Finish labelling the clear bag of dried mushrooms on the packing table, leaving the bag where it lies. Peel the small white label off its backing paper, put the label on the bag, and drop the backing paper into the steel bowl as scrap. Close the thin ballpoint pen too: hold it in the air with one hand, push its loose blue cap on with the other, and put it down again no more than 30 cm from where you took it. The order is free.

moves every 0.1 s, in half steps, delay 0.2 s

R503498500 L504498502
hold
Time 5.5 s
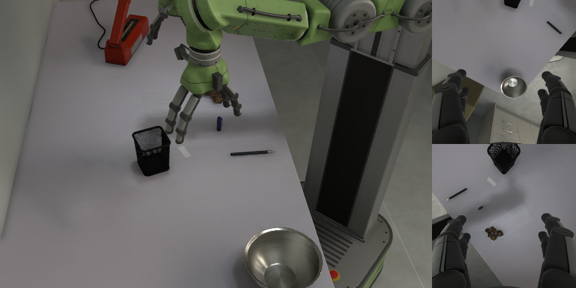C542 R473699572499600494405501532126t518426647i518574647m482574647r482426647e547660579 L493677460500600500580500560126t518574647i518426647m482426647r482574647e564630489

hold
hold
L504498499
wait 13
R506500501500498500500 L505502503500504500500t500499500i500501500m500501500r500499500
R514514499499486498500t500506500i500494500m500494500r500506500 L515522524500518500500t500494500i500506500m500506500r500494500
R522528495499472496500t500512500i500489500m500489500r500511500 L524544545500534500500t500488500i500512500m500512500r500488500
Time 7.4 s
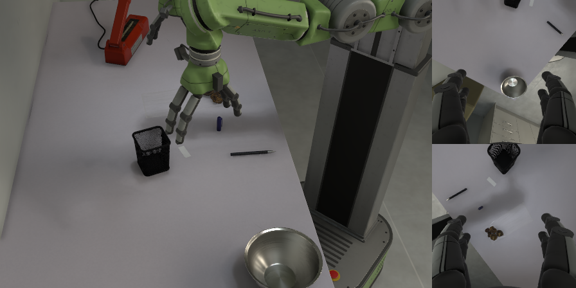C542 R473699572499600494405501532126t518426647i518574647m482574647r482426647e547660579 L493677460500600500580500560126t518574647i518426647m482426647r482574647e564630489

R526534494499464493500t500511500i500489500m500489500r500511500e508514501 L529558557500544500500t500489500i500512500m500512500r500488500
R527536495499464493500t500509499i500489499m500489499r500511499e507520499 L528558560500546500500t500491500i500511500m500511500r500489500e514532520
R527536495498464494500t500506500i500489500m500489500r500511500e508522501 L530558558500544500500t500494500i500511500m500511500r500489500
R526534494498462494500t500505500i500489500m500489500r500511500 L528556560500544503500t500495500i500511500m500511500r500489500
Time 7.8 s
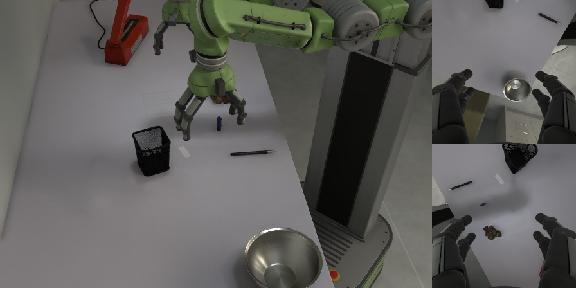C542 R478706571505600494401505510106t518439647i518561647m482561647r482439647e549663579 L498688471500600500594500535105t518561647i518440647m482440647r482560647e570640496

R528536493496462493500t500506500i500488500m500488500r500512500 L530560558500546500500t500495500i500511500m500511500r500489500
R528536493495464494500t500507500i500489498m500489498r500511498e503500500 L529558557500546500500t500493500i500511498m500511498r500489498e530550530
R526536494495466494500t500508500i500489494m500489494r500511494 L527558555500544500500t500492499i500511493m500511493r500489493
R527536495495464494500t500508500i500488488m500488488r500512488 L529560557500544500500t500492499i500512488m500512488r500488488
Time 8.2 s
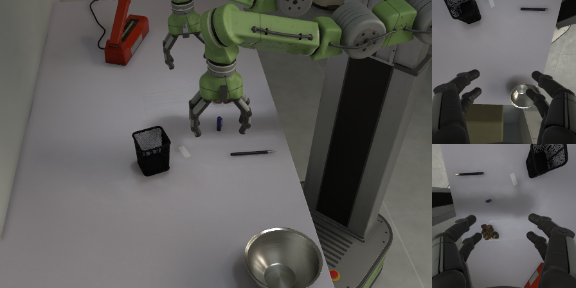C542 R482713570510599493401509486088t518445647i518549647m482549647r482451647e551665579 L503699481500600500600500507088t518555647i518451647m482451647r482549647e576647501

R526534494495464494500t500508498i500487486m500487486r500513486 L527556558500544500500t500491498i500512486m500512486r500488486
R530538493495464494500t500509494i500489489m500489489r500511489 L529558557502546499500t500491494i500511490m500511490r500489490
R500496500500500500500t500509491i500490495m500490495r500510495 L500494497498500501500t500491492i500511495m500511495r500489495
Rt500510488i500492498m500492498r500508498 L503502500500500500500t500490488i500510498m500510498r500490498
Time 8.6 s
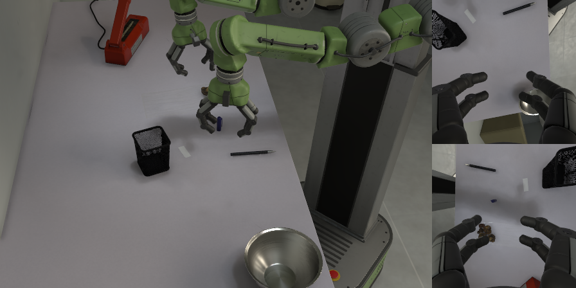C542 R486719569515599493406512467061t518455646i518532634m482532634r482468634e553665579 L507708490499600499598500483061t518544645i518467634m482467634r482533634e582656507

Rt500511490i500495500m500495500r500505500 L503500500t500489489i500506499m500506499r500494499
Rt500510493i500497500m500497500r500503500 Lt500490493i500505500m500505500r500495500
Rt500508497 Lt500493497i500504500m500504500r500496500
Rt500497501i500499499m500499499r500501499 Lt500494499
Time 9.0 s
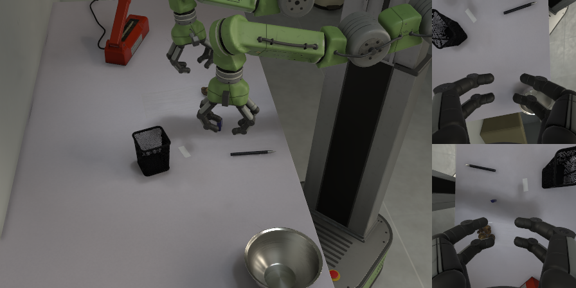C542 R485719569515599493407512466039t518469633i518524631m482524631r482476631e553665579 L507708490499600500598500483038t518531632i518477630m482477630r482523630e582656507

Rt500502498i500493497m500493497r500507497 Lt500495500
R504500499498498501500t500503499i500499500m500499500r500501500 L503502503500502500500t500496500
R509508498496486498500t500506497i500497499m500497499r500503499 L511520519500516500500t500497499i500504498m500504498r500496498
R513518500492474496500t500503500i500503501m500503501r500497501 L521538537500530500500t500498500i500501500m500501500r500499500
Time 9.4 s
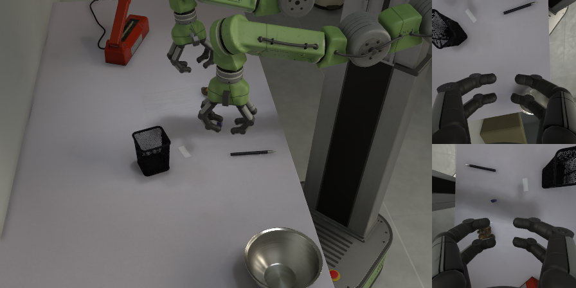C542 R485719569515599493407512466030t518474630i518520629m482520629r482480629e553665579 L507709490499600500598500482026t518523631i518481631m482481631r482519631e582656507

R516522500491468495500i500503501m500503501r500497501 L527550548500538500500t500498499i500502499m500502499r500498499
R517522499491466495500 L526550551500540500500t500495499i500506498m500506498r500494498
R516520497491466495500 L526550551500540500500t500498501i500499501m500499501r500501501
R516522497491466495500 L525552552500538500500
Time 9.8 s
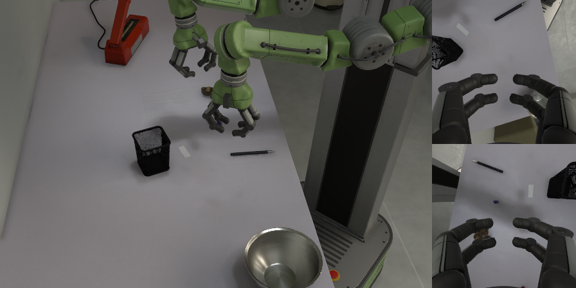C542 R488722568519598491415512450030t518476630i518522630m482522630r482478630e553665579 L510716498500600500593500462022t518520630i518483630m482482630r482517630e586660510

R517524496491466495500 L525552549500538500500t500501501
R520528496489466496500 L525552549500538500500
R523530496489466496500 L525550549501538502500i500499500m500499500r500501500
R526534497491466495500 L525550549501538502500
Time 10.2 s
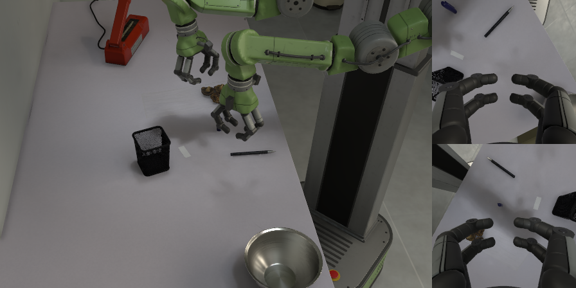C542 R491728568526596490430511429031t518476630i518523631m482523631r482477631e552665579 L515727508500600499578500438021t518519631i518482631m482482631r482518631e591665514

R529540494492466496500 L525550549500540500500
R535546492491468495500 L524550551500540500500
R538550492491468495500 L525552549500538500500
R503498500500500500500 L503498500500500500500
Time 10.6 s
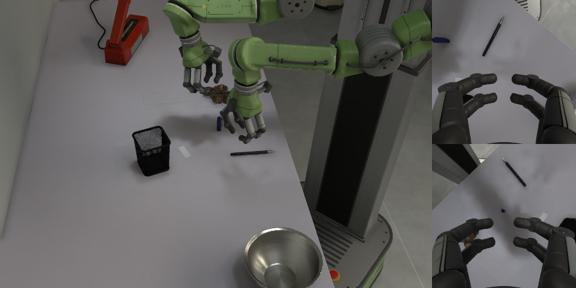C542 R497737566532594490452507412031t518476630i518523631m482523631r482477631e553668579 L520739520500600499555500417022t518519631i518481631m482481631r482519631e597670519

hold
hold
hold
hold
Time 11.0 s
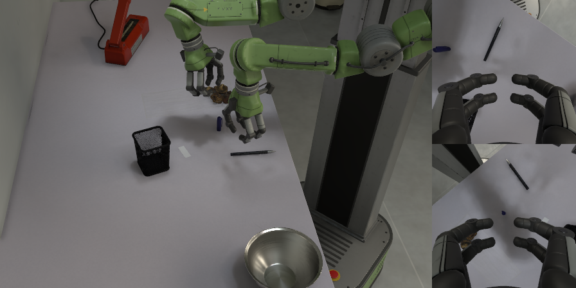C542 R497737566533594490453507412031t518476630i518523631m482523631r482477631e553668579 L520740520500600500555500416022t518519631i518481631m482481631r482519631e597670519

hold
hold
hold
hold
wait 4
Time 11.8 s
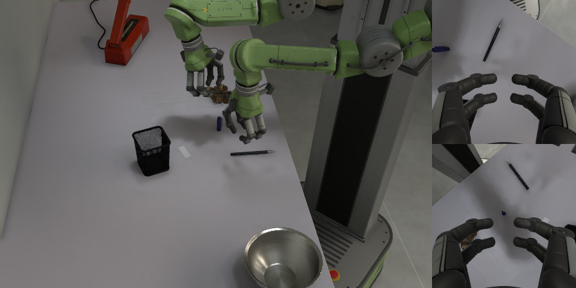C542 R497737566533594490452507412031t518476630i518523631m482523631r482477631e553668579 L520739520500600499555500417022t518519631i518481631m482481631r482519631e597670519

hold
R519524498496486498500 L512522521500516500500
R536548493492470496500 L522546542500532500500
R503498500500500500500 L503498500500500500500
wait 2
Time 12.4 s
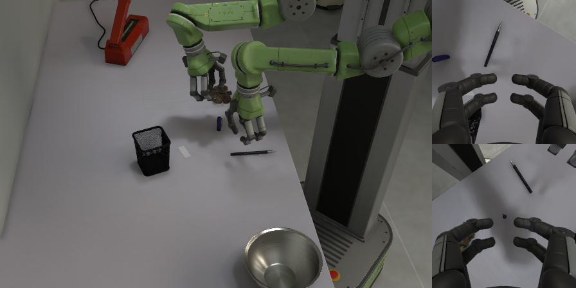C542 R500742566535593491462505408031t518476630i518523631m482523631r482477631e554669579 L522744524500600499546499411022t518519631i518481631m482481631r482519631e598672520

hold
hold
hold
R504500502
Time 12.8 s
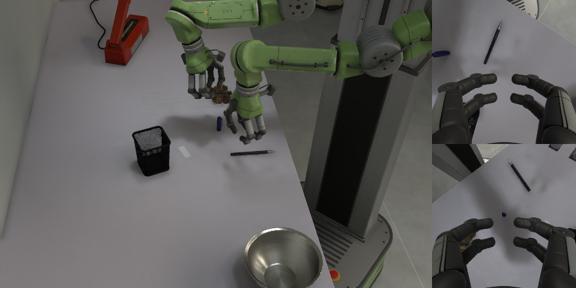C542 R498738566533594490456506411031t518476630i518523631m482523631r482477631e553668579 L520741521500600500552500415022t518519631i518481631m482481631r482519631e597671519

R507508499500494500500
R513520497497486500500e503518500 Le500498500
R519532495496478498500
R523540494495472497500
R526544494495468497500
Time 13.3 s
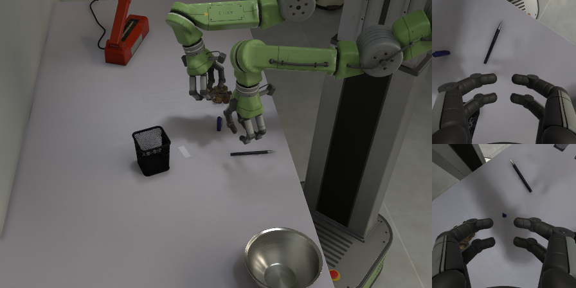C542 R500741566534593491461506408031t518476630i518523631m482523631r482477631e554671579 L520741522500600500552500415022t518519631i518481631m482481631r482519631e597671519

R527544495493468495500
R527536495493470495500
R523528496493474498500
R520520499496482498500
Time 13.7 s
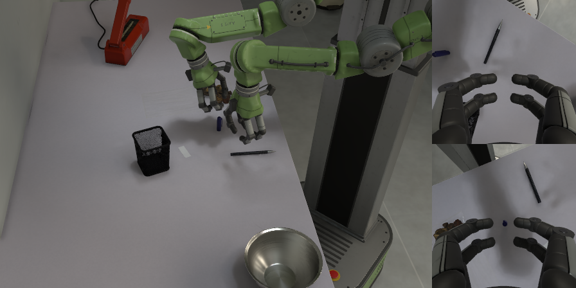C542 R504749565539592495480503402031t518476630i518523631m482523631r482477631e554673579 L520741521500600500552500415022t518519631i518481631m482481631r482519631e597670519

R510508500497490500500
R506502501
hold
hold
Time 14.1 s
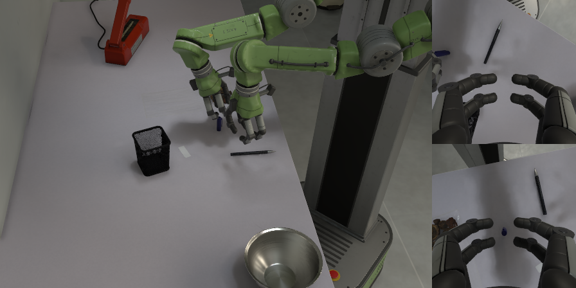C542 R507754565541591498495500400031t518476630i518523631m482523631r482477631e554674579 L520741521500600500552500415022t518519631i518481631m482481631r482519631e597670519

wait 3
R503496500
R504496499
hold
hold
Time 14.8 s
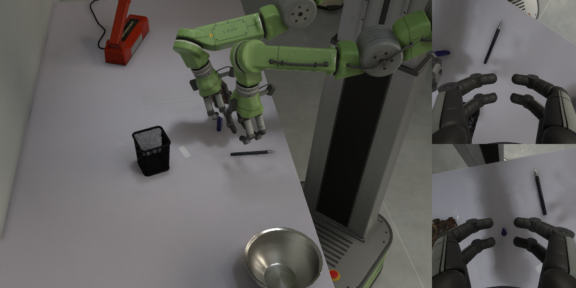C542 R508754565541591497494500400031t518476630i518523631m482523631r482477631e554674579 L520741521500600500552500415022t518519631i518481631m482481631r482519631e597670519

hold
L512522521500516500500
L522544539500530500500
L528554550500538500500
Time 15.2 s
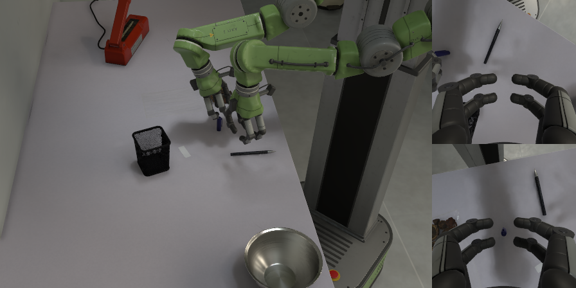C542 R508754565541591498494500400031t518476630i518523631m482523631r482477631e555674579 L520741522500600500551500414022t518519631i518481631m482481631r482519631e597670519

L525552549501538502500
L524552545501538502500
L522550539501534502500
L517552530501524502500
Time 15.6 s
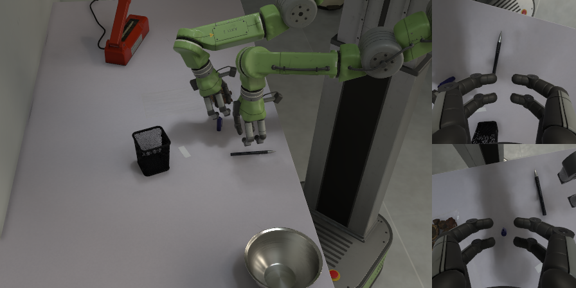C542 R508754565541591497494500400031t518476630i518523631m482523631r482477631e555674579 L525752532500600500527500404022t518519631i518481631m482481631r482519631e599673522

L514554520500512500500
L508534509500504500500
hold
hold
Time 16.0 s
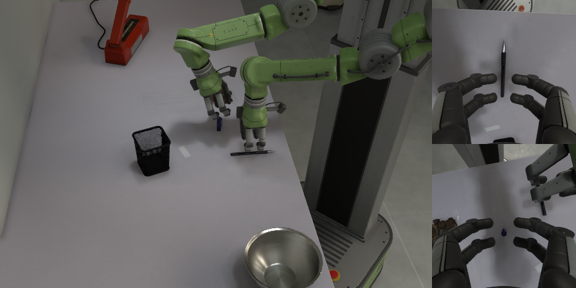C542 R508754565541591497494500400031t518476630i518523631m482523631r482477631e555674579 L528763537500600499512499401022t518519631i518481631m482481631r482519631e600676524

hold
hold
hold
hold
L503498500
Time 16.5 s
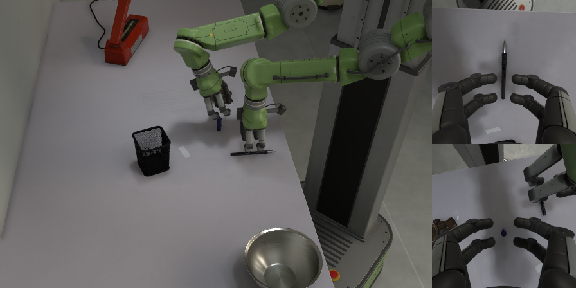C542 R508754565541591497494500400031t518476630i518523631m482523631r482477631e555674579 L528764537500600500512500401022t518519631i518481631m482481631r482519631e599676524

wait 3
R508520501t500502500i500498500m500498500r500502500 L503520500
R514538501t500505499i500495498m500495498r500505498 L502538499
R511546501t500502500i500499500m500499500r500501500 L500544500
R506540501t500503499i500496498m500496498r500504498 L500536500
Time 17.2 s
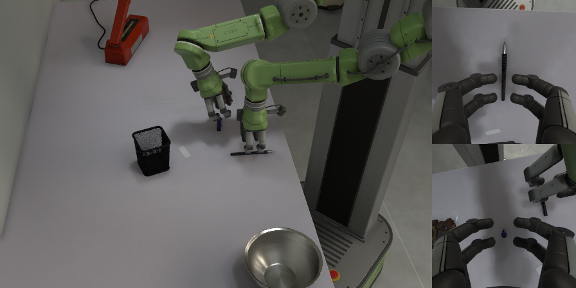C542 R509758565541591498494500400027t518478630i518522630m482522630r482479630e555675579 L528767537500600500512500401022t518519631i518481631m482481631r482519631e598676524

R504538499t500499501i500501501m500501501r500499501 L503532500
R504532499 L503526500
R502520499 L503514500
hold
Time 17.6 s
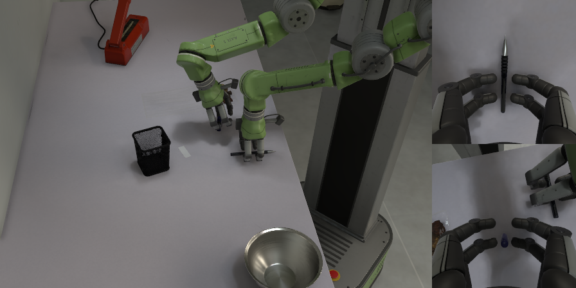C542 R510765565541591498494500400024t518480630i518520630m482520630r482480630e554677579 L528774537500600500512500401022t518519631i518481631m482481631r482519631e596677525

hold
hold
Rt500503500i500497500m500497500r500503500 Lt500497500i500502500m500502500r500498500
Rt500505500i500495500m500495500r500505500 Lt500495500i500504500m500504500r500495500
R503500500t500505500
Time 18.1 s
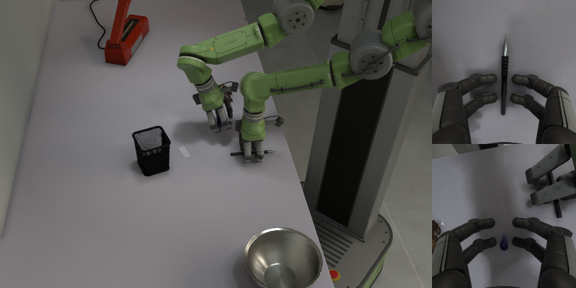C542 R510767565541591497494500400026t518479631i518521630m482521630r482479631e553678579 L527775538500600500512500401021t518519630i518482630m482482630r482519630e595677525

Rt500504500i500495500m500495500r500505500 Lt500497501i500504501m500504501r500496501
Rt500503500i500495500m500495500r500505500 Lt500497501i500504501m500504501r500496501
Ri500495500m500495500r500505500 Li500504501m500504501r500496501
Rt500503500i500495500m500495500r500505500 L504502499t500497500i500505500m500505500r500495500
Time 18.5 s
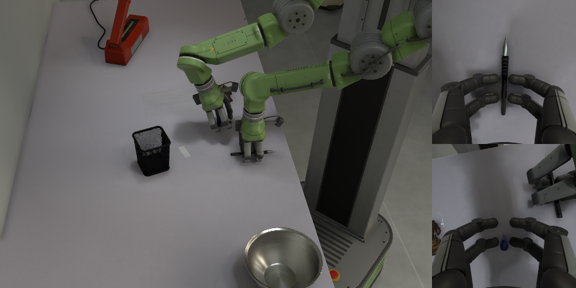C542 R510767565541591497494500400015t518485631i518515631m482515631r482485631e553678579 L527775538500600500512500401012t518514630i518486630m482486630r482514630e595677525

Rt500504500i500495500m500500499r500500499 Lt500497500i500505500m500505500r500495500
Rt500504500i500495500m500501500r500499500 Lt500501499i500501499m500501499r500499499
Rt500504499i500495500 Lt500499498i500504497m500504497r500495497
Rt500504500i500495500 Lt500496497i500508495m500508495r500491495
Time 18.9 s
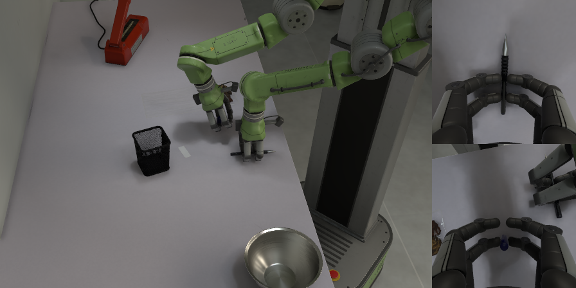C542 R510767565541591497494500400005t518489631i518510631m482513631r482487631e553678579 L527774538500600500512500401006t518511631i518489631m482489631r482511631e595677525

Rt500504500 Lt500494496i500509494m500510494r500490494
Rt500504500 Li500508496
Rt500500499i500498499m500498499r500502499 Lt500495497m500509495
Rt500500498i500496497m500496498r500504498
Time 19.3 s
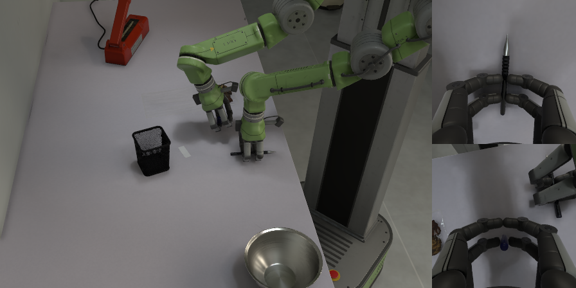C542 R510767565541591498494500400000t518493631i518506631m482514631r482486631e553678579 L527775537500600500512500401004t518511629i518491629m482490630r482510630e595677525

hold
Rt500502499i500496498m500496499r500504499
hold
Rm500496499
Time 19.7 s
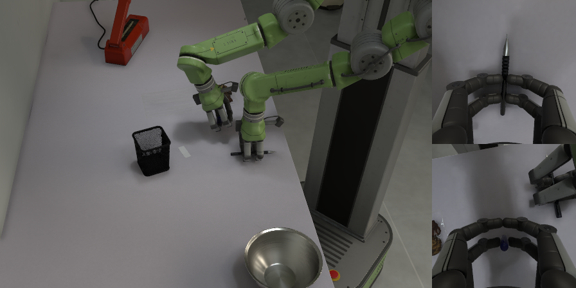C542 R510767565541591497494500400000t518492630i518505630m482513630r482487630e553678579 L527775537500600500512500401004t518511629i518491629m482490629r482510629e595677525

Rt500502499r500503498
hold
hold
L503482500t500491495i500514492m500515491r500485491
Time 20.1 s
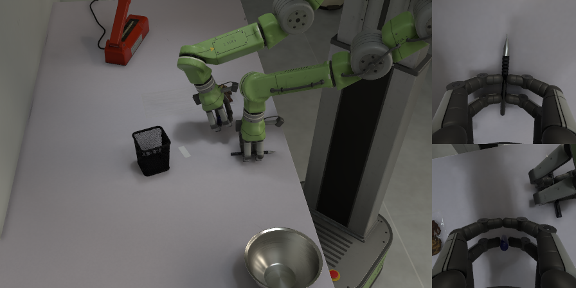C542 R510767565541591497494500400000t518492631i518505631m482513631r482487631e553678579 L527775537500600500512500401004t518511629i518491629m482490629r482510629e595677525

L503464500t500487491i500521486m500522485r500478485
L499454498498508504500t500486491i500521485
R503494500 L496458495495516507500
R499476496t500501499 L492470491489532512500r500478485
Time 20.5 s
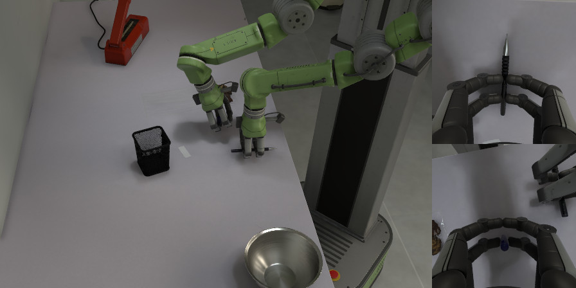C542 R510767565541591497494500400000t518492631i518505631m482513631r482487630e553678579 L528770537500600500512500401003t518510629i518491629m482491629r482509629e597677524

R494456487501502502500i500497498 L488482489484544516500
R485448466509508505500 L489490486482550515500
R478452443518514506500 L489490486479550515500
R468456420525518508500 L489492486476552515500
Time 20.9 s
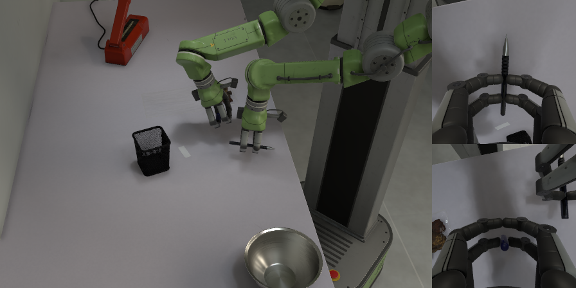C542 R509761563540592498493501400000t518492630i518505631m482513631r482487630e554677579 L525765535490599493487491401002t518509629i518491629m482490629r482509629e602677524

R463458408527522511500 L486492486475550513500
R464458403529524513500 L486492483473550512500
R464460403527526511500 L487490485472548510500
R469460403527526511500 L489490486469548510500
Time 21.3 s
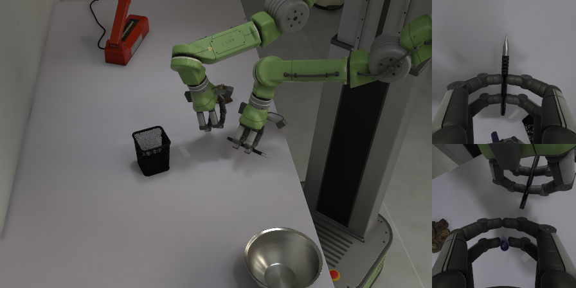C542 R501752544533594512477520405000t518492630i518505630m482513631r482487630e545676574 L521763531475595481451470418002t518509629i518491629m482490629r482509629e608679524

R479462406527524511500 L489492486468546508500
R493466407529524513500 L487492487467546507500
R507470408529524513500 L487492485465546505500
R524472410529524513500i500498498 L489492486463544505500
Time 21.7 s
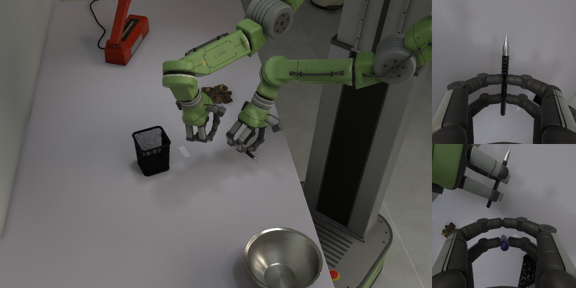C542 R496744525529592526459537417000t518492630i518505630m482513631r482487630e533672560 L518761528462588471430452448002t518509629i518491629m482490629r482509629e611680524

R537476413527524511500 L489492486463542505500
R549480415527524511500 L489492486461540503500
R558482416527524511500e489462408 L489492486457538502500
R562484418529524513500e492460403 L487492487456538500500e498494504
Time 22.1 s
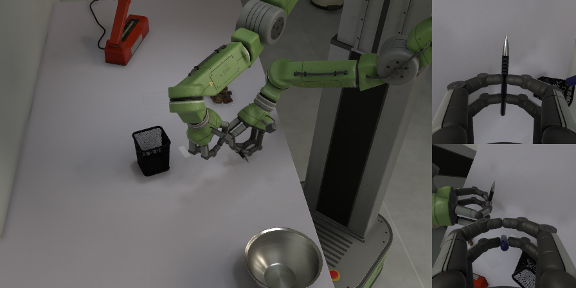C542 R502739507527587541442549435000t518492630i518505630m482513631r482487630e529667543 L515759525449578462420441486002t518509629i518491629m482490629r482509629e613680524

R559488427527524511500 L486492486456536500500
R545504463519516507500t500501499 L487492485455534499500
R526518500508510504500 L489492486456532497500
R511516514501504502500 L492494494473520499500
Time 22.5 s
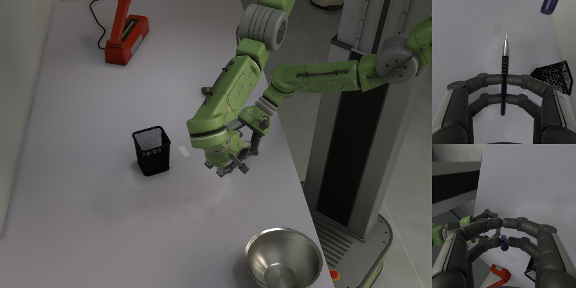C542 R513737494527580553430554453000t518492630i518505630m482513631r482487630e528661527 L512758522440566455421443521002t518509629i518491629m482490629r482509629e613680525

R503504510 L500498500489508499500
R500498503
hold
hold
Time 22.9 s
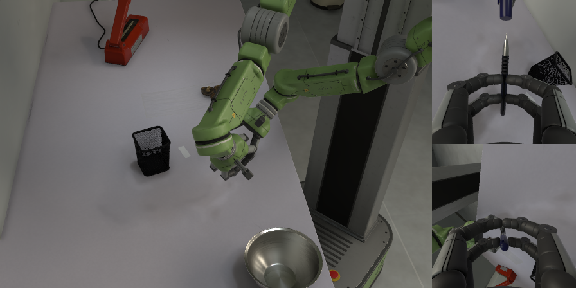C542 R515740495528580554429554456000t518492630i518505630m482513631r482487630e529662526 L510757520435560452424449540002t518509629i518491629m482490629r482509629e612680526

hold
hold
R503502510
R505508519
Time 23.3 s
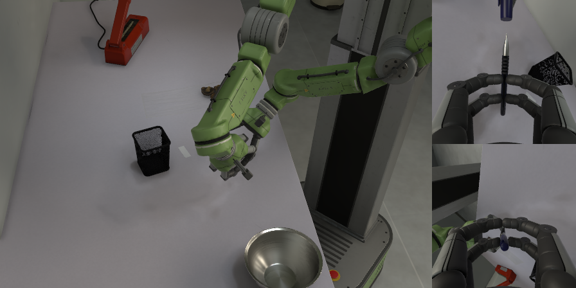C542 R515740495528580554429555456000t518492630i518505630m482513631r482487630e529662526 L510757520436560452424449540002t518509629i518491629m482490629r482509629e612680526

R505514525
R502516524
R502520527
R502520527500502500500 L500498500501498502500
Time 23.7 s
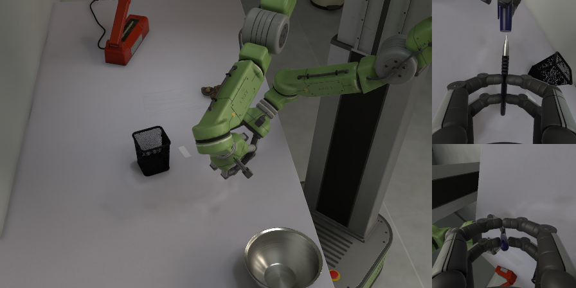C542 R515742498528580554429554456000t518492630i518505630m482513631r482487630e530664529 L510757520436560452424449540002t518509629i518491629m482490629r482509629e612680526

R501512520491508495500 L495494504509492508500
R500504510483512488500 L491490508517486512500
R501500507479516487500 L486486509521484513500
R501498504477518488500 L486484509524482514500
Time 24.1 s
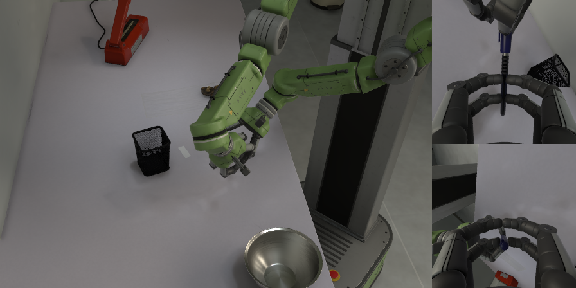C542 R515746502533582547429555456000t518492630i518505630m482513631r482487630e530669536 L509756521435560453424444532002t518509629i518491629m482490629r482509629e612681526

R501498504477518488500 L487484506524482514500
R500498503479516487500 L488484505523482515500
R499498506477516485500r500503499 L488484502523484515500
R499498506477518485500 L490484500524484514500t500488492i500521484
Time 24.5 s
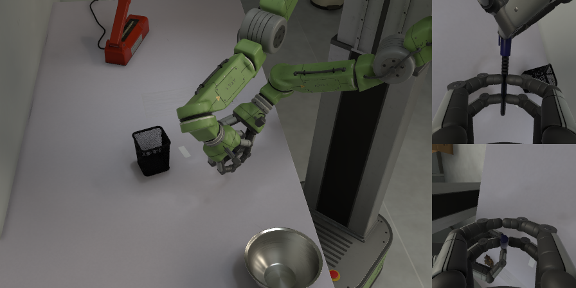C542 R515746502544584531428554456000t518492630i518505630m482513631r482487630e530673543 L506753522435561454427433515002t518509629i518491629m482490629r482509629e611680526

R499498506477518485500 L490482500524482514500
R497498505480516488500 L493484501521484513500
R496498508486510493500 L496488498513490510500
R497500513m500497498 L502494496
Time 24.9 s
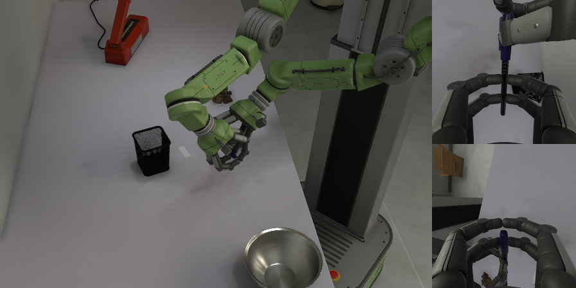C542 R515745503557582510428554456000t518492630i518505630m482513631r482487630e530677552 L503750522434562457435425492002t518509629i518491629m482490629r482509629e611680525

R497502515 L505496493
R496504517 L505498493
R495504519 L506498492
R494504521t500507496i500489493m500488493r500512494 L507498489
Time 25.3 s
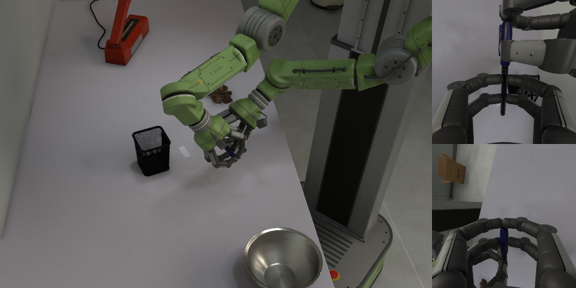C542 R514746505558581506429554456000t518492630i518505630m482513631r482487630e530678554 L503749522434562457436424489002t518509629i518491629m482490629r482509629e612681525

R497506518t500513491i500481486m500480486r500520487
Rt500515489i500477482m500476483r500523483
R502506506t500515490r500523484 L510504490
R504502499 L508504494
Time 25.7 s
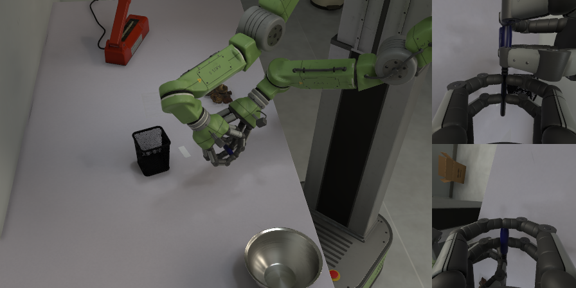C542 R513745506558581506429554455000t518493629i518504629m482512629r482489629e530678555 L503748522433561458436424489002t518509629i518491629m482490629r482509629e612681525

R508500494i500478484m500478485 L505504496
R508498491r500522485 L503502500
R506496492
Ri500478483
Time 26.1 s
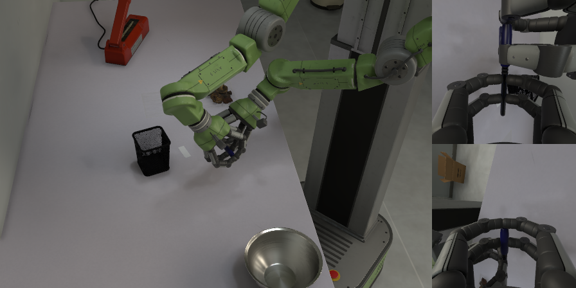C542 R514746505558581507429554456000t518494629i518504629m482512629r482489629e530678554 L503749521434562457436424489002t518509629i518491629m482490629r482509629e612681525

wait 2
R503496497t500512492i500481486m500480487r500519487
R502496499t500502497i500494494m500491494r500509494
R500496500t500490501i500511500m500504500r500495500
Rt500485502i500517501m500509501r500490501
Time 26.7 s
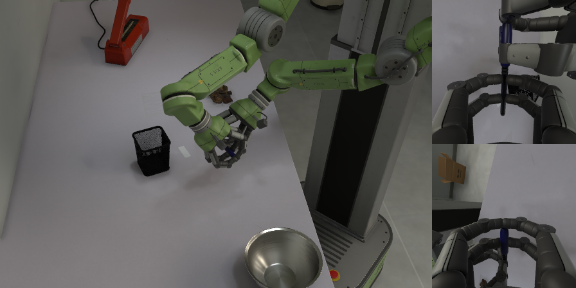C542 R514746505558581506428554456000t518493629i518504629m482512630r482489629e530678555 L503749521434562457436424489002t518509629i518491629m482490629r482509629e612681525

Rt500487503i500517502m500510501r500489501
R502496499t500493501i500512502m500508501
R491478495i500505501m500503500r500497501
R477456491t500506499i500497500m500497500r500503500 L510502502502500499500
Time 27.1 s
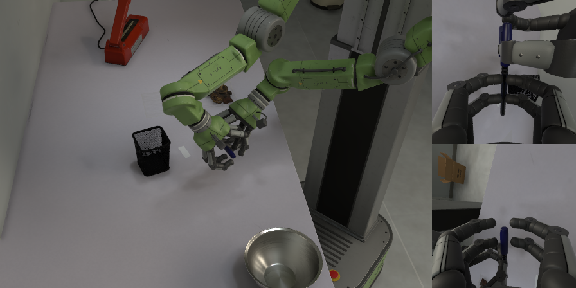C542 R514746505558581507428554456025t518479631i518520630m482521631r482479630e530678554 L503749522434562457436424489002t518509629i518491629m482490629r482509629e612681525

R468446490m500495500r500505500 L546520506515506496500
R468452496498496501500i500495500m500495500r500505500 L584538511525512490500
R473466502495482504500i500496500m500495500r500505500 L600542511528516477500
R481482511491470508500t500501499i500495498m500495498r500505498 L589534510526518466500
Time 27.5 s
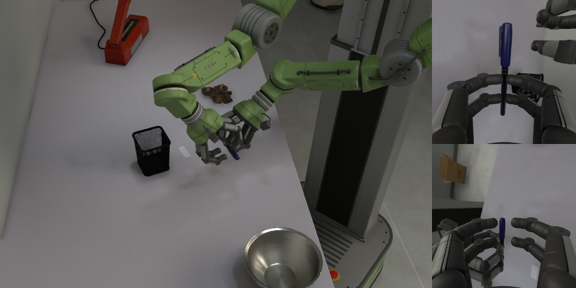C542 R507737503557582507429554455017t518485630i518517630m482518631r482482630e526673552 L511754523435568466432428485002t518509629i518491629m482490629r482509629e620682522

R483494517489464509500t500499500i500498500m500498500r500502500 L573530510524516457500
R482498522488464507500t500500499i500496498m500496498r500504498 L560528510520514452500
R481500524488462507500t500505497i500491496m500491495r500509495 L549524509516514448500
R480502527488462510500t500501500i500499500m500499500r500501500 L543522508515512446500
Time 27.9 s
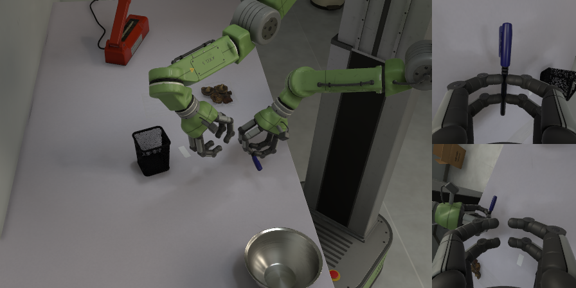C542 R503734505552585512437547439013t518485630i518514629m482514630r482486630e525670551 L526760525451585483416448483002t518509629i518491629m482490629r482509629e627680519

R482504525488464510500i500503502m500503502r500497502 L539518509515510446500
R484504524488464510500t500498503 L536520506513508447500
R486506524489464509500e513496513 L527530504509506461500
R486508527489462509500e516498516 L517540502505504475500
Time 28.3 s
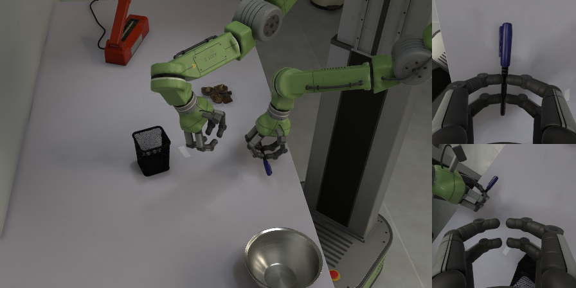C542 R499735511542589516453537420010t518486630i518512629m482512629r482488629e527669553 L536765528484599496402483486002t518509629i518491629m482490629r482509629e619677520

R487512529489462509500e517504520 L510534502
R489514530488464510500e522510523 L504520502
R490516532488464510500 L501512502
R490520535488464510500 L500510500500500500500t500490494i500517489m500517489r500483489
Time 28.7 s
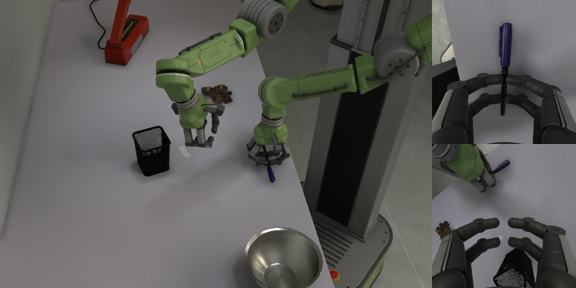C542 R495738517530593518477526406012t518486631i518514630m482514630r482486630e532670558 L539773528500600500401500488002t518509629i518491629m482490629r482509629e609676521

R490524535489464509500 Lt500497498i500506497m500507497r500493497
R490528535488464507500 Lt500501500i500500501m500500501r500500501
R491532536488462510500 Lt500501500i500499500m500499500r500501500
R492532538488464510500 Lt500502500i500498500m500499499r500501499
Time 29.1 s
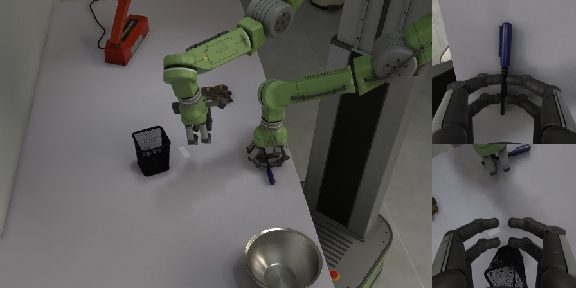C542 R492743524520597516501517401012t518486631i518514630m482514630r482486630e537673564 L539774528500600500401500488004t518510629i518491630m482490630r482510630e607676521

R495534538488464510500 Lt500502500i500498500m500498499r500502499
R495534538488464510500 Lt500506500i500494500m500495499r500506499
R494534536488464510500 Lt500507500i500492500m500493500r500508500
R491534533489464509500 Lt500505501i500494501r500506501
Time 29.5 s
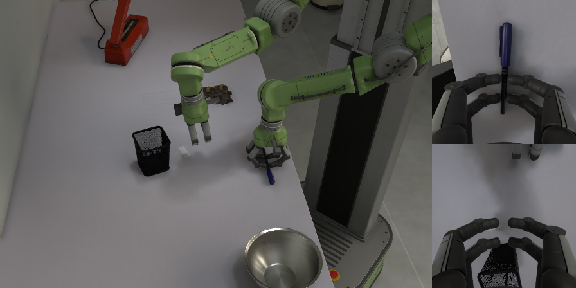C542 R489751531510599511527508404012t518486631i518514630m482514630r482486630e544677571 L539774528500600500401500488010t518514630i518488630m482487630r482513630e607676521

R490538526491470508500 Lm500497501
R491544520492480506500
R489554509497490505500
R489554499500496503500
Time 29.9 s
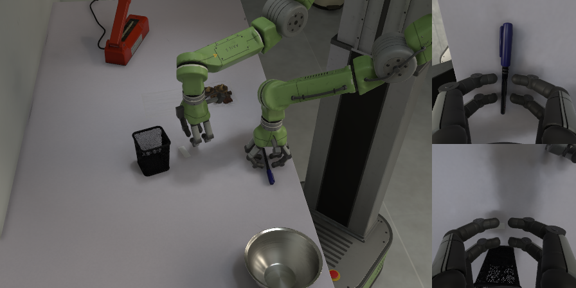C542 R487759537503600505546503411012t518486631i518514630m482514630r482486630e547679575 L539774528500600500401500488021t518519631i518482631m482482630r482518630e607676521

R493536495
R499512498
hold
hold
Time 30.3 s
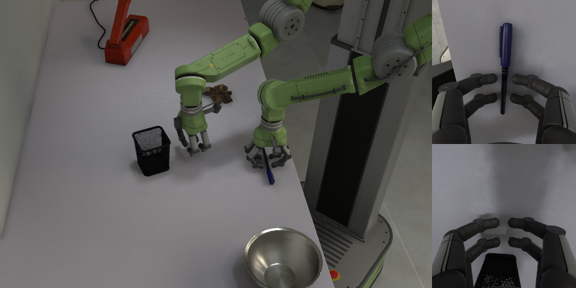C542 R485767537502600505547504412012t518486631i518514630m482514630r482486630e545681573 L539774528500600500401500488021t518519631i518482631m482482631r482518630e607676521

hold
hold
R501516502t500501499i500499500m500499500r500502500 L500490500
R503532500 L502478499
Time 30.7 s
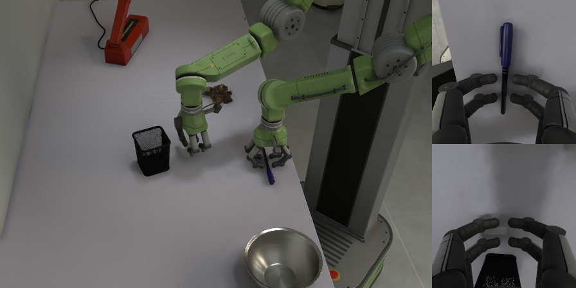C542 R485767537502600505547504412012t518486631i518514630m482514630r482486630e545681574 L539774528500600500401500488021t518519631i518482631m482482631r482518630e607676521

R504532502 L502466496
R503520500t500501500 L505458493
R503514500 L504452492
R503510500 L505454493
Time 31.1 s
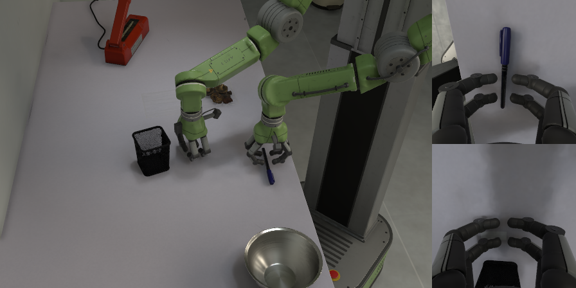C542 R485772537502600505547504412011t518487630i518513630m482513630r482487630e544682573 L539769528499600500401499488021t518519631i518482631m482482631r482518630e609675520

R501506502 L502470496
hold
hold
L503500500
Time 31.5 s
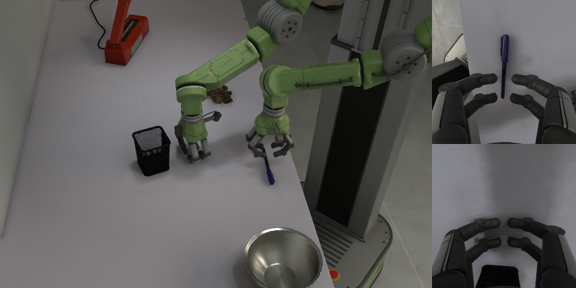C542 R485774537502600505547504412010t518487630i518513630m482513630r482488630e543682572 L539762526499600500401499488021t518519631i518482631m482482631r482518630e612674520

Rm500499501
R503500500
hold
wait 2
Ri500499500
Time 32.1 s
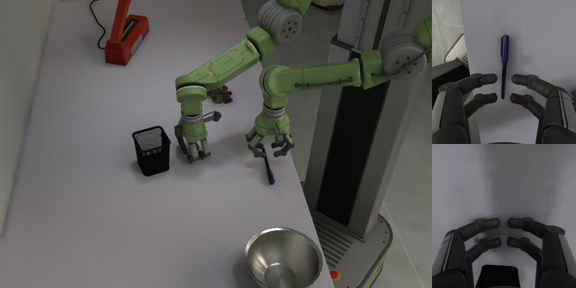C542 R485774537502600505547504412010t518487630i518513630m482512630r482488630e543682572 L539762526500600500401500488021t518519631i518482631m482482631r482518630e612674520

R501500504t500502499i500497499m500497499r500503499
Rt500504498i500494497m500494497r500506497
R501500504t500505497i500493496m500492496r500508496
Rt500505498i500494497m500493497r500507497
Ri500496499
Rt500498503i500503504m500503503r500497503
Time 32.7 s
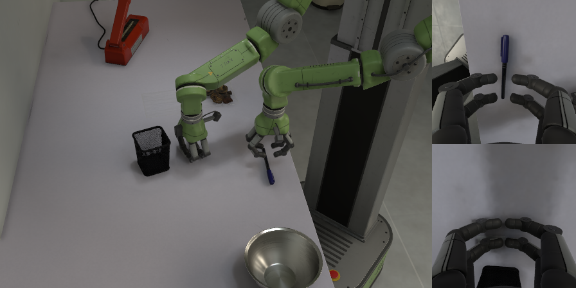C542 R485775537502600505547504412002t518491629i518508628m482507628r482492628e544682572 L539762526500600500401500488021t518519631i518482631m482482631r482518630e612674520

hold
R501498502
Rm500502501
Rm500502501
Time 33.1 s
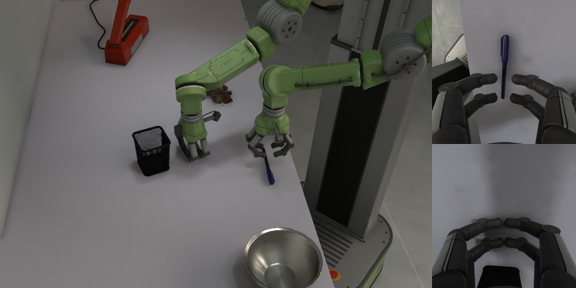C542 R485775538502600505547504412003t519491631i518509630m482508630r482491630e544682572 L539762526500600500401500488021t518519631i518482631m482482631r482518630e612674520

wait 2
R503498500m500502502r500499501
R502496499
R502494499m500502502
R503492500m500502501
R501490502m500501500
R501486502m500499499
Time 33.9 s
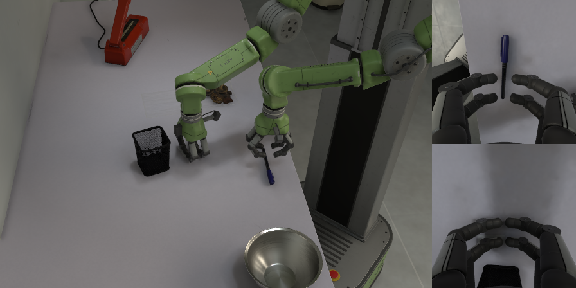C542 R485774537502600505547504412003t519490631i518509631m482510632r482490631e544682573 L539762526500600500401500488021t518519631i518482631m482482631r482518630e612674520

R501482502
R503484500
hold
hold
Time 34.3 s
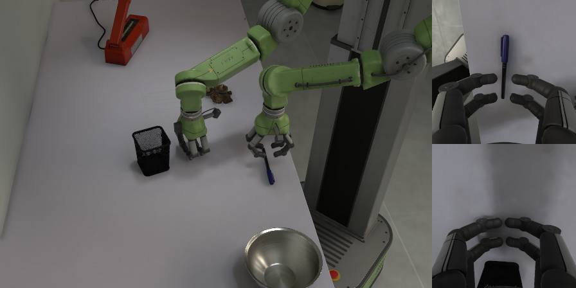C542 R485772538502600505547504412003t519490631i518509631m482510631r482490631e544682573 L539762526500600500401500488021t518519631i518482631m482482631r482518630e612674520

hold
R503498497497474500500t500495500i500506500m500505500r500495500
R502498496497450500500t500492500i500508500m500508500r500492500
R502496493496438501500
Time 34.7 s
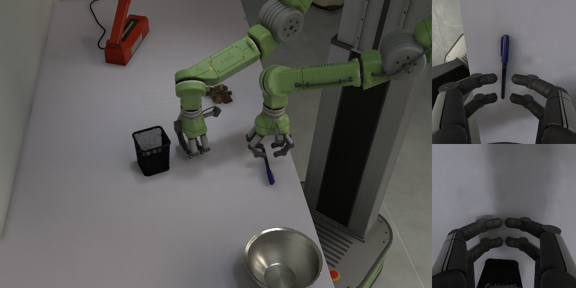C542 R485771537502600505549503413003t519490631i518510631m482510631r482490631e545681573 L539762526500600500401500488021t518519631i518482631m482482631r482518630e612674520

R502496493496438501500
R502498493496438501500
R503498495497438503500
R503498495497438503500
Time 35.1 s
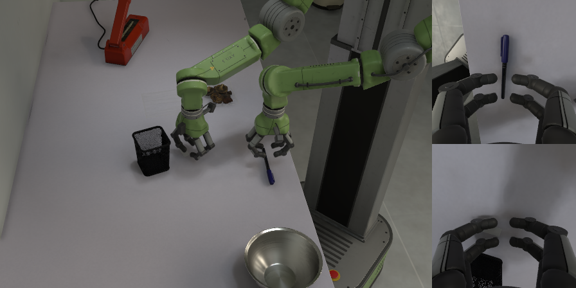C542 R485770536500600502581501441019t518483631i518517631m482517631r482483631e545681574 L539762526500600500401500488021t518519631i518482631m482482631r482518630e612674520

R502496493496438501500
R502498493496438501500e499490498 Le500502500
R501498494496438501500
R503498495496438501500
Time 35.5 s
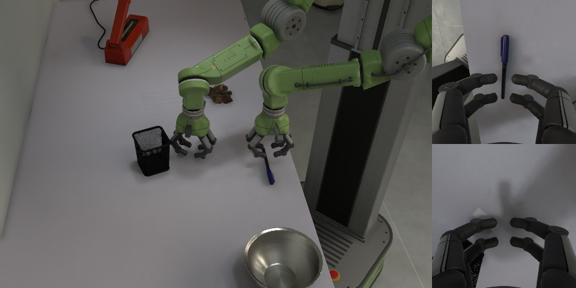C542 R485770535499600500597501477019t518482631i518517631m482518631r482482631e546681574 L539762526500600500401500488021t518519631i518482631m482482631r482518630e612674520

R501496494496438501500
R502496493496438501500
R501498494496442501500
R503498497497464500500
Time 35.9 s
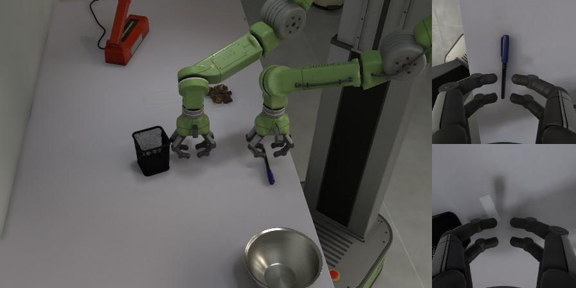C542 R485770533499600496598501521019t518482631i518517631m482518631r482482631e546679574 L539762526500600500401500488021t518519631i518482631m482482631r482518630e612674520

R503498500498486501500
R503498500
hold
R500500500
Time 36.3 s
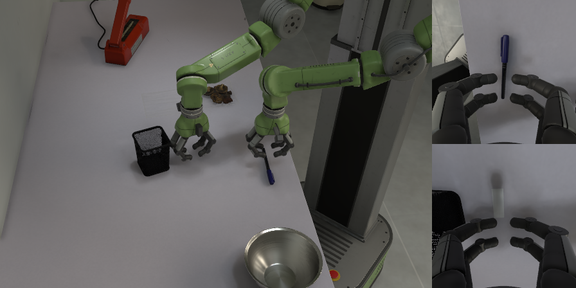C542 R485770532500600494588502547019t518482631i518517631m482518631r482482631e545679574 L539762526500600500401500488021t518519631i518482631m482482631r482518630e612674520

R496510498500498500500
R492520494500496500500
R493524495
R499518498
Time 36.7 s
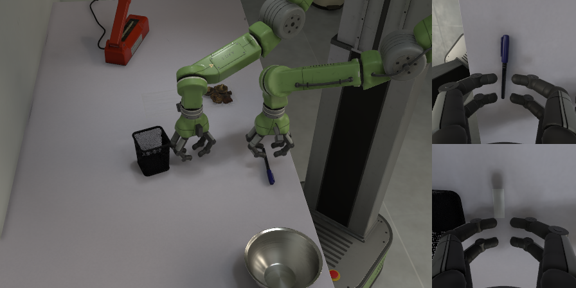C542 R484771532500600494588503548019t518482631i518517631m482518631r482482631e545679573 L539762526500600500401500488021t518519631i518482631m482482631r482518630e612674520

R501510502
hold
R504502502
hold
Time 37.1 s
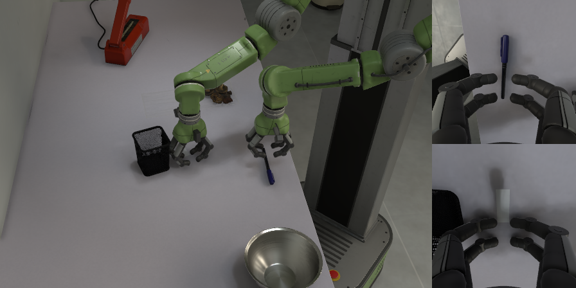C542 R483774531500600494587503549019t518482631i518517630m482518631r482482631e542680572 L539762526500600500401500488021t518519631i518482631m482482631r482518630e612674520

Rt500503500i500498501m500497500r500503500
Rt500506500i500496501m500495500r500505500
Rm500495500r500505500
Ri500496501m500495500r500505500
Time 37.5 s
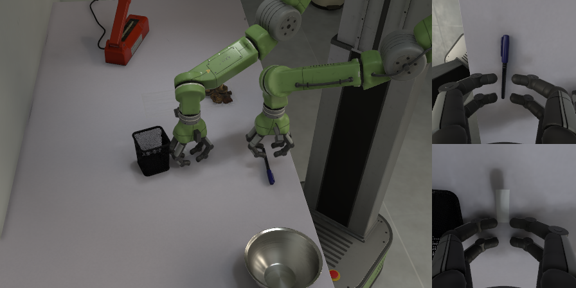C542 R483775531500600494587503549014t518485630i518515630m482516631r482484631e543680572 L539762526500600500401500488021t518519631i518482631m482482631r482518630e612674520

Rt500503500i500496501m500495500r500505500
Rt500503500i500496501m500495500r500505500
Rt500503500i500496501m500495500r500506500
Rt500504500i500495501m500495500r500506500
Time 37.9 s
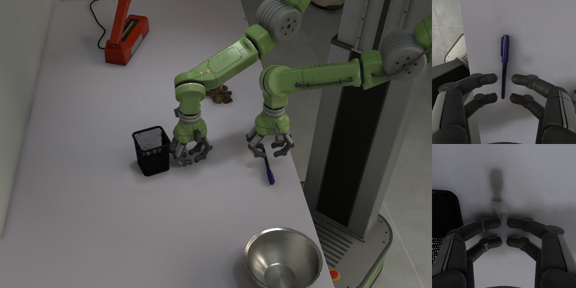C542 R483774531500600494587503549007t519489631i518512630m482510631r482489631e543680572 L539762526500600500401500488021t518519631i518482631m482482631r482518630e612674520

Rt500504500i500495500m500494499r500506499
Rt500504500i500495500m500494499r500506499
Rt500504500i500495500m500494499r500506499
Rt500504500i500498500m500494499
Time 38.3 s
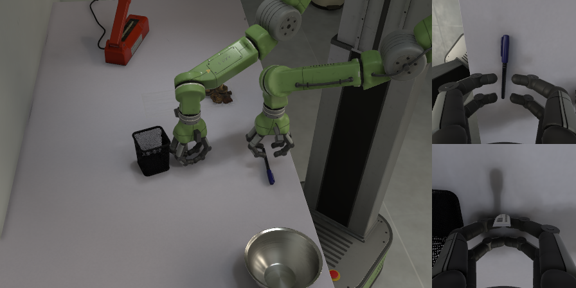C542 R483774531500600494587503549000t519492631i518508630m482507632r482494632e543680572 L539762526500600500401500488021t518519631i518482631m482482631r482518630e612674520

Rt500502498i500496498m500495496r500505496
Rt500504497i500493496m500491494r500509494
hold
hold
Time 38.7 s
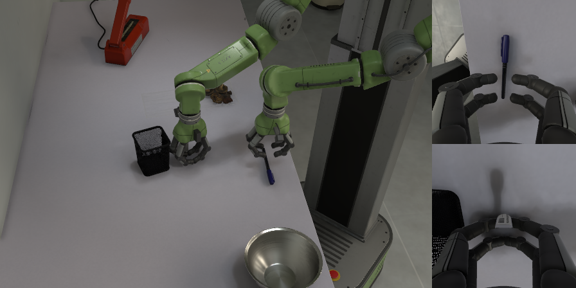C542 R483774531500600494587503549000t519493631i518508630m482506632r482495632e543680572 L539762526500600500401500488021t518519631i518482631m482482631r482518630e612674520

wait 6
R504498502
R504496502
R506492501
R506486501
R507482502
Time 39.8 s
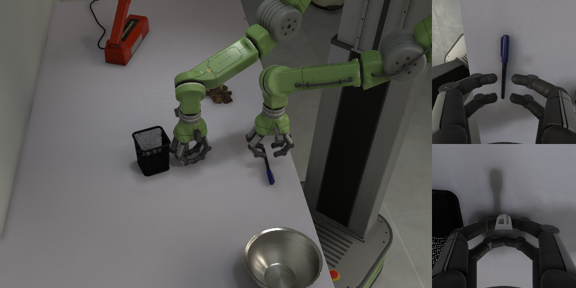C542 R483774532500600494587503549000t519493631i518508631m482506632r482495632e543680572 L539762526500600500401500488021t518519631i518482631m482482631r482518630e612674520

R507480502
R510480502
R507480502
R506480501
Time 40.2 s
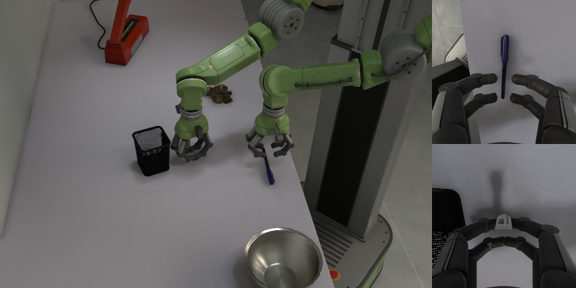C542 R484771532500600494587503549000t519493631i518508631m482506632r482495632e545679573 L539762526500600500401500488021t518519631i518482631m482482631r482518630e612674520

R506484501
hold
R504496502
hold
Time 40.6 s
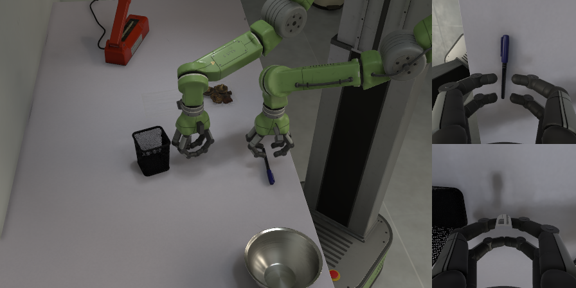C542 R485767532500600494587503549000t519493631i518508631m482506632r482495632e546679574 L539762526500600500401500488021t518519631i518482631m482482631r482518630e612674520

hold
R516474497 L486498465493498514500t500502500i500498500m500498500r500502500
R529450494 L470498429486494527500t500507500i500492500m500492500r500508500
R534440488500504500500 L466492412482494535500t500512500i500488500m500488500r500512500
R532446482499512498500 L469488412482494538500
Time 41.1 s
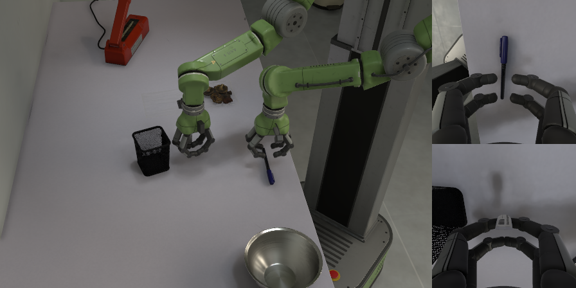C542 R486766532500600494587503549000t519493631i518508631m482506632r482495632e548678575 L538762524497600498401497488022t518519631i518481631m482481631r482519631e613674519

R523458481497522497500 L470482413481494537500
R516470479495532497500 L471480418481494537500m500497500r500503500
R513478479495538497500 L473476421481496537500
R511478475495540497500 L477472423479496538500
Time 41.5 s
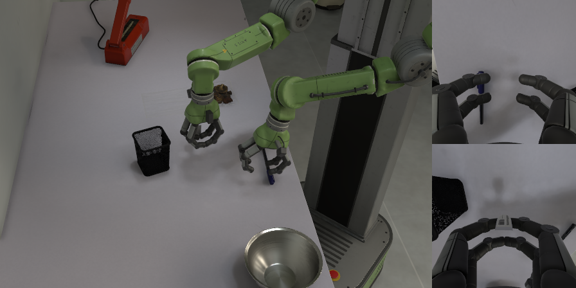C542 R492755529500600493591503541000t519493631i518508631m482506632r482495632e552676578 L530760505473595486405471486044t518530631i518470631m482470631r482530631e620676517

R512478474495540497500 L480468426479498538500
R514476473493540498500 L484466430479498538500
R514478476493540498500 L488464435481498537500
R512478474492540496500 L490462441481500537500
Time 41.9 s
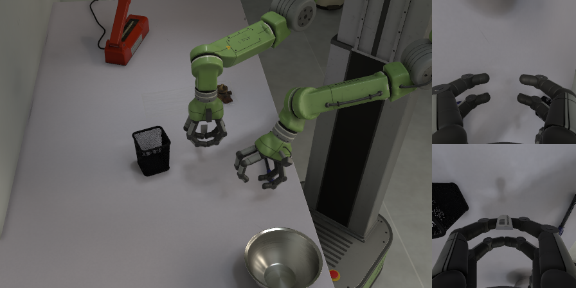C542 R494750524500599489599502514000t519493631i518508631m482506632r482495632e553676579 L524754489451583473416447489045t518531631i518470631m482469631r482531631e628678517

R512478474493540495500 L494462445479502538500
R512478474495540497500 L496460451479504538500
R512476474495540497500 L498458460481504537500
R512478474493538498500 L499456467482506535500
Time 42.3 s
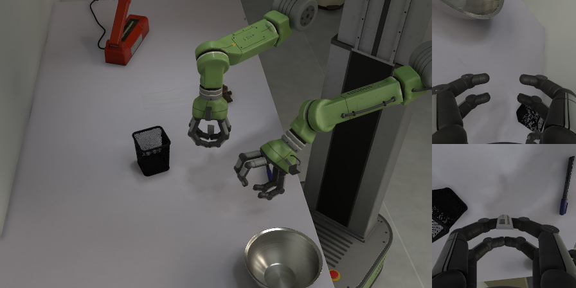C542 R497745517498599485598499482000t519493631i518508631m482506632r482495632e554676579 L521745475430561463435424500045t518531631i518470631m482469631r482531631e635681519

R512478474493538498500 L504454476481510534500
R514478473495540497500 L506448482481512534500
R512476474493540495500 L508446494482514535500e512496511
R512476474492540496500e499494498 L508448501484516534500e508504506
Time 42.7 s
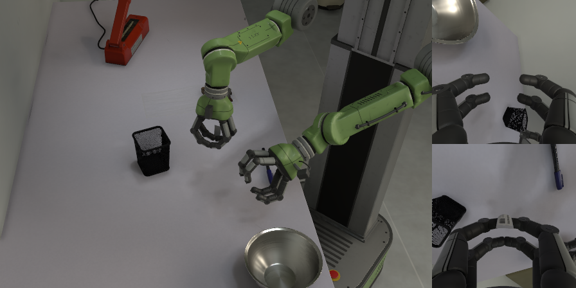C542 R499741512495598482591497458000t519493631i518508631m482506632r482495632e554677580 L520737469417540461452413512045t518531631i518470631m482469631r482531631e638681521

R512478474493540498500 L509454514484520531500
R511476473493540498500 L508456522486524530500
R512478474495540497500 L510468531487528529500
R512478474495538497500 L509474539490530526500
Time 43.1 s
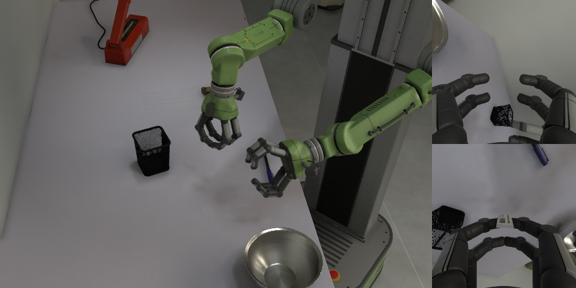C542 R502736506491598480572492432000t519493631i518507631m482506632r482495632e554676579 L522724470406512469479406528045t518531631i518470631m482469631r482531631e640681523

R512478474495538497500 L510484546492532522500
R514478473492540496500 L509492552494534521500
R513476471492540496500 L507502556496536517500
R511478475495536497500 L509508558496538514500
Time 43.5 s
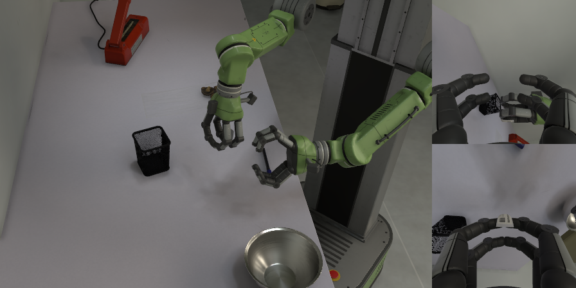C542 R503732501488597479554488416000t519493631i518507631m482506632r482495632e553676578 L523719477401496487499407536045t518531631i518470631m482469631r482531631e639682523

R507486484496524498500 L509514558499540511500
L507520556502540506500
L506524555504540502500
R500498503 L506526552506542501500
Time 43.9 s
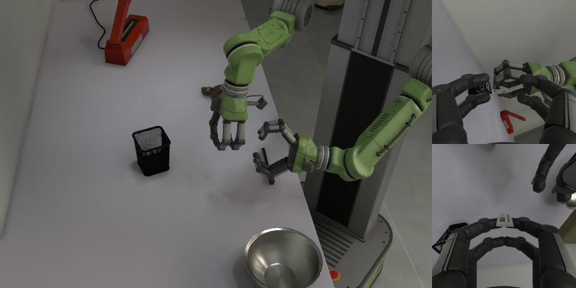C542 R506728496485596478531484406000t519493631i518507631m482506632r482495632e552676576 L525721490402486513518408536045t518531631i518470631m482469631r482531631e634684520

L507526549506542498500
L502522543506538498500
L486512530503524497500
L467500517
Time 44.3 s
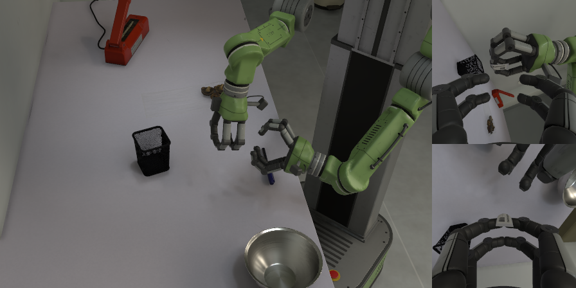C542 R505728496485596478531483406000t519493631i518507631m482506632r482495632e552676576 L526726501409484539528407525045t518531631i518470631m482469631r482531631e626685514

L465496511
L472496507
hold
L496496501
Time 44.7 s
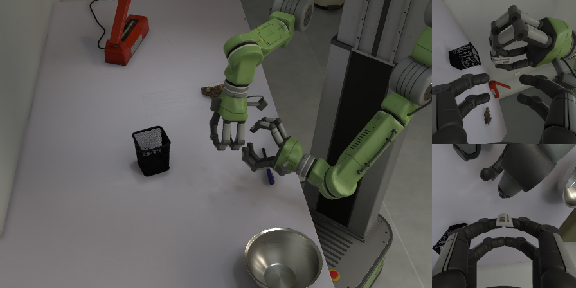C542 R505728496485596478531484406000t519493631i518507631m482506632r482495632e552676576 L521727505414484548529407521045t518531631i518470631m482469631r482531631e620685509

hold
hold
L490498503
L477494504
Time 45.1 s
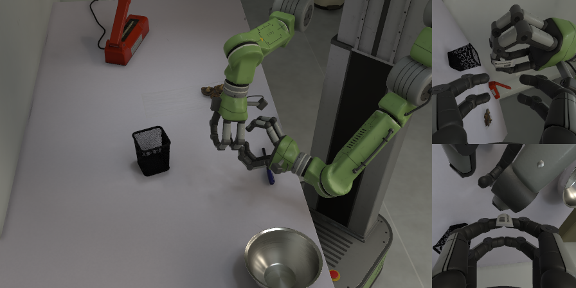C542 R505728496485596478531483406000t519493631i518507631m482506632r482495632e552676576 L519727506414484548529407521045t518531631i518470631m482469631r482531631e619684509

L470492501
L472492497
L476494496
L478492495
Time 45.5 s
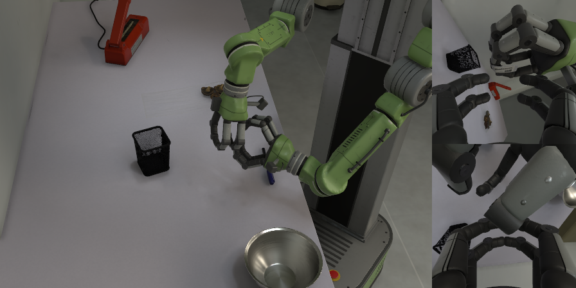C542 R505728496485596478531483406000t519493631i518507631m482506632r482495632e552676576 L515726506414484548529407521045t518531631i518470631m482469631r482531631e616684507

L482494494
L486496493
L495504494
L498510491
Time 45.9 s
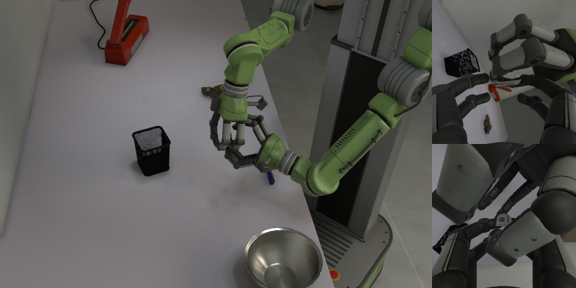C542 R505728496485596478531483406000t519493631i518507631m482506632r482495632e552676576 L510725505414484548529407521045t518531631i518470631m482469631r482531631e611683505

L501516492
L502514493
L507512499
R501498502500502500500 L510508502502498499500
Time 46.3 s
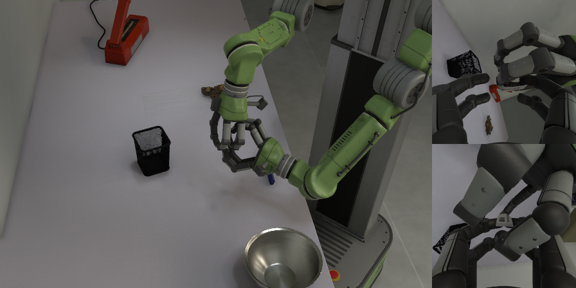C542 R505728496485596478531483406000t519493631i518507631m482506632r482495632e552676576 L509727503414484548529407521045t518531631i518470631m482469631r482531631e607682502

R503498503500508500500 L511506504502494496500
R502500506499514498500 L512504505501490492500
R502500506497518497500 L514502504501488489500
R501500507496518495500 L515502503501486489500
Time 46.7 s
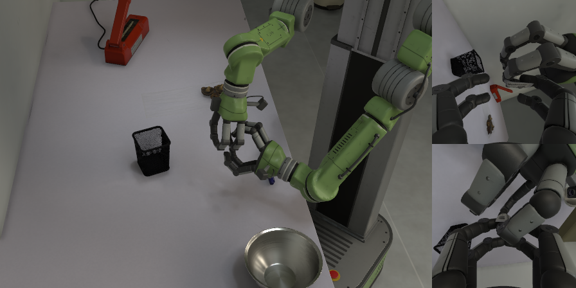C542 R505728496484596479527483405000t519493631i518507631m482506632r482495632e552676577 L510730503412485546526406521045t518531631i518470631m482469631r482531631e611683505

R499500506496518495500 L514504501502484490500
R499500506496518495500 L511504501502484490500
R501500504497518497500 L511504501500486490500
R502500506497518497500 L513504500500486490500
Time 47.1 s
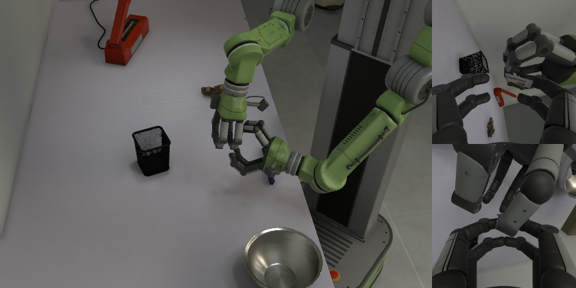C542 R505728497484596478516481403000t519493631i518507631m482506632r482495632e553677577 L513730503408491538518404522045t518531631i518470631m482469631r482531631e619684510

R502500506497518497500 L512506498500486490500
R502500506496518495500 L512506498500484490500
R502500506496518495500 L510504497500484490500
R501500507497516497500 L510506497498486491500
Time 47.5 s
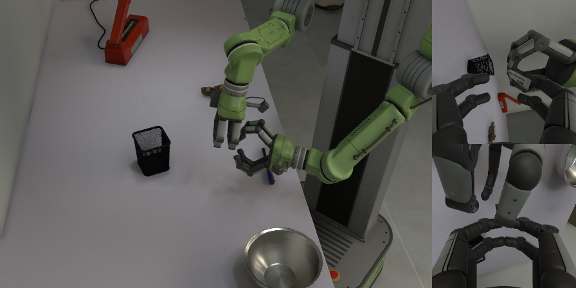C542 R505729498484596479501478402000t519493631i518507631m482506632r482495632e553677578 L515732502404500527507403523046t518531631i518470631m482469631r482531631e628684516

R501500507497516497500 L509506498498486491500
R501500504497516497500 L509506498498486491500
R503498503497512497500 L506502498498490494500
R501498502
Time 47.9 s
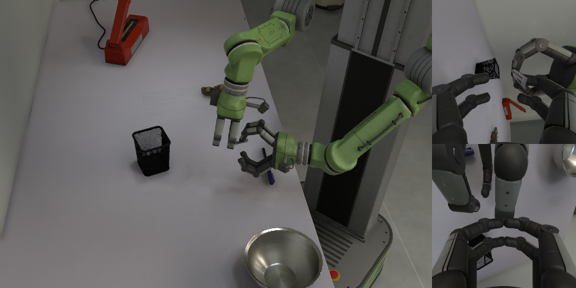C542 R505729499484596478488477404000t519493631i518507631m482506632r482495632e554678579 L516734501402507517497403524046t518531631i518470631m482469631r482531631e634683519

hold
hold
hold
hold
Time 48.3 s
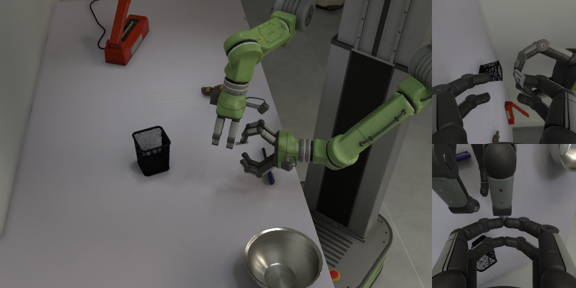C542 R505729499484596478484476404000t519493631i518507631m482506632r482495632e554678579 L517734501401509514495403525046t518531631i518470631m482469631r482531631e634683519

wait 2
L501496502t500501501i500501500m500501500r500499500
L501494502t500498500i500506498m500506498r500494498
L503492503t500499500i500503500m500502500r500498500
L503492503t500496499i500505500m500505500r500495500
L503492503t500494500m500504501r500496501
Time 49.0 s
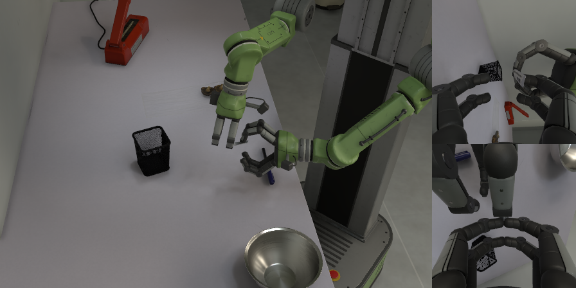C542 R505729499484596478484476404000t519493631i518507631m482506632r482495632e554678579 L517733501401509514495403525041t518530631i518473630m482472630r482528630e635683520

L504492502i500505500
L507492502t500496500i500504500m500505500r500495500
L507492502t500497500i500505500m500505500r500495500
L507492502t500497500i500504500m500505500r500495500
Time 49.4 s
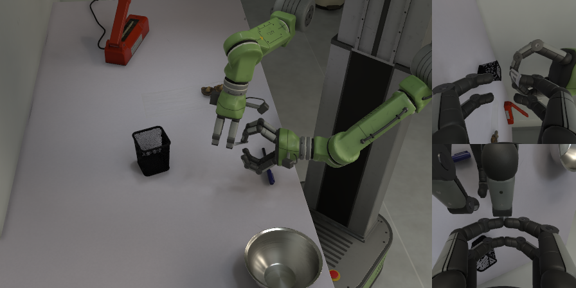C542 R505729499484596478484476404000t519493631i518507631m482506632r482495632e554678579 L517732501401509514495403525032t518525631i518477631m482476631r482524631e636682520

L507492502t500497500i500505500m500505500r500495500
L507492502t500496500m500504500r500496500
L507492502t500496500i500505500m500505500r500495500
L506492501t500496500
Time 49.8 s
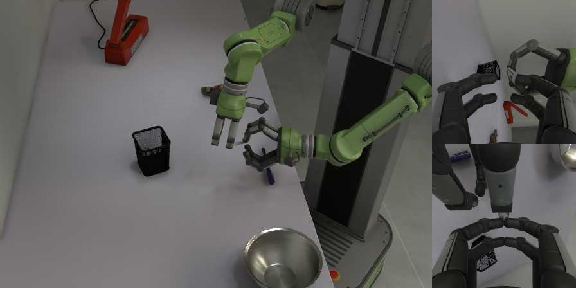C542 R505729499484596478484476404000t519493631i518507631m482506632r482495632e554678579 L518731501401509514495403525024t518522631i518482631m482482630r482518630e637682521

L507492502t500496500
L508494501t500496500
Lt500497498i500505498m500505498r500495498
L503498500t500495497i500510496m500510496r500490496
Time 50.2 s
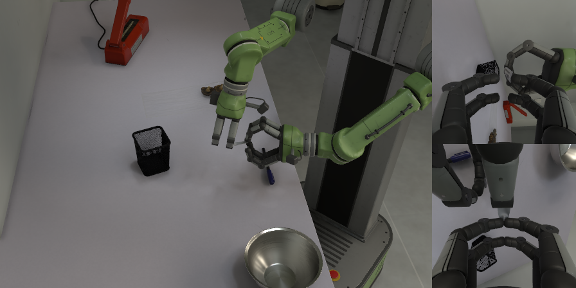C542 R505729499484596478484476404000t519493631i518507631m482506632r482495632e554678579 L520729501401509514495403525015t518517631i518485631m482486630r482514630e639682522

Lt500500499i500501500m500501500r500499500
Lt500496499i500505498m500505498r500495498
Lt500500502i500499503m500499503r500501503
Lt500496502i500503502m500503502r500497502
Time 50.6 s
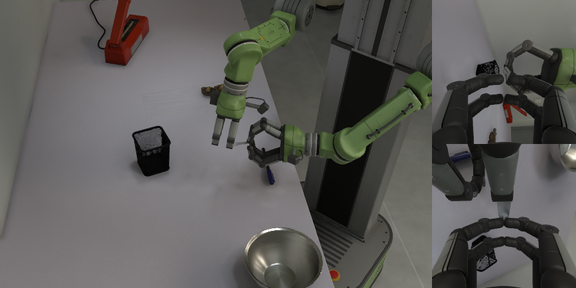C542 R505729499484596478484476404000t519493631i518507631m482506632r482495632e554678579 L520729501401509514495403525007t518513629i518491629m482491629r482509629e639681522

Lt500496501i500503502m500503502r500497502
Lt500495500i500505500m500504500r500496500
Lt500495500i500505500m500505500r500495500
Lt500495500i500505500m500506500r500494500
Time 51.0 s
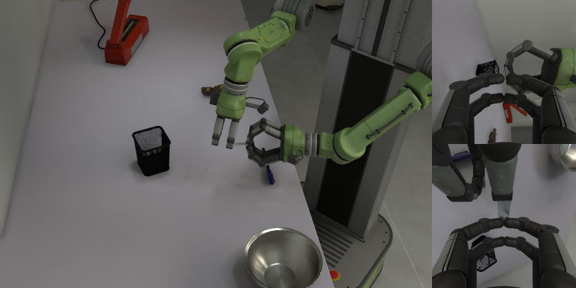C542 R505729499484596478484476404000t519493631i518507631m482506632r482495632e554678579 L520729501401509514495403525000t518509631i518493631m482493631r482507631e639681522

Li500505499m500506499r500494499
Lt500497497i500506496m500506496r500494496
Lt500489492i500516488m500516488r500484488
Lt500484487i500524480m500524480r500476480
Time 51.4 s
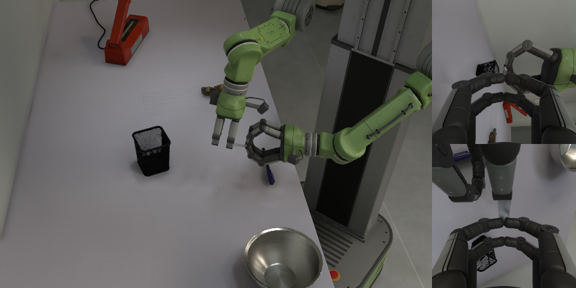C542 R505729499484596478484476404000t519493631i518507631m482506632r482495632e554678579 L520729501401509514495403525000t518507632i518494633m482494633r482506633e639681522

Lt500482486i500526478m500526478r500474478
hold
Lt500483487i500526479
Rt500502498i500495498m500494496r500506496
Rt500495499i500503499m500503498r500497498
Rt500487501i500512500m500513499r500487499
Rt500486500i500515500m500516499r500484499
Rm500513500
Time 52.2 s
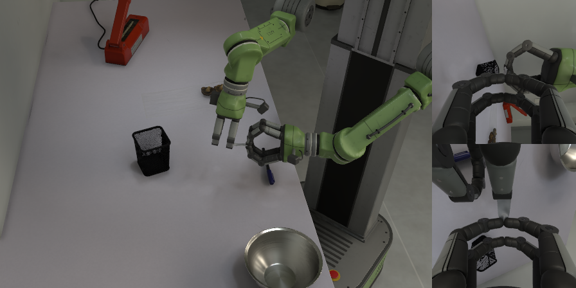C542 R505729499484596478484476404001t519491630i518508630m482507631r482493631e554678579 L520729501401509514495403525000t518506631i518495632m482495632r482505632e639681522

hold
hold
hold
hold
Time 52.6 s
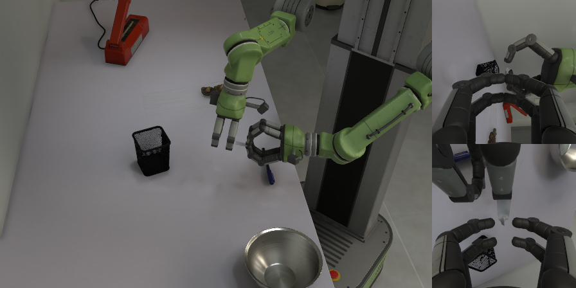C542 R505729499484596478484476404028t519478630i518522630m482522631r482479631e554678579 L520729501401509514495403525000t518506631i518495632m482495632r482505632e639681522

hold
R500496503
R495492504
R488486507
R481480511
R458480506499498508500 L502496499503504500500
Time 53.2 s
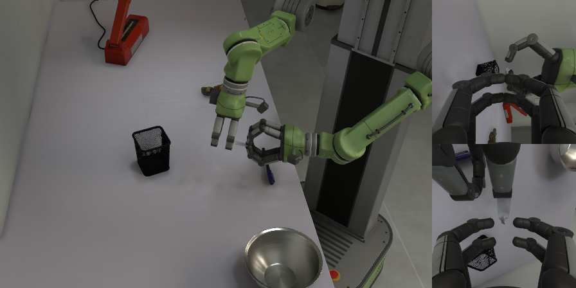C542 R505728499484596478484476404028t519478630i518522630m482522631r482478631e554677579 L520729501401509514495403525000t518506631i518495632m482495632r482505632e639681522

R425486494496494527500 L503492495509508498500
R402490485495492541500 L505488491512512495500
R395486483494492546500 L507490489513514494500
R395480480494490549500 L504488489513514494500
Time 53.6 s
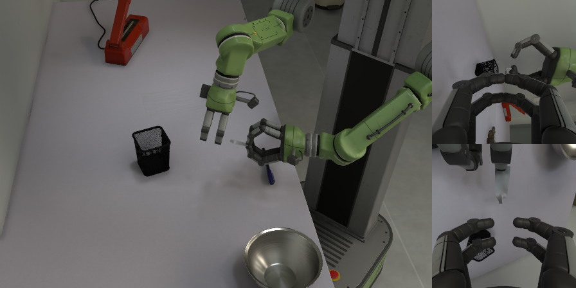C542 R493725499474594476490473404028t519478630i518522630m482522631r482478631e552678576 L520728501402509518495402521000t518506631i518495632m482495632r482505632e638681522

R398472480492488550500 L505488491512514495500
R401464478494486552500 L505488491512514495500
R406458477493486555500 L505488491512514495500
R413454476493484555500 L505490491513514494500
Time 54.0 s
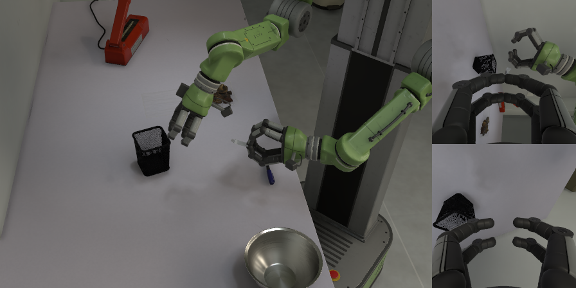C542 R470720495447579469507468406028t519478630i518522630m482522631r482478631e550680574 L521726499405510528493401513000t518506631i518495632m482495632r482505632e634680520

R421450474494484552500 L505490491513514494500
R429444473495482554500 L505488491512512495500
R440442472495480554500 L505488491512512495500
R450442471495478554500 L504488492513514494500
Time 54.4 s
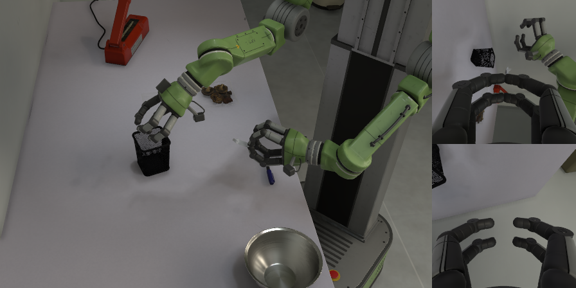C542 R451710489427554459529471409028t519478630i518522630m482522631r482478631e548682572 L522724497408511538490401504000t518506631i518495632m482495632r482505632e630679517

R462442469496478552500 L505488491513514494500
R472442469495478551500 L505488491512514495500
R483446470497476549500 L505490491512514495500
R493450470498474548500e493504498 L505490491513514494500e470484467
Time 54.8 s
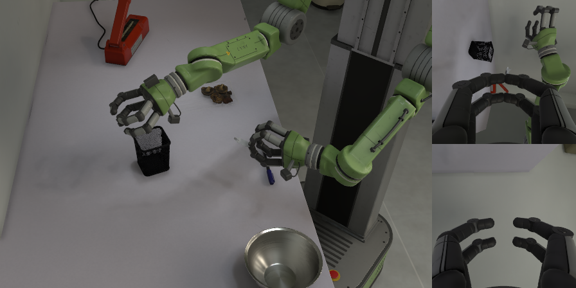C542 R442699483419528448549482415028t519478630i518522630m482522631r482478631e546683571 L523722495412510546487401497000t518506631i518495632m482495632r482505632e627679513

R503452469500472550500 L505488491513514494500
R513456471498472548500 L505486491513514497500
R524464472500470547500e481476490 L504488492512514495500
R537472472501466546500 L505488491512514495500e474496469
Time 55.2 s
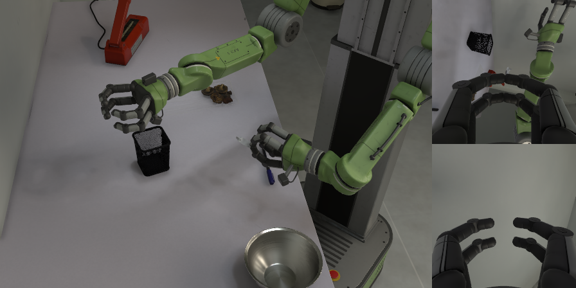C542 R439688476425500434566501425028t519478630i518522630m482522631r482478631e543682569 L524720493417508556483402489000t518506631i518495632m482495632r482505632e622676507

R542480473501466546500 L505490491513514494500e472490466
R549486478502466543500 L505488491513514494500
R556496483503466541500 L504490492513514494500
R562502487503464541500 L504490492510510497500
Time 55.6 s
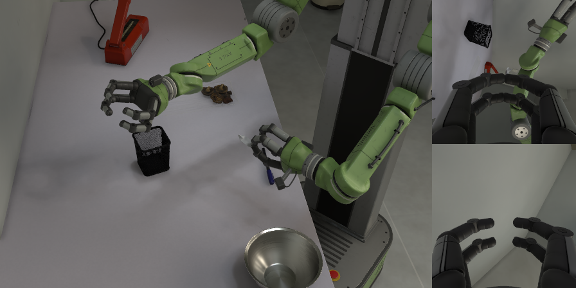C542 R447681469448477418578528443028t519478630i518522630m482522631r482478631e539679567 L525717491424505565478404481000t518506631i518495632m482495632r482505632e616675500

R569512492504462543500 L503494497504506499500
R575520500503462541500
R579528507505462540500
R580536515505460537500
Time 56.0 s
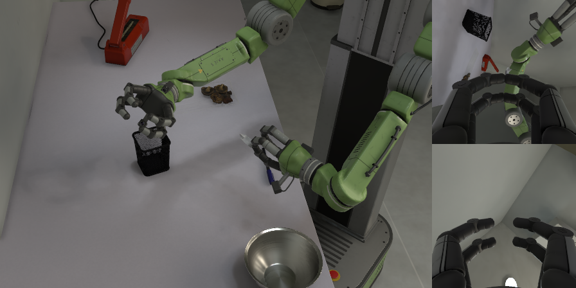C542 R459682466474469408578549462028t519478630i518522630m482522631r482478631e536680566 L525716490428503570474406477000t518506631i518495632m482495632r482505632e613674496

R581544519505458537500
R580550527505458537500
R579556536507458536500
R578560544507458533500
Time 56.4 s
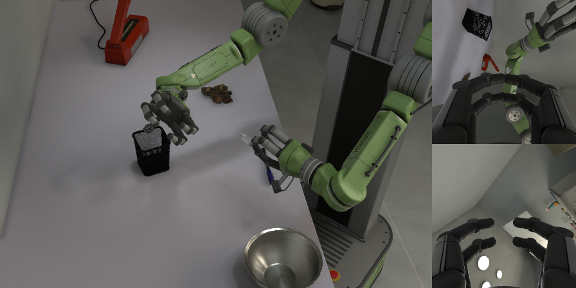C542 R476690469508470405570570484028t519478630i518522630m482522631r482478631e532681566 L526716490429503570474406478000t518506631i518495632m482495632r482505632e613674496

R575562550506458532500
R570562556504460530500
R565562560506460529500
R557558559506464526500
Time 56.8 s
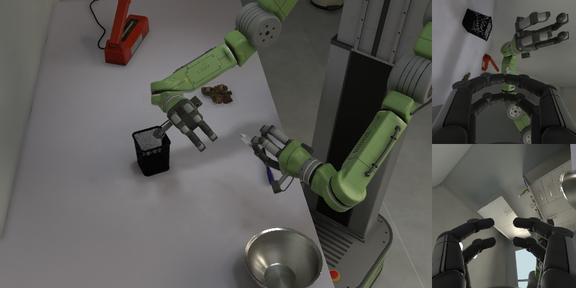C542 R493703477541480411553585505028t519478630i518522630m482522631r482478631e528681565 L525716490429503570474406478000t518506631i518495632m482495632r482505632e613674496

R545550554504468520500
R533538543503474516500
R524528532503482513500
R515516521502488509500
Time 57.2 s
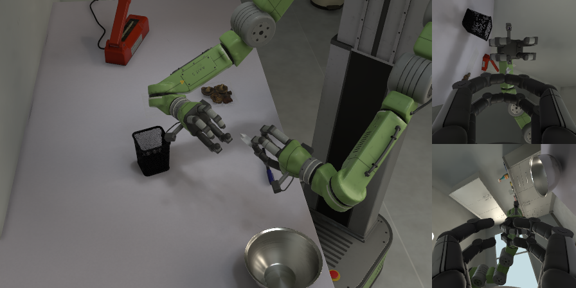C542 R506716491566493425533592520028t519478630i518522630m482522631r482478631e523680565 L525716490429503570474406478000t518506631i518495632m482495632r482505632e613674496

R509506511
hold
R503498500
hold
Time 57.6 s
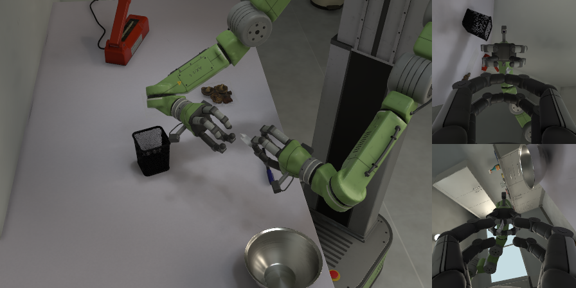C542 R508720495571497430527594523028t519478630i518522630m482522631r482478631e523680565 L525716490429503570474406478000t518506631i518495632m482495632r482505632e613674496

hold
R509490492498500501500
R517482483
R522484477
R524490475
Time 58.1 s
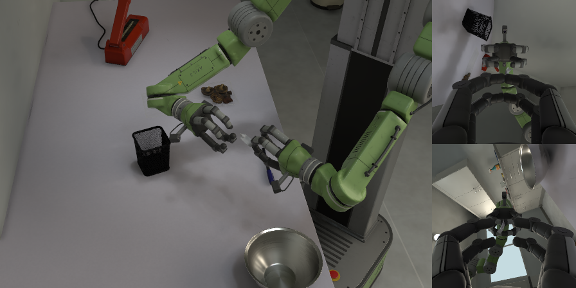C542 R510718493572497430526594523028t519478630i518522630m482522631r482478631e525680565 L525716490429503570474406478000t518506631i518495632m482495632r482505632e613674496

R525496477
R526500478t500501500i500499500m500499500r500501500
R526504481
R523504484t500504500i500497500m500497500r500503500
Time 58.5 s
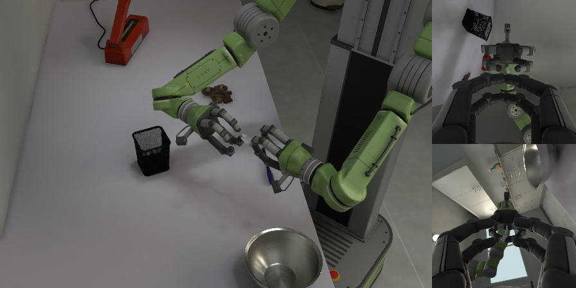C542 R514717488572497430526594523028t519478630i518522630m482522631r482478631e528681564 L525716490429503570474406478000t518506631i518495632m482495632r482505632e613674496

R518504488t500502499i500498499m500498499r500502499
R514504491t500503499i500495498m500495498r500505498
R510502497t500503500i500496500m500496500r500504500
Rt500503501i500496501m500496501r500504501
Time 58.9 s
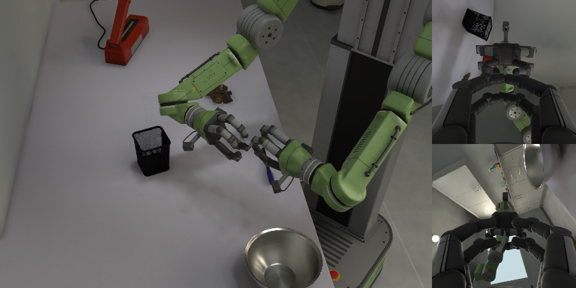C542 R518718485572497430526594523023t519481630i518520630m482520630r482480630e530682564 L525716490429503570474406478000t518506631i518495632m482495632r482505632e613674496

R503498500t500503501
Rt500501499i500497499m500497499r500503499
Rt500501500i500498500m500498500r500502500
R501500502t500504500i500495500m500495500r500505500
hold
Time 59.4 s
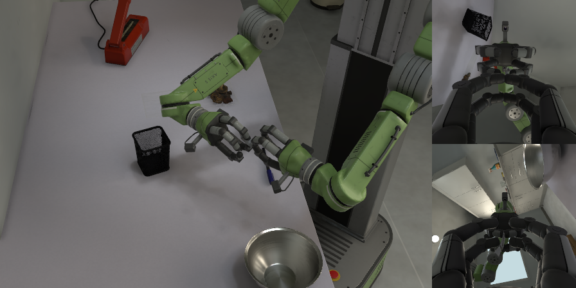C542 R519719484571497430526594522015t519485630i518515630m482515630r482485631e530682564 L525716490429503570474406478000t518506631i518495632m482495632r482505632e613674496

Rt500504500i500496500m500495500r500505500
Rt500504500i500495500m500495500r500505500
Ri500495500m500495500r500505500
Rt500504500i500495500m500495500r500505500
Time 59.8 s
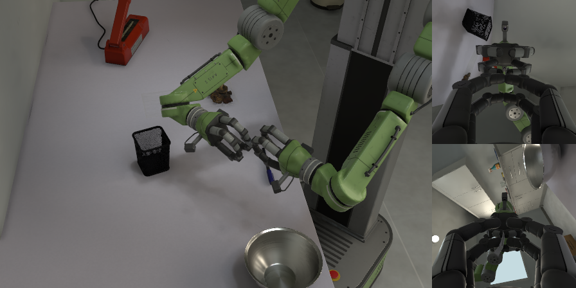C542 R518719484571497430526594522006t519488630i518511630m482511630r482489631e530682564 L525716490429503570474406478000t518506631i518495632m482495632r482505632e613674496

Rt500504500i500495500m500495500r500505500
Rt500504500i500495500m500494499r500506499
Rt500504500i500495500m500499499r500501499
Rt500505499i500494499
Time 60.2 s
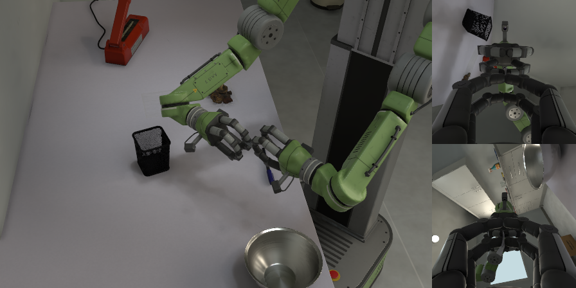C542 R518719484572497430526594522000t519493631i518506631m482507632r482493632e530682564 L526716490428503570474406478000t518506631i518495632m482495632r482505632e613674496

Rt500506499
hold
Rt500504496i500493495m500494497r500506497
Rt500506494i500488492m500490494r500510494
Rt500509493i500485490m500487493r500513493
Rt500509494m500487493r500513493
Rr500513493 Lt500485488i500523481m500523481r500477481
Lt500494493i500511490m500512490r500488490
Lt500504498i500496497m500497497r500503497
Lt500508500i500490499m500491499r500509499
Lt500508501i500489500
Li500492501
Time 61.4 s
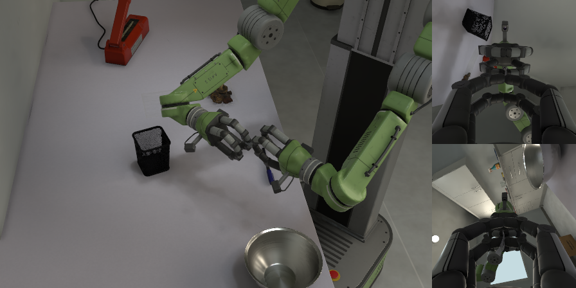C542 R518719484571497430526594522000t519494632i518505632m482507631r482493631e530682564 L525716490429503570474406478000t518508630i518495630m482494630r482506630e613674496

Lt500502500
Li500500501
L506500498t500499500i500501500
L511498491
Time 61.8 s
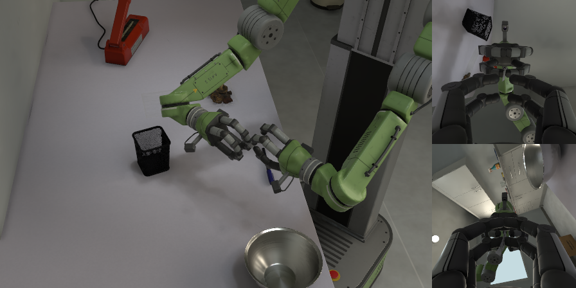C542 R518719484571497430526594522000t519494632i518505632m482507631r482493631e530682564 L525716490429503570474406478014t518515631i518485630m482486631r482514631e613674496

L512498490
hold
hold
hold
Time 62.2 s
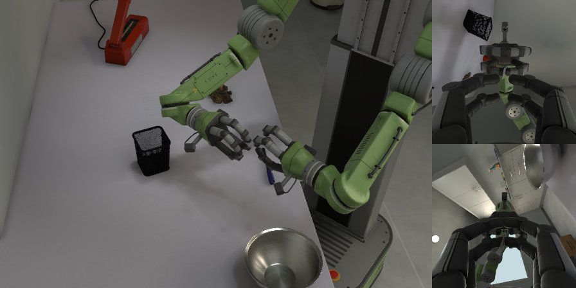C542 R518719484571497430526594522000t519494632i518505632m482507631r482493631e530682564 L527716488428503570474406478013t518514631i518486630m482486631r482514631e613674496

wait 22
L498502507
L493504511
hold
hold
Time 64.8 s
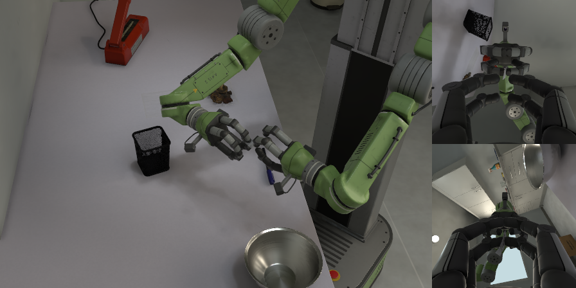C542 R519719484571497430526594522000t519494632i518505632m482507631r482493631e530682564 L526717489429503570474406477012t518514631i518486630m482486631r482514631e613674496

L503500503
Lt500495500i500505500m500505500r500495500
hold
Lm500505500r500495500
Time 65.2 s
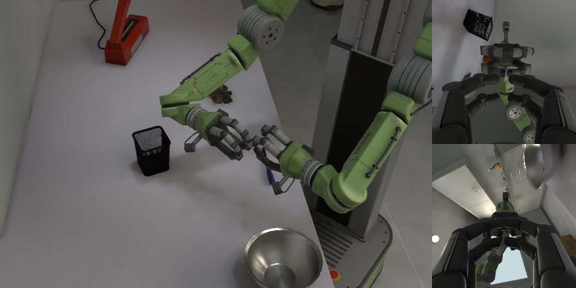C542 R518719484571497430526594522000t519494632i518505632m482507631r482493631e530682564 L526717490429503570474406478011t518513631i518486630m482486631r482514631e613674496

Lt500496500i500505500m500505500r500495500
Li500505500m500505500r500495500
Lt500496500i500505500m500505500r500495500
Lt500500499i500501499m500501499r500499499
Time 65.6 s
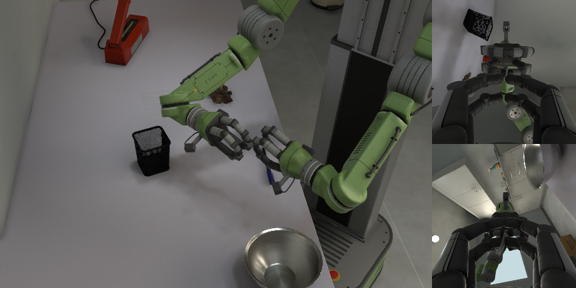C542 R518719484571497430526594522000t519494632i518505632m482507631r482493631e530682564 L526717490429503570474406478000t518508631i518492631m482493631r482508631e613674496

Lt500496497i500507496m500508495r500492495
Lt500490493i500515490m500516489r500484489
Lt500485489i500522483m500523482r500477482
Lt501484488i500523482m500523482r500477482
R501498502503500503500 L503498500499500498500
R501498502508496509500 L500498500496502495500
R501496502513494513500 L500498500494504492500t500485488m500524482r500476482
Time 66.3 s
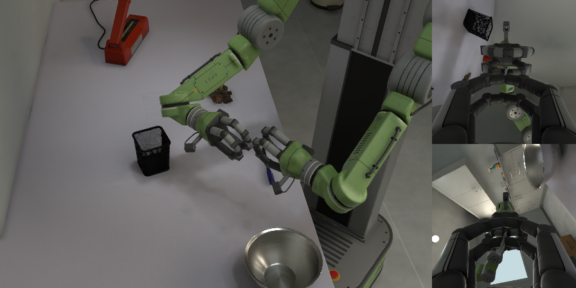C542 R518719484571497430526594523000t519494632i518505632m482507631r482493631e530682564 L526717490429503570474406478000t518506630i518495630m482494630r482506630e613674496

R501496502514492514500 L501498502491504492500
R503496500516492516500 L501498502491504492500
R500496500514492517500 L501498502492504494500m500524481
R500496500513492515500 L501498502494504492500r500476481
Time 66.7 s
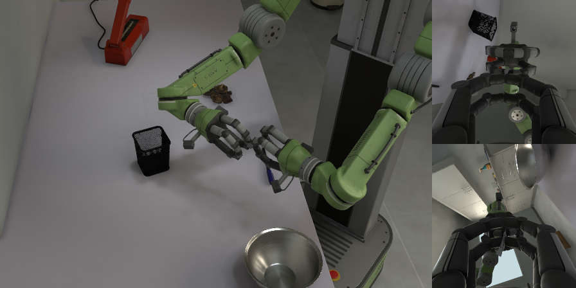C542 R519719484574510434516593532000t519494632i518505632m482507631r482493632e531681564 L526717490431510571469407483000t519506630i518495630m482494631r482506631e613673496

R503498500514492514500 L501498502492504491500
R503496500516492516500 L501498502491504492500
R501496502516492516500 L500498503491504492500
R501496502514492514500 L500498503494504492500
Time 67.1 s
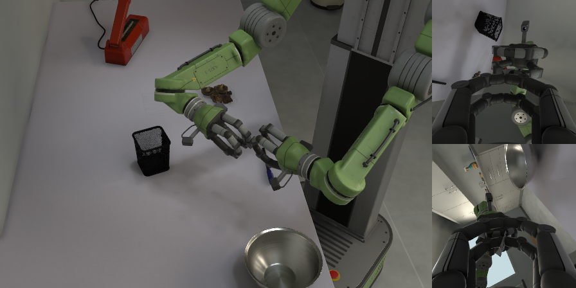C542 R519719484576527440502590543000t519494632i518505632m482507631r482493632e532680564 L526717490434519573462408490000t519506630i518495630m482494631r482506631e613672497

R503498500510494512500 L500498503495502494500
R502498499508496509500 L500498503495502497500
hold
R503498500
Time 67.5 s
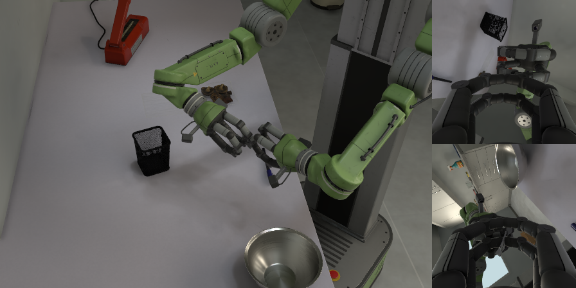C542 R518719484576537446493587550000t519494632i518505632m482507631r482493632e532679563 L526717490436524573458409494000t519506630i518495630m482494631r482506631e613671497

hold
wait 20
R503500500493504495500 L501500502503500503500
R504500502487506487500 L503500500508498506500t500490492i500516488m500517487r500483487
R504502502481510480500 L506502501510494510500t500500497i500502496m500503495r500497495
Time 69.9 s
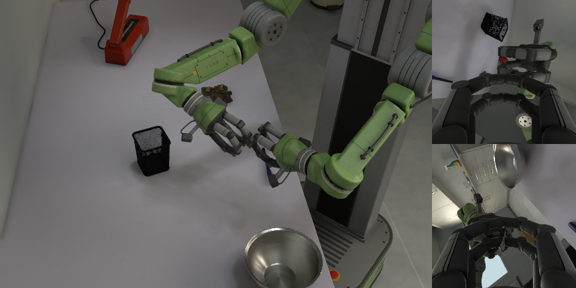C542 R518719485576538447492586551000t519494632i518505632m482507631r482493632e532679563 L525717490436525573458409495000t519505630i518495630m482494631r482506631e613671497

R503502503477512475500 L504500499511492514500t500508500i500492500m500492500r500507500
R503502503477512475500 L503500500511494514500t499509501i500490501m500491501r500509501
R501500502478512477500 L503498500513494513500i500490502m500492502r500508502
R501502502482510481500 L501500502510496510500i500495501
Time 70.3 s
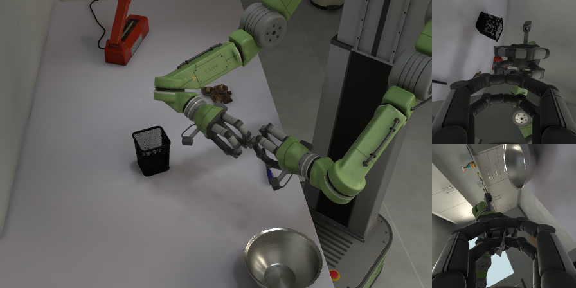C542 R519719484576521438507592540000t519494632i518505632m482507631r482493632e532680564 L526717490432516572464407487000t519508629i518494629m482493629r482507629e613672497

R501502502487508487500 L501498502506496508500
L500498503t500499500
Lt500499500
hold
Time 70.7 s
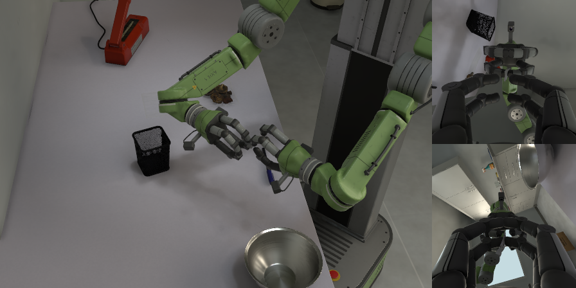C542 R518719484573502431522594526000t519494632i518505632m482507631r482493632e530681564 L526717490429505570472406479014t518515631i518485630m482486631r482514631e613674496

hold
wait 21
Lt500495500i500504500m500505500r500495500
Li500505500
Lt500495500m500505500r500495500
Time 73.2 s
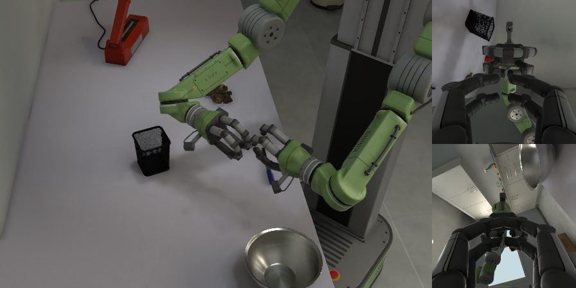C542 R518719484572502431522594526000t519494632i518505632m482507631r482493632e530681564 L525717490429505570472406479013t518514631i518485630m482486631r482514631e613674496

Lt500496500i500505500m500506500r500494500
Lt500496500i500505500m500505500r500495500
Lt500496500i500505500m500506500r500494500
Lt500496499i500505500m500506499r500494499
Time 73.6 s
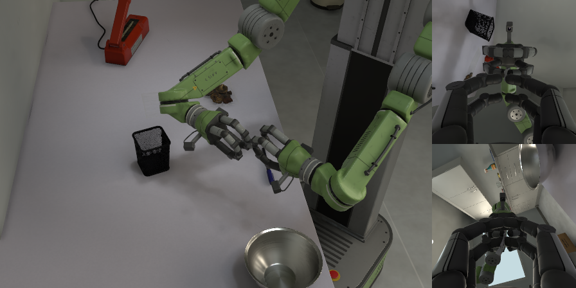C542 R518719484572502431522594526000t519494632i518505632m482507631r482493632e530681564 L525717490429505570472406479002t518508631i518490631m482491631r482509631e613674496

Lt500495499i500505500m500506499r500494499
R501498502501500502500 Lt500495499i500506499m500506498r500494498
R503498500505496506500 L501498502497502497500t500494496i500509494m500510494r500490494
R503496500510494512500 L501498502495504494500t500488490i500519486m500520485r500480485
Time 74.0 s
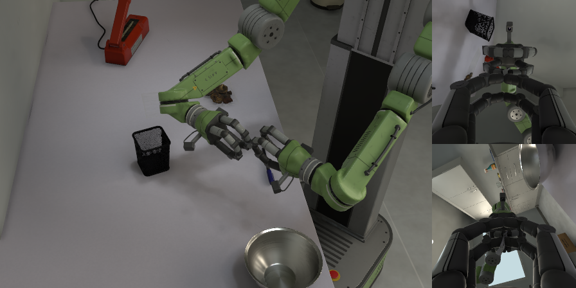C542 R518719484572502431522594526000t519494632i518505632m482507631r482493632e530681564 L525717490429505570472406479000t518505632i518493632m482494633r482506633e613674496

R503496500514492514500 L501498502491504492500t501482485i500527478m500527477r500473477
R501496502514492514500 L501498502491504492500i500527478
R501496502511492514500 L501498502492504494500
R503498500511494514500 L500498503494504492500
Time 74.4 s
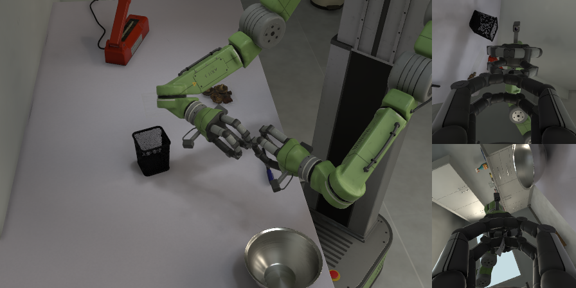C542 R518719484575515436512593535000t519494632i518505632m482507631r482493632e531680564 L525717490431512572467407485000t519504632i518493632m482495632r482505632e613673497

R503498500514494514500 L500498503494504492500
R501496502513494513500 L500498503493502495500
R501498502 L500498503496502498500
hold
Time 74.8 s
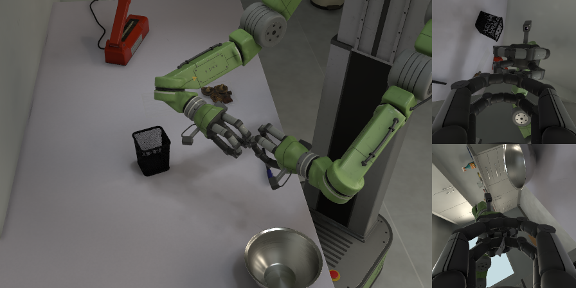C542 R518719484576526440502590543000t519494632i518505632m482507631r482493632e532680564 L525717490434518573463408489000t519504632i518493632m482495632r482505632e613672497

hold
hold
hold
hold
hold
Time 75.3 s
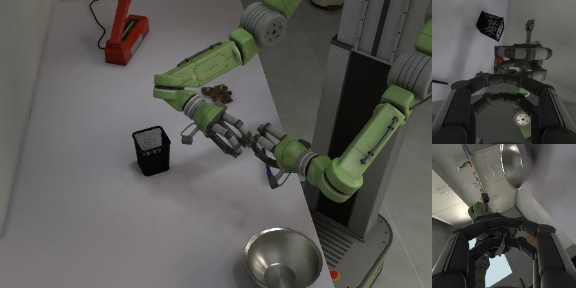C542 R518719484576528442501590545000t519494632i518505632m482507631r482493632e532679564 L525717491434520573462408491000t519504632i518493632m482495632r482505632e613672497

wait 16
R501500502493504495500 L503498500503498503500
R503500503487506487500 L504498499508496506500
R503500503483508483500r500513492 L504498499510494510500
R501500502482510481500 L503498497509494511500
R501500502484510484500 L505498496508496509500
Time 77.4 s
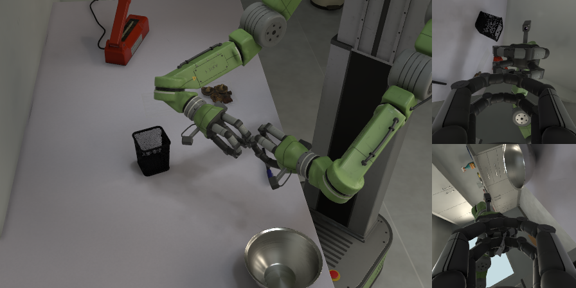C542 R519719485576521438507592539000t519494632i518505632m482507631r482493632e531680564 L525717490432515572465407487000t519504632i518493632m482495632r482505632e613672497

R504500502487506487500 L504498499505498506500
L504498499503498503500
R501500502
R501500502500502500500
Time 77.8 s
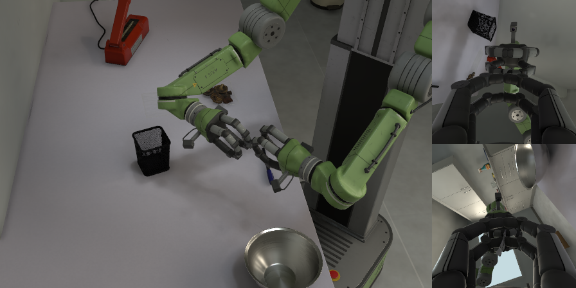C542 R519719484574506433519594529000t519494632i518505632m482507631r482493632e531681564 L526716490430508571471406482000t519504632i518493632m482495632r482505632e613673497

R501498502
R501498502500500500500
hold
hold
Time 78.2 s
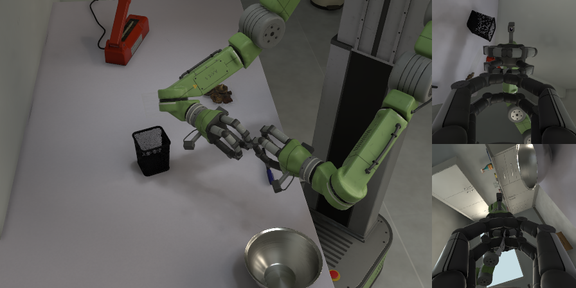C542 R518719484573506432519594529000t519494632i518505632m482507632r482493632e531681564 L526716490430508571471406481000t519504632i518493632m482495632r482505632e613673497

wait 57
Li500526479
Lt499488489i500520484m500520484r500480484
Lt500499495i500506493m500506493r500495493
Lt500509499i500494498m500493498r500507498
Lt500510499i500491499m500491499r500509499
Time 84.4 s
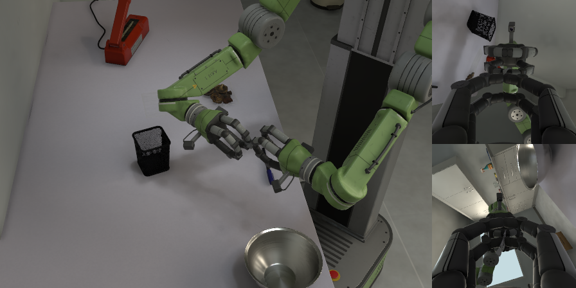C542 R518719484573506432519594529000t519494632i518505632m482507631r482493632e531681564 L526716490430508571471406481000t519505632i518494632m482495632r482505632e613673497

Lt500509501i500490501
Lt500504500i500495501
hold
R501498502499500498500 L501498502501500502500t500499500
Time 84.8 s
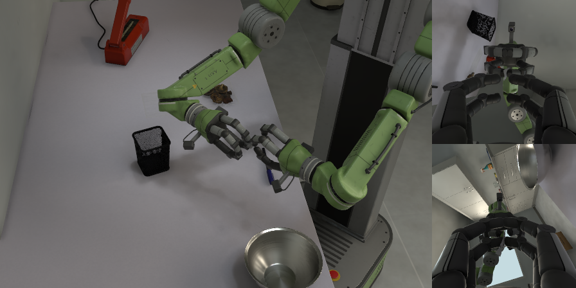C542 R518719484573506432519594529000t519494632i518505632m482507631r482493632e531681564 L526716489430508571471406481014t519515631i518485630m482486631r482514631e613673496

R501500502494504492500 L500500503504498505500
R504500502486508486500 L499502506509496508500
R504502502483508483500 L499502506510496510500
R503500503484508484500 L499500506506496508500
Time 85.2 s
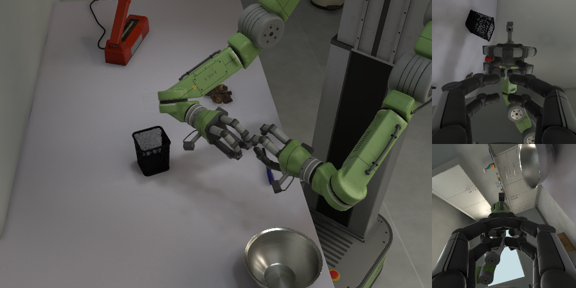C542 R518719484572501431523594526000t519494632i518505632m482507631r482493632e530681564 L526717490429505570473406479013t519515631i518485630m482486631r482514631e613673496

R501500502 L498498504504498505500
hold
hold
L503500500
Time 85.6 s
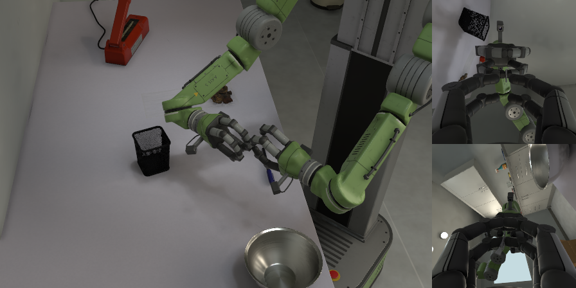C542 R518719484569489428532593516000t519494632i518505632m482507632r482493632e529682563 L525716490427498569478406474013t519514631i518485630m482486631r482514631e612674496

Lt500495500i500505500m500505500r500495500
hold
Lt500495500m500505500r500495500
Lt500496500i500505500m500505500r500495500
Lt500497500i500505500m500505500r500495500
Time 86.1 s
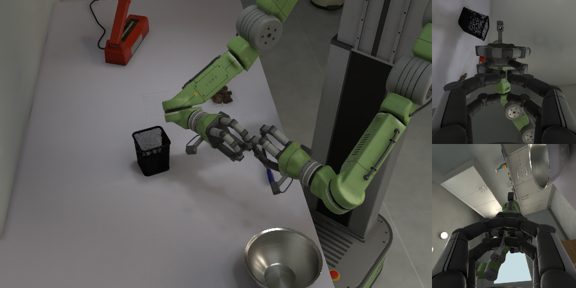C542 R518719484569489428532593516000t519494632i518505632m482507632r482493632e529682563 L525717490427498569478406474005t519510631i518489630m482489631r482511631e612674496

Lt500497500i500505500m500505500r500495500
Lt500496500i500505500m500505500r500495500
Lt500495500i500505500m500506500r500494500
Lt500495499i500506499m500506499r500494499
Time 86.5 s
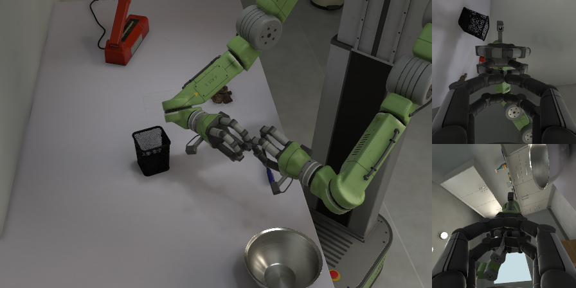C542 R518719484569489428532593516000t519494632i518505632m482507631r482493632e529682563 L525717490427498569478406474000t519506632i518493632m482494633r482506633e612674496

L503500500t500496497i500507496m500507496r500493496
Lt500489491i500517488m500517487r500483487
L506502501t500484486i500525480m500525479r500475479
L506502501t500482485i500527477m500527477r500473477
L506502501i500527478r500473478
L506502501m500527478
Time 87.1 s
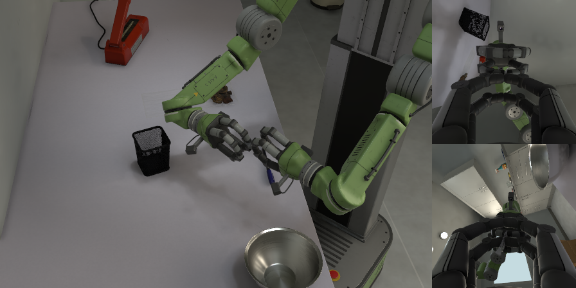C542 R518719484569489428532593517000t519494632i518505632m482507632r482493632e529682563 L525717490427498569478406474000t519506632i518494632m482495632r482505632e612674496

hold
Rm500487492
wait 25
L504502499
hold
L507502499
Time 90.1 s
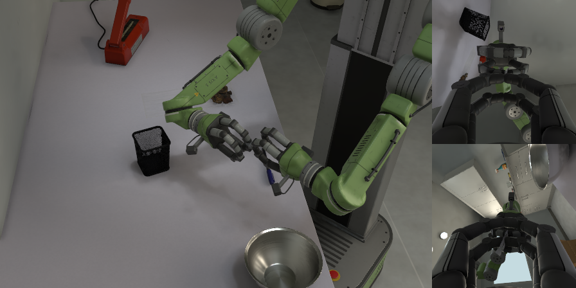C542 R519719484569489428532593516000t519494632i518505632m482507632r482493632e529682563 L526717490427498569478406474000t519506632i518494632m482495632r482505632e612675495

L507504499
L507504499
L507504499
hold
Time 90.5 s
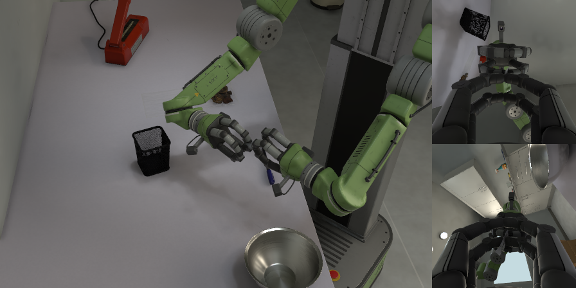C542 R519719484569489428532593517000t519494632i518505632m482508632r482493632e529682563 L526718490428498569478406474000t519506632i518494632m482495632r482505632e612675495

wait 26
L506502498
L507504496
L510504497
L510504497
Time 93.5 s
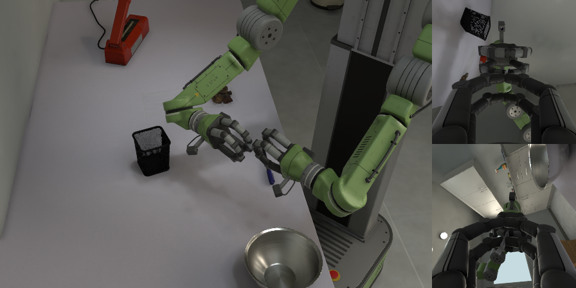C542 R519719484569489428532593516000t519494632i518505632m482508632r482494632e529682563 L526718490428498569478406474000t519506632i518494633m482495632r482505632e612675495

hold
R497494503m500485490 L507504496
L509504495
L510504497
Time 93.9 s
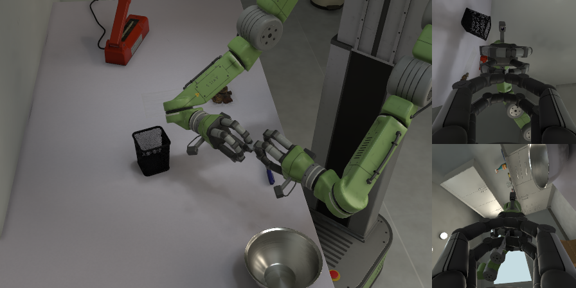C542 R519719484569489428532593517000t519494632i518505632m482509633r482495632e529682563 L527719489428498569478406474000t519506633i518495633m482495632r482505632e612675495

L510504497
hold
hold
Lt499481484
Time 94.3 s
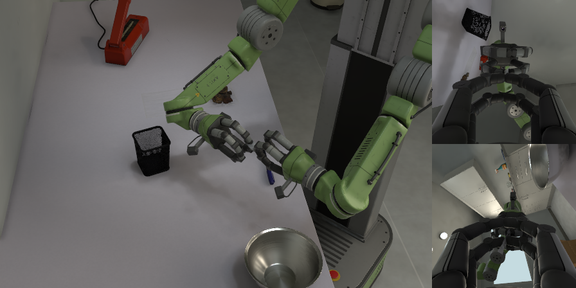C542 R519719484569489428532593517000t519494632i518505632m482510634r482495632e530682563 L528719489428498569478406474000t519506633i518495633m482495632r482505632e612675494

hold
hold
hold
Lt501481484
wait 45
L501500502499498498500
R497494503503498503500 L500498503497500497500
R497494503506496508500 L498496504496502495500
R497494503510494512500 L498496504495502494500
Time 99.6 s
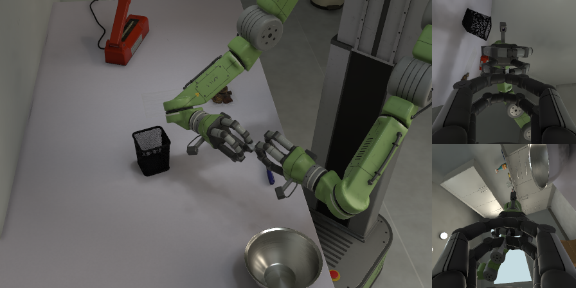C542 R519719484569489428532593516000t519494632i518505632m482510634r482495632e529682563 L528719489428498569478406474000t518506633i518496633m482495632r482505632e613675495

R497496503514492514500 L497496505494502492500
R498496501517490517500 L498496504491504492500
R500496500517490517500 L498498504490504490500
R501496502516492516500 L498498501492504491500
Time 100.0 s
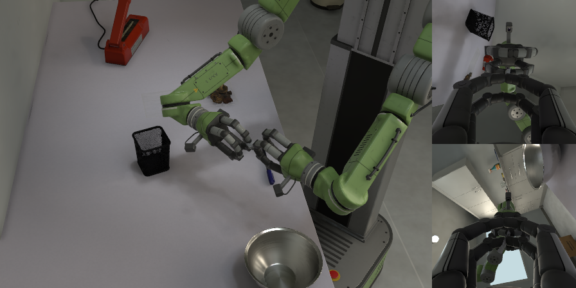C542 R519719484572499430524594524000t519494632i518505632m482509633r482495631e530681564 L527719490429504570473406478000t518506633i518495633m482495632r482505632e613674496

R501496502509496511500r500511493 L501498502495502494500
R503498500504498505500
hold
L501500502
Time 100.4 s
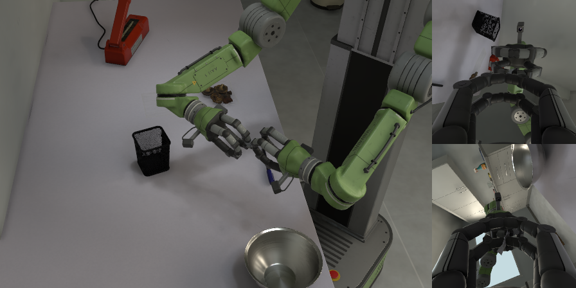C542 R518719484575514435513593534000t519494632i518505632m482509633r482495631e531680564 L526718490431512572467407484000t518506633i518495632m482495632r482505632e613673496

hold
hold
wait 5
R501498502
hold
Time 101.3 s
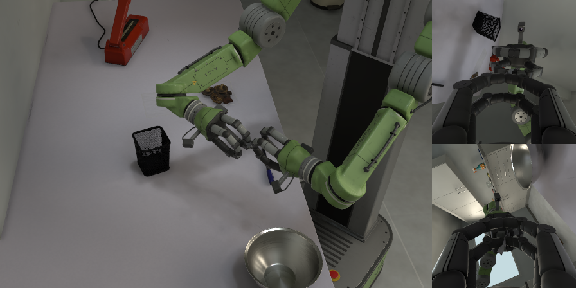C542 R518719484575514435513593535000t519494632i518505632m482509633r482495631e531680564 L526719490431512571467407484000t518506633i518495632m482495632r482505632e613673497

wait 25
R501500502497502497500 L504500499503500503500
R501500502492504494500 L506500498504498505500
R501500502491504492500 L507502496504498505500
R501498502491504492500 L510502497504498505500
R501498502494504492500 L510502497
R500498503496502495500 L510504497504498502500
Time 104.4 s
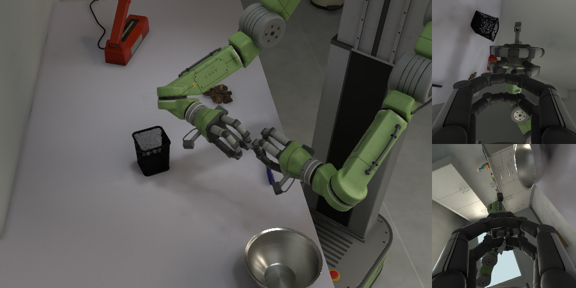C542 R519719484574508433517594530000t519494632i518505632m482509633r482495631e531681564 L527719490430509571470406482000t518506633i518496632m482495632r482505632e613674496

L510504497
L510504497
L511504494
L511504494
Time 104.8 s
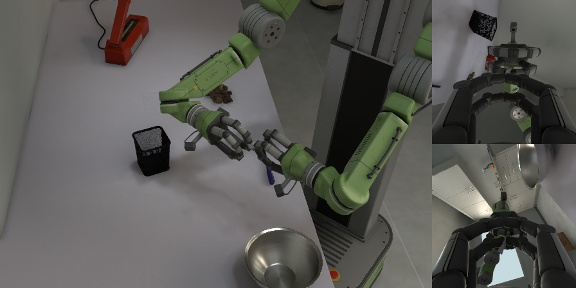C542 R519719484573504432521594528000t519494632i518505632m482510633r482495631e531681564 L528719489430506571472406480000t518506633i518496633m482495632r482505632e613674495

L509504495
L510504497
L510504497
hold
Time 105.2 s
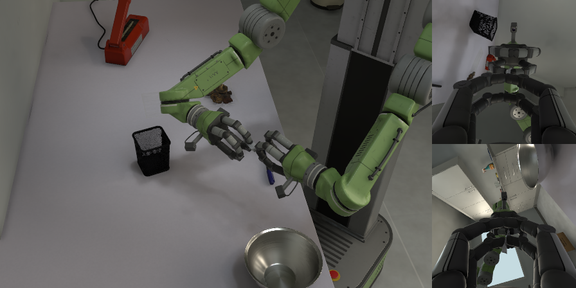C542 R519719484573504432521594528000t519494632i518505632m482510635r482496631e531681564 L528720489430506571472406480000t518506633i518496633m482495632r482505632e613674495

Rm500483488
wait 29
L504498499
L500496500
L498492501499500498500
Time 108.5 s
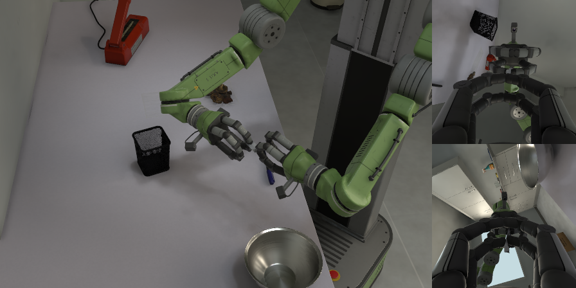C542 R519719484573504432521594528000t519494632i518505632m482511635r482496631e531681564 L529720489430506571472406480000t518506633i518496633m482495632r482505632e613674495

R497494503503498503500 L498490501497500497500
R497494503506496508500 L499490498496500495500
R500496503512494511500 L499490498495502494500
R501496502514492514500 L500488497492504494500
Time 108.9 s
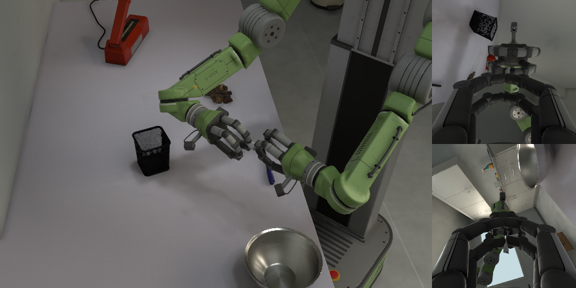C542 R519719484574507433518594530000t519494632i518505632m482510634r482496630e531681564 L528718489430508571470406481000t518506633i518496632m482495632r482505632e613673496

R501496502516492516500 L502486496491504492500
R500496500514492517500 L499486496491504492500
R498496501513492515500 L500488497494504492500
R500498503514492514500 L499488498494502492500
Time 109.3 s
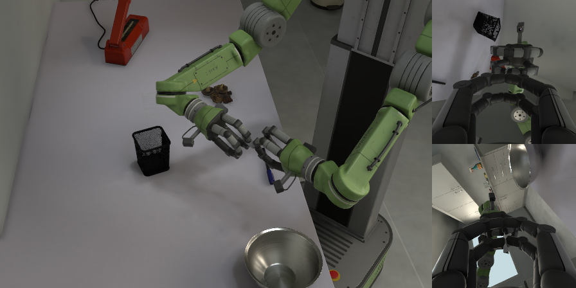C542 R519719484575519437508592538000t519494632i518505632m482510634r482496630e532680564 L527716488432515572465407487000t518506633i518496633m482495632r482505632e613672496

R501498502513494513500 L499490498492502494500
L502492499495502497500
R503498503503498503500
R501500504
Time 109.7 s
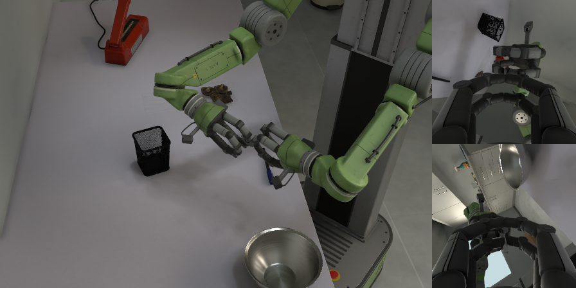C542 R519719484575532443498588547000t519494632i518505632m482510634r482495630e532679563 L527715488435522573460409492000t518506633i518495633m482495632r482505632e613671497

L502498499
hold
hold
hold
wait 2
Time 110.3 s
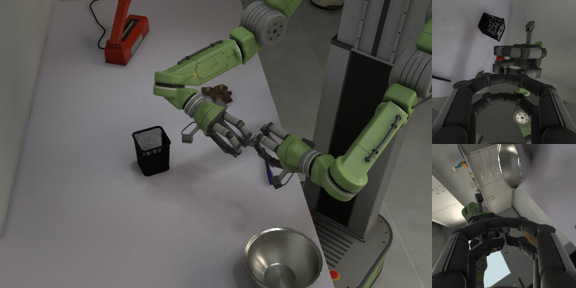C542 R519719484576533443497588547000t519494632i518505632m482509634r482495630e532679563 L527715488435522573460409492000t518506633i518495633m482495632r482505632e613670496

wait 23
R501500502499500498500 L501498502501498502500
R503500503497500497500 L501500502i500525478
R501500504 L501500502t500488489i500517485m500518485r500482485
Lt500501495i500500494m500501494r500499494
Lt500511498i500487498m500488498r500512498
Lt500514499i500485499m500487500r500513500
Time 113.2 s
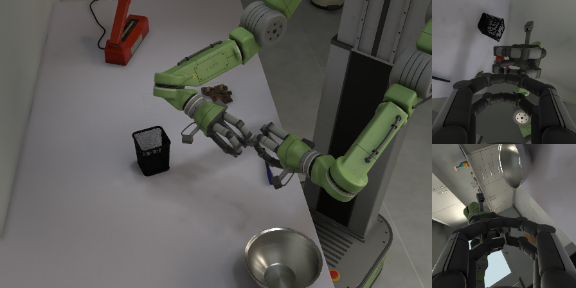C542 R519719484576531443499589546000t519494632i518505632m482509634r482495630e532679563 L527715488435521573460409492000t518506632i518495632m482495632r482505632e613671497

Rr500510495 Lm500488502r500512502
Lt500505500i500493501
Li500498500
Lt500499500
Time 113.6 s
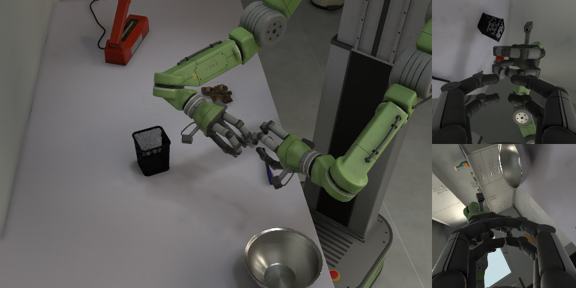C542 R518719485576531443499589546000t519494632i518505632m482509634r482495629e532679563 L527715488435521573461408492020t518519631i518483630m482484630r482516630e613671497

hold
R503498500499502498500 L503500500501500502500
R503500500492504494500 L507500496504498505500
R501502502486506486500 L512502493506496508500
R501500502481510480500 L516504492510494510500
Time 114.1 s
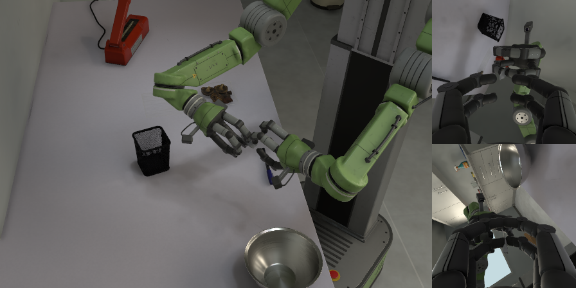C542 R518719484576531442499589546000t519494632i518505632m482509634r482495629e532679563 L527715488435521573461408491022t518519631i518481630m482481631r482519631e613671496

R503500503479512478500 L515504490512494511500
R503500503486508486500 L512502493508496509500
R501500502
R501498502499500498500
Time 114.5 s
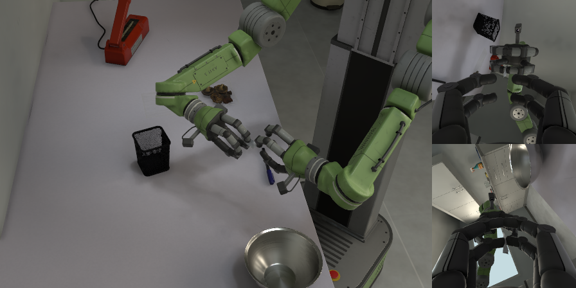C542 R519719484575514435513593535000t519494632i518505632m482509634r482495629e531680564 L529716486431512571467407484022t518519631i518481630m482481631r482519631e614672495

hold
hold
hold
hold
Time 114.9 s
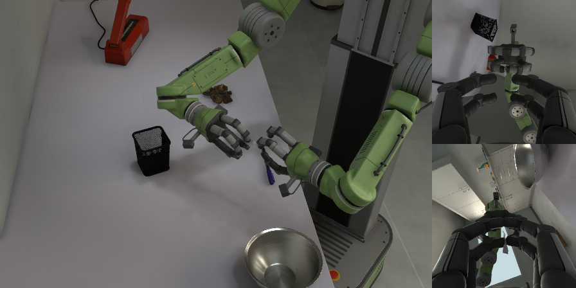C542 R518719484574510434516593532000t519494632i518505632m482509634r482495629e531680564 L530716486430510571469406483022t518519631i518481630m482481631r482519631e614672495

hold
L501500504
hold
hold
L503498500
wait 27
L500498503t500499500m500501500r500499500
R501500502495502497500 L495498509503500503500t500498500i500502500m500502500r500498500
R501500502491506492500 L491496518504498505500t500496498i500506497m500507497r500493497
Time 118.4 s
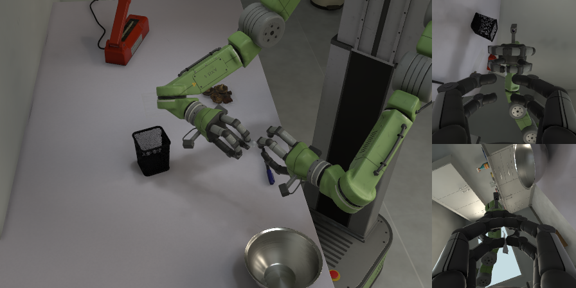C542 R518719484574510434516593532000t519494632i518505632m482509634r482495629e531680564 L530716486430510571469407483022t518519631i518481630m482481631r482519631e614672495

R501500502490506490500 L490498519507498505500t500498500i500502500m500502500r500498500
R501500502491506489500m500485490 L488498517505498506500t500499499i500503499m500503499r500497499
R501500502492504491500 L492500512504498505500t500494497i500509496m500509496r500491496
R503500500 L495498507503498503500t500501500i500500501m500501500r500499500
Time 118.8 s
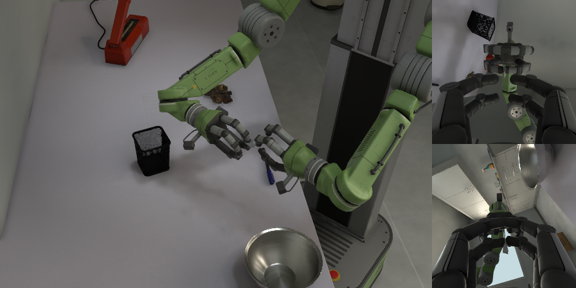C542 R518719484573503432521594527000t519494632i518505632m482509633r482495629e530681564 L528715488430506571471406480015t518516630i518485629m482485629r482515629e614673496

R503498500496502498500 Lt500496499i500506498m500507498r500493498
L501498502t500502502i500497503m500496503r500504503
R503498503500500500500 Lt500500502i500498502
hold
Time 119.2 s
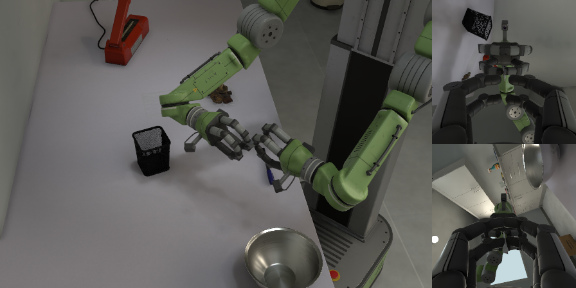C542 R518719484571497430526594522000t519494632i518505632m482509633r482495629e530681564 L526715490429503570474406478009t518513629i518489628m482490628r482510628e613673497

R501500502 Lt500495501i500504501m500504501r500496501
Lt500494500m500505500r500495500
Lm500505500r500495500
Lt500496500i500505500m500505500r500495500
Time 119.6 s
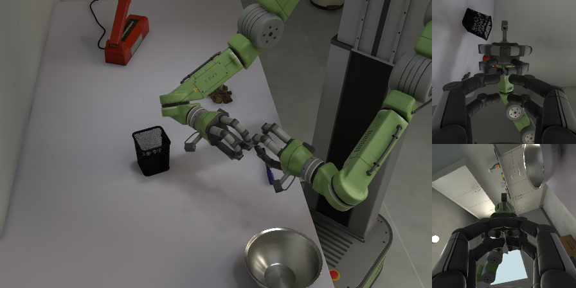C542 R518719484571497430526594523000t519494632i518505632m482509633r482495629e530681564 L526715490429503570474406478008t518512631i518488631m482488631r482512631e614673497

Lt500496500i500505500m500505500r500495500
Lt500496500
Lt500496500i500506500m500506500r500494500
Lt500498499i500503499m500506499r500494499
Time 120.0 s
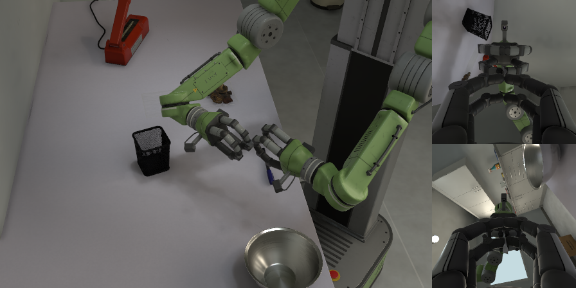C542 R518719484571497430526594523000t519494632i518505632m482509633r482495629e530681564 L526715490429503570474406478000t518507631i518493631m482493631r482507631e613673497

L503500500m500503498r500497498
L504500499t500492494i500512491m500512491r500488491
L507500496t500486490i500521485m500521484r500479484
L507500496t500482486i500526479m500526479r500474479
Lm500525479r500475479
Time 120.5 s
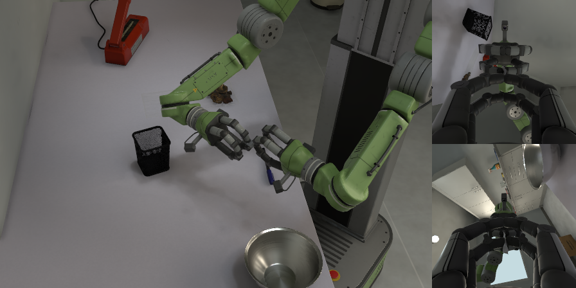C542 R518719484571497430526594523000t519494632i518505632m482509634r482495629e530681564 L527715489429503570474406478000t518506631i518494632m482494631r482506631e614673496

L506498498
Li500526478
hold
L502498499
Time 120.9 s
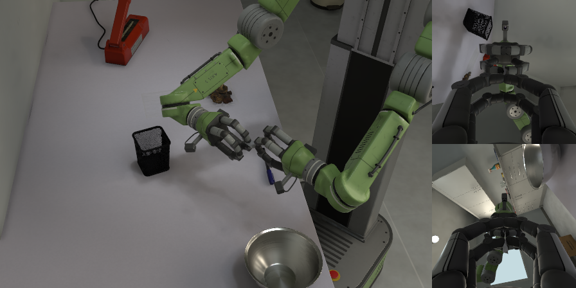C542 R519719484571497430526594523000t519494632i518505632m482509634r482495630e530681564 L527716489429503570474406478000t518505631i518494632m482494631r482505631e614673496

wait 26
R501498502
R503498500t500508495i500488492m500486491r500509495
R503498500t500507495i500488493m500487491r500508496
R503498500t500503497i500493495m500491493r500504498
Rt500496498i500502497m500499495r500496499
Rt500492499i500509499m500504497r500491501
Rt500492500m500505497r500490501
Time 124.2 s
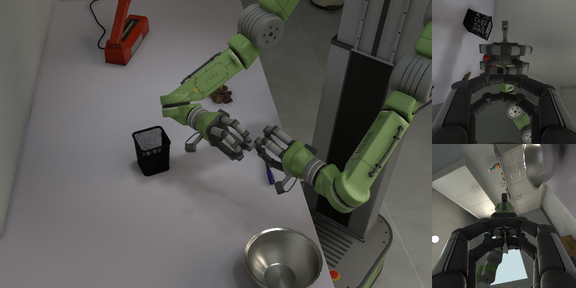C542 R519719484571497430526594523000t519493631i518505631m482509633r482495629e530681564 L527716489429503570474406478000t518505631i518494632m482494631r482505631e614673496

Rm500506500
Rt500498500m500503500r500497501
Ri500502500
R503498500
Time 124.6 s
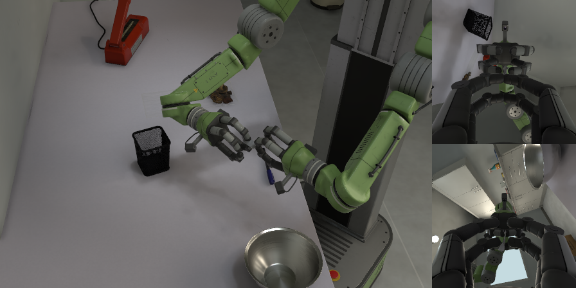C542 R519719484571497430526594523012t519485631i518513631m482514630r482486630e530681564 L527716489429503570474406478000t518505631i518494632m482494631r482505631e614673496

R510496497
R515496493t500504500i500496500m500498500r500503500
R513496494t500505500i500495500m500495500r500505500
Rt500505500i500494499r500505499
Rt500504500i500494499m500495500r500505499
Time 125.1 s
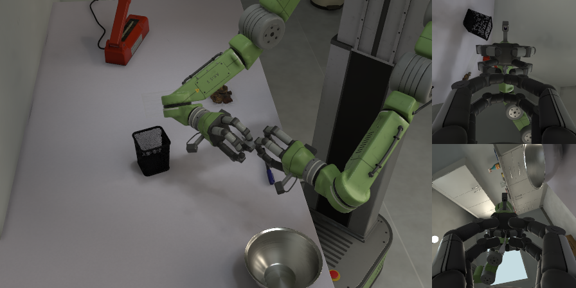C542 R520718483571497430526594523012t519486631i518514631m482514630r482486631e531681564 L527716489429503570474406478000t518505631i518494632m482494631r482505631e614673496

Rt500503500i500495500m500495500r500505500
Rt500503500i500495500m500495500r500505500
Rt500504500i500495500m500495500r500505500
Rt500504500i500495500m500495500r500505500
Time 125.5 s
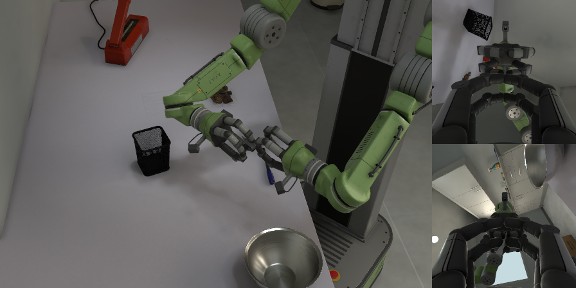C542 R521718483571497430526594523000t519492631i518507631m482508631r482492631e532681564 L527716489429503570474406478000t518505631i518494632m482494631r482505631e614673496

Rt500505499i500494499m500497499r500501499
Rt500506499m500499499
hold
Rt500503497i500494496m500495497r500506497
Rt500505495i500491494m500492496r500509496
R501498502501500502500m500491496
R501498502506496508500 L501496502497502497500
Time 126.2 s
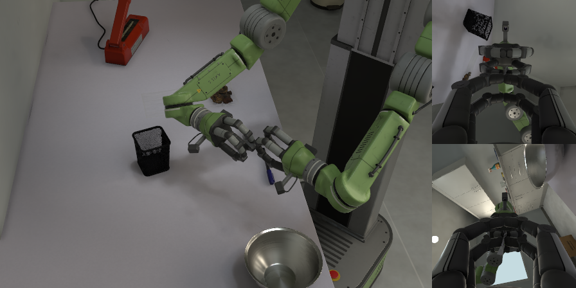C542 R521718483571497430526594523000t519494633i518506633m482507631r482492631e532681564 L527716489429503570474406478000t518505631i518494632m482494631r482505631e614673496

R501498502511494514500i500491495 L500494500494502492500
R501496502516492516500 L502492499491504492500
R503498500517492517500 L502492499491504492500
R502496499517492517500 L502492499491504492500
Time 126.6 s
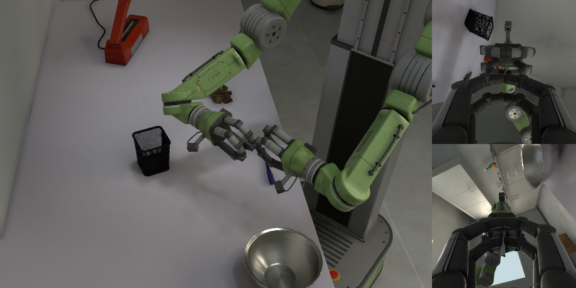C542 R521718483573504432521594527000t519494632i518505632m482507632r482493632e532681564 L527715489429506570471406480000t518505631i518494632m482494631r482505631e614673496

R500496500516492516500 L500490497491504492500
R501496502513492513500 L503490497494504492500
R501498502510494512500m500492495 L505490496495504494500
R501498502509494511500 L505490493495504494500
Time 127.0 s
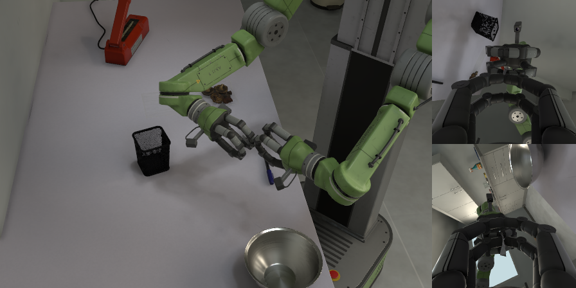C542 R521718483575521438507591540000t519494632i518505632m482507632r482492632e533679564 L527714488432516572465407487000t518505631i518494632m482494631r482505631e614671497

R501500502509494511500 L504490492493504495500
R500500503509494511500 L504490492493502495500
R501500504510496510500 L505488491495502497500
R501500504509496508500 L506488492495502497500
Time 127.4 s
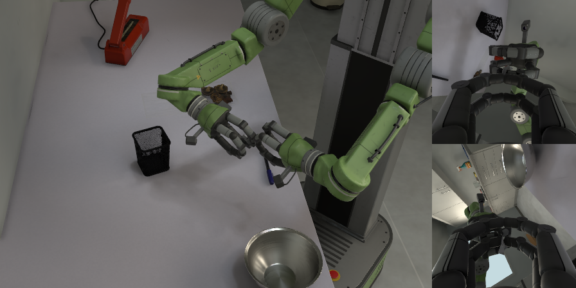C542 R521718482576531443498589546000t519494632i518505632m482505631r482490634e533678563 L528713487435521573460409492000t518505632i518494632m482494631r482505631e614670496

R501500504505496506500m500495497 L506488492m500526479
R501502504503496503500 L505490493497500500500r500474479
R501502504501498502500r500513492 Li500527477
hold
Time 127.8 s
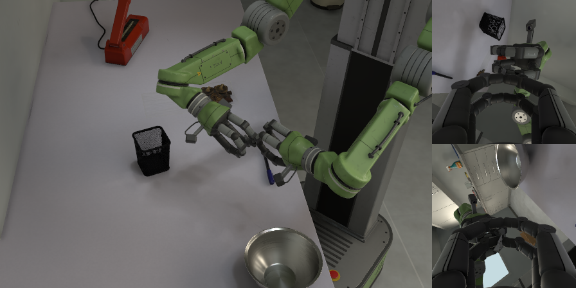C542 R521718482575538446493586550000t519494632i518505632m482503630r482489635e533678563 L528712486437525574458410494000t518504632i518493633m482495631r482505631e614669496

hold
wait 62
L503492495
L505492493
L505490491
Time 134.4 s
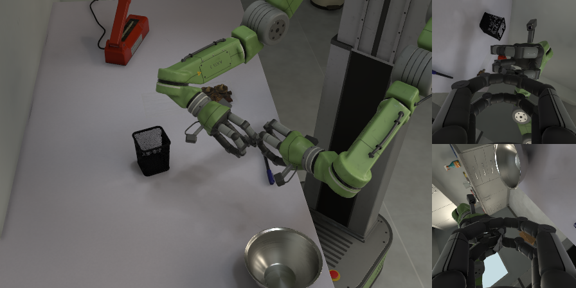C542 R521718482575539447492586551000t519494632i518505632m482503630r482488635e533678563 L528712486437525574457410495000t518504631i518493633m482495631r482505631e614669496

L505490491
L504488492
L504490492
hold
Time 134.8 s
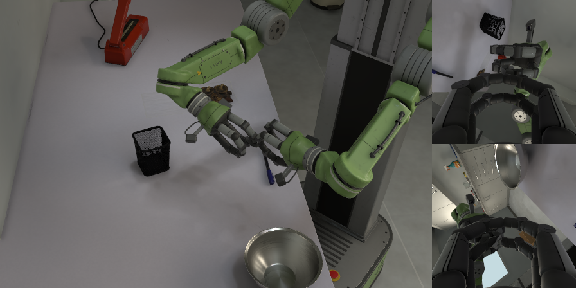C542 R521718482575539447492586551000t519494632i518505632m482502630r482488635e533678563 L529711485437525574457410495000t518504631i518493633m482495631r482505631e614668496

hold
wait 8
L503498497
R502504506501498502500 L504502499497500500500
R502504506503498503500 L504506502
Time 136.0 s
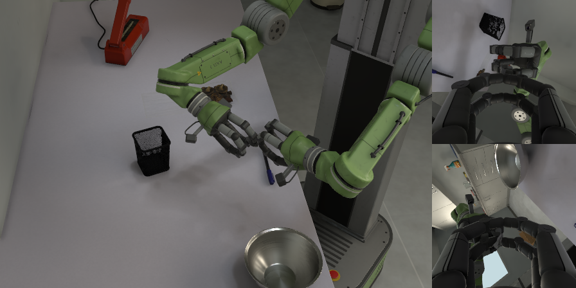C542 R521718482575539447492586551000t519494632i518505632m482502630r482488635e533678563 L529711485437525574457410495000t518504631i518493633m482495631r482505631e614668496

R501502504504496505500 L504508502496500498500
R501500504504496505500 L504508502
R501498502504498505500 L504508502497500500500
R501498502503498503500 L505508503499500498500
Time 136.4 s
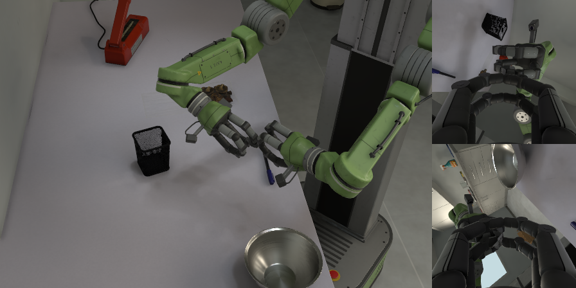C542 R521718483575542449489584553000t519494632i518505632m482503630r482489635e533677562 L529712486438527573456410496000t518504631i518493633m482495631r482505631e614669496

L504508502499500498500
hold
hold
R501498502500500503500
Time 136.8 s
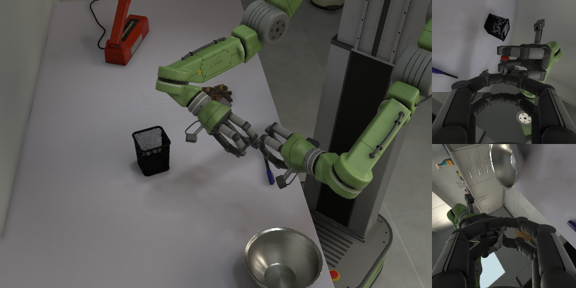C542 R521718483575544450487583554000t519494632i518505632m482504629r482489635e533677562 L530714486438528573456410497000t518504631i518493633m482495631r482505631e614669496

hold
R501498502500500500500
hold
hold
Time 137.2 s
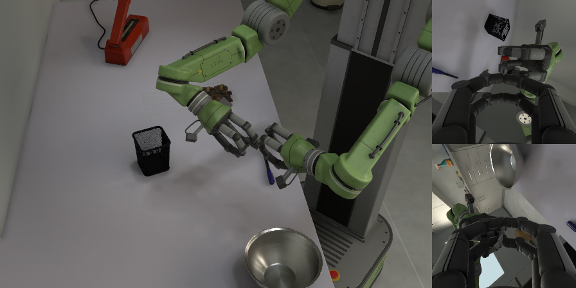C542 R521718483575545450486583554000t519494632i518505632m482504629r482490635e533677562 L530714486438528573456410497000t518504631i518493633m482495631r482505631e614669496

hold
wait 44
R503500503499500498500 L503502503
R503500503497502497500 L501504504501500502500
R501500502493502495500 L501504507503498503500
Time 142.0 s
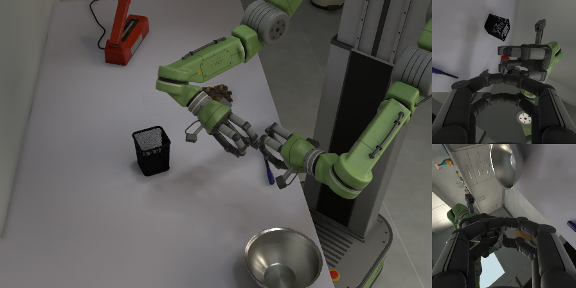C542 R521718483575544450487583554000t519494632i518505632m482504629r482490635e533677562 L530715486438528573456410497000t518504631i518493633m482495631r482505631e614669496

R501498502493502495500 L499502506503498503500
R501498502495504494500 L499500506503498503500
R501498502495504494500 L498500504503498503500
L501500504503498503500
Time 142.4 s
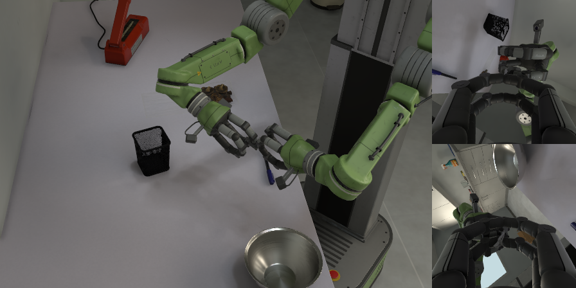C542 R521718483575539447491585551000t519494632i518505632m482504629r482490635e533678563 L529715487437526573457410495000t518504631i518493633m482495631r482505631e614670496

hold
L501498502
hold
hold
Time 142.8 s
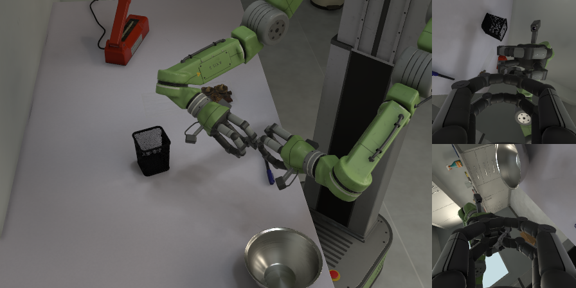C542 R521718483576537446493586550000t519494632i518505632m482504629r482490635e533678563 L529715487436524573459409494000t518504631i518493633m482495631r482505631e614670497

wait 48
L500494500
L500490500
L499488498
L499488498
L499488498
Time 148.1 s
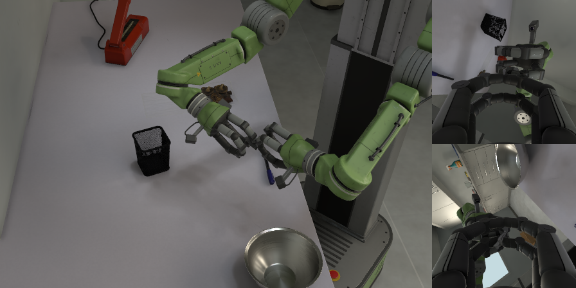C542 R521718483576537446493586550000t519494632i518505632m482504629r482490635e533678563 L529714487436524573459409494000t518504631i518493633m482495631r482505631e614670497

L502490499499502498500
R501500502501498502500 L503490497
R501498502503498503500 L502492496
L502494499
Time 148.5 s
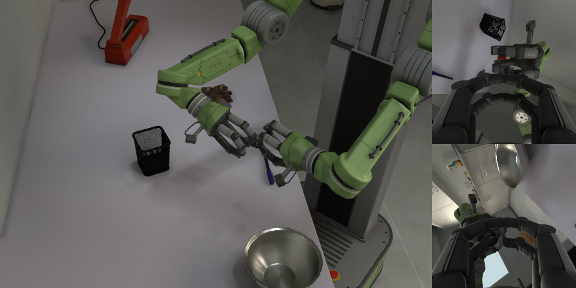C542 R521718483576537446493586550000t519494632i518505632m482504629r482490635e533678563 L528712486437525573458409495000t518504631i518493633m482495631r482505631e614669496

L502496499
R503500503
hold
hold
hold
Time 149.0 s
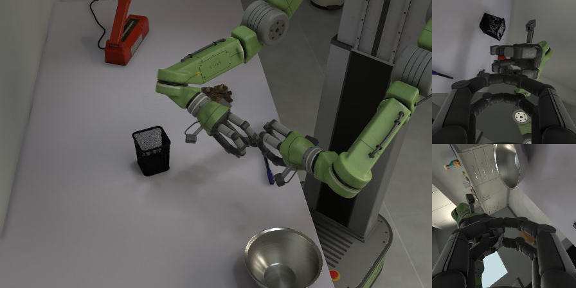C542 R521718483576539447492586551000t519494632i518505632m482504629r482490635e533677563 L528712486437525573458410495000t518504631i518493633m482495631r482505631e614669496

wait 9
L503494497
L503490495
L504488492
L504486492
L504486492
L505486491
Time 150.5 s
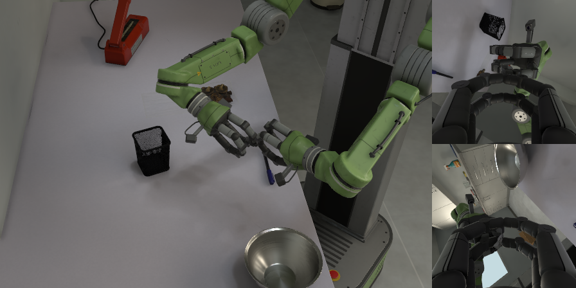C542 R521718483575539447492586551000t519494632i518505632m482503630r482488635e533677563 L529711486437525574457410495000t518504631i518493633m482495631r482505631e614668496

L504488489
L504488492
hold
hold
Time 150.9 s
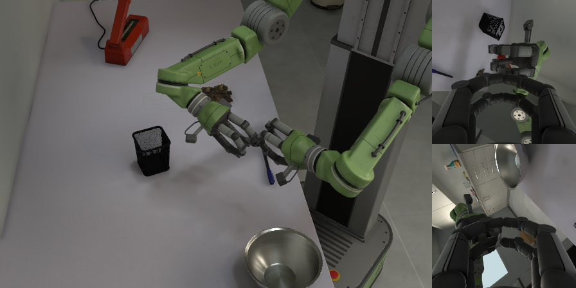C542 R521718482575538447492586551000t519494632i518505632m482502629r482487635e533677563 L529710484437525574457410494000t518504631i518493633m482495631r482505631e614668495

hold
hold
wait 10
L503500497
L503506500
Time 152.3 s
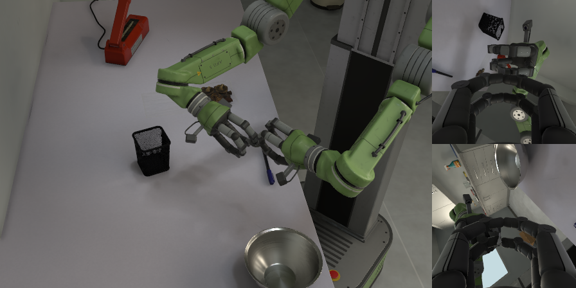C542 R521718482575539447492586551000t519494632i518505632m482501629r482487636e533677563 L529709484437525574457410494000t518504631i518493633m482495631r482505631e614668495

L503510503
R501502504497500500500 L504512505
R501500502496502498500e498508501 L507514505
R501498502497502497500e498508501 L507514505501498502500
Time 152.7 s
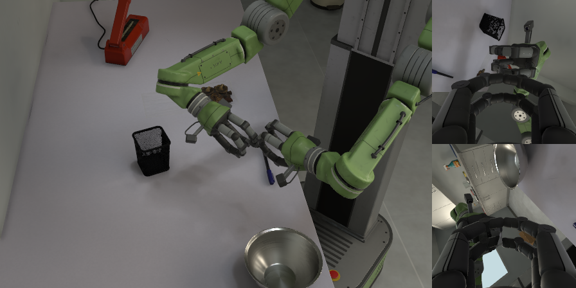C542 R521718483576538447492586551000t519494632i518505632m482503629r482489635e533678563 L529711485437525573458410495000t518504631i518493633m482495631r482505631e614668496

R501498502497502497500 L507514505
R501498502495502497500 L505510503503498503500
L503506503
hold
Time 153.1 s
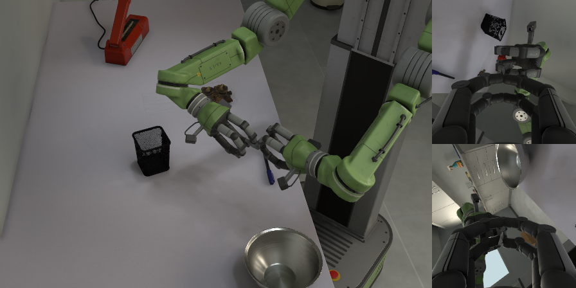C542 R521718483576535445495587549000t519494632i518505632m482503629r482489635e533679563 L530714485436523573459409493000t518504631i518493633m482495631r482505631e614670496

hold
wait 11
R501498502497500497500 L501500504501500502500
R501500502496502495500 L498500507503500503500
R501500502494504492500 L495500509503498503500
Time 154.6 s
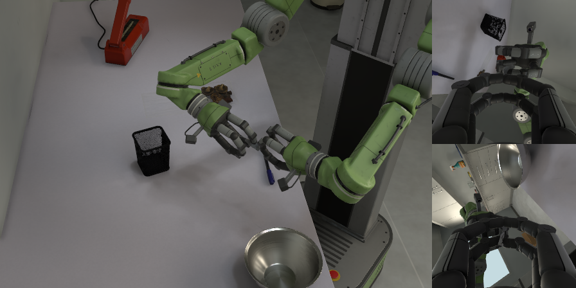C542 R521718483576535444495588548000t519494632i518505632m482503629r482489635e533679563 L530714486436523573459409493000t518504631i518493633m482495631r482505631e614670496

R501498502491504492500 L494500508504498505500
R501498502492504494500 L496500508504498505500
R501500502495504494500 L497498505504498505500
R501500502496502495500 L498498504
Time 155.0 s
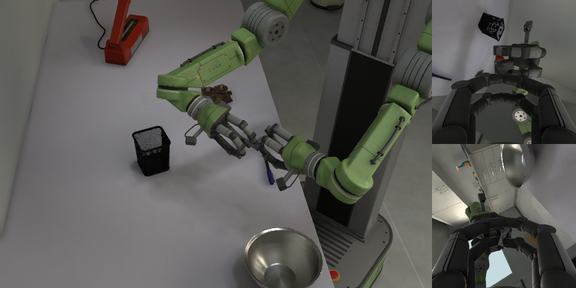C542 R521718483576528442500590544000t519494632i518505632m482503629r482489635e533679564 L529715487435520573461408491000t518504631i518493633m482495631r482505631e614671496

hold
hold
hold
hold
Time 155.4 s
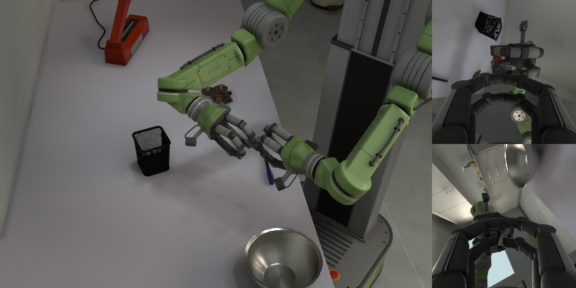C542 R521718483576524440504591542000t519494632i518505632m482503629r482489635e533680564 L528715487434518573463408489000t518504631i518493633m482495631r482505631e614671496

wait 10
L504498499
Rm500496499r500512492 L506498498
Rt500502497i500495496m500499500r500509493 L507498496
Rt500501498i500499497m500501501r500506494 L507500496
Rt500493500i500507499m500509502r500498496 L507500496
Rt500498499i500503499m500504502r500502496 L506498498
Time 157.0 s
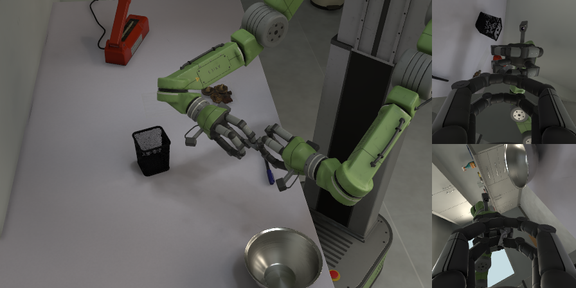C542 R521718483576524440504591542000t519493631i518505631m482504629r482490634e533680564 L529714487433518573463408489000t518504631i518493633m482495631r482505631e614671496

Rt500493500i500507500m500510502r500496498 L504498499
Rt500499500i500503500m500503501r500498500
Rt500493500i500507500m500507500r500493500
hold
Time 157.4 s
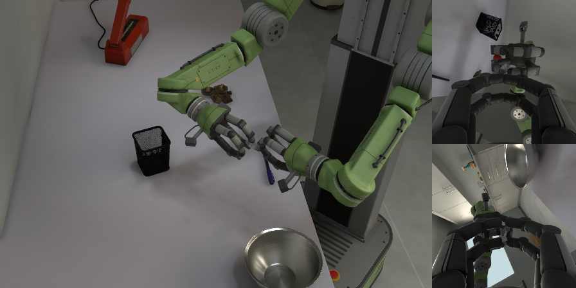C542 R521718483576524440504591542006t519488631i518511631m482511631r482489630e533680564 L530715486434518573463408489000t518504631i518493633m482495631r482505631e614671496

hold
hold
Ri500501500
hold
hold
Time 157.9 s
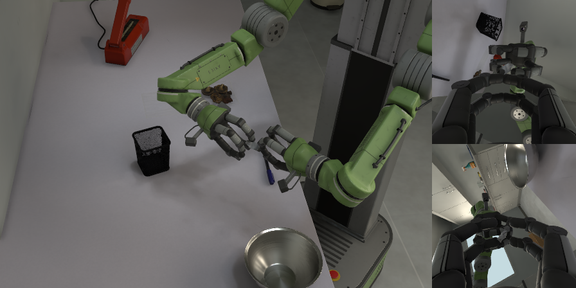C542 R521718483576524440504591542018t519483631i518517631m482517631r482483630e533680564 L530715486434518573463408489000t518504631i518493633m482495631r482505631e614671496

hold
R495498507497502497500t500498500i500503500m500503500r500497500 L503500500501498502500
R489498512495504494500 L503500500503498503500
R487500516492504494500t500496500i500505500m500505500r500495500 L501500502504498505500
R491506515491504492500t500498500i500502500m500502500r500498500 L501498502505498506500
R496514511488506489500t500495500i500505500m500506500r500495500 L501500502505496506500
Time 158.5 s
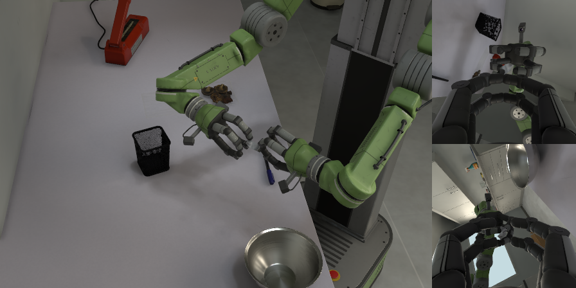C542 R519718484575521438507592540022t519481631i518519631m482519631r482481631e532680564 L530715486433516572465407487000t518504631i518493633m482495631r482505631e615671496

R501516507487506487500t500498500i500502500m500502500r500499500 L503500500505496506500
R505518503490506488500t500494500i500506500m500506500r500494500 L504500502507496505500
R508514501491506489500t500499500i500501500m500501500r500499500 L503498500507498505500
R509510498492504494500t500496500i500504500m500504500r500495500 L501500502504498505500
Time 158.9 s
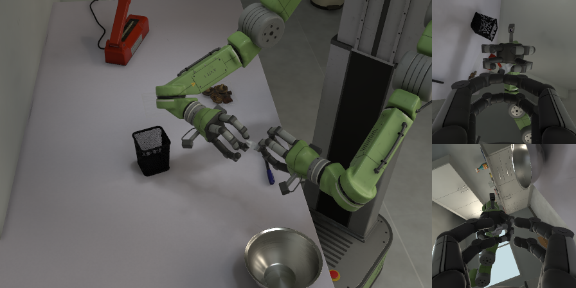C542 R518721486574508433517594531031t519476631i518524631m482524631r482477631e530681564 L530714486430509571469406482000t518504631i518493633m482495631r482505631e615672496

R506504498493502495500i500503500 L501498502504498505500
hold
hold
hold
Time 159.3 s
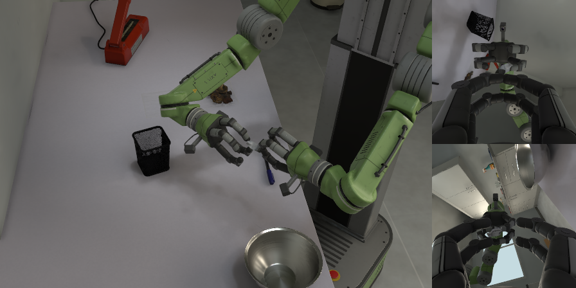C542 R519722485573502432522594526038t519473631i518527631m482527631r482473631e529681564 L530714486429505570472406479000t518504631i518494632m482495631r482505631e615673496

hold
R506494498499502498500
R509490492497502497500 L501500502501500502500
R510490490496502495500
R508488488496502495500 L503500500503498503500
R510490490497502497500
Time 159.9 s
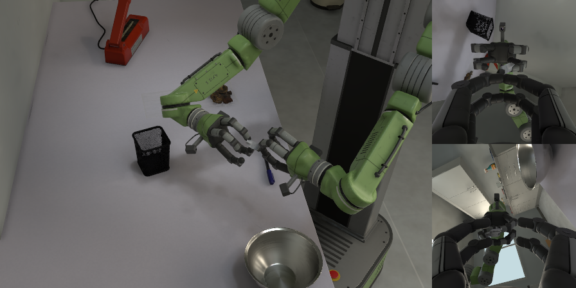C542 R520721484572500431523594525040t519472631i518528631m482528631r482472631e530682564 L530715486429505570473406478000t518504631i518494632m482495631r482505631e614673495

R510492490496502498500
R508492491
R509494492
R509496492
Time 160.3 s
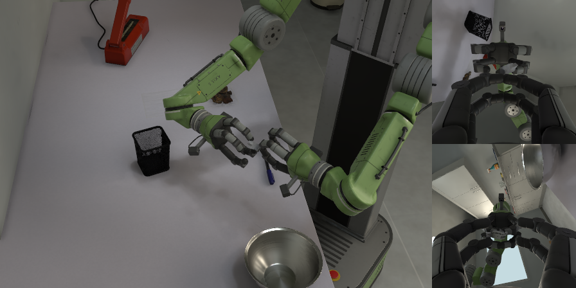C542 R521720482571497430526594523040t519472631i518528631m482528631r482472631e531682563 L530715486428503570474406477000t518504631i518494632m482495631r482505631e615673495

R508496494
L501498502
hold
hold
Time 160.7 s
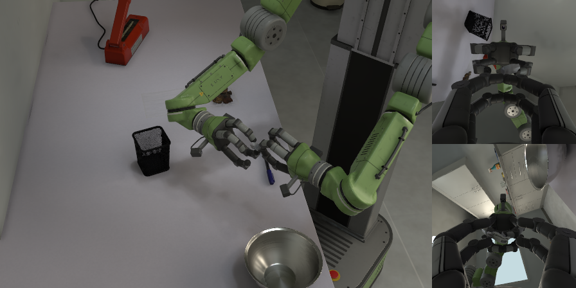C542 R523719480571497430526594522040t519472631i518528631m482528631r482472631e532682563 L530715486428503570474406477000t518504631i518494632m482495631r482505631e615673495

hold
R503500503509500492500
R503502503517498483500
R504504502520498481500
R504504502520500481500
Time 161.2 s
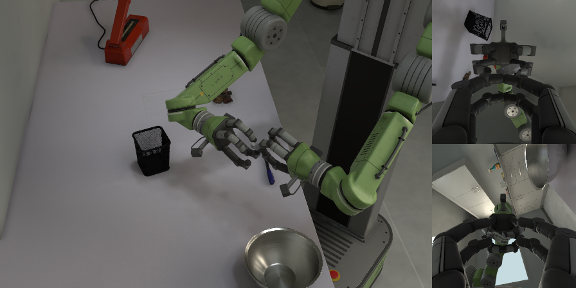C542 R523719480571497430528593524040t519472631i518528631m482528631r482472631e532682563 L530714486428503570474406477000t518504631i518494632m482495631r482505631e615673495

R507502499519500482500
R509502498514500486500
R509502495508500491500
R507502496506500495500
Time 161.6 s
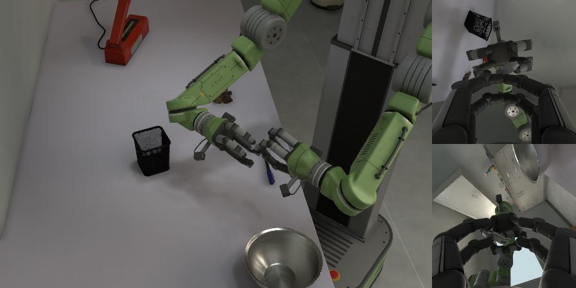C542 R523720480571497430540584537040t519472631i518528631m482528631r482472631e532681563 L530714486428503570474406477000t518504631i518494632m482495631r482505631e615673495

R507500496
R507498496
R506498498
hold
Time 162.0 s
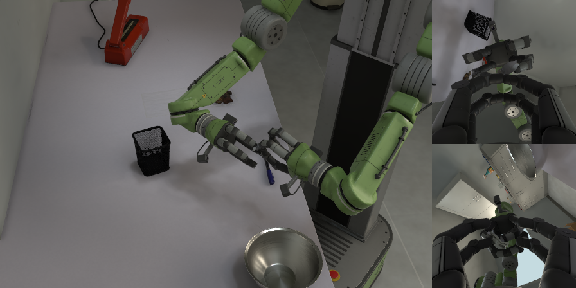C542 R525720479571498430544580542040t519472631i518528631m482528631r482472631e533681563 L530714486428503570474406477000t518504631i518494632m482495631r482505631e615673495

hold
R501498502502500499500t500502500i500497500m500498500r500503500
R500496500505498496500t500504500i500496499m500497499r500503499
R498494501506496495500i500498500m500498500r500502500
R498494501509496495500t500504500i500495500m500495500r500505500 L501498502497502500500
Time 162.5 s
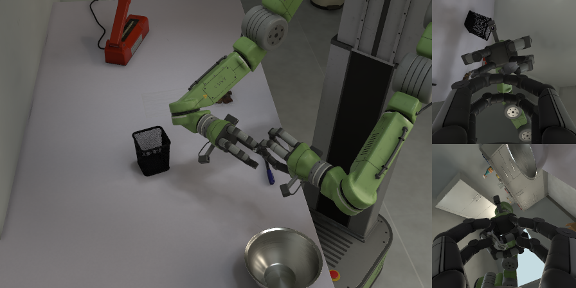C542 R525720479571498430544580542039t519473631i518528631m482527631r482472631e533681563 L530714486428503570474406477000t518504631i518494632m482495631r482505631e615673495

R500494503510496497500i500495500m500495500
R501494502510494497500i500495500m500495500r500505500 L501498502497502497500
R498496501507492499500t500502500i500496500m500496500r500505500 L501498502497502497500
R498496501506492501500t500503500 L501498502497500497500
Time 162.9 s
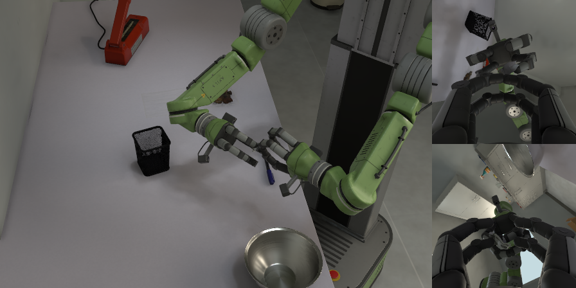C542 R525719479573500432545575549028t519478631i518522631m482522631r482478631e531680562 L530714486429504570473406479000t518504631i518494632m482495631r482505631e614673495

R500498503504494502500
R501498502501498502500t500500499i500497499m500497499r500502499 L501500502499500498500
Rt500502499i500494498m500494498r500505498 L503498500
R501498502t500499500i500499500m500499500r500501500
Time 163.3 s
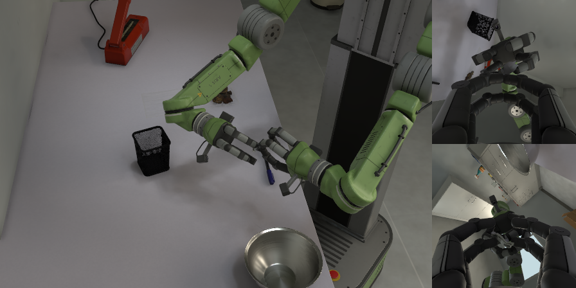C542 R524719479577502436543573554022t519480631i518519631m482519631r482482630e530679560 L530715486429507570471406480000t518504631i518494632m482495631r482505631e615673496

Rt500502500i500497499m500497499r500504499
Rt500503499i500497499m500497499r500504499
R503498500t500503501i500500501m500500501r500500501
R503496500503498500500t500501500i500499500m500499500r500501500
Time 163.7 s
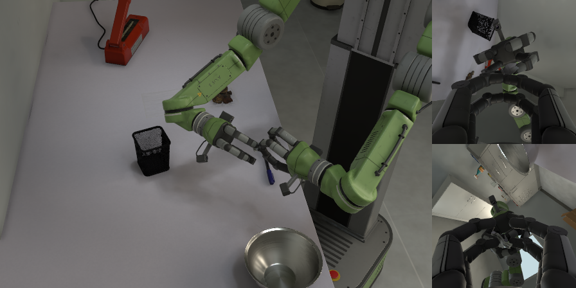C542 R524719479576502435543573553018t519481630i518515630m482515630r482485629e530679560 L530714486430507571471406480000t518504631i518494632m482495631r482505631e615673496

R503496503504496499500t500500501i500501501m500501501r500499501 L501498502499502498500
R501496504507492499500 L501498502496502498500
R501498504507492499500t500503499i500497499m500497499r500503499 L501498502496502498500
R499498506506492501500t500504500i500497501m500498501r500502501 L501498502497502497500
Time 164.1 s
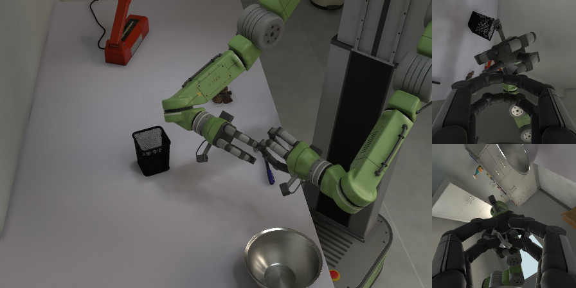C542 R525719479578503437542572556015t519483630i518514630m482515630r482486630e529679560 L530714486430508571470406481000t518504631i518494632m482495631r482505631e615672496

R499498506503492503500t500506501i500496501m500496501r500503501 L501498502497502497500
R497498505501494507500t500501500i500499500m500499500r500500501 L501498502497500497500
R497498505499496506500t500502499i500496498m500496498r500505498 L501498502497500497500
R497498505499496506500t500501500i500499500m500499500r500501500
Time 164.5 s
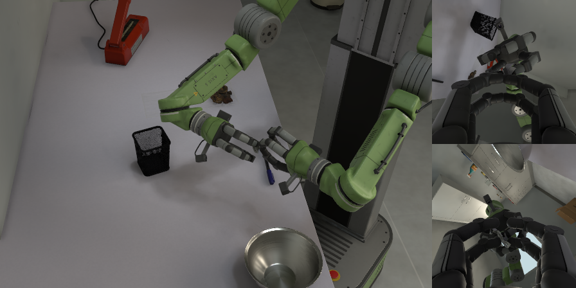C542 R524719480581506442538570560008t519488631i518512631m482512631r482488631e527677558 L530714486431511572468407484000t518504631i518494632m482495631r482505631e615672496

Rt500502499i500497499m500497499r500503499
Rt500503498i500496498m500496498r500504498
Rt500501501i500501501m500500501r500499501
Rt500500501
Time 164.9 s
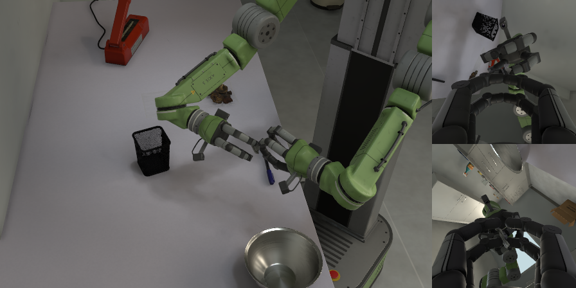C542 R523719481582509443534572561005t519489630i518510630m482510630r482490630e526677558 L530714486431513572467407484000t518504631i518494632m482495631r482505631e615672496

Ri500503502m500502502
Rm500502501
Rt500504500i500496500m500497500r500504500
Rt500505500i500495500m500495500r500505500
Ri500495500r500505500
R501498502t500504500i500495500m500495500r500506500
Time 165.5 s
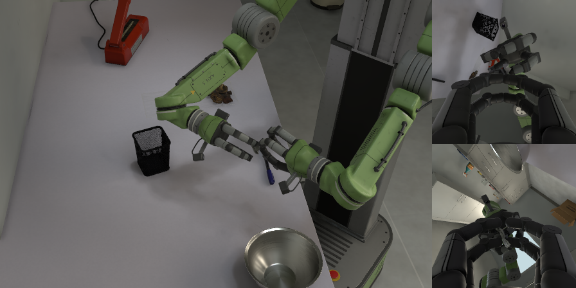C542 R523719481582509443534571561001t519492630i518509631m482509631r482491631e526677558 L530714486431513572467407484000t518504631i518494632m482495631r482505631e615672496

Rt500504500i500494499m500494499r500507499
Rt500505499i500494499m500494499r500507498
R501500504t500505499i500494498m500498498r500502498
R499500506497502503500t500502498i500495497m500495497r500506496
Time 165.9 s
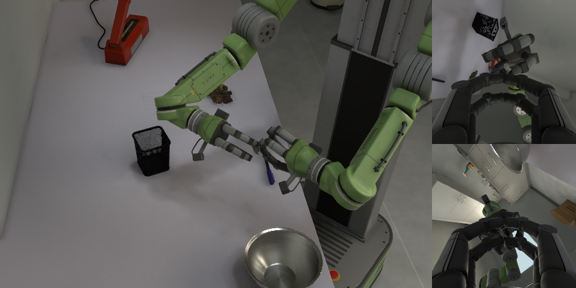C542 R523719481582509443534571561000t519494632i518506633m482507633r482493633e526677558 L530714486431513572467407484000t518504631i518494632m482495631r482505631e615672496

R497498505491504505500t500505496i500491494m500491495r500510494 L501500502501500502500
R494498508486506509500m500491495
R493498511485506510500 L503500500503500503500
R493498511483506511500 L503498500
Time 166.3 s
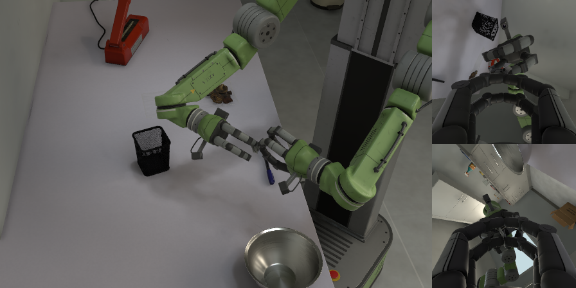C542 R522719481580509441533576556000t519495632i518506632m482507632r482493633e527678559 L530715486431512572467407484000t518504631i518494632m482495631r482505631e615672496

R493498511483506511500 L501498502503498503500
R496498511485506507500
R496498508487506506500 L501500502503498503500
R495498507488506505500
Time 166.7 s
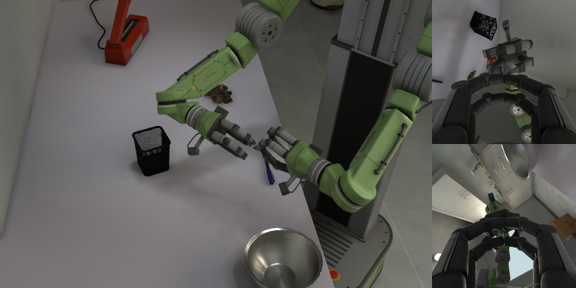C542 R521719483577508437530583547000t519495632i518506632m482507632r482493633e529679561 L530715486431509571469407482000t518504631i518494632m482495631r482505631e614672495

R495498507490504503500
L503498500501500502500
R500500503
hold
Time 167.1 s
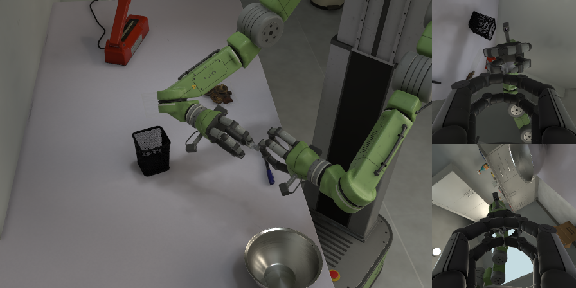C542 R519718484575505434529587539000t519495632i518506632m482507632r482493633e530680563 L530715486430508571470406481000t518504631i518494632m482495631r482505631e614672495

hold
hold
hold
hold
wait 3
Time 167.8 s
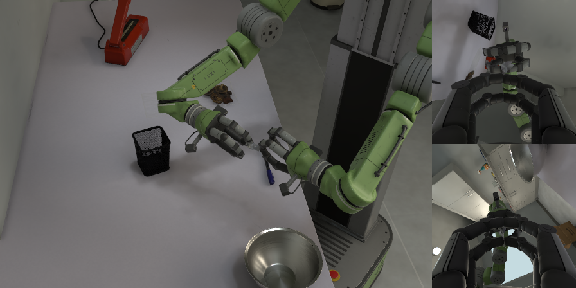C542 R519718484575505434529587539000t519495632i518506632m482507632r482493633e529680563 L530714486430507571471406481000t518504631i518494632m482495631r482505631e614672495

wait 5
R499498506498502501500
R498498510496502501500
R496498511496502501500 L501498502501498502500
R496496511496502501500
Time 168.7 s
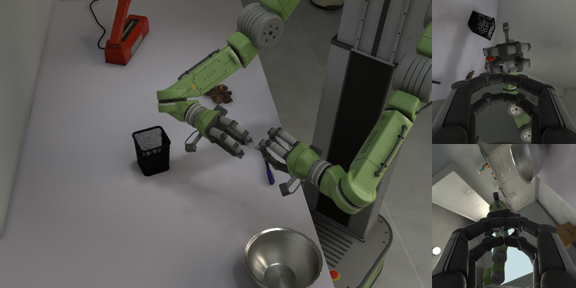C542 R519718485574505433529588538000t519495632i518506632m482507632r482493633e530680563 L530715486430507571471406481000t518504631i518494632m482495631r482505631e614672495

R496496511496502501500
R496498511496502501500 L501500502500500503500
R495498509496502501500
R496498511494502499500 L503500503501500502500
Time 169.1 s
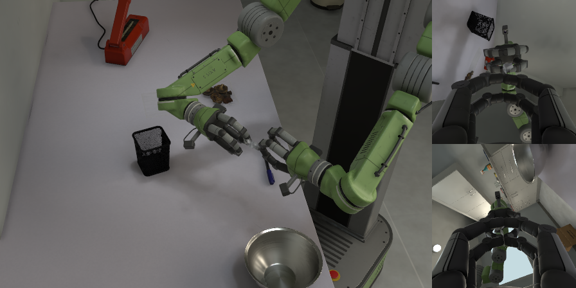C542 R517718487573503432529589535000t519495632i518506632m482507632r482493633e530680565 L530714486429506570472406480000t518504631i518494632m482495631r482505631e614673495

R496498511
R496498511496502501500 L503498500501498502500
R496496511496502501500
R496496511 L501498502501500502500
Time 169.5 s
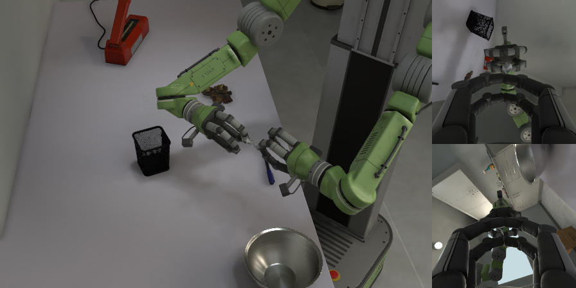C542 R516718489573501431530590532000t519495632i518506632m482507632r482493633e530680565 L530715486429505570472406479000t518504631i518494632m482495631r482505631e614673495

R498498507497500500500
hold
hold
hold
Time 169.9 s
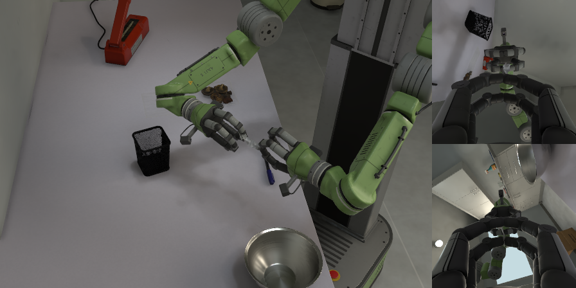C542 R515718490572499431530591530000t519495632i518506632m482507632r482493633e529680566 L530714486429504570473406478000t518504631i518494632m482495631r482505631e614673495

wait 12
R499498506
R498498510
R495498512
R495498512
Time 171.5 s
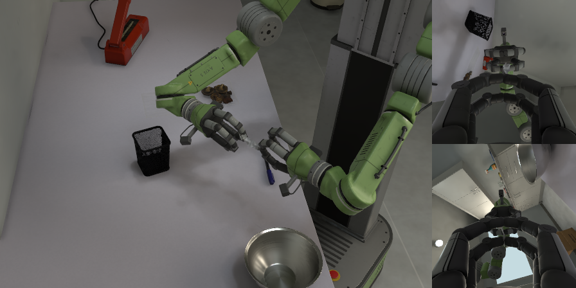C542 R515717491572499431530591530000t519495632i518506632m482507632r482493633e529680566 L530714486429504570473406478000t518504631i518494632m482495631r482505631e614673495

R493498511
R496498511
R496498511
R496498511
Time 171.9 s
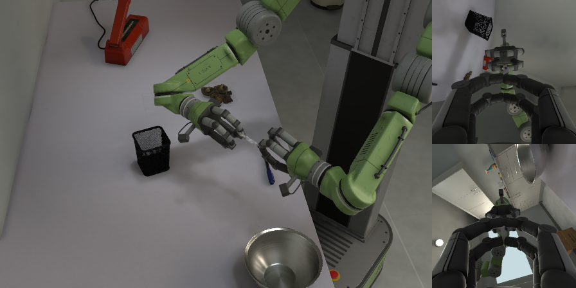C542 R514717493572499431530591530000t519495632i518506632m482507632r482493633e529680567 L530714486429504570473406478000t518504631i518494632m482495631r482505631e614673495

R495498512
R495498512
R495498512
R495498512
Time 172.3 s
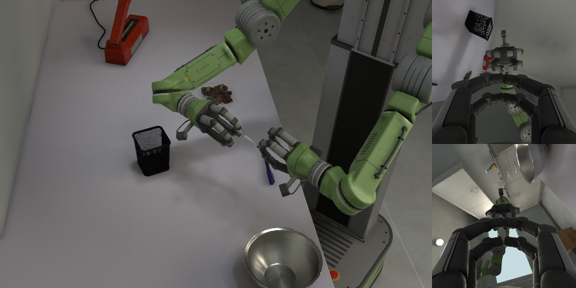C542 R512717495572499431530591530000t519495632i518506632m482507632r482493633e528680567 L530714486429504570473406478000t518504631i518494632m482495631r482505631e614673495

R495498512
R496498511
R498498507
hold
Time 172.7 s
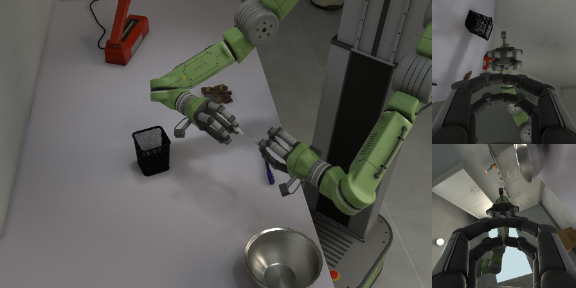C542 R511717497572499431530591530000t519495632i518506632m482507632r482493633e527679567 L530714486429504570473406478000t518504631i518494632m482495631r482505631e614673495

hold
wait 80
R504506502
R508512504
R511516504
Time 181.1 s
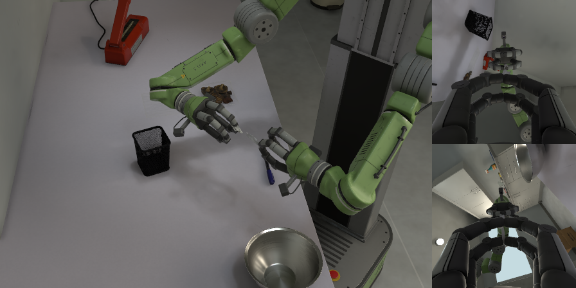C542 R511717498572499431529591530000t519495632i518506632m482507632r482493633e527679568 L529714486429504570473406478000t518504631i518494632m482495631r482505631e614673495

R508516504
R505510503
hold
hold
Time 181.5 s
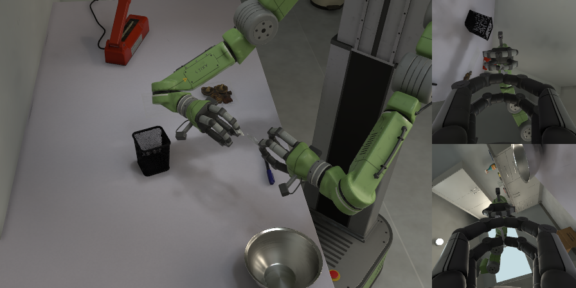C542 R512721498572499431530591530000t519495632i518506632m482507632r482493633e527680567 L530714486429504570473406478000t518504631i518494632m482495631r482505631e614673495

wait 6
R503490495
R503482487
R503476482
R505474481
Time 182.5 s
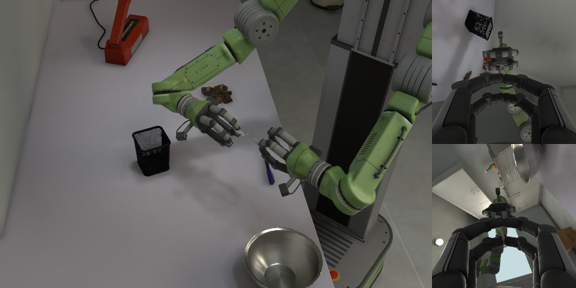C542 R512719497572499431529591530000t519495632i518506632m482507632r482493633e528680567 L529714486429504570473406478000t518504631i518494632m482495631r482505631e614673495

R503472479
R503472479
R505472478
R506474479
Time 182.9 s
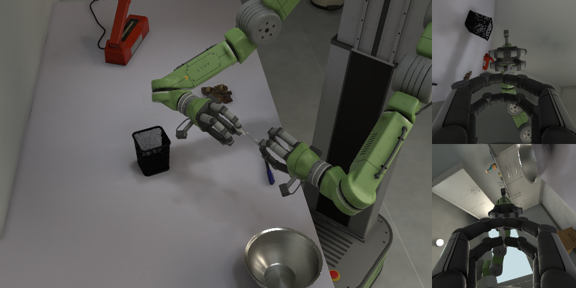C542 R513714492572499431529591530000t519495632i518506632m482507632r482493633e529679566 L530714486429504570473406478000t518504631i518494632m482495631r482505631e614673495

R505474481
R504478483
R504486492
hold
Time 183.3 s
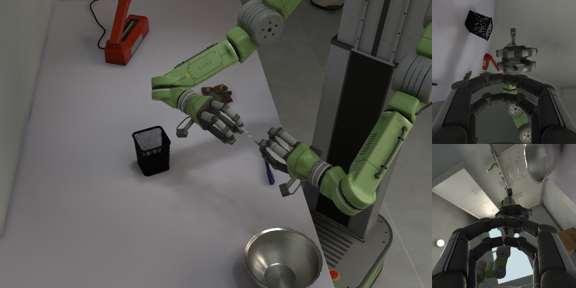C542 R513709488572499431529591530000t519495632i518506632m482507632r482493633e530679566 L530714486429504570473406478000t518504631i518494632m482495631r482505631e614673495

hold
R501498502
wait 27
R503492495
R507486489
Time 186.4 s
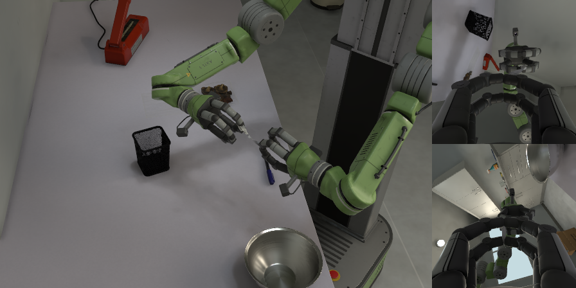C542 R513708487572499431530591530000t519495632i518506632m482507632r482493633e530679566 L530714486429504570473406478000t518504631i518494632m482495631r482505631e614673495

R508482488
R508482488
R507482489
R507484489
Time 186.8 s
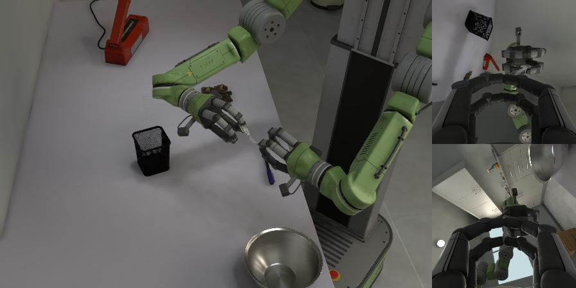C542 R514706485572499431529591530000t519495632i518506632m482507632r482493633e531678566 L530714486429504570473406478000t518504631i518494632m482495631r482505631e614673495

R505486491
R505486491
R504486492
R503486495
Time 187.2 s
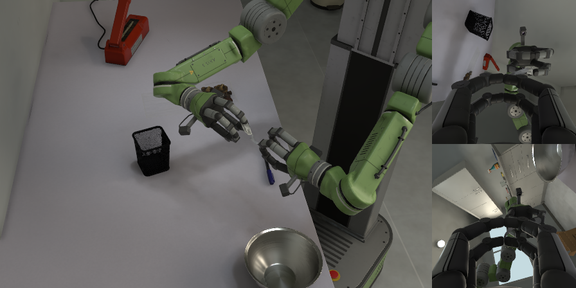C542 R515703483572499431530591530000t519495632i518506632m482507632r482493633e532678565 L530714486429504570473406478000t518504631i518494632m482495631r482505631e614673495

R503488495
R503490495
R503492497
hold
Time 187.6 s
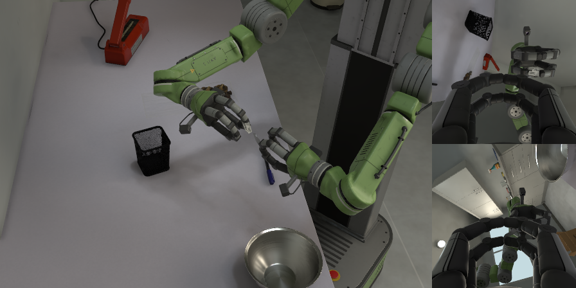C542 R516700481572499431530591530000t519495632i518506632m482507632r482493633e532678565 L530714486429504570473406478000t518504631i518494632m482495631r482505631e614673495

hold
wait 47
R502514496504502502500 L507502489502494496500
R504528489508502501500 L511506478504488492500
R509536482511504501500 L513508469504484489500
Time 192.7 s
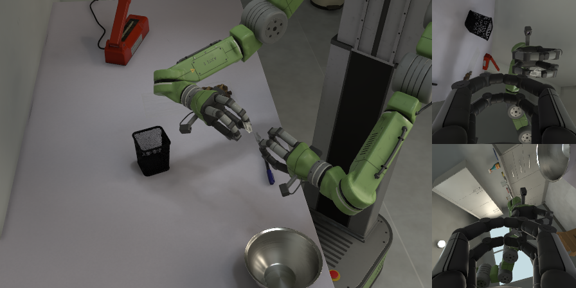C542 R516700481572499431530591530000t519495632i518506632m482507632r482493633e532678565 L530714486429504570473406478000t518504631i518494632m482495631r482505631e614673495

R509536477513506503500 L513508463504482489500
R513536471514506504500 L514508460505478488500
R514532467517506504500 L516510456506476485500
R515526462518506503500 L516510453506476482500
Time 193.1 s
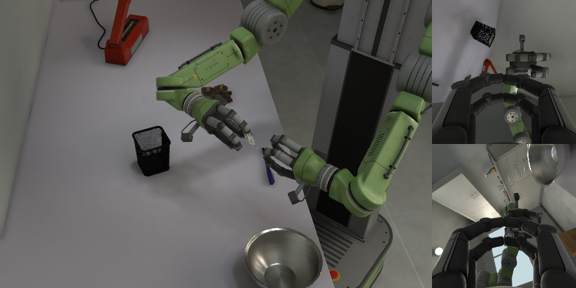C542 R517707477570505429530589535000t519495632i518506632m482507632r482493633e532678564 L532716480423507563469409473000t518504631i518494632m482495631r482505631e617673496

R517520458518508503500 L516512450506474482500
R517518455518508503500 L516512448506472482500
R519516453519508505500 L518512449506472482500
R517516452519508505500 L518512446507472481500
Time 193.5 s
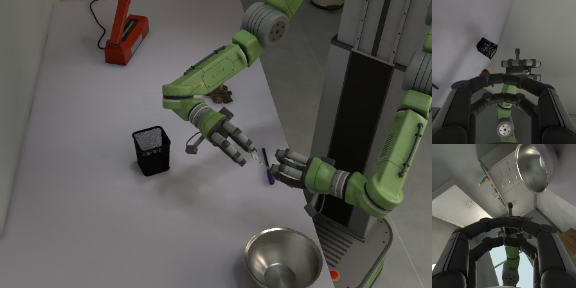C542 R520713469567515428529585545000t519495632i518506632m482507632r482493633e533678561 L534719469414514549464414463000t518504631i518494632m482495631r482505631e621673498

R520516452519508505500 L518514446507472481500
R520516452519508505500 L517512445506472482500
R521516454519508505500 L516512448506472482500
R520516455518508503500 L515510449506472482500
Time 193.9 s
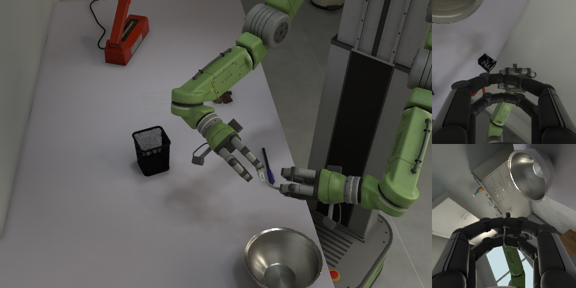C542 R524718457563528427530578556000t519495632i518506632m482507632r482493633e534677557 L538723456408525530462422450000t518504631i518494632m482495631r482505631e624672500

R520514458518506503500 L516512450506474482500
R519514461517506504500 L515512452506474482500
R521512462517506504500 L513510456506476485500i500526479
R520512468515506503500 L512508459506478485500
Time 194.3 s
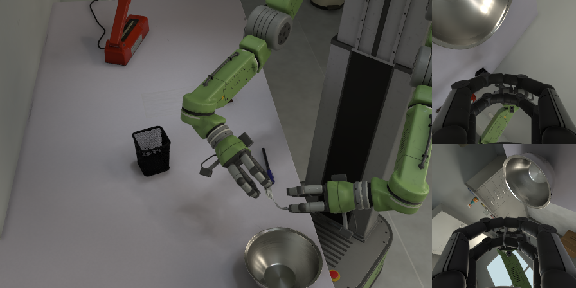C542 R527721449559538429531571563000t519495632i518506632m482507632r482493633e535676553 L541725446408535516463429440000t518504631i518494632m482495631r482505631e625671501

R518508472513506503500 L511508463504480486500
R518508478513506503500 L509508467503482487500t500491494i500515490m500515490r500485490
R514506483510504502500 L507506474502484490500
R508500491 L506502485502490493500i500516489
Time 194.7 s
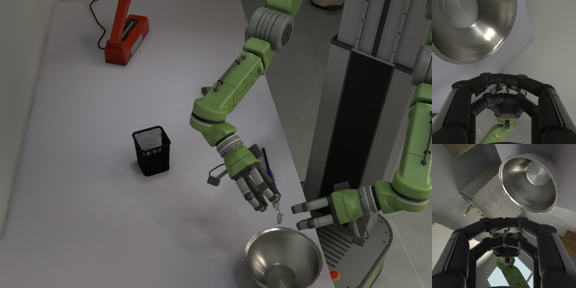C542 R531724442556547431532565569000t519495632i518506632m482507632r482493633e535674548 L544728436410544503466436432000t518504631i518494632m482495631r482505631e625670501

R504500499501502502500 Lt500492494i500515490r500486490
Lt500495496i500511493m500511493r500489493
Lt500498497i500507495m500507495r500493495
Lt500500498i500503497m500503497r500497497
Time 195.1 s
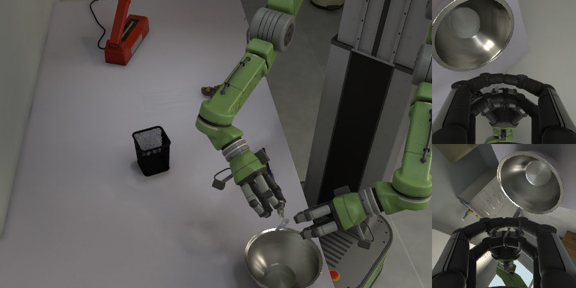C542 R533725439553551432532562572000t519495632i518506632m482507632r482493633e536673547 L545729432412548498468438428000t518504631i518494632m482495631r482506631e625669501

Li500502497m500502497
Lt500499499
L500498503m500503498r500497498
hold
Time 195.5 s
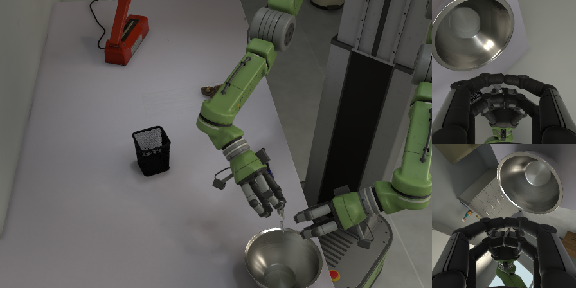C542 R533725439553551432532562572000t519495632i518506632m482507632r482493633e536673547 L545729432413548498468438428000t518506630i518493631m482494631r482506631e625669501

L500498503t500499499
Lr500498498
Lm500503498
hold
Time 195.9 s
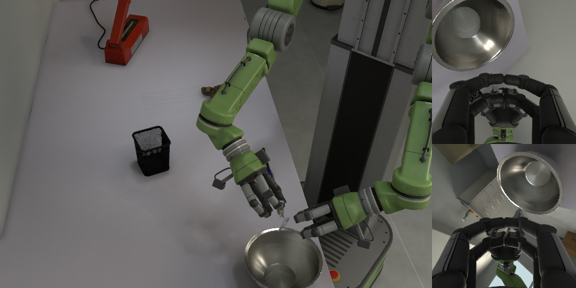C542 R533725439553551432532562572000t519495632i518506632m482507632r482493633e536673547 L545729432413548498468438428000t518506630i518493631m482493630r482506630e625669501

hold
Lt500499500
Lm500502499
hold
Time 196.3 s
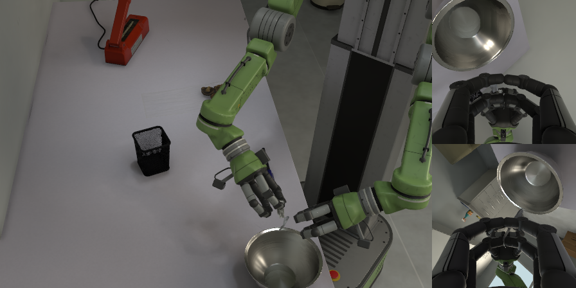C542 R533725439553551432532562572000t519495632i518506632m482507632r482493633e536673547 L545729432413548498468438428000t518506629i518493631m482494630r482506630e625669501

hold
hold
hold
hold
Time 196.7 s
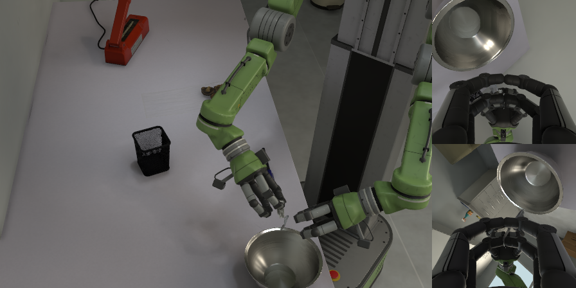C542 R533725439553551432532562572000t519495632i518506632m482507632r482493633e536673547 L545729432413548498468438428000t518506630i518493631m482494630r482506630e625669501

Lr500498499
hold
hold
hold
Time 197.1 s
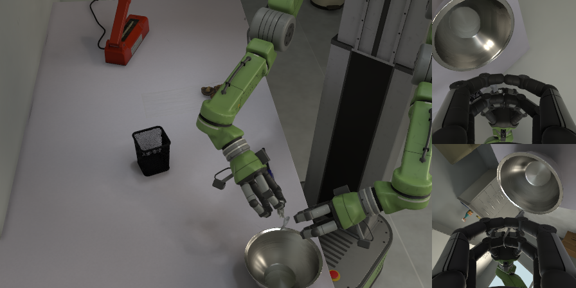C542 R533725439553551432532562572000t519495632i518506632m482507632r482493633e536673547 L545729432413548498468438428000t518506630i518493631m482494630r482506630e625669501

hold
Lt500499499i500502498
hold
hold
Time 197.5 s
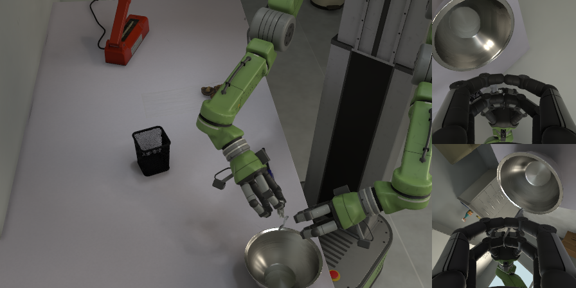C542 R533725439553551432532562572000t519495632i518506632m482507632r482493633e536673547 L545729432413548498468438428000t518506630i518493631m482494630r482506630e625669501

hold
hold
hold
hold
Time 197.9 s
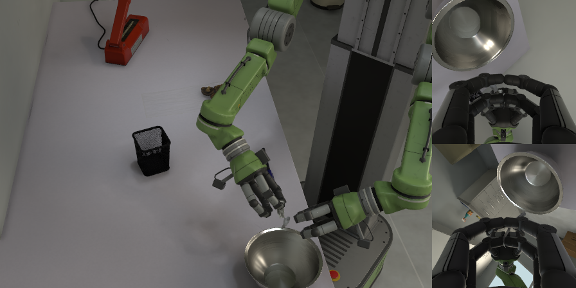C542 R533725439553551432532562572000t519495632i518506632m482507632r482493633e536673547 L545729432413548498468438428000t518506629i518493630m482494630r482506630e625669501

hold
hold
hold
hold
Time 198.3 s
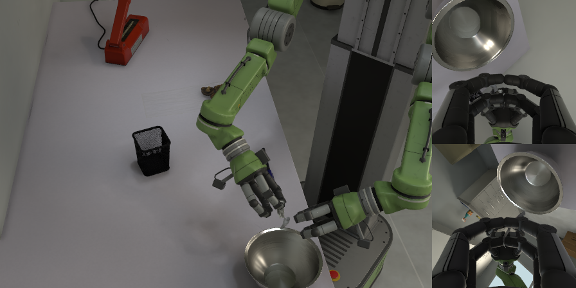C542 R533725439553551432532562572000t519495632i518506632m482507632r482493633e536673547 L545729432413548498468438428000t518506629i518493630m482494630r482506630e625669501

hold
hold
Lm500501499
hold
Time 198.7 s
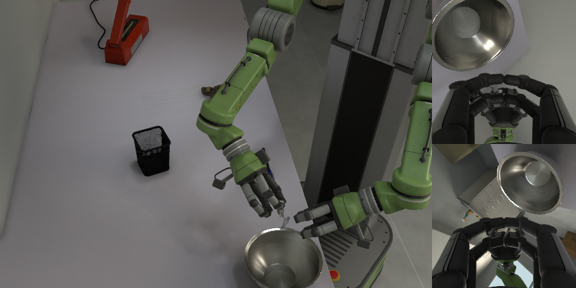C542 R533725439553551432532562572000t519495632i518506632m482507632r482493633e536673547 L545729432413548498468438428000t518506629i518493630m482494630r482506630e625669501

hold
Lm500502499
hold
hold
hold
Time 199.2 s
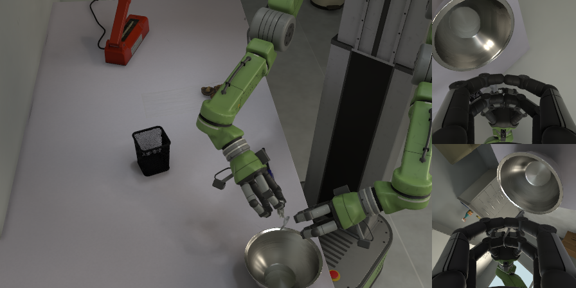C542 R533725439553551432532562572000t519495632i518506632m482507632r482493633e536673547 L545729432413548498468438428000t518506629i518493630m482493630r482506630e625669501

hold
hold
hold
hold
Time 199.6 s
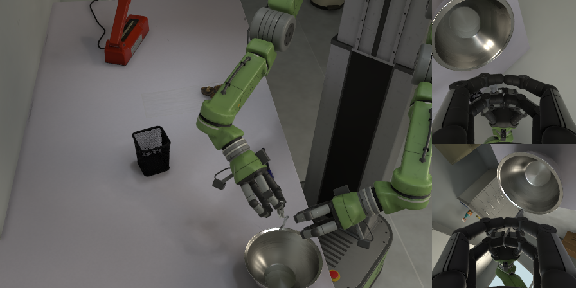C542 R533725439553551432532562572000t519495632i518506632m482507632r482493633e536673547 L545729432413548498468438428000t518506629i518493630m482493630r482506630e625669501

hold
hold
Li500503499
hold
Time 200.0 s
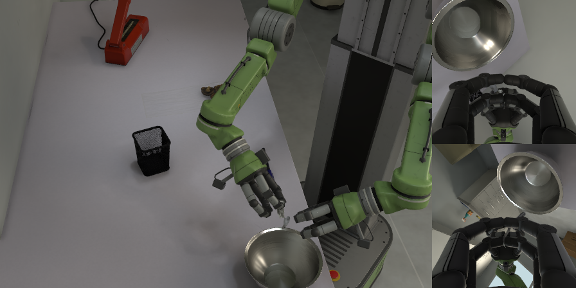C542 R533725439553551432532562572000t519495632i518506632m482507632r482493633e536673547 L545729432413548498468438428000t518506629i518493630m482493630r482506630e625669501

Lm500503499
hold
hold
hold
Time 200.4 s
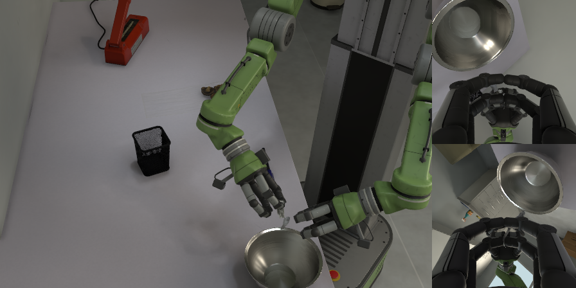C542 R533725439553551432532562572000t519495632i518506632m482507632r482493633e536673547 L545729432413548498468438428000t518506629i518493631m482493630r482506630e625669501

hold
hold
hold
hold
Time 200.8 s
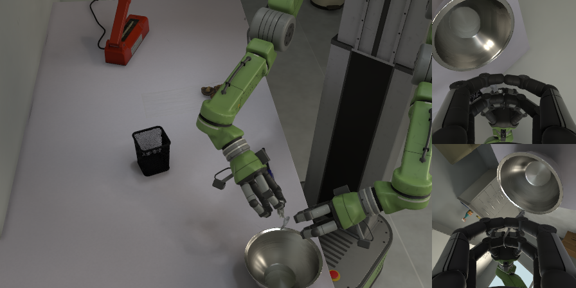C542 R533725439553551432532562572000t519495632i518506632m482507632r482493633e536673547 L545729432413548498468438428000t518506629i518493631m482494630r482506630e625669501

hold
hold
hold
hold
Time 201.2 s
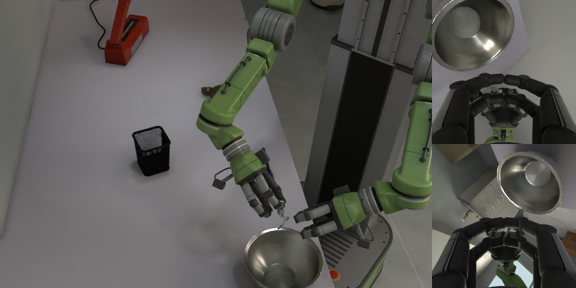C542 R533725439553551432532562572000t519495632i518506632m482507632r482493633e536673547 L545729432413548498468438428000t518506629i518493631m482494630r482506630e625669501

hold
hold
hold
Lm500502499
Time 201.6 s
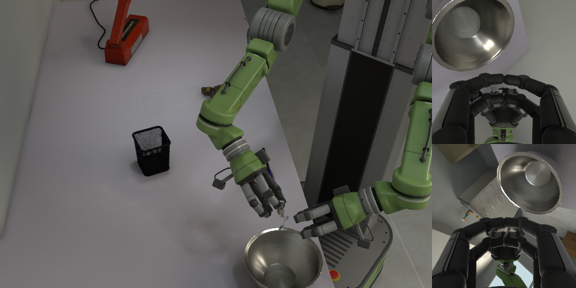C542 R533725439553551432532562572000t519495632i518506632m482507632r482493633e536673547 L545729432413548498468438428000t518506629i518493631m482494630r482506630e625669501

hold
hold
hold
L500502503
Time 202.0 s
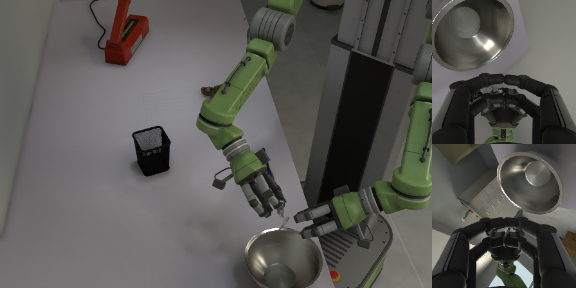C542 R533725439553551432532562572000t519495632i518506632m482507632r482493633e536673547 L545729432413548498468438428000t518506629i518493631m482494630r482506630e625669501

L499504506t500502500i500500499m500499499r500501499
L499504508t500508501i500493500m500492500r500508500
L499504508t500507501m500493501r500507501
L499504508t500510501i500489500m500489501r500511501
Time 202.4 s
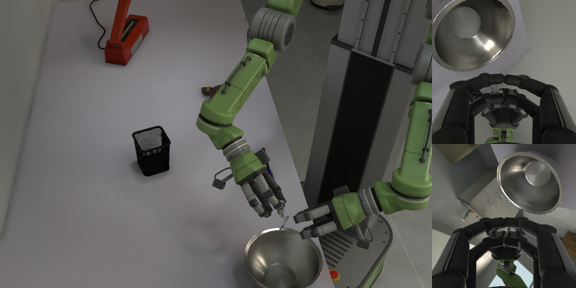C542 R533725439553551432532562572000t519495632i518506632m482507632r482493633e536673547 L544729432413548498468438428000t518507629i518493631m482493630r482507630e625669501

L499504508t501504500i500495500m500495500r500505500
L498506507t501507500i500492500m500492500r500507500
L498506507t500502500i500497500m500497500r500503500
L498506507t500507500i500493500m500493500r500507500
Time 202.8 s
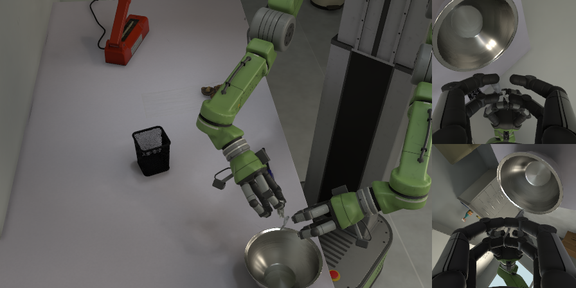C542 R533725439553551432532562572000t519495632i518506632m482507632r482493633e536673547 L544731434413548498468438428017t518517631i518484630m482484631r482516630e625670502

L498504507t500502500i500498500m500498500r500502500
L495504507t500507500i500493500m500494500r500507500
L494506505t500502500i500498500m500498500r500502500
L491506505t500505500i500494500m500494500r500506500
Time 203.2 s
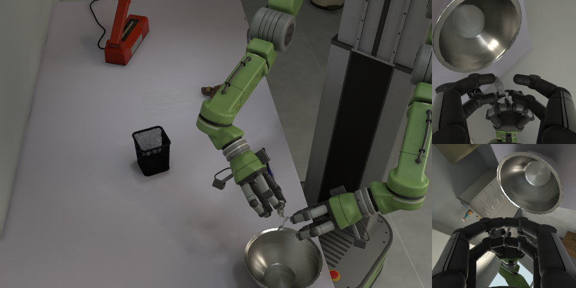C542 R533725439553551432532562572000t519495632i518506632m482507632r482493633e536673547 L544732435413548498468438428028t519522630i518478631m482478630r482522630e625670502

L487506503m500496500
L487506503r500503500
L486506501
L488506502
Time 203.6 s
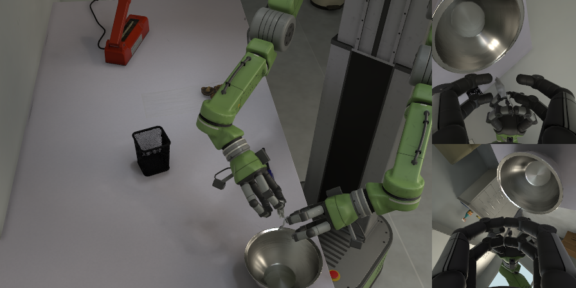C542 R533725439553551432532562572000t519495632i518506632m482507632r482493633e536673547 L541734435412548498468438428038t519527630i518473631m482473631r482527631e624671501

L490504503
L494502502
hold
hold
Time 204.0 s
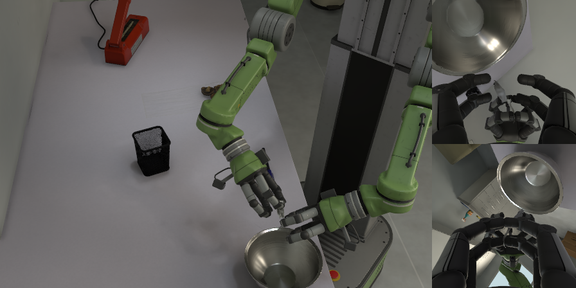C542 R533725439553551432532562572000t519495632i518506632m482507632r482493633e536673547 L539735435413548498468438428040t519528630i518472631m482472631r482528631e623671500

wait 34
L501498502t500498500i500501500m500501500r500499500
L500496500t500496499i500503499m500503499r500497499
Lt500491497i500511496m500511496r500489496
L500496500t500496500i500504500m500504500r500496500
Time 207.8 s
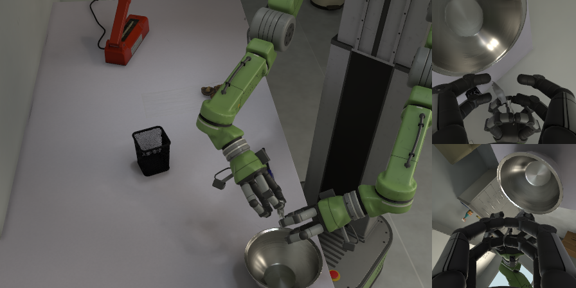C542 R533725439553551432532562572000t519495632i518506632m482507632r482493633e536673547 L538735435413548498468438428039t519527630i518472631m482472631r482527631e623671500

L500498500i500504501m500504501r500496501
L500496500t500501502i500503502m500503502r500498502
L500496500t500499501r500496501
L500496500t500497500i500505500m500505500r500495500
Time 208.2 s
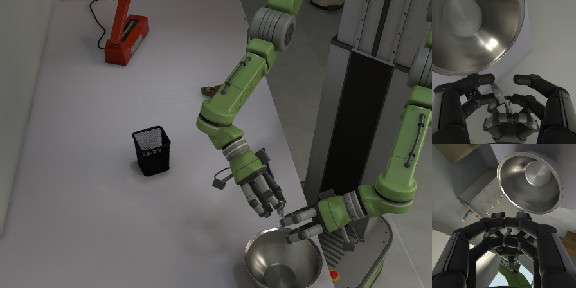C542 R533725439553551432532562572000t519495632i518506632m482507632r482493633e536673547 L538735435413548498468438428027t519522630i518478630m482478630r482521630e623671500

Lt500496500i500505500m500505500r500495500
L500498500t500496500
Lt500496500
Lt500499500
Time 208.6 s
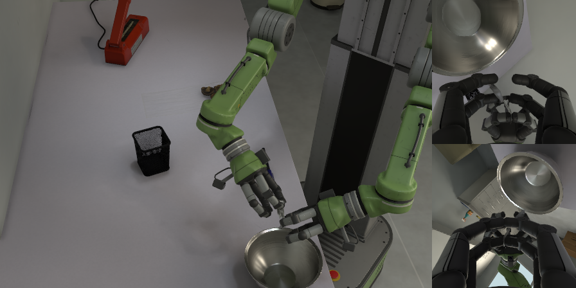C542 R533725439553551432532562572000t519495632i518506632m482507632r482493633e536673547 L538734434413548498468438428019t519519630i518484630m482484630r482516630e623671499

Lt500498499i500506498m500506498r500494498
Lt500499500i500501500m500501500r500499500
Lt500498499i500503499m500503499r500497499
Lt500495498i500505497m500505497r500495497
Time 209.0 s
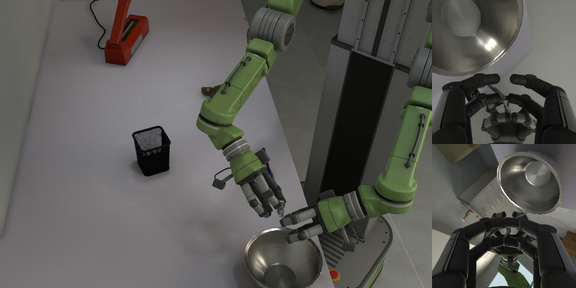C542 R533725439553551432532562572000t519495632i518506632m482507632r482493633e536673547 L538734434413548498468438428011t519515630i518488630m482488630r482512630e623671499

Lt500493496i500509495m500509495r500491495
Lt500501501i500497501m500497501r500503501
Li500494503r500506503
Lm500492504r500508504
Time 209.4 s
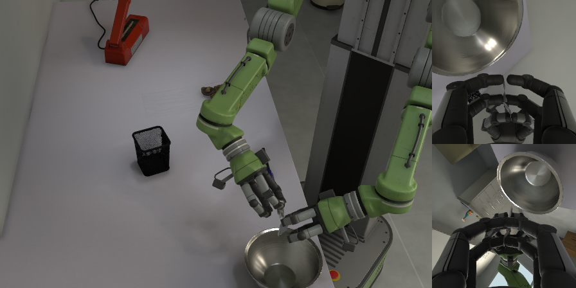C542 R533725439553551432532562572000t519495632i518506632m482507632r482493633e536673547 L538734434413548498468438428001t519510627i518493627m482493627r482507627e623671499

Lm500496502r500504502
hold
hold
hold
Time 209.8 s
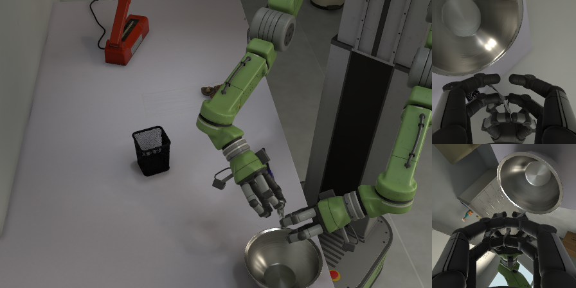C542 R533725439553551432532562572000t519495632i518506632m482507632r482493633e536673547 L538734434413548498468438428012t519515630i518486630m482485631r482515631e623671499

hold
hold
hold
hold
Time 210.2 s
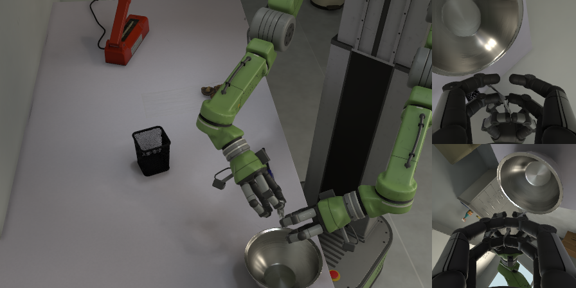C542 R533725439553551432532562572000t519495632i518506632m482507632r482493633e536673547 L538734434413548498468438428013t519515630i518486630m482485631r482515631e623671499

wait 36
L497498503
L495500504
L495500504
L495500504
hold
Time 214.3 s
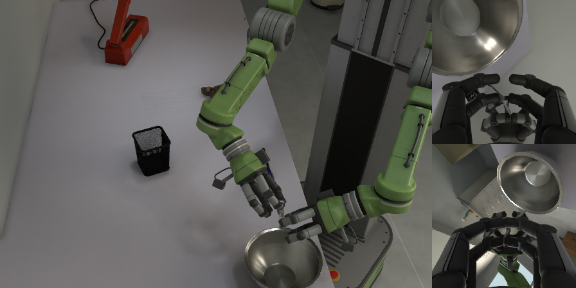C542 R533725439553551432532562572000t519495632i518506632m482507632r482493633e536673547 L537734434412548498468438428013t519515630i518486630m482485631r482515631e622671499

hold
hold
hold
hold
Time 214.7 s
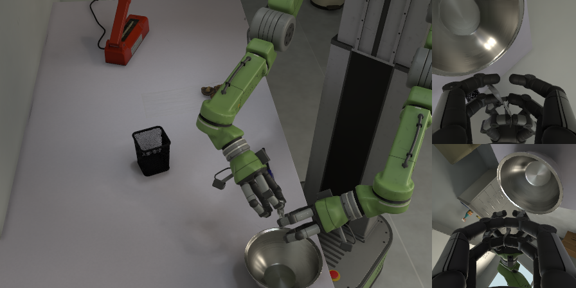C542 R533725439553551432532562572000t519495632i518506632m482507632r482493633e536673547 L537735435413548498468438428013t519515630i518486630m482485631r482515631e622671499

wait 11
L504498502
L506498501
L507498499
L507498499
hold
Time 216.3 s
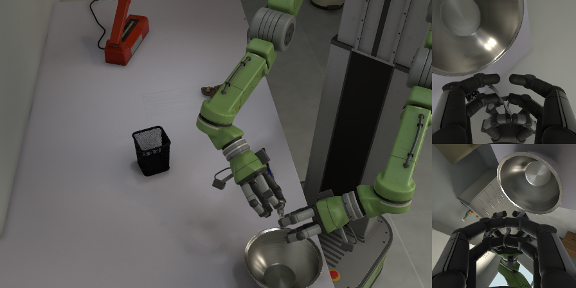C542 R533725439553551432532562572000t519495632i518506632m482507632r482493633e536673547 L537735434413548498468438428013t519515630i518486630m482485631r482515631e622671499

hold
L501498502t500497500i500502500m500503500r500497500
Lt500497499i500503499m500504498r500496498
Lt500498500i500502500m500502500r500498500
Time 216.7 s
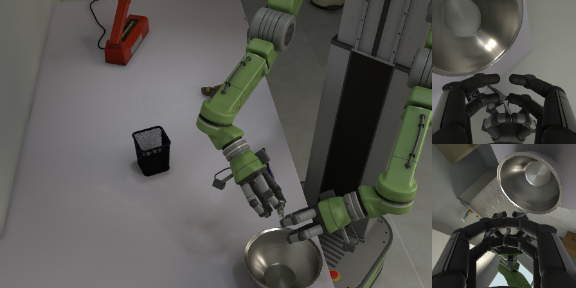C542 R533725439553551432532562572000t519495632i518506632m482507632r482493633e536673547 L538735434413548498468438428013t519515630i518486630m482485631r482515631e623671499

Lt500498499i500503499m500504498r500496498
Lt500495497i500508496m500508496r500492496
Lt500497501i500504501m500504501r500496501
Lt500497502i500503502m500503502r500497502
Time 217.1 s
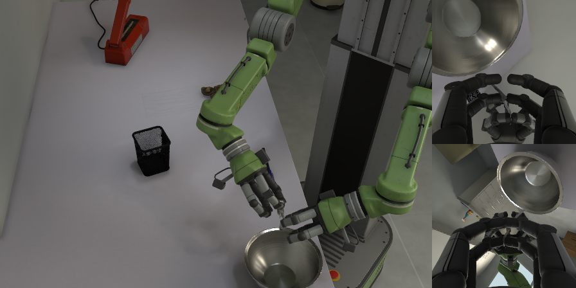C542 R533725439553551432532562572000t519495632i518506632m482507632r482493633e536673547 L538735434413548498468438428006t519512630i518489630m482489630r482511630e623671499

Lt500498502i500502502m500502502r500498502
Lt500496500i500504500m500505500r500495500
Lt500495500i500505500m500506500r500495500
Lt500495500i500505500r500494499
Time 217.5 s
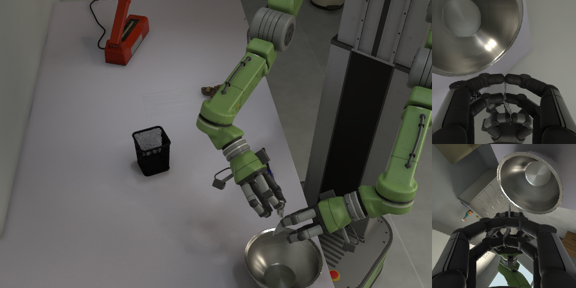C542 R533725439553551432532562572000t519495632i518506632m482507632r482493633e536673547 L538735434413548498468438428000t519508631i518493631m482493631r482508631e623671499

Lt500495499i500506499m500501498r500499498
Li500504498m500504497r500496497
Lt500492494i500512492m500513492r500487492
Lt500487489i500520484m500521485r500479485
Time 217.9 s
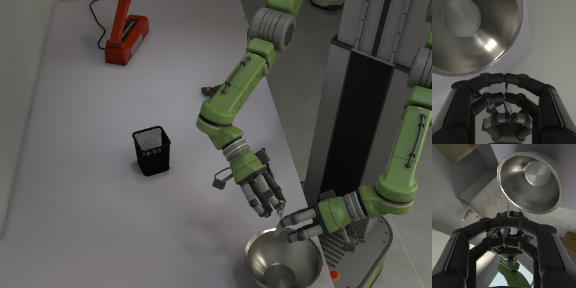C542 R533725439553551432532562572000t519495632i518506632m482507632r482493633e536673547 L538735434413548498468438428000t519506633i518494633m482493632r482508632e623671499

Lt500483485i500526478m500527479r500473479
hold
hold
Lt500484487i500525480
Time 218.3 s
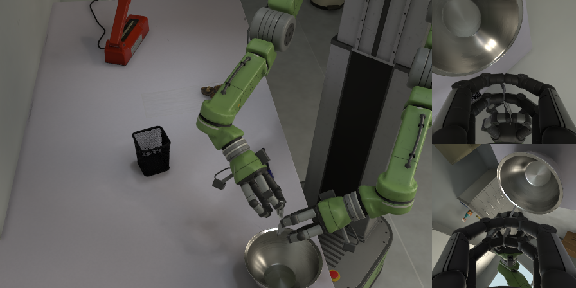C542 R533725439553551432532562572000t519495632i518506632m482507632r482493633e536673547 L538735434413548498468438428000t519504631i518495631m482494631r482507631e623671499

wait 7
R500498503
R502500509
R504504515
R505508519
R508512519
R510514518
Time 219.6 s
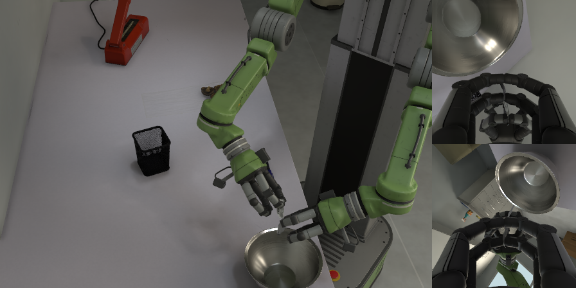C542 R533726441553551432532562572000t519495632i518506632m482507632r482493633e537674548 L538735434413548498468438428000t519504631i518495631m482494631r482507631e623671499

R511518517
R513522513
R515524509
R514524504
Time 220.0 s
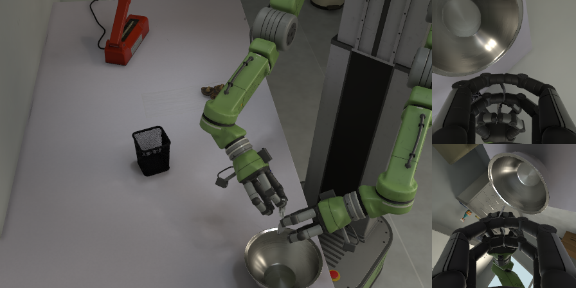C542 R536730444553551432532562571000t519495632i518506632m482507632r482493633e538676551 L538734434413548498468438428000t519504631i518495631m482494631r482507631e623671499

R511518501
R507510499
R507508502
hold
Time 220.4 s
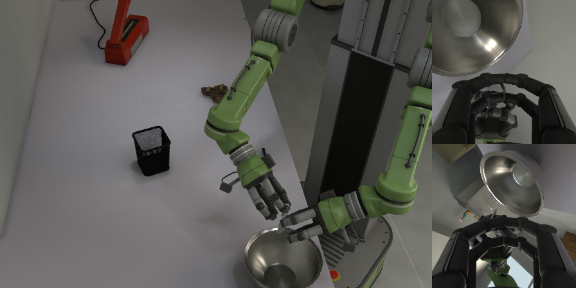C542 R538734444553550432533562572000t519495632i518506632m482507632r482493633e539677551 L538735434413548498468438428000t519504631i518495631m482494631r482507631e623671499

R502502506
R502502506
R502502506
hold
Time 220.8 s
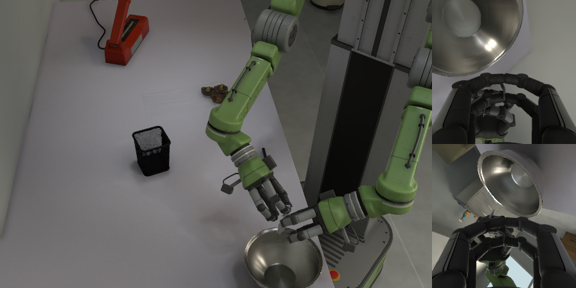C542 R538735445553551432532562572000t519495632i518506632m482507632r482493633e539677551 L538735434413548498468438428000t519504631i518495631m482494631r482507631e623671499

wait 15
R502502506
R504504507
R505504509
R505504509
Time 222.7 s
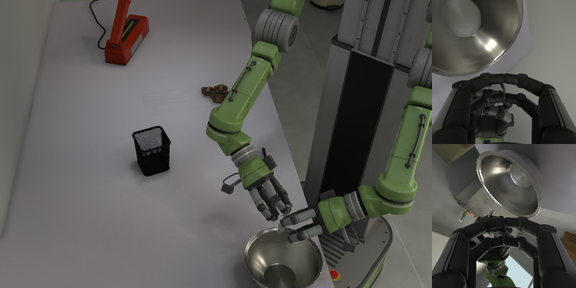C542 R539736445553551432533562572000t519495632i518506632m482507632r482493633e539677552 L538735434413548498468438428000t519504631i518495631m482494631r482507631e623671499

hold
hold
R501500504
hold
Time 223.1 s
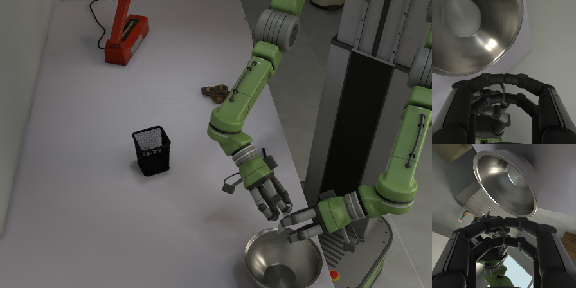C542 R539737446553551432533562571000t519495632i518506632m482507632r482493633e540678553 L538735434412548498468438428000t519504631i518495631m482494631r482507631e623671499

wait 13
R497492497
R494486489
R488478489
R486472493
R484464493500500500500
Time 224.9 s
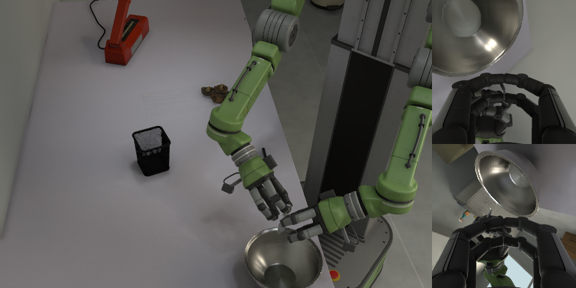C542 R538735445553551432532562572000t519495632i518506632m482507632r482493633e539677551 L538734434412548497468438428000t519504631i518495631m482494631r482507631e623671499

R481462490
R482464481
R487472475
R493482470
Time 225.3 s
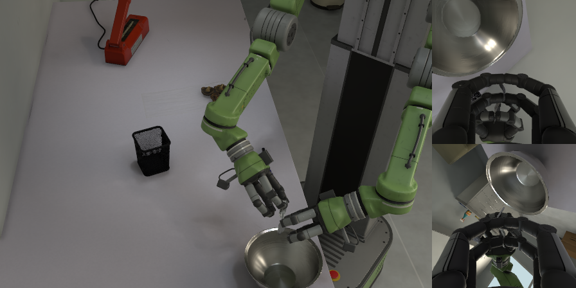C542 R535728443553551432533562572000t519495632i518506632m482507632r482493633e537674549 L538734434412548498468438428000t519504631i518495631m482494631r482507631e623671499

R496488467
R500494472
R501496479
R503498487
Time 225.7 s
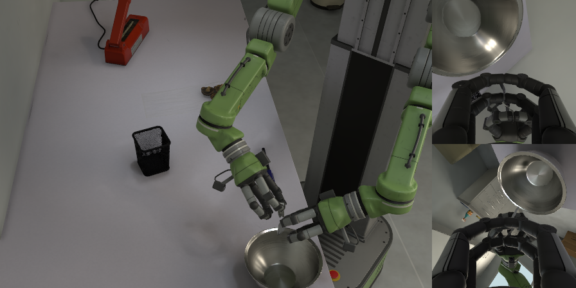C542 R533726437554551432533562572000t519495632i518506632m482507632r482493633e535672545 L538735434413548498468438428000t519504631i518495631m482494631r482507631e623671499

R501496492
R499496496
R499496498
R497496497
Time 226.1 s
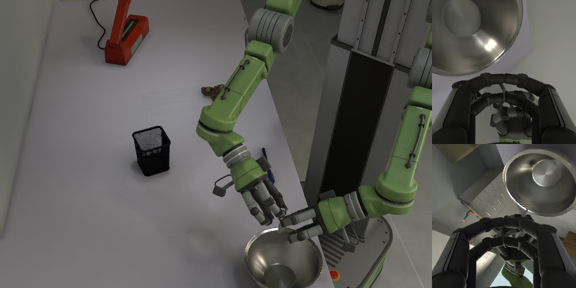C542 R533725433553551432533562572000t519495632i518506632m482507632r482493633e534671541 L538734434413548498468438428000t519504631i518495631m482494631r482507631e623671499

R497494497
hold
hold
hold
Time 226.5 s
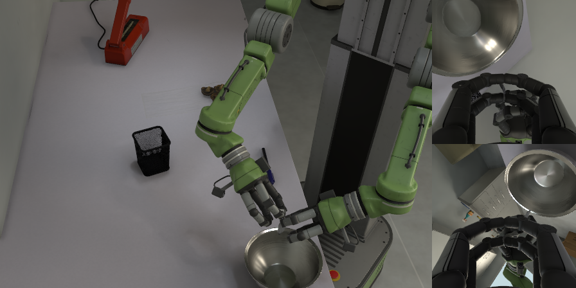C542 R533724432553551432533562572000t519495632i518506632m482507632r482493633e534670540 L538735434413548498468438428000t519504631i518495631m482494631r482507631e623671499

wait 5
R501498504
hold
hold
hold
hold
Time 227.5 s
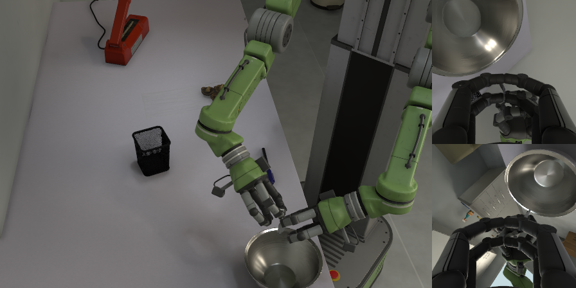C542 R533724432553551432533562572000t519495632i518506632m482507632r482493633e534670540 L538735434413548498468438428000t519504631i518495631m482494631r482507631e623671499

hold
R501498502
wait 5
R500498503
R498494507
R496490514
R494488518
R494488518
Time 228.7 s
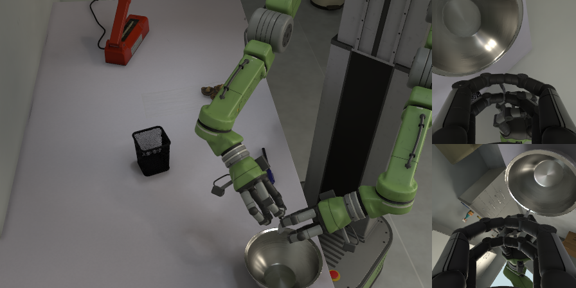C542 R532723433553551432533562572000t519495632i518506632m482507632r482493633e534671541 L538735434413548498468438428000t519504631i518495631m482494631r482507631e623671499

R496490511
hold
hold
hold
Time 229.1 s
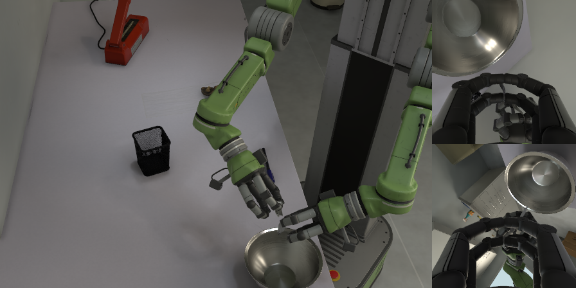C542 R531722435553551432533562572000t519495632i518506632m482507632r482493633e534671543 L538734434412548498468438428000t519504631i518495631m482494631r482507631e623671499

hold
hold
hold
hold
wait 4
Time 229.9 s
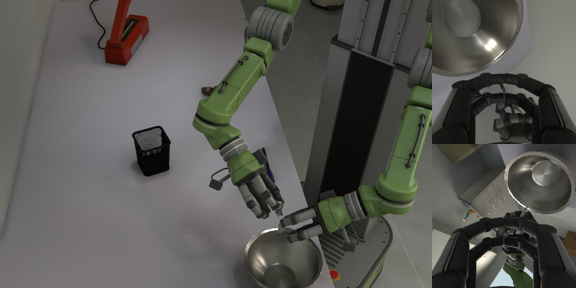C542 R531722435553551432533562572000t519495632i518506632m482507632r482493633e534671543 L538735434413548498468438428000t519504631i518495631m482494631r482507631e623671499

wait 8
L502510496
L503522487
L505532481
L505534481
L506528485
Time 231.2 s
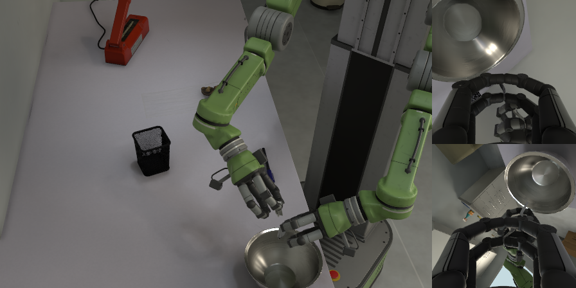C542 R531722435553551432533562572000t519495632i518506632m482507632r482493633e534671543 L539738432412548498468438428000t519504631i518495631m482494631r482507631e622672497

L504520492i500524481m500526480r500474480
L503510497t499493493i500514489m500516488r500484488
Lt499510500i500493498m500494497r500506497
Lt500519500i500478500m500478499r500521499
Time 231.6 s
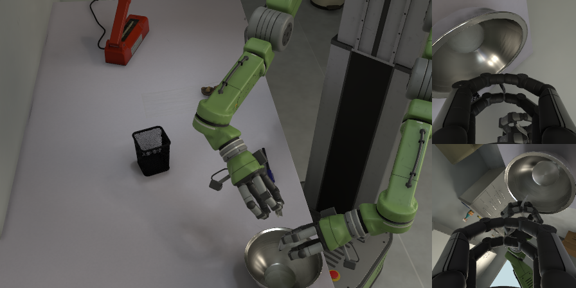C542 R531722435553551432533562572000t519495632i518506632m482507632r482493633e534671543 L539743429412548498468438428000t519504631i518495631m482494631r482507631e620673492

Lt500521501i500477501m500475500r500525500
Lt500517501i500480502
Lm500491500r500509500
Lt500504500r500502500
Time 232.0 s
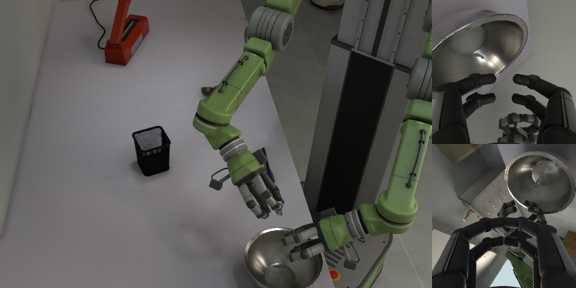C542 R531722435553551432533562572000t519495632i518506632m482507632r482493633e534671543 L539743429412548498468438428031t518524631i518477631m482475630r482525630e620673491

hold
hold
hold
hold
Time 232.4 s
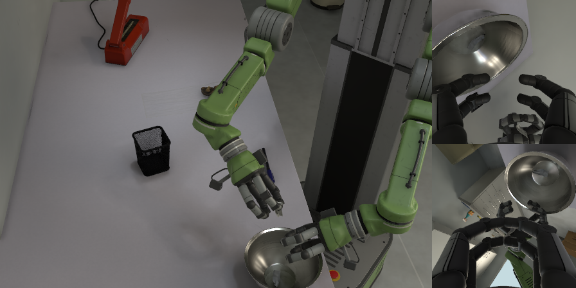C542 R531722435553551432533562572000t519495632i518506632m482507632r482493633e534671543 L539744429413548498468438428044t518530631i518470631m482470630r482530630e620673491

hold
hold
hold
hold
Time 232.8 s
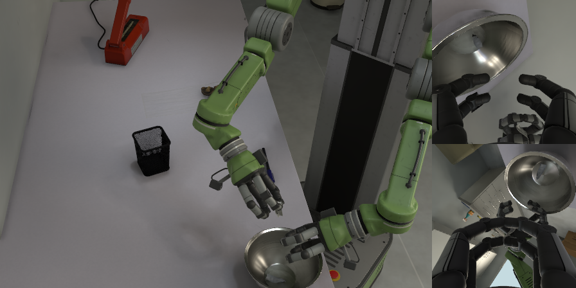C542 R531722435553551432533562572000t519495632i518506632m482507632r482493633e534671543 L539744429413548498468438428044t518530631i518470631m482470630r482530630e620673491

hold
hold
hold
hold
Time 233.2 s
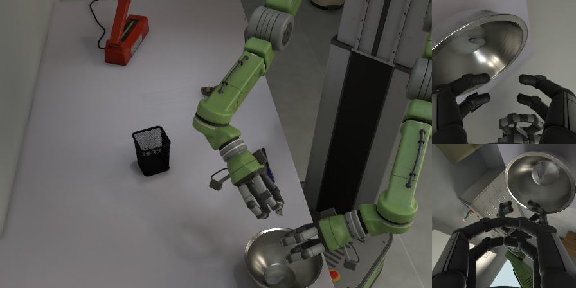C542 R531722435553551432533562572000t519495632i518506632m482507632r482493633e534671543 L539743429413548498468438428044t518530631i518470631m482470630r482530630e620673491

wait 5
L503472503
L504446505
L494432508
L482434512
L476444512
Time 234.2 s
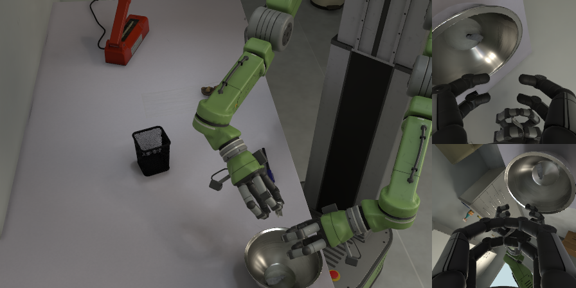C542 R531722435553551432533562572000t519495632i518506632m482507632r482493633e534671543 L540738429413548497468438428044t518530631i518470631m482470630r482530630e621672494

L478460508
L484474503
L489482496
L490488490
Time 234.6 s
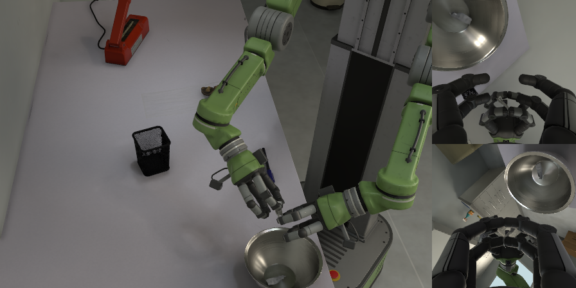C542 R531722435553551432533562572000t519495632i518506632m482507632r482493633e534671543 L536727431413549497468438428044t518530631i518470631m482470630r482530630e622668497

L489490486
L486488483
L487488485
L490486485
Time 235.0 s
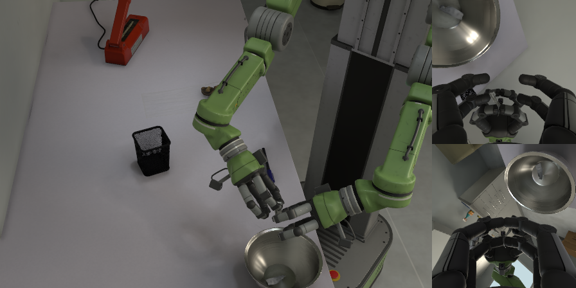C542 R531722435553551432533562572000t519495632i518506632m482507632r482493633e534671543 L533724429413548498468438428044t518530631i518470631m482470630r482530630e620667495

L497484490
L501482492
L504480492
L504480492
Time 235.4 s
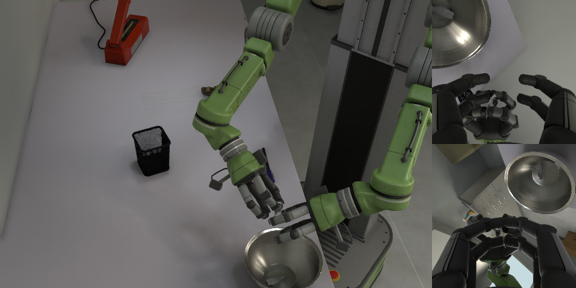C542 R531722435553551432533562572000t519495632i518506632m482507632r482493633e534671543 L531722425413548498468438428044t518530631i518470631m482470630r482530630e619666492

L505484493
L503490495
L502496493
L508508488
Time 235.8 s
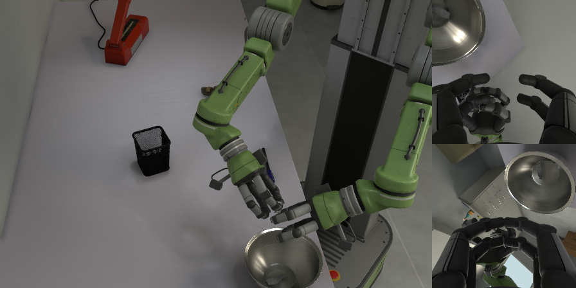C542 R531722435553551432533562572000t519495632i518506632m482507632r482493633e534671543 L532719423413548498468438428044t518530631i518470631m482470630r482530630e619665492

L516518484
L514516489
hold
hold
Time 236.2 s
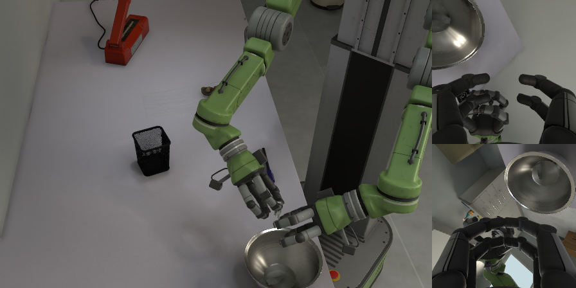C542 R531722435553551432533562572000t519495632i518506632m482507632r482493633e534671543 L534721420412548498468438428044t518530631i518470631m482470630r482530630e618665489

hold
hold
hold
hold
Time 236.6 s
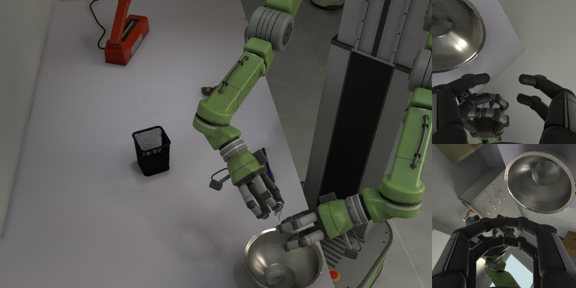C542 R531722435553551432533562572000t519495632i518506632m482507632r482493633e534671543 L534721420412548498468438428044t518530631i518470631m482470630r482530630e618665489

hold
hold
L501498502
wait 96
R481502511500502503500 L517494499
R458508522501504507500 L535488495
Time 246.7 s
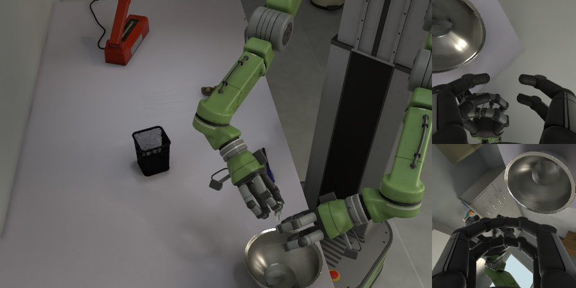C542 R531722435553551432533562572000t519495632i518506632m482507632r482493633e534671543 L534721420413548498468438428044t518530631i518470631m482470630r482530630e618665488

R434514534500508510500 L561482489
R418516545502512512500 L581478485
R410514554501514514500 L592474483
R409512560503514516500 L591474484
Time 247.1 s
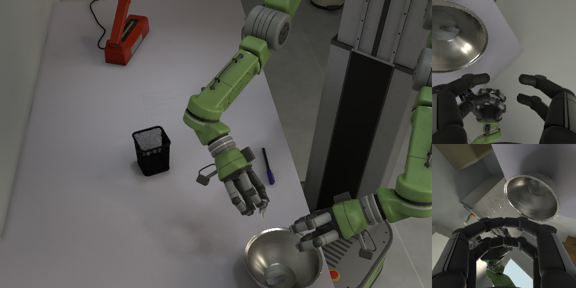C542 R519725441547554430533563570000t519495632i518506632m482507632r482493633e532672547 L545718417412548497468438428044t518530631i518470631m482470630r482530630e622664490

R415512563504514515500 L572478487
R416508567504514515500 L549484490
R419506572506512516500 L525492495
R423504577507512515500
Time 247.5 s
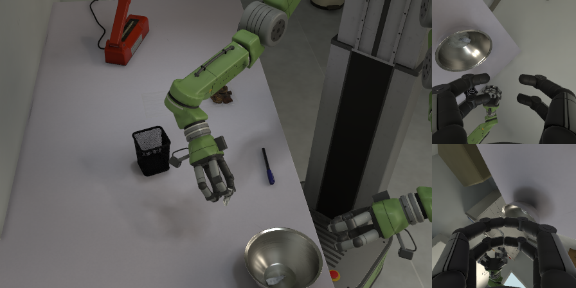C542 R502727452535559427533565569000t519495632i518506632m482507632r482493633e531673552 L560714415412548497468438428044t518530631i518470631m482470630r482530630e626663490

R429502580507514515500
R432500585506514513500e509510536
R439498589509512514500e511510535
R443498591509512514500e511506532
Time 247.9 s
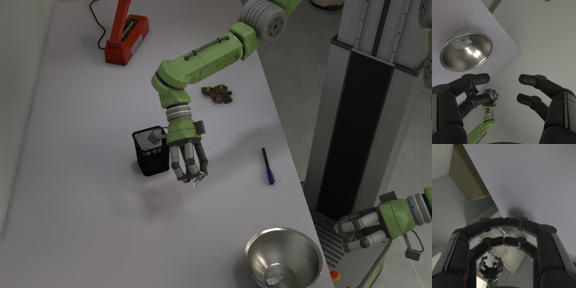C542 R486728467522565427532565568000t519495632i518506632m482507632r482493633e531673560 L561714414412548498468438428044t518530631i518470631m482470630r482530630e627663489

R446496591509512514500e513504531
R450498596509512511500
R454498598510514510500
R458498600512514511500
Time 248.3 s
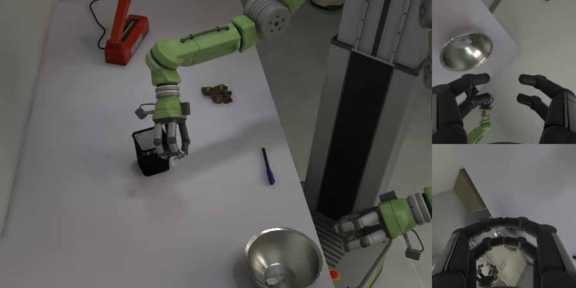C542 R473728486509571430532565569000t519495632i518506632m482507632r482493633e534675567 L561714414412548498468438428044t518530631i518470631m482470630r482530630e627663489

R465500602512512511500
R466500603510512510500
R472502604512512508500
R476504606514512507500
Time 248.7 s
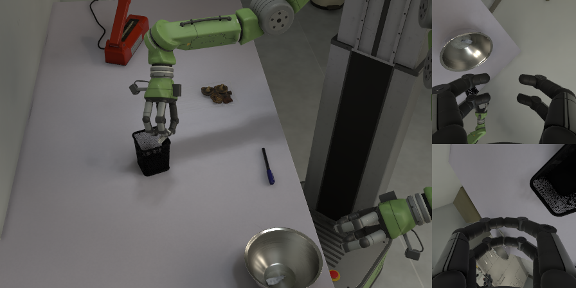C542 R464728507498576435534562571000t519495632i518506632m482507632r482493633e538675573 L561714414412548498468438428044t518530631i518470631m482470630r482530630e627663489

R480508607514512507500
R483510605514512507500
R486512605514512507500
R491516606515512506500
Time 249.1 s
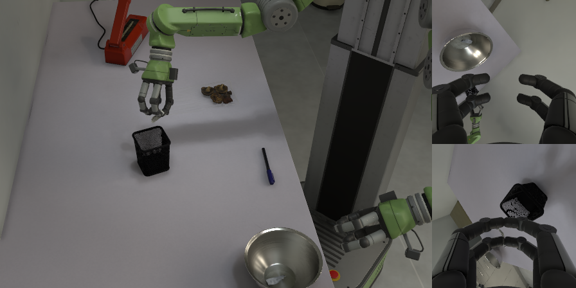C542 R458730529488581442537558573000t519495632i518506632m482507632r482493633e541675577 L561714414412548498468438428044t518530631i518470631m482470630r482530630e627663489

R494520606514512504500
R499526605514512504500
R500532604515512503500
R503536601515510503500
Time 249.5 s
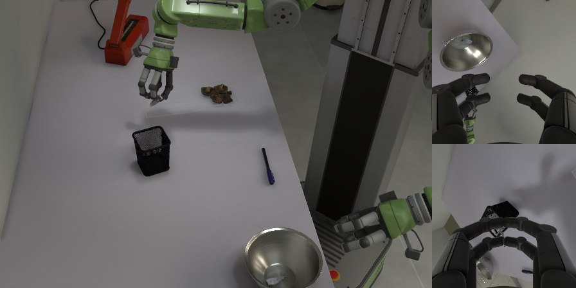C542 R456733551480585451542552574000t519495632i518506632m482507632r482493633e545676579 L561714414412548498468438428044t518530631i518470631m482470630r482530630e627663489

R505542600514510501500
R508546597514512501500
R511554595516512500500
R511558592514512499500
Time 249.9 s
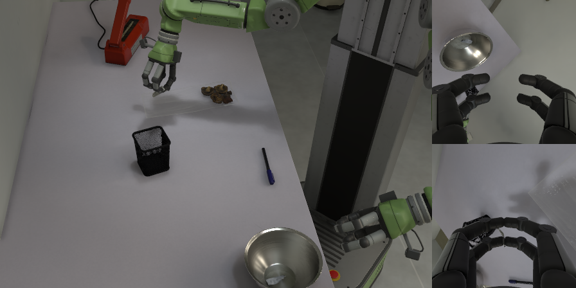C542 R457743575475589462547545576000t519495632i518506632m482507632r482493633e546677581 L561714414413548498468438428044t518530631i518470631m482470630r482530630e627663489

R513564585514512499500
R513566578514510499500
R513560562512508498500
R509546545509506498500
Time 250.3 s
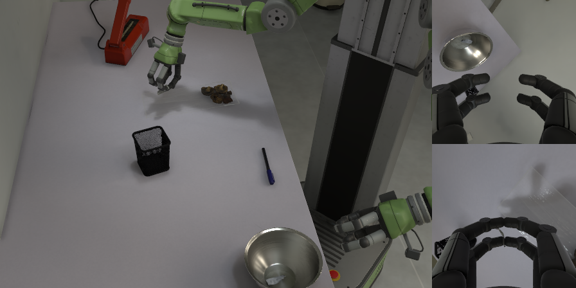C542 R459754591474592471553539575000t519495632i518506632m482507632r482493633e545679582 L561714414413548498468438428044t518530631i518470631m482470630r482530630e627663489

R506526523
R502508509503502500500e502510499 Le500498500
hold
R502498499
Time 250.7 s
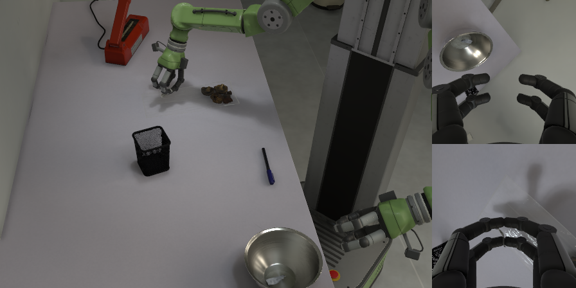C542 R460762599474594476556534575000t519495632i518506632m482507632r482493633e543681584 L561714414413548498468438428044t518530631i518470631m482470630r482530630e627663489

hold
hold
hold
hold
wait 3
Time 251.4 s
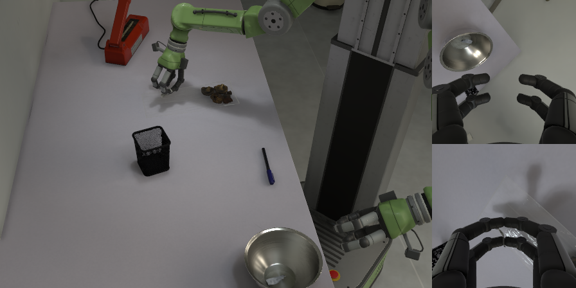C542 R460762599474594477556534575000t519495632i518506632m482507632r482493633e544682583 L561714414413548498468438428044t518530631i518470631m482470630r482530630e627662489

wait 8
R504510505
R506522508
R508530509
R506530511
R508526509
R506520508
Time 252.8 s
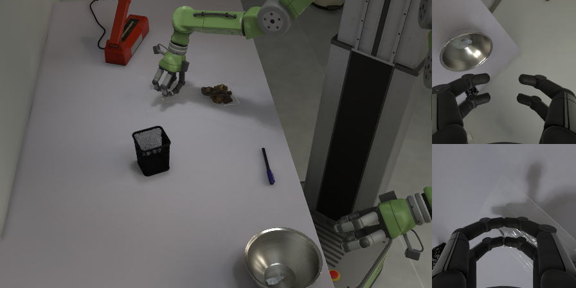C542 R461767600474594477556534575000t519495632i518506632m482507632r482493633e543683584 L561714414413548498468438428044t518530631i518470631m482470630r482530630e627662489

R505514506
R504510505
R504506502
hold
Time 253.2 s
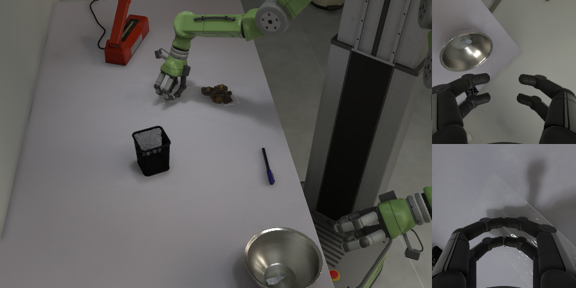C542 R462771601474594477556534575000t519495632i518506632m482507632r482493633e542683585 L561714414413548498468438428044t518530631i518470631m482470630r482530630e627662489

hold
hold
hold
hold
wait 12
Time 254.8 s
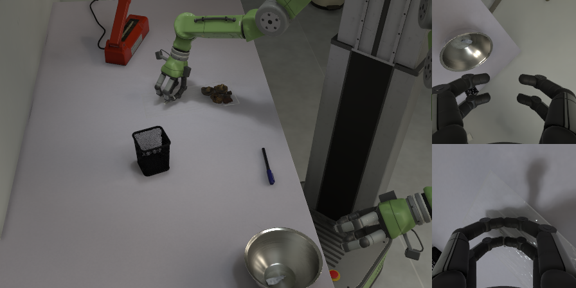C542 R462771601474594477556534575000t519495632i518506632m482507632r482493633e542683585 L561714414413548498468438428044t518530631i518470631m482470630r482530630e627662489

hold
R503504503
R504508505
R504508505
R503506503
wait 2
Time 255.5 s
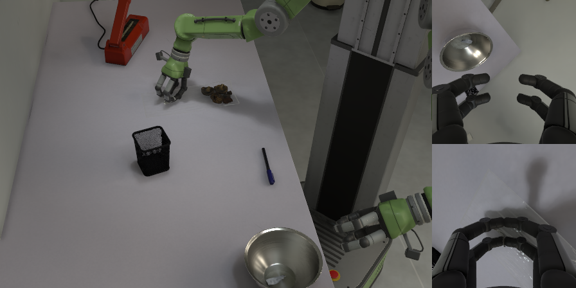C542 R462772602474594477556534575000t519495632i518506632m482507632r482493633e542684585 L561714414413548498468438428044t518530631i518470631m482470630r482530630e627662489

hold
hold
hold
hold
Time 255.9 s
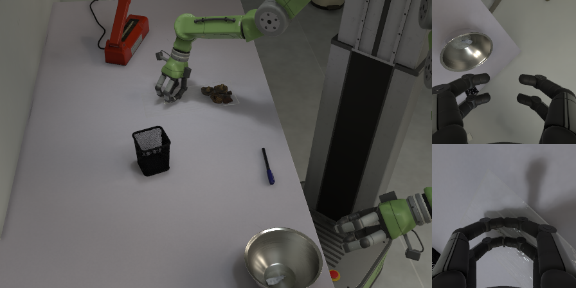C542 R462773602474594477556534575000t519495632i518506632m482506631r482493633e542684585 L561714414412548498468438428044t518530631i518470631m482470630r482530630e627662489

hold
hold
hold
hold
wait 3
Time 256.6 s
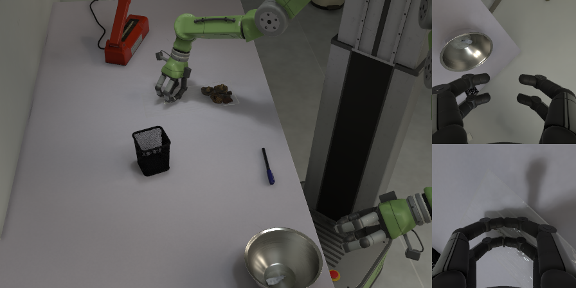C542 R462773602474594477556534575000t519495632i518506632m482506631r482493633e542684585 L561714414412548498468438428044t518530631i518470631m482470630r482530630e627662489

hold
hold
hold
hold
R503500500t499504497i500493496m500493497r500509495
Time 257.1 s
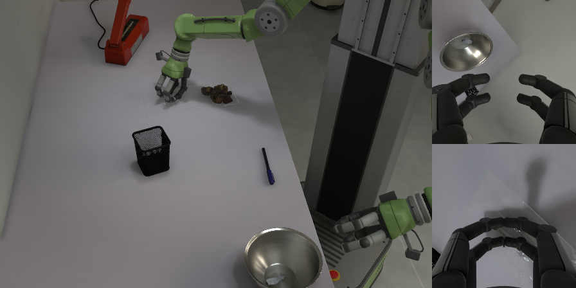C542 R462773602474594477556534575000t519495632i518506632m482506631r482493633e542684585 L561714414412548498468438428044t518530631i518470631m482470630r482530630e627662489

R503496500i500492495m500493496
R500496500t500502498i500495496m500495497r500506496
R500494500t500500499i500498498m500498498r500503497
R501494502t500493500i500507499m500506499r500494498
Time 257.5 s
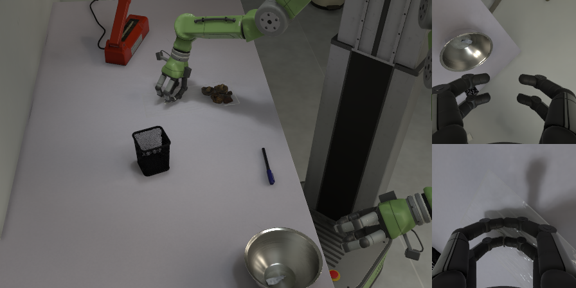C542 R462772602474594477556534575000t518494631i518506632m482507632r482493633e542683585 L561714414413548498468438428044t518530631i518470631m482470630r482530630e627662489

R504496505t500498499i500502499m500501499r500499498
R504498505t500494499i500506499m500507499r500493498
R505498506t500498500i500502500m500502500r500498500
R506496508t500493500i500507500m500507500r500493500
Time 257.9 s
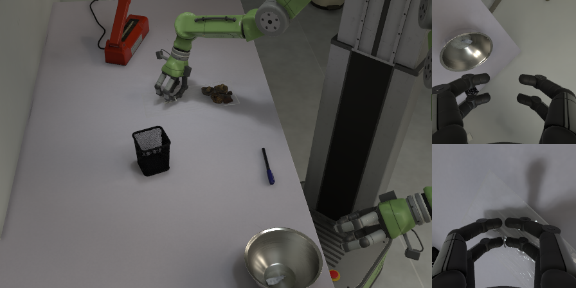C542 R462772602474594477556534575003t518490631i518509631m482509630r482491631e542683585 L561714414413548498468438428044t518530631i518470631m482470630r482530630e627662489

R506496508t500498500i500503500m500502500r500498500
R506496508t500493500i500507500m500507500r500493500
R508496506t500494500i500507500m500507500r500493500
R507498505
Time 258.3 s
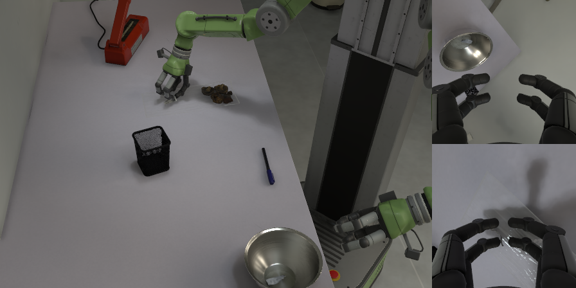C542 R463771603474594477556534575013t518485631i518514631m482514630r482486630e543683585 L561714414413548498468438428044t518530631i518470631m482470630r482530630e627662489

hold
hold
hold
hold
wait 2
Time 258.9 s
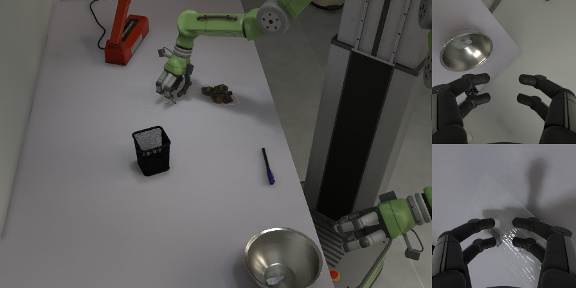C542 R464771604474594477556534575026t518479631i518521631m482521630r482479631e543683585 L561714414413548498468438428044t518530631i518470631m482470630r482530630e627662489

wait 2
R503494500505500496500t500499500i500501500m500501500r500499500
R504488502509502492500t500498500i500502500m500502500r500498500
R504486499517502489500t500497500i500503500m500503500r500497500
R503488495523502487500m500502500r500498500
R504492486525502487500t500496500i500504500m500504500r500496500
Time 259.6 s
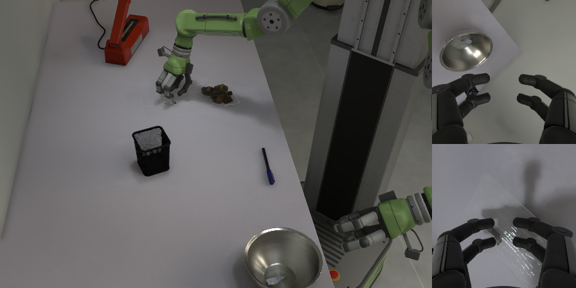C542 R465769604477596482558529576028t518478631i518522631m482522630r482478631e544683584 L561714414413548498468438428044t518530631i518470631m482470630r482530630e627662489

R503494482525502487500t500498500i500502500m500502500r500498500
R504498483525504490500t500495500i500505500m500505500r500495500
R503504487524504491500t500499500i500502500m500501500r500498500
R503512495515502496500t500496500i500504500m500504500r500496500
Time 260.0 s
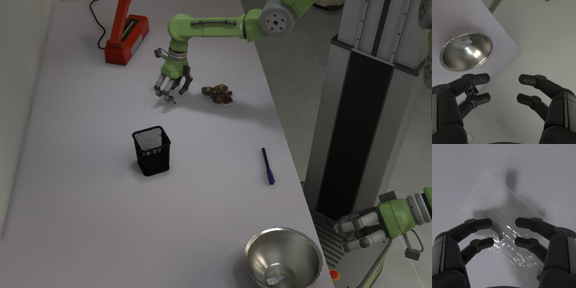C542 R465768601487599502561506579036t518474631i518526631m482526630r482474631e544682582 L561714414413548498468438428044t518530631i518470631m482470630r482530630e627662489

R503516500
R504512502
hold
hold
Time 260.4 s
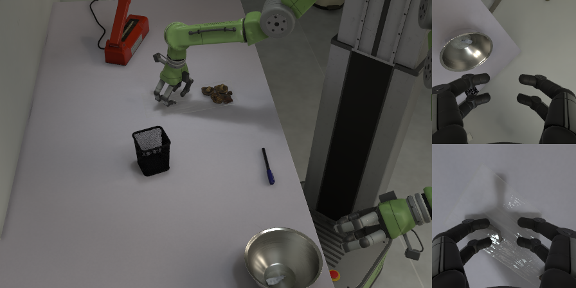C542 R466771601489599509562500578043t518470631i518529631m482529631r482471631e544682581 L561714414413548498468438428044t518530631i518470631m482470630r482530630e627662489

hold
R501500507
R500502516
R498502520
R497500518
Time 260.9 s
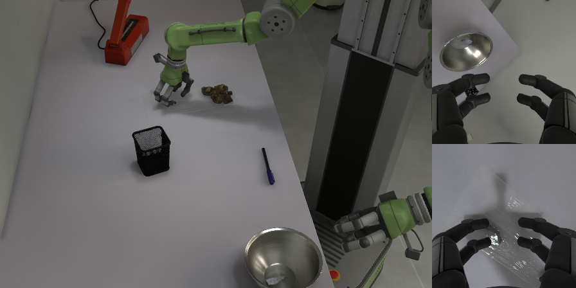C542 R466771602489599509562500578044t518470631i518530631m482530631r482470631e544682581 L561714414413548498468438428044t518530631i518470631m482470630r482530630e627662489

R497500515
R499498514
R497498513
R497498513
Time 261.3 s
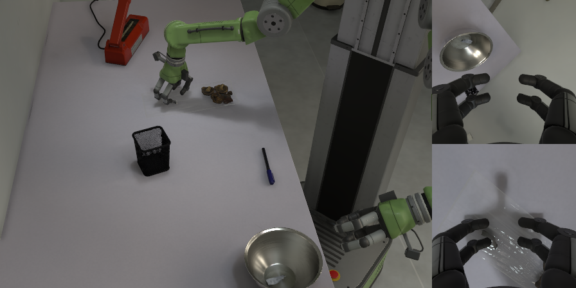C542 R465772605489599508562500578044t518470631i518530631m482530631r482470631e542683582 L561714414413548498468438428044t518530631i518470631m482470630r482530630e627662489

hold
R501500504
hold
hold
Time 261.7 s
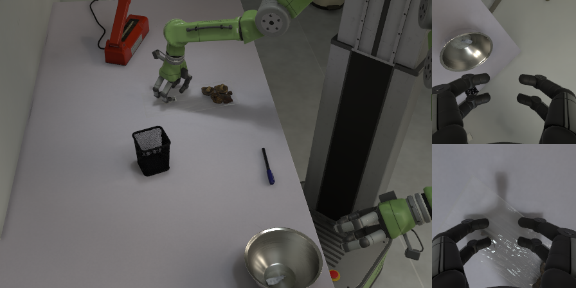C542 R465771607489599508562500578044t518470631i518530631m482530631r482470631e541682583 L561714414413548498468438428044t518530631i518470631m482470630r482530630e627662489

R500500503499500498500
R498500507497500497500
R498500510496500495500
R498502510496500495500
R499504508495500494500
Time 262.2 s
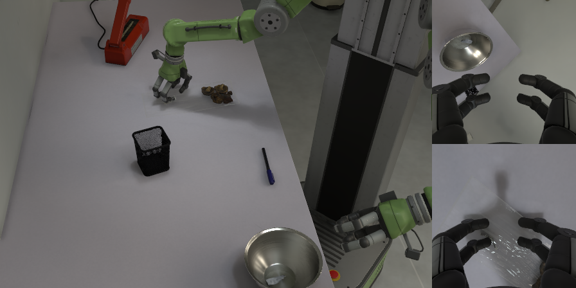C542 R464772607490599508562500578044t518470631i518530631m482530631r482470631e540682583 L561714414413548498468438428044t518530631i518470631m482470630r482530630e627662489

R498504504495500494500
hold
hold
hold
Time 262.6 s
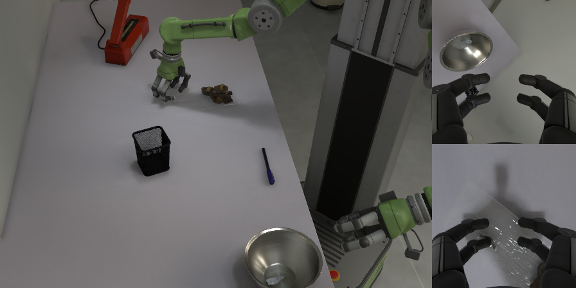C542 R464773609495600504562500578044t518470631i518530631m482530631r482470631e535682585 L561714414413548498468438428044t518530631i518470631m482470630r482530630e627662489

hold
R501500502502500496500
R498504501502500493500
R498504501502500493500
R501504502502500496500
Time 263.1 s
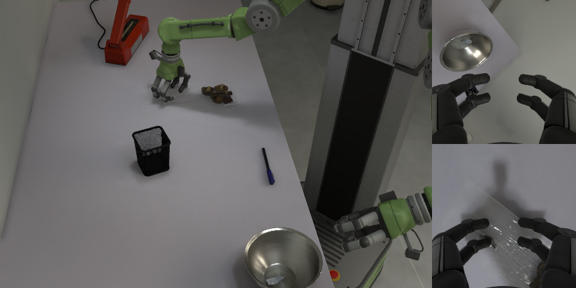C542 R464773609497600505562498578044t518470631i518530631m482530631r482470631e534681585 L561714414413548498468438428044t518530631i518470631m482470630r482530630e627662489

hold
hold
hold
hold
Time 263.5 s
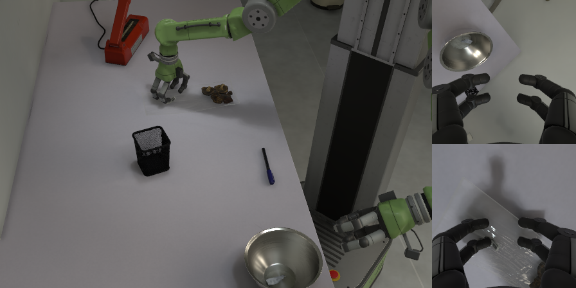C542 R464774609499600506562496578044t518470631i518530631m482530631r482470631e533681585 L561714414413548498468438428044t518530631i518470631m482470630r482530630e627662489

R498500501
R498502501
R501504502
hold
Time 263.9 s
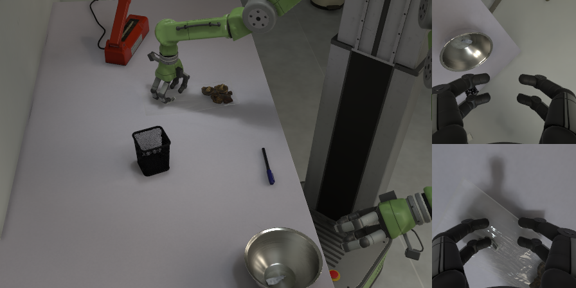C542 R463774609499600506562496578044t518470631i518530631m482530631r482470631e532681585 L561714414413548498468438428044t518530631i518470631m482470630r482530630e627662489

R503502500
R501502502502500499500
hold
Rr500499501
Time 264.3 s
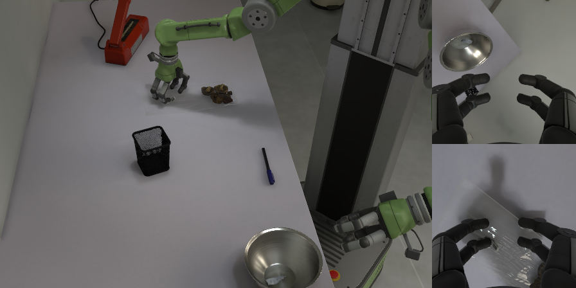C542 R463774609499600506562496578044t518470631i518530631m482530631r482471630e532681585 L561714414413548498468438428044t518530631i518470631m482470630r482530630e627662489

R503502500
hold
R503496500
R503488500r500498502
R506480501
R508478501r500500501
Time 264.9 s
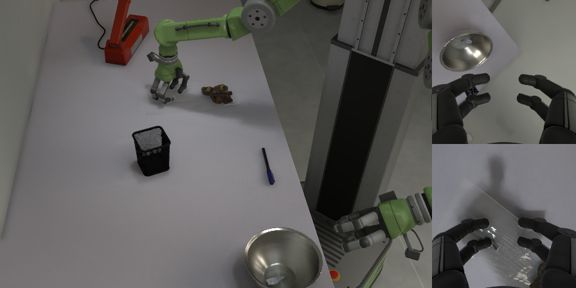C542 R464774609499600506562495578044t518470631i518530631m482530631r482470630e532681585 L561714414413548498468438428044t518530631i518470631m482470630r482530630e627662489

R516482500r500501499
R521486501
R517492499
hold
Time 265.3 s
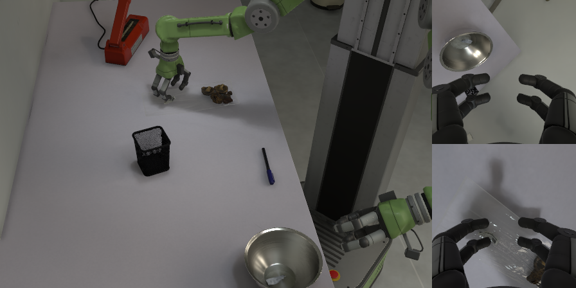C542 R465770609499600506562495578044t518470631i518530631m482530631r482469632e535681585 L561714414413548498468438428044t518530631i518470631m482470630r482530630e627662489

R500498500
hold
Rt500503500i500497500m500498500r500502500
R497500497497486500500t500503499i500497498m500497499r500503499
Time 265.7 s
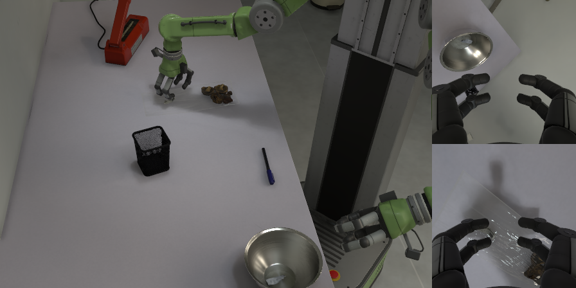C542 R467769609499600507562495578044t518470631i518530631m482530631r482470631e537681584 L561714414413548498468438428044t518530631i518470631m482470630r482530630e627662489

R494500492497472500500t500502500i500498500m500498500r500501500
R491502489497464500500i500499500
R491502489499462498500t500502499i500496499m500497499r500503499
R491502489499462498500t500501500i500499500m500499500r500501500
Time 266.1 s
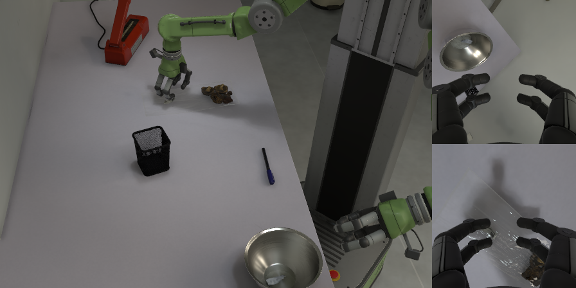C542 R466769608499600505551496586039t518472630i518527630m482528630r482472630e536681584 L561714414413548498468438428044t518530631i518470631m482470630r482530630e627662489

R490500488497464500500t500504500i500495500m500495500r500505500
R490500488497464500500t500504501i500496501r500504501
R491500489497462500500t500506501m500494501r500506501
R493502488497462500500t500508500i500495500
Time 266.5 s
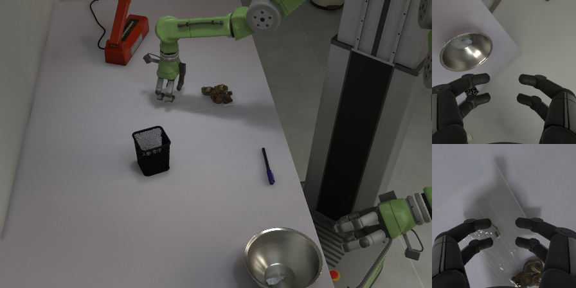C542 R464770605499600504530497595035t518474630i518525630m482526630r482474630e535681584 L561714414413548498468438428044t518530631i518470631m482470630r482530630e627662489

R493502488497464500500t500504500i500495500m500495500r500505500
R490500488497464500500t500507500i500495500m500495500r500505500
R488500489498464501500t500503500i500495500m500495500r500505500
R491502489497462500500t500507500i500495500m500495500r500505500
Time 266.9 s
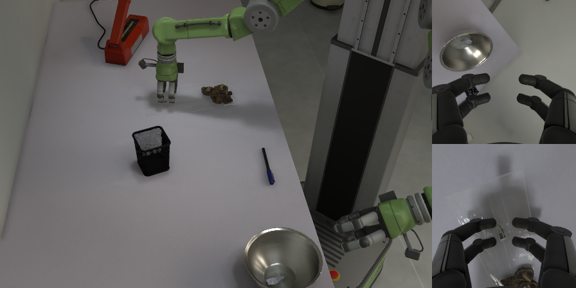C542 R462770602498600501500499600021t518482631i518519631m482520631r482480631e533681584 L561714414413548498468438428044t518530631i518470631m482470630r482530630e627662489

R492502491497464500500t500502500i500495500m500495500r500505500
R495504494500476500500t500502500i500495500m500495500r500505500
R499508496500490500500t500502500i500495500m500495500r500505500
R500510500t500503500i500495500m500495500r500505500
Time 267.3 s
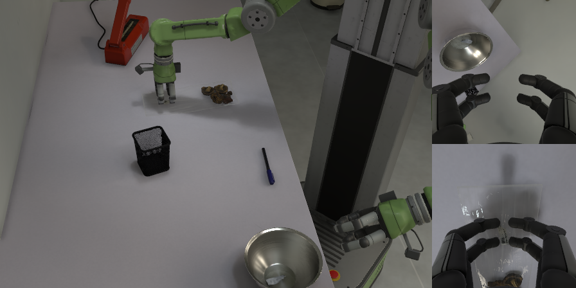C542 R460771600498600500477500597010t518488631i518514631m482515631r482485631e531681584 L561714414413548498468438428044t518530631i518470631m482470630r482530630e627662489

R501512502t500504500i500495500m500495500r500505500
R503514503t500504500i500495500m500495500r500505500
R503512503t500504500i500496500m500495500r500505500
Rt500504500i500495500m500495500r500506500
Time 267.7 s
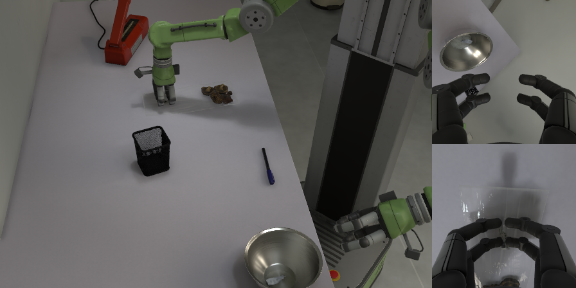C542 R459773599499600500473500596002t518490631i518508631m482509631r482491631e530681584 L561714414413548498468438428044t518530631i518470631m482470630r482530630e627662489

R503504500t500505500i500494500m500494500
R503504500t500505499i500494499r500506499
Rt500506499
Rt500503497i500495496m500496497r500505497
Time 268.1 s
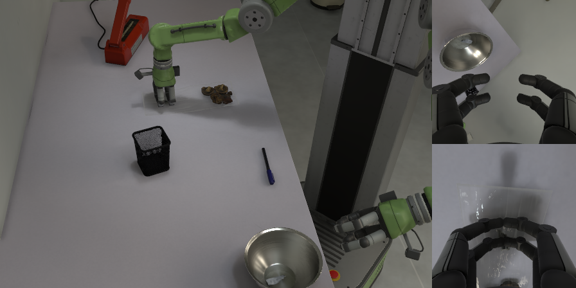C542 R459774600498600500473500596000t518494632i518505632m482505632r482494632e529681585 L561714414412548498468438428044t518530631i518470631m482470630r482530630e627662489

Rt500505496i500491494m500492495r500508495
Rt500506496
hold
hold
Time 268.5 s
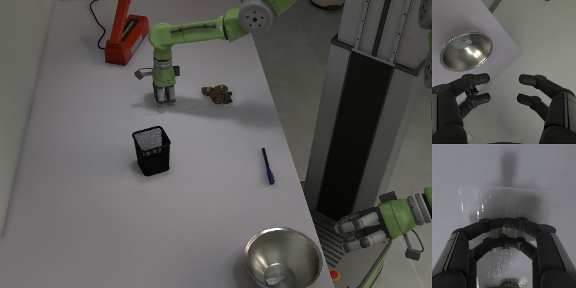C542 R459774600498600500473500596000t518494632i518505632m482505631r482495631e529681585 L561714414413548498468438428044t518530631i518470631m482470630r482530630e627662489

R503494500
R506486501
R509486505
R515492509498500501500
R514502507
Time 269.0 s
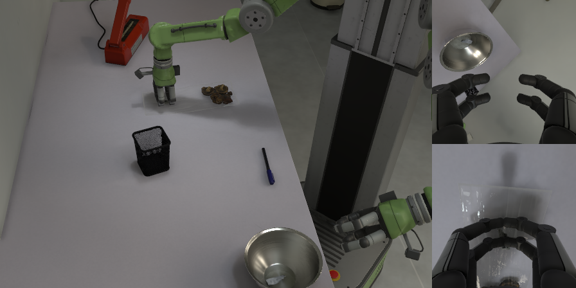C542 R459773600498600500473500596000t518494632i518505632m482506632r482495632e530681584 L561714414413548498468438428044t518530631i518470631m482470630r482530630e627662489

R508510504
R504512502
R501512502
hold
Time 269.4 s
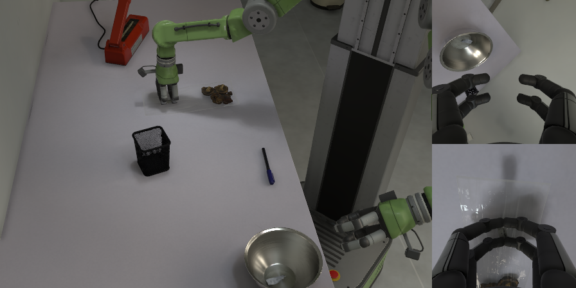C542 R461774601498600499473500596000t518494632i518505632m482506632r482495632e532682584 L561714414412548498468438428044t518530631i518470631m482470630r482530630e627662489

hold
R503496500
R503488500
R507486502
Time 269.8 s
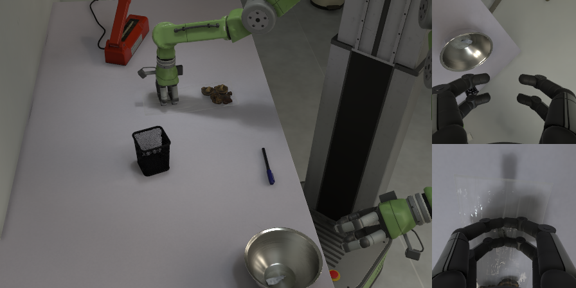C542 R461774601498600499473500596000t518495632i518505632m482505631r482495631e531682585 L561714414412548498468438428044t518530631i518470631m482470630r482530630e627662489

R515490503t500505496
R514500501
R508510501
R504514502502500499500
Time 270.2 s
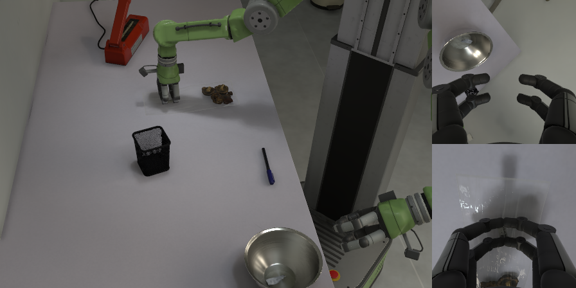C542 R463772601498600499473500596000t518494632i518505632m482506632r482495632e534682584 L561714414413548498468438428044t518530631i518470631m482470630r482530630e627662489

R501512502
hold
R503504500
R503496500
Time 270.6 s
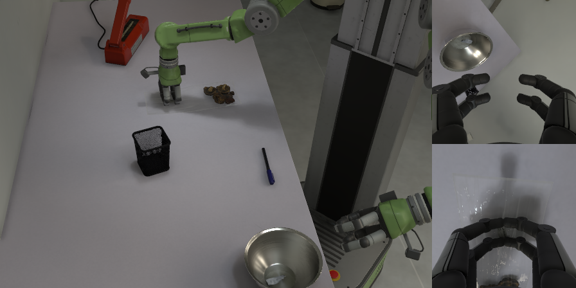C542 R464774601498600500473500596000t518494632i518505632m482505631r482495631e533682584 L561714414413548498468438428044t518530631i518470631m482470630r482530630e627662489

R500488500
R489482496
R478484492
R473492489498500501500
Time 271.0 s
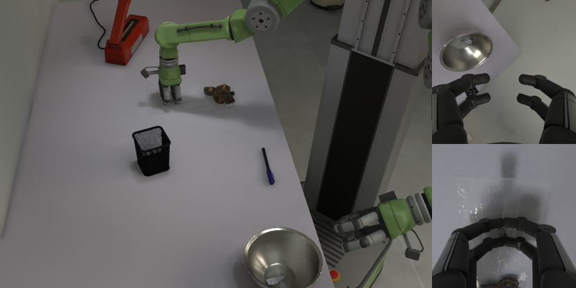C542 R464773601499600500473500596000t518494632i518505632m482506632r482495632e534682584 L561714414413548498468438428044t518530631i518470631m482470630r482530630e627662489

R474502488
R484502493t500504498i500495497m500495497r500505497
hold
R503500500i500495496
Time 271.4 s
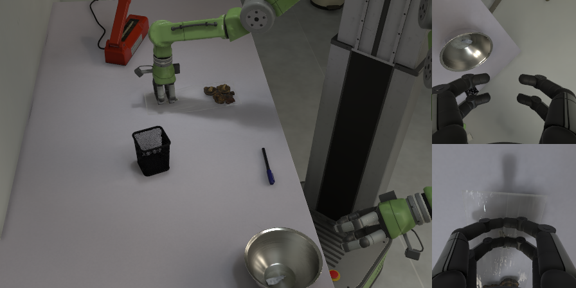C542 R458772599498600499473500596000t518494632i518505632m482506632r482495632e529681584 L561714414413548498468438428044t518530631i518470631m482470630r482530630e627662489

Ri500496497m500496497r500504497
Rt500503498i500497497
R501506502
R500512500i500496497
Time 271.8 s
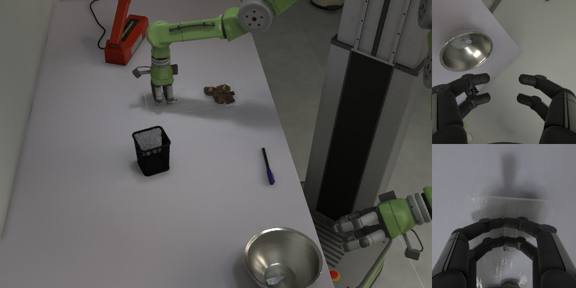C542 R458772599498600499473500596000t518494632i518506632m482506632r482494632e529681584 L561714414413548498468438428044t518530631i518470631m482470630r482530630e627662489

R500512500
R500510500t500504497i500491496m500492496r500507496
Ri500490496
R503502500t500504497r500507497
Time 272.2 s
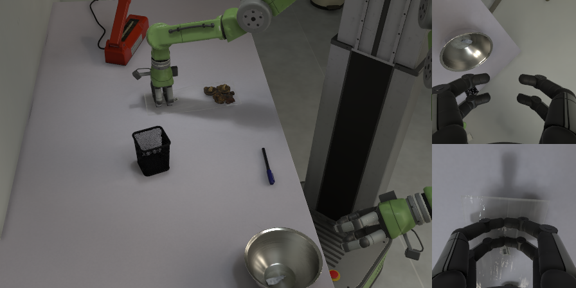C542 R457774598498600499473500596000t518494631i518506631m482506631r482494631e528681584 L561714414413548498468438428044t518530631i518470631m482470630r482530630e627662489

R503494500t500505497
R502486499m500492497r500508497
R496486495m500491496
R492490491
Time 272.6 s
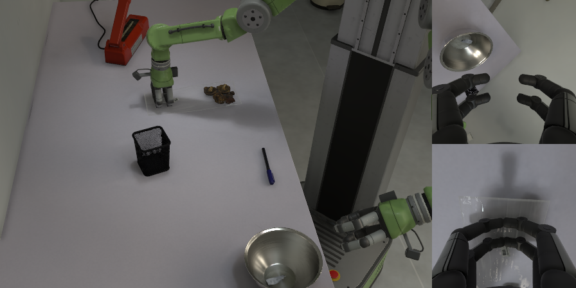C542 R458774598498600499473500596000t518494631i518505632m482506631r482495631e528681584 L561714414413548498468438428044t518530631i518470631m482470630r482530630e627662489

R494500492i500491495
R497510497
R500514500t500505497i500495496m500494496r500506496
R500510500t500506497i500491495m500492495r500508495
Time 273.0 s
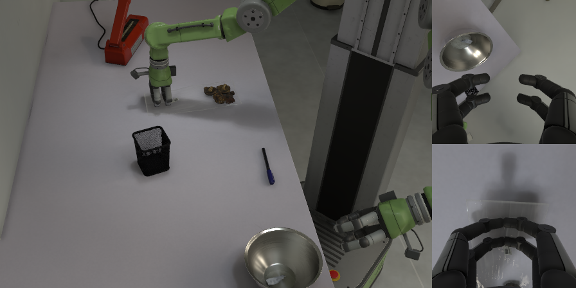C542 R456773597498600499473500596000t518494631i518505632m482506632r482494632e527680584 L561714414413548498468438428044t518530631i518470631m482470630r482530630e627662489

hold
Rm500492496r500508496
R503496500
R504486502
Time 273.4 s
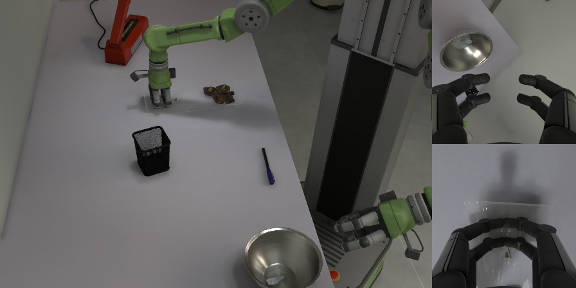C542 R456774597498600499473500596000t518494631i518505632m482505631r482495631e526680584 L561714414413548498468438428044t518530631i518470631m482470630r482530630e627662489

R504472505t500503497i500494496m500495497r500505497
R508462506t500501498i500498498m500498498r500502498
R516456510t500493499i500507499m500507499r500493499
R524454514t500499499i500502499m500502499r500498499
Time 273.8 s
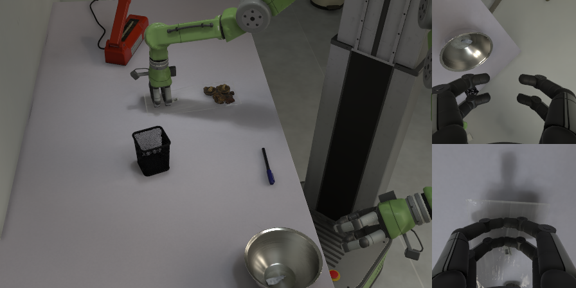C542 R456771597498600499473500596000t518494632i518505632m482506632r482494631e529680584 L561714414413548498468438428044t518530631i518470631m482470630r482530630e627662489

R528458515t500494499i500507499m500506499r500494499
R530466514t500499500i500503500m500502500r500498500
R526478510t500493500i500508500m500508500r500492500
R518488506t500494500i500507500m500507500r500493500
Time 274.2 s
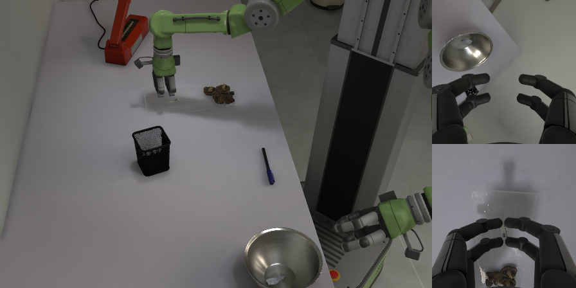C542 R461762600498600499473500596005t518489630i518510631m482510631r482490630e536679583 L561714414413548498468438428044t518530631i518470631m482470630r482530630e627662489

Rr500494500
R504498502
hold
hold
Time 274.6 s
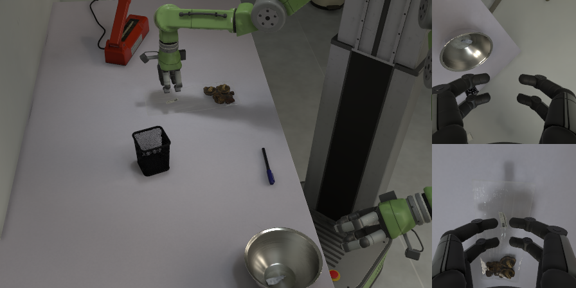C542 R464760601498600499473500596018t518483630i518517631m482517631r482483630e538679583 L561714414413548498468438428044t518530631i518470631m482470630r482530630e627662489

R502498512496500498500t500498500i500502500m500502500r500498500
R503496526493500498500
R506494545486500496500t500495500i500505500m500505500r500495500
R506494557479500494500t500498500i500502500m500502500r500498500
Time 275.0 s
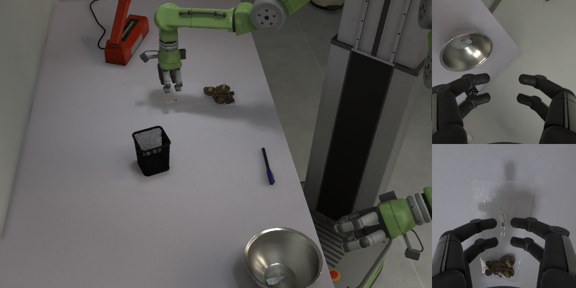C542 R464759602499600498473502596021t518482630i518519631m482518631r482481630e538679583 L561714414413548498468438428044t518530631i518470631m482470630r482530630e627662489

R504492561476500494500t500494500i500506500m500506500r500494500
R505494556478500492500t500498500i500502500m500502500r500498500
R506496542483500496500t500494501i500506500m500506500r500494500
R505494527487500497500t500496500
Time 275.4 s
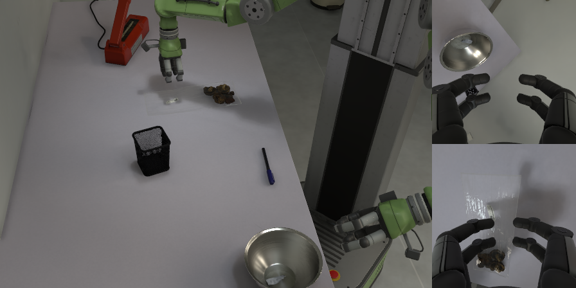C542 R465758614504598481473519594032t518476630i518524631m482524631r482476631e529676592 L561714414413548498468438428044t518530631i518470631m482470630r482530630e627662489

hold
R503496503
hold
hold
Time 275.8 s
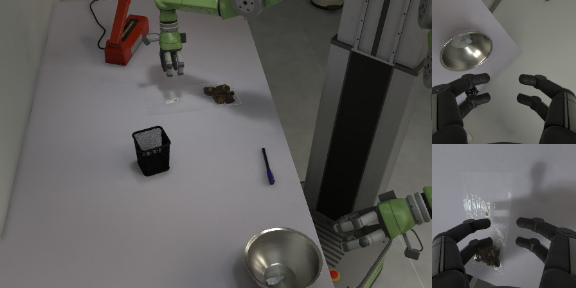C542 R466758617505597476473525593039t518472630i518527631m482527631r482472631e526675595 L561714414413548498468438428044t518530631i518470631m482470630r482530630e627662489

R501504494504498502500t500503501i500497500m500497500r500503500
R500508487505496503500t500504500i500497499m500497499r500503499
R501510476508496504500t500503500i500498500m500498500r500502500
R499510467511494507500t500504500i500495500m500495500r500505500
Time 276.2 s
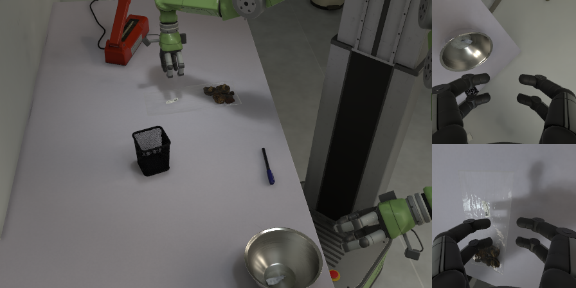C542 R466758617504597478472523593037t518473631i518527631m482527631r482473631e527675595 L561714414413548498468438428044t518530631i518470631m482470630r482530630e627662489

R499512462514492507500
R499512462514492507500t500505500i500495500m500495500r500505500
R499514464511492507500t500502500i500495500m500495500r500505500
R499518467511494507500t500505500i500495500m500495500r500505500
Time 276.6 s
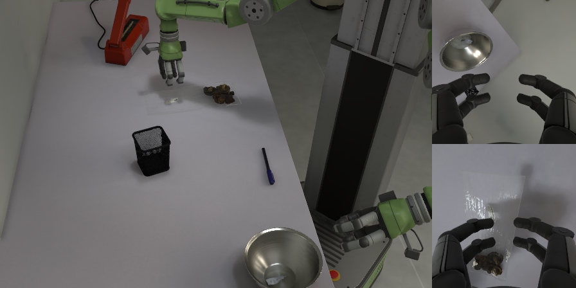C542 R465761610502599486467514593028t518478631i518522631m482522631r482478630e531678590 L561714414413548498468438428044t518530631i518470631m482470630r482530630e627662489

R499524470511494507500t500502500i500495500m500495500r500505500
R497526471511494507500t500505500i500495500m500495500r500505500
R499526477507494505500t500503500i500495500m500495500r500505500
R500522482505496503500t500503500i500495500m500495500r500505500
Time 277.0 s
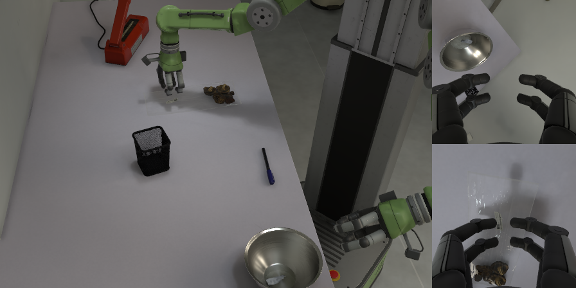C542 R464765603498600494462505593019t518482631i518517631m482517631r482483630e535680585 L561714414413548498468438428044t518530631i518470631m482470630r482530630e627662489

R501516489t500503500i500495500m500495500r500505500
R501512494503498503500t500504500i500495500m500495500r500505500
R502514499t500504500i500495500m500495500r500505500
R503516500t500504500i500495500m500495500r500505500
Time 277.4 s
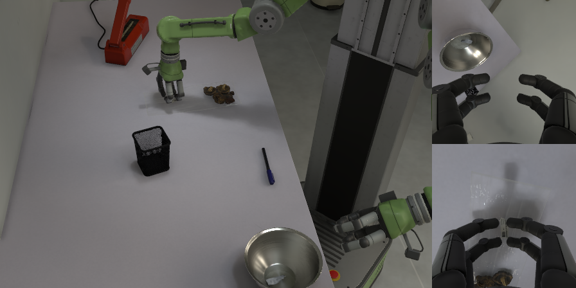C542 R464770600496600497460501592009t518486631i518511631m482511631r482489630e537681583 L561714414413548498468438428044t518530631i518470631m482470630r482530630e627662489

R501516502t500504500i500495500m500495500r500505500
R501516502t500505500
R500514500t500505500
R500510500t500505499i500495499m500494499r500506499
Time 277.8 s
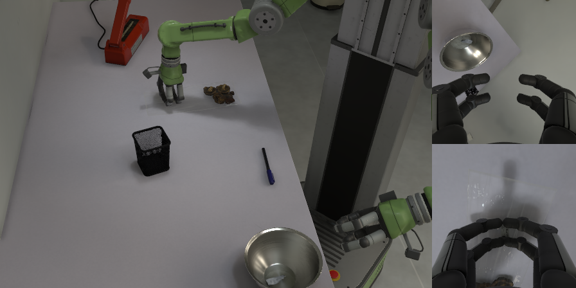C542 R464773600495600498460500591000t518491631i518506631m482507631r482493631e537682583 L561714414413548498468438428044t518530631i518470631m482470630r482530630e627662489

Rt500506499
Rt500506499i500494499r500501500
Rm500499499r500501499
Rt500503497i500494496m500495497r500505497
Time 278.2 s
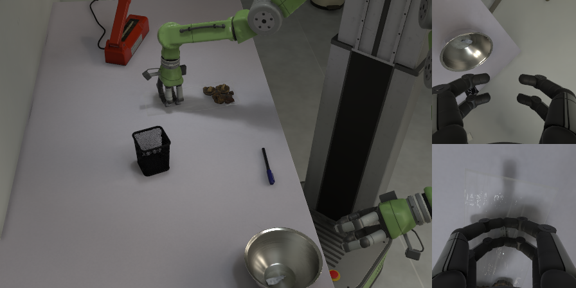C542 R464774600495600498460500591000t518494632i518506632m482505632r482494632e536682584 L561714414412548498468438428044t518530631i518470631m482470630r482530630e627662489

R504500499t500505495i500491494m500492496r500509496
R506490501
R503484500
R503482503
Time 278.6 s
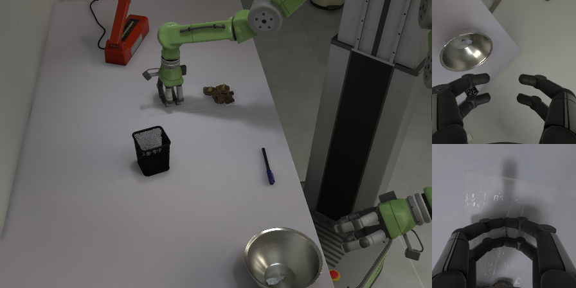C542 R464774599495600498460500591000t518494632i518505632m482505632r482494632e536682583 L561714414413548498468438428044t518530631i518470631m482470630r482530630e627662489

R508492504
R515504506
R511510507
R504512505t500504498i500496497m500496497r500505497
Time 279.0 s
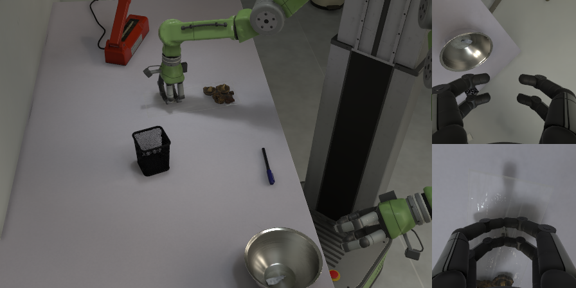C542 R465772600495600498460500591000t518494632i518505632m482505632r482494632e537682583 L561714414413548498468438428044t518530631i518470631m482470630r482530630e627662489

R501512502t500505496i500491495m500492495r500508495
R500512500
hold
R503506500
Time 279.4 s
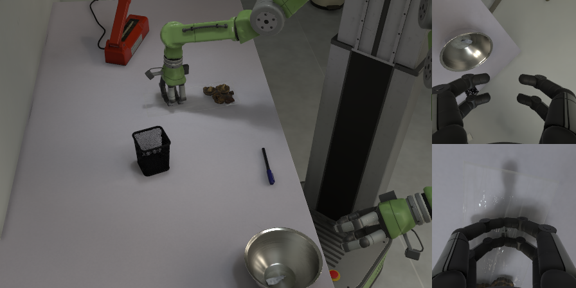C542 R466774601495600498460500591000t518494632i518506632m482505631r482495631e538682583 L561714414413548498468438428044t518530631i518470631m482470630r482530630e627662489

hold
hold
Rr500508497
hold
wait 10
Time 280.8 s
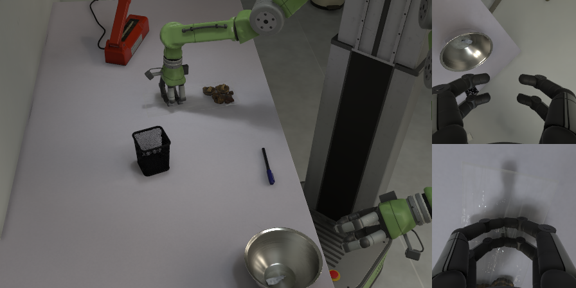C542 R465774601495600498460500591000t518494632i518505632m482505631r482495631e537682584 L561714414412548498468438428044t518530631i518470631m482470630r482530630e627662489

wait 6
R503498500
R503490500
R503486500
R503484500500500500500r500508496
R507492502500500497500
R510502502502500496500
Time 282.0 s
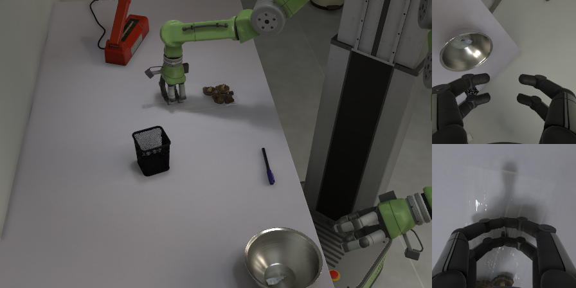C542 R466772600495600498460500591000t518494632i518505632m482506632r482494632e538682583 L561714414413548498468438428044t518530631i518470631m482470630r482530630e627662489

R507512502
R503516500t501503498i500496497m500496497r500504497
R501514502t501504498i500494497m500494497r500506497
R501508502t500506496i500491495m500491495r500508495
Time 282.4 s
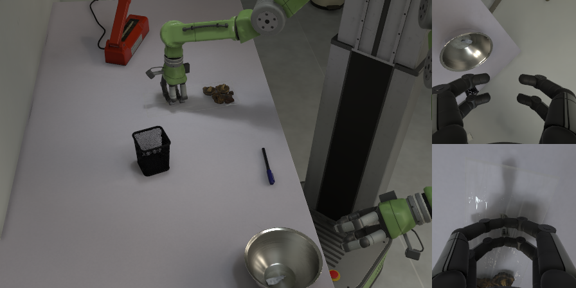C542 R467774601497600499460500592000t518494632i518505632m482506632r482494632e538682583 L561714414413548498468438428044t518530631i518470631m482470630r482530630e627662489

Rt500506497r500508496
hold
R503500500
R503492500
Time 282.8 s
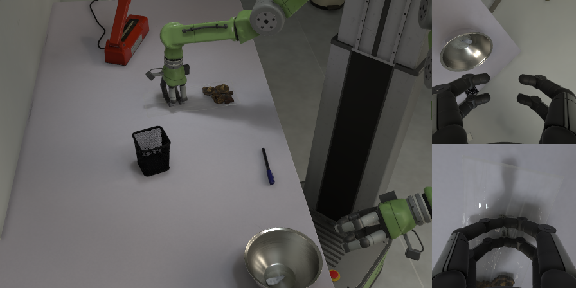C542 R467774601497600499460500592000t518494631i518505632m482505631r482495631e537682583 L561714414412548498468438428044t518530631i518470631m482470630r482530630e627662489

R501486502m500492496
R498484501
R488490495498500501500
R474500488498500504500
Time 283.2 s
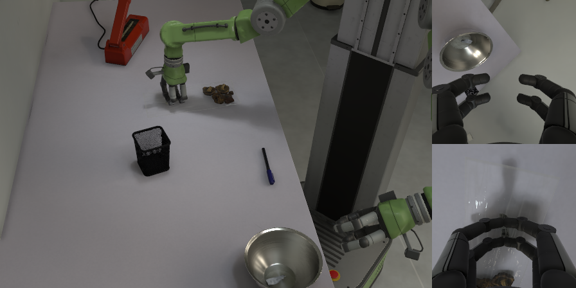C542 R467773601497600499460500591000t519494632i518505632m482505631r482494632e538682583 L561714414413548498468438428044t518530631i518470631m482470630r482530630e627662489

R478510489
R492516496t500504497i500495496m500495497r500506497
R500514500
R501508502t500505497i500491495m500492496r500508496
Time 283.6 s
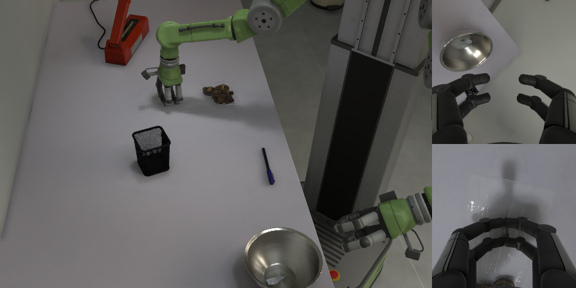C542 R463773599496600498460500591000t519494632i518505632m482505631r482494632e535682583 L561714414413548498468438428044t518530631i518470631m482470630r482530630e627662489

Rt500505497
hold
R503500500
R503492500
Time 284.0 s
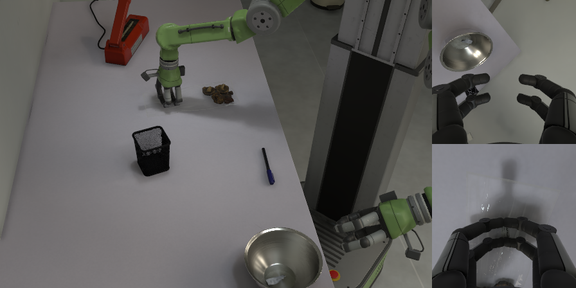C542 R463774599495600498460500592000t519494632i518505632m482505631r482495631e534682584 L562714414412548498468438428044t518530631i518470631m482470630r482530630e627662489

R503486500
R503484503
R504488502
R503494500
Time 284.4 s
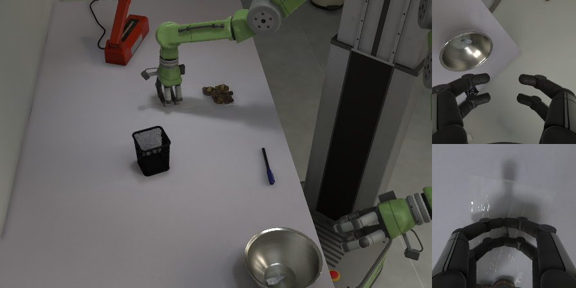C542 R463773599495600498460500591000t519494632i518505632m482505632r482494632e535682583 L561714414413548498468438428044t518530631i518470631m482470630r482530630e627662489

hold
Rt500504498i500495497m500495497r500506497
R498500501
R493502498t500503498i500496497m500496497r500504497
R491506495i500496498m500497498
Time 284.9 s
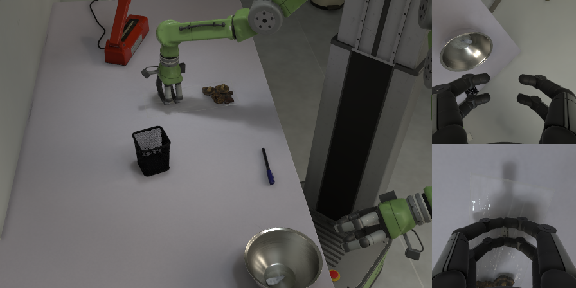C542 R463772599495600498460500591000t519494632i518506632m482505632r482494632e536681583 L561714414413548498468438428044t518530631i518470631m482470630r482530630e627662489

R495510497t500502498i500496497
R499514498m500496498
R501512502
R501508502t500504497i500493496m500493496r500507496
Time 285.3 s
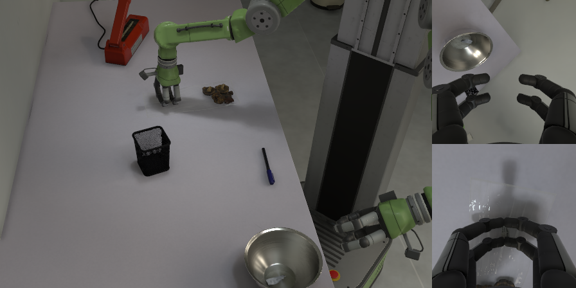C542 R462773598495600498460500591000t519494632i518506632m482506632r482494631e534681584 L561714414413548498468438428044t518530631i518470631m482470630r482530630e627662489

Rt500505497i500492496m500492497
Rm500492497r500508497
R503498500i500492496
R503492500i500491496
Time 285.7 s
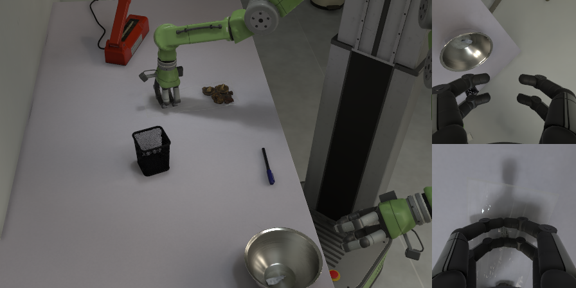C542 R461774598495600498460500591000t519494631i518506631m482505631r482494631e533681584 L561714414412548498468438428044t518530631i518470631m482470630r482530630e627662489

R501486502t500506497m500492496
R501484502
R496490498
R493500495
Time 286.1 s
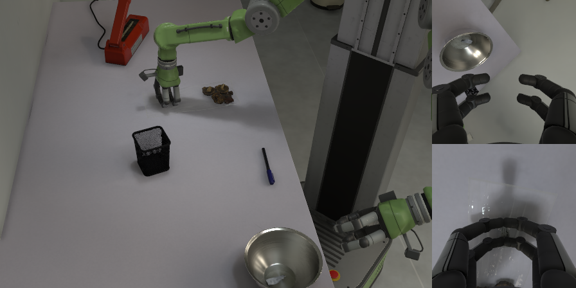C542 R461773598495600498460500591000t519494631i518505632m482505632r482494632e534681583 L561714414413548498468438428044t518530631i518470631m482470630r482530630e627662489

R495510497t500504498i500495497m500495497r500505497
R499516498
R500514500
R501508502t500506496i500491495m500491495r500509495
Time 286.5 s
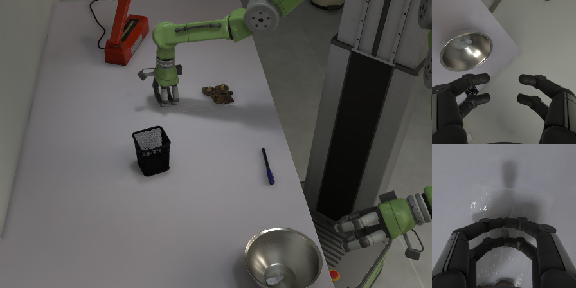C542 R460773597495600498460500592000t519494632i518506632m482506632r482494632e532681584 L561714414413548498468438428044t518530631i518470631m482470630r482530630e627662489

R503506500m500492496r500508496
hold
R503500500t500505497
R503492500
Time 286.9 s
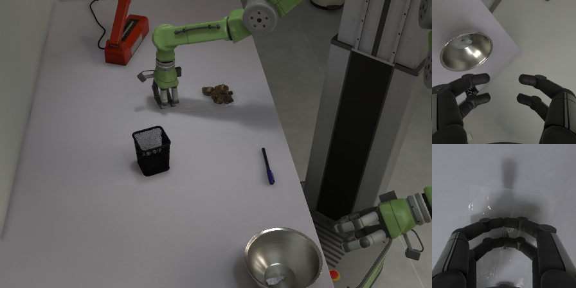C542 R460774597495600498460500592000t519494632i518506632m482505631r482494631e532681584 L561714414412548498468438428044t518530631i518470631m482470630r482530630e627662489

R503486500
R501480502
R505472503t500503497i500494496m500495497r500505497
R507464505t500501498i500498497m500499498r500502498
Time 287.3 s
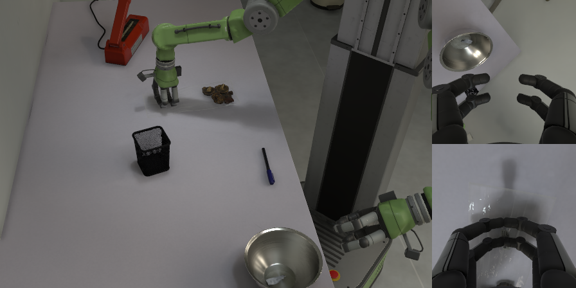C542 R460773597495600498460500591000t519494632i518506632m482505632r482494632e533681583 L561714414413548498468438428044t518530631i518470631m482470630r482530630e627662489

R512460508t500493499i500507498m500507499r500494499
R517460512t500499499i500502499m500502499r500499499
R521464513t500494500i500507500m500506500r500494500
R523472512t500498500i500503500m500503500r500497500
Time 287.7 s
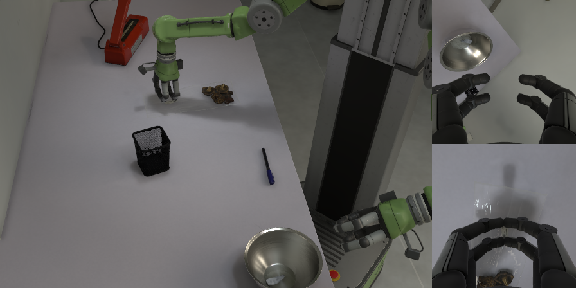C542 R462765598495600498460500591001t519491631i518508630m482508631r482492631e537680583 L561714414413548498468438428044t518530631i518470631m482470630r482530630e627662489

R520480512t500492500i500508500m500508500r500492500
R515488509i500507500m500507500r500493500
R509494505t500495500
hold
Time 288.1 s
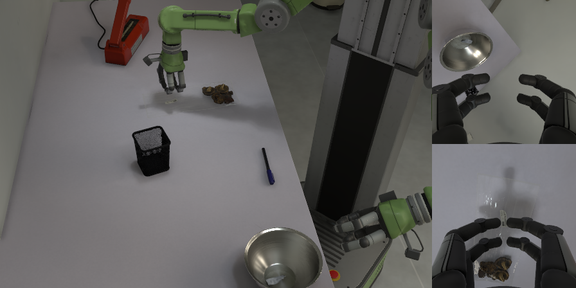C542 R465760600495600498460500591009t519487631i518513630m482512631r482488631e541679582 L561714414413548498468438428044t518530631i518470631m482470630r482530630e627662489

Ri500501500
hold
R500498503t500498500i500502500m500502500r500498500
R499496511496500498500t500497500m500503500r500497500
R496494524492500496500t500498500m500502500
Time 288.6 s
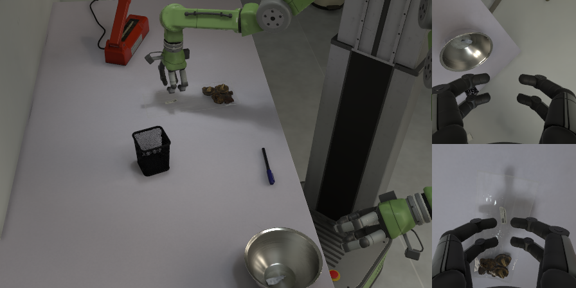C542 R466760601495600498460500591020t519482631i518518631m482518631r482482631e542679582 L561714414413548498468438428044t518530631i518470631m482470630r482530630e627662489

R492494540484500493500t500496500i500504500m500504500r500496500
R489494556477500491500t500498500i500502500m500502500r500498500
R487494563473498489500t500495500i500505500m500505500r500495500
R490494560474498488500t500499500i500502500m500502500r500498500
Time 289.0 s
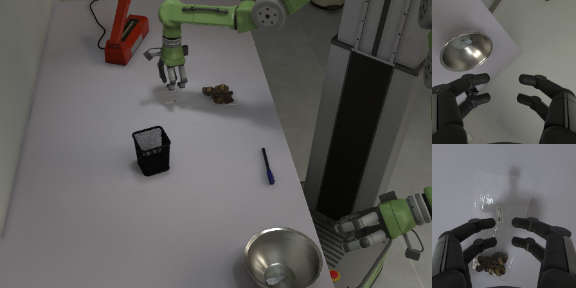C542 R466759605498600492460506591025t519479631i518520631m482521631r482479631e537678585 L561714414412548498468438428044t518530631i518470631m482470630r482530630e627662489

R493492548480498491500t500495500i500506500m500505500r500494500
R497492534485500494500
R500494516
R501496504499500498500
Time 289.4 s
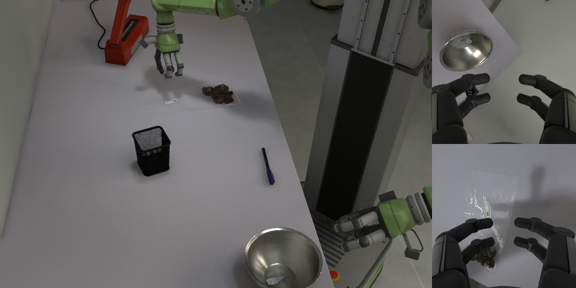C542 R463758617506596473460527587035t519475631i518526631m482525631r482474631e522673598 L561714415413548498468438428044t518530631i518470631m482470630r482530630e627662489

R503498500
hold
hold
hold
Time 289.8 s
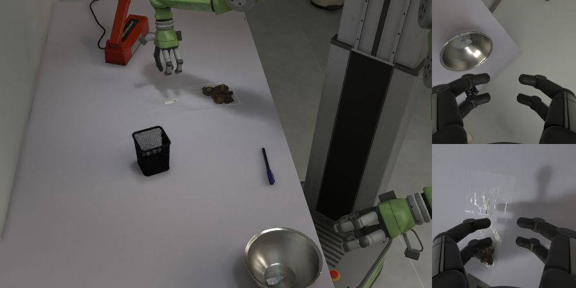C542 R463757618507596471460529587040t519472631i518528631m482527631r482472631e521672599 L561714414413548498468438428044t518530631i518470631m482470630r482530630e627662489

hold
hold
hold
hold
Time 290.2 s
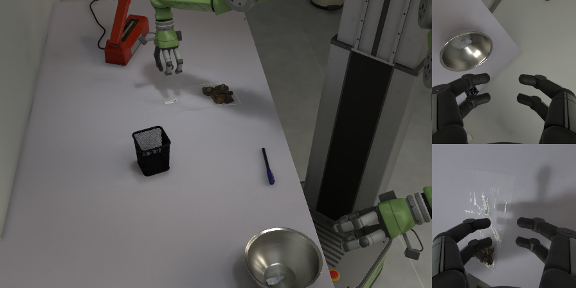C542 R463757618507596471460529587040t519472631i518528631m482527631r482472631e521672599 L561714414413548498468438428044t518530631i518470631m482470630r482530630e627662489

hold
hold
hold
hold
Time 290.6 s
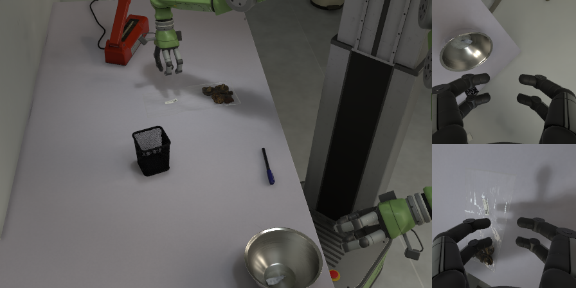C542 R463757618507596472460529587040t519472631i518528631m482527631r482472631e521672599 L561714414413548498468438428044t518530631i518470631m482470630r482530630e627662489

hold
hold
hold
hold
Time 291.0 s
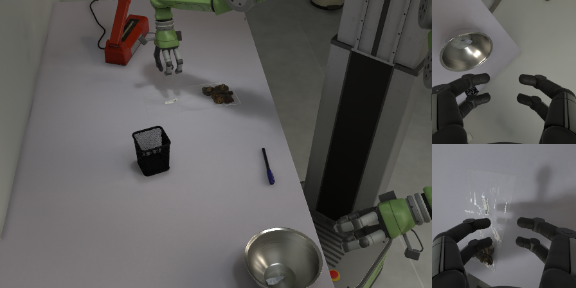C542 R463757618507596472460529587040t519472631i518528631m482527631r482472631e521672599 L561714414413548498468438428044t518530631i518470631m482470630r482530630e627662489

done
